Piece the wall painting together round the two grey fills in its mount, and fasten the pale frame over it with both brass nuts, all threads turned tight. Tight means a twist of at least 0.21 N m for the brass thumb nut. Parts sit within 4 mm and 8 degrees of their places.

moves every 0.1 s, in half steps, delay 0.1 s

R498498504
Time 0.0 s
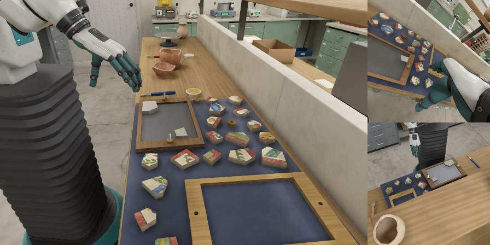C532 R456555388500600500600500492096t515488623i521606624m504606625r487607622l472604602e374457362

Rm500498500
Ri498500500m500481499r500489501l500498501
Ri496500500m500456485r500458494l502476507
Ri495500500m502444462r502436467l506446496
Ri496500500m502457456r503447447l507438468
R501496503m502480467r502475452l504460454
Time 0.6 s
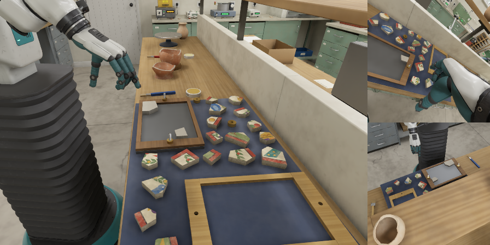C532 R456556388500600500600500492074t515488623i516605624m505549592r489544593l477552599e373457362

hold
Rm500498493l501500485
Rm500500495r500500498l501500497
R498492504r500500499l501500498
R498476504e497484494
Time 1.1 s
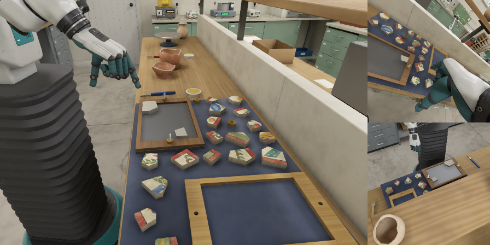C532 R456555388500600500600500492072t515488623i515605624m506543574r490540567l479539563e373457362

R498458504l500500498e497466494
R499446502l500500498e497454494
R497450501e497458492
R499460502e501464489
R499476502e504478488
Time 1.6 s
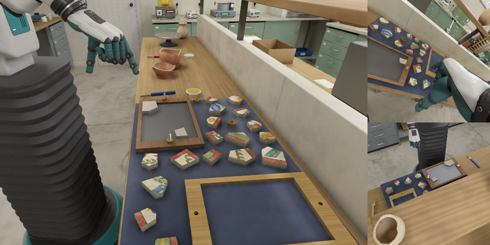C532 R456544388500600500600500492072t515488623i515605624m506544574r490540567l478539560e373447363

hold
hold
hold
R500494504
hold
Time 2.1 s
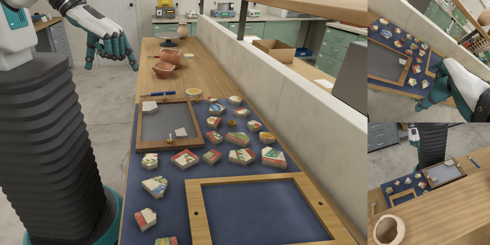C532 R456544388500600500600500492072t515488623i515605624m506544574r490540567l478539560e373445362

B500499501
B498496506
B494490515
B489484525
B486478534
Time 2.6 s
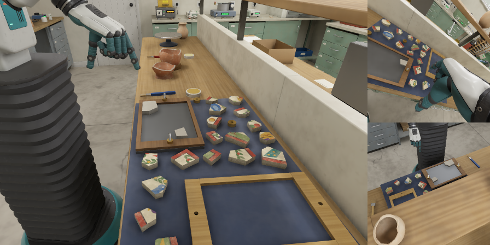C532 R456544390500600500600500497072t515488623i515605624m506544574r490540567l478539560e374446359

B483472542
B481468547
B480467550
B481466552
B481466551
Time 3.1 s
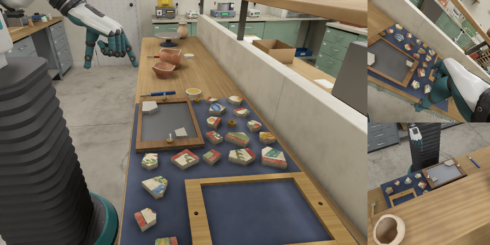C532 R455543393500600500599500514072t515488623i515605624m506544574r490540567l478539560e380445349

B482469547
B483472543
B486476536
B489482527
B493489518
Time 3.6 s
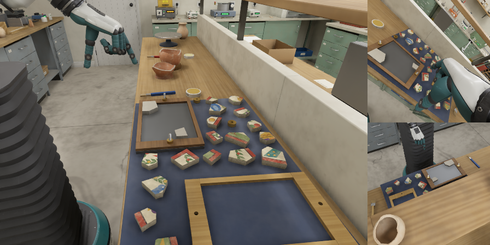C532 R454543395500600500596500528072t515488623i515605624m506544574r490540567l478539560e386445342

B497495508
hold
hold
hold
hold
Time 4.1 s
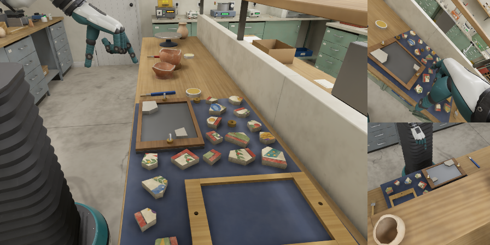C532 R454543397500600500595500530072t515488623i515605624m506544574r490540567l478539560e387445342

hold
hold
hold
hold
hold
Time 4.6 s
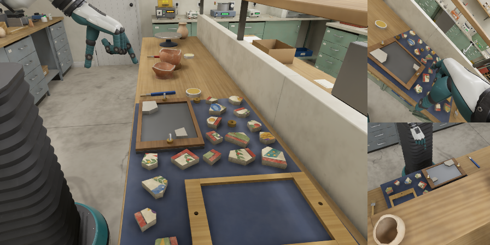C532 R454543396500600500595500530072t515488623i515605624m506544574r490540567l478539560e387445341

R499496502
R505492498501500498500
R513488493500502496500
R520482488502502492500
R525476482501502489500
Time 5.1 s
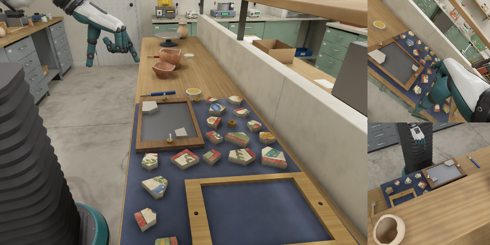C532 R456542395503600501596497529072t515488623i515605624m506544574r490540567l478539560e387446339

R533470475502502488500
R540466467501504485500
R544462458502504483500
R546460450502506483500
R551458441503508481500
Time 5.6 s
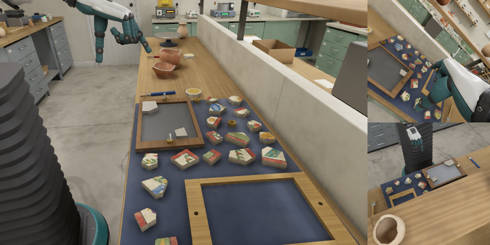C532 R467534385515599502595485526072t515488623i515605624m506544574r490540567l478539560e384453327

R551460432501510480500
R550464425499512481500
R549468415499514484500
R546474407499516484500
R540484401500516487500
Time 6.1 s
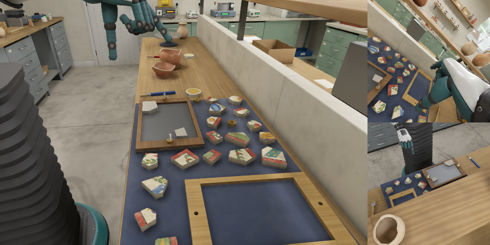C532 R480526365529596501594471516072t515488623i515605624m506544574r490540567l478539560e381468311

R536494397498518490500
R530506394497520492500
R525520396498520495500
R519532399498518499500
R514546404498518504500
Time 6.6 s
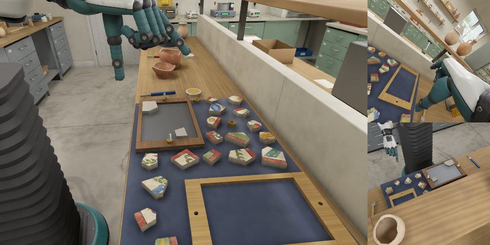C532 R488529338534594495594466501072t515488623i515605624m506544574r490540567l478539560e377492300

R509558412499516506500
R504568423502516510500
R498576434502514513500
R495582445502510514500e500610509
R492588460502508514500e499612515
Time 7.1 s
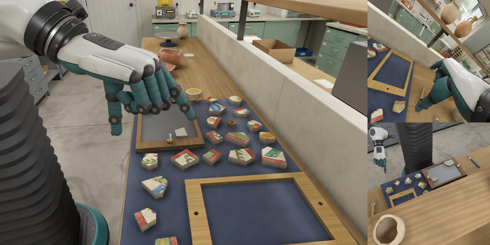C532 R488547319525597493596474490072t515488623i515605624m506544574r490540567l478539560e376517298

R490588472503506515500
R488586485502504517500
R488582494504502518500
R487578502505500516500
R487572507503498515500
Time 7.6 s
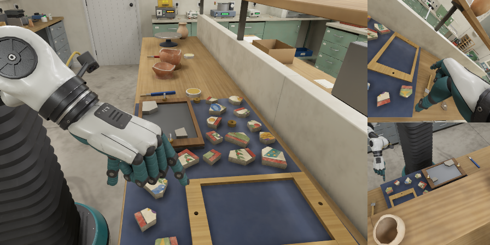C532 R485569315511599496598488486072t515488623i515605624m506544574r490540567l478539560e377539304

R487562511504496513500
R488554514505496512500
R490542515503498511500
R491534513503498508500
R494522511502498505500
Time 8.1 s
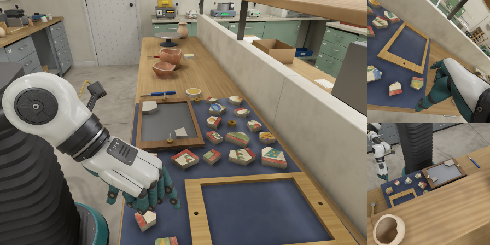C532 R482582318501600500599499488072t515488623i515605624m506544574r490540567l478539560e378548310

R496512507
hold
hold
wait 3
R496492503
hold
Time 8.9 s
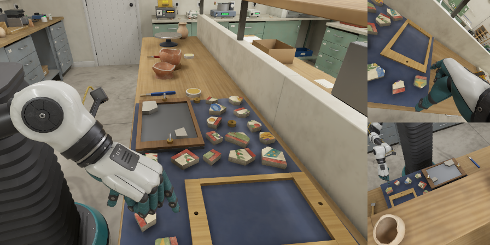C532 R482584319500600500599500489072t515488623i515605624m506544574r490540567l478539560e378550311

hold
R498496504
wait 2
R501496503500506500500t500509501i500486501
R503496499500514500500t500512501i500483501
R506498497500524500500t500514501i500485501
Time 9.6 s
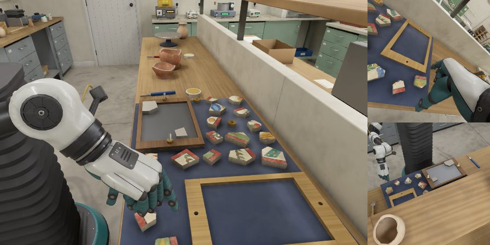C532 R482584319500600500599500487064t515492624i515597625m506544574r490540567l478539560e379551312

R509500496500536500500t500511500
R513502493500550500500t500507501i500492501r500500499l501500499
R516506490499562502500t501517500i501481499m500500497r500500497l501500497
R520510488497570501500t500505500i500496500m501500500r500500499l500500499
R521514490497572501500t500499499i500506499m500500501r500500501
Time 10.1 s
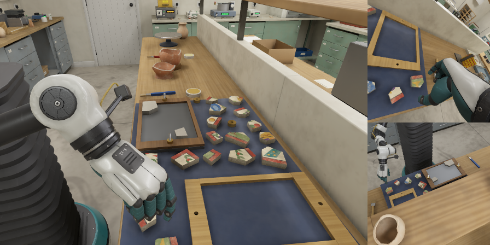C532 R485585316500600501587501450034t516511625i516576625m506544573r490540565l479539559e388561327

R519518490498570499500i499512500l500500501
R519524490498570499500
R517534489498568499500
R514540489499562502500
R511542492499548502500
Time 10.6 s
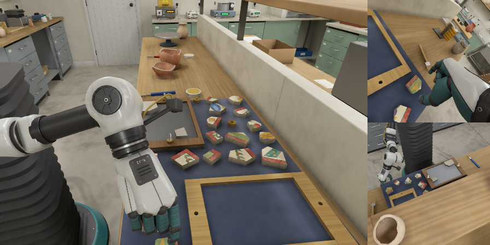C532 R491593313500600501540501408044t515507624i515587625m506544574r490540566l478539559e402561347

R506540497498534499500
R501534498498520499500
R498526499
R497514501
hold
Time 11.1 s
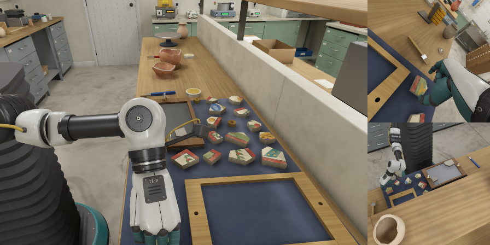C532 R492601312500600500524500403044t515507624i515587625m506544574r490540566l478539559e406559353

hold
hold
R497512501500502500500
R496530498t500501500i500499500
R496536500
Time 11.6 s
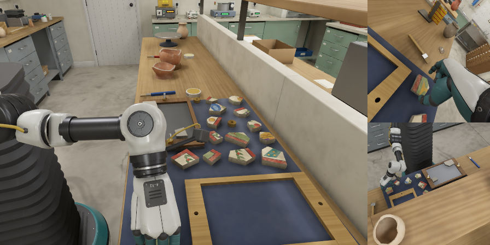C532 R492605312499600500523500403044t515507624i515587625m506544574r490540566l478539559e407559354

R496528500499500497500t500503500
R496518503t500507500i500495500m500500499r500500499
R496510503t500505500m501500500r501500500
Rt500505500i500495500r501500500
R497498501t500498500i500495500r500500501
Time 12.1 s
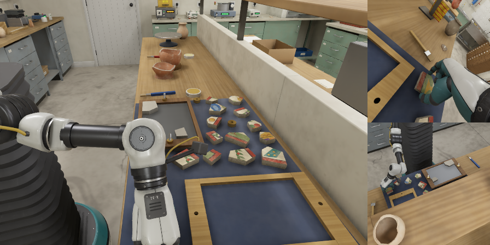C532 R492610312501600500523500403036t515512624i515582625m507544574r491540566l479539559e406560354

Rt500501500i500498500r499500500
Rt500505500i500494500m499500499r499500499l500500499
Rt501512499i501492499m499500497r500500497l501500497
R497494501t501513499i501490499
R497484501t501514499i501489499m500500497r500500497
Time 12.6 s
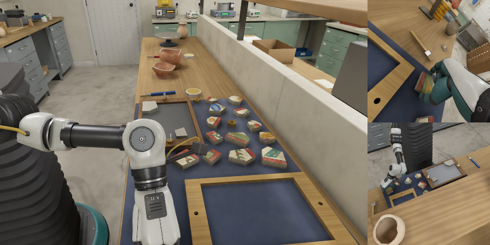C532 R492610312500600500523500403034t515513624i515580625m506544572r490540564l479539557e406560354

R496472503i501488499m500500497r500500497l501500498
R494460511500494500500m500500497l501500498
R492454520500486500500t500512499m500500497r500500497l500500498
R490454537500470500500m500500497r500500497l500500498
R484460557500454500500
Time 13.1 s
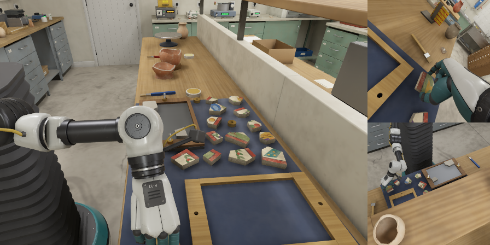C532 R491601317500600500536500407034t515514624i515580625m506544567r490540560l479539554e403563352

R479470575500440500500m500500497r500501497l500501498
R477480587500432500500
R476488594500428500500t501512499m500500497
R477492596500426500500
R478494594502424501500m500501498r500501499l500501499
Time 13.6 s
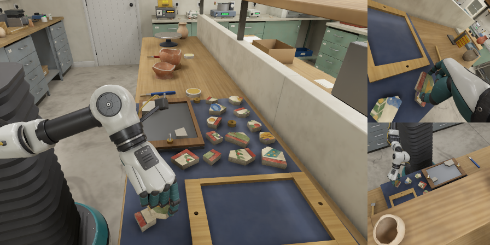C532 R487598336500600499578499437034t515514624i515580625m506544564r490540557l479540552e389573349

R478496594502424501500
R478498594502426501500
R477498596502426501500r499501499l500501499
R479496597503424499500
R477496596501424498500
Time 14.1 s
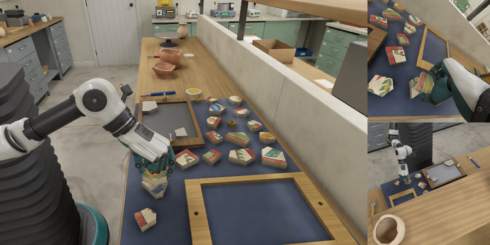C532 R482598359500600500600500496034t515514624i515580625m506545563r490542556l478542551e383577349

R478496594501424498500
R478496594502426501500
R480496595502426501500
R479496597502426501500
R478498594500426500500
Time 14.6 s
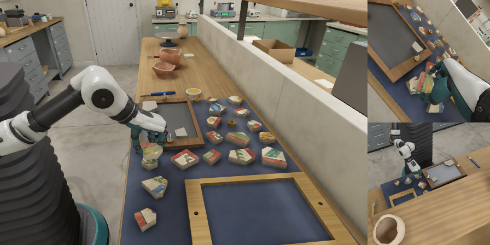C532 R477598382500600500582500557034t515513624i515580625m506545563r490542556l478542551e385578356

R479496593500426500500
R478496594502424501500
R478496594502424501500
R477496596500424500500
R477496592500428500500
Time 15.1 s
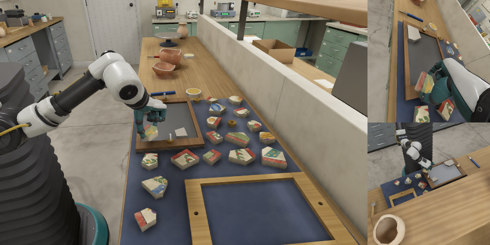C532 R472598405500600500532500595034t515513624i515580625m506545563r490542556l478542551e393575372

R481496580500438500500
R482498565500448500500
R488500545501464498500
R491500529503476499500
R494502515502488501500
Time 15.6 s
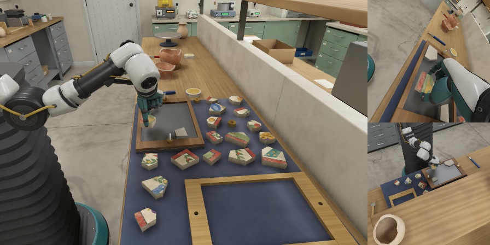C532 R469599420500600500492500600034t515513624i515580625m506545563r490542556l478542551e398570385

R495504506
R496502503
hold
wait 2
R500500500
R502504501501502498500
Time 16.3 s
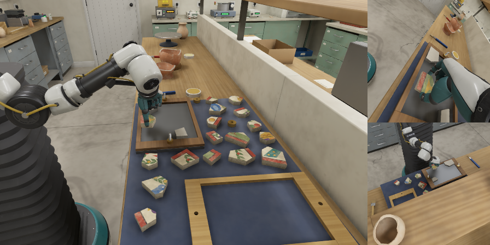C532 R468600420499600500490500600034t515513624i515580625m506545563r490542556l478542551e399570385

R500508500
R497510501
R497514501
R497516501
R496516503
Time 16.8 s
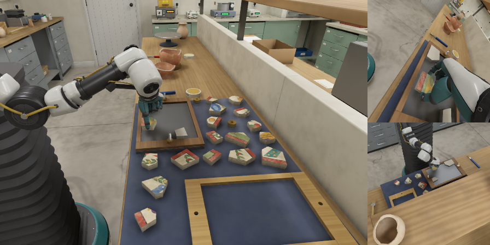C532 R469603420500600501491499600034t515513624i515580625m506545563r490542556l478542551e398571385

R495514502
R495510502
R496506500t501509499i500491499r500501500
Rt500503500i500497500
Rt500499500i500501500r500499500
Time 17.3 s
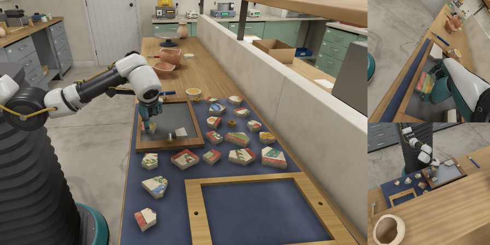C532 R468607420500600501491499600034t515513624i515580625m506545563r490542556l478542551e397571385

R497498501t500497500i500503500r500499500
Rt500496500i500504500
hold
Rt500497500m500499503r500499502l500499501
Rm500499506r500499504l501498505
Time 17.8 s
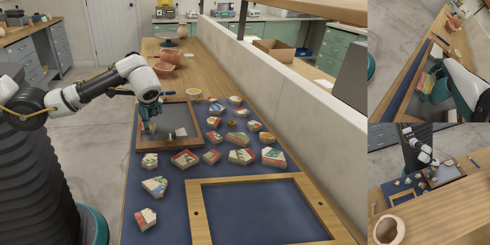C532 R468607420500600501491499600041t515509624i515585625m506545563r490541556l478542551e397572385

Rt500499500m500500507l500498504
Rm500500506r500500506l501498504
Rm500500506r500500505l500499504
R497494501
R497492501t500504500i500496500m500500503r500500503l501500504
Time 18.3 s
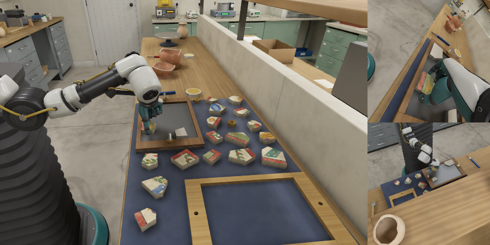C532 R468607420500600501491499600042t515508624i515585625m506544573r490540564l478539557e397572385

R497482501r500500502l501500502
R497474496t500504500
R501470471499506497500t500504500i500496500
R505472439499514493500t500501500i500499500
R509480401500522491500t500503500i500496500
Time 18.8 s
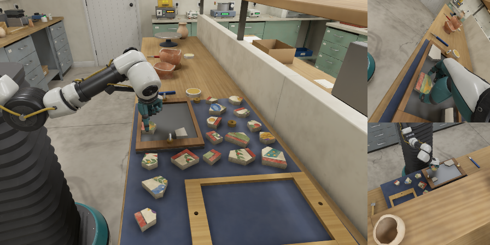C532 R469603417501600501494500600034t515513624i515580625m506544574r490540566l479539559e397572380

R511486375499528488500t500499500i500501500
R513492362499530488500
R514496361498532486500
R513498362498532486500
R513498362496532487500
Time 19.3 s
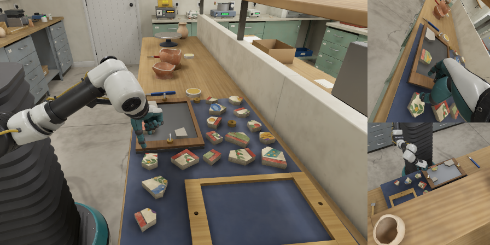C532 R473601385512599498518500598035t515513624i515580625m506544574r490540566l479539559e389573348

R515496363496530487500
R516496362496530487500
R515498363496532487500
R513498367493532487500
R513498385494526490500
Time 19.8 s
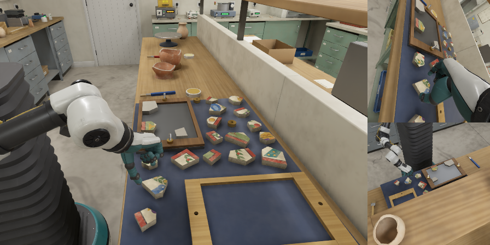C532 R477601351521597491544499590035t515512624i515581625m506544574r490540566l479539559e379561321

R510498406495520493500
R506502436497516494500
R503502459496510495500
R501500480
R499498493498502499500
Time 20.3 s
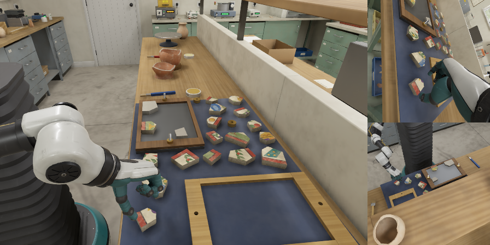C532 R479601331524596484556500583035t515512624i515581625m506544574r490540566l479539559e376554313

hold
hold
hold
R498514504
R500530504t500501500i500499500
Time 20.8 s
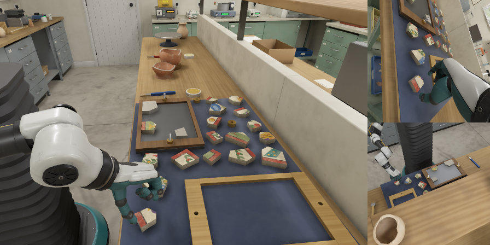C532 R479602331524596483556500583035t515512624i515581625m506544574r490540566l479539559e376554313

R500538504
R498530504
R497520501t500505500i500495500m500500499
R499510502m500500501
R499502502t500505500i500495500m500500501
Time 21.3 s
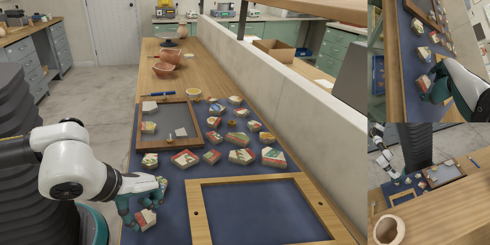C532 R479610331524596484556500583029t515516625i515577626m506544574r490540566l479539559e376559317

Rt500504500i500495500m500500501
Rt500504500i500495500
Rt500501500i500498500
Rt501506499i501494499m500500498r500500499l500500499
Rt501510498i501490498m500500497r500500497l500500497
Rt501512498i501489498m500500497l501500497
Rt500513498i501488498m500500497r500500497
R499486502i501488498m500500497r500500497l501501497
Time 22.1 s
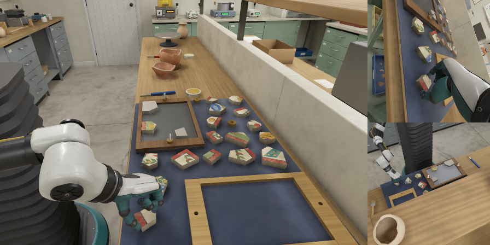C532 R479610331524596483556500583025t515519624i515573625m506544572r490540563l479539557e376559317

R499472502m500500497
R498446504t501512498m500500497r500500497
R497428510500496500500m500500497r500501497l500500498
R501414532500486500500
R505418559500476500500m500500497r500501497l500500498
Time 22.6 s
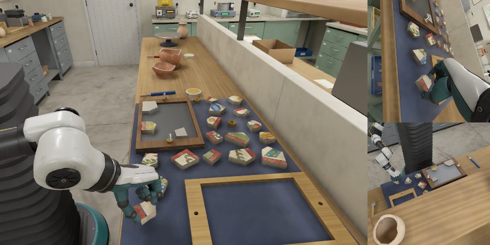C532 R479600332525596484555500584025t515519624i515573625m506544567r490541559l479540553e377553312

R509442595500462500500
R512474619500450500500
R514494634500442500500m500501498r499501499l500501499
R515498636500442500500
R513496635500442500500
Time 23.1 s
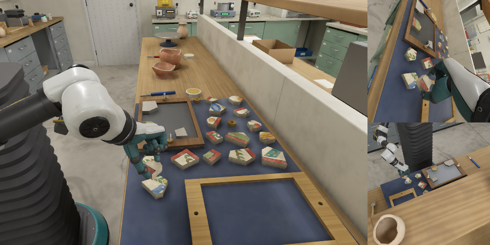C532 R483591361530595495515500599025t515519624i515573625m506544563r490542557l478541551e391563333

R512496633500444500500
R512496633500442500500
R514496634500442500500
R513494631500444500500
R512498624500448500500
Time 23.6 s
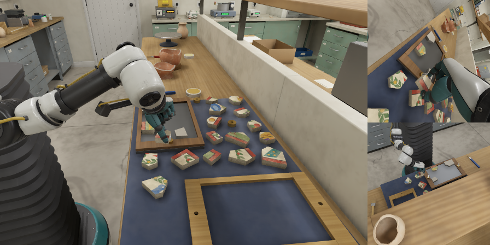C532 R487591394528596510467500594025t515519624i515573625m506545563r490542556l478541551e408561366

R507516594500460500500
R504534558500474500500
R499540524
R498532508500496500500
R497520501
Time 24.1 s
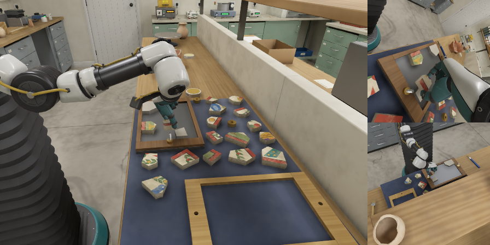C532 R489597408525596516448499586025t515519624i515573625m506545563r490542556l478541551e414554379

R496510503
hold
hold
hold
hold
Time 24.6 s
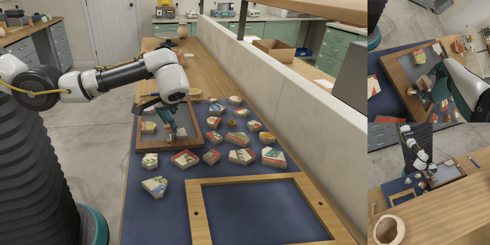C532 R489600408525596515448500585025t515519624i515573625m506545563r490542556l478541551e414554379

hold
hold
R496496500
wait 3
R495498502500504500500
R493502505500508500500
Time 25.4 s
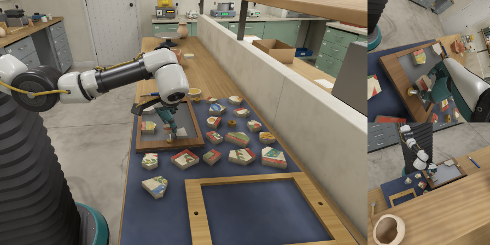C532 R488600408525596515449499586025t515519624i515573625m506545563r490542556l478541551e413554379

R493508505
R495510504
R496514503
R497516501
R498516499
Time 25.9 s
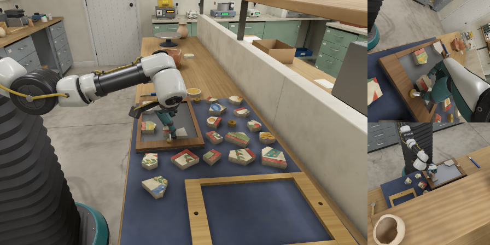C532 R488604409525596515451499587025t515519624i515573625m506545563r490542556l478541551e412556379

R498514499498500499500
R498510499t503512498r500501499l500501500
R498506499t503509499i501491499
Rt501503500i500497500r500501500
R496500498t500499500i500501500r500499500l500499500
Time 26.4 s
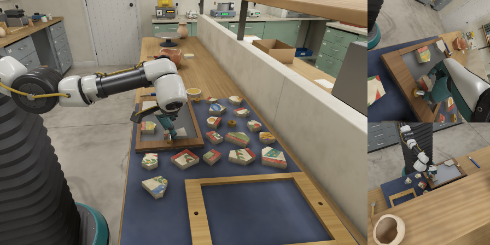C532 R488607408525596514451500587026t514519624i515574626m506545563r490543556l478542551e413555379

Rt500497500i500503500
Rt500495500i500504500
hold
hold
Rt500498500
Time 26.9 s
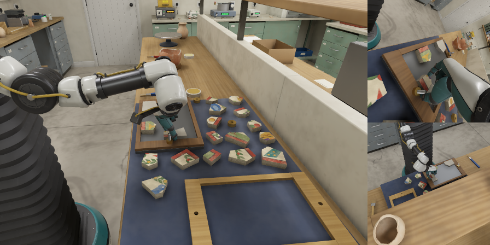C532 R488607408525596514451500587033t514514624i515578626m506545563r490542556l478541551e412555379

hold
Rt500498500
Rt501500500
R497494501
R497492501
R497482501t500501500m500499502r500500502l501500501
R497474501500502500500t500495500i500506500m500499506r500501504l501500503
R502472492498516504500t500490500i500511500m500498507r500499505l501499503
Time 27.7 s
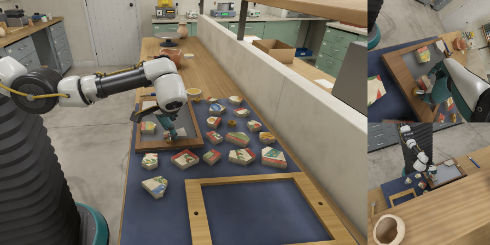C532 R488605408525596514452500587034t514513624i515579626m506544565r490542558l478541552e412556379

R507476481496532507500m500499507l501499506
R515480467497550510500t501494500m500500505r500497504
R521484459496562512500m500501504r500498503l500500503
R521488455497570514500r500499503l500500502
R524492454499570515500
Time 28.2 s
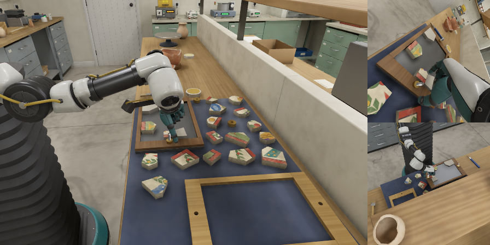C532 R492601399520598502492500600048t515504624i515589626m506543574r490539564l478540558e410559373

R524494454501572516500
R524496454503572515500r500501501l501500501
R522496453504572513500r500501501
R522498453507568513500r500501501
R519496458506560510500
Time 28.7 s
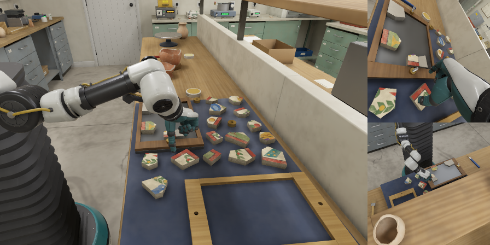C532 R498601387505600497550500587048t515504624i515589626m506544574r490540566l479540560e407562367

R515500467506548510500
R509500478503534506500
R506498485503524504500
R501498494
hold
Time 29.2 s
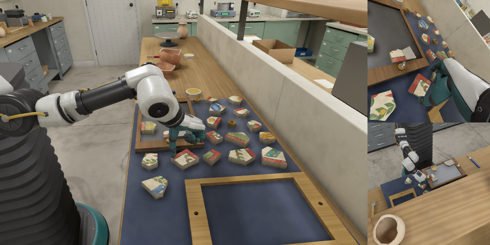C532 R501601381500600500572500569048t515504624i515589626m506544574r490540566l479540560e406563365

R497496501
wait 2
R497514501
R496530503i500502500
R496536503t500505500i500497500m500500499l500500499
R496530503t500504500i500498500m500500501l500499500
R499520502
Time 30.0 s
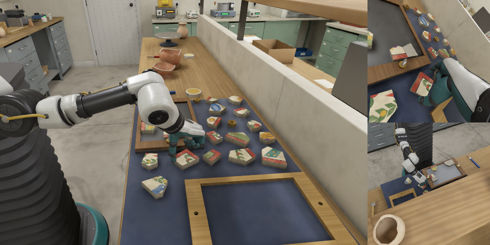C532 R501607381500600500572500569046t515506624i515589626m506544574r490540566l479540559e406563366

R496512503i500501500m500500501
Rt500505500i501497500m500500499r500500499l500500499
Rt499500500i500498500m500500499r500500501l500501500
Rt500503500r500501500
Rt500508500i500494500m500500497r500501498l500501498
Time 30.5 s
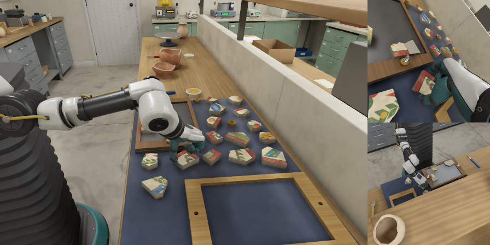C532 R501610382500600500572500569041t515509624i515586626m506544574r490540566l479539559e406563366

Rt501512499i501490499r500500497l501500497
R497492501m500500497r500500497l501500497
R497482501t501512499i501489499m500500497r500500497l501501498
R497464501i500488499m500500497r500500497l501500498
R497444501501502498500t500512499m500500497r500500497l500500498
R490424502500504500500m500500497r500500497l500500498
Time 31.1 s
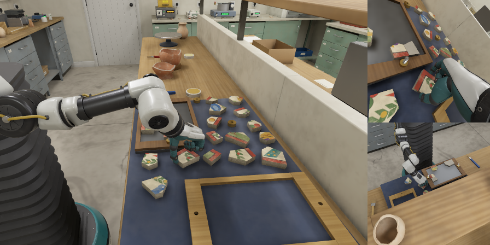C532 R501605382500600500572500569037t515512624i515584625m506544568r490540561l479540555e406563366

R478412502500510500500
R471424503500514500500m500500497r500501497l500501498
R466456505500516500500
R473484504500512500500m500500497l500501498
R483496502
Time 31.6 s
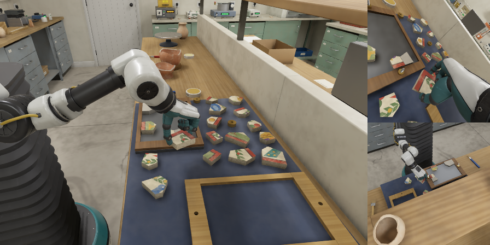C532 R496591382500600500579500562037t515512624i515584625m506544565r490541557l479541552e402567363

R495498502500502500500m500501498r499501499
hold
hold
hold
hold
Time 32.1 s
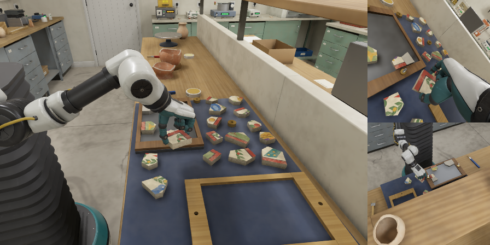C532 R495592382500600500580500560038t515512624i515584625m506545562r490542557l478541552e401568363

B502501501
B507505503
B515511507
B522517511
R503498511 B529522515
B534526517
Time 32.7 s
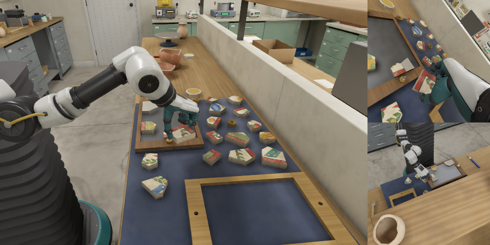C532 R502591396500600500578499563038t515512624i515584625m506545562r490542557l478541552e409568375

B539529519
B542532521
B543533522
B543532521
B542532521
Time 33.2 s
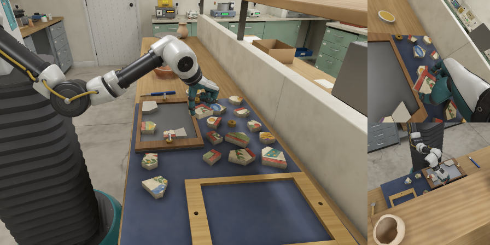C532 R518592430500600500573500568038t515512624i515584625m506545562r490542557l478541552e429568405

B539530520
B536527518
B531523515
B524518512
B517513509
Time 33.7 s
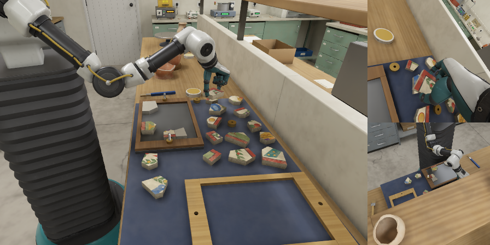C532 R531592463500600500568500573038t515512624i515584625m506545562r490542557l478541552e442568429

B509507505
hold
hold
hold
hold
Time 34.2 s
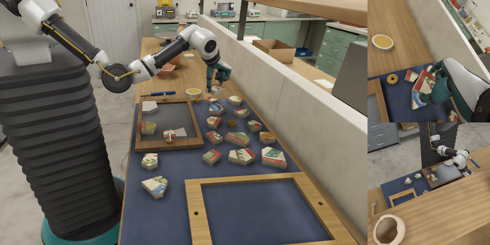C532 R532591468500600500568499574038t515512624i514584625m506545562r490542557l478541552e443568432

hold
hold
hold
hold
hold
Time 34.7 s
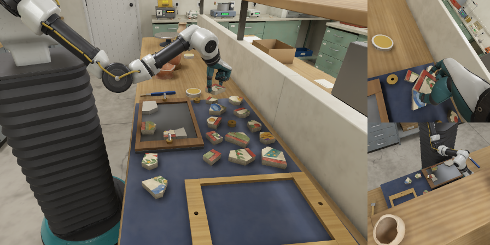C532 R532592469500600500567500574038t515512624i515584625m506545562r490542557l478541552e444568433

hold
hold
R490496502500504500500t499512499i502488500r500501499l500500499
R484496501500508500500
R467496499500514500500
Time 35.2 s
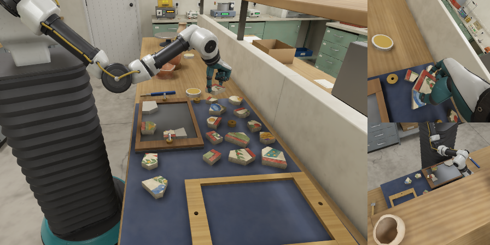C532 R532592468500600500569500573038t514512624i515584625m506545562r490542556l478542551e442569432

R453494496500522500500
R429496494500536500500
R409498493500546500500
R391502493500554500500t502512499i500488499
R387508491499558502500
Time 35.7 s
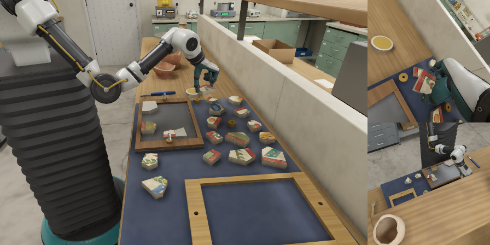C532 R516592467501600501586499551038t513512624i516584626m506545562r490543556l478542551e426581431

R401518491499552502500
R422526493499542502500
R450530497497526501500
R474526498497514501500
R491520500
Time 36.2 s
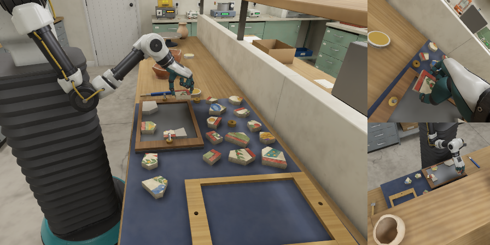C532 R497597465500600500598500518038t514512624i515584626m506545562r490543556l478541551e407588439

R496510503
R498504504
hold
hold
hold
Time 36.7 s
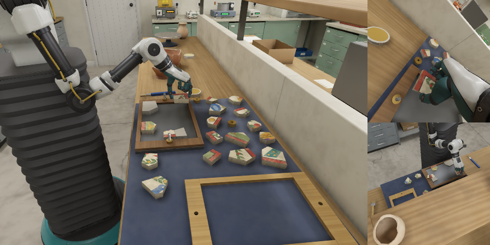C532 R496600465500600500599500517038t514512624i515584626m506545562r490543556l478541551e406589439

hold
hold
R499496502
Rt502513499
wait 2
R496500500502500501500
R494504499
R495508497502502501500
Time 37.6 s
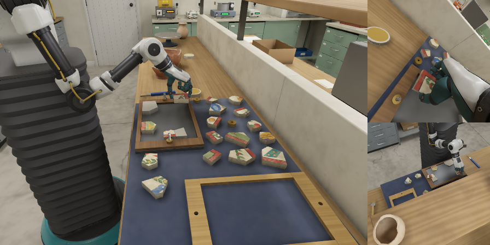C532 R496600465500600500599500517038t515512624i515584625m506545562r490543556l478541551e405589439

R496512500
R497516501
R498518504
R500516504
R500512504
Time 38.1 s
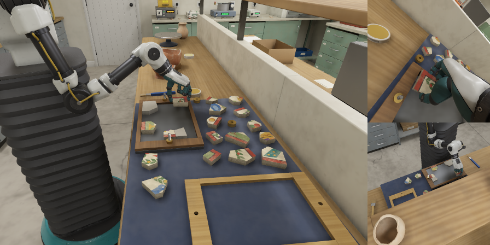C532 R496605465499600501599501516038t515512624i515584625m506545562r490543556l478541551e403589438

R500508504
R500506504t501510499i501491500
R500504504t501503500i500497500
Rt501499500i500501500
Rt501497500i500503500
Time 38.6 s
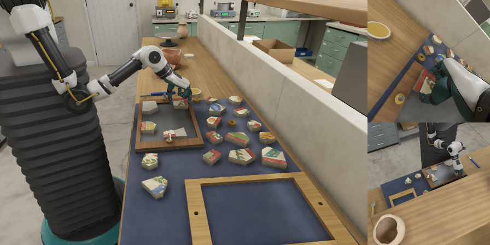C532 R496607465499600501599501516039t515511624i515585625m506545562r490543556l478541551e403589438

Rt501497500i501504500
hold
Ri500502500
Rt500498500i500499500m500499503r500499502l500499501
hold
R499496502i500499500
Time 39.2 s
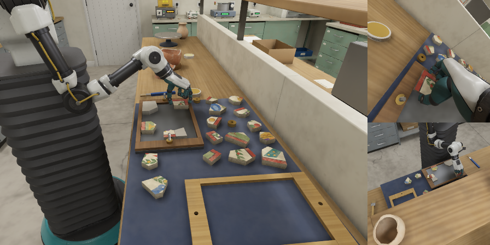C532 R496607466499600501599501516044t516507624i515588626m506544564r490542557l478541551e403589438

R499494502r500500501l501500501
R499484502m500500502r500500502l501500501
R500474500500502500500t500495500i500504500m500500505r500498503l501498503
R510472498503514499500m500500506r500497504l501499505
R522476498504530500500m500500506r500498504l500499504
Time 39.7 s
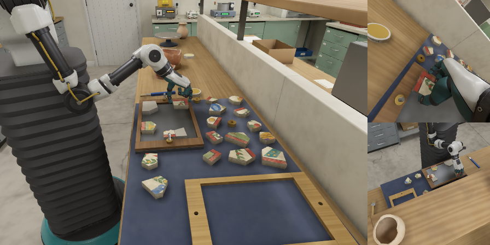C532 R497604466499600501599501515047t516504625i515589626m506544568r490541560l478539554e405589439

R538482497504548500500m500500504r500500502
R547488495505562498500r500500502l500500502
R553490494507568499500r500500502
R551492493508570497500m500500501r500500502l501500502
R551494493506570497500
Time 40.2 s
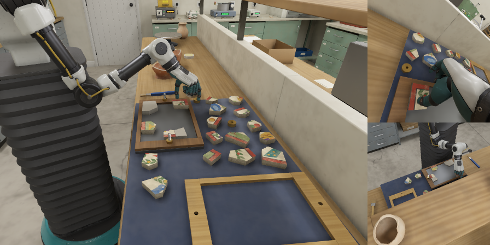C532 R507601464501600507595501470051t516502625i515591626m506544573r490539564l478539558e414585447

R549496492505570494500r500501501l501500501
R550496495505570494500r500501501
R550496495505570494500l500500501
R550496495504570493500r500500501
R550496495504570493500
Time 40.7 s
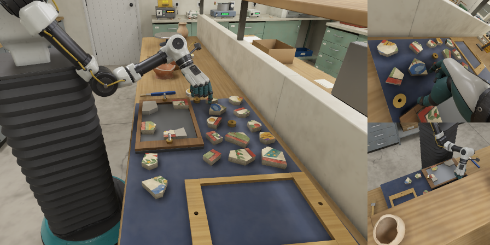C532 R521601462510599508562500421051t516502625i515591626m506544574r490540566l479539559e428576456

R546498494504566493500
R541498494502558492500
R532498494501548494500
R524498497500536496500
R513498498502522496500
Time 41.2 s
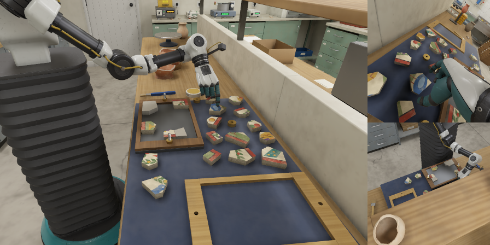C532 R532601460519598503517500401051t516502625i515591626m506544574r490540566l479539560e442562461

R507498499501514498500
hold
hold
hold
R496514500
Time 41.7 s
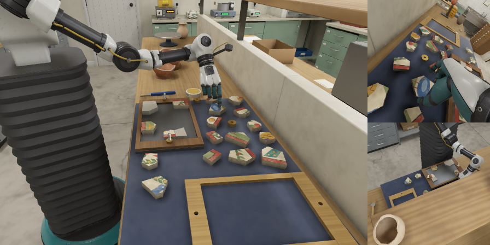C532 R534602460520598502508500400051t516502625i515591626m506544574r490540566l479539560e445559462

R496530500
R496538500t500505500i500495500m500500499r500500499l500500499
R497530501t500504500i500497500m500500501r500501500l501500500
R496520503i500496500m500500499
R496510503t499503500i499496500m500500501r500500501
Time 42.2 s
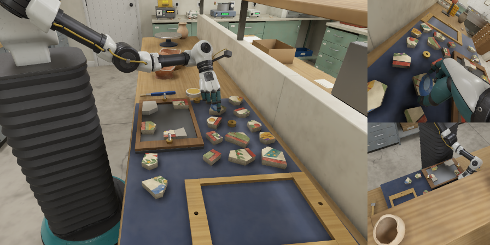C532 R534609460519598502508500400046t516505625i515588626m506543574r490540566l479539559e444560462

R497502501t499504500
Ri500495500
Rt500501500i500499500
Rt501505500i501495500m500500498r500500498l500500499
Rt501510500i501490500m500500497r500500497l500500497
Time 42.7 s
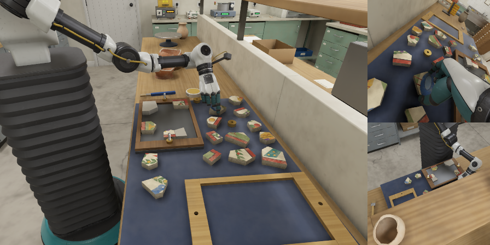C532 R534610460520598502508500400043t515507624i515586625m506544574r490540566l479539560e444559462

R497494501t501512500i501489500
R497484501t501512499i501488499m500500497r500500497l501500497
R496474500498498499500m500500497r500500497l501500497
R494464499498494499500m500500497
R488462498500488500500m500500497r500500497l500500498
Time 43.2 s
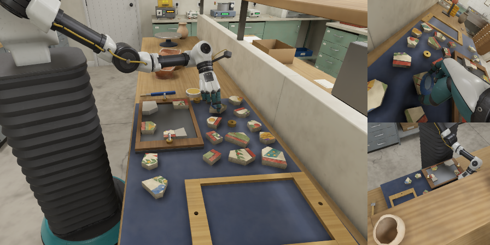C532 R533606460520598502511500401041t515508624i515584625m506544569r490540561l479539555e444561462

R481464497501476498500m500500497r500500497l500500498
R472472492500462500500
R466476491500452500500m500500497r500501497l500501498
R463478490500446500500
R458482490500438500500m500500497
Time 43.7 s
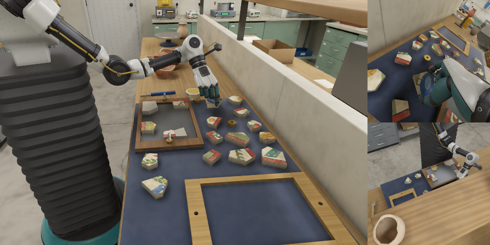C532 R526600458518598509546500411041t515508624i515584625m506544565r491541557l479540552e433573455

R456484489500432500500
R455486488500430500500m500501498r499501499l500501499
R455488488498428499500
R455492488501428498500
R455494488501428498500
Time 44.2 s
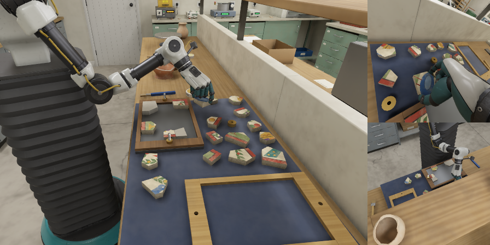C532 R515599455510598518588500453042t515508624i515584625m506545563r490541556l478541551e419584438

R455494488500428500500r500502499l500501500
R454496489500428500500
R454496489500428500500
R454496489500428500500
R455496490500428500500
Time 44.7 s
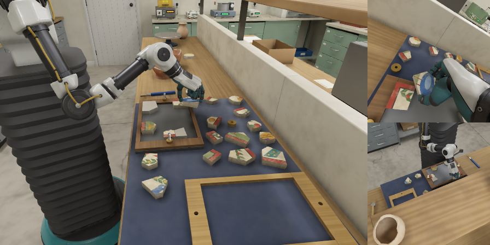C532 R505598453500598519600499506042t515508624i515584625m506545563r490543556l478542551e413583410

R455496490501428503500
R455496490501428503500
R456496489502428501500
R456498489502428501500
R458496490502428501500
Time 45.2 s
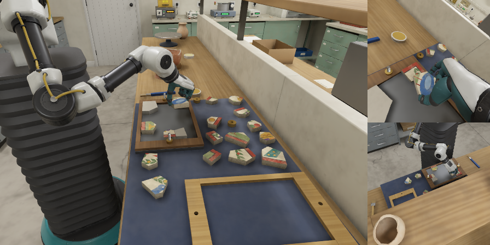C532 R493599450488598515577500563042t515508624i515584625m506545563r490543556l478542551e416565381

R459496492500430500500
R457498491500430500500
R457498491499428502500
R460498490499430502500
R465498493500440500500
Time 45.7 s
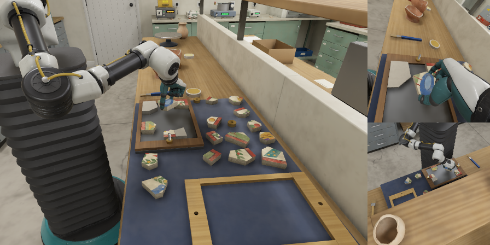C532 R482599447481598505528500596042t515508624i515584625m506545563r490543556l478542551e422555375

R470500493502450501500
R479500496500464500500
R486500497499476502500
R493500501
R497502501499496502500
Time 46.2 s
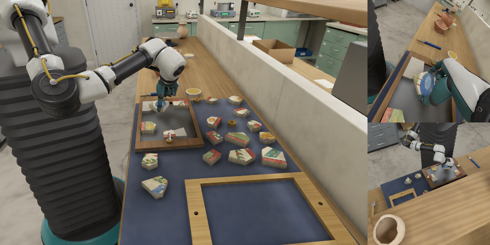C532 R477599446480598500499500600042t515508624i515584625m506545563r490543556l478542551e423558379

R499502502
R499500502
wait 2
R500500500
R504504497499502502500
R503508499
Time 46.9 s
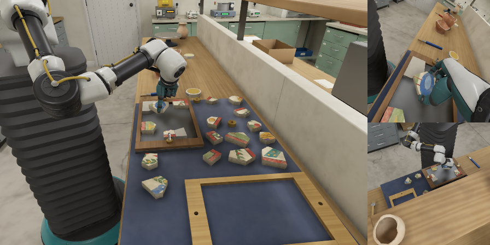C532 R477601446480598500499500600042t515508624i515584625m506545563r490543556l478542551e423559380

R502510501
R499514502
R499518502
R496518503
R498514504
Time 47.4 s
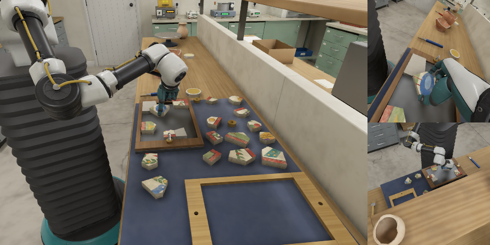C532 R478605445479598500500500600042t515508624i515584625m506545563r490543556l478542551e422562382

R498510504
R498506504t501509500i500492500
Rt500503500i500497500
Rt500499500i500501500
Rt500497500i500503500
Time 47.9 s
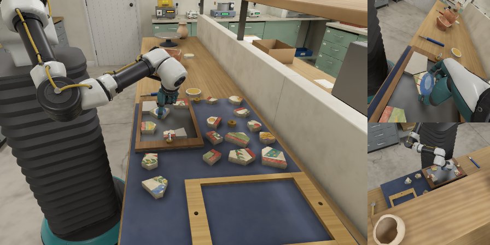C532 R478607446479598500500500600043t515507624i515585625m506545563r490543556l478542551e421564383

Rt500495500i500504500
R499498502
Rt500498500i500503500m500499503r500499502l500499501
Rm500499506r500496503l501498505
Rt500501500r500499505l500499503
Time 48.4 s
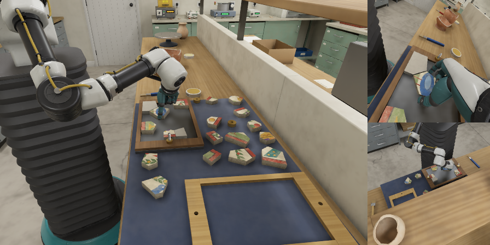C532 R478607446479598500500500600049t515503624i515589625m506544564r490542557l478542552e421564383

Rm500500506r500499503l501498505
Rm500500506r500501505l501499504
R499496502r500499505
R499492502m500500503l500500502
R497484501r500500502l500500502
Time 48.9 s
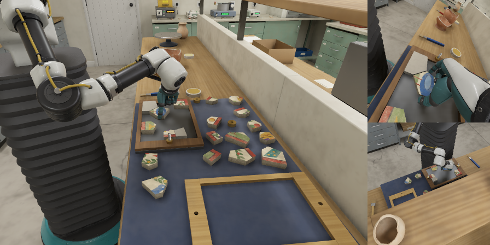C532 R478607446479598500500500600049t515503624i515590625m506543573r490540565l479539558e421564383

R502476501500502500500t500504500i500496500m500500501r500500502
R522472489501510498500t500506500i500495500m500500499r500500501l501500500
R547472475500520496500t500504500i500496500m500500501l501500500
R578478457499532493500t500505500i500496500m500500499l500500499
R602486447498540490500t500500501i501500500m500500501l500500501
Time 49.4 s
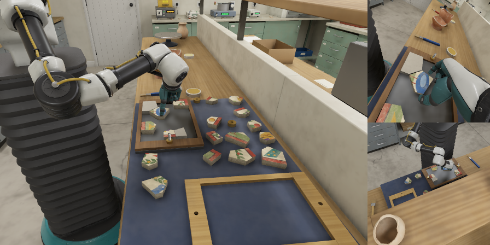C532 R484602442481598501509500600042t515508624i515586625m506543574r490540566l479539559e425557379

R615492438498546490500t500499500i500501500
R616494437497548489500
R615496438497548489500
R615498440495546488500l500500499
R615498440494546490500
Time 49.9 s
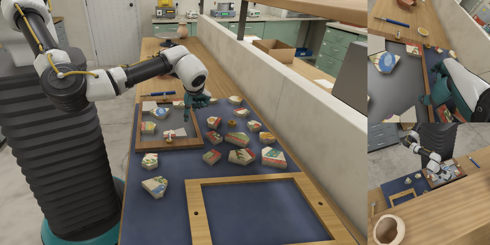C532 R512601427490599506546500589043t515507624i515586625m506543574r490540566l479539560e432555383

R612498441491548491500
R612498441491548491500
R605498446491544491500
R585500458493534492500
R560500471494526495500
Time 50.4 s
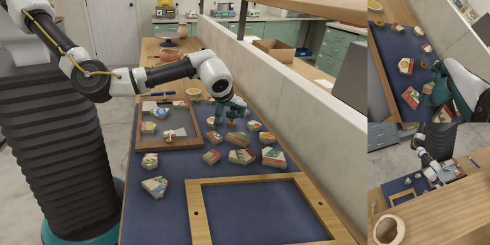C532 R540601412498600503576500565043t515507624i515586625m506543574r490540566l479539559e445554399

R536500483495516497500
R519500490496510498500
R506498497
R500498500
hold
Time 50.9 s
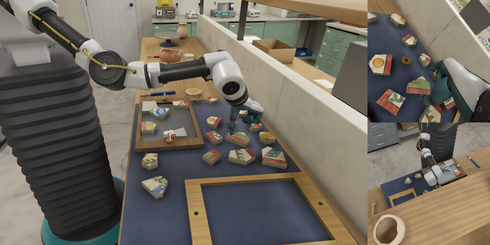C532 R547602408500600500582500557043t515507624i515586625m506543574r490540566l479539559e450552404

hold
hold
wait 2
R493494501
hold
hold
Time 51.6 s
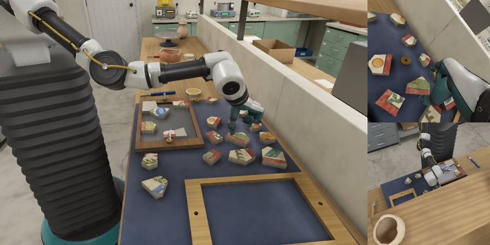C532 R547602408500600500582500557043t515507624i515586625m506543574r490540566l479539559e449552404

hold
R496512503
R496528503t500502500i500498500
R496536503t500506500i500494500m500500499r500500499
R497528501t500504500i500497500m500500499r499500500
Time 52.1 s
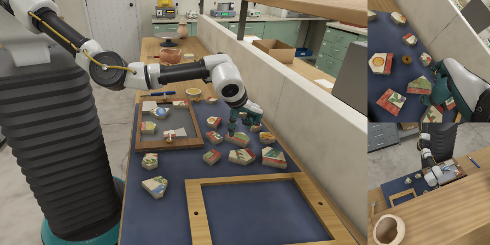C532 R547606408500600500582500557042t515508624i515585625m506543574r490540566l479539559e450553405

R496518503t500505500i500496500r500500499
R495510502i500495500m500500501r500500501
R496502500t500504500m500500501
Rt500499500i500499500
Rt500504500i500496500m500500499r500500499
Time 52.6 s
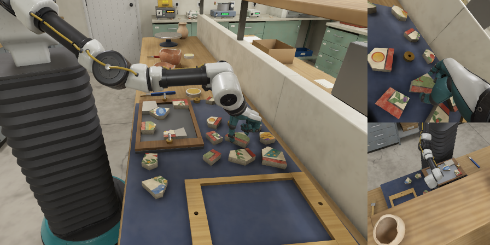C532 R547610408500600500582500557034t515513624i515580625m506543575r490540566l479539559e451553407

Rt500509499i501492499m500500497r500500497l500500498
Rt501512499i501489499l501500497
Rm500500497r500500497
R495484502t501513499i501488499m500500497r500500497l501501497
R495474502m500500497r500500497
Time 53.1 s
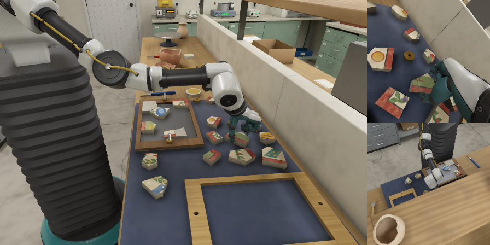C532 R547609408500600500582500557032t515514624i515578625m506544570r490540562l479540556e450553407

R492460503m500500497r500500497l500500498
R484456505498504499500m500500497r500500497l500500498
R470458509500508500500
R455464513500512500500m500500497r500501497l500501498
R443470518500514500500
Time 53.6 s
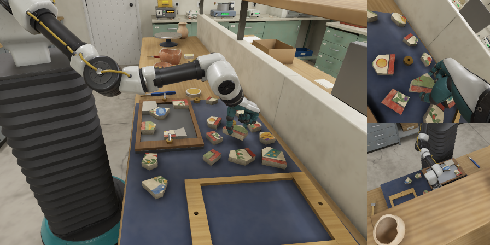C532 R543601409500600500585500553032t515514624i515578626m506544566r490540558l479540553e443556398

R434476522500518500500m500500497l500501498
R425484527500520500500
R416488531502524501500m500501498r499501499l500501499
R408492533502526501500
R403494535502528501500
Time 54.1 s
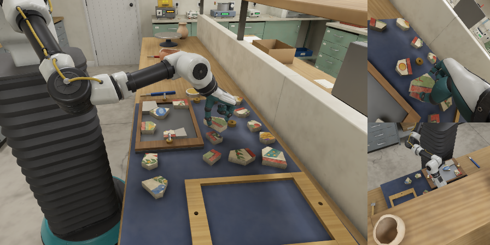C532 R524598416500600499593500536032t515514624i515578626m506544563r490541556l478542551e426557380

R394498539502530501500r500502499
R386498542502532501500
R377498546502534501500
R374496547500536500500
R385498544500534500500
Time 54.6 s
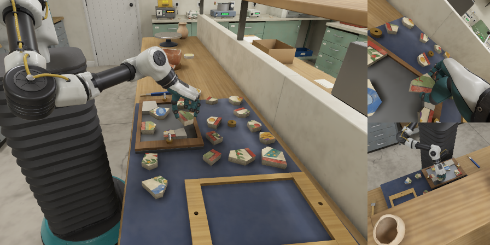C532 R496598426501600500599499510032t515514624i515578626m506545563r490543556l478542551e411555369

R402498537502530501500
R419498530501524503500
R430498527499522502500
R439500527499518502500
R444502525499516502500
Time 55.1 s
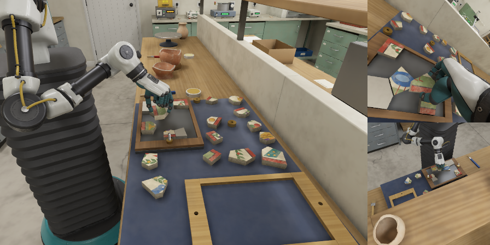C532 R476598432501600500599499489032t515514624i515578626m506545563r490543556l478542551e391578389

R452502523499514502500
R461502518499512502500
R473502513499508502500
R482502509
R493504505500502500500
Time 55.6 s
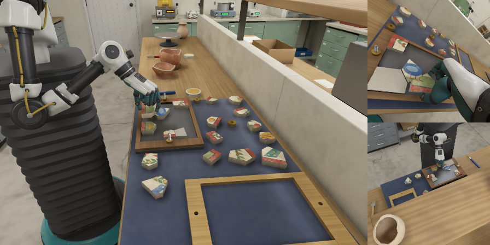C532 R467599436500600500598500480032t515514624i515578626m506545563r490543556l478542551e379587408

R496504503
R499502502
hold
hold
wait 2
R502498505
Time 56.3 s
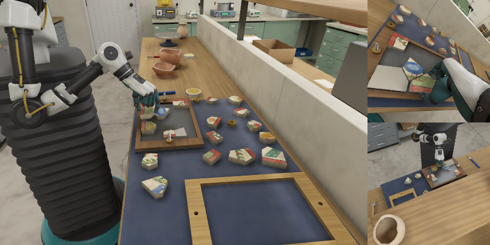C532 R467600436500600500598500480032t515514624i515578626m506545563r490543556l478542551e378587408

R503500506
hold
R503498504
hold
hold
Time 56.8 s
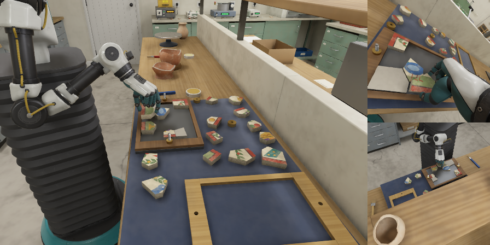C532 R467600436500600500598500480032t515514624i515578626m506545563r490543556l478542551e379587409

R499500502500498500500t500512498
R497504501
R497508501501498498500
R499512502
R501516503
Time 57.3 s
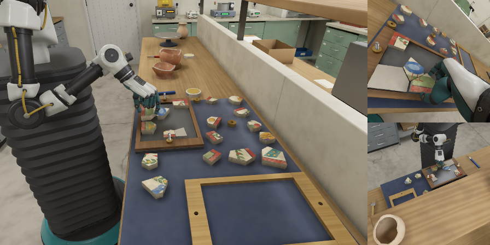C532 R467602436501600501598499481032t515515624i515578626m506545563r490543556l478542551e377586407

R501518503
R498516504
R498514504
R498510504
R501506503t500509499i501490499
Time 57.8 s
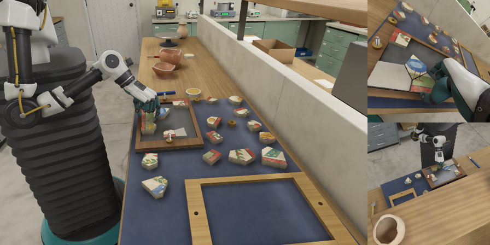C532 R467607436501600501598499481032t515515624i515578626m506545563r490543556l478542551e374586407

R501502503t500503500i500497500
R501500503t500499500i500501500
Rt500497500i500503500
Rt500495500i500505500
hold
Rt500498500m500499503r500499502l500499501
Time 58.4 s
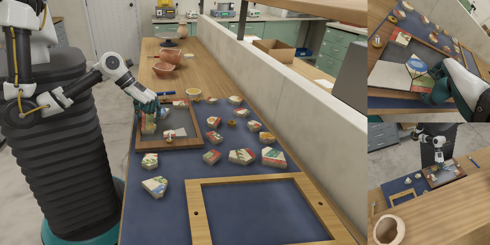C532 R467607436501600501598499481039t514510624i515583626m506545563r490543556l478542551e374586407

Rm500500506r500497503l500500503
Rm500500507r500498506l500499504
Rm500500506r500499504l501498506
Rm500500505r500500503
R500496504m500499504r500500502l500500503
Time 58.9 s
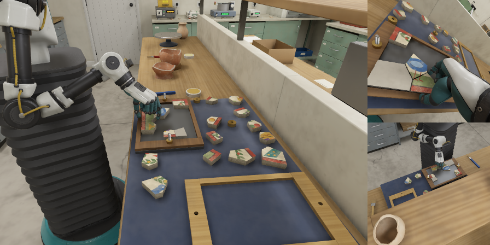C532 R467607436501600501598499481040t515509624i514584626m506544571r490541561l478540557e374586407

R500494504r500500502l500500502
R499484502r500500502
R504476500m500500501r500500502
R527472491498510499500r500500502
R556474479498524499500r500500502l501500501
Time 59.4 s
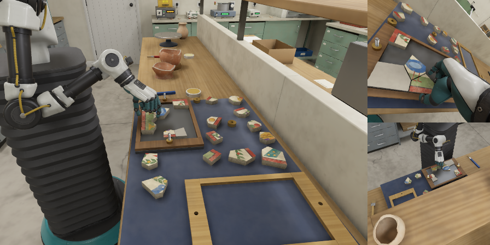C532 R468603435501600501598499479040t515509624i514584626m506543574r490540564l478540559e378586406

R587482466499538502500
R613488455499548502500
R625492450499552502500
R626494448500552500500
R621496450500552500500
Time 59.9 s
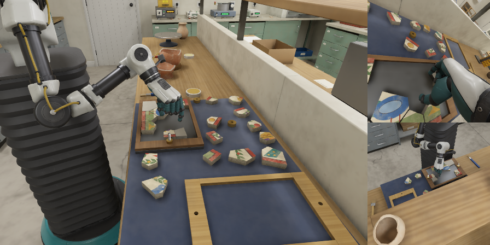C532 R498601422500600500580500440040t515509624i514584626m506543574r490540566l479539560e407582403

R615496452498550499500
R606496456498548499500
R597498460498544499500
R577500468498534499500
R557502478498524499500
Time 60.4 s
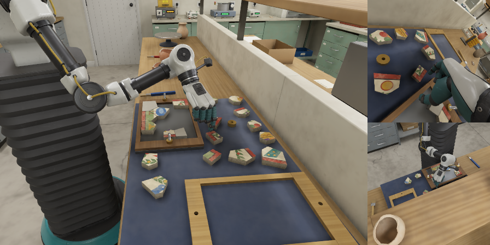C532 R522601412500600500554500416040t515509624i514584626m506543574r490541566l479539560e431575415

R536502487500516500500
R522500493501510498500
R509498496
R501498498498502499500
hold
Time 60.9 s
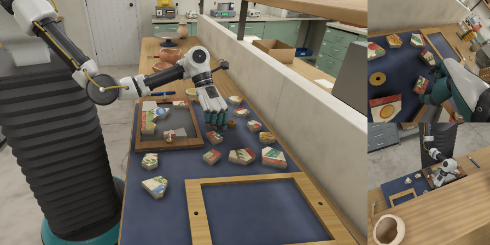C532 R526602410500600500548500412040t515509624i514584626m506543574r490541566l479539560e436572418

R498496504
hold
R497504501
R496520500501500498500
R494532499t501503500i501498500
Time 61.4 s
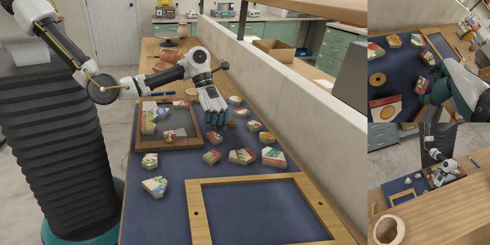C532 R526604410500600500548500412040t515509624i514584626m506543574r490541566l479539560e436573419

R496532500t501508500i501494500m500500498r500500498l500500498
R496524500t500501500i501500500m500501500r500500501l500499500
R497514501t500506500i500495500m500500499r500500499l500500499
R497506501t500503500i500495500m500500501r500500501l500500501
R499500502i500495499
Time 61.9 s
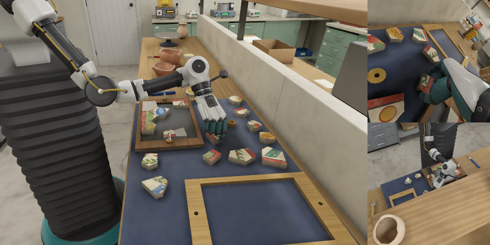C532 R526610410500600500548500412031t515515624i515579626m506544574r490540565l479539559e434574419

Rt500499500i500499499
Rt500504500i500495500m500500499l500500499
Rt501509499i501491499m500500497r500500497l500500497
R497496501t501512499i501488499l501500497
R497490501m500500497r500500497
R497478501t501513498i501488498m500500497r500500497l501501498
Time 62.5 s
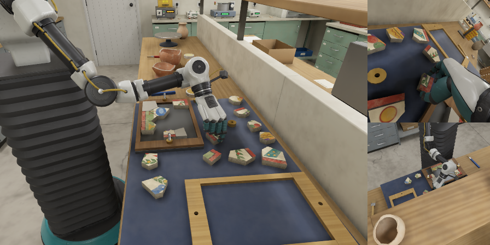C532 R526610410500600500548500412029t515516624i515577625m506544571r490540563l479539557e434574419

R496466500500492500500m500500497l501500498
R493458501500480500500m500500497r500500497l500500498
R488460501500462500500t501512498m500500497r500500497l500500498
R483464502500444500500
R481474501500432500500t500512498m500500497r500501497l500501498
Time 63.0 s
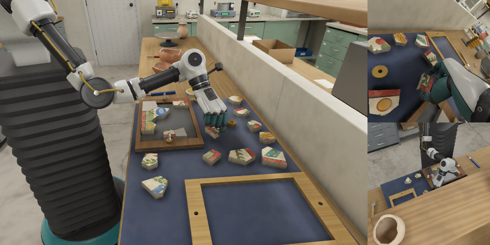C532 R524601410500600500571500430029t515516624i515577625m506544566r490540559l479540553e431574410

R478480502500426500500
R480484503500424500500
R479486505500426500500m500501498r499501499l500501499
R481488506501426498500
R481490506501426498500
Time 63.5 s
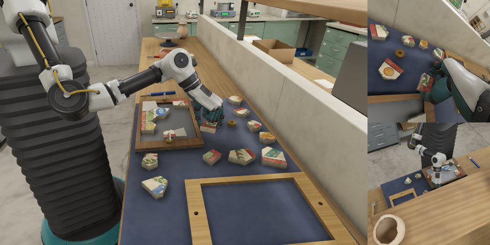C532 R520599410500600499598500479030t515516624i515577625m506544563r490542557l478541552e422565384

R482492504502426501500r500501499l500501499
R482492504502426501500
R482494504502426501500
R482494504501426498500
R483496502501430498500
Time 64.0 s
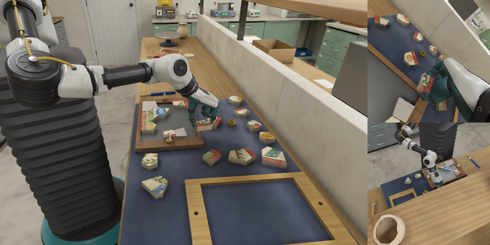C532 R515598411500600500591500542030t515516624i515577625m506545563r490542556l478542551e422538365

R486496502500432500500
R486496502500434500500
R485496503502434501500
R483496502500432500500
R481496506500428500500
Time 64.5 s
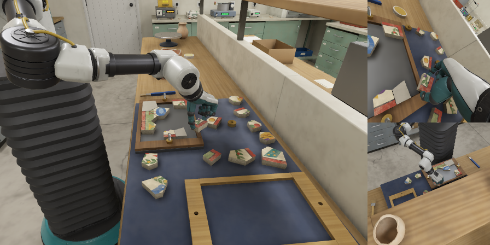C532 R512598411500600500554500584030t515516624i515577625m506545563r490542556l478542551e426533365

R481496506500424500500
R479498505500424500500
R481500506500430500500
R484500505500442500500
R487500504499456502500
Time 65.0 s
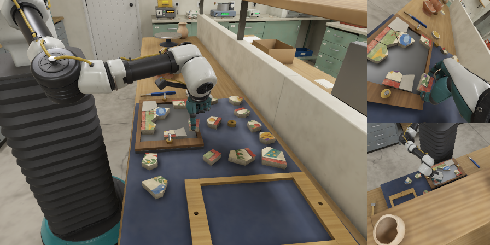C532 R508599412501600501498499600030t515516624i515577625m506545563r490542556l478542551e432547377

R490498502499470502500
R493500501500482500500
R496502500498492499500
R496502500
hold
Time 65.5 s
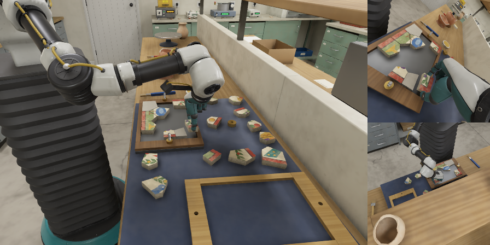C532 R506600412500600500483500599030t515516624i515577625m506545563r490542556l478542551e435550381

R497496501500500500500t502512498r500501500
hold
R499496502
hold
hold
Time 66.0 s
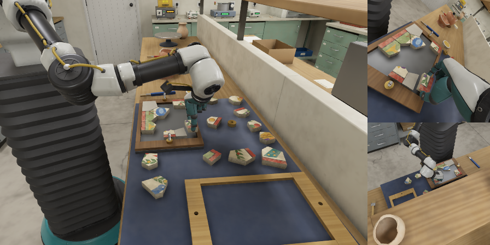C532 R507600412500600500483500599030t516516624i515577625m506545563r490543556l478542551e435550381

R496500503
R496504503499500497500
R496510503
R497512501
R497516501
R497516501
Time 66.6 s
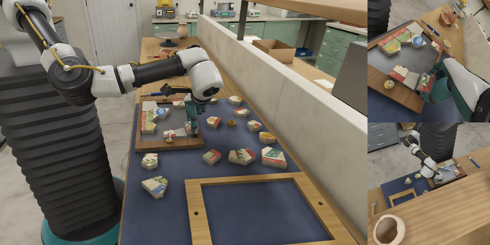C532 R507603412501600500483500599030t516516624i515577625m506545563r490543556l478542551e435551382

R499516502
R498512499
R498508499
R499506497t499509499i500491499
Rt500503500i500497500
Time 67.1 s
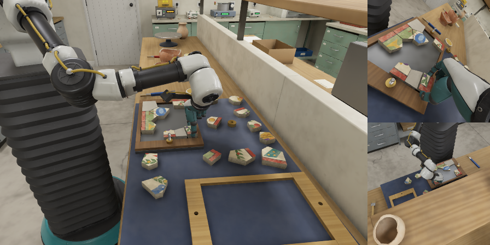C532 R507607412501600500483500599030t516516624i515577625m506545563r490543556l478542551e435553384

Rt500499500i500501500
Rt500497500i500503500
Rt500496500i500504500
hold
Ri500501500m500499502r500499502l500499501
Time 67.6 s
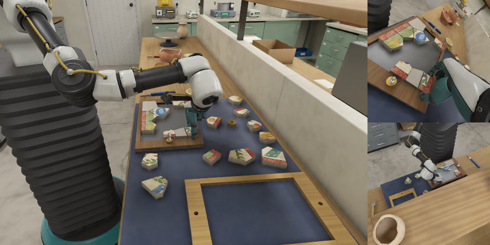C532 R507607412501600500483500599036t516512624i515581625m506545563r490543556l478542551e435553384

Rt499499500m500499506r500498503l500499502
Rm500498507r500498507l501498505
Rm500499507r500500505l501499503
Ri500501500m500500505r500499503l501498505
Rm500501504r500500502l500499504
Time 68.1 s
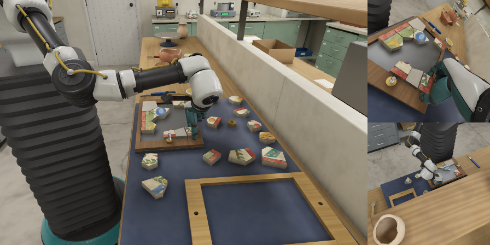C532 R507607412501600500483500599036t515512624i515581625m506543572r490541562l479540555e435553384

R497494501r500500502
R497484501r500500502
R497474501500502500500t500505500i500495500r500499503l501500501
R498470495495516504500r500499502
R500474487492532507500t500505500i500495500
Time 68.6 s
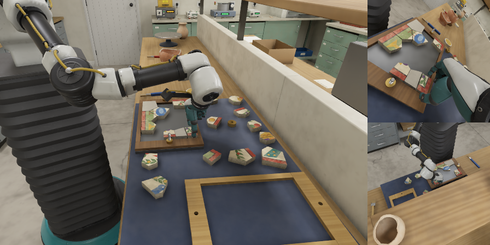C532 R507603411500600499486501599032t515515624i515579625m506544574r490540566l479539559e434551382

R502478479486548509500t500502500
R503480472483560511500t500506499i500494499m500500499r500500498l500500499
R505482469483568511500t500501500i500498500m500500501r499500500l500500501
R507484470484572510500t500505499i500494499m500500499r500500499l500500499
R506488471486572506500t500498501i500502501m500500501r500500501l500500501
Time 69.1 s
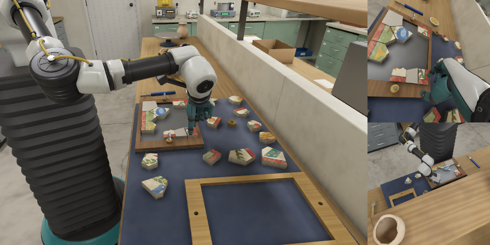C532 R508599403487598489541516590024t515520624i515573625m506544574r490540565l479539559e429542372

R507490474487572504500i500502500
R508492475486572502500
R510492476487572500500
R512494477488572498500
R512494477490572497500
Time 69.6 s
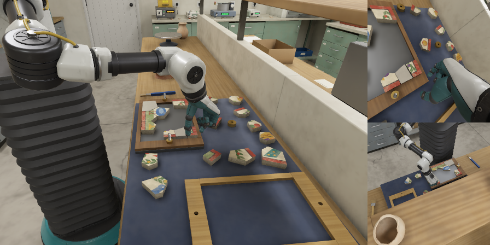C532 R510598397479597488581524553028t515517625i515576625m506544574r490540566l479539560e426530364

R514496478492572494500
R514498478491572491500
R516500477492574489500
R516502477493574487500
R518502478494572486500
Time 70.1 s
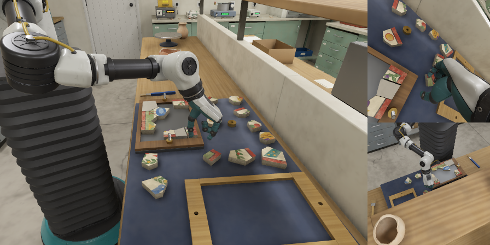C532 R514599391481598495598519495028t515517625i515576625m506544574r490540566l479539560e424538366

R518502478495572484500
R520504479496572482500
R520506479497568480500
R516506481499560481500
R512504486499548484500
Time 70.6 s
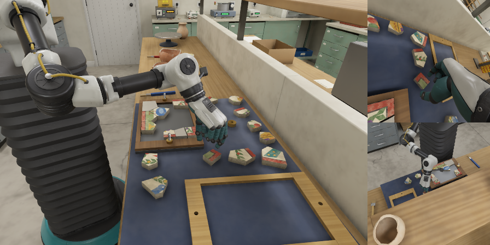C532 R520600386494600500581505441028t515517625i515576625m506544574r490540566l479539560e424556378

R509504491499534488500
R507502495499522493500
hold
R500498500499504497500
hold
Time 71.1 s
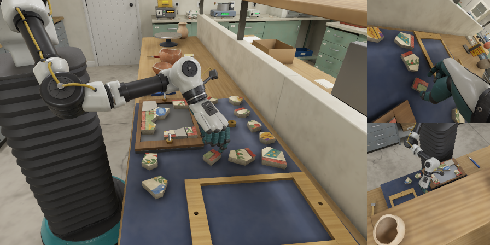C532 R522601384500600500569500428028t515517625i515576625m506544574r490540566l479539560e425561383

hold
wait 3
R497494501
hold
R497496501
hold
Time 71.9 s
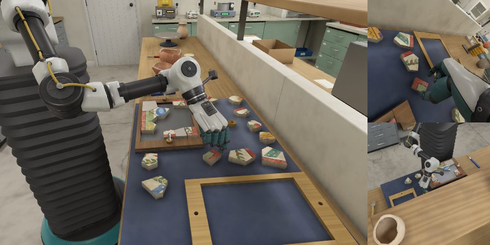C532 R521601384501600500569500427028t515517625i515576625m506544574r490540566l479539560e425561382

hold
R499516502499500502500
R499532502t500502499
R499538502t500501499i500499500
R498532504t500503500i500497501
R499520502t500504500i500496500m500500499l500500499
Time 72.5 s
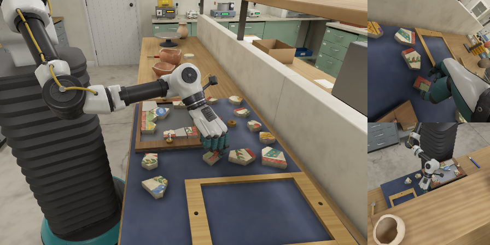C532 R521607384500600500569500427026t515519624i515575625m506544574r490540566l479539560e424564386

R499512502t500502500i500498500m500500499l501500500
Rt500504499i500495499l500500499
Rt499500500i499500500m500500501l501500500
Rm500500501
Rt500498500i500496500
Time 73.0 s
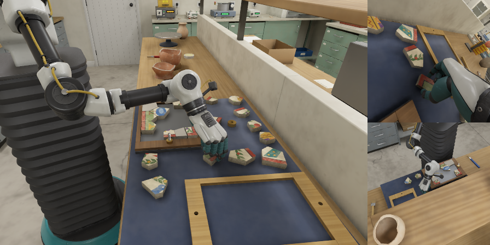C532 R522610384500600500569500427022t515521624i515572625m506543574r490540566l479539559e424565387

Rt500499500
Ri500495500
Rt500503500i500499500
Rt501508499i501495499m500500498r500500498l500500499
Rt501512498i501491497m500500497r500500497l500500497
R499492502i501490497
R499482502t500511498i501489497m500500497r500500497
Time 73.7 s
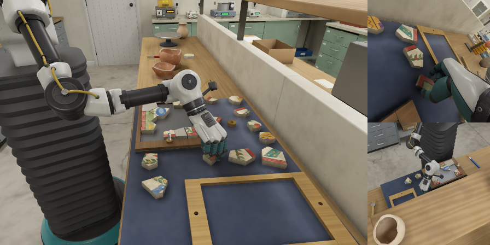C532 R522610384500600500569500427018t515523624i515568625m506543572r490540564l479539557e424565387

R499466502m500500497r500500497l501500498
R497446501m500500497l501501498
R494428503500496500500t501511498m500500497r500500497l501501498
R490410506500490500500m500500497l500500498
R486420509500484500500m500500497r500501497l500500498
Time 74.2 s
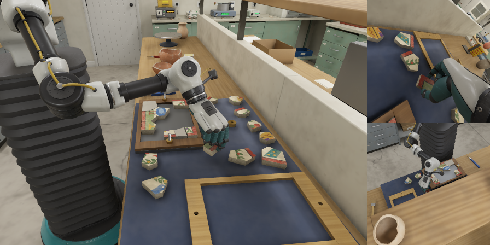C532 R521597384500600500571500429018t515523624i515568625m506544567r490540560l479540554e425557379

R486452511499482502500
R487484511501484503500m500500497r500501498l500501498
hold
hold
Rm500501499r499501499l500501499
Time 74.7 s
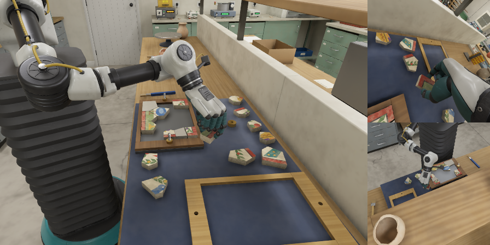C532 R519591386499600500578501437018t515523624i515568625m507544563r490541557l479541552e424548371

hold
hold
Rr500502499 B499499502
B497496505
B494492509
R498498499 B491489513
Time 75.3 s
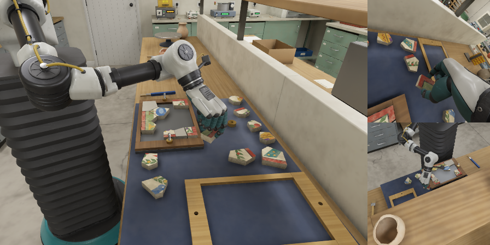C532 R520591387499600500578501438019t515523624i515568625m506544563r490543556l478542551e425548370

B489487517
B487484520
B485481523
B483479527
B482477529
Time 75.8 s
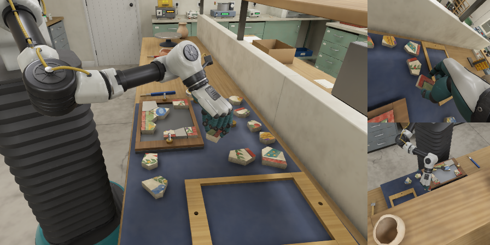C532 R524591388499600500583501444019t515523624i515568625m506544563r490543556l478542551e431548364

B480474532
B478472534
B477471536
B477470538
B476468540
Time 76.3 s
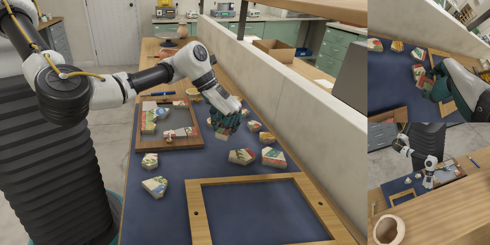C532 R532591391499600500590501457019t515523624i515568625m506544563r490543556l478542551e442548355

B475467541
B474466542
B474466541
B474466542
B474467542
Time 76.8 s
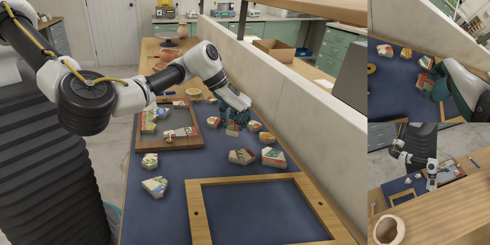C532 R539591395499600500596501471019t515523624i515568625m506544563r490543556l478542551e456548346

B474467541
B475468539
B477469538
B477470537
B478472535
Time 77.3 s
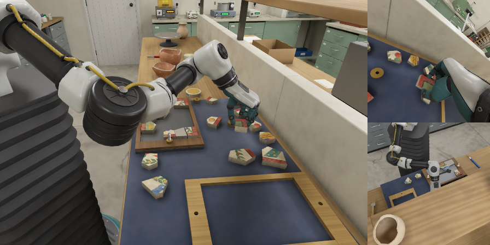C532 R546591401499600500599501485019t515523624i515568625m506544563r490543556l478542551e471548340

R499496502501500498500 B480474533
R496496503 B481476530
B483478527
B485481524
B487483521
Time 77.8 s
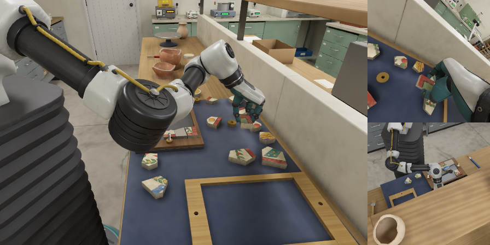C532 R550591406500600500600500496019t515523624i515568625m506544563r490543556l478542551e483548336

B489486518
B491489514
B493492510
B496495506
hold
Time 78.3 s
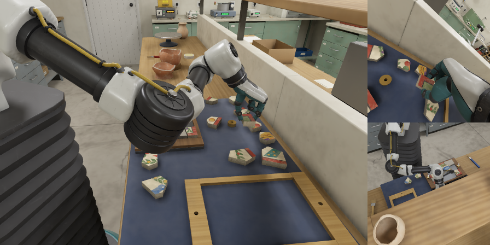C532 R552591408500600500600500501019t515523624i515568625m506544563r490543556l478542551e488548335

hold
hold
R493496510500494500500
R487498520500486500500
R473498538500474500500
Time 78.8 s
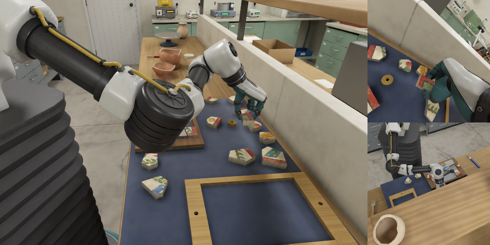C532 R551591410500600500600500505019t515523624i515568625m506544563r490543556l478542551e488548336

R461496554500462500500
R447496572500446500500
R437496582500432500500
R430498583500426500500
R429496576501424498500
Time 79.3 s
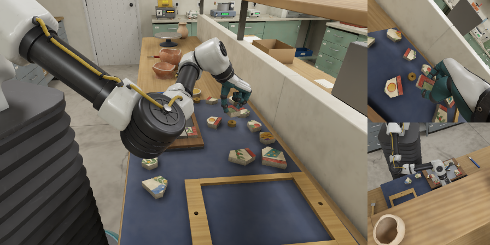C532 R538591426500600499587500550019t515523624i515568625m506544563r490543556l478542551e484557341

R430498565502426501500
R430496556502426501500
R429496546500426500500
R431496538500426500500
R431498529500424500500
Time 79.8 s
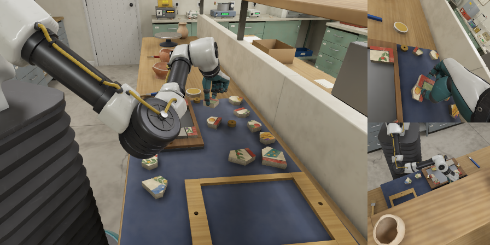C532 R522591440500600500541500591019t515523624i515568625m506544563r490543556l478542551e482560345

R431498520502424501500
R430496509502426501500
R432496501499426502500
R431496489499426502500
R432496483499426502500
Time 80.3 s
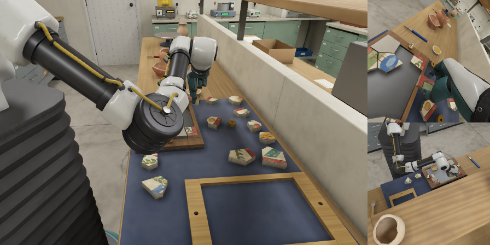C532 R505591442500600500478500598019t515523624i515568625m506544563r490543556l478542551e484558346

R432498471500426500500
R431498464500426500500t501512497i501491498
R431498455497426501500
R431498446497424501500
R432500435497424501500
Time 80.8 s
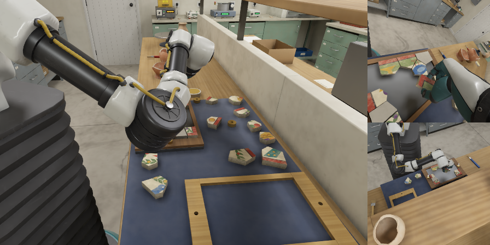C532 R488591433501600501425500566018t515524624i515569625m506544563r490543556l478542551e486556345

R434504427497426501500
R432510418497426501500
R433514411497426501500
R442520416497436501500
R455524430497450501500
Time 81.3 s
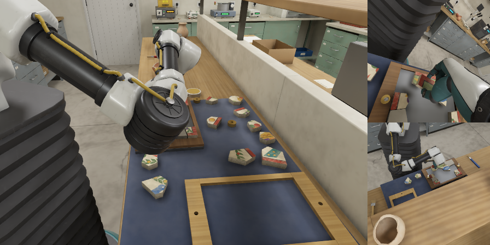C532 R473594415500600501401500510018t515524624i515569625m506544563r490543556l478542551e486552338

R469526450497466501500t501510498i502489498
R482524470497480501500
R491516486
R497508496500498500500
hold
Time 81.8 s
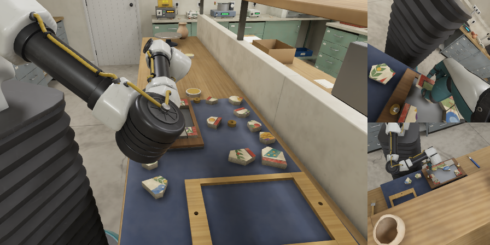C532 R469600407500600500400500494018t515524624i515569625m506544563r490543556l478542551e484553334

R499500502
R497498501498500499500
R497498501
hold
hold
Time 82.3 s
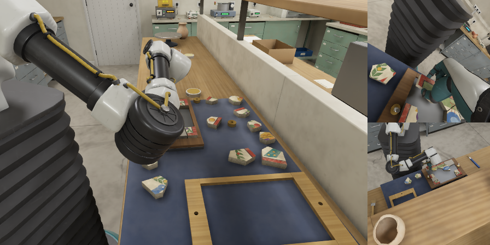C532 R469600407500600500400500494018t515524624i515569625m506544563r490543556l478542551e484554334

R499500502499500502500
R502504501501500503500
R502510501
R500514500
R497516501
R497518501
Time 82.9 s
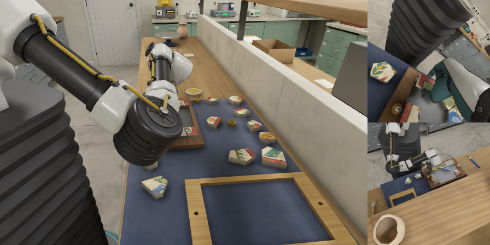C532 R469603407499600500400499494018t515524624i515569625m506544563r490543556l478542551e482556334

R497516501
R495514502
R496510503
R497508501t500508499i501492498
R497502501t500503500i500497500
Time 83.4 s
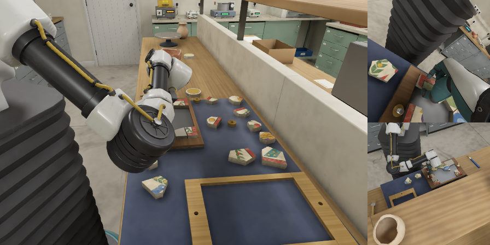C532 R469607407499600500400499494018t515523624i515569625m506544563r490543556l478542551e479560335

Rt500499500i500501500
Rt500497500i500504500
hold
hold
Ri500502500m500499504r500499502l500499501
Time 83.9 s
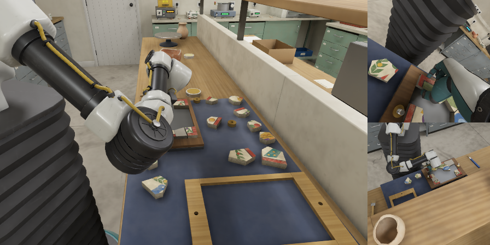C532 R468607407499600500400499494023t515520624i515572625m506544563r490543556l478542551e479560335

Rm500499507r500498506l501498505
Rm500498507r500499504l500499504
Rm500500506r500497504l500499503
Rm500500505r500498504l500500502
hold
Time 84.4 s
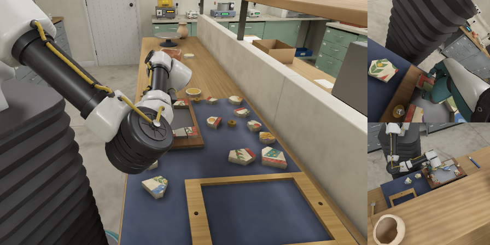C532 R468607407499600500400499494024t515520624i515574625m507543571r490540561l478540555e479560335

R499494502
R499486502r500500502l500500502
R501476503500502500500t500493500i500506500
R515474506502508501500t500491500i500509500
R540474510504518500500r500501501l501500501
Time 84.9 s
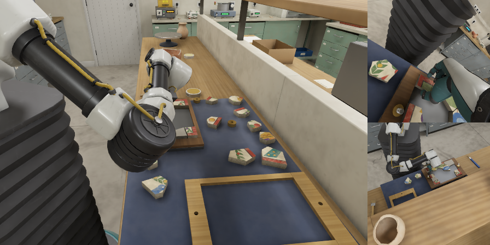C532 R469604407499600500400499495028t515517624i515577625m506543574r490539565l478540558e483556334

R578480518507532499500i500504500
R612484527510546498500
R633492531513554498500l500499501
R637496531513556498500
R636498533512556495500
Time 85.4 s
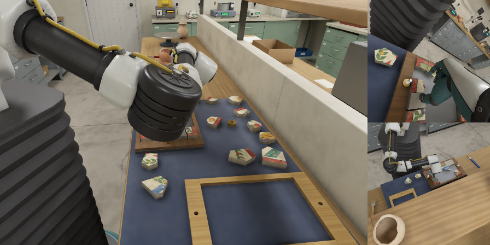C532 R493601412501600508404499528037t515511624i515582625m506543574r490540566l479539559e493536332

R636496533511556492500
R635496532510556489500
R633498531509556491500
R632500532509556491500
R633500535508556489500
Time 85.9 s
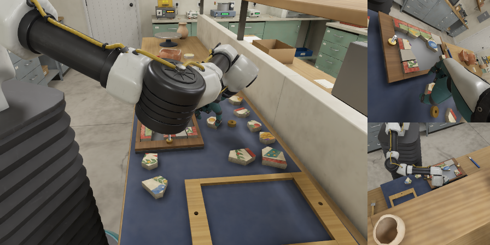C532 R528601420512598513428499569037t515511624i515582625m506543574r490540566l479539559e492542339

R631500534506556488500
R625500533506554488500
R602500528504544488500
R576500524503534490500
R547500518501522494500
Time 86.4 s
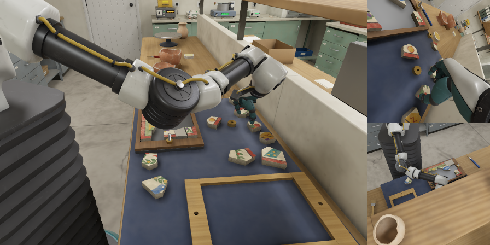C532 R559601427525596510463500593037t515511624i515582625m506543574r490540566l479539559e491549358

R526500511500514496500
R508500506
hold
hold
hold
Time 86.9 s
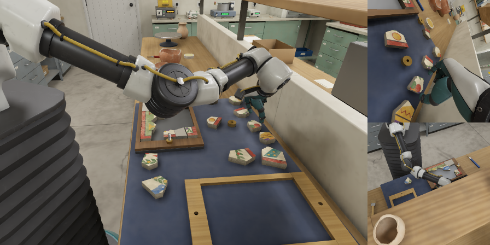C532 R565602429528596508471500596037t515511624i515582625m506543574r490540566l479539559e491549363

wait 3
R495494497
hold
hold
R496496500
hold
R496498500
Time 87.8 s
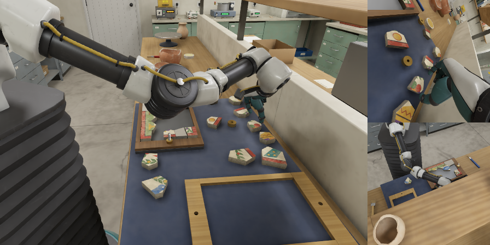C532 R564602428528596508471500596037t515511624i515582625m506543574r490540566l479539559e491549363

R496512498
R496528495t500502500i500499500
R495534497t500501500
R496528498
R496518500t500505500i500495500r500500499
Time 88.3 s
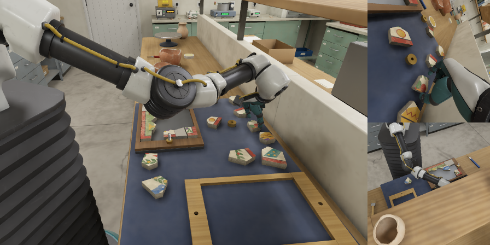C532 R564608428528596508471500596036t515512624i515582625m506543574r490540566l479539559e490551365

R496510500r499500500
R496502498i500495500r499500500
R496498498501502498500t500504500i500495500r500500501
Ri500495500
Rt500501500i500498500
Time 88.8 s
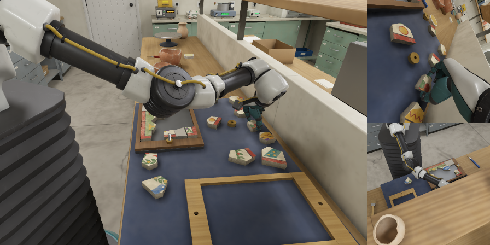C532 R564610428529595509472500596029t515516624i515576626m506543574r490540567l478539560e490551366

Rt501506499i501495499m500500499r500500498l501500499
Rt501510499i501491499m500500497r500500497l501500497
Rt501511498i501489498
R496494498t501512499i501488498m500500497r500500497
R496484498i501488498m500500497r500500497l501501497
R494472499m500500497
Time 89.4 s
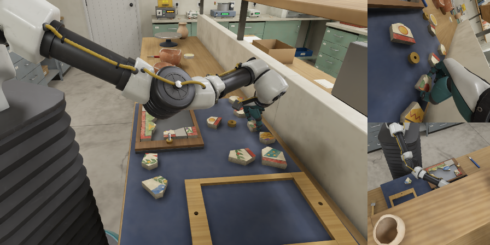C532 R564610428529595509472500596027t515517624i515575625m507543570r490540563l479539557e490551365

R492462498500502500500t500512498m500500497r500500497
R486460497500506500500m500500497r500500497l500500498
R475462496500516500500
R464466495500524500500m500500497r500501497l500500498
R452472493500530500500
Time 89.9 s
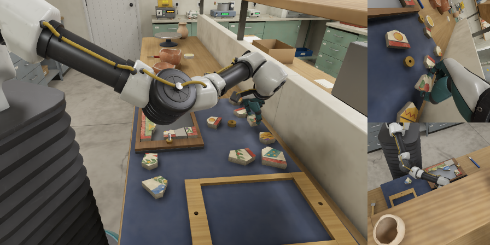C532 R561602428529595505481500598027t515518624i515575625m507543566r490540559l479540553e490551353

R445478494500534500500
R439484495500538500500m500501498r499501499l500501499
R436486498500542500500
R429490497502546501500
R423494496502550501500m500501499r500501499l500501499
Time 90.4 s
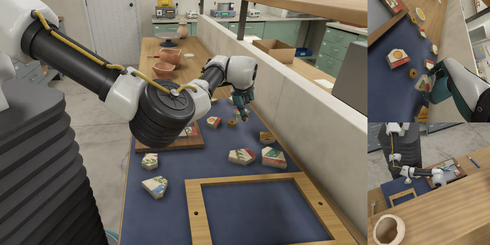C532 R548598426530595496510501600027t515518624i515575625m507544563r490541557l479541551e488549336

R415498494502558501500
R409498493500562500500
R411496494500562500500
R417494495500560500500
R424496494500556500500
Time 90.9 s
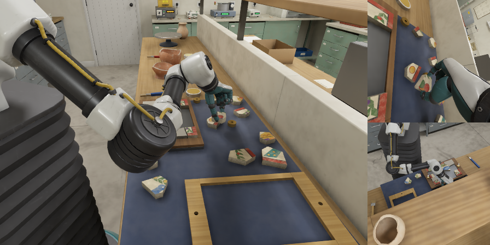C532 R525598424524595483559499581028t515518624i515575625m507545562r490542556l478542551e474567338

R429498494499552502500
R429498494497550501500
R428498496497550501500
R421500495497554501500
R420500494499556502500
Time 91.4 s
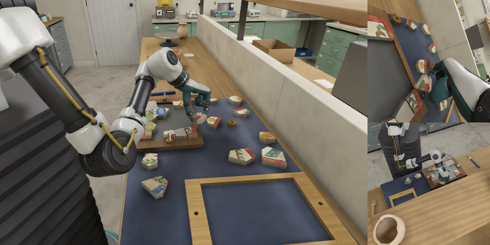C532 R509598422516596475586499552028t515518624i515575625m507545562r490542556l478542551e449586357

R424502494499552502500
R437502496497544501500
R452502497497532501500
R467502499497522501500
R482504500
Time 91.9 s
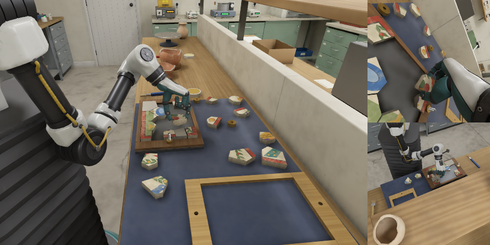C532 R493599420505596471599500515028t515518624i515575625m507545562r490542556l478542551e431590370

R493506501
R497504501
R497500501500500500500
hold
hold
hold
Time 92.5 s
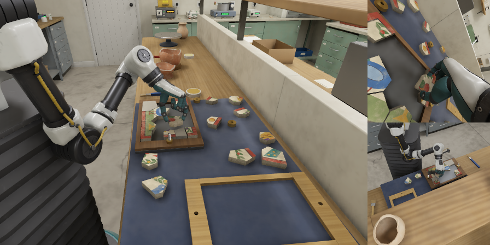C532 R492600420504595471599500514028t515518624i515575625m507545562r490542556l478542551e430590370

hold
R499498502
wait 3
R497500501499498502500
R496504503499496502500
R496508503
R497512501
R497516501
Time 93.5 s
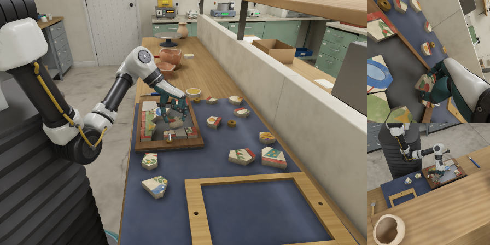C532 R492602421504595470599501515028t515518624i515575625m507545562r490542556l478542551e430590370

R497518501
R498516499
R498514499
R498510499
R498506499t500509499i501491499r500501500
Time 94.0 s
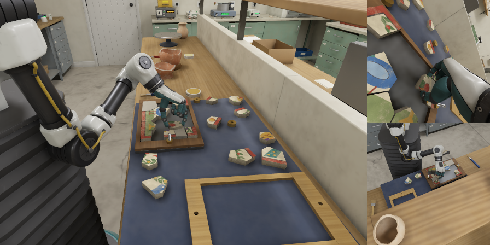C532 R492606421504595470599501515028t515518624i515575625m507545562r490542556l478542551e429590368

R498502499t500503500i500497500
Rt500499500i500501500r500499500
Rt500497500i500503500r500499500
Rt500496500i500504500
hold
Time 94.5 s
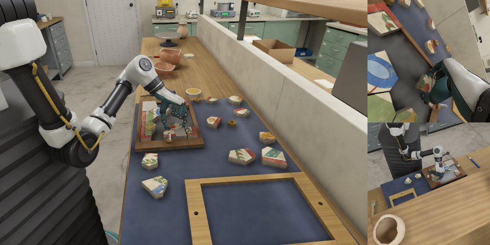C532 R492607420504595470599501515031t515515624i515578626m507545562r490542556l478541551e428590368

Rm500499503r500499502l500499501
Rm500499506r500499506l500499503
Rl501497504
Rm500500506l501499506
Rm500500506r500500502l500500504
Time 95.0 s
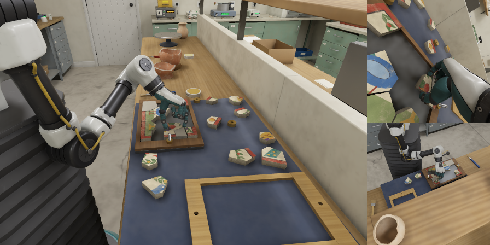C532 R492607420504595470599501515034t515513624i515580626m507544568r490541561l479539554e428590368

R499496502m500500505r500500502l500500503
R499494502m500500504r500500502l500500502
R497484501r500500502
R503474499i500501500r500500502l500500502
R524470497r500500502
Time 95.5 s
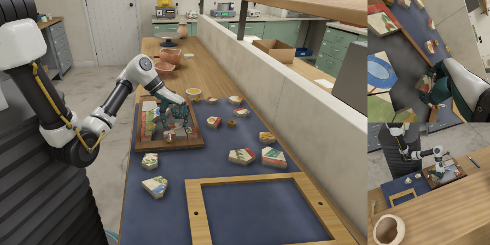C532 R492606421504595470599501515034t515513624i515580626m507544574r490541564l478539558e429590368

R551474493498502499500
R587480489498504499500i500501500
R615486487500506500500l501500500
R628490483500506500500
R633492483501506498500
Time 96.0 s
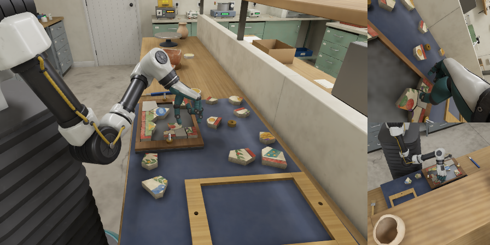C532 R511601418503595470599501512035t515513624i515581626m507544574r490541566l479539560e454584364

R631494482501506498500
R630496484503506499500
R630496484501506498500
R633496483501506498500
R625496484502506496500
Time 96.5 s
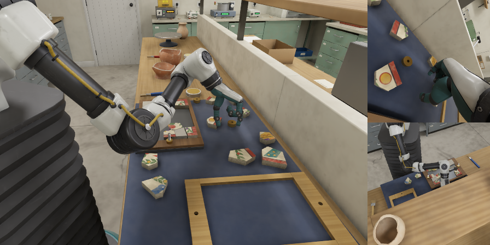C532 R544601413501595470600501507035t515513624i515581626m507544574r490541566l479539560e474570364

R616498486502506496500
R589500490
R563500492
R539500495499500497500
R522500498
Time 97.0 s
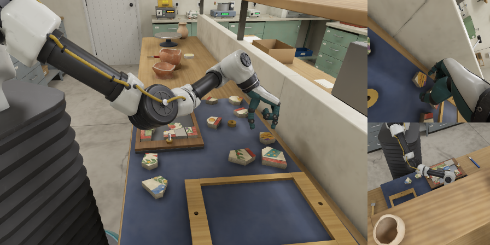C532 R568601410500596470600501503035t515513624i515581626m507544574r490541566l479539560e481562373

R509500500
hold
hold
hold
hold
hold
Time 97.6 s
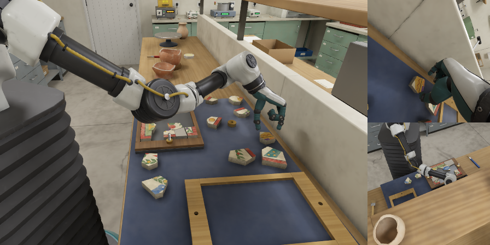C532 R571602410501595470600500503035t515513624i515581626m507544574r490541566l479539560e481561375

R496494498
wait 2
R496496498
hold
R496496498
R496504498
R496522495502502501500
R496534495t500501500i500499500
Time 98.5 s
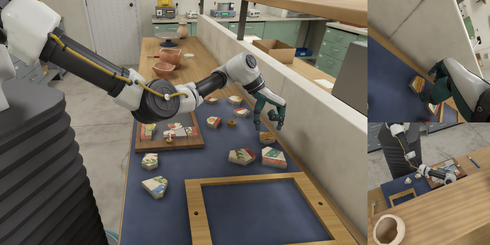C532 R571604410501595470600500503035t515513624i515581626m507544574r490541566l479539560e481561374

R497532496
R496524498t500503500i500497500
R497514501t500507499i500493499m500500498r500500498l500500498
R496506500t500505500i500495500m499500500r500499500l500499500
Rt500504500i500495500l500500501
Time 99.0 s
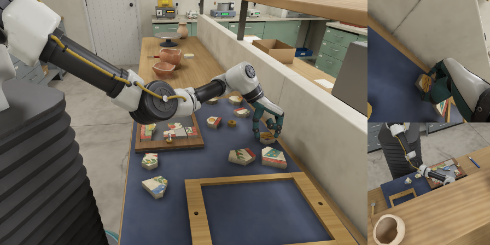C532 R571610410500596471600501502028t515518624i515576625m506544573r490540565l479539559e480562376

Rt500500501i500499500m500500501r500500501l500500501
Rt500504499i500494499m500500499r500501499l500501499
Rt501509498i501490498m501500497r500500497l500500497
Rt501511498i501489498r500500497l501500497
R498490499t501512498i501489498m500500497r500500497l501500497
R498478499m500500497r500500497
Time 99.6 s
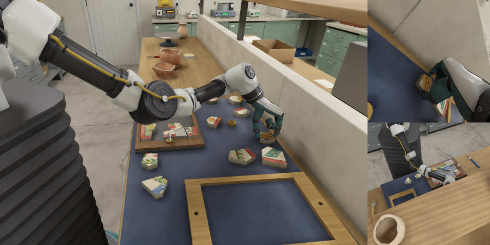C532 R570610410500596471600501502025t515519624i515574625m507544571r490540563l479539557e480563376

R494464499501498498500m500500497r500500497l500500498
R485454499501494498500m500500497r500500497l500500498
R468454501500486500500
R449458503500478500500m500500497r500501497l500501498
R428468503500470500500
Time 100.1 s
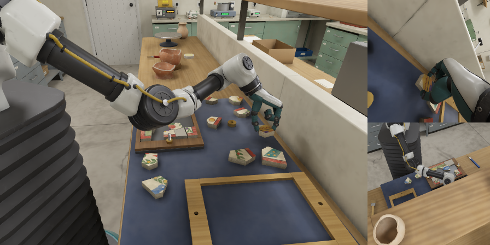C532 R566601410503596471599500511025t515519624i515574625m506544567r491540559l479540554e480564366

R414476505500464500500
R402484506499456502500m500501497r499501498l500501498
R393490507499452502500
R381494508499446502500
R371498510499442502500t500511499r500502499l500501499
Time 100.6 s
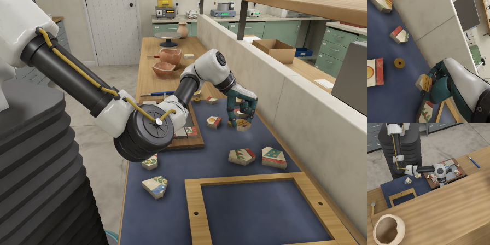C532 R542598412514595474589499546026t515519624i515574625m506545563r490541556l478541551e478563341

R366498511499438502500
R358498512501436503500
R353498514501434503500
R351500513501434503500
R355500515501434503500
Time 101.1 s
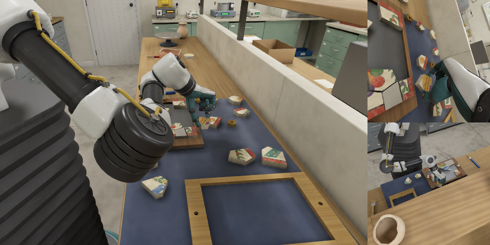C532 R509598414526595484552500585026t515519625i515574625m506545563r490543555l478542551e480550321

R358502514499434502500
R378502513499444502500
R406502512502458501500
R437502512502472501500
R460504511500482500500
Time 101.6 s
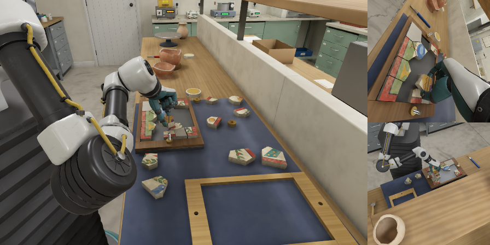C532 R483598417530595497513500599026t515519625i515574625m506545563r490543555l478542551e462565316

R480506508499490502500
R491506504
R496504503
hold
hold
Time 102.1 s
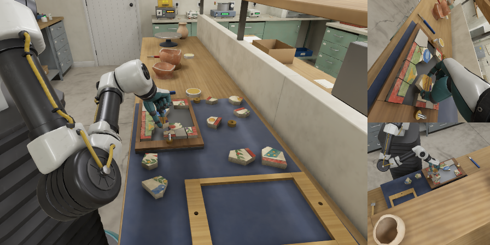C532 R480600417529596498508500600026t515519625i515574625m506545563r490543555l478542551e458568317

hold
hold
hold
R498500508
hold
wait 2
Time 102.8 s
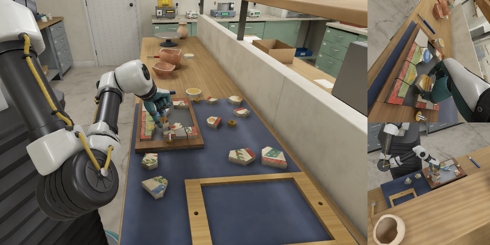C532 R480600418529596497508500600026t515519625i515574625m506545563r490543555l478542551e456570318

R498502504498500499500
R499506502
R499510502497500501500
R497514501
R498516504
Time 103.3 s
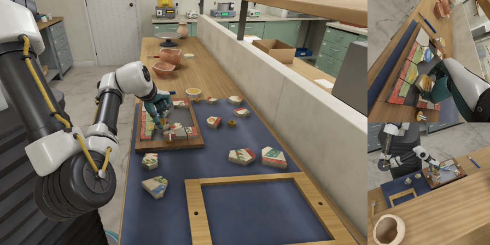C532 R481602417529596496508502600026t515519625i515574625m506545563r490543555l478542551e454571319

R498518504
R498516504
R496516503
R496510503501502498500
R498508504t500508498i501492499
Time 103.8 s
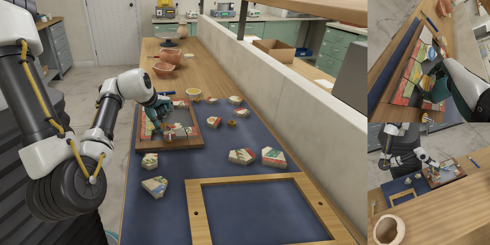C532 R480607418529596496509501600026t515519625i515574625m506545563r490543555l478542551e449575320

Rt500503500i501497500
Rt500499500i500501500
Rt500497500i500503500
Rt500496500i499504500
Rt500497500i500503500
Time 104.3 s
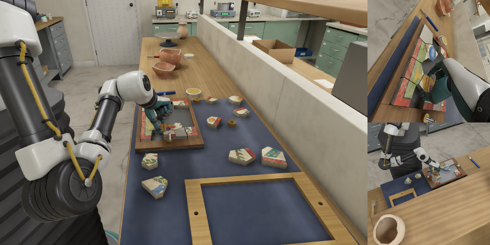C532 R481607418529596496509501600030t515516624i515577625m506545563r490543555l478542551e448575320

Ri500501500m500499503r500498502l500499502
Rm500499507r500499504l500499503
Rm500498508r500497505l501498506
Ri500501500m500499507r500499506l500499504
Rm500500505
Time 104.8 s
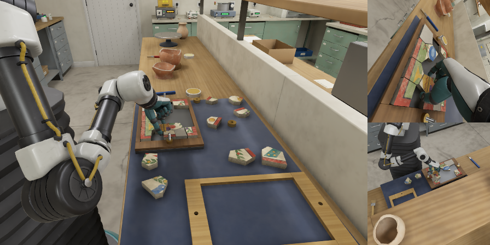C532 R481607418529596496509501600032t515514625i515578625m506543571r490540561l478540556e448575320

Rr500500504l500500502
R496494503
R496486503r500500502
R500478504t500501500i500499500m500500501r500500502l501499502
R513474518499504502500t501506499i501495500m500500499r500500501l501499501
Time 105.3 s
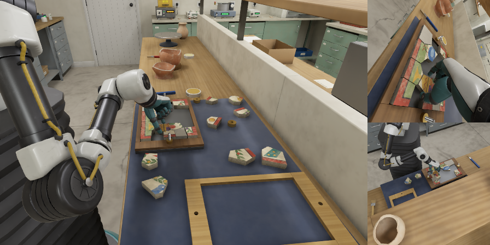C532 R480605418529596496509501600032t515514625i515579625m506543574r490540565l478540558e450575320

R526472536500508504500t500501500i500500501m500500501r500500501l501499502
R543478561500512509500t500505500i500496500m500500499r500500499l500500501
R557484577502516510500t500499500i500501500m500500501r500500501
R567490589503520511500t500499500
R571494593503522511500
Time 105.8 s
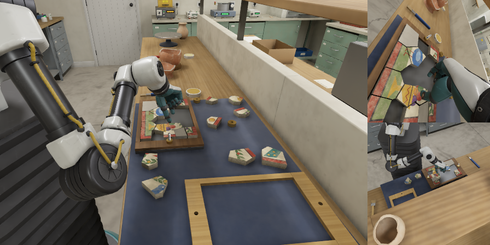C532 R492601431522597494520501598028t515518624i515577625m506543574r490540566l479539560e457579338

R575496598502522513500
R577496599505524512500r500500499
R579498600505524512500
R579498600506524510500
R576496596506522510500
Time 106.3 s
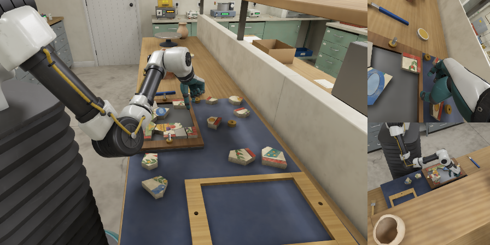C532 R511601455510599494539501592029t515516624i515577625m506543574r490540566l479539560e460579371

R573496590507522508500
R566498582507520508500
R559498573506518505500
R548498559506514505500
R535498545505512503500
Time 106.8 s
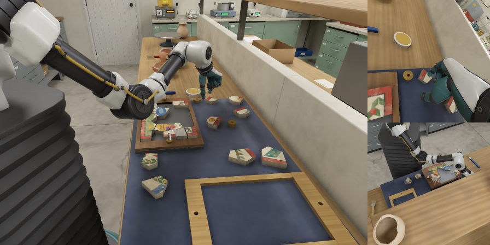C532 R527601476501600498553501585029t515516624i515577625m506543574r490540566l479539560e464568396

R524500528504508502500
R514498516503506499500
R506498505
hold
hold
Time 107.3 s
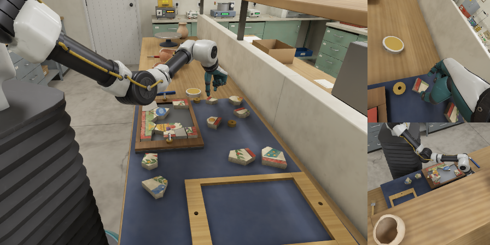C532 R531602480500600500557500582029t515516624i515577625m506543574r490540566l479539560e465564401

hold
hold
hold
R497494496
R497494494
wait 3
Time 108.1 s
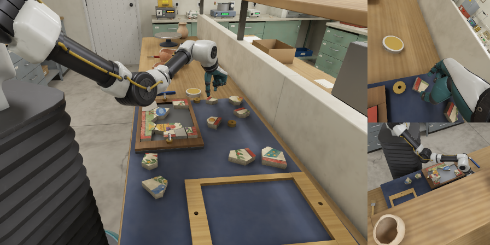C532 R531601479500600500557500582029t515516624i515577625m506543574r490540566l479539560e465564400

R498512499
R498528499499500502500t500501500
R496534498t500505500i500495500m500500499l500500499
R498528499500500500500t500503500i500496500m499500500l501500500
R496520498t500504500m500500499
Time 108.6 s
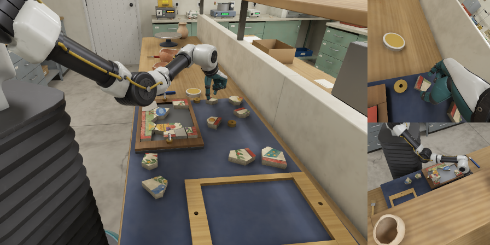C532 R531607479499600500557501582026t515519624i515575625m506543574r490540566l478539559e464564400

R496512498t500504500i500496500m500500501
Ri500495500
Rt500504500
Rt500501500i500498500
Rt500506499i500494499m500500498r500500499l500500499
Rt501510498i501490498m500500497r500500497l500500497
Rt501511497i501489497m500500497
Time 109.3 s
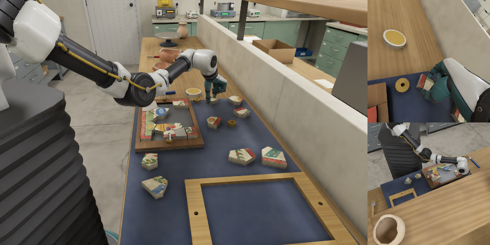C532 R531610479500600500557500582020t515523624i515571625m506543573r490540565l479539559e464565400

R498486499t501512497i501488497m500500497r500500497
R496472498m500500497r500500497l501500497
R491456491500492500500t501512498m500500497
R482450479500482500500m500500497r500500497
R468454457500464500500m500500497r500500497l500500498
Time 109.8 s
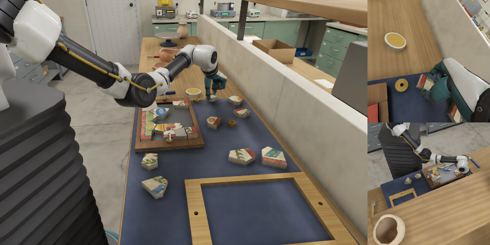C532 R530603478500600500552500585019t515523624i515570625m506543569r491540560l479539555e465565398

R454462436500446500500
R446474422500434500500m500500497r500501498l500501498
R439482419500428500500
R437490418499426502500
R436494419499426502500t500512498m500501498r499501499l500501499
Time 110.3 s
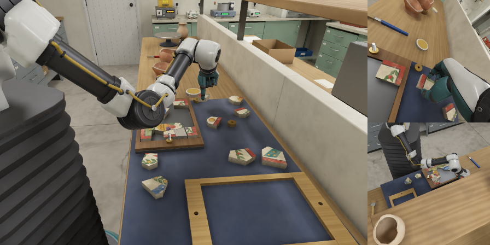C532 R517598460501600500502500600019t515523624i515570625m507543565r491541558l479540552e473569374

R437496418501426503500
R439498419501426503500
R440498417499426502500m500501499r500501499l500501499
R440496417499426502500
R438496416499426502500
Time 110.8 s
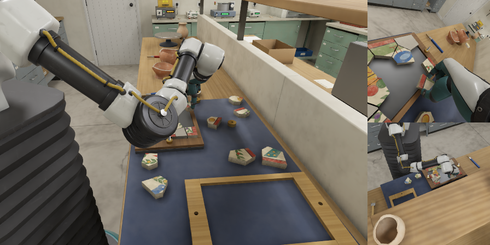C532 R502598440501600500443501582020t514523625i515570625m506545563r490542556l478542551e482562353

R439496419499428502500
R439496419499428502500
R440496419499428502500
R440498419499426502500
R440500419499428502500
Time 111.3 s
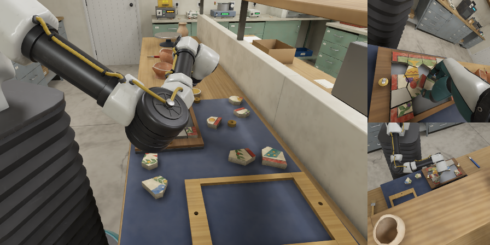C532 R488598421501600500406501534020t514523625i515570625m506545563r490542556l478542551e487553341

R448500430499438502500
R459500445499450502500
R470502462499464502500
R482502475499476502500
R489504487
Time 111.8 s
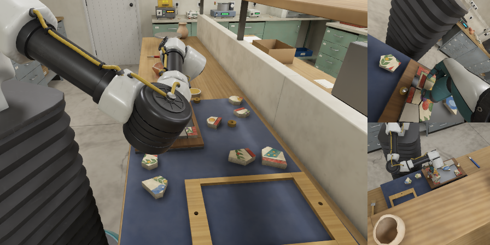C532 R478599408500600500400500495020t514523625i515570625m506545563r490542556l478542551e487549336

R496504495
R497502501
R497500501498500499500
hold
hold
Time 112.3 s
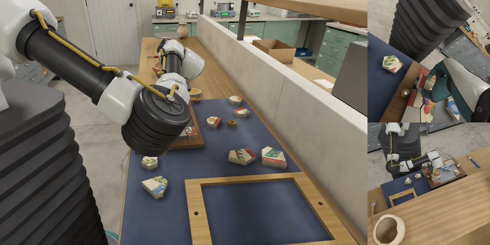C532 R478600407500600500400500494020t514523625i515570625m506545563r490542556l478542551e487550336

R499496502
hold
hold
R500498504
hold
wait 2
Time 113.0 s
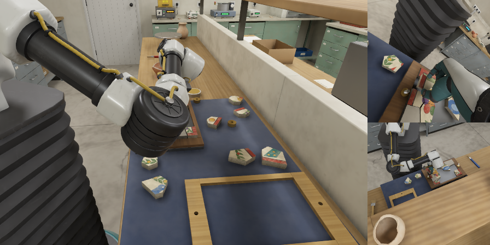C532 R478600408500600500400500494020t514523625i515570625m506545563r490542556l478542551e486551336

R497500501501500498500
R496504500502498496500
R496508500502498496500
R496510500
R497510501
R497510501
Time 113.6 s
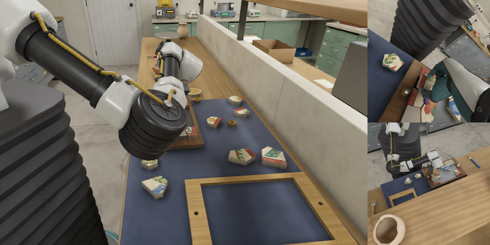C532 R478602407502600501400502493020t514523625i515570625m506545563r490542556l478542551e485553336

R499508502
R499506502
R499504502
Rt500509498i502492499r500501500
Rt500503500i501497500
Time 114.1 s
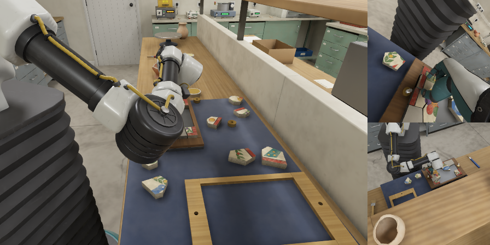C532 R478604407502600501400502493020t514523625i515570625m506545563r490542556l478542551e484555336

R497498501t500499500i500501500r500499500
Rt500496500i499503500r500499500
Rt500496500i499504500
Rt501496500i500503500m500499502r500500501l500499501
Rm500499505r500498503
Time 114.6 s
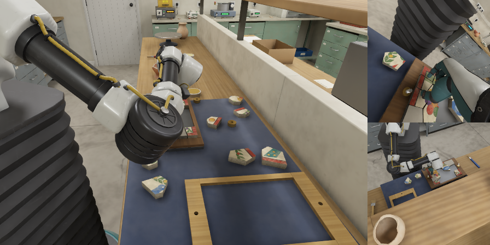C532 R478604407502600501400502493026t514519625i514575625m506545563r490542556l478542551e483555336

Rt501499500m500500506r500499506l500498505
Rm500500506r500499504l500499504
Rm500500506r500500503
Rm500499505r500500502l501498503
R497496501l501499503
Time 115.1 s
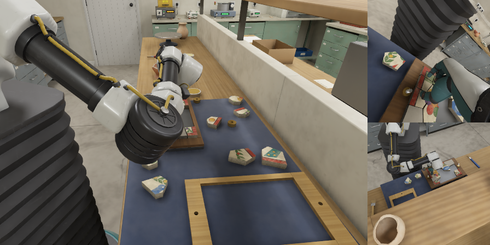C532 R478604407502600501400502493027t515518625i515575625m506544572r490540562l478539556e484555336

R497494501m500500502r500500502
R497486501r500500502
R503478504500502500500t500495500i500506500r500500502l500500502
R522480514503512499500t500493500i500508500r500500502
R546486528504526500500
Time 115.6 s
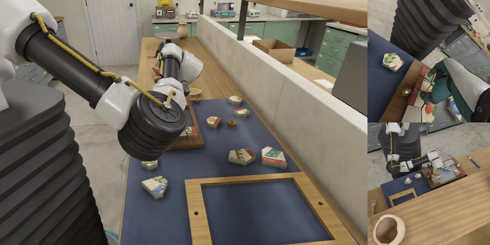C532 R479601408502600501400502496033t515514625i515579625m506544574r490540565l479539559e486552336

R576492544509542500500
R598496558512554499500
R609498563513560498500
R611498564511562497500
R611498564512562495500
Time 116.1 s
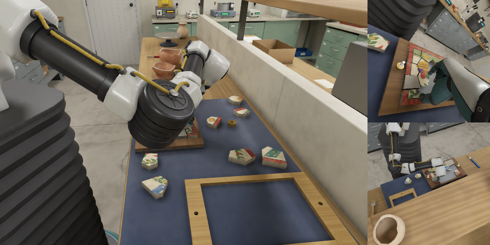C532 R503601421504600508408501539038t515511625i515583625m506544574r490540566l479539560e489550341

R608498565511562492500
R608498565512562490500
R608498565510560489500
R610498566510562489500
R607498567508562489500
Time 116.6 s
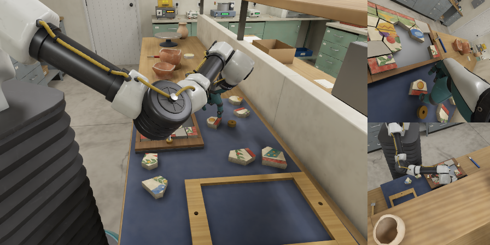C532 R531601437516598511440500580038t515511625i515583625m506544574r490540566l479539560e487555356

R607498567506562488500
R605498566505560487500
R586498556504550488500
R564498542503538490500
R539498525502524492500
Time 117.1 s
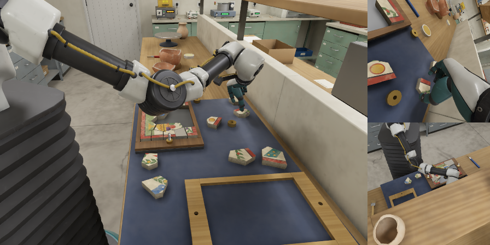C532 R555601451527596505480500598038t515511625i515583625m506544574r490540566l479539560e485555378

R522498514501514494500
R508498506
hold
hold
hold
hold
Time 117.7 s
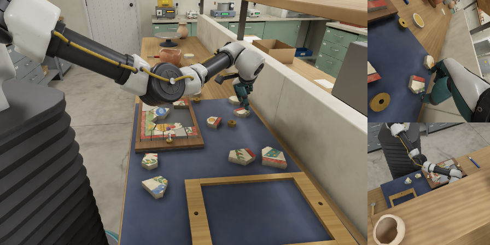C532 R559602453529596504486500599038t515511625i515583625m506544574r490540566l479539560e484554383

R496496498500502500500
R493494496
hold
hold
hold
R497514496
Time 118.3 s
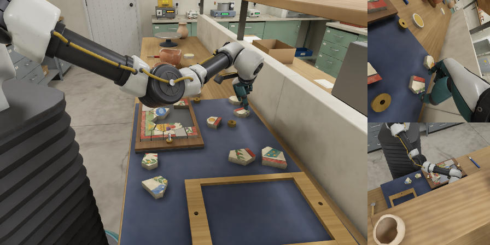C532 R558602453529596504487500599038t515511625i515583625m506544574r490540566l479539560e484554382

R497530496501498498500t500501500i500499500
R496536495
R496528498t500502500
R496520498t500506500i500495500m500500499l500501499
R496510500500500500500t500502500i500497500m500499500l500501500
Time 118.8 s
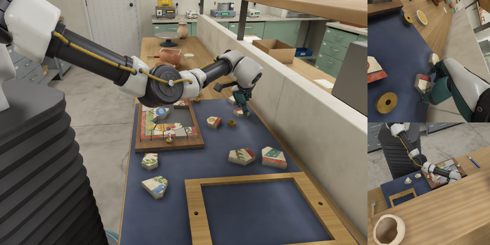C532 R558609452530595504486500599035t515513625i515581625m506544574r490540566l479539560e483555383

Rt500503500i500495500
Rt500499500i500501500m500500501
Ri500501500
Rt500504500i500495500
Ri500495500
Rt500505500i500495500
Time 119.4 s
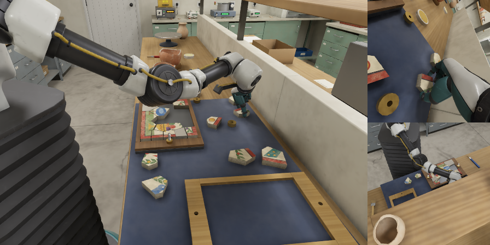C532 R558610452529595504486500599030t515516625i515577625m506544575r490540566l478540560e483555384

Rt500503500i501498500
Rt500507499i501493499m500500498r500500499l500500499
Rt500511498i501489498m500500497r500500497l501500497
R496490498t501512498i501488498m500500497
R496478498t501513498i501487498m500500497r500500497
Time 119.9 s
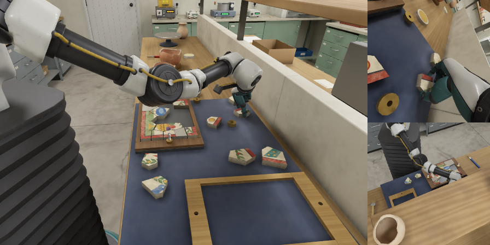C532 R558610452529596504486500599028t515517625i515576625m507544572r491540563l479540557e483555384

R495458497m500500497r500500497l500500498
R494436499500502500500m500500497l500500498
R484422501500508500500m500500497r500500497l500500498
R471416503500516500500m500500497r500500497l500501498
R458432503500522500500
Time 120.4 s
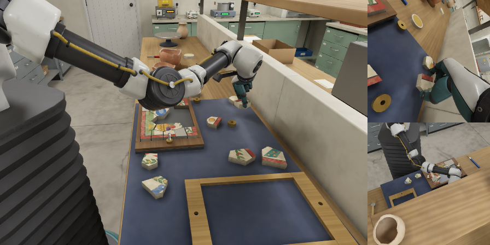C532 R556596453530595502492500600028t515517625i515576625m507544568r491540560l479540554e484556378

R454460506500524500500m500500497r499501497l500501498
R462486503500520500500
Rm500500497l500501498
R493496501500504500500
Rm500501498r500502499
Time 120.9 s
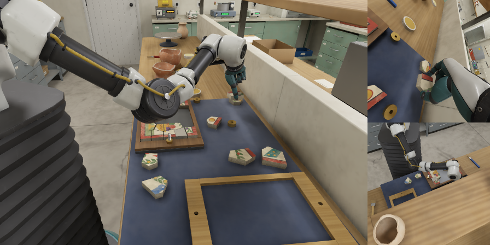C532 R549591453530595499505500600028t515517625i515576625m507544564r490541557l478542552e481561374

hold
R496496498
hold
B501501497
B504507489
B508514477
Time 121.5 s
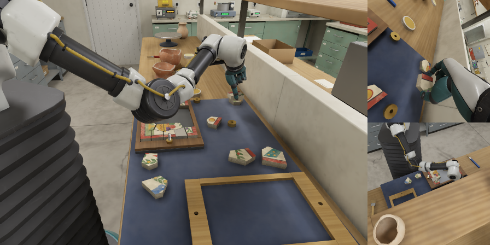C532 R550592452529596498506500600028t515517625i515576625m507545563r490542556l478542551e481561374

B513522464
B517528454
B521534445
B525539436
B528542430
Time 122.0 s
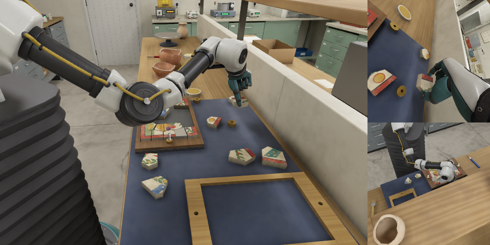C532 R550591434529595493524500597028t515517625i515576625m507545563r490542556l478542551e468561371

B529543426
B530545423
B530545423
B529543426
B527541430
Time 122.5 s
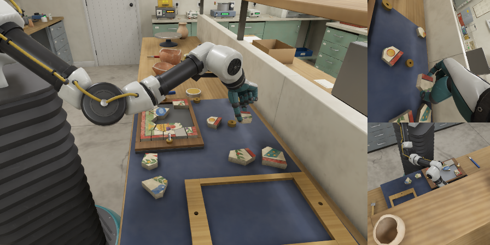C532 R545591405525595484553500585028t515517625i515576625m507545563r490542556l478542551e450561370

B524538437
B521533445
B517528453
B513521464
B508514477
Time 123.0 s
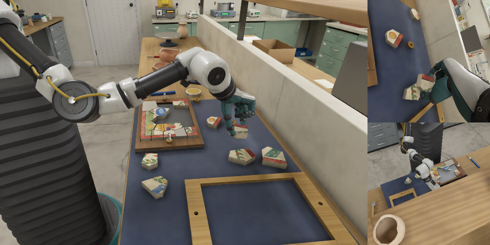C532 R539591391522595480567500574028t515517625i515576625m507545563r490542556l478542551e436561372

B504507488
hold
hold
hold
hold
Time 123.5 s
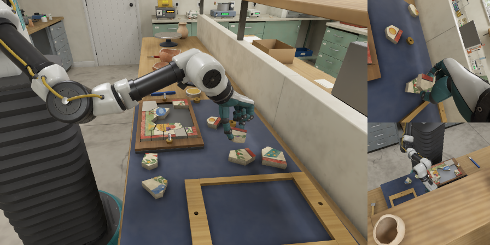C532 R538592388522596480568500573028t515517625i515576625m507545563r490542556l478542551e435561372

hold
hold
hold
hold
R490496506500506500500
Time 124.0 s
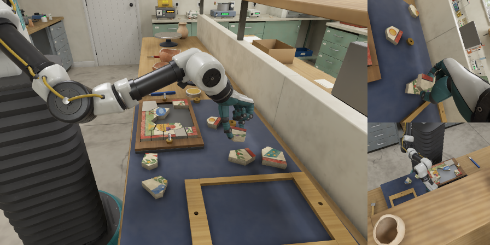C532 R538591389522595480568500573028t515517625i515576625m507545563r490542556l478542551e435561373

R483496516500512500500
R470496532500524500500
R458494546500534500500
R444496564500548500500
R434496574500558500500
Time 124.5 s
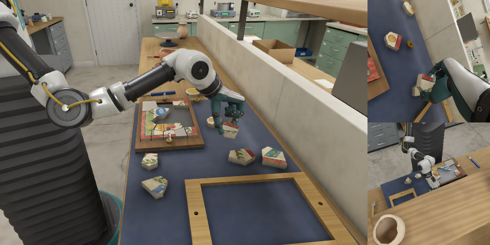C532 R529591399515596475586500551028t515517625i515576625m507545563r490542556l478542551e429569378

R426496581500566500500
R425498583498568499500
R424502585498570499500
R425508583499570502500
R433516573499560502500
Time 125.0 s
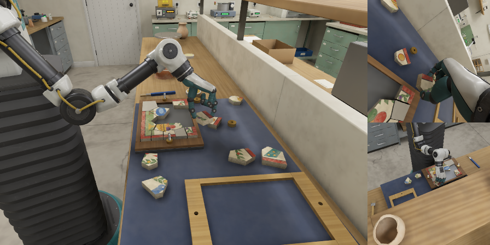C532 R512593417501596471600499501028t515517625i515576625m507545563r490542556l478542551e419580409

R445524559499548502500
R462530539499532502500
R477528522500518500500
R491520509500508500500
R495510504
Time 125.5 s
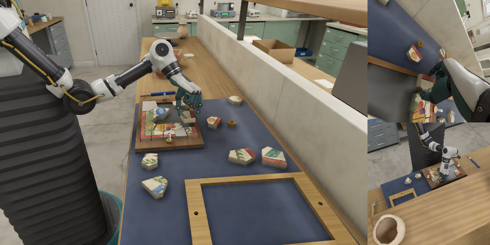C532 R504599426493596472597500475028t515517625i515576625m507545563r490542556l478542551e413581422

hold
hold
R497496501
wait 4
Rt499512498l500500499
R498498499
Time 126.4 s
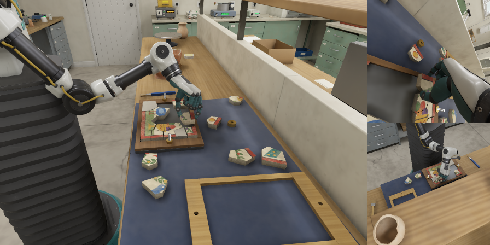C532 R504600426493596472597500475028t515517625i515576625m507545563r490542556l478542551e413581422

hold
hold
hold
R496496507498500499500
R494496512496500498500
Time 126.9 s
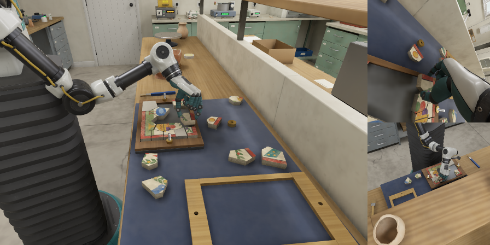C532 R504600426493596471597500475028t514517624i515576625m507545563r490542556l478542551e413581422

R494498511t501512498r500501500
R495502506
R497506501
R497510501
R498514499
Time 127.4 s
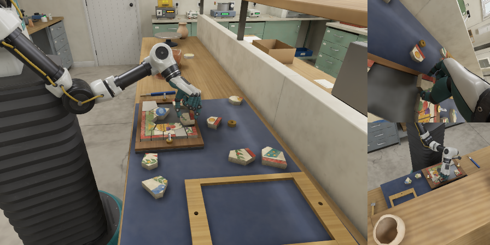C532 R504602427493595470597499475028t514517624i515576625m507545563r490543556l478542551e411581423

R497518501
R498516499
R498512499
R499508497
R499506497t501509499i501491499
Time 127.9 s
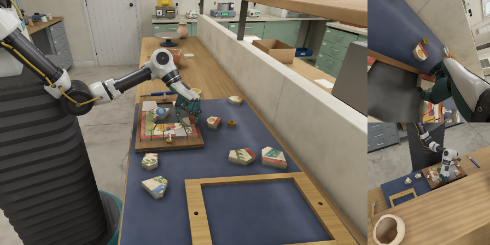C532 R504606427493595470597499475028t514517624i515576625m507545563r490543556l478542551e411582422

Rt500503500i500497500
Rt500499500i500501500
Rt500497500i500503500
Rt500496500i500504500
hold
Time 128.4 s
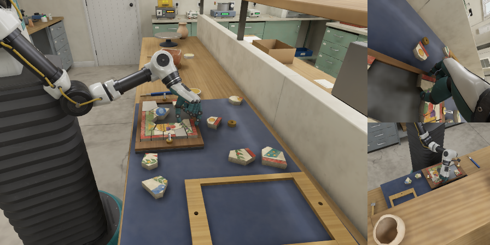C532 R504607426493595470597499475033t514514625i515579625m507545563r490543556l478542551e411582421

R497498501m500499503r500499502l500499501
Ri500501500m500499507r500500504l501498505
Rm500499509r500499505l500499504
R497496501r500499503l500499503
Rr500500502l500500502
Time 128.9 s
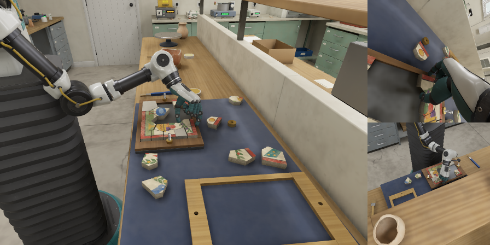C532 R504607426494595470597499475035t514512625i515580625m507543571r490542561l478540555e410582421

Rr500500502
R497492501r500500502l501500502
R497482501
R495474497500504500500t500496500i500505500m500500501r500499501l500500502
R485470477506514497500t501496500m500500502r500499501l500500502
R469472450514530494500r500499502
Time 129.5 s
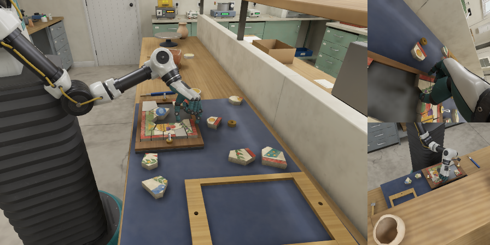C532 R502603424493596473595498470040t515509625i515585626m507544573r490541564l478540558e411582421

R452478419522546491500i500501500
R439484396527558487500l501500501
R431490385529564483500r500499501
R428496386528566481500r500499501l500499501
R429498389524566476500
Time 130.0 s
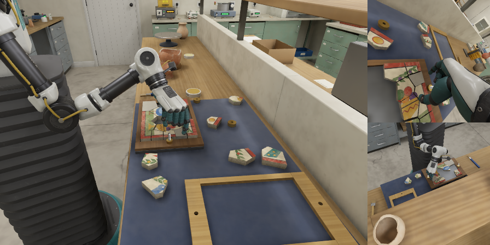C532 R489601402498600497572499431041t515508625i515585626m507544574r490540565l479539559e403587396

R429498393520564474500
R439498410516554477500
R453498430512542481500
R469500452506530488500
R479502471504520493500
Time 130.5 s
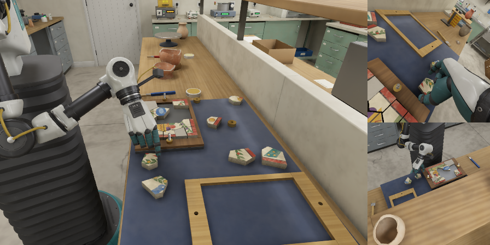C532 R476601381517598507538500408041t515508625i515585626m507544574r490540566l478539560e392582366

R490500488502510496500
hold
hold
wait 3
R501500503
hold
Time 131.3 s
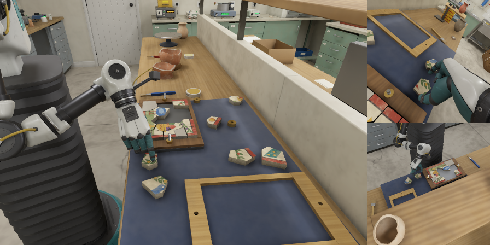C532 R475602379519598507534500406041t515508625i515585626m507544574r490540566l478539560e391581363

R501500503500502500500
hold
hold
hold
R500512504
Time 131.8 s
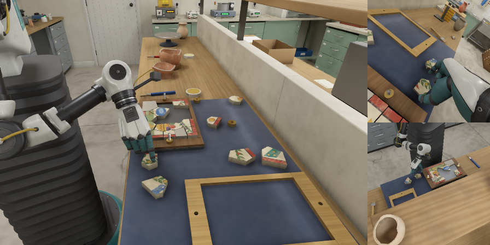C532 R476602379519598507533500406041t515508625i515585626m507544574r490540566l478539560e391581363

R499528506
R499534506t500504500i501495500r500500499l501500499
R498530504i500496500r500500501l501500500
R499520502t500503500r500501500
R499512502t500503500i500496500r500500501
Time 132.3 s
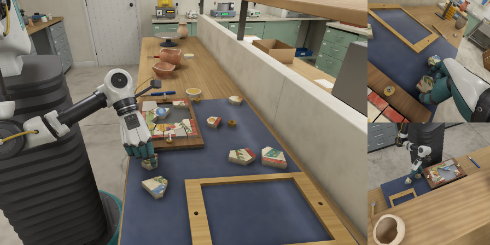C532 R475609380519598507533500406036t515511625i515581626m507544574r490540566l479539560e388583367

R501504503t500503500i500495500
Rt500503500i500495500
Rt500499500i500499500
R499498502t500504500i500496500r500500499l500500499
Rt500509499i501492499m500500497r500500497l500500498
R499496502t500513498i501489498l501500497
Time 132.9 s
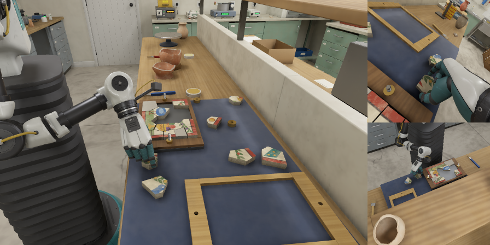C532 R476610380519598507533500406033t515513625i515578626m507544574r490540566l479539559e387583367

R501486503m500500497r500500497
R500472504498498499500t501513498i501488498m500500497r500500497l501500497
R502450510498492499500t501512499m500500497
R505434521499482502500m500500497r500500497l500500497
R513430540499462502500m500500497r500500497
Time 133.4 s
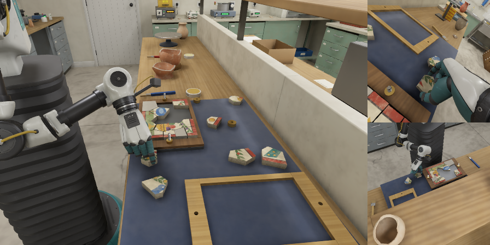C532 R476604381519598507537500407031t515515624i515577625m507544569r491540561l480539555e390582365

R520436562500442500500
R523452573500432500500m500500497r499501497l500501498
R524468576500428500500
R524484576500430500500
R524492576500430500500m500501498r500501499l500501499
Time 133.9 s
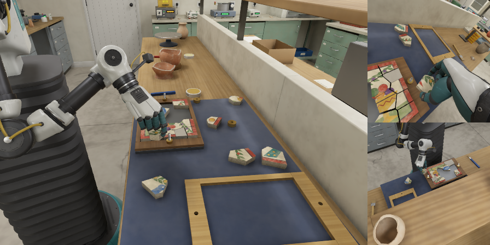C532 R481592396512598515577500436031t515515624i515577625m507544565r490540557l479540552e394582367

R524496576502430501500
R524498576502428501500
R524500576503428499500r500502499l500501499
R526502576501428498500
R524508576500430500500
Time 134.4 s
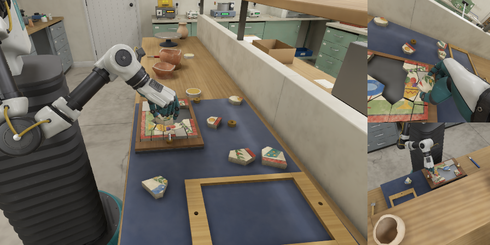C532 R486592414501598519600500492032t515515624i515577625m507545563r490542556l478541551e401581370

R524512576502432501500
R520518565502440501500
R515522553503452499500
R510526537501466498500
R504524522500480500500
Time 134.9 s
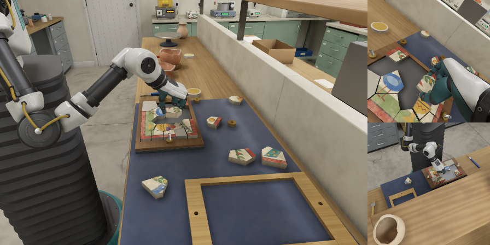C532 R491596429492598518591500541032t515515624i515577625m507545563r490543556l478542551e408582378

R501518512
R498510504
hold
hold
R499498502
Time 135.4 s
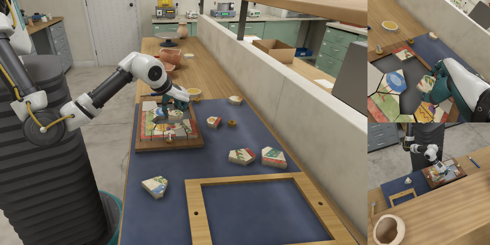C532 R492600431491598517589500546032t515515624i515577625m507545563r490543556l478542551e408582380

hold
hold
R497500505498502499500
R496504507499506497500
R496508507
R496512503
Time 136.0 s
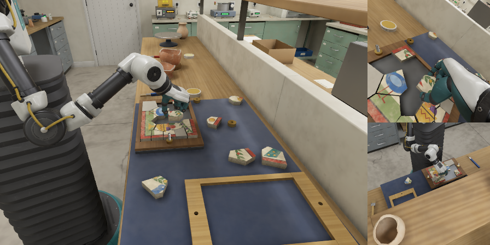C532 R492601432492598517590500544032t515515624i515577625m507545563r490543556l478542551e406584382

R499514502
R500518500t502512499
R500516500
R498514499
R499508502
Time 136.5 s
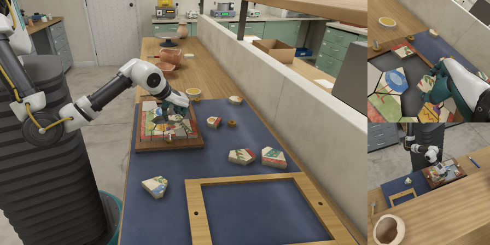C532 R492606431492598517590500544032t516515625i515577625m507545563r490543556l478542551e404584382

R500506500t501509499i501491499
Rt500503500i500497500
R497500501t500499500i500501500
Rt500497500i500503500
Rt500495500i500504500
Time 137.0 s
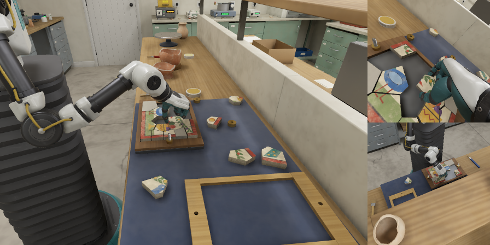C532 R492607431492598517590500544035t516513625i515580625m507545563r490543556l478542551e404585383

hold
Rt499498500i500503500m500499503r500499502l500499501
Rm500500506r500497503l501497503
Rt499501500m500500506r500498506l501498505
Rm500500506r500499504
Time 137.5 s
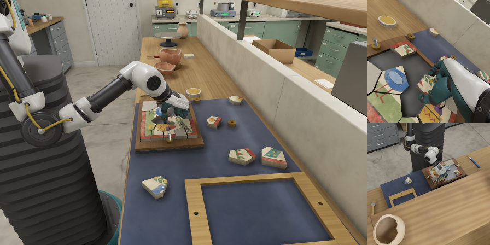C532 R492607431492598517590500544039t515510625i515583625m507544568r490540559l479539554e404585383

Rm500499505r500500503l500500503
R499496502m500499504r500500502l500501503
R499494502m500500503r500500502
R499484502r500500502l500500502
R502476501498502499500i500499500r500500503l500499502
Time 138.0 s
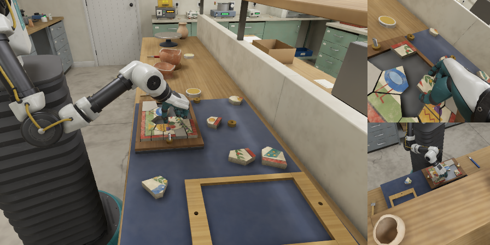C532 R492606431492598517590500544038t515510625i515583625m507544574r490540563l478540558e404584382

R514472503496514498500t500505500i500494500m500500499r500500502l500499501
R533474506494528499500t500499500i500499500m499500500r500500502l501500501
R552480509492546498500t500504500i500496500r499500500
R569484511490558497500t500499500i500503500m500500501r500500501
R575490512488566498500i500502500
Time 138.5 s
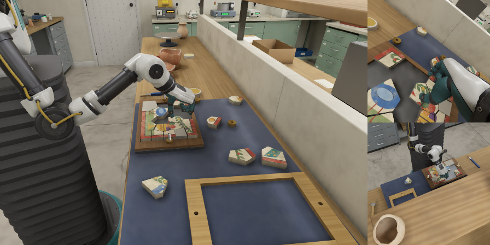C532 R502601432497599514598500517034t515513625i515579625m506544574r490540566l479539559e409585397

R577494513487566500500
R572496513487564500500
R570496512488560501500
R564496511488556501500
R556498509490550502500
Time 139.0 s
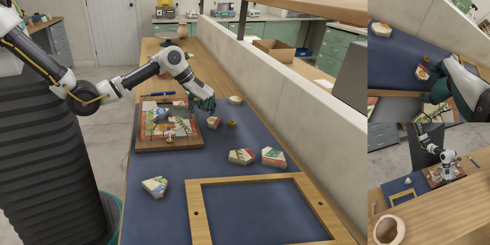C532 R522601434501600503592501462036t515512625i515582625m506544574r490540566l479539560e423576419

R544498507493540501500
R532498503495530502500
R519498503496518500500
R510498503497512501500
R504498502498506499500
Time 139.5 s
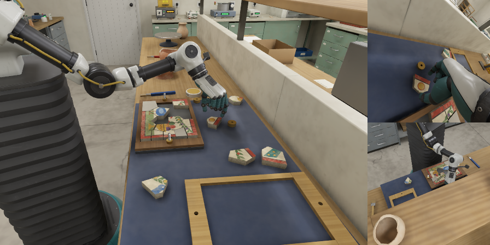C532 R528602435500600500583500444036t515512625i515582625m506544574r490540566l479539560e431567426

hold
hold
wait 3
R496494500
hold
hold
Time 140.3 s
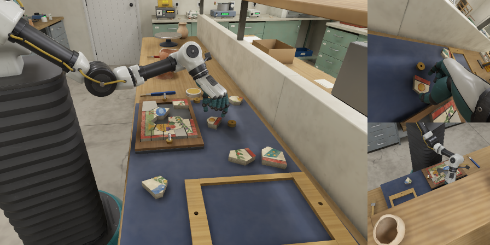C532 R528602435500600500583500444036t515512625i515582625m506544574r490540566l479539560e431567426

hold
R498514499
R496530498t500501500i500499500
R496536498
R496530498
R497520501t500505500i500495500m500500499r500500499
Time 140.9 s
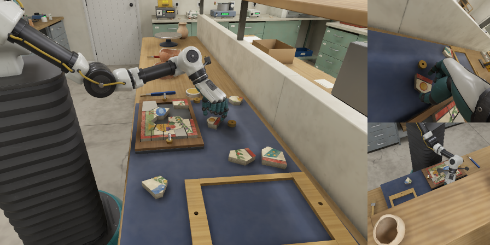C532 R528607434500600500583500444035t515512625i515581625m506544574r490540566l479539560e430567425

R497512501t500504500m499500500r499500500
Rt500504500i500495500m499500500
Rt500504500i500495500m500500501
Rt500504500i500495500
Rt500501500i500498500m501500500
Rt500505499i501495499m500500499r500500499l500500499
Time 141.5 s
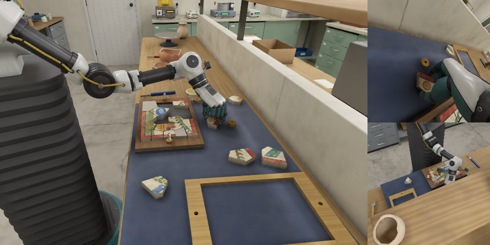C532 R528610434500600500583500444028t515517625i515576626m506544575r490540566l479539560e430568425

Rt500510498i501491498m500500497r500500497l500500497
Rt500512498i501489498m500500497
R497494501t501513498i501488498m500500497r500500497
R497484501t501512498m500500497r500500497l501501498
R496472500m500500497l501501498
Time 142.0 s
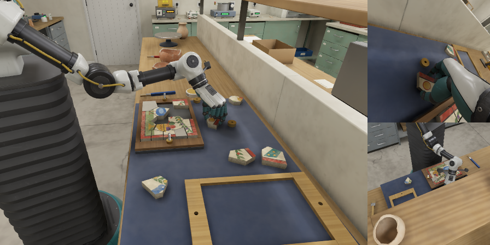C532 R528609434500600500583500444027t515518624i515575625m506544570r490540562l479540556e430568425

R489456503503496499500m500500497r500500497l501501498
R479448505502488501500m500500497r500501497l500500498
R460452508500476500500
R441460510498464499500m500500497r500501497l500500498
R423474514500454500500
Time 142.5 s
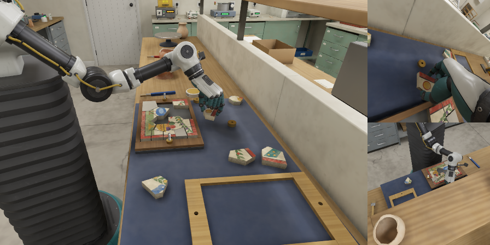C532 R522600436500600500590500456026t515518624i515575625m506544566r490541559l478540553e425573424

R415484517500448500500m500500497r500501498l500501498
R417494516499450502500
R430498513500456500500
R447500511500468500500m500501499r500501499l500501499
R462502507500478500500
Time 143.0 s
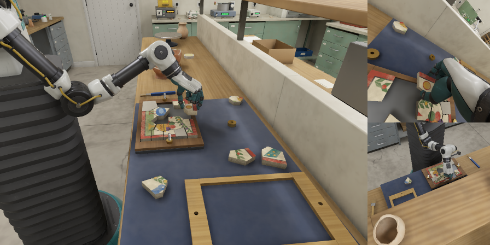C532 R504599439500600500600500493027t515518624i515575625m506544563r490542557l478541551e410583419

R479502505500488500500
R492504503
hold
R497500501499500502500
hold
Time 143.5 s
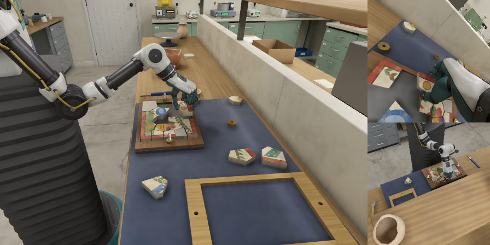C532 R502600440500600500600500498027t515518624i515575625m506545563r490542556l478542551e407584419

R497496501500500500500
hold
R499498502
R497500505
R497506505501500498500
R497510505
R497514501
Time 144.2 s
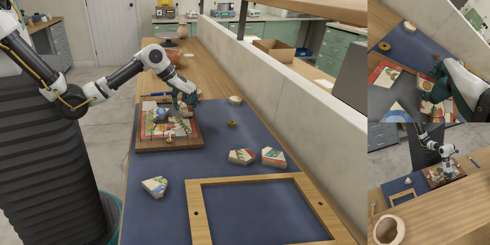C532 R502601440500600500600500499027t515518624i515575625m506545563r490542556l478542551e407584419

R497514501
R498516499
R498516499
R499512497500502500500
R499508497
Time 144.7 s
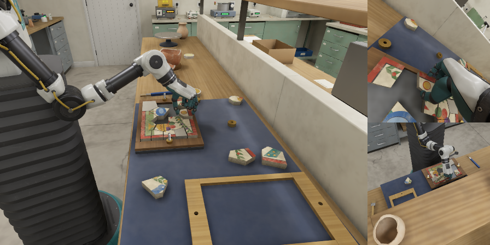C532 R502606440500600500600500498027t515518624i515575625m506545563r490542556l478542551e405585418

Rt501506499i501494499
Rt500501500i500499500
Rt500498500i500502500
Rt500496500i500504500
hold
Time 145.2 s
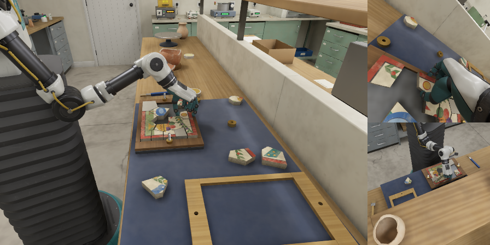C532 R502607440500600500600500498030t515516624i515577625m506545563r490542556l478542551e405585417

R499498502
Rm500499505r500500503l501498502
Ri500501500m500498507r500499504l500499503
R497496501m500498508r500498508l500499504
Rm500500506l500499503
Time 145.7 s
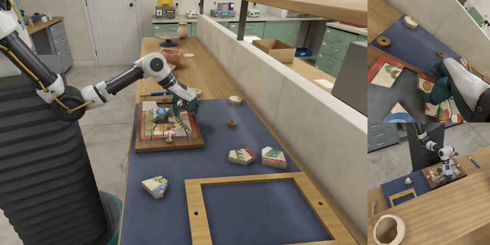C532 R502607440500600500600500498033t515513624i515579625m506543568r490542559l478541553e405585417

Rm500501505l501498504
R497496501r500500502
R497488501r500500502l501499504
R497478501l500500502
R497464494500492500500t500494500i500507500
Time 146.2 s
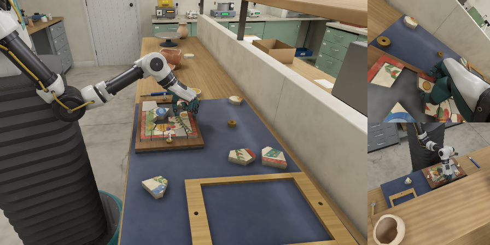C532 R502606440500600500600500498034t515513624i515580625m506544574r490540565l479539558e406584418

R494454481500480500500l500500501
R492452464500462500500t500494500
R487458451500446500500
R485468443500438500500
R483476442500440500500
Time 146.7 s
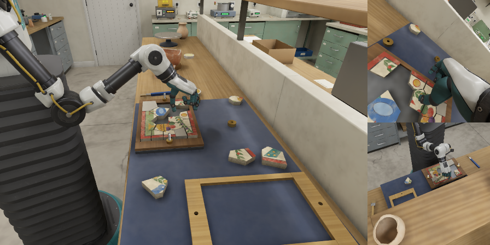C532 R501597432501600500597499525043t515507624i515586625m506544574r490540566l478539560e411584399

R483484446500442500500
R484490449500446500500
R486494450500448500500
R487496448501450503500
R485496443501448503500
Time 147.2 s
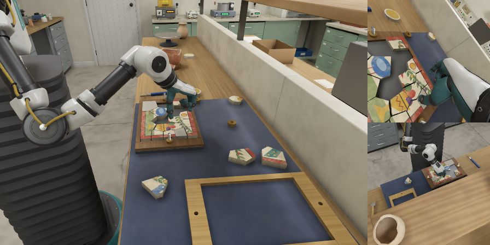C532 R497594418501600499574500567043t515507624i515587625m506544574r490540566l478539560e414573364

R484496440502448501500
R483496433502446501500
R483498428502444501500
R483498417500440500500
R481496407500436500500
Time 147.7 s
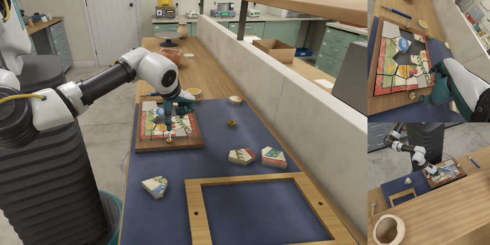C532 R493594402500600500536500593043t515507624i515587625m506544574r490540566l478539560e417545338

R477496393500434500500
R473496382501434503500
R469498373501436503500
R467502368502442501500
R468510380500454500500
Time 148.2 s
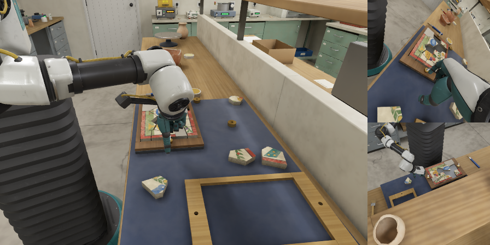C532 R487594374500600500482500598043t515507624i515587625m506544574r490540566l478539560e420527332

R474520403499468502500
R480526431499480502500
R485530460499490502500
R491522482
R496510495497498501500
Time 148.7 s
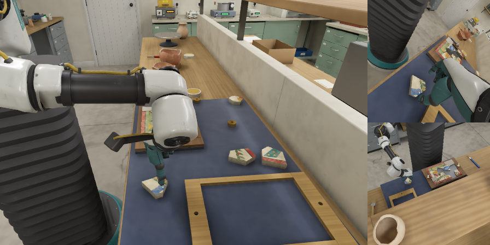C532 R483601355500600501462500592043t515507624i515587625m506544574r490540566l478539560e419530333

hold
hold
hold
R497516501
R497534501t500501500i500499500
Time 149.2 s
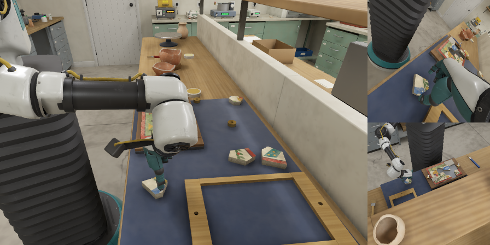C532 R482601355500600500461500592043t515507624i515587625m506544574r490540566l478539560e419532333

R497540501500502500500
R497532501t500502500i500498500
R499520502t500506500i500494500m500500499r500500499l500501499
R498510504t500504500m500500501r499500500l500501500
R496502503t500504500i500494500m500500501r500500501
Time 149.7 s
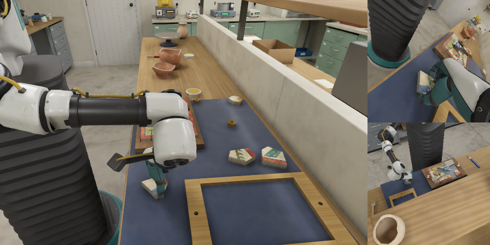C532 R483610354500600500462500592038t515510624i515583625m506544574r490540566l478539559e419540337

R497498501t500503500i500495500m500500501r500500501
Rt500502500i500497500m500500499
Rt501507500i501493500m500500497r500500498l501500498
Rt501511499i501489499r500500497
R497496501m500500497l501500497
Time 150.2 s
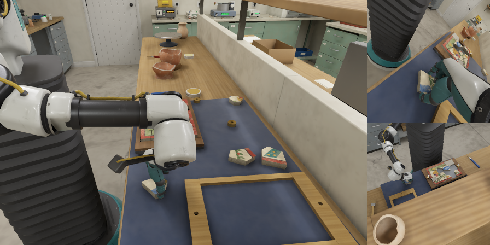C532 R482610354500600500462500592034t515513624i515580625m506544572r490540565l479540558e419540337

R497486501t500512499i500487499m500500497r500500497
R498472504i501487499m500500497r500500497l501500498
R498450508500502500500m500500497r500500497l500500498
R499434520500506500500m500500497r500500497l500500498
R501424546500516500500
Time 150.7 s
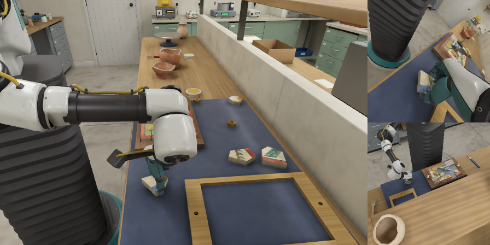C532 R483604355500600500463500593034t515513624i515579626m506544569r490540561l479540555e419531333

R501426577500526500500m500500497r500501497l500501498
R502446609500536500500
R503466628500544500500m500500497r500501497l500501498
R504486631502548501500
R504494626503546499500
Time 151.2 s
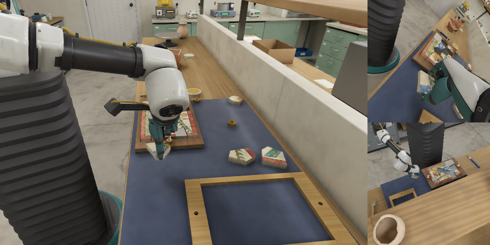C532 R484592377499600498489501599034t515513624i515579626m506544564r490541557l478541553e422509331

R504498617504542497500t501512499m500501499r499501499l500501499
R506496605502536496500
R507496594501534498500
R508496590501532498500r500502499l500500499
R506496584501530498500
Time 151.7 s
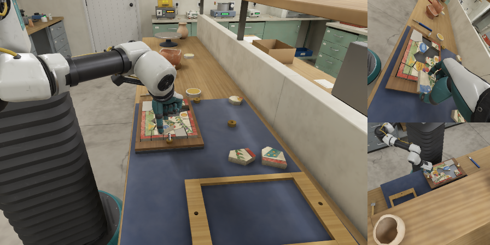C532 R485592403499600500521501598034t515513624i515579626m506545563r490542556l478542551e417542336

R506496580501526498500
R505496577500526500500
R504498574498526499500
R502500573498526499500
R503502572498526499500
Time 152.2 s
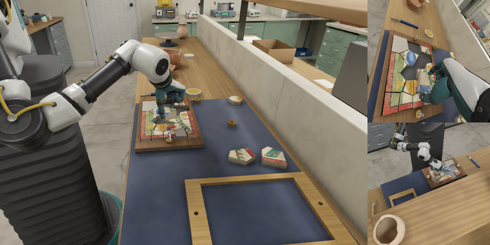C532 R487592423500600500545500589035t515513624i515579626m506545563r490543556l478542551e415571361

R503506572500524500500
R502512571501524498500
R502518562501522498500
R501520550498518499500
R500522534498512499500
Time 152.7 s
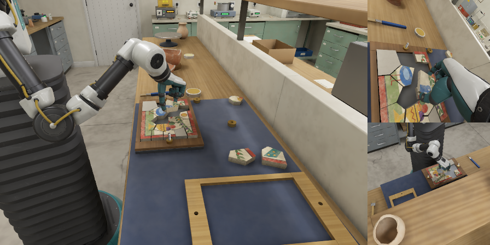C532 R488595438500600501560500580035t515513624i515579626m506545563r490543556l478542551e410584392

R498522521498506499500
R497518510
R498510504
hold
R497500501500502500500
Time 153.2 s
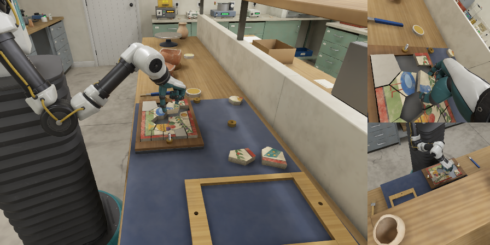C532 R488600442500600500563500577035t515513624i515579626m506545563r490543556l478542551e408585397

hold
hold
hold
R501498503501500498500
R502502505502502496500
R502508505
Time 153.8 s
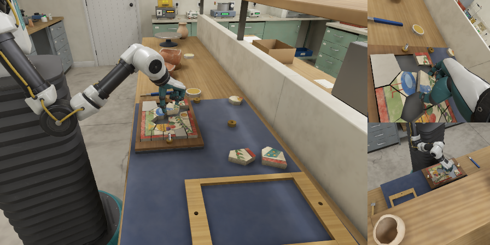C532 R488600442501600500564499577035t515513624i515579626m506545563r490543556l478542551e407586397

R501512503
R499514502
R497516501
R497516501
R497514501
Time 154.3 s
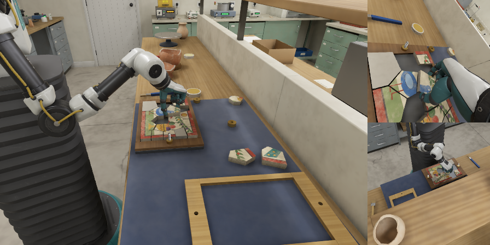C532 R489605442501600500565499576035t515513624i515579626m506545563r490543556l478542551e405586397

R497510501
R496506500498502499500t501509499i500491499
R497502501t500503500i500497500
Rt500499500i500501500
Rt500497500i501503500
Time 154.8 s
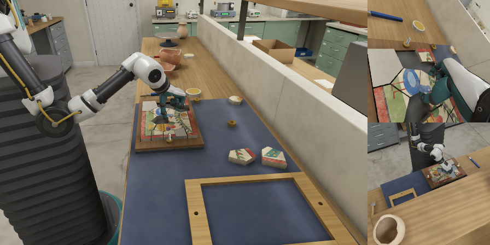C532 R488607442501600500565499576035t515512624i515580626m506545563r490543556l478542551e404587398

Rt500496500i500504500
Ri500503500
Rt500499500i500503500m500499503r500498502l501499502
Rm500499507r500499504l500499503
Ri500501500m500498507r500498507l501498506
Rm500500506
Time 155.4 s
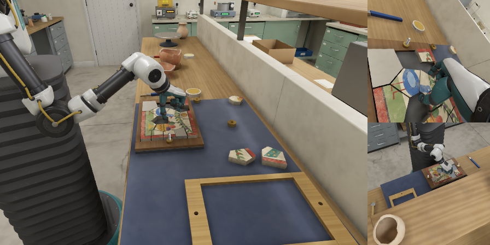C532 R488607442501600500565499576041t515509624i515585626m506544568r490542558l478541553e404587398

Rm500500505r500499503
R497496501r500500502l500500502
R497494501r500500502l500500502
R497484501
R501476498t500493500i500507500r500500502
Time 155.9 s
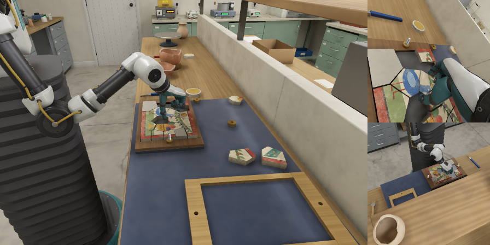C532 R488606442501600500565499576041t515509624i515585626m506543574r490541564l478539558e404587398

R518470482500508500500t500488500i500512500l501500501
R538472461500516500500r500499501
R565478437500528500500r500499501
R580486420500534500500
R589492411500540500500
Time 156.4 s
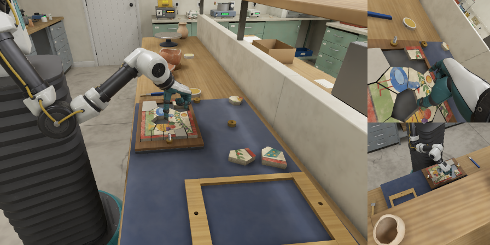C532 R497601433501600500575499566058t515497624i515597626m506543574r490540566l479539559e413582388

R590496409500540500500
R592496410500540500500
R592496410500540500500
R590496409498540499500
R590496409498540499500
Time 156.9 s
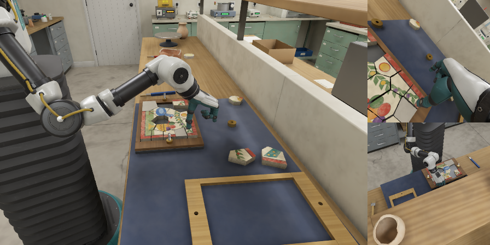C532 R523601408500600500594500535059t515497624i515597626m506543574r490540566l479539559e425573380

R589496411498538499500
R585496415499536497500
R567498431499530497500
R549500449498524499500
R529500470498516499500
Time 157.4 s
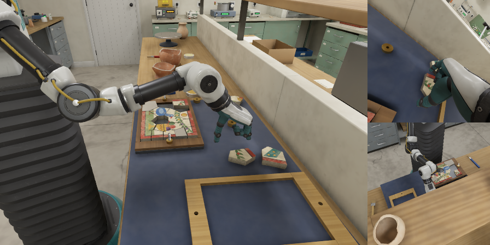C532 R540601389500600500600500509059t515497624i515597626m506543574r490540566l479539559e438562383

R515500483498510499500
R506498492
hold
hold
hold
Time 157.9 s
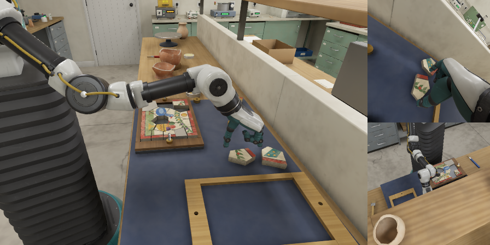C532 R544601386500600500600500503059t515497624i515597626m506543574r490540566l479539559e440560385

R496516500
R496532498t500501500
R496538498t500505501i500496501m500500499r500500499
R497528501t500503500i500497500m500500501r500501500
R496520503t500503500m500501500
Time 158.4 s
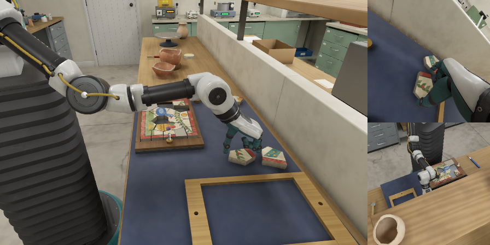C532 R544608385500600500600500503054t515500625i515594626m506543573r490540566l479539559e440561386

R496510503t500506501i500495501m500500498r500500498l500500498
Rt499500500i500501500m499500500r500499500l500499500
R497498501t500504500i500496500m500500499r500500499l500500499
Rt500508500i500492500m500500497r500501498l500501498
Rt500510500i500490500r500500497l501500497
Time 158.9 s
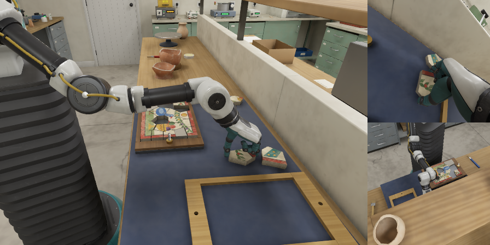C532 R544610385500600500600500503050t515503625i515591626m506544572r490540564l479539558e440561386

R497494501t500511500i500490500m500500497r500500497l501501497
R497484501m500500497r500500497
R496470500m500500497r500500497l500500498
R496448500t500511500i500489500m500500497l500500498
R490430502500502500500m500500497r500500497l500500498
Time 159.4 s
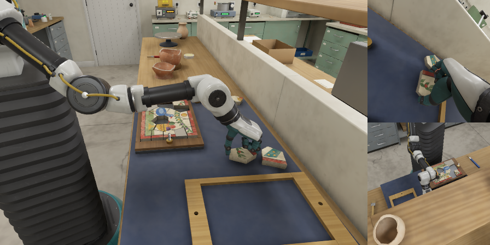C532 R544606385500600500600500503048t515504625i515590626m506544567r490540560l479540554e439561385

R476416508500506500500
R460416511500512500500m500500497r500501498l500501498
R452442514500514500500
R455472513500514500500
R469492507502510501500m500501499r499501499l500501499
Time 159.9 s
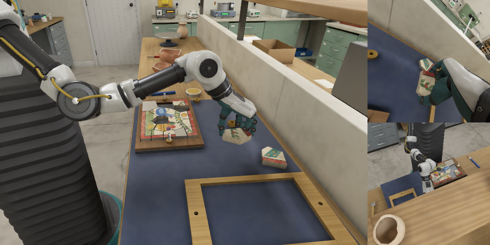C532 R535591388500600500600500493048t515504625i515590626m506544563r491541557l478541552e435564379

R487496504
hold
Ri501490501r500501499
hold
B500499503
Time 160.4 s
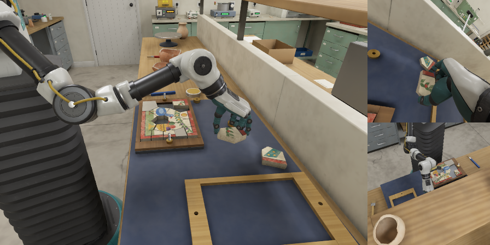C532 R535591388500600500600500492048t515504625i515590626m506545563r490542556l478542551e434565379

B500496513
B499492528
B499487542
B500483553
B500481562
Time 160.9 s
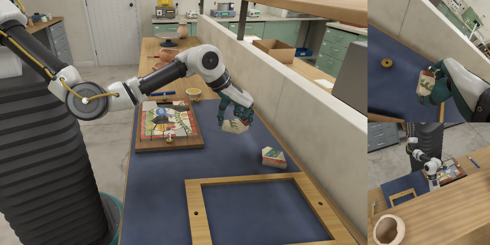C532 R542591405500600500600500504048t515504625i515590626m506545563r490542556l478542551e443565384

B500479569
B500478572
B500478573
B500479570
B500481564
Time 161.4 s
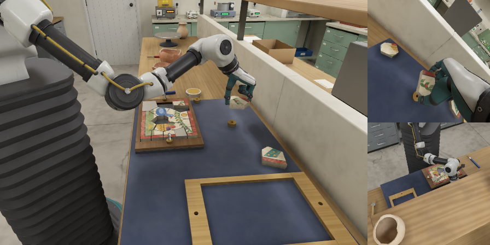C532 R551591446500600500595500530048t515504625i515590626m506545563r490542556l478542551e461565399

B500484554
B500487542
B499491530
B499495515
R495494497
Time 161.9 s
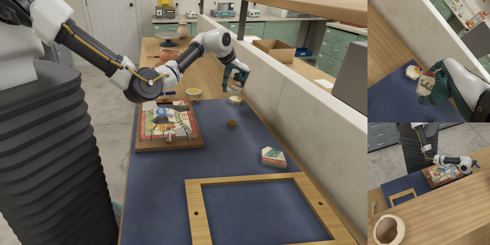C532 R551592469500600500590500544048t515504625i515590626m506545563r490542556l478542551e468565409

hold
hold
hold
R498496499
R491496495500502500500
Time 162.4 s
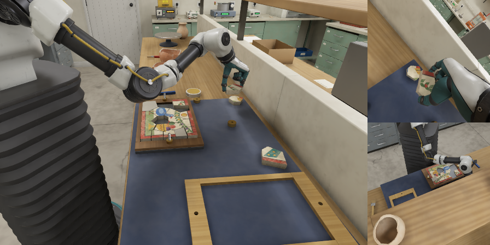C532 R551591468500600500590500543048t515504625i515590626m506545563r490542556l478542551e468565409

R479496493500506500500
R459494488500514500500
R437496483500520500500
R409496475500530500500
R388496469500538500500
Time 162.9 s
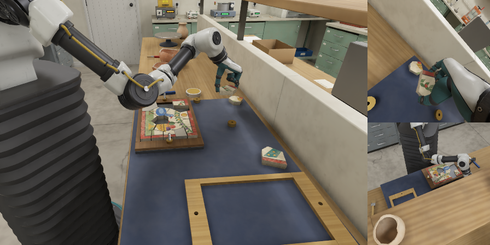C532 R540591465500600500595500531048t515504625i515590626m506545563r490542556l478542551e463571403

R374496464500542500500
R371498462500542500500
R371504462499544502500
R374510464499544502500
R393520471499536502500
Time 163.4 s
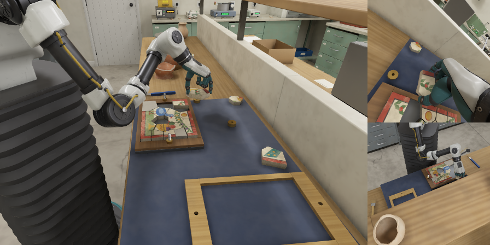C532 R509592456501600501600499495048t515504625i515590626m506545563r490542556l478542551e442584400

R417528477497528501500
R448530487496518503500
R472528492499510502500
R488520498
R496512500
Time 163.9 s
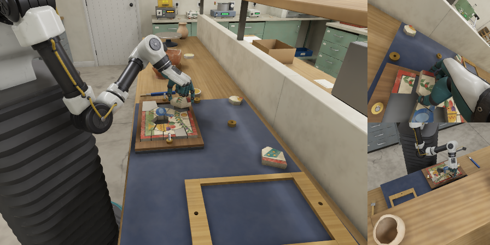C532 R497599452500600501598500480048t515504625i515590626m506545563r490542556l478542551e428589402

hold
hold
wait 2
R497498501
R496498503497502501500
R495500509495504502500
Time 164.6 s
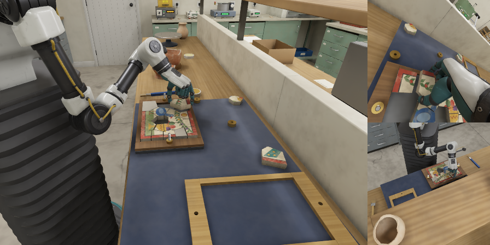C532 R497600452500600500598500480048t515504625i515590626m506545563r490542556l478542551e427589402

R494500511495504502500
R496502507
R496504503
R497508501
R498514499
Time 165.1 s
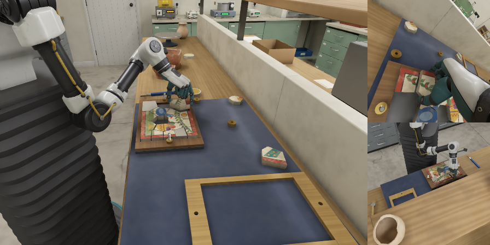C532 R497601454499600498598500478048t515504625i515590626m506545563r490542556l478542551e426589405

R497516501
R497518501
R497516501
R500512500
R500506500
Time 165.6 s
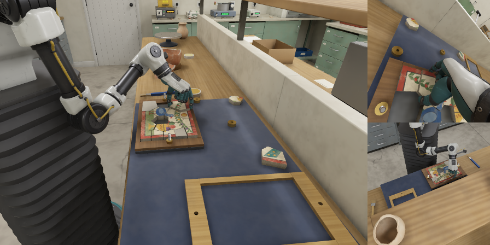C532 R496606454499600498598501478048t515505625i515590626m506545563r490542556l478542551e425589404

R500502500t501505500i500494500
Rt501500500i500499500
Rt500498500i500502500
Ri500503500
Ri500502500
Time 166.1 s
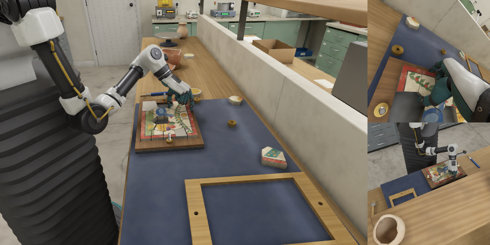C532 R497607453499600498598500478052t515502625i515592626m506545563r490542556l478542551e425589404

Ri500499500
Ri500499500
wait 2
R497496501
R497490501
R497478501
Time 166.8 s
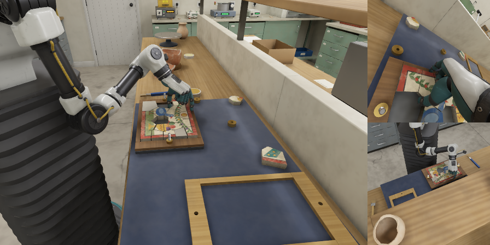C532 R497607453499600498598500478052t515502625i515592626m506545563r490542556l478542551e425589404

R508472493497502501500t501502500i500499500m500499511r500498510l501497508
R525470477t501506500i500494500m500499509r500498508l501498507
R545476456495506502500t501511500i500490500m500500504r500500504l501499503
R565484437493508501500t500497500i500502500m500500504r500500502l500500502
R580490424490510502500r500500502l500500502
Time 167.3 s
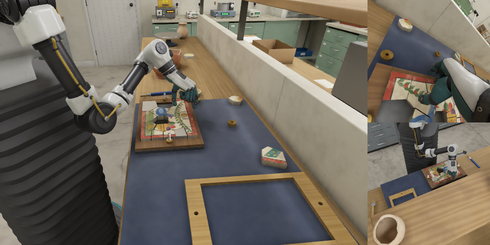C532 R505601446498600495597501475041t516509625i515585626m506544570r490541563l479540556e437586396

R584494420490508502500i500507499r500499503l500500502
R585494418490508502500l500500502
R589496416490510502500
R593494413490512502500
R594496411492512503500
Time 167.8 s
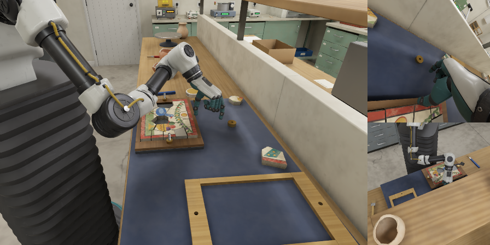C532 R527601424495599486594500467052t515501625i515592625m506543574r490540566l479539560e459568374

R594496409491510504500
R596496410489510503500
R596496410490510502500
R595496412490510502500
R590496414490510502500
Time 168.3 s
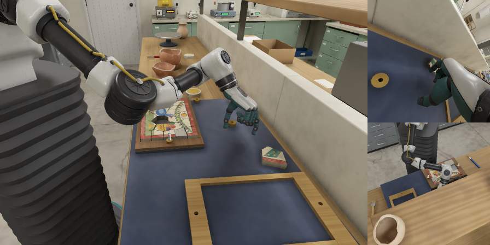C532 R551601401490597480591501458052t515501625i515592625m506543574r490540566l479539560e470553368

R584498422490508502500
R571500433492508503500
R550500452495506502500
R532500469496504500500
R516502481496500500500
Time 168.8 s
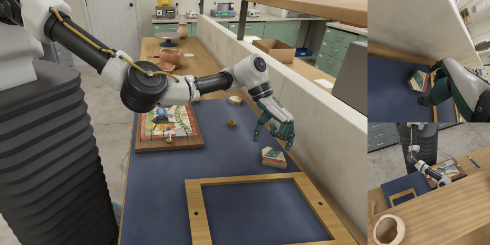C532 R567601386486596476588501452052t515501625i515592625m506543574r490540566l479539560e475553379

R507500490
hold
hold
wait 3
R496496503
hold
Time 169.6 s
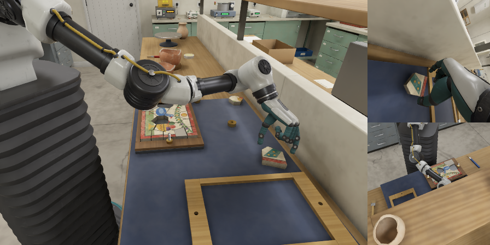C532 R568602384486596474588500453052t515501625i515592625m506543574r490540566l479539560e476553381

hold
hold
R496512500
R495528497500502500500i500498501
R494536499t500501500i500499501
R496528500t500503500i500497500
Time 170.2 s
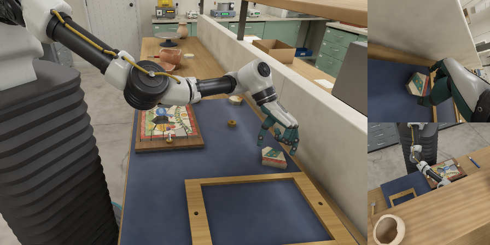C532 R568606384485596474588501452052t515501625i515592626m506543574r490540566l479539560e475555384

R497520501i500495500m500500499l500500499
R498510499t500503500i500498500m500501500l501500500
Rt500503500i500496500m500501500
Rt500503500i500496500m500500501
Rt500503500i500497500
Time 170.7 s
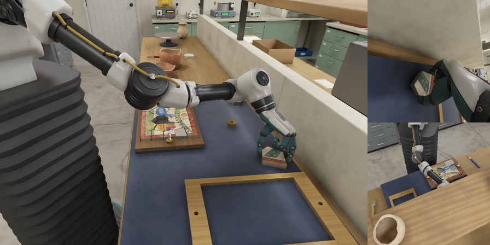C532 R568610384486596474588500452046t515505625i515587626m506544574r490540566l479539560e475556386

Rt500499500i499500500
Rt500504500i500496500m500500499r500500499l500500499
Rt500509500i500491500m500500497r500500497l500500497
Rt500511500i501489500
R496494500m500500497r500500497
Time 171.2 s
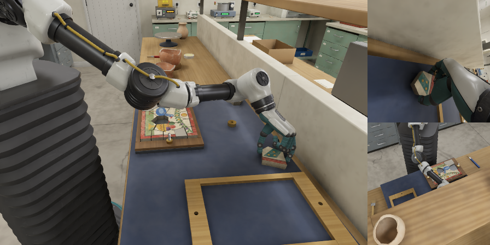C532 R568610384486596474588500452043t515506625i515585626m506544573r490540564l479539558e475556386

R496484500t500512499i501488499m500500497r500500497l500500498
R494472503m500500497l501500498
R491454518498496499500t500511500m500500497r500500497l501501498
R485444537498490499500m500500497r500500497l500501498
R474448572500478500500
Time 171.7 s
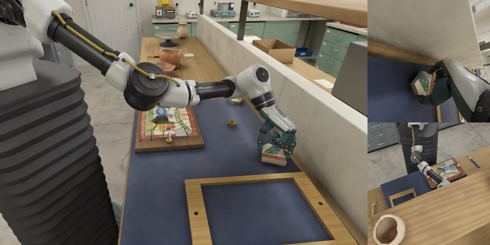C532 R567603387487595473589500455043t515506624i515584625m506544568r490540560l479540554e475555382

R459460605502464501500t501512500i501490500m500500497r500501497l500500498
R448476622500452500500
R440486624500444500500m500500497l500501498
R435494617500436500500
R429496610502430501500i500488499m500501498r499501499
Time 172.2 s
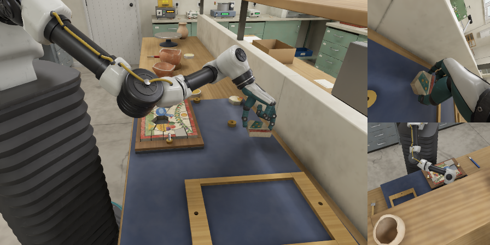C532 R557598412497595470599499488042t516507625i516585626m506544564r491541557l479541552e470560379

R429498594502428501500
R430498583502428501500
R430496574502426501500r500502499
R432496566502426501500
R434496558500426500500
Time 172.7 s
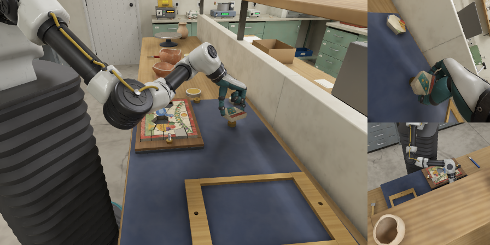C532 R541598434515595474588499547043t516507625i515584626m506545563r490542556l478541551e465560369

R435498552500426500500
R435498547501426503500
R435498543501426503500
R435496538502426501500
R437496535502426501500
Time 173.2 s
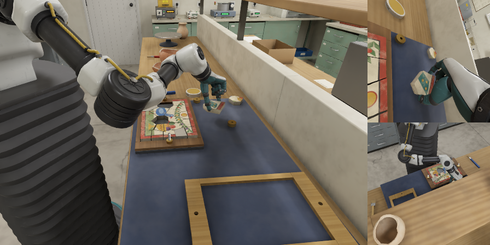C532 R526598446527595487544500590043t516507625i515584625m506545563r490543556l478541551e469546357

R439496531502426501500t499511499
R440498529500428500500
R441498526500428500500
R445498523499430502500
R445496519499430502500
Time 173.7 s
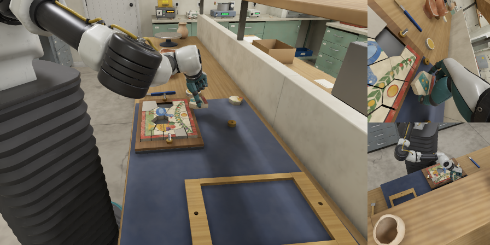C532 R511598453530595504484501599043t516507624i515584625m506545563r490543556l478541551e475530356

R442496520501430503500
R442496517502428501500
R442496517502426501500
R443496515500426500500
R443496515499426502500
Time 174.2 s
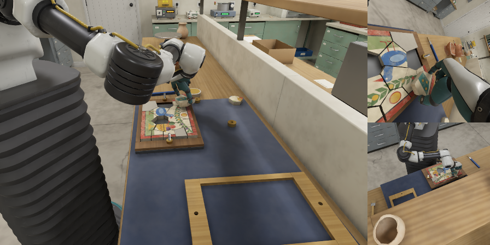C532 R497598458522595521430500572043t515507624i515584625m506545563r490543556l478541551e473544362

R443498513500426500500
R444500512500428500500
R452500509498438499500
R461500507498450499500
R473500504498464499500
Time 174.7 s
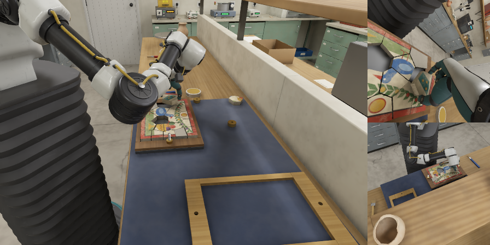C532 R483599461506595530402500518043t515507624i515584625m506545563r490543556l478541551e467562378

R481500501497476501500
R488502501499488502500
R494504499
R497502501
R497498501498500499500
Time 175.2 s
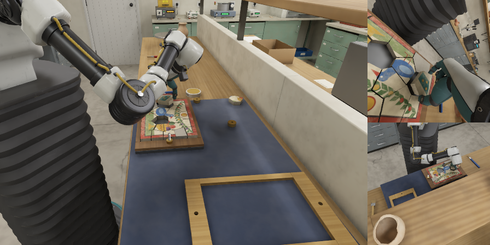C532 R480600462501595530400499506043t515507624i515584625m506545563r490543556l478541551e465566382

hold
hold
hold
R498500499503496499500
R498506499505494498500
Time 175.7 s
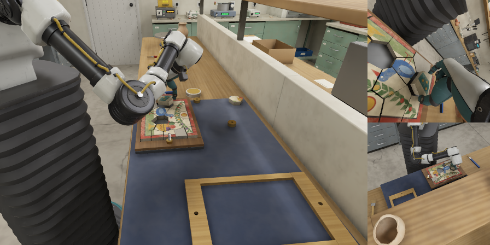C532 R480600462501595530400500505043t515507624i515584625m506545563r490543556l478541551e465566383

R498510499
R497510501501498498500
R497510501
R497510501
R498508499
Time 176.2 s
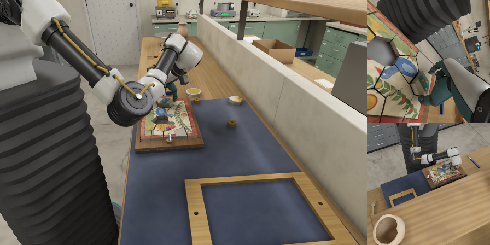C532 R480603462502595531400501503043t515507624i515584625m506545563r490543556l478541551e464568383

R498504499
R497502501
Rt500509500i501492500
R497500501t500503500i500497500
Rt500499500i500501500
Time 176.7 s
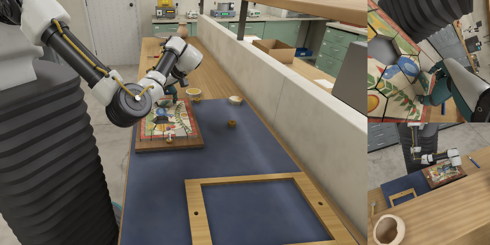C532 R480604462502595531400501503043t515506624i515584626m506545563r490543556l478541551e463568383

Rt500497500i500503500
Rt500496500i500505500
Rt500497500
hold
hold
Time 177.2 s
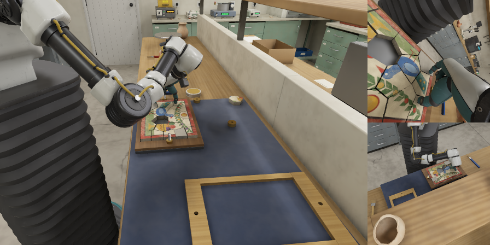C532 R480605461502595531400501503050t515502624i514589625m506545563r490543556l478541551e463568383

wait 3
R499496502i501501500
R499494502t500505500i501497500m500499511r500497510l501498508
R497484501t500506500i501496500
R500474500500502500500t500510500i500491500m500499506r500499506l500499505
R515476506497516501500t500501500i499500500m500500503r500500503l500500503
R536488512496534500500t499500500i500501500
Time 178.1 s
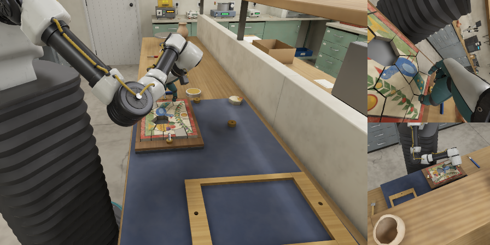C532 R481601462503595531400501507039t515510624i515583626m506543572r490541564l479540558e465566382

R558494519493554501500i500503500l500500501
R572496522492568503500t500499500
R580496524491574504500
R580496524491574504500
R582496525493576505500
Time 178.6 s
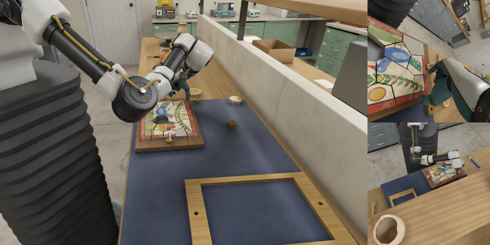C532 R501601467514598517422500563042t515508624i515586626m506543574r490540566l478540559e468563383

R581496526495576504500
R582496525495574506500
R582496525495576506500
R582496525496576507500
R582498525498576508500
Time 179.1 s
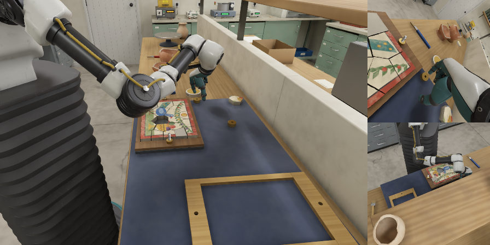C532 R520601471514599504469500595042t515508624i515586626m506543574r490540566l478540559e469565391

R583496523498574508500
R585496524500576509500
R585496524501576507500
R583498523501576507500
R583498523503576506500
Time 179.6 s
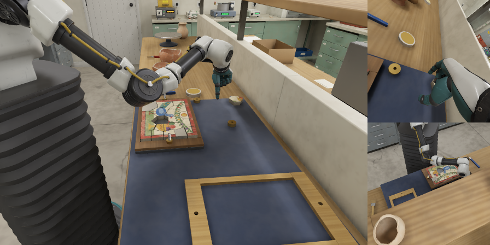C532 R541601476506600498532500595042t515508624i515586626m506543574r490540566l478540559e469564407

R579496521503574506500
R568496517504564505500
R553496514503550504500
R536498510502534501500
R520498506503522499500
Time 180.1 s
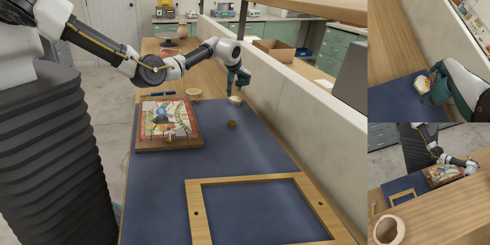C532 R557601480500600500573501569042t515508624i515586626m506543574r490540566l478540559e471558424

R506498501
R500498500500504500500
hold
hold
hold
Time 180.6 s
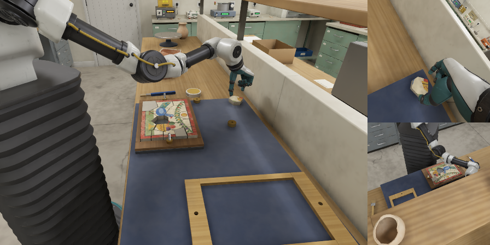C532 R559602481500600500576500565042t515508624i515586626m506543574r490540566l478540559e471557425

hold
hold
R497494496
hold
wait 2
R494514499
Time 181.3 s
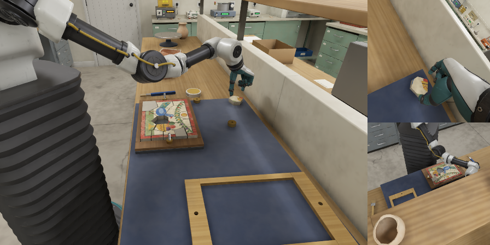C532 R559601480500600500576500565042t515508624i515586626m506543574r490540566l478540559e471557425

R492530498t500501500
R492536498t500506500i500495500m500500499
R496528498499500497500t500503500i500497500m500500501
R496520498t500504500i500496500m500501500
R496510498t500503500i500496500m500500501
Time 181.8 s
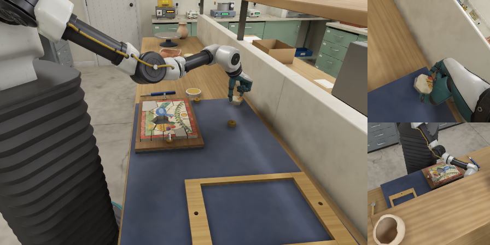C532 R558609480501600500576500565037t515511624i515583626m506543574r490540566l478540559e470558426

R496502498t500504500i500495500
Ri500495500
Rt500501500i500498500
Rt500506500i500494500m500500498r500500499l501500499
Rt501511499i501490499m500500497r500500497l501500497
Rt501512499i501489499m500500497
R496486500t501513498i501488498m500500497r500500497
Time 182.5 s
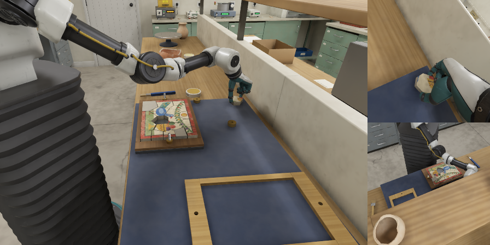C532 R558610480501600500576500565033t515514624i515579626m506543572r490540563l479540557e470558426

R496472500i501488498m500500497r500500497l500500498
R491458495500502500500m500500497l500500498
R483454489500506500500m500500497r500500497l500500498
R466456478500510500500m500500497r500500497l501501498
R451462468500514500500
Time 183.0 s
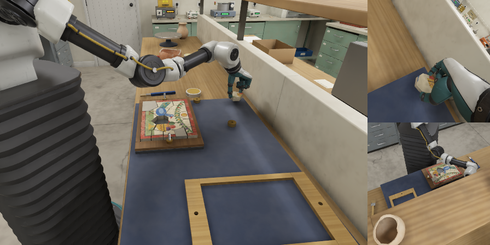C532 R556602479501600500578500562032t515514624i515579625m506544568r490540559l479540554e469561421

R434470459500520500500m500500497r500501498l500501498
R424478451500524500500
R413486446502526501500
R405492439501530503500m500501498r499501499l500501498
R396496432499534502500
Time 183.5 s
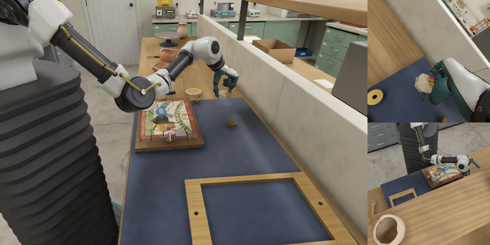C532 R537598467501600500589499545032t515514624i515579625m506544564r490541557l478541552e461573400

R387498428499536502500
R383498426499536502500m500501499r500501499
R383496426499536502500
R381498425499538502500
R383498426499538502500
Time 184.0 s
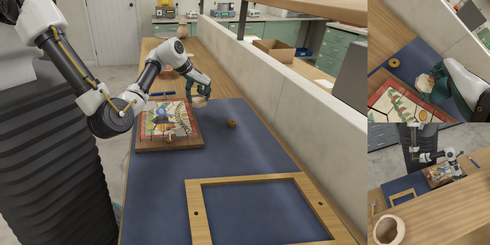C532 R506598447501600500599499513033t515514624i515579625m506545563r490542556l478542551e447578379

R383500426499538502500
R386500429499536502500
R399502438499532502500
R421502452499526502500
R445502467497518501500
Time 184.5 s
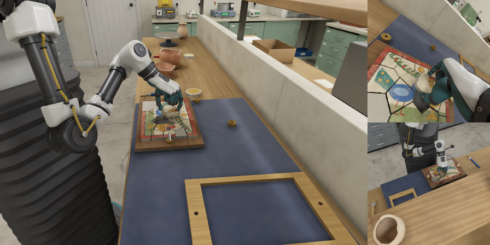C532 R484598432500600501599500488033t515514624i515579625m506545563r490542556l478542551e422585373

R465504480497512501500
R481506493
R492506498
R496504503
hold
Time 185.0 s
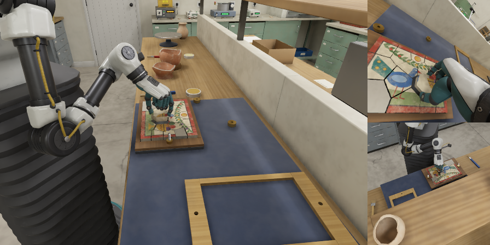C532 R479600429500600500599500483033t515514624i515579625m506545563r490542556l478542551e415586373

hold
hold
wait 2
R501498507
R501500507
hold
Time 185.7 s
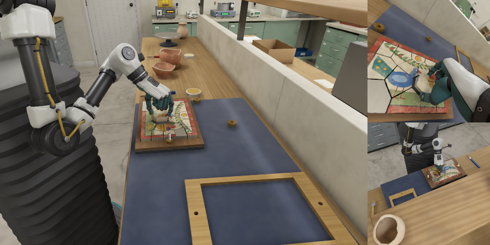C532 R479600430500600500599500483033t515514624i515579625m506545563r490542556l478542551e414587374

R498498504
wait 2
R496500503
R496502503498500499500
R496506503
R498510504
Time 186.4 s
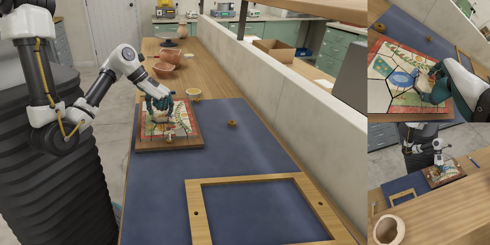C532 R479601430500600500599500483033t515514624i515579625m506545563r490542556l478542551e413587375

R499512502
R499510502
R499508502
R498506504
R498504504
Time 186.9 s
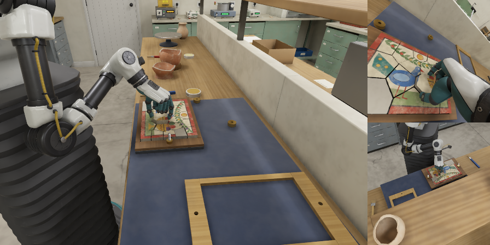C532 R479604430500600499599500483033t515514624i515579625m506545563r490542556l478542551e411587374

R498502504t500509499i501491499r500501500
Rt500503500i500497500
Rt500499500i500501500r500499500
Rt500497500i500503500r500499500
Rt500496500i500504500
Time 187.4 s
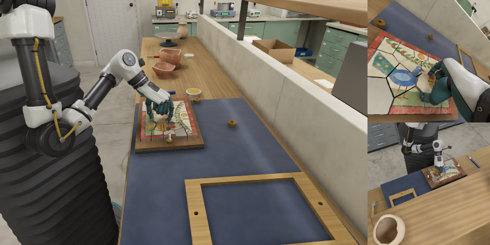C532 R479604430500600499599499483035t515513624i515580625m506545563r490542556l478542551e411587374

Rm500499502r500500501l500499501
Rm500499505r500498503
R499498502i500501500m500500506r500499506l500499504
Rm500500506r500499504l500499503
Rm500500506r500500503l501498506
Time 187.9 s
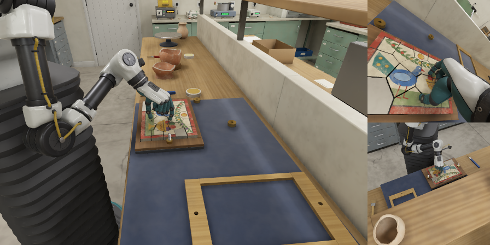C532 R479604430500600499599499483040t515509624i515584625m506545569r490540561l478540554e411587374

Rm500499505r500500502l501499504
R498496504m500499504r500500502l501499504
R498494504r500500502
R498488504r500500502l500500502
R499478502r500500502
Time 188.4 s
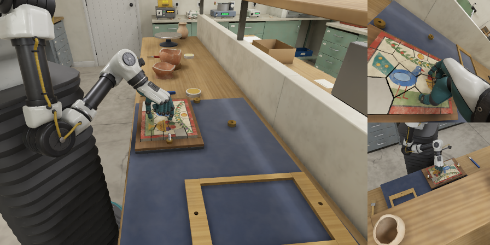C532 R479604430500600499599500483040t515509624i515584625m506543574r490540564l479539559e411587374

R504464505500498500500r500500502
R511454506500494500500
R524456510500490500500
R535466511499486502500
R541482512500484500500
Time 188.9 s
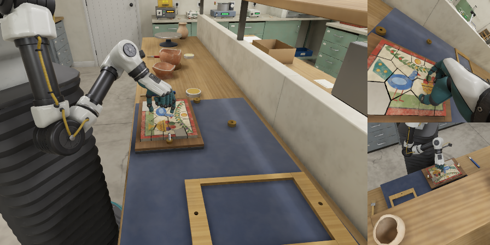C532 R483595431500600500599500489040t515509624i515584625m506543574r490540566l479539560e425584371

R541492512500484500500
R532498512500486500500
R521496511500490500500
R509496509
hold
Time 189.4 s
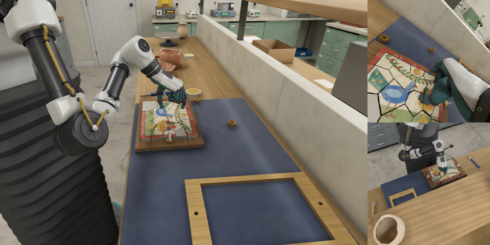C532 R491594432500600499600500499040t515509624i515584625m506543574r490540566l479539560e440575363

hold
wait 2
Ri500501500
Rt500495501i500507501
Rt500488501i500514500
Rt500482499i500519498
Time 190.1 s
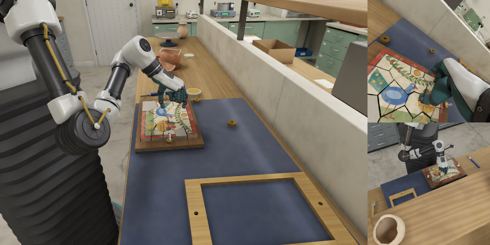C532 R491594433500600500600500499048t515504625i515591626m506543574r490540566l479539560e440575363

Rt500484498i500515498
hold
Rt500495499
hold
hold
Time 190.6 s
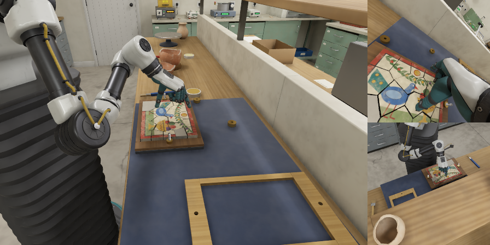C532 R491594433500600500600500499071t515488623i515604624m506543574r490540566l479539560e440575363

B500501498
B501503492
B503505482
B505508470
R497498505 B506512460
B507515452
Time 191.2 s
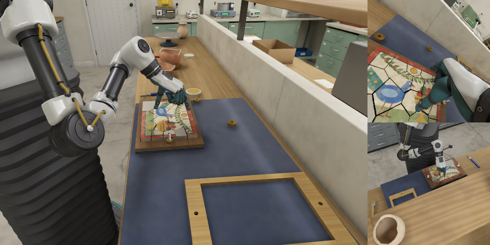C532 R490594427500600500600500492071t515488623i515604624m506543574r490540566l479539560e432575360

B509517444
B511519437
B512520430
B512521426
B512522424
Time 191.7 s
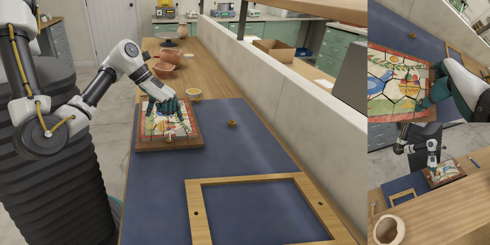C532 R482594409500600500595500469071t515488623i515604624m506543574r490540566l479539560e411575357

B513523420
B513523420
B513523422
B513523424
B512521429
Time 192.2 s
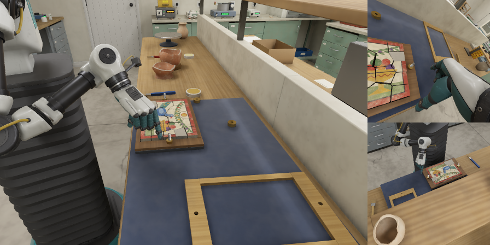C532 R468594389500600500582500443071t515488623i515604624m506543574r490540566l479539560e384575360

B511519433
B510517440
B508515448
B506513457
B505511465
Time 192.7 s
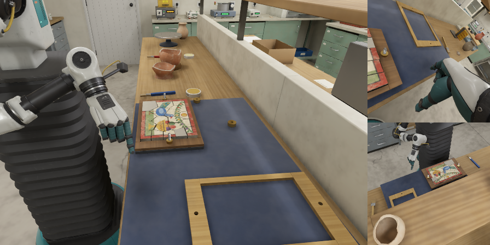C532 R453594378500600500567500425071t515488623i515604624m506543574r490540566l479539560e366574367

B504507475
B502504486
hold
hold
hold
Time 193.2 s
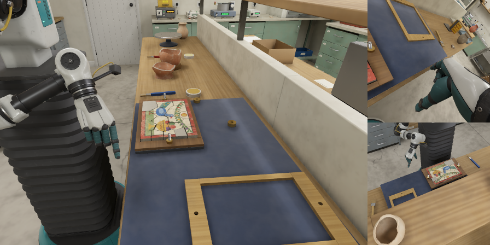C532 R449594375500600500562500421071t515488623i515604624m506543574r490540566l479539560e362574370

hold
hold
R508498502t500503501i500497501
R516498495500498500500t500512501i500488501
R532498483500494500500i500488501
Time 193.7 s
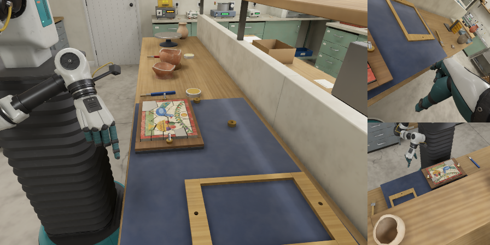C532 R449594375500600500562500421069t515489623i515602625m506543574r490540566l479539560e363574369

R546498472500490500500t500512500i500489497
R572498456500484500500t500509496i500490489
R595498443500476500500t500511490i501488482
R608498435500466500500t501512483
R611498434500460500500t500509486i500497493
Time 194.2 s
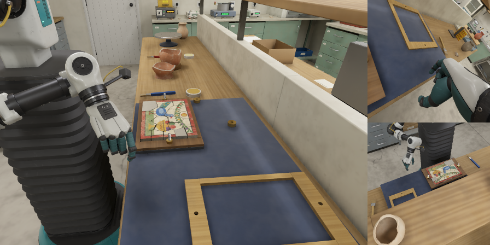C532 R465594364499600500572500431038t515509619i516580612m506543574r490540566l479539560e373558352

R612496432500452500500t500504492i500499498
R608496435501448498500t499501500i500498499
R600496437499446497500t500500499i500500499
R591500441499446497500
R580510449499448497500
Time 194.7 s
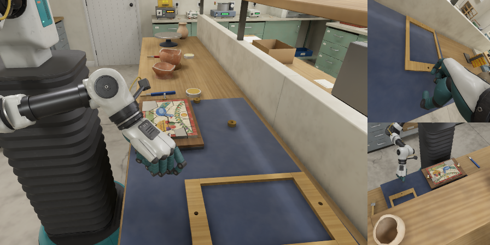C532 R491594347499600500594501465030t516515608i516578607m506543574r490540566l479539560e390557354

R571518458499452497500
R559530465499456497500
R548536473498462499500
R534540482498470499500
R523538490498480499500
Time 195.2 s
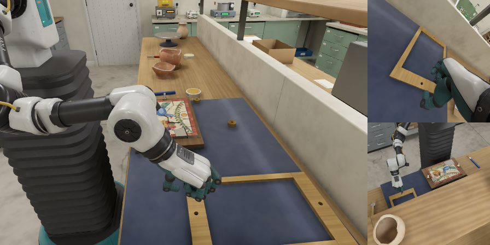C532 R506601336499600500600501502031t516516607i516578607m506543574r490540566l479539560e409558363

R511532497498488499500
R504524500
R499512502
hold
hold
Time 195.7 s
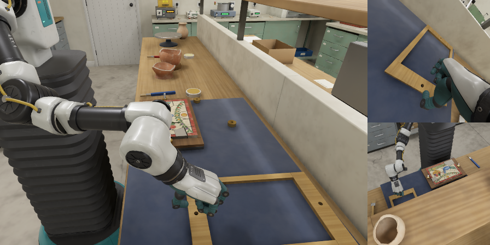C532 R509608335499600499600501509031t516516607i516578607m506543574r490540566l479539560e413558366

hold
hold
hold
R495494502
hold
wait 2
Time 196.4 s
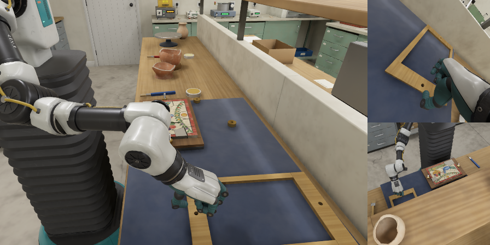C532 R508608335499600499600501509031t516516607i516578607m506543574r490540566l479539560e412558366

R496516500503500499500
R495536497
R496542500
R499532502
R496522503
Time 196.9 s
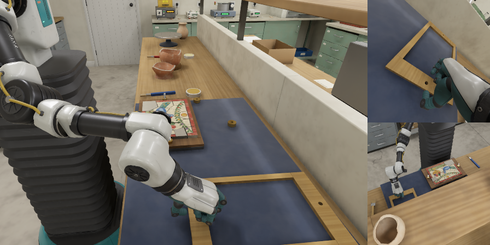C532 R508615334500600501600500509031t516516607i516578607m506543574r490540566l479539560e414558368

R496514503
R496506503
hold
hold
Rt501504499i501495500
Rt501505499
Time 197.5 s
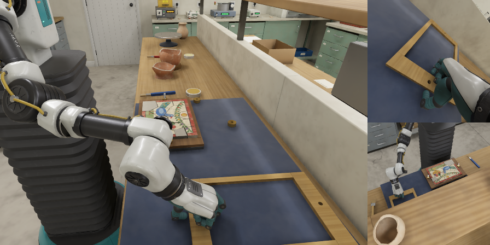C532 R508617334500600500600500509030t516516607i516578607m506543574r490540566l479539560e415558369

hold
Rt500504500i500495500
Rt499498501i500496501
Ri500496501
Rt500501500i500498500
Rt501509498i501492497m500500498r500500498l500500498
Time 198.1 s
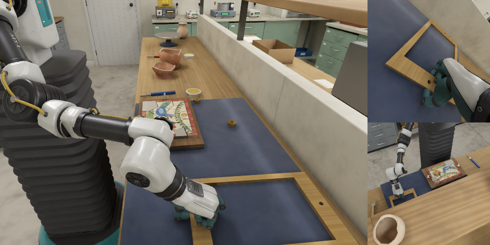C532 R509617334500600501600500509025t516519607i516573607m506543574r490540566l479539560e415558369

Rt501516496i502486495m500500497r500500497l501500497
Rt502516495i503485494m500500497
Rt502516495i503484494m500500497r500500497l501501497
R496494503t502517495i503483494m500500497r500500497
R495488504m500500497l500500498
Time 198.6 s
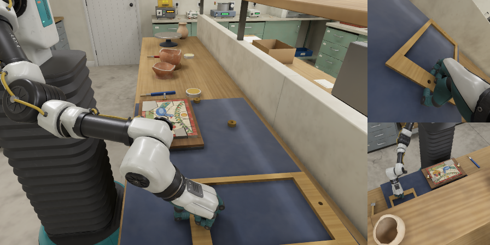C532 R508617334500600501600500509021t517522606i517572607m506544570r490540562l479540556e415558369

R495478504m500500497r500500497l500500498
R496470503
R496466503m500500497r500501497l500501498
R498464504499500497500
R499460502500500496500i503483492m500500497l500501498
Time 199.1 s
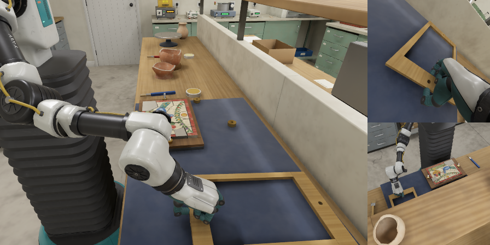C532 R508612335499600500600501509021t516522607i517572608m506544566r491541558l479541553e413558367

R499456502501500494500r499501498
R497454501502500492500
R496452503502500492500i502482491m500501499r499501499l500501499
R496456503502500492500
R498462504501500494500
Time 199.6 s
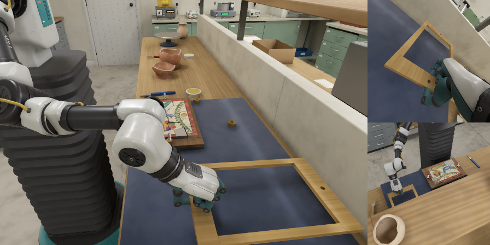C532 R508602335504600501600496509021t516522606i517572608m506544563r490542556l478542551e409557362

R498472504m500501499r500502499
R499478502
hold
hold
hold
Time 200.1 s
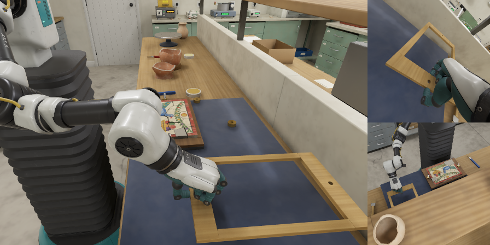C532 R508599334505600501599495509022t516522606i517572608m506545562r490543555l478542551e408556361

R497494505500498496500
R495494509500496496500
R494494512499492497500
R493494519498488499500
R492492525501484498500
R489492530501480498500
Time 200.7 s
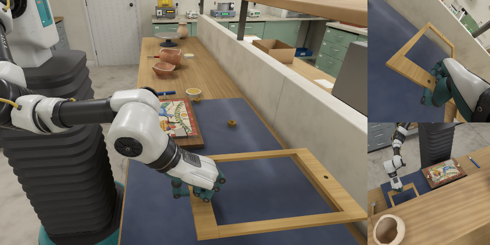C532 R508599337506600501599494515022t516522606i517572608m506545562r490543555l478542551e406556360

R489494535501476498500
R487494538499474497500
R486494540501474498500
R485494542501472498500
R487494543501472498500
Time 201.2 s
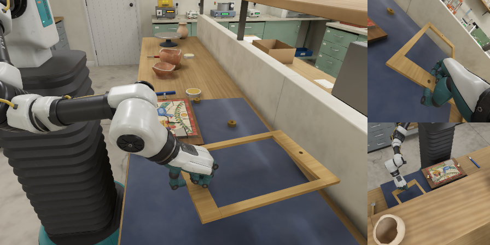C532 R505598345505600502593494535022t516522606i517572608m506545562r490543555l478542551e405556359

R488494541499472497500
R488494541501472498500
R488496541501472498500
R487494543501472498500
R488496541500472500500
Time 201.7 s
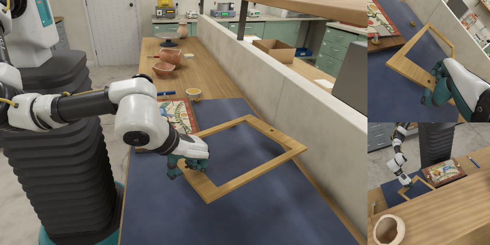C532 R502598355505600503582494556022t516522606i517572608m506545562r490543555l478542551e405556360

R488494541501472498500
R488494541501472498500
R486494540501472498500
R485496542500472500500
R487496543503474499500
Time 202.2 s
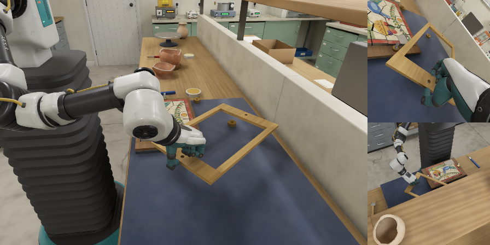C532 R499598366504600503565495576022t516522606i517572608m506545562r490543555l478542551e407558362

R487496543503474499500
R488494541501472498500
R486494540501472498500
R488496541501472498500
R486496540500472500500
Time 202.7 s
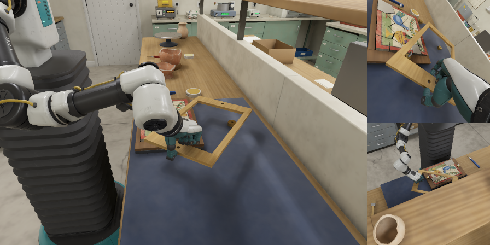C532 R497598374504600504547494588022t516522606i517572608m506545562r490543555l478542551e409560366

R488496541502472501500
R488494541503474499500
R488496541503474499500
R486496540501472498500
R486496540502472501500
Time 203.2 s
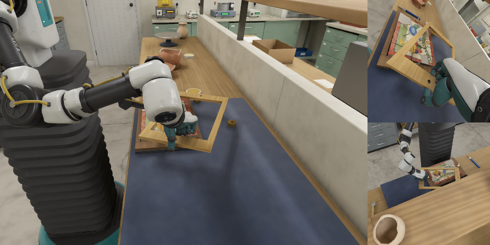C532 R494598384503600505526494596022t516522606i517572608m506545562r490543555l478542551e413563372

R486496540502472501500
R488498541502472501500
R488498541503472499500
R487498538503474499500
R487498534502478501500
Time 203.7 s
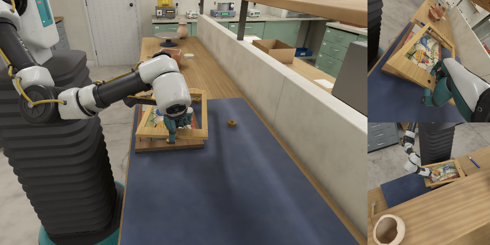C532 R492599394501600506502494600022t516522606i517572608m506545562r490543555l478542551e417565379

R490498528502482501500
R492498523502486501500
R493498517502488501500
R494498512
R495500509501496498500t502516496i504482490
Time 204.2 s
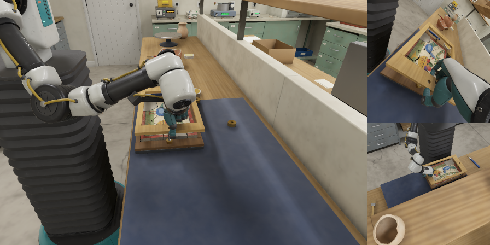C532 R490599399500600506488494599022t516522606i517572608m506545562r490543555l478542551e420566384

R497502505
hold
R496498503502500501500
hold
hold
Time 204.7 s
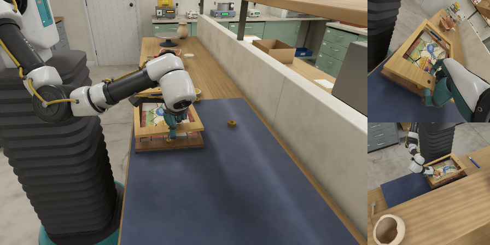C532 R490600400500600506487494599022t516522607i519572608m506545562r490543555l478542551e419567384

hold
R499496502502504501500
R500498500502508501500
R500500500500510500500
R499500502500508500500
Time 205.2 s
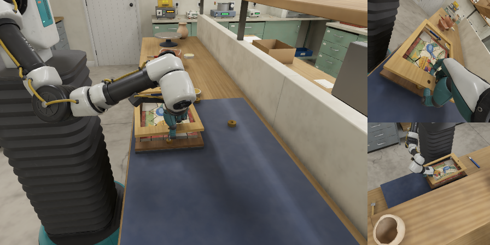C532 R490601400500600506491494599022t516522607i519572608m506545562r490543555l478542551e419567384

hold
hold
hold
R497496501503502499500
hold
Rt504516495i501482490
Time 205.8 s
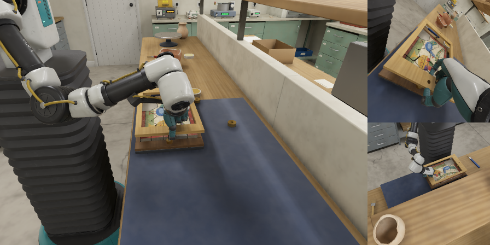C532 R490601400501600506494494600022t516522607i519572608m506545562r490543555l478542551e418567383

R496496503500502500500
hold
hold
hold
R498496504500492500500
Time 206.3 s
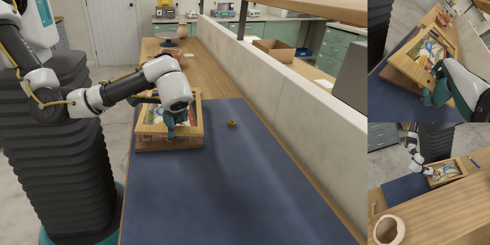C532 R490601400501600505495495600022t519522607i517572608m506545562r490543555l478542551e417568383

R498496504500484500500
R498494504500480500500
R498494504500484500500
R499494502500490500500
R497496501t499517495i503483491
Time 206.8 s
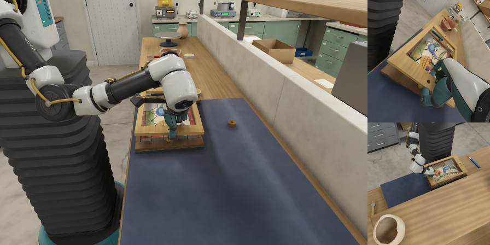C532 R490601400500600504483496599022t519522607i517572608m506545562r490543555l478542551e421567387

hold
R496496503
hold
R498492504
R497486501
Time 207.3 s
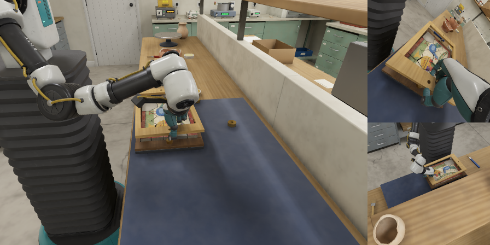C532 R490601400500600504482496598022t516522607i517572608m506545562r490543555l478542551e421567387

R497482501
R497480501
R499484502
R499488502
hold
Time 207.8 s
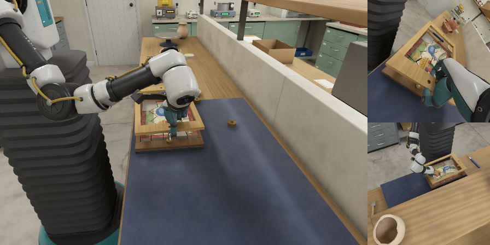C532 R490598400500600504482496598022t516522607i517572608m506545562r490543555l478542551e422566386

R496496503
hold
hold
R497502501501504498500
R496508503501506498500
R495512502500506500500
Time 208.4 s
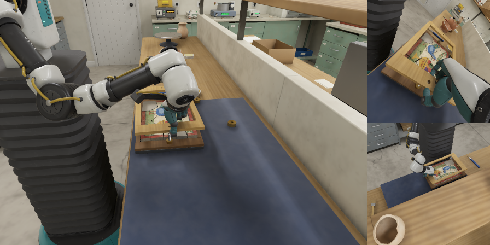C532 R490600400501600504485497599022t516522607i517572608m506545562r490543555l478542551e420567386

R496508503502506501500
hold
R497498501
hold
hold
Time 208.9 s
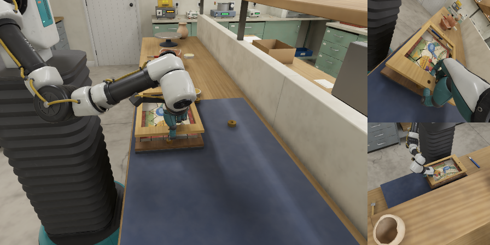C532 R490601400500600504487496599022t516522607i517572608m506545562r490543555l478542551e419567385

hold
R496490503
R496484503
R497480501
R499480502
hold
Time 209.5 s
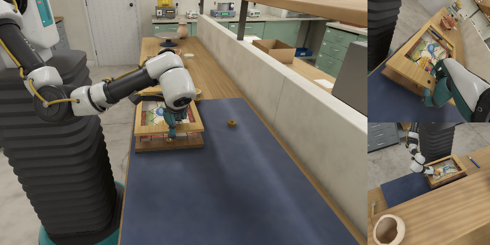C532 R490599400501600504487496599022t516522607i517572608m506545562r490543555l478542551e420567385

hold
hold
R498506504501500498500
R496514503
R496516503500500500500
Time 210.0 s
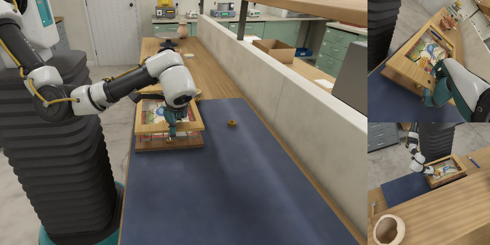C532 R490600400501600504487497599022t516522607i517572608m506545562r490543555l478542551e419567385

R497508501
R499504502500500500500
R499504502
R496506503
R496506503
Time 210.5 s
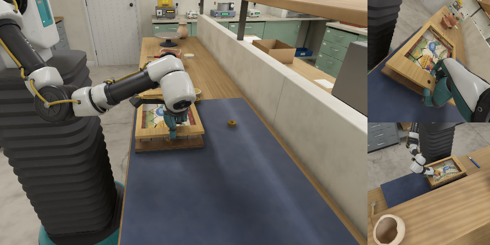C532 R490603400501600503487498599021t516522607i517571608m506545562r490543555l478542551e419568386

hold
hold
Rt501515497
hold
hold
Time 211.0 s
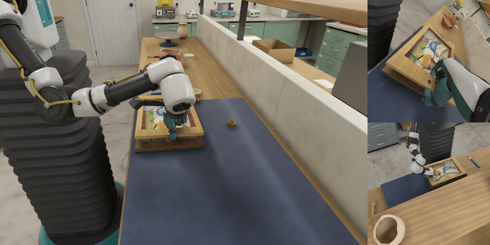C532 R490604400501600503487497599021t516523606i517572608m506545562r490543555l478542551e419568386

R499502502504500500500
R499510502
R499516502506500501500
R499518502506500501500
R499516502
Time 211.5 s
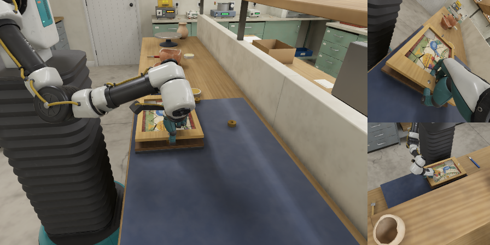C532 R490607400501600506487494599021t516523606i517571608m506545562r490543555l478542551e419568386

R499512502503500499500t501511497i503486493
R499506502t500504499i501495498
Rt500499500i500501500
Rt498497500i499503500
Rt498495501i499505500
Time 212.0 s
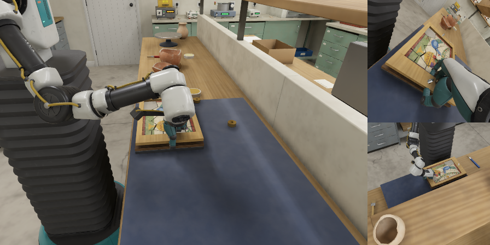C532 R490609400501600507487493599024t517521607i517573608m506545562r490543555l478542551e419568386

Rt497494501i499506500m500499505r500498504l501498503
Rt500496501m500498507l500499502
Rt501498500i500502500m500499508r500498507l501498506
Rm500499507r500500504l500499503
Rm500500505r500500503
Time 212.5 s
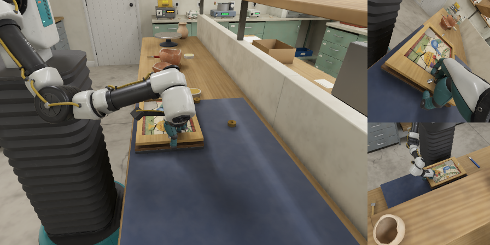C532 R490609400501600507487493599031t516515607i516579608m506544571r490541562l479540556e419568386

Rr500500502l500500502
Rr500500502
R496494503r500500502
R496488503r500500502l500500502
R497478501
R499460502r500499501
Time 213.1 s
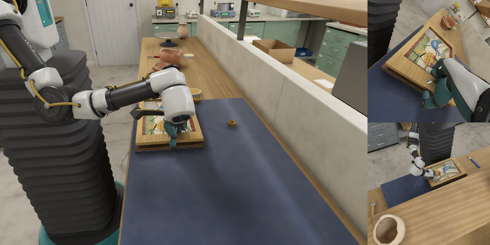C532 R490608400501600507487493599031t516515607i516579608m506543574r490541565l478540559e419568386

R503444504500504500500r500499501
R516432513500514500500
R529432522498526499500
R537452528498530499500
R534478525498528499500
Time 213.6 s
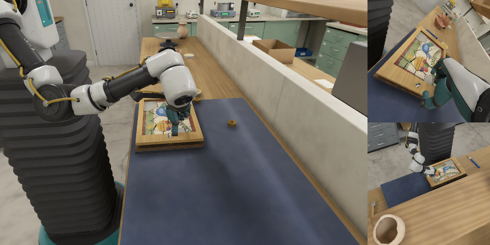C532 R494595402502600506498494600031t516515607i516579608m506543574r490540566l478540559e421566386

R521494516500518500500
R508498506500508500500
hold
hold
hold
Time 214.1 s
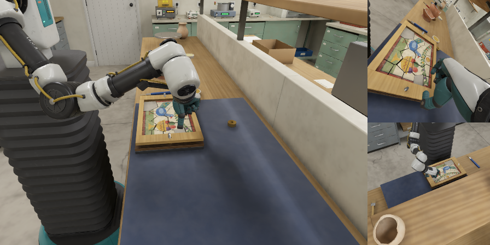C532 R498594405502600506509494599031t516515607i516579608m506543574r490540566l478540559e422566387

R496496503t500500501i500500502m500500501
Rt501496508i500506510m499501512
Rt502487515i502517516m498514535
Rt500478515i504523514m499537547
Rt498477508i506519506m501558538
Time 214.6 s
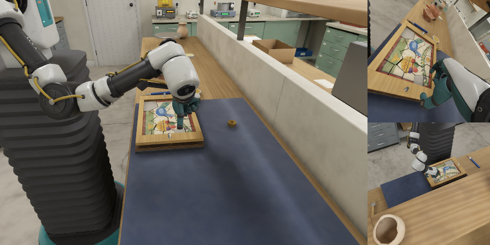C532 R498594405502600506509494599057t517503622i517596624m505554607r490540566l478540559e422566387

Rt500485501i506509501m502546518
Rt499493499i504503500m502528503
Rm500512500
Rm500507500
R501496503500502500500t499515502i501492501m500489500
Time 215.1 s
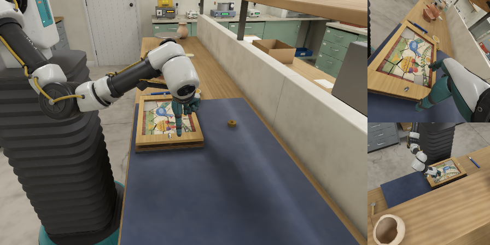C532 R498594405502600506509494599096t515488623i523604625m506605626r490540566l478540559e422566387

R507496508500508500500t500512501i501488500m500489499
R518496514500516500500t500514501m500489500
R531496523497526501500t500510500m500488500
R547496531497538501500t500512500i500493499m500488500
R564496542497552501500t500511500i500487500m500488500
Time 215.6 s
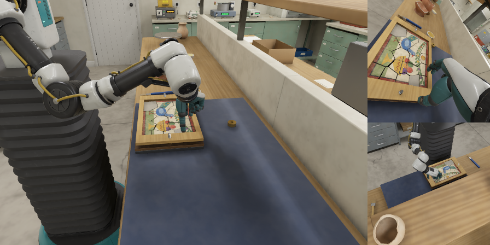C532 R504594408502600504526495596067t515507625i524591625m506586626r490540566l478540559e424566392

R574498548497560501500t500510500i500487501m500489500
R579496552497564501500t500508500i500489500m500495500
R579496552497566501500t500502500i500495500m500495500
R581496551497568501500t500502500i500497500
R581498551497568501500t500503499i499497499m500496499
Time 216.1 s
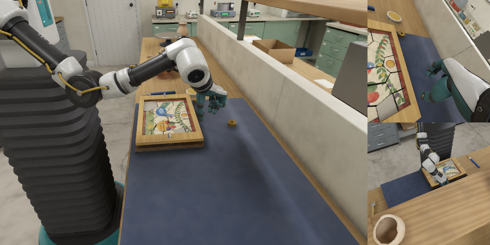C532 R526594421501600502576498565044t515517625i524575626m506576625r490540566l478540559e431565410

R580504550497566501500t500501500i500499500m500499500
R574510548497562501500t500506499i500496499m500496499r500500499l501500500
R566520541497554501500t499500500i500501500m500501500r500501500
R552524534497544501500t499500500i500501500r500501500
R534526525498530499500t500498500r500500501
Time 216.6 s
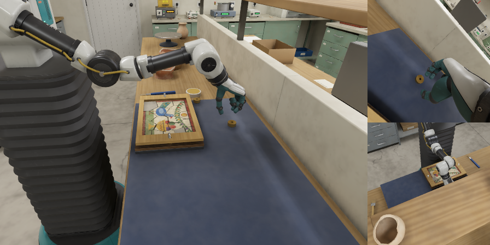C532 R543599431499600500597501525040t515520624i524574625m506575625r490541566l479540559e440554426

R521524516498520499500l500499500
R510522507
R503514504498506499500
R498506504
hold
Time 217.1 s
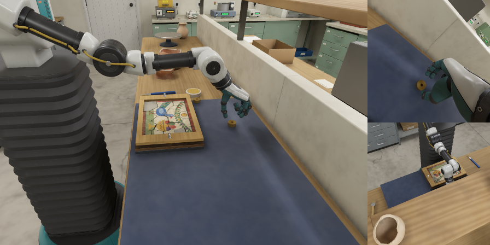C532 R545603432500600499598500518041t515519624i524575625m506575625r490540567l479539559e442550429

R496498503
hold
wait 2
R497514501503500499500
R498530499r500500499
R496536498t500506500i500498500m500498500
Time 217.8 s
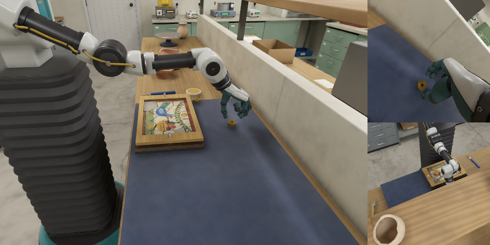C532 R545606432500600500598500518041t515519624i524575625m506575625r490540567l479539559e443550429

R497528501t500503500i500497500m500496500
R497518501t501508499i500496500r500500499
R497510501t500503500i500496500m500496500r500500501
Rt500503500i500496500m500496500r500500501
Rt500497500i500496500m500496500
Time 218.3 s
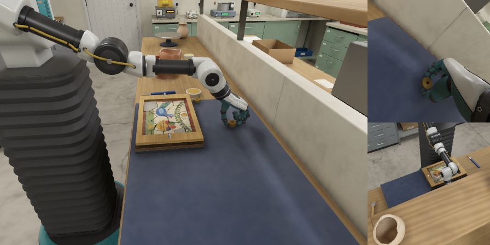C532 R545612432500600501598500518030t515525624i524570625m506570625r490540566l479539559e444548429

Rt500503500i500498500m500498500r500500499
Rt501515497i499493499m500494498r500500497l500501498
R496496503t502527492i498488497m500489496l501500497
Rt503529490i498486496m499487495r500500497
R496488503t502525491i498485495r500500497l501501497
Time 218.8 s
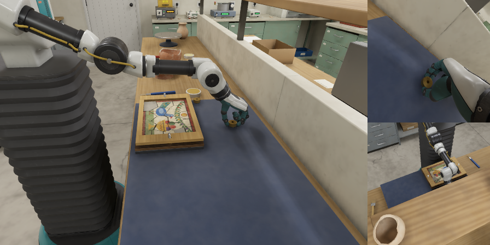C532 R545612432500600501598500518023t515529624i523567625m506567624r490540564l479539557e444548429

R496480503t502521493i499486496m500489496r500500497l501500498
R495464502500498500500t501517495i499489497m500492497r500500497l500500498
R492450498500496500500t501514496i499492498m500494498r500500497l500500498
R482438491500490500500t501510498i499494499m500496499l500500498
R470434484500480500500t500507498i499495499m500497499r500501497l500501498
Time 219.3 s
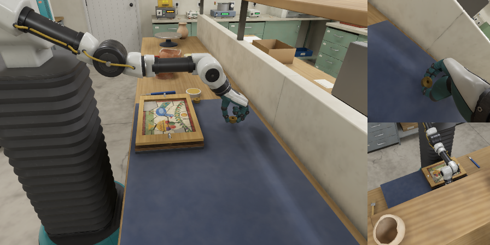C532 R545605431500600501598500520023t515528624i524567625m506566625r490540560l479539554e441553428

R454436476500468500500t500505499i499496499m500498500l500501498
R441444467500458500500t500504499i500497499m500499500l500501499
R423458458500446500500t500504499r499502500l500501500
R410472451500438500500
R403486447499432502500t500505499i499496499m500498499l500500501
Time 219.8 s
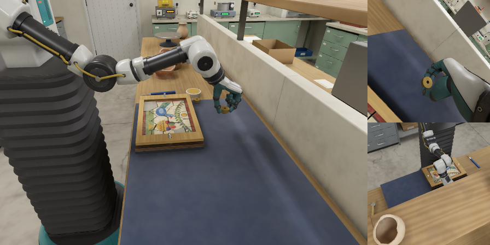C532 R529592422501600500583499555025t515527624i524567625m506567625r490542558l478541552e433563416

R402492445499430502500t501508498i499495499m500497499
R402496445499430502500t501509498m500496499r500501499l500500499
R401496444502428501500t501510498l500501499
R402496445502430501500t501510498i499494499m500495499r500501498
R404496446501432503500l500501499
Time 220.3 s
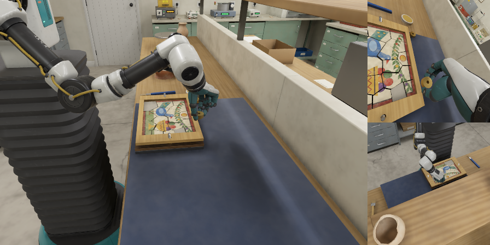C532 R508592410501600500544500590024t515528624i524567625m506566625r490543557l478541552e424568394

R416498454501440503500t501508498m500496498
R432496462501450503500t501507499i499496499m500497499
R453496473502466501500t500505499i500497499m500498499r500499501l501499501
R466496482500478500500t500504499m500499499r500499502l501499502
R480498492500486500500t500503499i500498499r500499503l501499503
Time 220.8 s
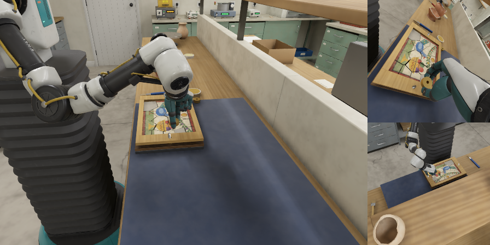C532 R491592400501600500503500600025t515527624i524567625m506566625r490543557l478542551e418567382

R487496495499492502500r500499503l501499503
Rt500506499i499497500m500498500
Rt501510498i499495499m500497499
Rt501515496i499492498m500494498r500501498l500501499
Rt501512497l500501498
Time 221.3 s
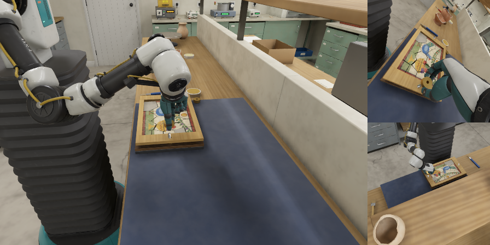C532 R489592399500600499498501600025t515527624i524567626m506566625r490541560l479540555e418566382

Rt501510498i499494499m500495499r500501497
R497502501t501508498i499495499m500497499l500501498
R498514499r500501498
R499522497t501506499i499496499m500498500r500500499l500500499
R498520499t500505499i499497499m500499500r500500501l501499501
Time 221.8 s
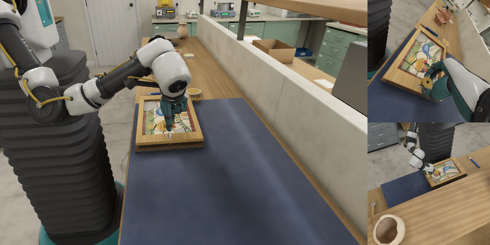C532 R489594399500600500498500600024t515527624i524567626m506566625r490543557l478542552e417567382

R497514501t500504499r500499502l501499502
R496508503t500503499r500499503
R499508502i500498500r500499503l500499502
R499510502t501505499i500497499l500499502
R496510503t501508499i500495499m500497499l500500501
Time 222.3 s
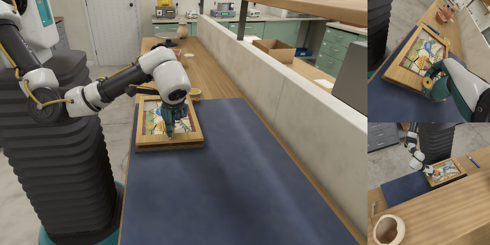C532 R489598399500600500498500600026t515526624i523567626m506566625r490542560l479540554e417568383

R496508503t501509499r500501498l500501499
R496506503500518500500t501509498m500496499l501501498
R498502504501554498500t500508498m500497499
R496498503501588498500t500506498i499497499m500499499r500500498l500500499
R496498503500608500500t500505499r499500500
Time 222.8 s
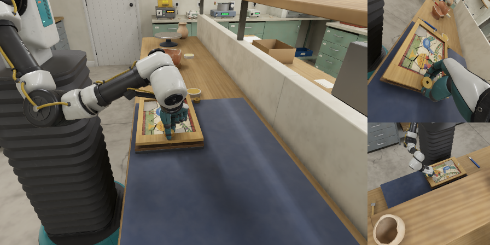C532 R489600399500600499520501598024t515526624i524566625m506565625r490542558l479541553e408571378

R498498504500616500500t501504499i499498500m500501500r500499501l500499501
R500498504501618498500t502506499m500499500r500499502l501499502
R499498506499618497500t503510498i499495499m500497499r500500501l501500501
R500498504499616497500r500501499l500501499
R500498504498614499500t503509499i500496499m500498500r500501498
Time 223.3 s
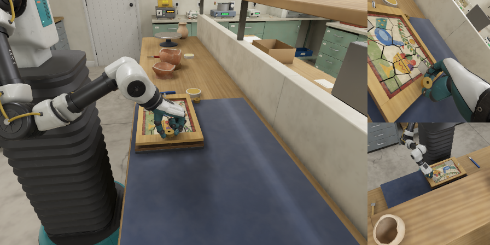C532 R489600399500600500592500539025t514526624i523566625m506566625r490542560l479540554e393581386

R502498505500612500500t503508499i500497499
R502498505500612500500t503507499m500499500
R502498505498616499500t503506499i499498500
R500498504497622501500t503505499i499499500m500500499r500499502l501499501
R502498505497626501500t503504499m500501500l501499502
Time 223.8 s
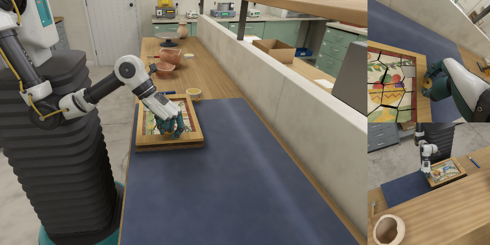C532 R488600399500600501578500438025t514526625i523566626m506566625r490542558l478541553e398587418

R503498504499628502500t502503499r500499503l501499503
R503498504498622499500r500499503
R501498503498610499500t503504499m500499500l500500502
R499498502497578501500t502507499i500497499m500496499
R496496503499540502500t502510498i500496499m500494498r500501498l500501498
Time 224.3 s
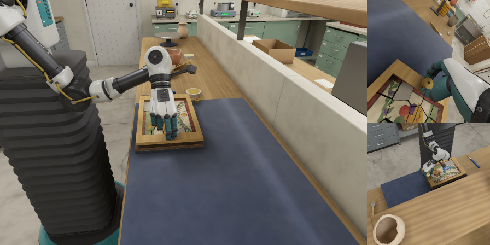C532 R489600399501600500502500400025t515527624i523566625m506568625r490541562l479540556e414579429

Rt501511498i500496499m500493498r500500497
Rt501510498
Rt500508498m500495498r499500497l500501498
R496496503500490500500t500505499i500498499m500497499r500501498l500500499
R497498501500458500500t500501500i500499500m500499500r500501500
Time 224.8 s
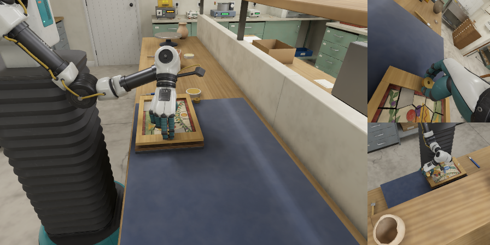C532 R489600399500600500492500400024t516528624i524565625m507567625r490541559l478541553e415578429

R496498500500424500500t500499500i500501500m500501500r500500502l500499501
R496496500500394500500t499497500i500504500m500504500l500500501
R496496500500378500500t499495500i500506500m500506500l500500501
R497496501500370500500t498494500i500507500r500499503l501499502
R499496502499370497500i500504500r500498503l501498503
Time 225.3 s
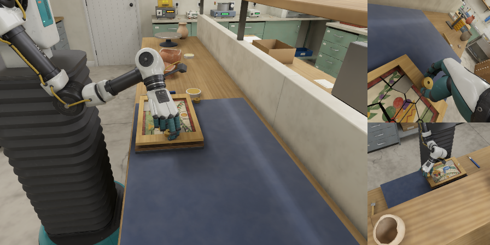C532 R488601399499600500571501429035t516523624i524571625m507573626r490541560l478540554e399586421

R499494502499378497500r500498503
R499494502501386498500t499499500r500500502l500499503
R501494503500388500500r500500502
R498496504502390501500
R498496504502388501500r500500502l500500501
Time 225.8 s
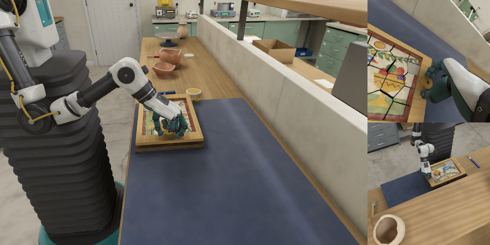C532 R489600399500600499599501511039t515520625i524573625m507574626r490540564l478538558e393583390

R499496502502388501500l500501501
R500494500503384499500r500501501
R502494501503382499500
R502494501502382501500t500505500i500496500m500495500
R501494503502386501500t500506500m500494500
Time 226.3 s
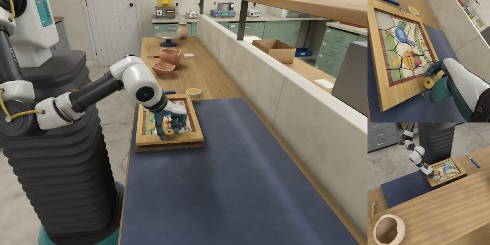C532 R488601399500600499547501588039t515520625i524573625m507574626r490540566l478539559e406572378

R500494504502404501500i500496500
R498494504502466501500t500505500i500495500m500495500
R497494501500540500500t500500499i500498500m500499500
R494496499500592500500t500508498i499498499m500497498
R496496500500612500500t501517495i499494498m499493497r500500497l501500498
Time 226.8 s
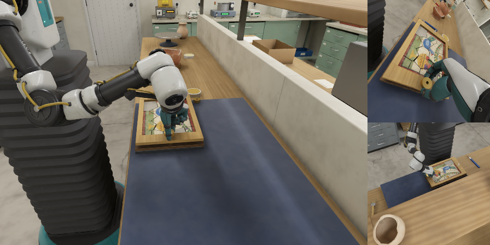C532 R489600399500600499520501598027t515525624i524567625m507567626r490540566l478539559e408571378

R498496504501618498500t503526492i498489497m499488495
R500496504499620497500t504528490i498486496m499486494r500500497l501501497
R500496504499618497500i498486496m500485494r500500497
R502496505499614497500t505528490i498485496r500500497l500500498
R502496505499612497500t505527491i498486496r500500497l500500498
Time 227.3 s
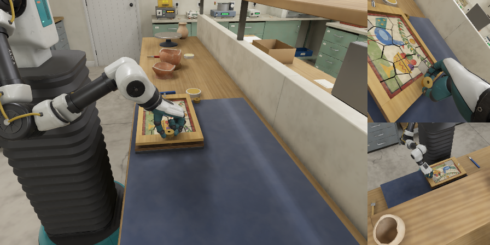C532 R488601399499600500592501538022t514528624i523566625m506565625r490540562l479540556e392581386

R500496504498610499500t505526491i498488496m499488495r500500497l500500498
R501496503500610500500t504521493i499491497m499490496l500501498
R501496503500616500500t504517495i499493498m499492497r500501497l500501498
R501496503498624499500t504514497i499494499m500493498l500501498
R501496503497630501500t503513497m500494498l500501498
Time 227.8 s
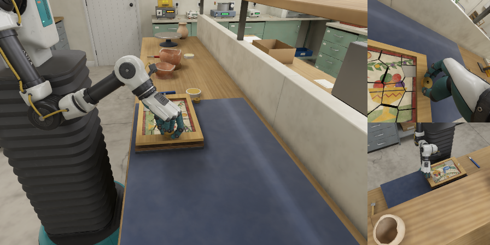C532 R488600399500600501585501447023t515528624i524566625m506565625r490541558l478541553e397587418

R501496503497630501500t502512497i499494498
R501496503497624501500t501505499i500497499m500497499
R501496503497608501500t500500499i500501500m499500500r500500501l500499501
R501496503497550501500t500498500i500503500m500502500
R501496503497476501500t501496500i500505500m500505500
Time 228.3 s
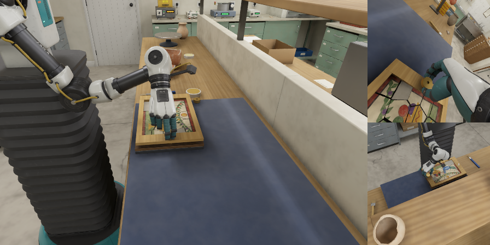C532 R489600399500600501503501400026t514526624i524567625m506566625r490541557l478541552e413580428

R496496503500414500500t502494500i500507500m500507500r500500502l501499502
R495496502500384500500t502494500i500504500m500507500l501499504
R496496500500372500500t500497500m500504500r500499506l500499503
R500496500499370497500m500501500
R499496502501376498500l500500502
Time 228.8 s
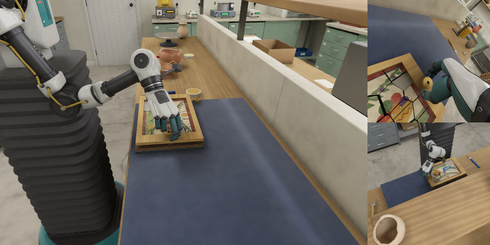C532 R488601399499600500573501432039t515519624i524573625m506574625r491540562l478540556e397587418

R498496504500384500500r500500502
R500496504500388500500r500500502
R501496503500390500500l500500502
R499496502502392501500
R497496501502390501500
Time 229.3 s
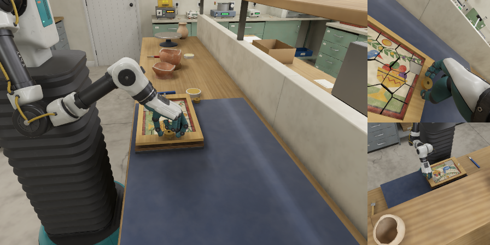C532 R489600399500600498597501523039t515520624i524573625m506574625r491540566l478540558e393582386

R499498502504386502500l501499501
R500496500504384502500
R500496500502382501500
R502494501502386501500t500505500i500496500m500495500
R501494503502392501500
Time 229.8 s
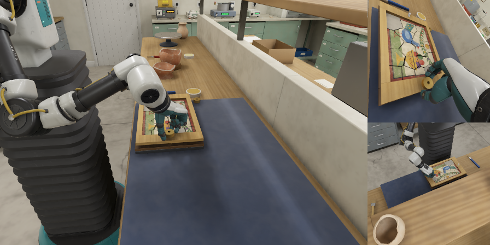C532 R488601399500600499536501593039t515520624i524573625m506574625r491540566l479539559e408571379

R500494504502438501500m500495500
R498496504500512500500t500504500i500496500m500495500
R496498500500574500500t500499500i500496500
R494496499500604500500
R495496502500616500500t501506499i500499500m500498499
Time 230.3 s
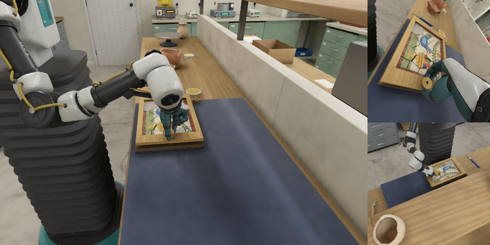C532 R489601399499600499540501592029t515523624i524567625m506567626r491540566l479539559e405572377

R499496502500620500500t502518495i499494498m500492496r499501498l500501498
R501498503499618497500t503529491i498488496m500487494r500500497l500500497
R501496503499614497500t504529490i498487496m500486494
R501496503499612497500i498487496m499486495r500500497l501500497
R501496503499612497500t504528490i498486496r500500497
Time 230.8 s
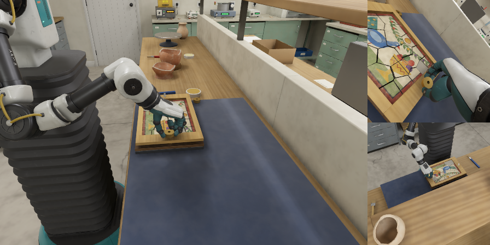C532 R488601399499600500596501528023t514528624i523566625m506565624r491540563l479539557e392583389

R501496503498612499500t503527490i498487496l501501498
R501496503497614501500t503524492i499488497m500488496r500500497l500500498
R502496501497620501500t503521493i499490497m501490496l500500498
R502498501497626501500t502518494i499491497m501491496r500501497l500500498
R499498502497630501500t502516496i499494498m500493497l500501498
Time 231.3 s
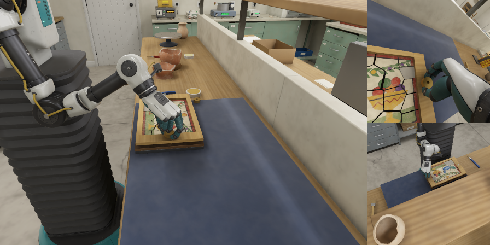C532 R488601399500600501577500436023t515528624i524565625m506565625r491540559l479540553e399586421

R501496503497628501500t501510498i499496499m500496499r500500499l500500499
R501496503498618499500t500502500i500499500m500499500r500499501l500500501
R499496502498590499500t500499500i500502500m500501500
R499496502497552501500t501497500i500504500m500503500
R498496504499520502500t502494500i500508500m500507500r500500502l500500501
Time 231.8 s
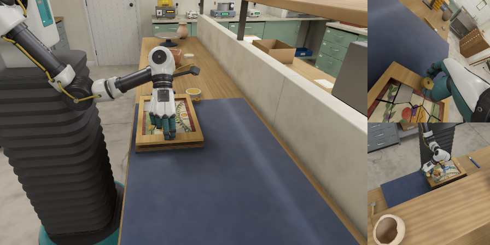C532 R489601399501600500496500400027t513525624i524567625m506567625r491540559l479540553e414579429

Rt502494500i500506501m500507500l500500503
R496496503t501496500m500505500r499500505l500500503
R497496501500496500500t500499500r499501504l500500503
R497498501500472500500l500500503
R496498503500440500500t500501500r500500502l500500502
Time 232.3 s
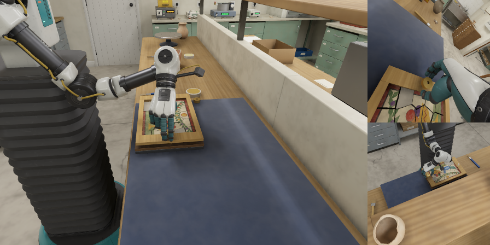C532 R489600399500600500493500400039t515519624i524573626m506574625r490540563l478540557e414579429

R496498503500410500500r500500502l500500502
R496496503500394500500r500500502
R497496501500386500500
R497496501500384500500l501499501
R498496499500384500500
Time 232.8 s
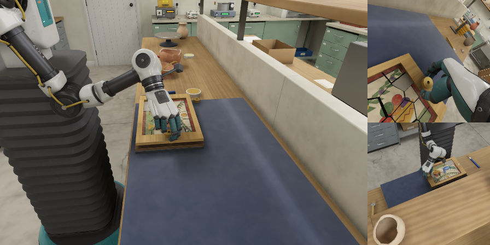C532 R488601399499600500568500427039t515520624i524573626m506574625r490540566l478540559e398587420

R499496502501386498500
R499496502501388498500
R498496504500388500500
R499496502500388500500
R499496502502388501500
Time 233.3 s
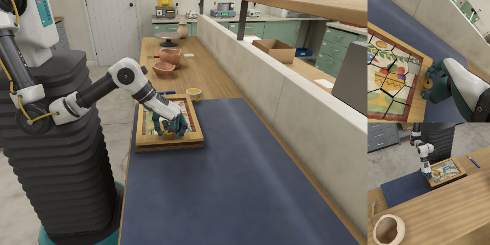C532 R489601399500600499599500514039t515520624i524573626m506574625r490540566l479539560e392583389

R497498501501388503500
R499496502501386503500
R500496500502384501500
R500494500504382502500
R500494500504388502500t500505500i500493500m500495500
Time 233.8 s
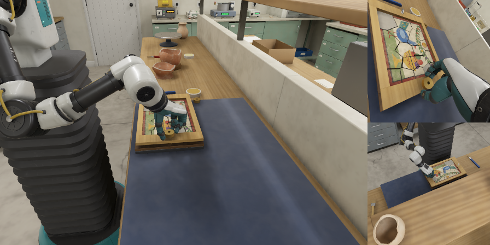C532 R488601399500600499545501589039t515520624i524573626m506574625r490540566l479539560e406572377

R501494503502398501500
Ri500493500m500495500
R497496501499510502500t500504500m500495500
R496496500499570502500t500503499i499497499m500498499
R494496499500602500500t501512497i499493498m500495498r500500497l500501498
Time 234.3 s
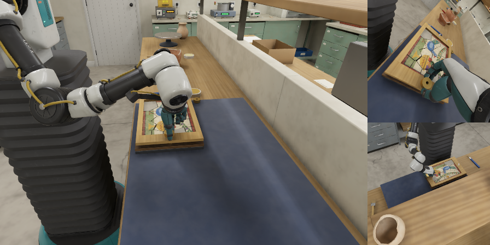C532 R489601399500600499505501600027t514524624i524566626m506567625r490540566l479539560e412570380

R496496500501614498500t503520494i498489496m500492496l501500497
R499496502499616497500t503520494r500500497
R501496503498616499500t503520494i498488496m499489496r500500497l501500497
R501496503498616499500t503522493i498486496m499488495r500500497
R501496503501614498500t503525491i498485495m499487495l500500498
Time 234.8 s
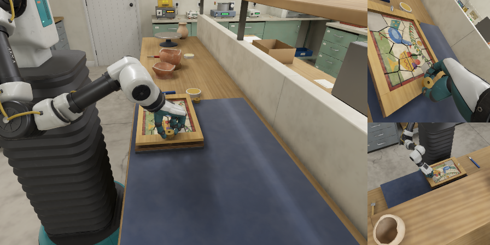C532 R488601399499600499584501554023t515528623i524565625m506567625r490540562l479539556e393579381

R502496501499612497500t503527491i498484495m499485495r500500497l500500498
R500496500498612499500t503525491i498485495m500487495l500500498
R500496500497612501500t503523493i498487496m500488496r500501497l500501498
R500496500497612501500t502517495i498490497m500492497l500501498
R497496501497614501500t502514497i498492498m499493498r500501498
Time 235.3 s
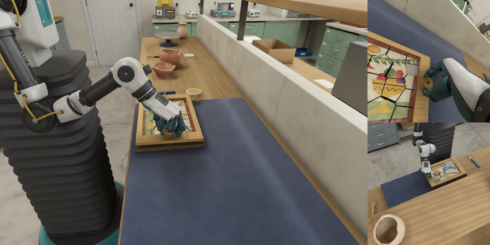C532 R489601399500600501593500463022t515528624i525564625m507566625r490540558l479540553e395588413

R497496501497616501500t502512497i498493498m499494498r500501498l500501498
R497498501497616501500t501509498i498494498m500495498
R497498501497614501500t501506499i499496499m500497499l500501500
R497496501498604499500t500502500i500499500m500499500r500500501l500500501
R497496501498574499500t500499500i500501500m500501500l500499501
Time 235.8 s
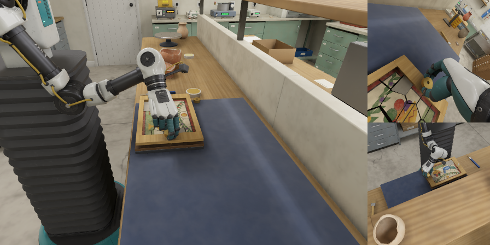C532 R489601399500600500522500402024t515527624i524565626m506567625r490541556l478541551e410581428

R497496501500510500500t500497500i500503500m500503500
R496498503500448500500t500494500i500508500m500507500r500499501l500499501
R495498502500406500500t500493500i500509500m500507500r500498503l501499504
R496496500500390500500t500496500i500506500m500504500r500499506l501499503
R498494499500384500500i499502500
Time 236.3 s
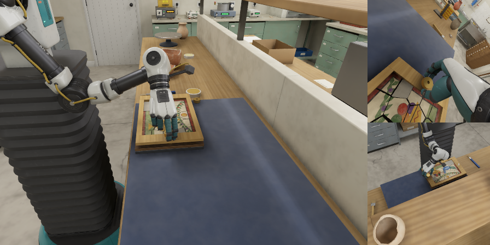C532 R488601399500600500541500409039t515520624i524573626m506574625r490540559l478539554e403585425

R500496500500382500500i499499500m500499500l500500502
R501496503501384498500r500500502
R501496503501386498500r500500502
R498496504501388498500l500500502
R498496504500388500500r500500502
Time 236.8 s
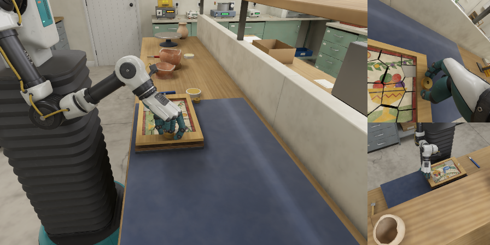C532 R489601399500600499599500483039t515520624i523573626m506573625r490540565l478539557e392586400

R498496504502388501500
R499496502502388501500l501500502
R499496502502386501500
R500496500502384501500
R500494500504384502500
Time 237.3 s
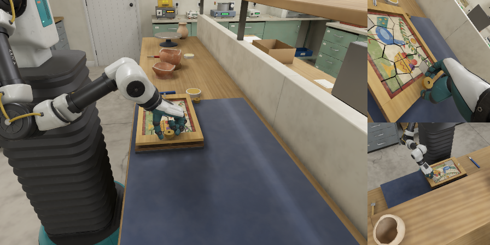C532 R488601399500600498570501571039t515520624i523573626m506573625r490540566l479539560e399574377

R502494501504384502500t500505500i500494500m500495500
R501494503502392501500
R500494504502410501500i500494500m500495500
R498494504500470500500t500504500i500496500m500495500
R497496501500536500500t500501500
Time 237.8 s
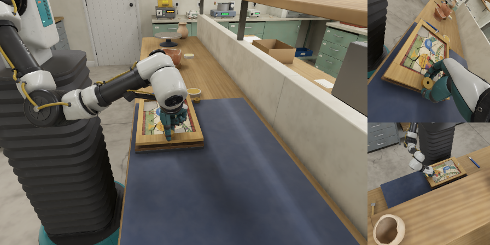C532 R489601399500600500492500600029t515524624i523567626m506568625r490540566l479539560e417568384

R494498499500586500500t500508498i500495498m500497498r500501499l500500499
R496498500500608500500t502516496i499491497m500494497r500500497l500500497
R497496501498618499500t503523493i498488496m499490495
R499496502499618497500t504525492i498486496m499487495r500500497
R501496503499616497500t505526491i498485495m499486494r500500497l501501497
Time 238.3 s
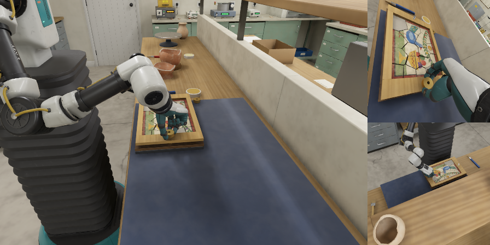C532 R488601399499600499563501577024t514528624i524566625m506567625r491540564l479539557e397575377

R501496503501614498500i497483495m500485495
R499496502501614498500t504524492i497484495m500487495r500500497
R499496502498612499500t504522493i497486496m500489496r499500497l500500498
R499496502497612501500t503518495i498488497m500492497l500500498
R499496502497612501500t503515496i498490497m501493498r500501497l500500498
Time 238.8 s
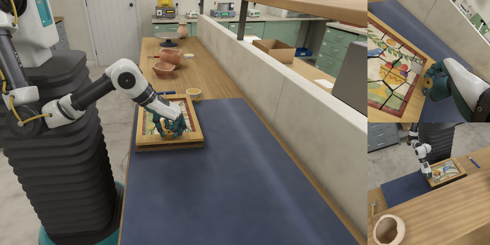C532 R489601399500600501600500493023t515527624i524565626m505565625r490540559l479540554e393587402

R499496502497614501500t502511497i498492497m501495498r500501498l500501498
R497496501497616501500t502509498i498493498m501496499
R498496504497618501500t502508498r499501499
R498496504497618501500t502509498m500495498
R498496504499612502500t501505499i500496499m500498499r500501500
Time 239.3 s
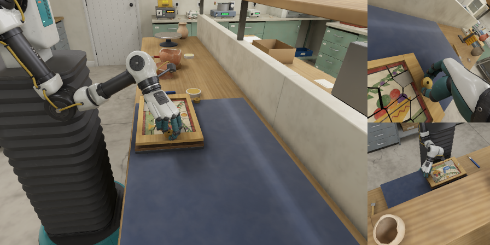C532 R489601399500600500550500413025t515526624i524566626m507566625r490541557l479541552e404584426

R498496504500600500500t499500500i501500500m499500500r501500500
R498496504500570500500t500498500i500502500m500502500
R498496504499536502500t501496500i500505500m500504500r500499500
R497496501499510502500t501494500i499507500m500507500r500499502l500499502
R497496501m500506500r499499504l500499503
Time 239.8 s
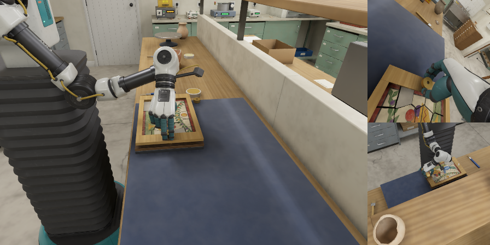C532 R489601399500600500491500400031t515524624i524569626m506569625r491541557l479541552e415578429

Rt500498500l500499503
Rm500501500r499501505l500499506
Rr500501504
R499498502r500500504
R499498502r500500502
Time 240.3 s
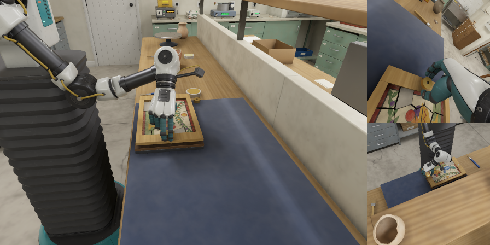C532 R489601399500600500492500400039t515520624i524574626m506574625r490541564l478539558e415578429

R499498502r500500502l501500501
hold
Rr500500501
hold
R497496501501492498500
R496496503501460498500
R496498503500424500500
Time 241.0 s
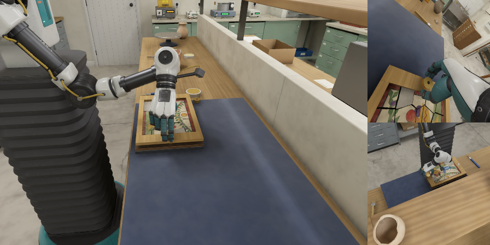C532 R489601399500600500496500400039t515520624i524574626m506574625r490540566l479539560e413580428

R496498503500394500500
R496496500500378500500
R496494498498370499500
R498494499498372499500
R499496502501380498500i500499500
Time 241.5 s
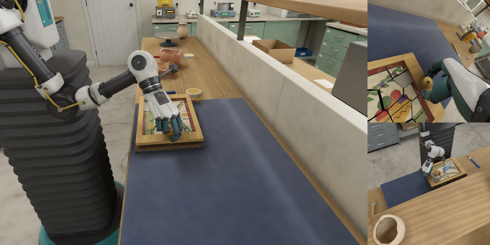C532 R488601399499600500579500438039t515520624i524574626m506574625r490540566l479539560e396587416

R500496504501386498500
R498496504500388500500
R498496504502390501500
R499496502502390501500
R499496502502388501500
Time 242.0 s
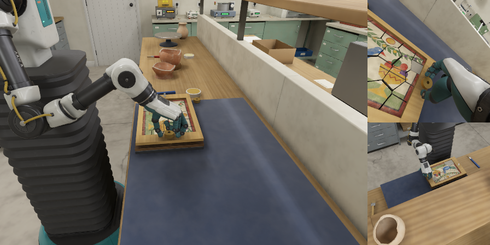C532 R488601399500600499596500530038t515520624i524573626m506574625r490540566l479539560e393580384

R500496500502384501500
R500496500502382501500
R500494500502382501500t500504500i500494500m500495500
R499494502502390501500
R501494503501404503500t500504500i500494500m500495500
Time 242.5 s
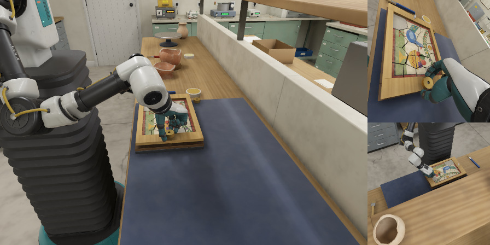C532 R488601399501600499528501596034t515522624i524570626m506572625r490540566l479539560e410570379

R498496504501468503500t500504500i500496500m500495500
R499496502500540500500
R494498499500592500500i500497499m500498499
R494496499500610500500t502515496i499491497m500494497r500500498l500500498
R496496503500618500500t504525492i498486495m500490495r500500497
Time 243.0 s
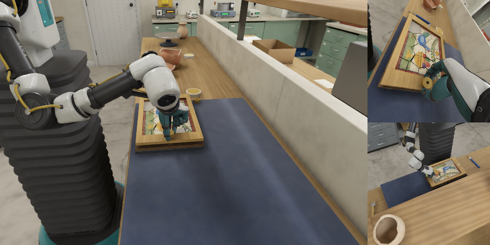C532 R488601399499600499538501593027t514525624i524566626m506567625r490540566l479539560e403572376

R501496503499620497500m499487495l501500497
R501494503499618497500i498485496m499486495r500500497
R501494503499612497500i498486496r500500497l501501497
R502494501499610497500t502521493m500487495
R500496500498610499500t502519494i498489496m500490496r500500497l500500498
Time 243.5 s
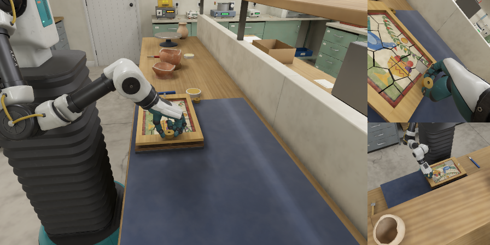C532 R488601399500600500598500520022t515528624i524564625m506566625r490540561l479540556e392584392

R498496499498610499500t501515496i498492497m500493497l500500498
R498496499497616501500t501511497i498493498m500495498r500501497l500500498
R498496499497624501500t501509498i498494499l500501498
R497496501497628501500t500505499i499495499m500496499r500501498l500501498
R497496501497628501500t500506499
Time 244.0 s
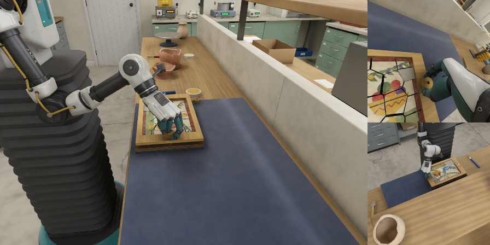C532 R489601399500600501562501422024t515527624i524565626m507566625r490541558l479541552e400586423

R497496501497620501500t500503499i500498499m500498499l500499500
R497496501497608501500t501500500i500501500m500500499r500500501l500499501
R497494501498550499500t501498500i500503500m500502500
R497494501500474500500t501496500i500505500m500504500
R495496502500412500500t500494500i499508500m500507500r500500502l501500502
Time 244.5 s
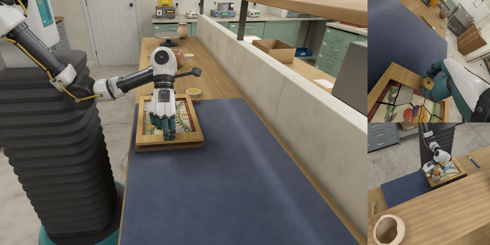C532 R489601399500600500504500400027t515525624i524566626m507568625r490541558l478540553e411581428

R496496500500384500500m500505500l500500503
R497496501500372500500t499498500r500499506
R500496500500370500500
R499496502501374498500l500500502
R499496502501382498500r500500502
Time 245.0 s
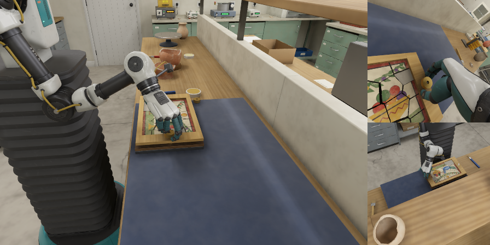C532 R488601399499600500586501449039t515520624i523574626m507573625r490540564l478540556e395588412

R501496503501388498500r500500502
R500496504501392498500l500500502
R498496504503390499500
R498496504502388501500l501499502
R499496502502384501500
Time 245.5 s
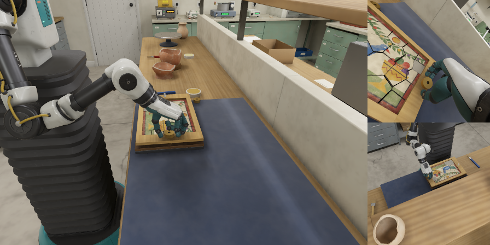C532 R488601399500600499592501540038t515520624i523574626m507573625r490540566l478540558e394579381

R500496500502384501500
R500494500504382502500
R501494503504386502500t500504500i500494499m500495500
R501494503502394501500
R500494504t500504500i500494500
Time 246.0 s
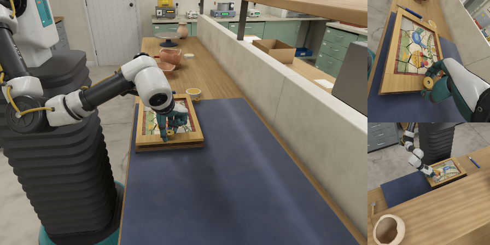C532 R488601399500600499519501598034t515522624i523571625m507571625r490540566l479539559e413570381

R498494504500510500500t500504500i500496500m500495500
R496496500500574500500t500500501i500497500
R494496499500606500500t501507499i500498499m499497499r500500499
R496496500501616498500t502518495i499492498m499493497r500500497l500500498
R499496502501620498500t503529489i498487496m499487494l501500497
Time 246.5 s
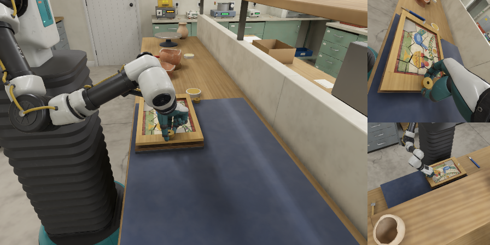C532 R488601399499600499548501588026t515526624i524567625m506567625r490540566l479539559e401573376

R501496503499618497500t503526490r500500497
R503496504499614497500t503527490i498484495m500484494r500500497l501501497
R503496504498612499500
R502496501498610499500t503526491i498486496m499486495r500500497l500500498
R502496501498610499500t502524492i498488496m499488495r500500497l500500498
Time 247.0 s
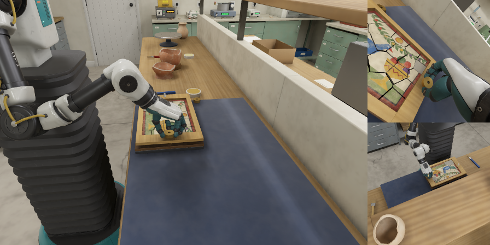C532 R488601399500600500600500509023t515528624i524565625m507566625r491540561l479540555e392585396

R500496500498614499500t502519494i498491497m499491496l500500498
R500496500499620502500t501516495i499493498m500492497r499501497l500501498
R500496500499626502500t501513497i499494499m500494498l500501498
R499496502497630501500t500509498i499496499m500495499
R499496502497626501500t500505499i499497499m500497499
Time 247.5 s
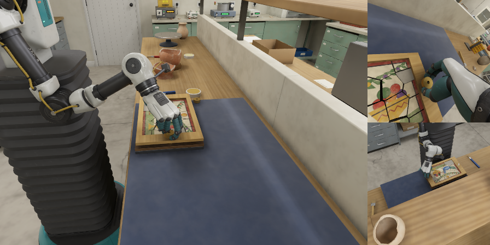C532 R489601399500600501561501421024t515526624i524565625m506566625r490540557l479541552e402585425

R497496501497614501500t500502500i500499500m500499500r500500501l500500501
R497496501497590501500t501499500i500502500m500501500l500499501
R497496501498550499500t501497500i500504500m500504500
R497496501500518500500t501495500i500507500m500507500r500500502l500500501
Rt500495500r500499503l500500502
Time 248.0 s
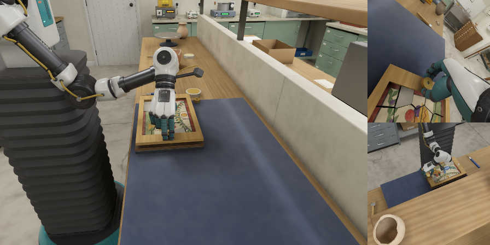C532 R489601399500600499492499400032t515523624i524569625m506570625r490540558l478540553e414579429

R498496504500500500500t500497500r500500506l501499505
hold
R499496502500498500500l501499504
R499496502500472500500r500500502
R499498502500440500500r500500502
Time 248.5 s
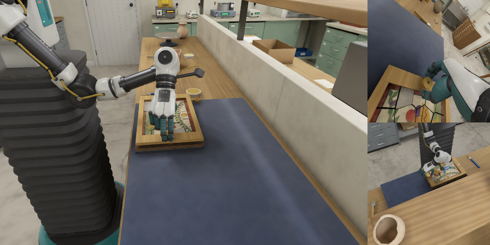C532 R489601399500600500493500400038t515520624i524573625m506574626r490540564l479539558e414579429

R496498503500410500500l500500501
R496496503500394500500
R497496501501386498500
R498496499501384498500
R497496501500384500500
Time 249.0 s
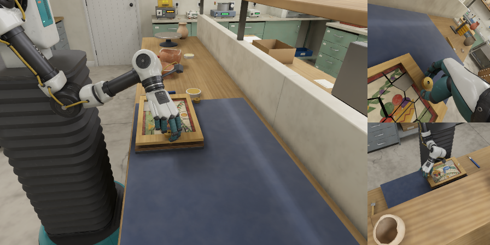C532 R489601399500600500568500426039t515520624i524573625m506574626r490540566l479539559e398587420

R499496502500386500500
R499496502500388500500
R499496502500388500500
R498498504502388501500
R498498504502388501500
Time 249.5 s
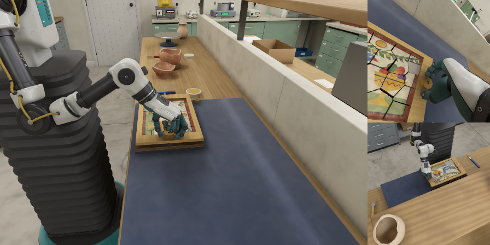C532 R489601399500600499599500513039t515520624i524573625m506574626r490540566l479539559e392583389

R497498501502386501500
R500496500502386501500
R500496500502384501500
R500496500502384501500
R500494500502388501500t500505500i500495500m500494500
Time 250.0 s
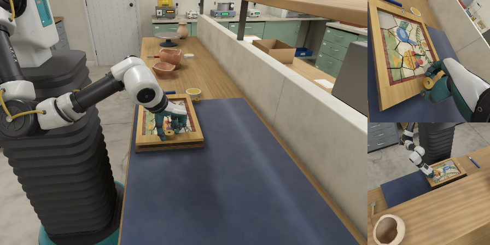C532 R488601399500600499545501589039t515520624i524573625m506574626r490540566l479539559e406572378

R501494503502398501500
R499494502502442501500t500505500
R497496501499512502500t500504500i500495500m500495500
R496498500499570502500t500504499i499499500m500498499
R495498502500602500500t501513497i499495499m500494498r500500498l500501498
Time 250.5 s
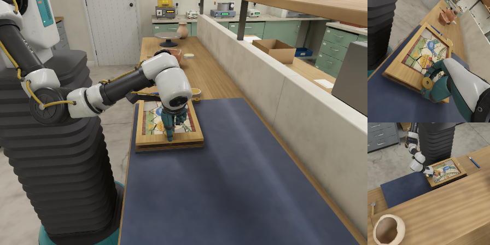C532 R489601399500600499505501600028t515524625i524567625m506566626r490540566l479539559e412570381

R497496501501614498500t503523493i498490497m499490496r500500497l501500497
R499496502501616498500t503528490i498486495m499486494
R500496504499616497500t503526491m499485494r500500497l501501497
R500496504498614499500t503527490i498485495m500484493r500500497l501500497
R501494503500614500500t503526491i498486496m500484494
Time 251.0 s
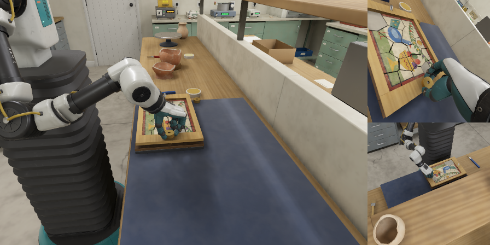C532 R488601399500600500584500554023t515528624i524565625m506566625r490540562l479539556e393579381

R501496503500612500500t503524492i498488497m500486495r500500497l500500498
R499496502498612499500t502521493i499490497m499488495l500500498
R499496502498612499500t502518495i499492498m499490497r500501497
R499496502497614501500t501513496i499494498m500492497l500501498
R499496502499616502500t501511498i499495499m500494498
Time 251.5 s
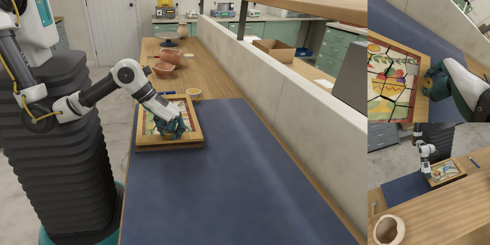C532 R489601399501600501589500454024t515527624i524565625m506566626r490541558l479540552e395588413

R499496502499616502500t501510498r500501499
R499496502499616502500m500493497l500501499
R498496504497614501500t501508498i499496499m500495498l500501500
R498496504497606501500t500502500i500499500m500499500l500500501
R498496504497576501500t500499500i500502500m500502500r500499500l500499501
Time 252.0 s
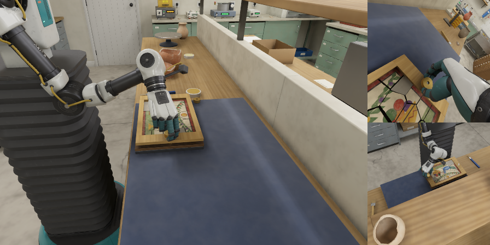C532 R489601399500600500514500401025t515526624i524566625m506566626r490541557l478541551e410581428

R498496504500510500500t500496500i500504500m500504500l500499500
R498496504500446500500t501494500i500507500m500507500r500499501l500499501
R495498502500404500500m500506500r500500504l501499504
R496496500500388500500m500503500r500499504l501499503
R498496499500384500500t500499500r500500506
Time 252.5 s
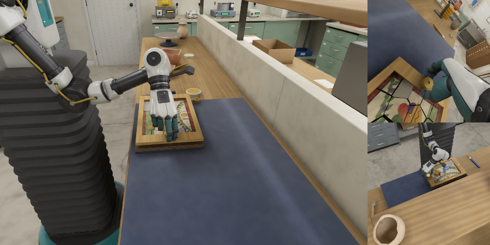C532 R488602399500600500542500409038t515520625i524573626m506574626r491540559l479539554e403585425

R500496500500384500500l500501503
R499496502501384498500l500500503
R501496503501382498500r499500502l500500503
R499496502501384498500r499500502
R498496504500386500500l500500502
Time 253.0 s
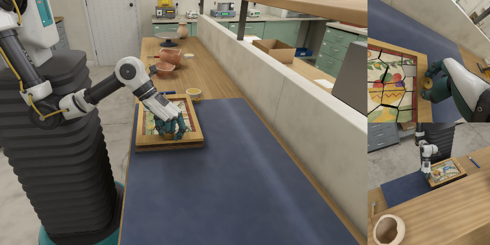C532 R489601399500600499599500485039t515520624i524573626m506574626r490540565l479539558e392586399

R498496504502388501500r500500501
R498496504502388501500
R499496502502386501500
R500496500502384501500
R502496501504384502500
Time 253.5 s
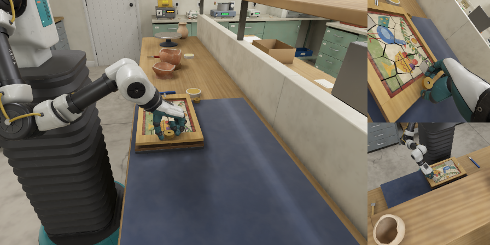C532 R488602399500600498562501579039t515520624i524573626m506574626r490540566l478539560e399574377

R501494503504384502500t500505500i499494500m500494500
R501494503502394501500
R498494504502414501500t500505500i500494500m500494500
R496496503500476500500t500505500i500496500m500496500
R497496501500542500500t500501500i500498500m500499500
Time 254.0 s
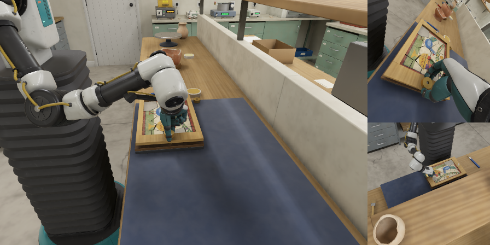C532 R489601399500600500492500600028t515524625i524567626m506567626r490540566l478539560e417569384

R496496498500590500500t501512497i499494498m500495498r500500498l501500499
R496496500500610500500t502521494i498490497m500491496r500500497l501500497
R496496503500616500500t503524492i498487496m500489495
R498496504500618500500t504520493i498488496r500500497
R500496504501616498500t505520494i499487496m499489496r500500497l501500498
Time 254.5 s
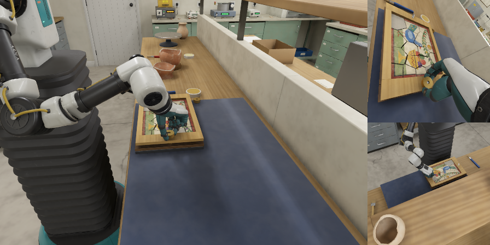C532 R488602399499600500572501570023t513528624i524566625m507565625r490540563l479539557e397575377

R500496504499614497500t505518495l501500498
R498496504499614497500i499489497m499490497r500500497l500500498
R498496504498614499500t505517496i498490498m500493498l500500498
R498496504498616499500t504515496i498492498m500494498r500501497l500500498
R500496504497618501500t504512497i498492498m500495498l500501498
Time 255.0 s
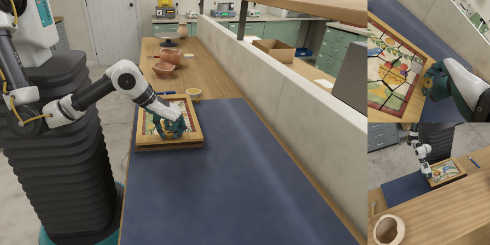C532 R488602399500600500600500491023t514527624i524565626m506564625r490540560l479539554e392587403

R500496504497620501500t504510498i499494498m500496498r500501498l500501498
R500496504497620501500t504508498r500501498
R500496504498618499500t504507499i499495499m500497499l500501499
R500496504498616499500t503506499i499495499
R501496503498610499500t501503500i500498500m500499500
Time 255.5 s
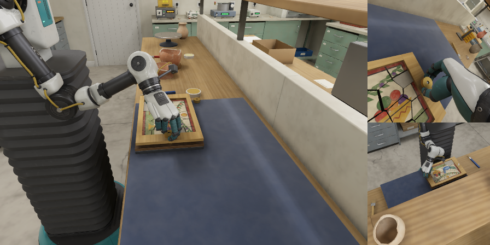C532 R488602399500600500547500412024t515526624i524566626m506565625r490541557l478541552e405584427

R501496503499596502500t500499500i500501500m500501500r500500501l500499501
R501496503499566502500t500498500i500503500m500503500
Rt501496500i500505500m500505500
Rt501494500i500507500m500507500r500499502l500500502
R496494503i500505500r500498503l500500503
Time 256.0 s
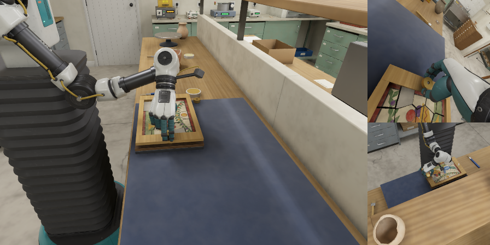C532 R489602399500600500492500400031t514523625i524570626m506569625r490541558l478540552e415578429

Rt500498500r500499506
hold
Rl501500502
R499498502500474500500r500500502
R499498502500438500500r500500502
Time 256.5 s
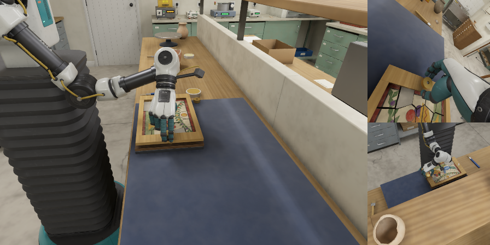C532 R489601399500600500493500400039t515520625i524573626m506574625r490540564l478540556e414579429

R496498503500406500500l500500502
R495496502501390498500
R496496500501382498500
R498496499498380499500l500500501
R499496502498380499500
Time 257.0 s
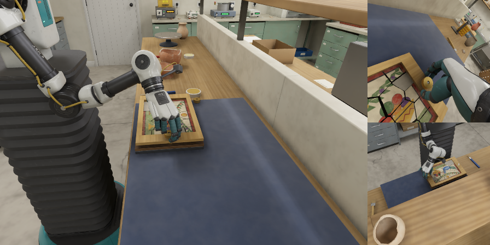C532 R488602399500600500569501428039t515520625i524573626m506574625r490540566l478540558e398587419

R499496502500382500500l500499501
R499496502500384500500
R499496502502388501500
R498496504502390501500
R498496504502390501500
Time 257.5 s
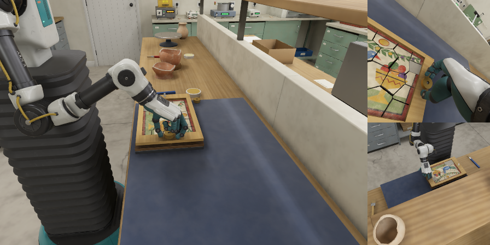C532 R489601399500600499598501518039t515520625i524573626m506574625r490540566l478539559e392582388

R499496502502394501500t500506500i500494500m500490500
R500496500504400502500
R500496500504430502500i500494500m500495500
R500496500502496501500i500494500m500499500
R499496502500558500500t501509498i499495499m500496498l501500499
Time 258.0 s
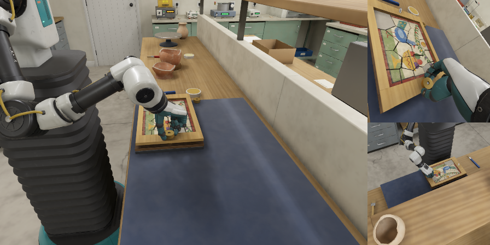C532 R489601399500600499563501578027t515525625i524567626m506566626r490540566l478539559e399574376

R496496503500594500500t502517495i499492497m500491496r500500497l501500497
R496496503501606498500t503521494i498491497m500490496
R499496502501612498500t504523492i498489496m500489495
R500496504498612499500t504525491i498487496m500487495r500500497l501501498
R500494504498614499500t505528490i498485495m499486494l501501498
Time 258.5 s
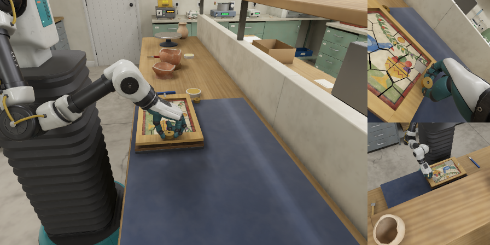C532 R488602399500600501599500513023t514528624i524566625m506565625r491540563l479539557e391585395

R500494504498610499500r500500497l500501498
R501494503500604500500i498486495r500500497l500500498
R501494503499590502500t506526490l500500498
R501494503497558501500t506525491i498487496m501488495r499501498l500500498
Rt506524491i498488496r499501498l500501498
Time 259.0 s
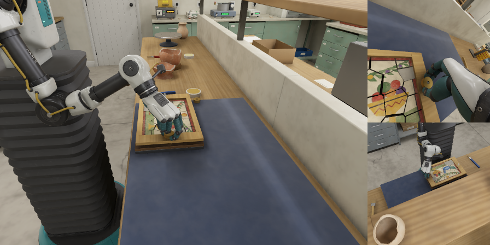C532 R488602399500600501576500436022t513528624i524565625m505565625r491540559l479540553e398587420

R499494502t507523492i498489496
Rm499488495r500501499
Rt507522493i498489497l500501499
hold
Rt507523493r500502499
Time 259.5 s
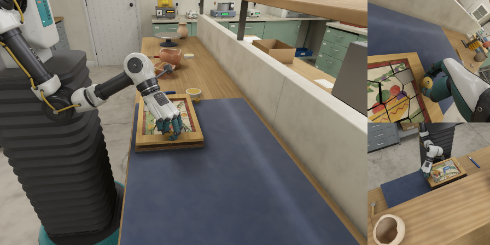C532 R488602399500600499573500432023t513527624i524565625m506565625r490541557l478541551e398587421

R501492503
Rt507522493m500489496
R501492503
Rt507521493i498490497m500490496
hold
Rt507520494
R501492503501518498500i498491497
R501492503501548498500
R501492503500556500500m500491496
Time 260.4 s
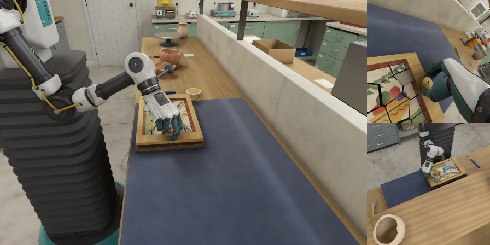C532 R488602399500600500563500423023t514527624i524565625m506564625r490543556l478542551e400586423

R500492504498536499500
hold
Rt509522493i498490497m499489495
Rm499488495
Rt507517495i499492497m499491496
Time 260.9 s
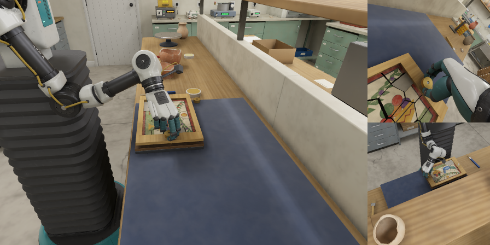C532 R489602399500600500551500414023t512527624i524565625m506565625r490543556l478542551e402585426

Rt503506499i500497499m500497499
Rt500499500i500501500m501501500
Rt500497500i500503500m501503500
Rt500495500i500505500m500505500
R499496502t502491500i500510500m500510500r500500503l500498504
Rt503493500i500507500m500508500r500499504l500499503
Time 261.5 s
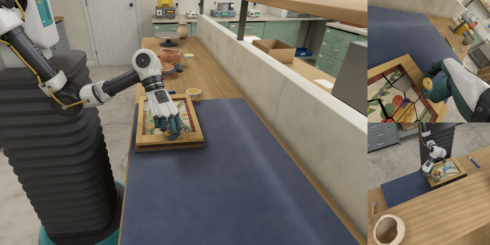C532 R489601399501600499551499414035t512522624i524571625m506571625r490543557l478541551e403585426

Rt503496500m500504500r500498507l501498506
Rr500499504
Rr499501503l500500503
Rr500500502l500500502
R498490504r500500502l500500502
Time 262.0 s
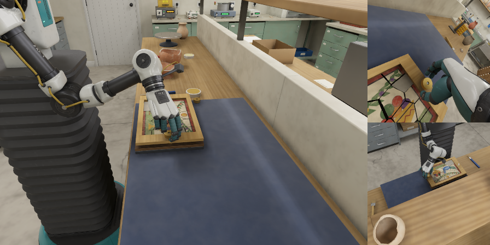C532 R489601399500600499550499414043t515518624i524575625m506575625r490542563l478540558e403585426

R499480502r500498503
R502468501500494500500t500505500i499498500m500497499r500499501
R505462498500488500500t500500501i500501500m500499500r500499501
R514468498500474500500t500504500i500498500m500498500
R522480498500464500500t500499500i500501500m500501500
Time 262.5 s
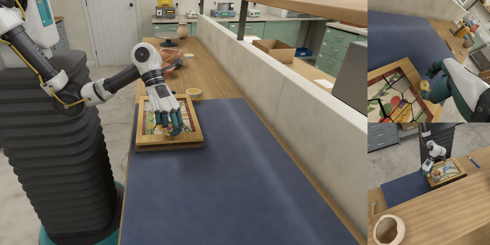C532 R490595399500600500558499418040t515519625i524575625m506574625r490540566l479539559e405584424

R522490498500464500500m500501500
R515494497500472500500
R507496499500484500500
hold
hold
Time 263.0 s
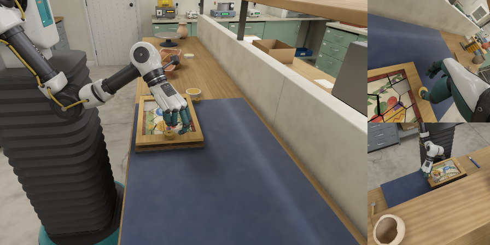C532 R494594398500600500573500432041t515519624i523575625m506575625r490540566l479539559e406584420

hold
hold
R499498502
R497500501
hold
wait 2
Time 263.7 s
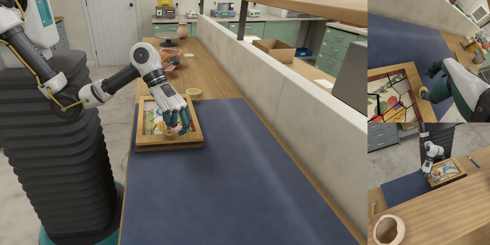C532 R494594398500600500573500431041t515519624i523575625m506575625r490540566l479539559e406584420

B500502501
B499510504
B497520509
B495531514
B494540518
B493547521
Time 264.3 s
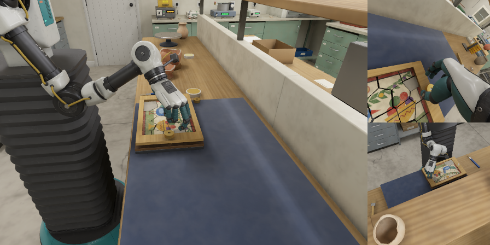C532 R493595411500600500575500434041t515519624i523575625m506575625r490540566l479539559e404584435

B492551523
B491554524
B491555525
B492554524
B492550522
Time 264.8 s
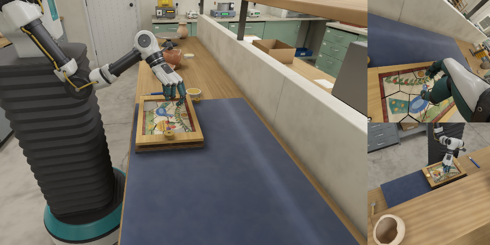C532 R489594452500600500581500441041t515519624i523575625m506575625r490540566l479539559e398584466

B493544520
B494538518
B496529513
B497518508
B499508504
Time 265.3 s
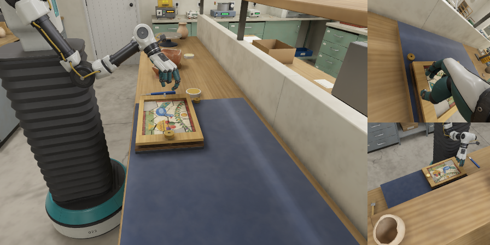C532 R483594480500600499584499446041t515519624i523575625m506575625r490540566l479539559e393584485

hold
hold
hold
hold
hold
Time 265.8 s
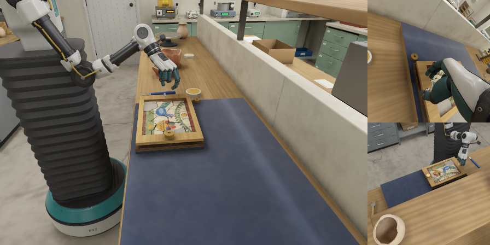C532 R484595480500600500584500446041t515519624i523575625m506575625r490540566l479539559e393584486

hold
hold
hold
R502498501500494500500
R506496501500486500500
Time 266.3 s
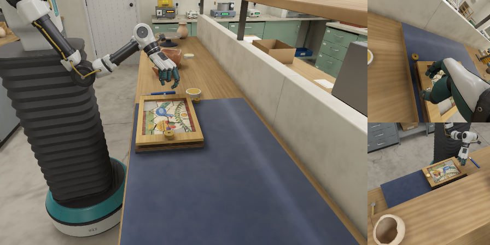C532 R484594481500600500585500447041t515519624i523575625m506575625r490540566l479539559e393584486

R515496501500474500500
R522496500500462500500
R533496501500448500500
R541496499501436498500
R544496498501428498500
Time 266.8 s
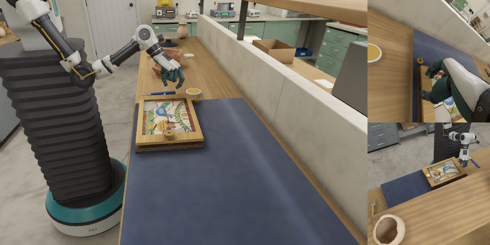C532 R489594481500600500597500475041t515519624i523575625m506575625r490540566l479539559e396582476

R544496498501428498500
R545496501500428500500
R546496502500426500500
R545500501501426498500
R546502499503428499500
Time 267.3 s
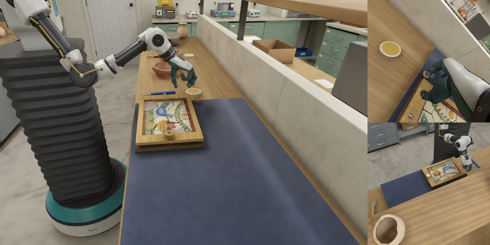C532 R501595481500600499593501536041t515519624i523575625m506575625r490540566l479539559e407574462

R544508498503430499500
R543510500501432498500
R536516501501440498500
R530518502500450500500
R520520501500462500500
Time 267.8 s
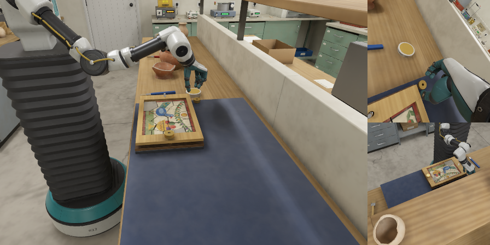C532 R512598480500600500560500580041t515519624i523575625m506575625r490540566l479539559e423560464

R512518502501474498500
R504516500499486497500
R502514501498492499500
hold
hold
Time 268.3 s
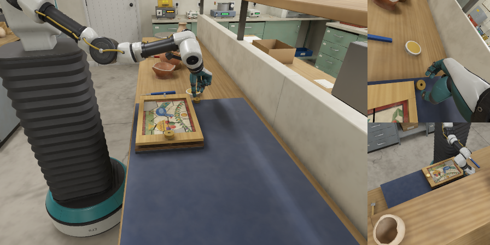C532 R515603480500600500545500589041t515519624i523575625m506575625r490540566l479539559e428554467

hold
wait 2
R495514502501500498500
R494530503t500501500
R494536503t501506500i500498500m500498500
R495528502t500503500i500496500m500497500
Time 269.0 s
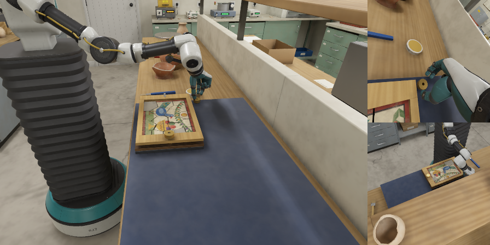C532 R515608480500600500545500589041t515519624i523575625m506575625r490540566l479539559e428554467

R497518501t501508499m500496499
R497510501t500503500i500497500m500496500
Rt500503500i500496500m500496500
R496498503t499497501m500496501
Ri500496500
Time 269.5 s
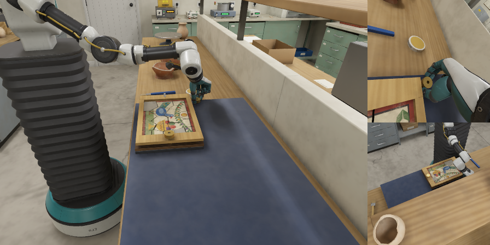C532 R515612480500600500545500589029t516526624i523569625m506569625r490540566l479539559e428554468

Rt500510497i500496499m500496498r500500499
Rt502524493i499490498m499490496r500500497l500500497
R496494500t503530490i499488497m499488495l501500497
R496484500t502525492r500500497
R495472502t502522493r500500497l501501498
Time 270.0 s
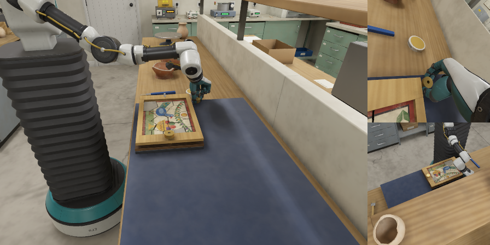C532 R515612480500600500545500589023t515529624i524566625m506567625r490540563l479539557e428554468

R490452502500496500500t501518495i498490497m500490497l501501498
R480434499500490500500t501514496i498494498m500493498r500500497l500500498
R456418493500476500500t501511498i499496499m500495499r500500497l500500498
R428418487500462500500t500507498i499498499m500497499l500500498
R395438481500446500500t500505499i500498499m500497499r500501498l500501498
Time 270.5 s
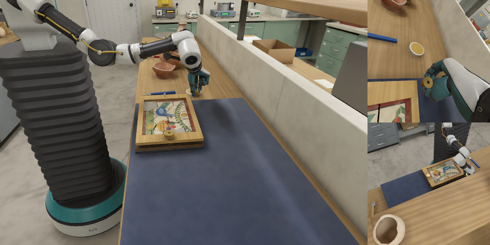C532 R507596479501600500532500595024t515528624i523567625m506567625r490540559l479540553e424558461

R378464479499436502500t500503499i500499499m500498499
R383484482499436502500i500498500m500497499r499502500
R405492487501448503500t500507498i499496499m500495498r499502500
R433496490501462503500t500511497i499494499m500494498r500502499
R454498494501474503500t501512497m500493498l500501499
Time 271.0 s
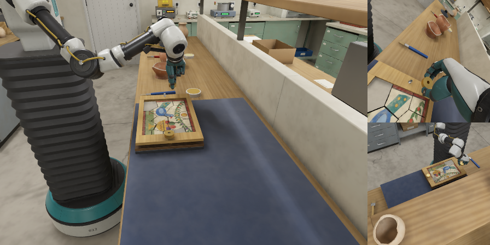C532 R483592475501600500487500599025t515527624i523566625m506567625r490542558l479541552e413563447

R472498497501484503500t501513497i499494499r500501498
R484498501501492503500
R491496500500496500500
Rt500510498i499495499m500494498
R497496501500500500500t500508498i500497499m500496498
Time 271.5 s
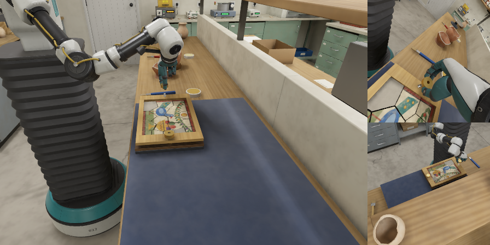C532 R479592474500600500479500598024t515528624i523566625m506567625r490543556l478542551e412564445

Rt500507499m500497499
Rt500505499i500498499
R496502503t500504499r500500501
R496512503l501499501
R496520503t500505499r500499501
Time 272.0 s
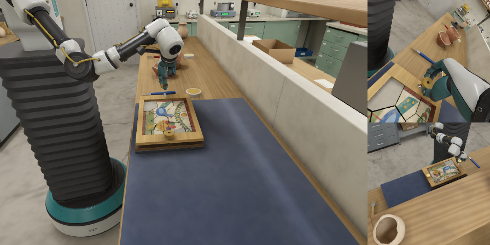C532 R479593474500600500479500598025t515527624i524566625m506567625r490543556l478542551e411564446

R496518503t500507498i499497499
R496514503t500510498i499496499m500495498
R497508501r500501499l500501499
R497508501t501511497i500495499m500494498
R497508501
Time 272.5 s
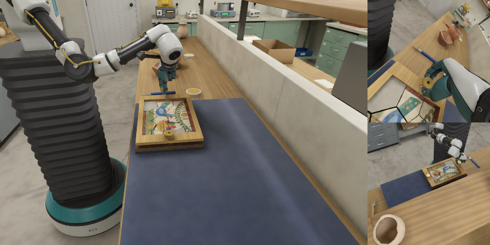C532 R479597474500600500479500598024t515527624i523566625m506567625r490543557l479541551e411565447

R499510502m500495498
R498510504t501510498i499496499
R500506504500520500500
R498502504500554500500
R498498504499586497500m500496499r500500499
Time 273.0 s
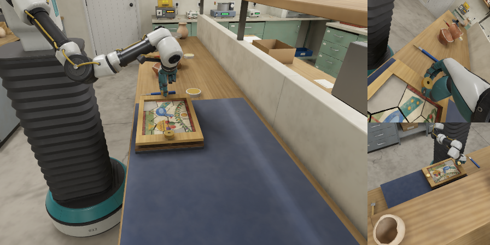C532 R479600474499600500488500599025t515526624i524565625m506566624r490543557l478542551e407567444

R496496503499606497500t500511497i499497499
R498496504501614498500
R498498504503614499500t500510498
R500498504501612498500t501509498
R500496504500612500500t501510498
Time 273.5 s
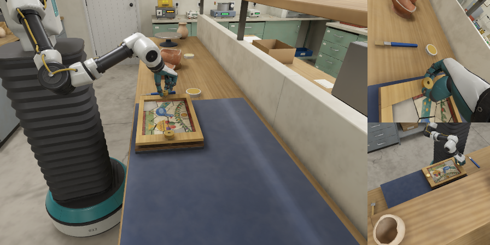C532 R479600474500600500569500572024t514527624i523566624m506567625r490543556l478542551e389573436

R500496504500612500500
R499498502498610499500
R499498502498612499500
R499498502497614501500t502509498i500497500
R499498502499620502500m500496499
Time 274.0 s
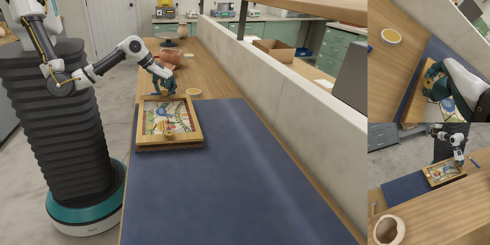C532 R479600474500600501599500487024t514527624i523566624m506567625r490543556l478542551e384586466

R499498502499626502500t502508498
R498498504497628501500t502507498i499498499m500497499
R498498504496622503500t502506498i499499499m500498499
R498498504498612504500t501505499m500497499r500500501l500499501
R496496503499586502500t501508499i500497500m500496499
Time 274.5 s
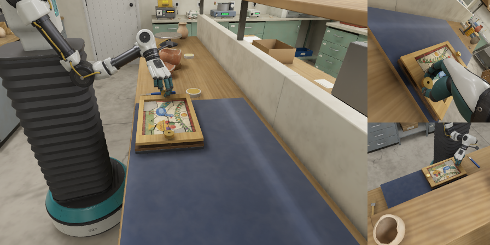C532 R480600474501600501539500408025t515527624i523566625m506567625r490543556l478542551e397581489

R496496503499546502500t502513497i499494499m500493498
R496496503499516502500t503518495i499491498m500490497
Rt502515496i499493498m500491497r499500499l500501500
Rt502513497i499494499m500493498l500501499
R496496503500496500500t501509498i499496499m500495499r500500499
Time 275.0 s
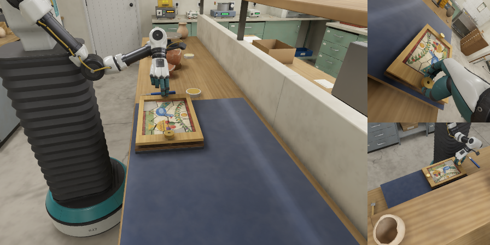C532 R479600474500600500510500401024t515528624i524566625m507567625r490543557l478542552e402579491

R497498501500466500500t500504499i500498499m500498499l500499500
R497498501500430500500t500499500i500501500m500501500r501500501
R497498501500398500500t500497500i500503500m500503500r500500501
R497498501500382500500t500495500i500505500m500505500
R498496499501374498500t499493500i500506500m500506500r500499504l500500503
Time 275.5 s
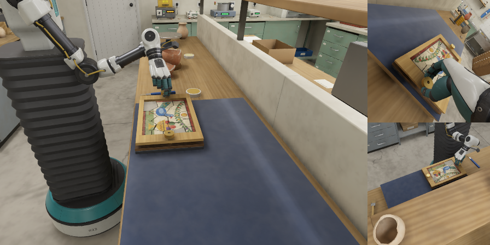C532 R479601475499600500557500418029t516526624i524569625m507569625r490543557l478541551e391585484

R498494499501372498500t499495500i500504500m500504500r500499504l501499503
R497494501501376498500m500501500l501499506
R496496503500380500500r500500502
R498496504500386500500r500500502l501499504
R498496504502388501500
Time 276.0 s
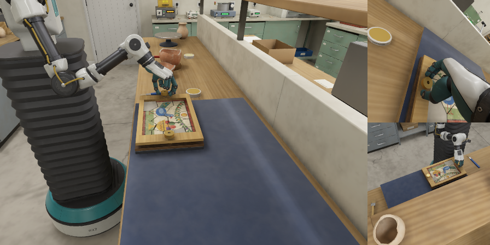C532 R479601474500600499600500508039t515520624i524573625m507573625r490542561l478540557e384583452

R499496502502388501500r500500502
R499496502502388501500r499500502l500500501
R500494500504390502500
R500494500504390502500r500500502
R500494500502388501500t500502500i500499500m500498500r500499502
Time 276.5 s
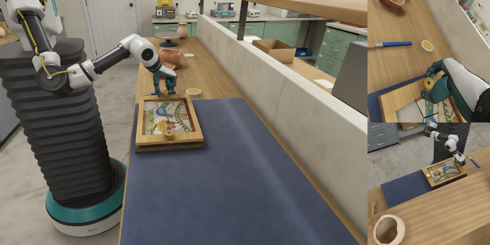C532 R479601474500600499552501585039t515520624i524573625m507573625r490542564l479539559e395570436

R501494503503390499500t500505500i500496500m500495500
R500494504503398499500r500499501
R499496502502454501500t500505500i500496500m500495500
R497496501499526502500t500504500i500496500m500496500
R496498498497582501500t500499500i500496500
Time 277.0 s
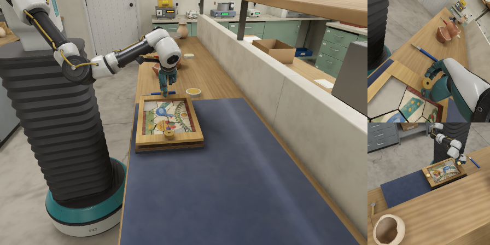C532 R480600475500600500488500599030t515524625i524569625m507568625r490540566l479539559e407567444

R494496499498604499500t500501500i500501500m499500500
R495496502501612498500t501511497i500497499m499496498r500500499l500500499
R498496504501614498500t502523494i499492498m499490496r500500497l501500497
R501496503501612498500t503530489i498487496m499485494
R501496503499612497500t503527490m499484494r500500497
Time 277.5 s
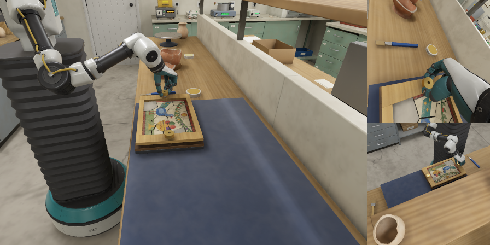C532 R479600474499600500569501573023t515528624i524566625m506567625r490540564l479539558e389573436

R501496503499612497500t503527490i498488496m500483493r500500497l501501497
R501496503498614499500t502526491m500484494
R502496501500614500500t501524492i499489497m500485494r500500497
R500496500500616500500t500521493i499491498m499487496r500500497l500500498
R500496500497622501500t500518494i499493498m500489496l500500498
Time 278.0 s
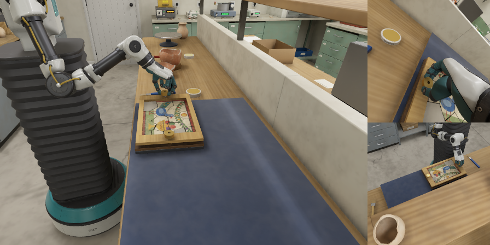C532 R479600475500600501599500486022t516528624i524565625m506566625r490540560l479540554e384586466

R499498502496626503500t499513496i499495499m500492497r500501497l500500498
R497498501497630501500t499508498i500498499m500494498l500501498
R497496501497624501500t500504499i500499500m500497499r500500499l500500499
R497496501497610501500t501500500i500499500m500499500r500499501l500500501
Rt501498500i500502500m500501500
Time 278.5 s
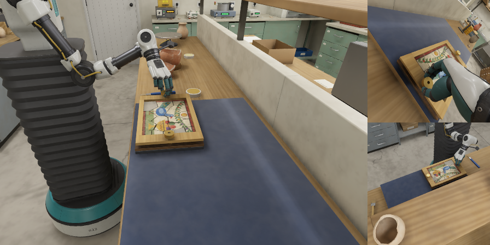C532 R480601475500600500537500407024t516528624i524566625m507567626r490541557l479540551e398581490

R496496500500488500500t500496500i500504500m499503500
R496498500500424500500t500493500i500508500m499507499r500500502l500500502
R496496500501388498500r500500503l500500503
R497496501501376498500i500503500m500503499r500499504l500499503
R499496502501372498500t499499500r500500502l500500502
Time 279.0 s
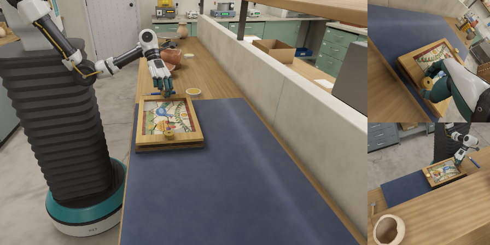C532 R479601474500600500566501425038t516521624i524573625m506574625r490540561l478540555e389586481

R499496502500372500500r500500502l500500502
R499494502501378498500r500500502
R498494504501384498500l500500502
R498496504501388498500r500500502
R498496504502388501500l500500502
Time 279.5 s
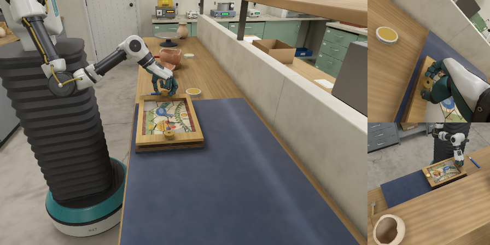C532 R479601474500600499598500519039t515520624i524573625m506574625r491539564l478540558e384581448

R498496504502386501500r500501502l501499502
R501494503502388501500
R501494503504388500500
R501494503504388502500
R501494503502390501500t500504500i500496500m500496500
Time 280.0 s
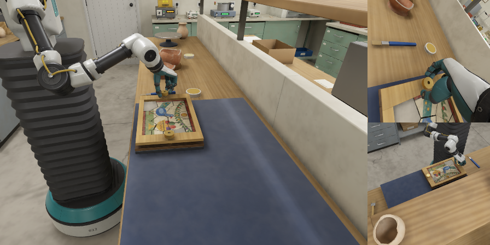C532 R479601474500600499542501591039t515520624i524573625m506574625r491540566l479539560e398569437

R501494503502394501500
R498494504503426499500t500504500i500496500m500496500
R498494504502496501500t500504500i500496500m500496500
R496496500500562500500t500500501i500496500m500496500
R495496497498600499500t500499500i500496500m500496500
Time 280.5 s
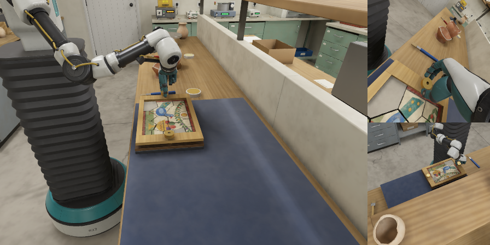C532 R480601475500600500495500600029t515524624i524568625m506568625r491540566l479539560e405567442

R496496500500610500500t501505499i499499500m500499500l500500499
R498496504501614498500t502517495i498494498m500495498r499500497l500500498
R500498504501614498500t503528491i498488496m500489495l501500497
R500498504501612498500t503527490i498487495m500487494
R501496503500612500500t503527490i498485495m500485494r500500497l501501497
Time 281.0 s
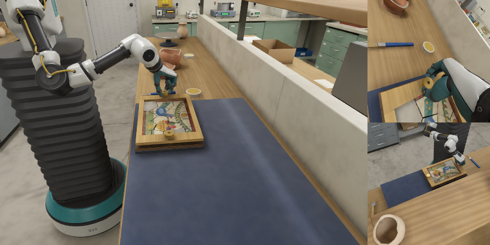C532 R479601474500600500576500564023t515529623i524565625m506567625r490540564l479539558e387575438

R501496503498612499500i498486496
R501496503498614499500r500500497l500500498
R499496502498616499500i498487496m499487495r500500497l500500498
R500496500499620502500t502523492i498489496m499488495l500500498
R500498500499626502500t501520494i498490497m499490497r500501497l500501498
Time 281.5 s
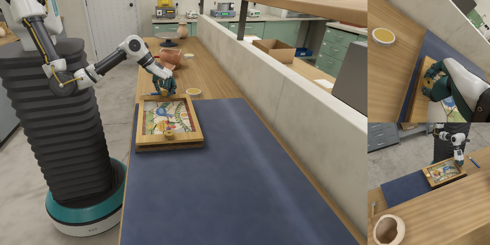C532 R479601475500600501597500474022t516529623i524565625m507567625r490540560l479539554e385587471

R499498502497628501500t501517495i499492498m499491497l500501498
R497496501497626501500t501511497i499495499m500494498
R497496501497616501500t500503499i500498499m500498499r500500501l500500501
R497496501497596501500t500499500i500501500m500501500
R496496500497558501500t500497500i500503500m500503500r500499501
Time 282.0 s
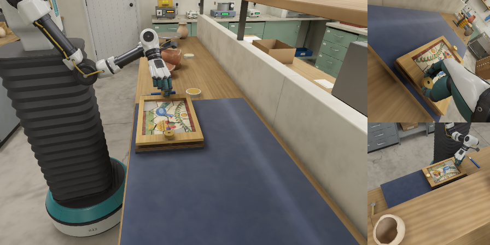C532 R480601475500600500528500404024t515527624i524566625m506568625r490541558l478540553e399580490

R496496500500524500500t500494500i500505500m500505500r500499501l500499501
Rt500493500i499507500m500506500r500500503l501499503
Ri499507500m500503500r500500504l501499504
Rt500498500i500503500r500499503
Rr500500502l500500503
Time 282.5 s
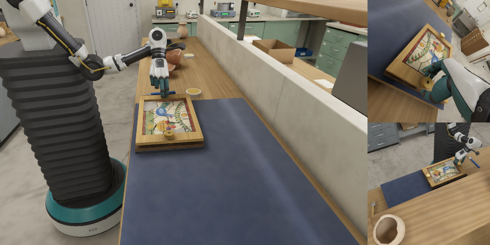C532 R479601474500600500511500401039t515520624i523574625m506574625r490540562l479539557e401579491

Rr500500502
R499496502r500500502l500500502
R499496502r500500502
R499496502
Rr500501501
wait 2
R497496501500480500500
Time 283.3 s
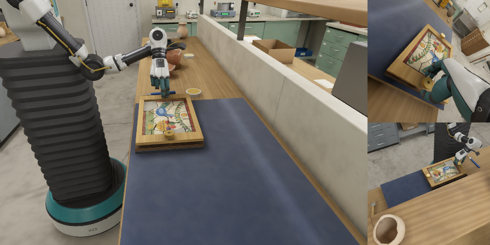C532 R480601475500600500511500401038t515520624i524574625m506573625r490540566l479539560e402579491

R497496501500448500500
R496498500500418500500
R496498500500396500500
R496496500499386497500
R497496501499384497500
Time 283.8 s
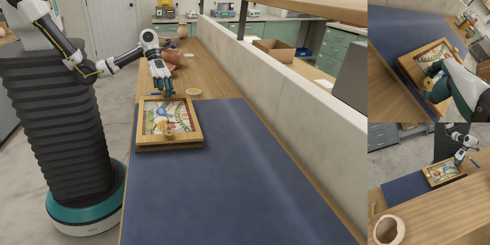C532 R480601474499600500564501423038t515520624i524574625m506573625r490540566l479539560e390585482

R497496501501384498500
R499496502500384500500
R499496502500384500500
R498496504500386500500
R498496504502388501500
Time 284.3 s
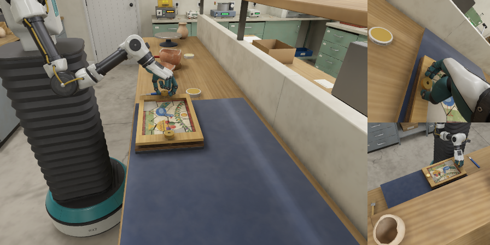C532 R480601474500600499599500510038t515520624i524574625m506573625r490540566l479539560e384582451

R498496504502388501500
R497498501502388501500
R500496500502390501500
R500496500502390501500
R502494501502388501500
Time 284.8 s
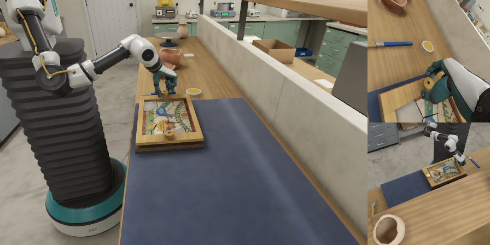C532 R479601474500600499550501587038t515520624i524574625m506573625r490540566l479539560e396569436

R499496502502390501500t500504500i500496500m500495500
R499494502502396501500
R498496504501430503500i500496500m500495500
R499494502499496502500t500503501i500496500m500495500
R497496501497558501500t500498500i500496500
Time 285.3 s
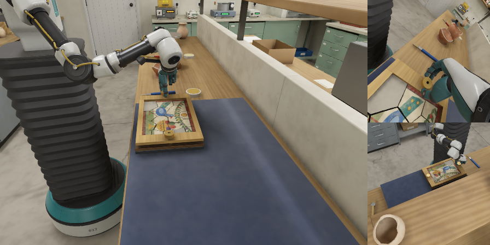C532 R480601475500600500476500597030t515524624i524569625m506568625r490540566l479539560e410566448

R495496497498596499500t500498500i500496500
R494498499501610498500t501508498i499497499m500497498r500500499l500500499
R497498501501614498500t502521495i498492498m499492496r500500497l500500497
R499498502501614498500t503531490i498487496m499486494l501500497
R501496503501614498500t502527491r500500497
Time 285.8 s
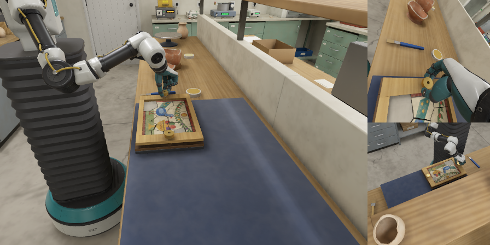C532 R479601474499600499555501584024t516527623i523566625m506566625r490540564l478539558e391571435

R501496503501610498500t502527490i498486495m500484494r500500497l501501498
R503496504500610500500l501501498
R502496501498612499500t502526491i498487496r500500497l500500498
R502496501498616499500t502525492i498488497r500500497l500500498
R500496500497616501500t501522493i498490497m499487495l500500498
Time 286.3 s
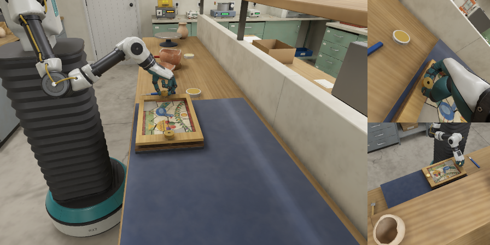C532 R479601474500600501600500505023t516527624i524565625m507566625r491540560l479540555e384585459

R500496500497616501500t501520494i499492498m499489496r500501497l500501498
R500498500497616501500t501516496i499494498m499491497l500501498
R498498499497616501500t500508498i500497499m499494498
R497496501497614501500t501506499i499498500m500496499
R497496501497606501500t500502500i500499500m500498500
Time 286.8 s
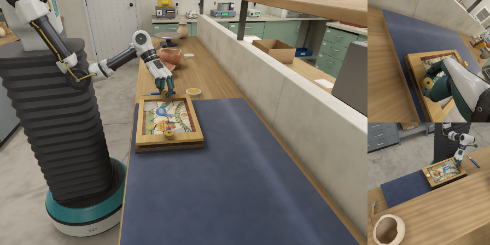C532 R480601474500600501551501414025t515526624i524565625m506566625r491541557l479541552e394584487

R497496501498586499500t500499500i500501500m500501500r500500501l500500501
R497496501500524500500t500498500i500503500m500503500
R497498501500458500500t500496500i500505500m500505500
R496498500500410500500t500494500i500507500m500507499r500499502l500499503
R496496500501392498500t500496500m500505500l500499504
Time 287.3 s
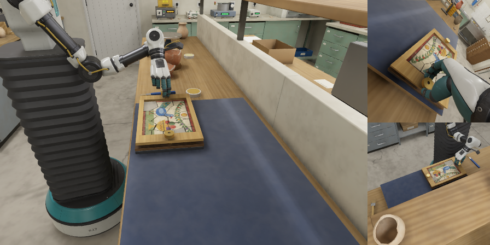C532 R480601474499600500538500407032t515523624i524569625m506570626r491541558l478541553e394583487

R497494501501384498500m500502500r499499506l500499503
R499496502501384498500
R499496502499382497500l500500502
R499496502501384498500r500500502
R498496504500384500500r500500502
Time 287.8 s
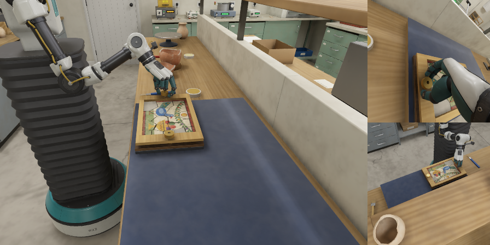C532 R480601474500600499598500479039t515520624i524573625m506573626r490540564l478540557e384586462

R498496504502386501500l501500502
R498496504502388501500
R499496502503390499500
R499496502502390501500
R501494503502390501500l500499501
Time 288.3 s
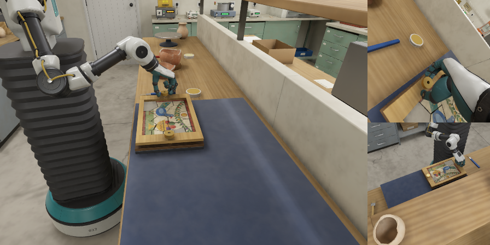C532 R479601474500600499573501568039t515520624i524573625m506573626r490540566l479540559e390572436

R501494503504388502500
R501494503504384502500t500502500i500498500m500497500
R499494502502390501500t500505500i500495500m500494500
R498494504502402501500
R498494504502456501500t500504500i500495500m500494500
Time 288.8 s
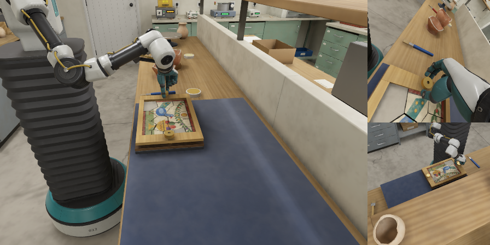C532 R480601474500600500482500598031t515524624i524569625m506569626r490540566l478539560e410566447

R498496504500524500500t500504500i500496500
R496498500498578499500t500504499i499499500m500498499l501500499
R494496499500604500500t502515496i499495498m500494497r500501498l501501498
R496496500500614500500t503525492i498489497m499488495r500500497l501500497
R499496502501614498500t504527490i498486495m499485493l501500497
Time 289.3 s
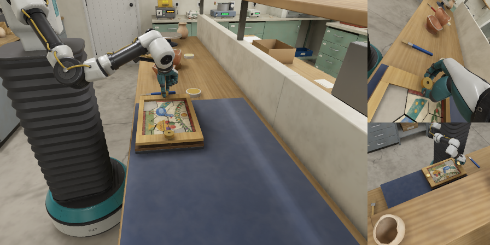C532 R479601474499600500527501596025t514527624i524567625m507566625r490540565l479539559e397569437

R498496504501612498500t505527490i498484495m499483493r500500497l501500497
R498496504501612498500r500500497
R500496504498612499500t505526491m500485494l500500498
R500496504498612499500t505525492i498486496m500486495r500500497l500500498
R498496504498612499500t504521494i498489497m500489496l500500498
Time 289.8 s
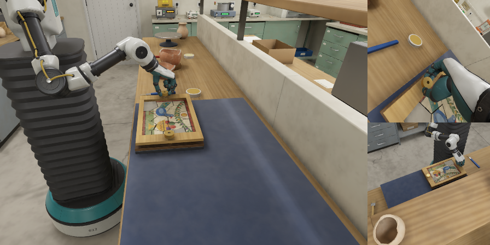C532 R479601474500600500594500534022t513528624i524565625m506564625r490540561l479539555e385581448

R499496502498614499500t504517495i498492498m499491497r500501497l500501498
R499496502498616499500t504513496i498494498m499493497l500501498
R498496504497618501500t504510498i499495499m499495498
R498496504499620502500t503509498r500501499l500501499
R500496504499618502500t503513497i499492498m500493497l500501499
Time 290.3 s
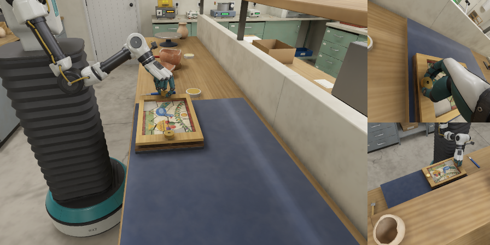C532 R479601474500600501581500442024t515527624i524566625m506565625r490540557l478540552e388586480

R500496504497612501500t502508498i499496499m500496498
R500496504497602501500t500501500i499500500m500499500r500499500l500499500
R498496504497580501500t500498500i500503500m500502500
R499496502497544501500t501496500i500504500m500504500
R499496502499516502500t501494500i500507500m500508500r500500502l501500502
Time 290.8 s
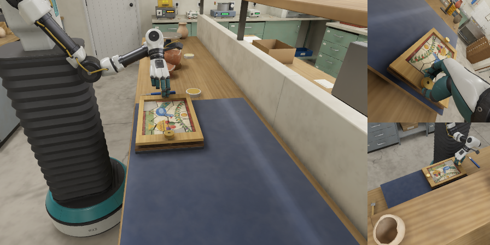C532 R479601474500600500513500401027t513525624i523568625m506566625r490540557l478540552e401579491

Rt502494500i500505500r500500505l501498503
Rt501497500l501499505
Rm500501500r500499504l500499503
Rr500500502l500500502
R496496503r500500502l500500502
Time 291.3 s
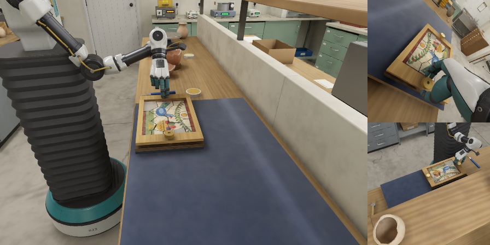C532 R480601474500600500510500401039t515520624i524573625m506574625r491540564l479539558e402579491

Rr500500502
hold
Rr500500502l500500502
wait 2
R497496501500466500500r499501501
R497496501500432500500
R496496500501404498500
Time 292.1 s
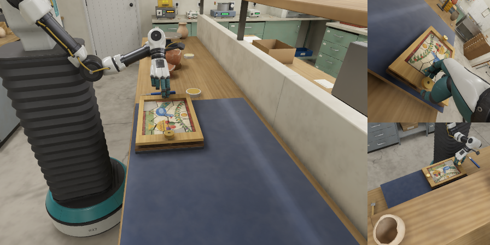C532 R480601474499600500531500405039t515520624i524573625m506574625r490540566l478539560e397581489

R496496500501392498500
R497496501501386498500
R497496501498384499500
R499496502498384499500
R499498502500386500500
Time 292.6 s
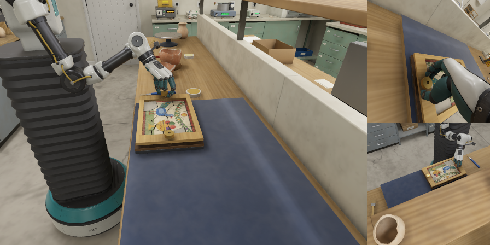C532 R479601474500600499598500479039t515520624i524573625m506574625r490540566l478539560e385587470

R498498504502386501500
R496496503502388501500
R496496503502388501500
R499496502502390501500
R500498500502388501500
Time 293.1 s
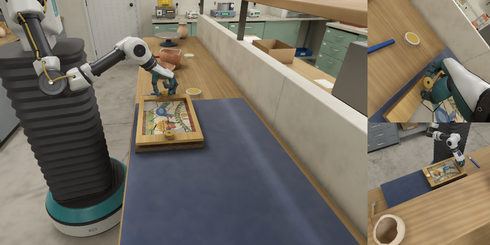C532 R479601474500600499574501567039t515520624i524573625m506574625r490540566l478539560e388575438

R502496501504388502500
R502496501504386502500
R501494503502386501500t500501500m500499500
R499496502502390501500t500504500i500496500m500495500
R498496504502400501500
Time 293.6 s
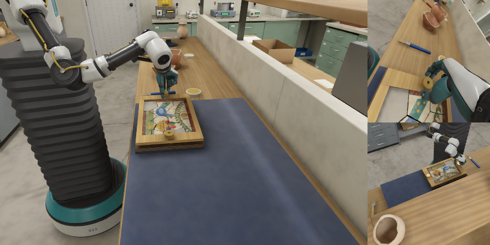C532 R479601474500600500497500600037t515521624i524573625m506572625r490540566l478539560e406567443

R496494503502450501500t500504500i500496500m500495500
R497494501500516500500t500503500i500496500m500495500
R495498497497574501500t500498500i500496500
R495498497498604499500t500501500i500501500m500499500
R496496500500614500500t501508498i500498499m500497498r500500498l501501499
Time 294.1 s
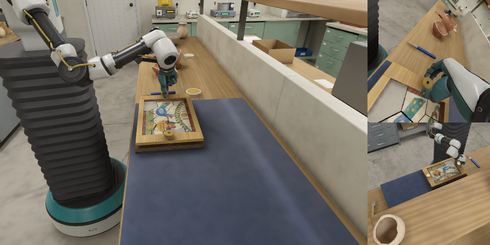C532 R479601474500600499514501599029t515523624i524567625m506567626r490540566l478539560e402568440

R498496504501616498500t502521495i499492498m500491496r500500497l501501497
R501496503501614498500t503529490i498486496m500484493
R501496503501612498500r500500497
R501496503501612498500t502526490i498487496m499483493r500500497l501500498
R501496503498612499500i498486496l501500498
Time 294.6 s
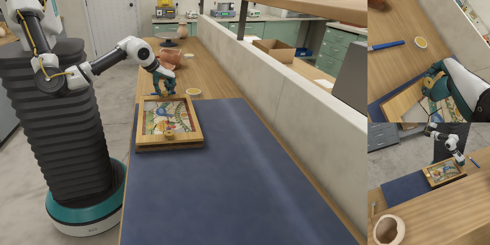C532 R479601474500600501589500546022t517529623i523565625m507567625r490540562l479540556e386577441

R502496501498612499500i498487496r500500497l500500498
R500496500498614499500t500524492m500484494l500500498
R500496500497614501500t500521493i499490497m500487495r500501497l500500498
R498496499497614501500t499518495i499491498m500488496r500501497l500501498
R498496499497616501500t499516495i499493498m499489496l500501498
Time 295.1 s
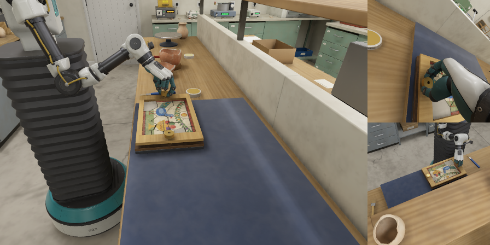C532 R479601475500600501583501445023t516529624i524565625m506567626r490541558l478540553e386587475

R498498499497616501500t499513496i499494498m499490496r500501498
R498498499497614501500t499509498i499496499m500494498
R496496500497604501500t500502500i500499500m500499500r500500501l500500501
R496496500498574499500t500499500i500502500m501502500
R496496500498510499500t500497500i500503500m500503500
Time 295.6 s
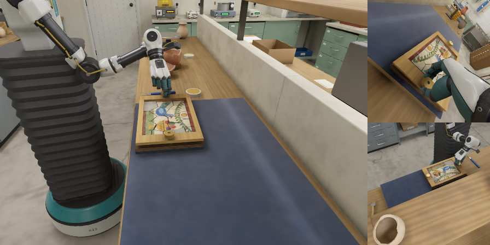C532 R480601474500600500521500402025t516527624i524566625m506568626r490541558l478541552e399580490

R496496500500448500500t500493500i500507500m500506500r500500501l500499501
R496496500500406500500t499493500i500507500m500505499r500499503l501498503
R497496501500388500500t499495500i500504500r500498503
R497496501501382498500t499498500r500498503l501499503
R499496502501382498500r500500502
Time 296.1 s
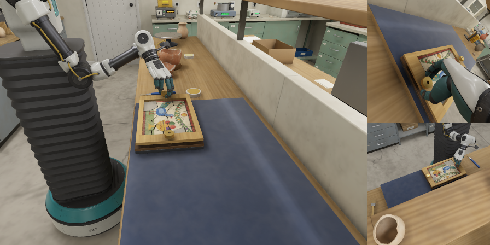C532 R479601474499600500579501439039t516520624i524573625m507574625r490539561l479539556e388586479

R499496502501386498500r500500502l500500502
R501496503501388498500r500500502
R500496504501386498500r500500502l500500502
R498496504502386501500r500500502
R498496504502388501500
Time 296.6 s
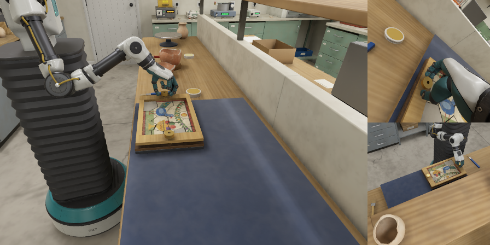C532 R479601474500600499595500531039t515520624i524573625m507574625r490539564l478539558e385581447

R499496502502390501500r500501501l500500501
R499494502503390499500r500501501
R499494502502390501500
R501494503502388501500
R501494503504384502500t500503500i500498500m500497500
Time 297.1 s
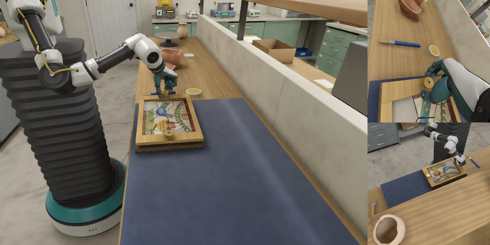C532 R479601474500600498531501595039t515520624i524573625m507574625r490540566l478539559e398569437

R501494503504392502500t500504500i500496500m500496500
R498494504502406501500t500504500m500496500
R498494504500462500500t500504500i500496500m500496500
R497496501500530500500i500496500m500496500
R495498497498584499500t499498500i500496500m500496500
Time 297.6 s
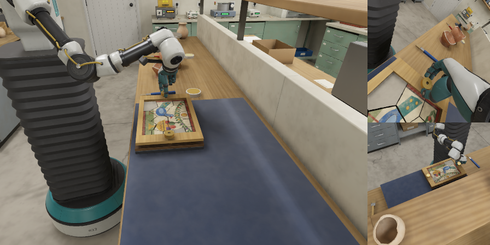C532 R480601475500600500483500599029t515524624i524568625m507568625r490540566l478539559e409566447

R494496499500606500500t500504500i500499500m500499500
R497496501500614500500t501516496i499494498m499494497r500500498l501501498
R499496502501614498500t502527491i498489496m499489495r500500497l501501497
R500496504501614498500t503526490i498488496m499487494
R501496503499614497500t502523492r500500497l501500497
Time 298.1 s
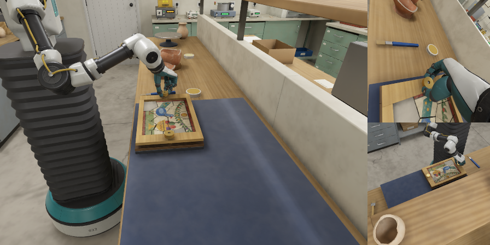C532 R479601474499600500575501566022t516529623i523566624m506567624r490540563l479540557e390572435

R503496504499612497500t502524491i498488496m500487495r500500497
R502496501498612499500l500500498
R502496501500612500500r500500497l500500498
R502496501500616500500t501523492l500500498
R500496500497618501500t501519493i499491497m499490496r500501497l500501498
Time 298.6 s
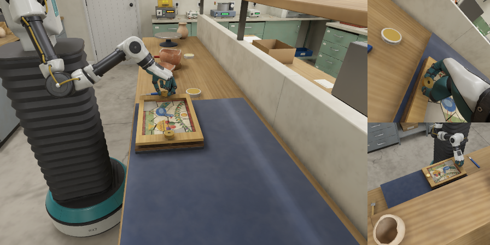C532 R479601475500600502599500486022t516529623i523565624m506567624r491540559l479540554e384586463

R500496500497618501500t501521492i499490497m499489496l500501498
R498496499497616501500t500517494i499492498m499491497
R498496499497618501500t500512497i499495499m500493498r499501498l500501499
R498496499497612501500t500506499i499497500m500497499r500500499
R496496498497600501500t500501500i500499500m500499500r500500501l500500501
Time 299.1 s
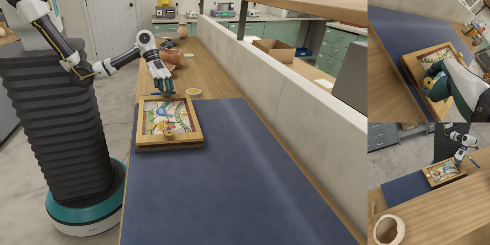C532 R480601475500600501542501409024t516528624i524566625m506567625r490541556l478541551e395583488

R496496500497574501500t500499500i500502500m500502500
R496496500498538499500t500497500i500504500m500504500r500500501
R496496500500512500500t500496500i500505500m500505500
Rm500503500
Ri500501500m500501500
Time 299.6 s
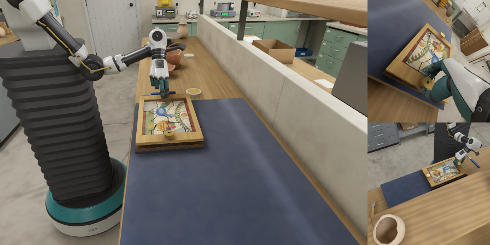C532 R479601474500600500510500400033t515523624i524571625m506572625r491541558l478541553e401579491

Rt500498500i500501500r500500502l501499502
Rt500498500i500501500m500501500l500499504
R501496503i500502500r500499506l500499503
hold
Rr499500504l500500502
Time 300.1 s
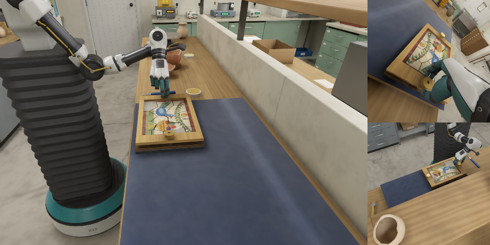C532 R480601474500600500510500401037t515521624i524573625m506573625r491540564l478539556e401579491

Rr500500502
Rr500500502
Rl500500502
R497496501500494500500
R497496501500466500500l501500502
R497496501500432500500
R496498500501402498500t500499500
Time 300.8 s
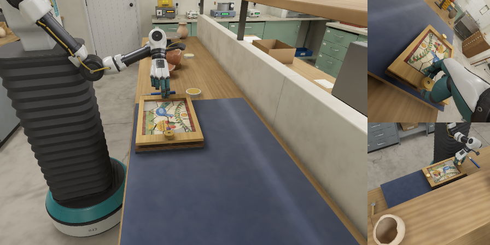C532 R480601474499600500525500403037t515521624i524573625m506573625r490540566l479539559e397581489

R496496500501386498500
R496496500499380497500
R497496501498380499500
R499496502500382500500
R499496502500386500500
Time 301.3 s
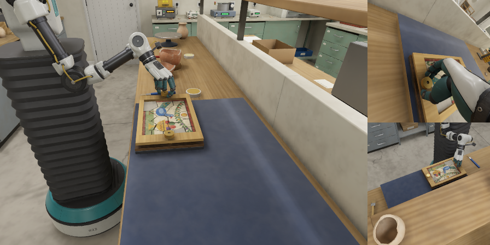C532 R479601474500600499597500474038t515520624i524573625m506573625r490540566l479539560e385587468

R499496502503388499500
R498496504502388501500
R498496504502390501500
R499498502502390501500
R499496502502394501500t500504500i500496500m500496500
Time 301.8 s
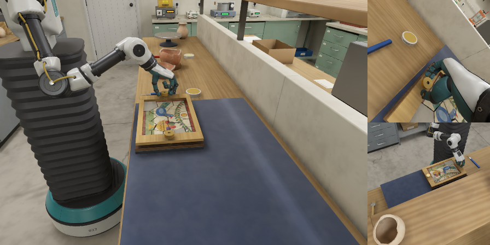C532 R479601474500600499583501556038t515520624i524573625m506573625r490540566l479540560e388574438

R500494500502400501500
R499494502502436501500m500496500
R500496500502502501500t500503500i500496500m500496500
R499498502502564501500t500498500m500496500
R497498501500598500500i500496500
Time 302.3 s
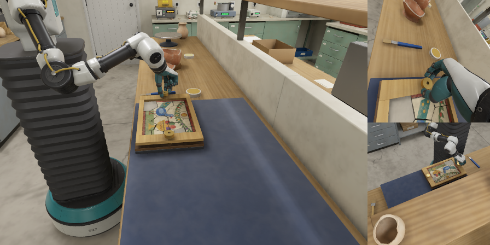C532 R480601474500600499551501586029t515524624i524568625m506568625r490540566l479540560e392571435

R496496503501608498500t500506499m500498499l500500499
R497496501500612500500t501519496i499493498m500492497r500500497l500500498
R499498502500612500500t503530491i498488496m500487495l500500497
R501498503498612499500t504528490i498487495m500487494
R501498503498612499500t504528490i497485495m499485494r500500497l501500498
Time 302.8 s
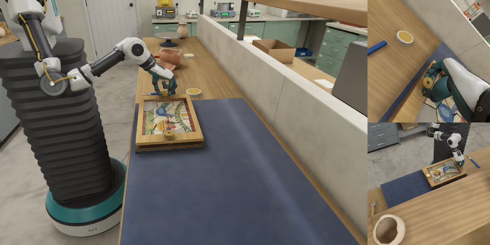C532 R479601474500600501599500512023t515528624i524566625m506566625r490540563l479540557e383584457

R501498503497614501500l501501498
R499498502499620502500m499486495r500500497l501501498
R499498502499622502500t503526491i498486496m500488496r500500497l500500498
R499498502499622502500t502521493i499489497m500490496l500500498
R499498502497612501500t501509498i500495499m500496499r499500500l500500499
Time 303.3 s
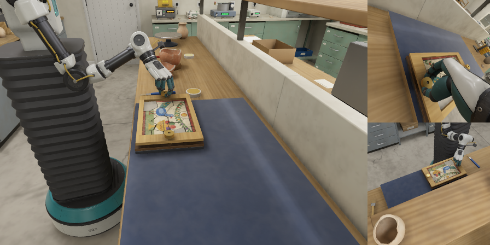C532 R479601474500600501556501417023t515528624i523566625m506565625r491540559l479540554e392584485

R499498502497596501500t500499500i500501500m500501500r500500502l500500501
R499498502499538502500t500498500i499503500m500503500r500500502
R497498501500470500500t500496500i499505500m500504500
R497498501500414500500t501494500i500507500m500506500r500500502l500500502
R496496500500390500500i500505500m500507500r500500503
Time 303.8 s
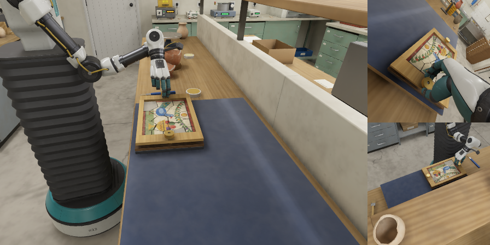C532 R480601474500600500536500407030t515524624i523569625m506569625r491540561l479540555e394583488

R497494501500380500500m500504500r500501504l500500503
R497494501501378498500t500499500
R499496502501380498500r499500502
R499496502501384498500i501500500l500500501
R500496504501388498500m501500500l500499501
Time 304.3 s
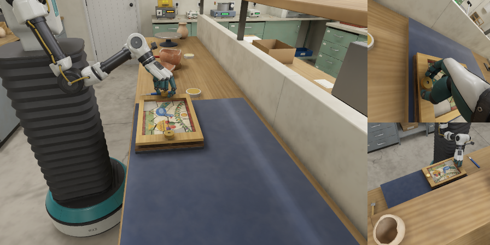C532 R479601474500600499599500489039t515520624i523573625m506574625r490540565l478540558e384586462

R498496504501388498500
R498496504502388501500
R498496504502390501500l501500501
R499494502502392501500t500504500i500496500m500496500
R499494502502398501500
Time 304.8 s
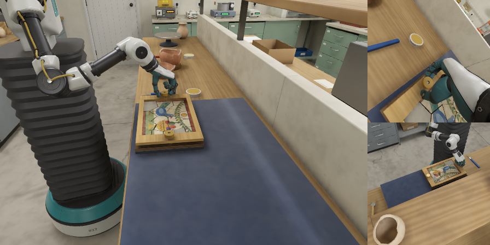C532 R479601474500600499574501567039t515520624i524573625m507574625r490540566l479539559e390573436

R501494503504424502500i500496500m500496500
R501496503504490500500t500503500i500496500m500496500
R499496502500554500500t500503500i500496500m500496500
R496496500500592500500t500500501i500496500m500496500
R496494503501606498500t500505499i499498499m500498499l500500499
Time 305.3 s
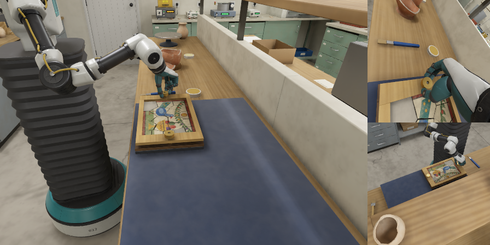C532 R480601474499600499562501578028t515525624i524567625m507567625r490540566l479539560e390572436

R498496504501610498500t502517495i498493498m499493497r500501498l500500498
R499498502498612499500t503527490i498488496m499488494r500500497l500500497
R499498502498614499500t503527490i498487496m499486494
R501496503498614499500t502527491i498486496m499485495r500500497l501501497
R500496500499614502500i498486496r500500497
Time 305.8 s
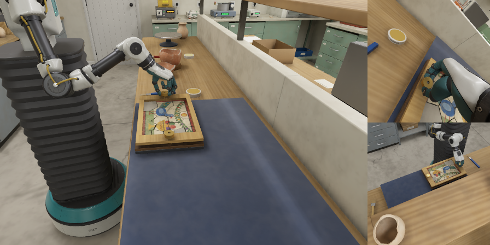C532 R479601474500600501600500496023t516529623i524565625m506567624r490540563l478539557e383586463

R500496500499618502500l501501498
R500498500497620501500t501525491i498487496m500487495r500501497l500500498
R497498501497622501500t501520493i499490497m500490496r500500498
R497498501497614501500t500510498i499496499m500495499r500500499
R497496501497604501500t501500500i500501500m499500500r500500502l500500501
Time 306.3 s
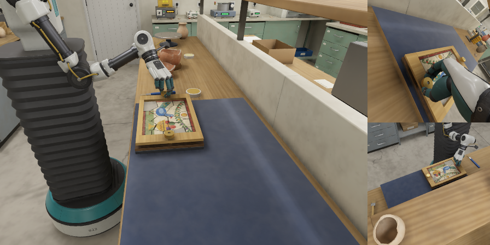C532 R480601474500600501551501414023t515528624i524565625m506566625r490540559l478540554e395583488

R497496501498574499500t500498500i500503500m500502500r500500502
R497496501500536500500t500496500i500504500m500504500
Rt500493500i500507500m500507500r500500502l501500502
Ri500507500m501506500r500500502l501499503
R497496501t500496500i500504500m501503500r500500502
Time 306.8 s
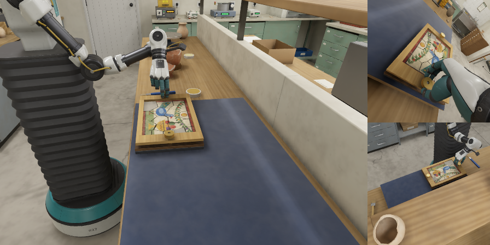C532 R479601474500600500510500401035t515522624i524571625m505572625r490540562l479540556e401579491

R499496502500492500500t500499500r500500502l500499503
R499498502500462500500r500500502
R499498502500426500500r500500502
R496498500500398500500r500500502
R496496500501384498500
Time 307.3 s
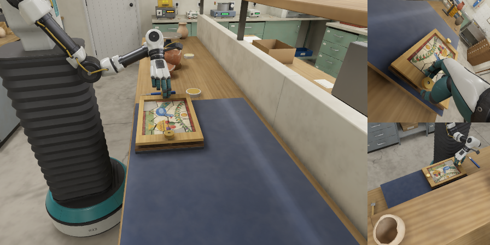C532 R480602475499600500542501409039t515520624i524574625m506573625r490540565l478539559e393584487

R496496500501380498500
R497496501499378497500
R499496502501382498500
R498496504500384500500
R498496504500386500500
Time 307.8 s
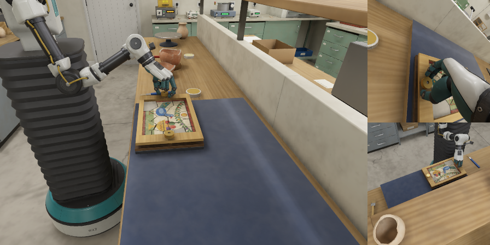C532 R479601474500600500599500486039t515520624i524574625m506573625r490540566l479539559e384585460

R498496504502386501500
R499496502502388501500
R499496502502390501500
R499496502502390501500
R499496502504388502500
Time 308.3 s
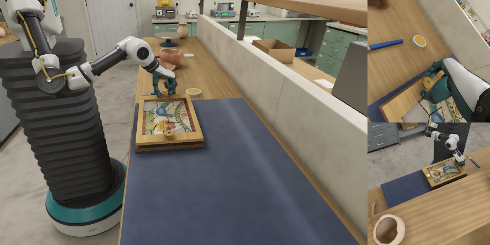C532 R479601474500600498568501573039t515520624i524574625m506573625r490540566l479539559e391572436

R502496501504390502500t500504500i500492500m500495500
R502496501502396501500i500491500
R499494502502430501500t500504500i500496500m500495500
R498494504500496500500t500504500i500497500m500495500
R496496500500560500500i500501500
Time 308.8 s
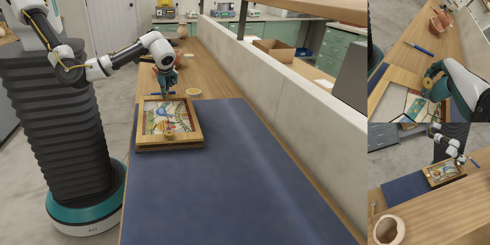C532 R480601475500600500499500600029t515524624i524567625m506568625r490540566l479539559e405568442

R495498497500596500500t500502500i500499500m500499500
R496496500500610500500t501513497i499494499m500495498r500501498l500500499
R498496504500612500500t502524493i498488497m499488495r500500497l501500497
R500496504501612498500t503527490i498486495m499485493
R501496503499612497500t503525491i498487496m499486494r500500497
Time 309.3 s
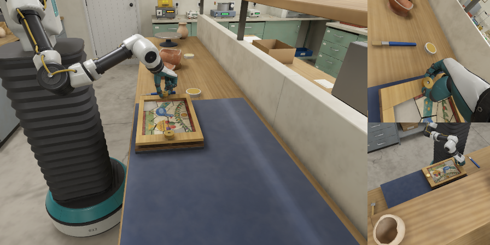C532 R479601474499600500572501569023t515528624i524565625m506567625r490540564l479539557e388574437

R501496503499612497500i498486496m500485494r500500497l501501498
R502496501498614499500t502524492m500486495l501501498
R502496501500614500500t502523492i498488496m500487495r500500497l500500498
R500496500497614501500t501519494i499490497m499489496l500500498
R500496500497620501500t501515496i499492498m499491497r500500497l500500498
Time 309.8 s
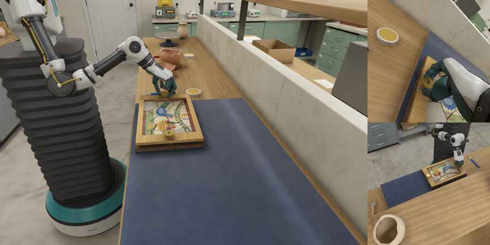C532 R479601474500600501598500481023t515528624i524565625m507566625r490540560l479540554e384587468

R499496502497622501500t500510498i499495499m499493498l500501498
R497496501497622501500t500507498i499497499m500495498r500501498l500501498
R497496501497618501500t500504499i500498499m500497499r500501500l500500499
R497498501497606501500t500501500i500499500m500499500r500500501l500499501
R497496501498578499500t500499500i500502500m500502500
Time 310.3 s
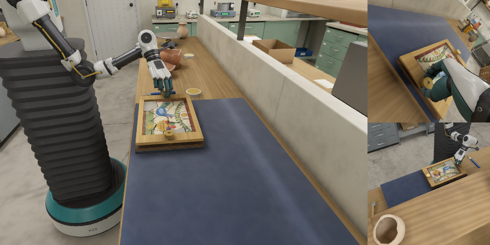C532 R480602474500600500536500407025t515527624i524565625m506567626r491541558l479540552e398581490

R496496500500540500500t501496500i500504500m500504500
Rt501493500i500508500m500507499r500500502l500500502
R497496501500502500500i500508500r500499503
Rt500497500i500505500m500503500r499501504l500501504
Ri499501500r499501504l500500503
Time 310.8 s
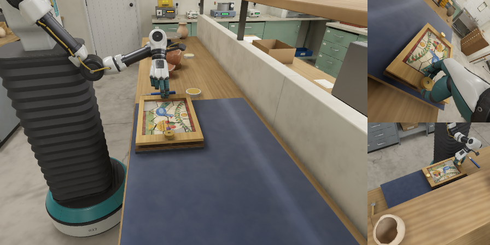C532 R479601474500600500510500401039t515520624i524573625m506574625r491540561l478540554e401579491

R499496502500494500500r500501503l500500503
R499496502500464500500r500500502
R497498501500428500500r500500502l500500502
R496498500500400500500
R496496500501384498500r500500501l501500501
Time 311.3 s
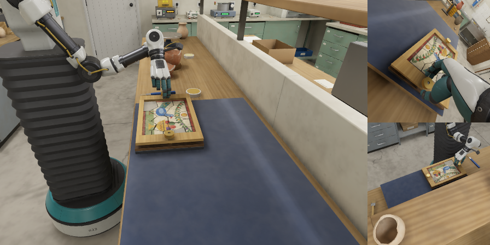C532 R480602474499600500541500409039t515520624i523573625m506574626r490541565l478540558e394583487

R497496501501376498500
R499496502501376498500l501499501
R499496502500378500500
R499496502500382500500
R498496504501386498500
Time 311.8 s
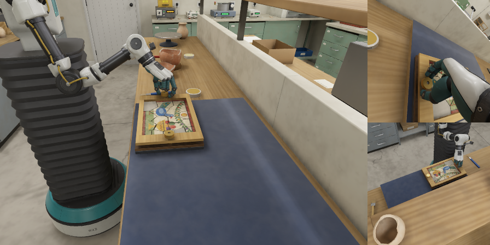C532 R480601474499600499599500487039t515520624i523573625m506574626r490541566l479539560e384585460

R498496504503388499500
R498496504502390501500
R497496501502390501500
R499496502502390501500t500509500i500491500m500494500
R500496500502396501500t500511500i500490500
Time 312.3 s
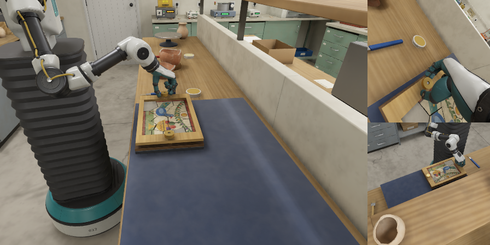C532 R479602474500600499561501579036t515521624i523572625m506573626r490541566l479539560e391572436

R501494503502428501500i500495500m500494500
R501494503502494501500t500498500i500496500m500494500
R499496502502558501500t499508498i500495499m500496499l500500499
R497498501502596501500t500521494i499490497m500492496r500500497l500500498
R497496501500608500500t503528491i498488496m499489495l501500497
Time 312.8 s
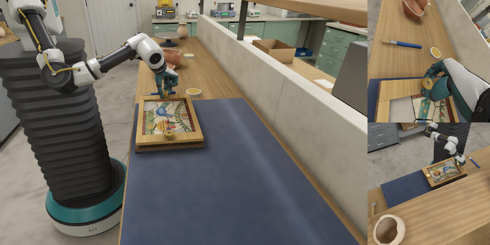C532 R479601474500600500557500582025t515525624i524565626m506566626r490541566l479539559e391572435

R499496502500612500500t503523492i498490496m499490495r500500497
R501496503498612499500t504526491i498487496m499487495r500500497l501501497
R501496503498612499500t504528490i498486495m500486494r500500497
R501494503498612499500t504528489i498485495l500500498
R500496500498608499500t504527490i498486496m500487495r500500497l500500498
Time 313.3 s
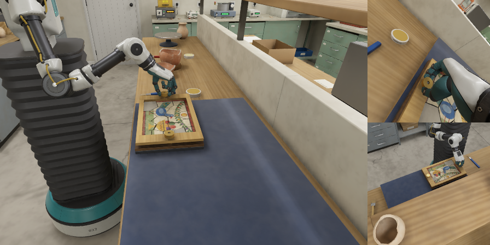C532 R479602474500600501600500502022t515528624i524564625m506566625r490540561l479540555e383586461

R499494502497598501500t504525491i498487496m499488495l500500498
R499494502497570501500t504524491i498488496r500501497l500501498
R499494502497534501500t503522492m499489495l500501498
Rt504520494i498490497m500490496
Rr500501499l500501499
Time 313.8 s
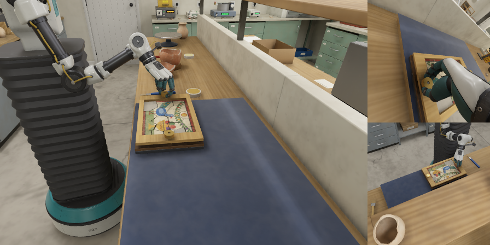C532 R480602474500600500584500446023t514528624i524564625m506566625r490541557l479540552e386587478

R497494501500500500500t505520494l500501499
R497494501500510500500m500491496r499501499
R497494501500538500500r499501499l500501499
R499494502500556500500t505522493i498489496m499490496
R499494502500542500500r500501499
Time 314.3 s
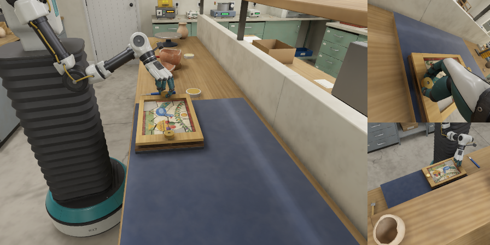C532 R480602474500600500575500434023t515527624i524564625m507566625r490542556l478542551e389586482

Rt507523492m499489495
Rt508524492i498489496m500488495
Rt509525491
Rt508523493
Rt504511497i499495498m499495498
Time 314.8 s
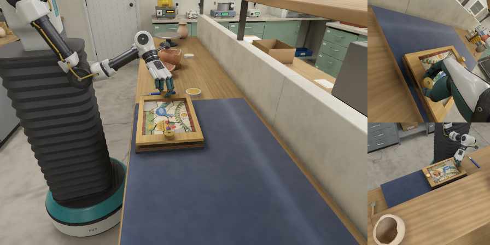C532 R480602474500600500567500425023t514527624i525563625m507566625r490543556l478542551e390585484

Rt499500500i500501500m499500500
Rt500497500i500503500m499503500
Rt500496500i500505500m500505500
Rt501492500i500510500m500510500r500499502l500499501
R496498503t501493500i499509500m500507500r500498506l501498505
Rt501495500m500504500r500499505l500498504
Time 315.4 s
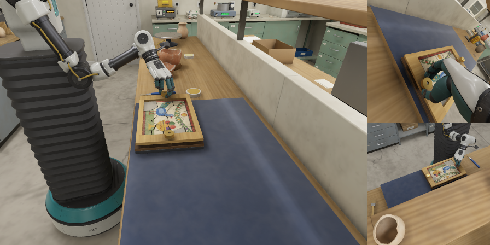C532 R480601474500600500566500425040t514519624i525573625m506575625r490542558l478541552e390585484

Rt501499500r500499503l501498506
R497490501r500498504
R497476501t501498500i500502500m500502500l501499504
R497452501t501491500i500509500m500508500
R497430501m500508500r500500502
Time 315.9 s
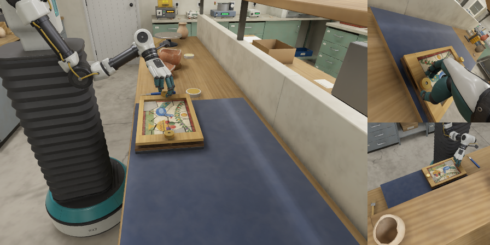C532 R479596474500600500566500425052t515514624i524580625m506580625r490539564l479539559e392585484

R496418498
R493414492r500501501
R489434486r500501501
R485458481
R485482481
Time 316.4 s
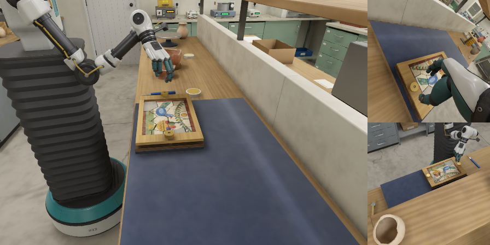C532 R478581472500600500566500425060t515509624i524584625m506584625r490540566l479539559e399581482

R489492487
R494498495
R496498500
hold
hold
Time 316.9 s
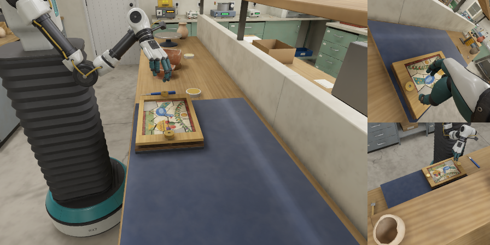C532 R477581470500600500566500425060t515509624i524584625m506584625r490540566l479539559e398582480

hold
hold
hold
R497496501
hold
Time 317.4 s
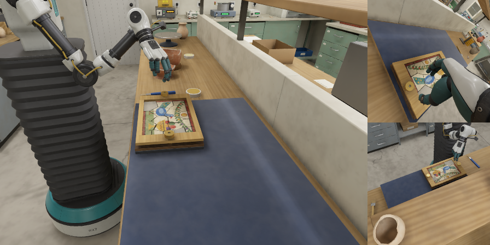C532 R476581469500600500566500425060t515509624i524584625m506584625r490540566l479539559e398582480

hold
hold
hold
hold
hold
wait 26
done
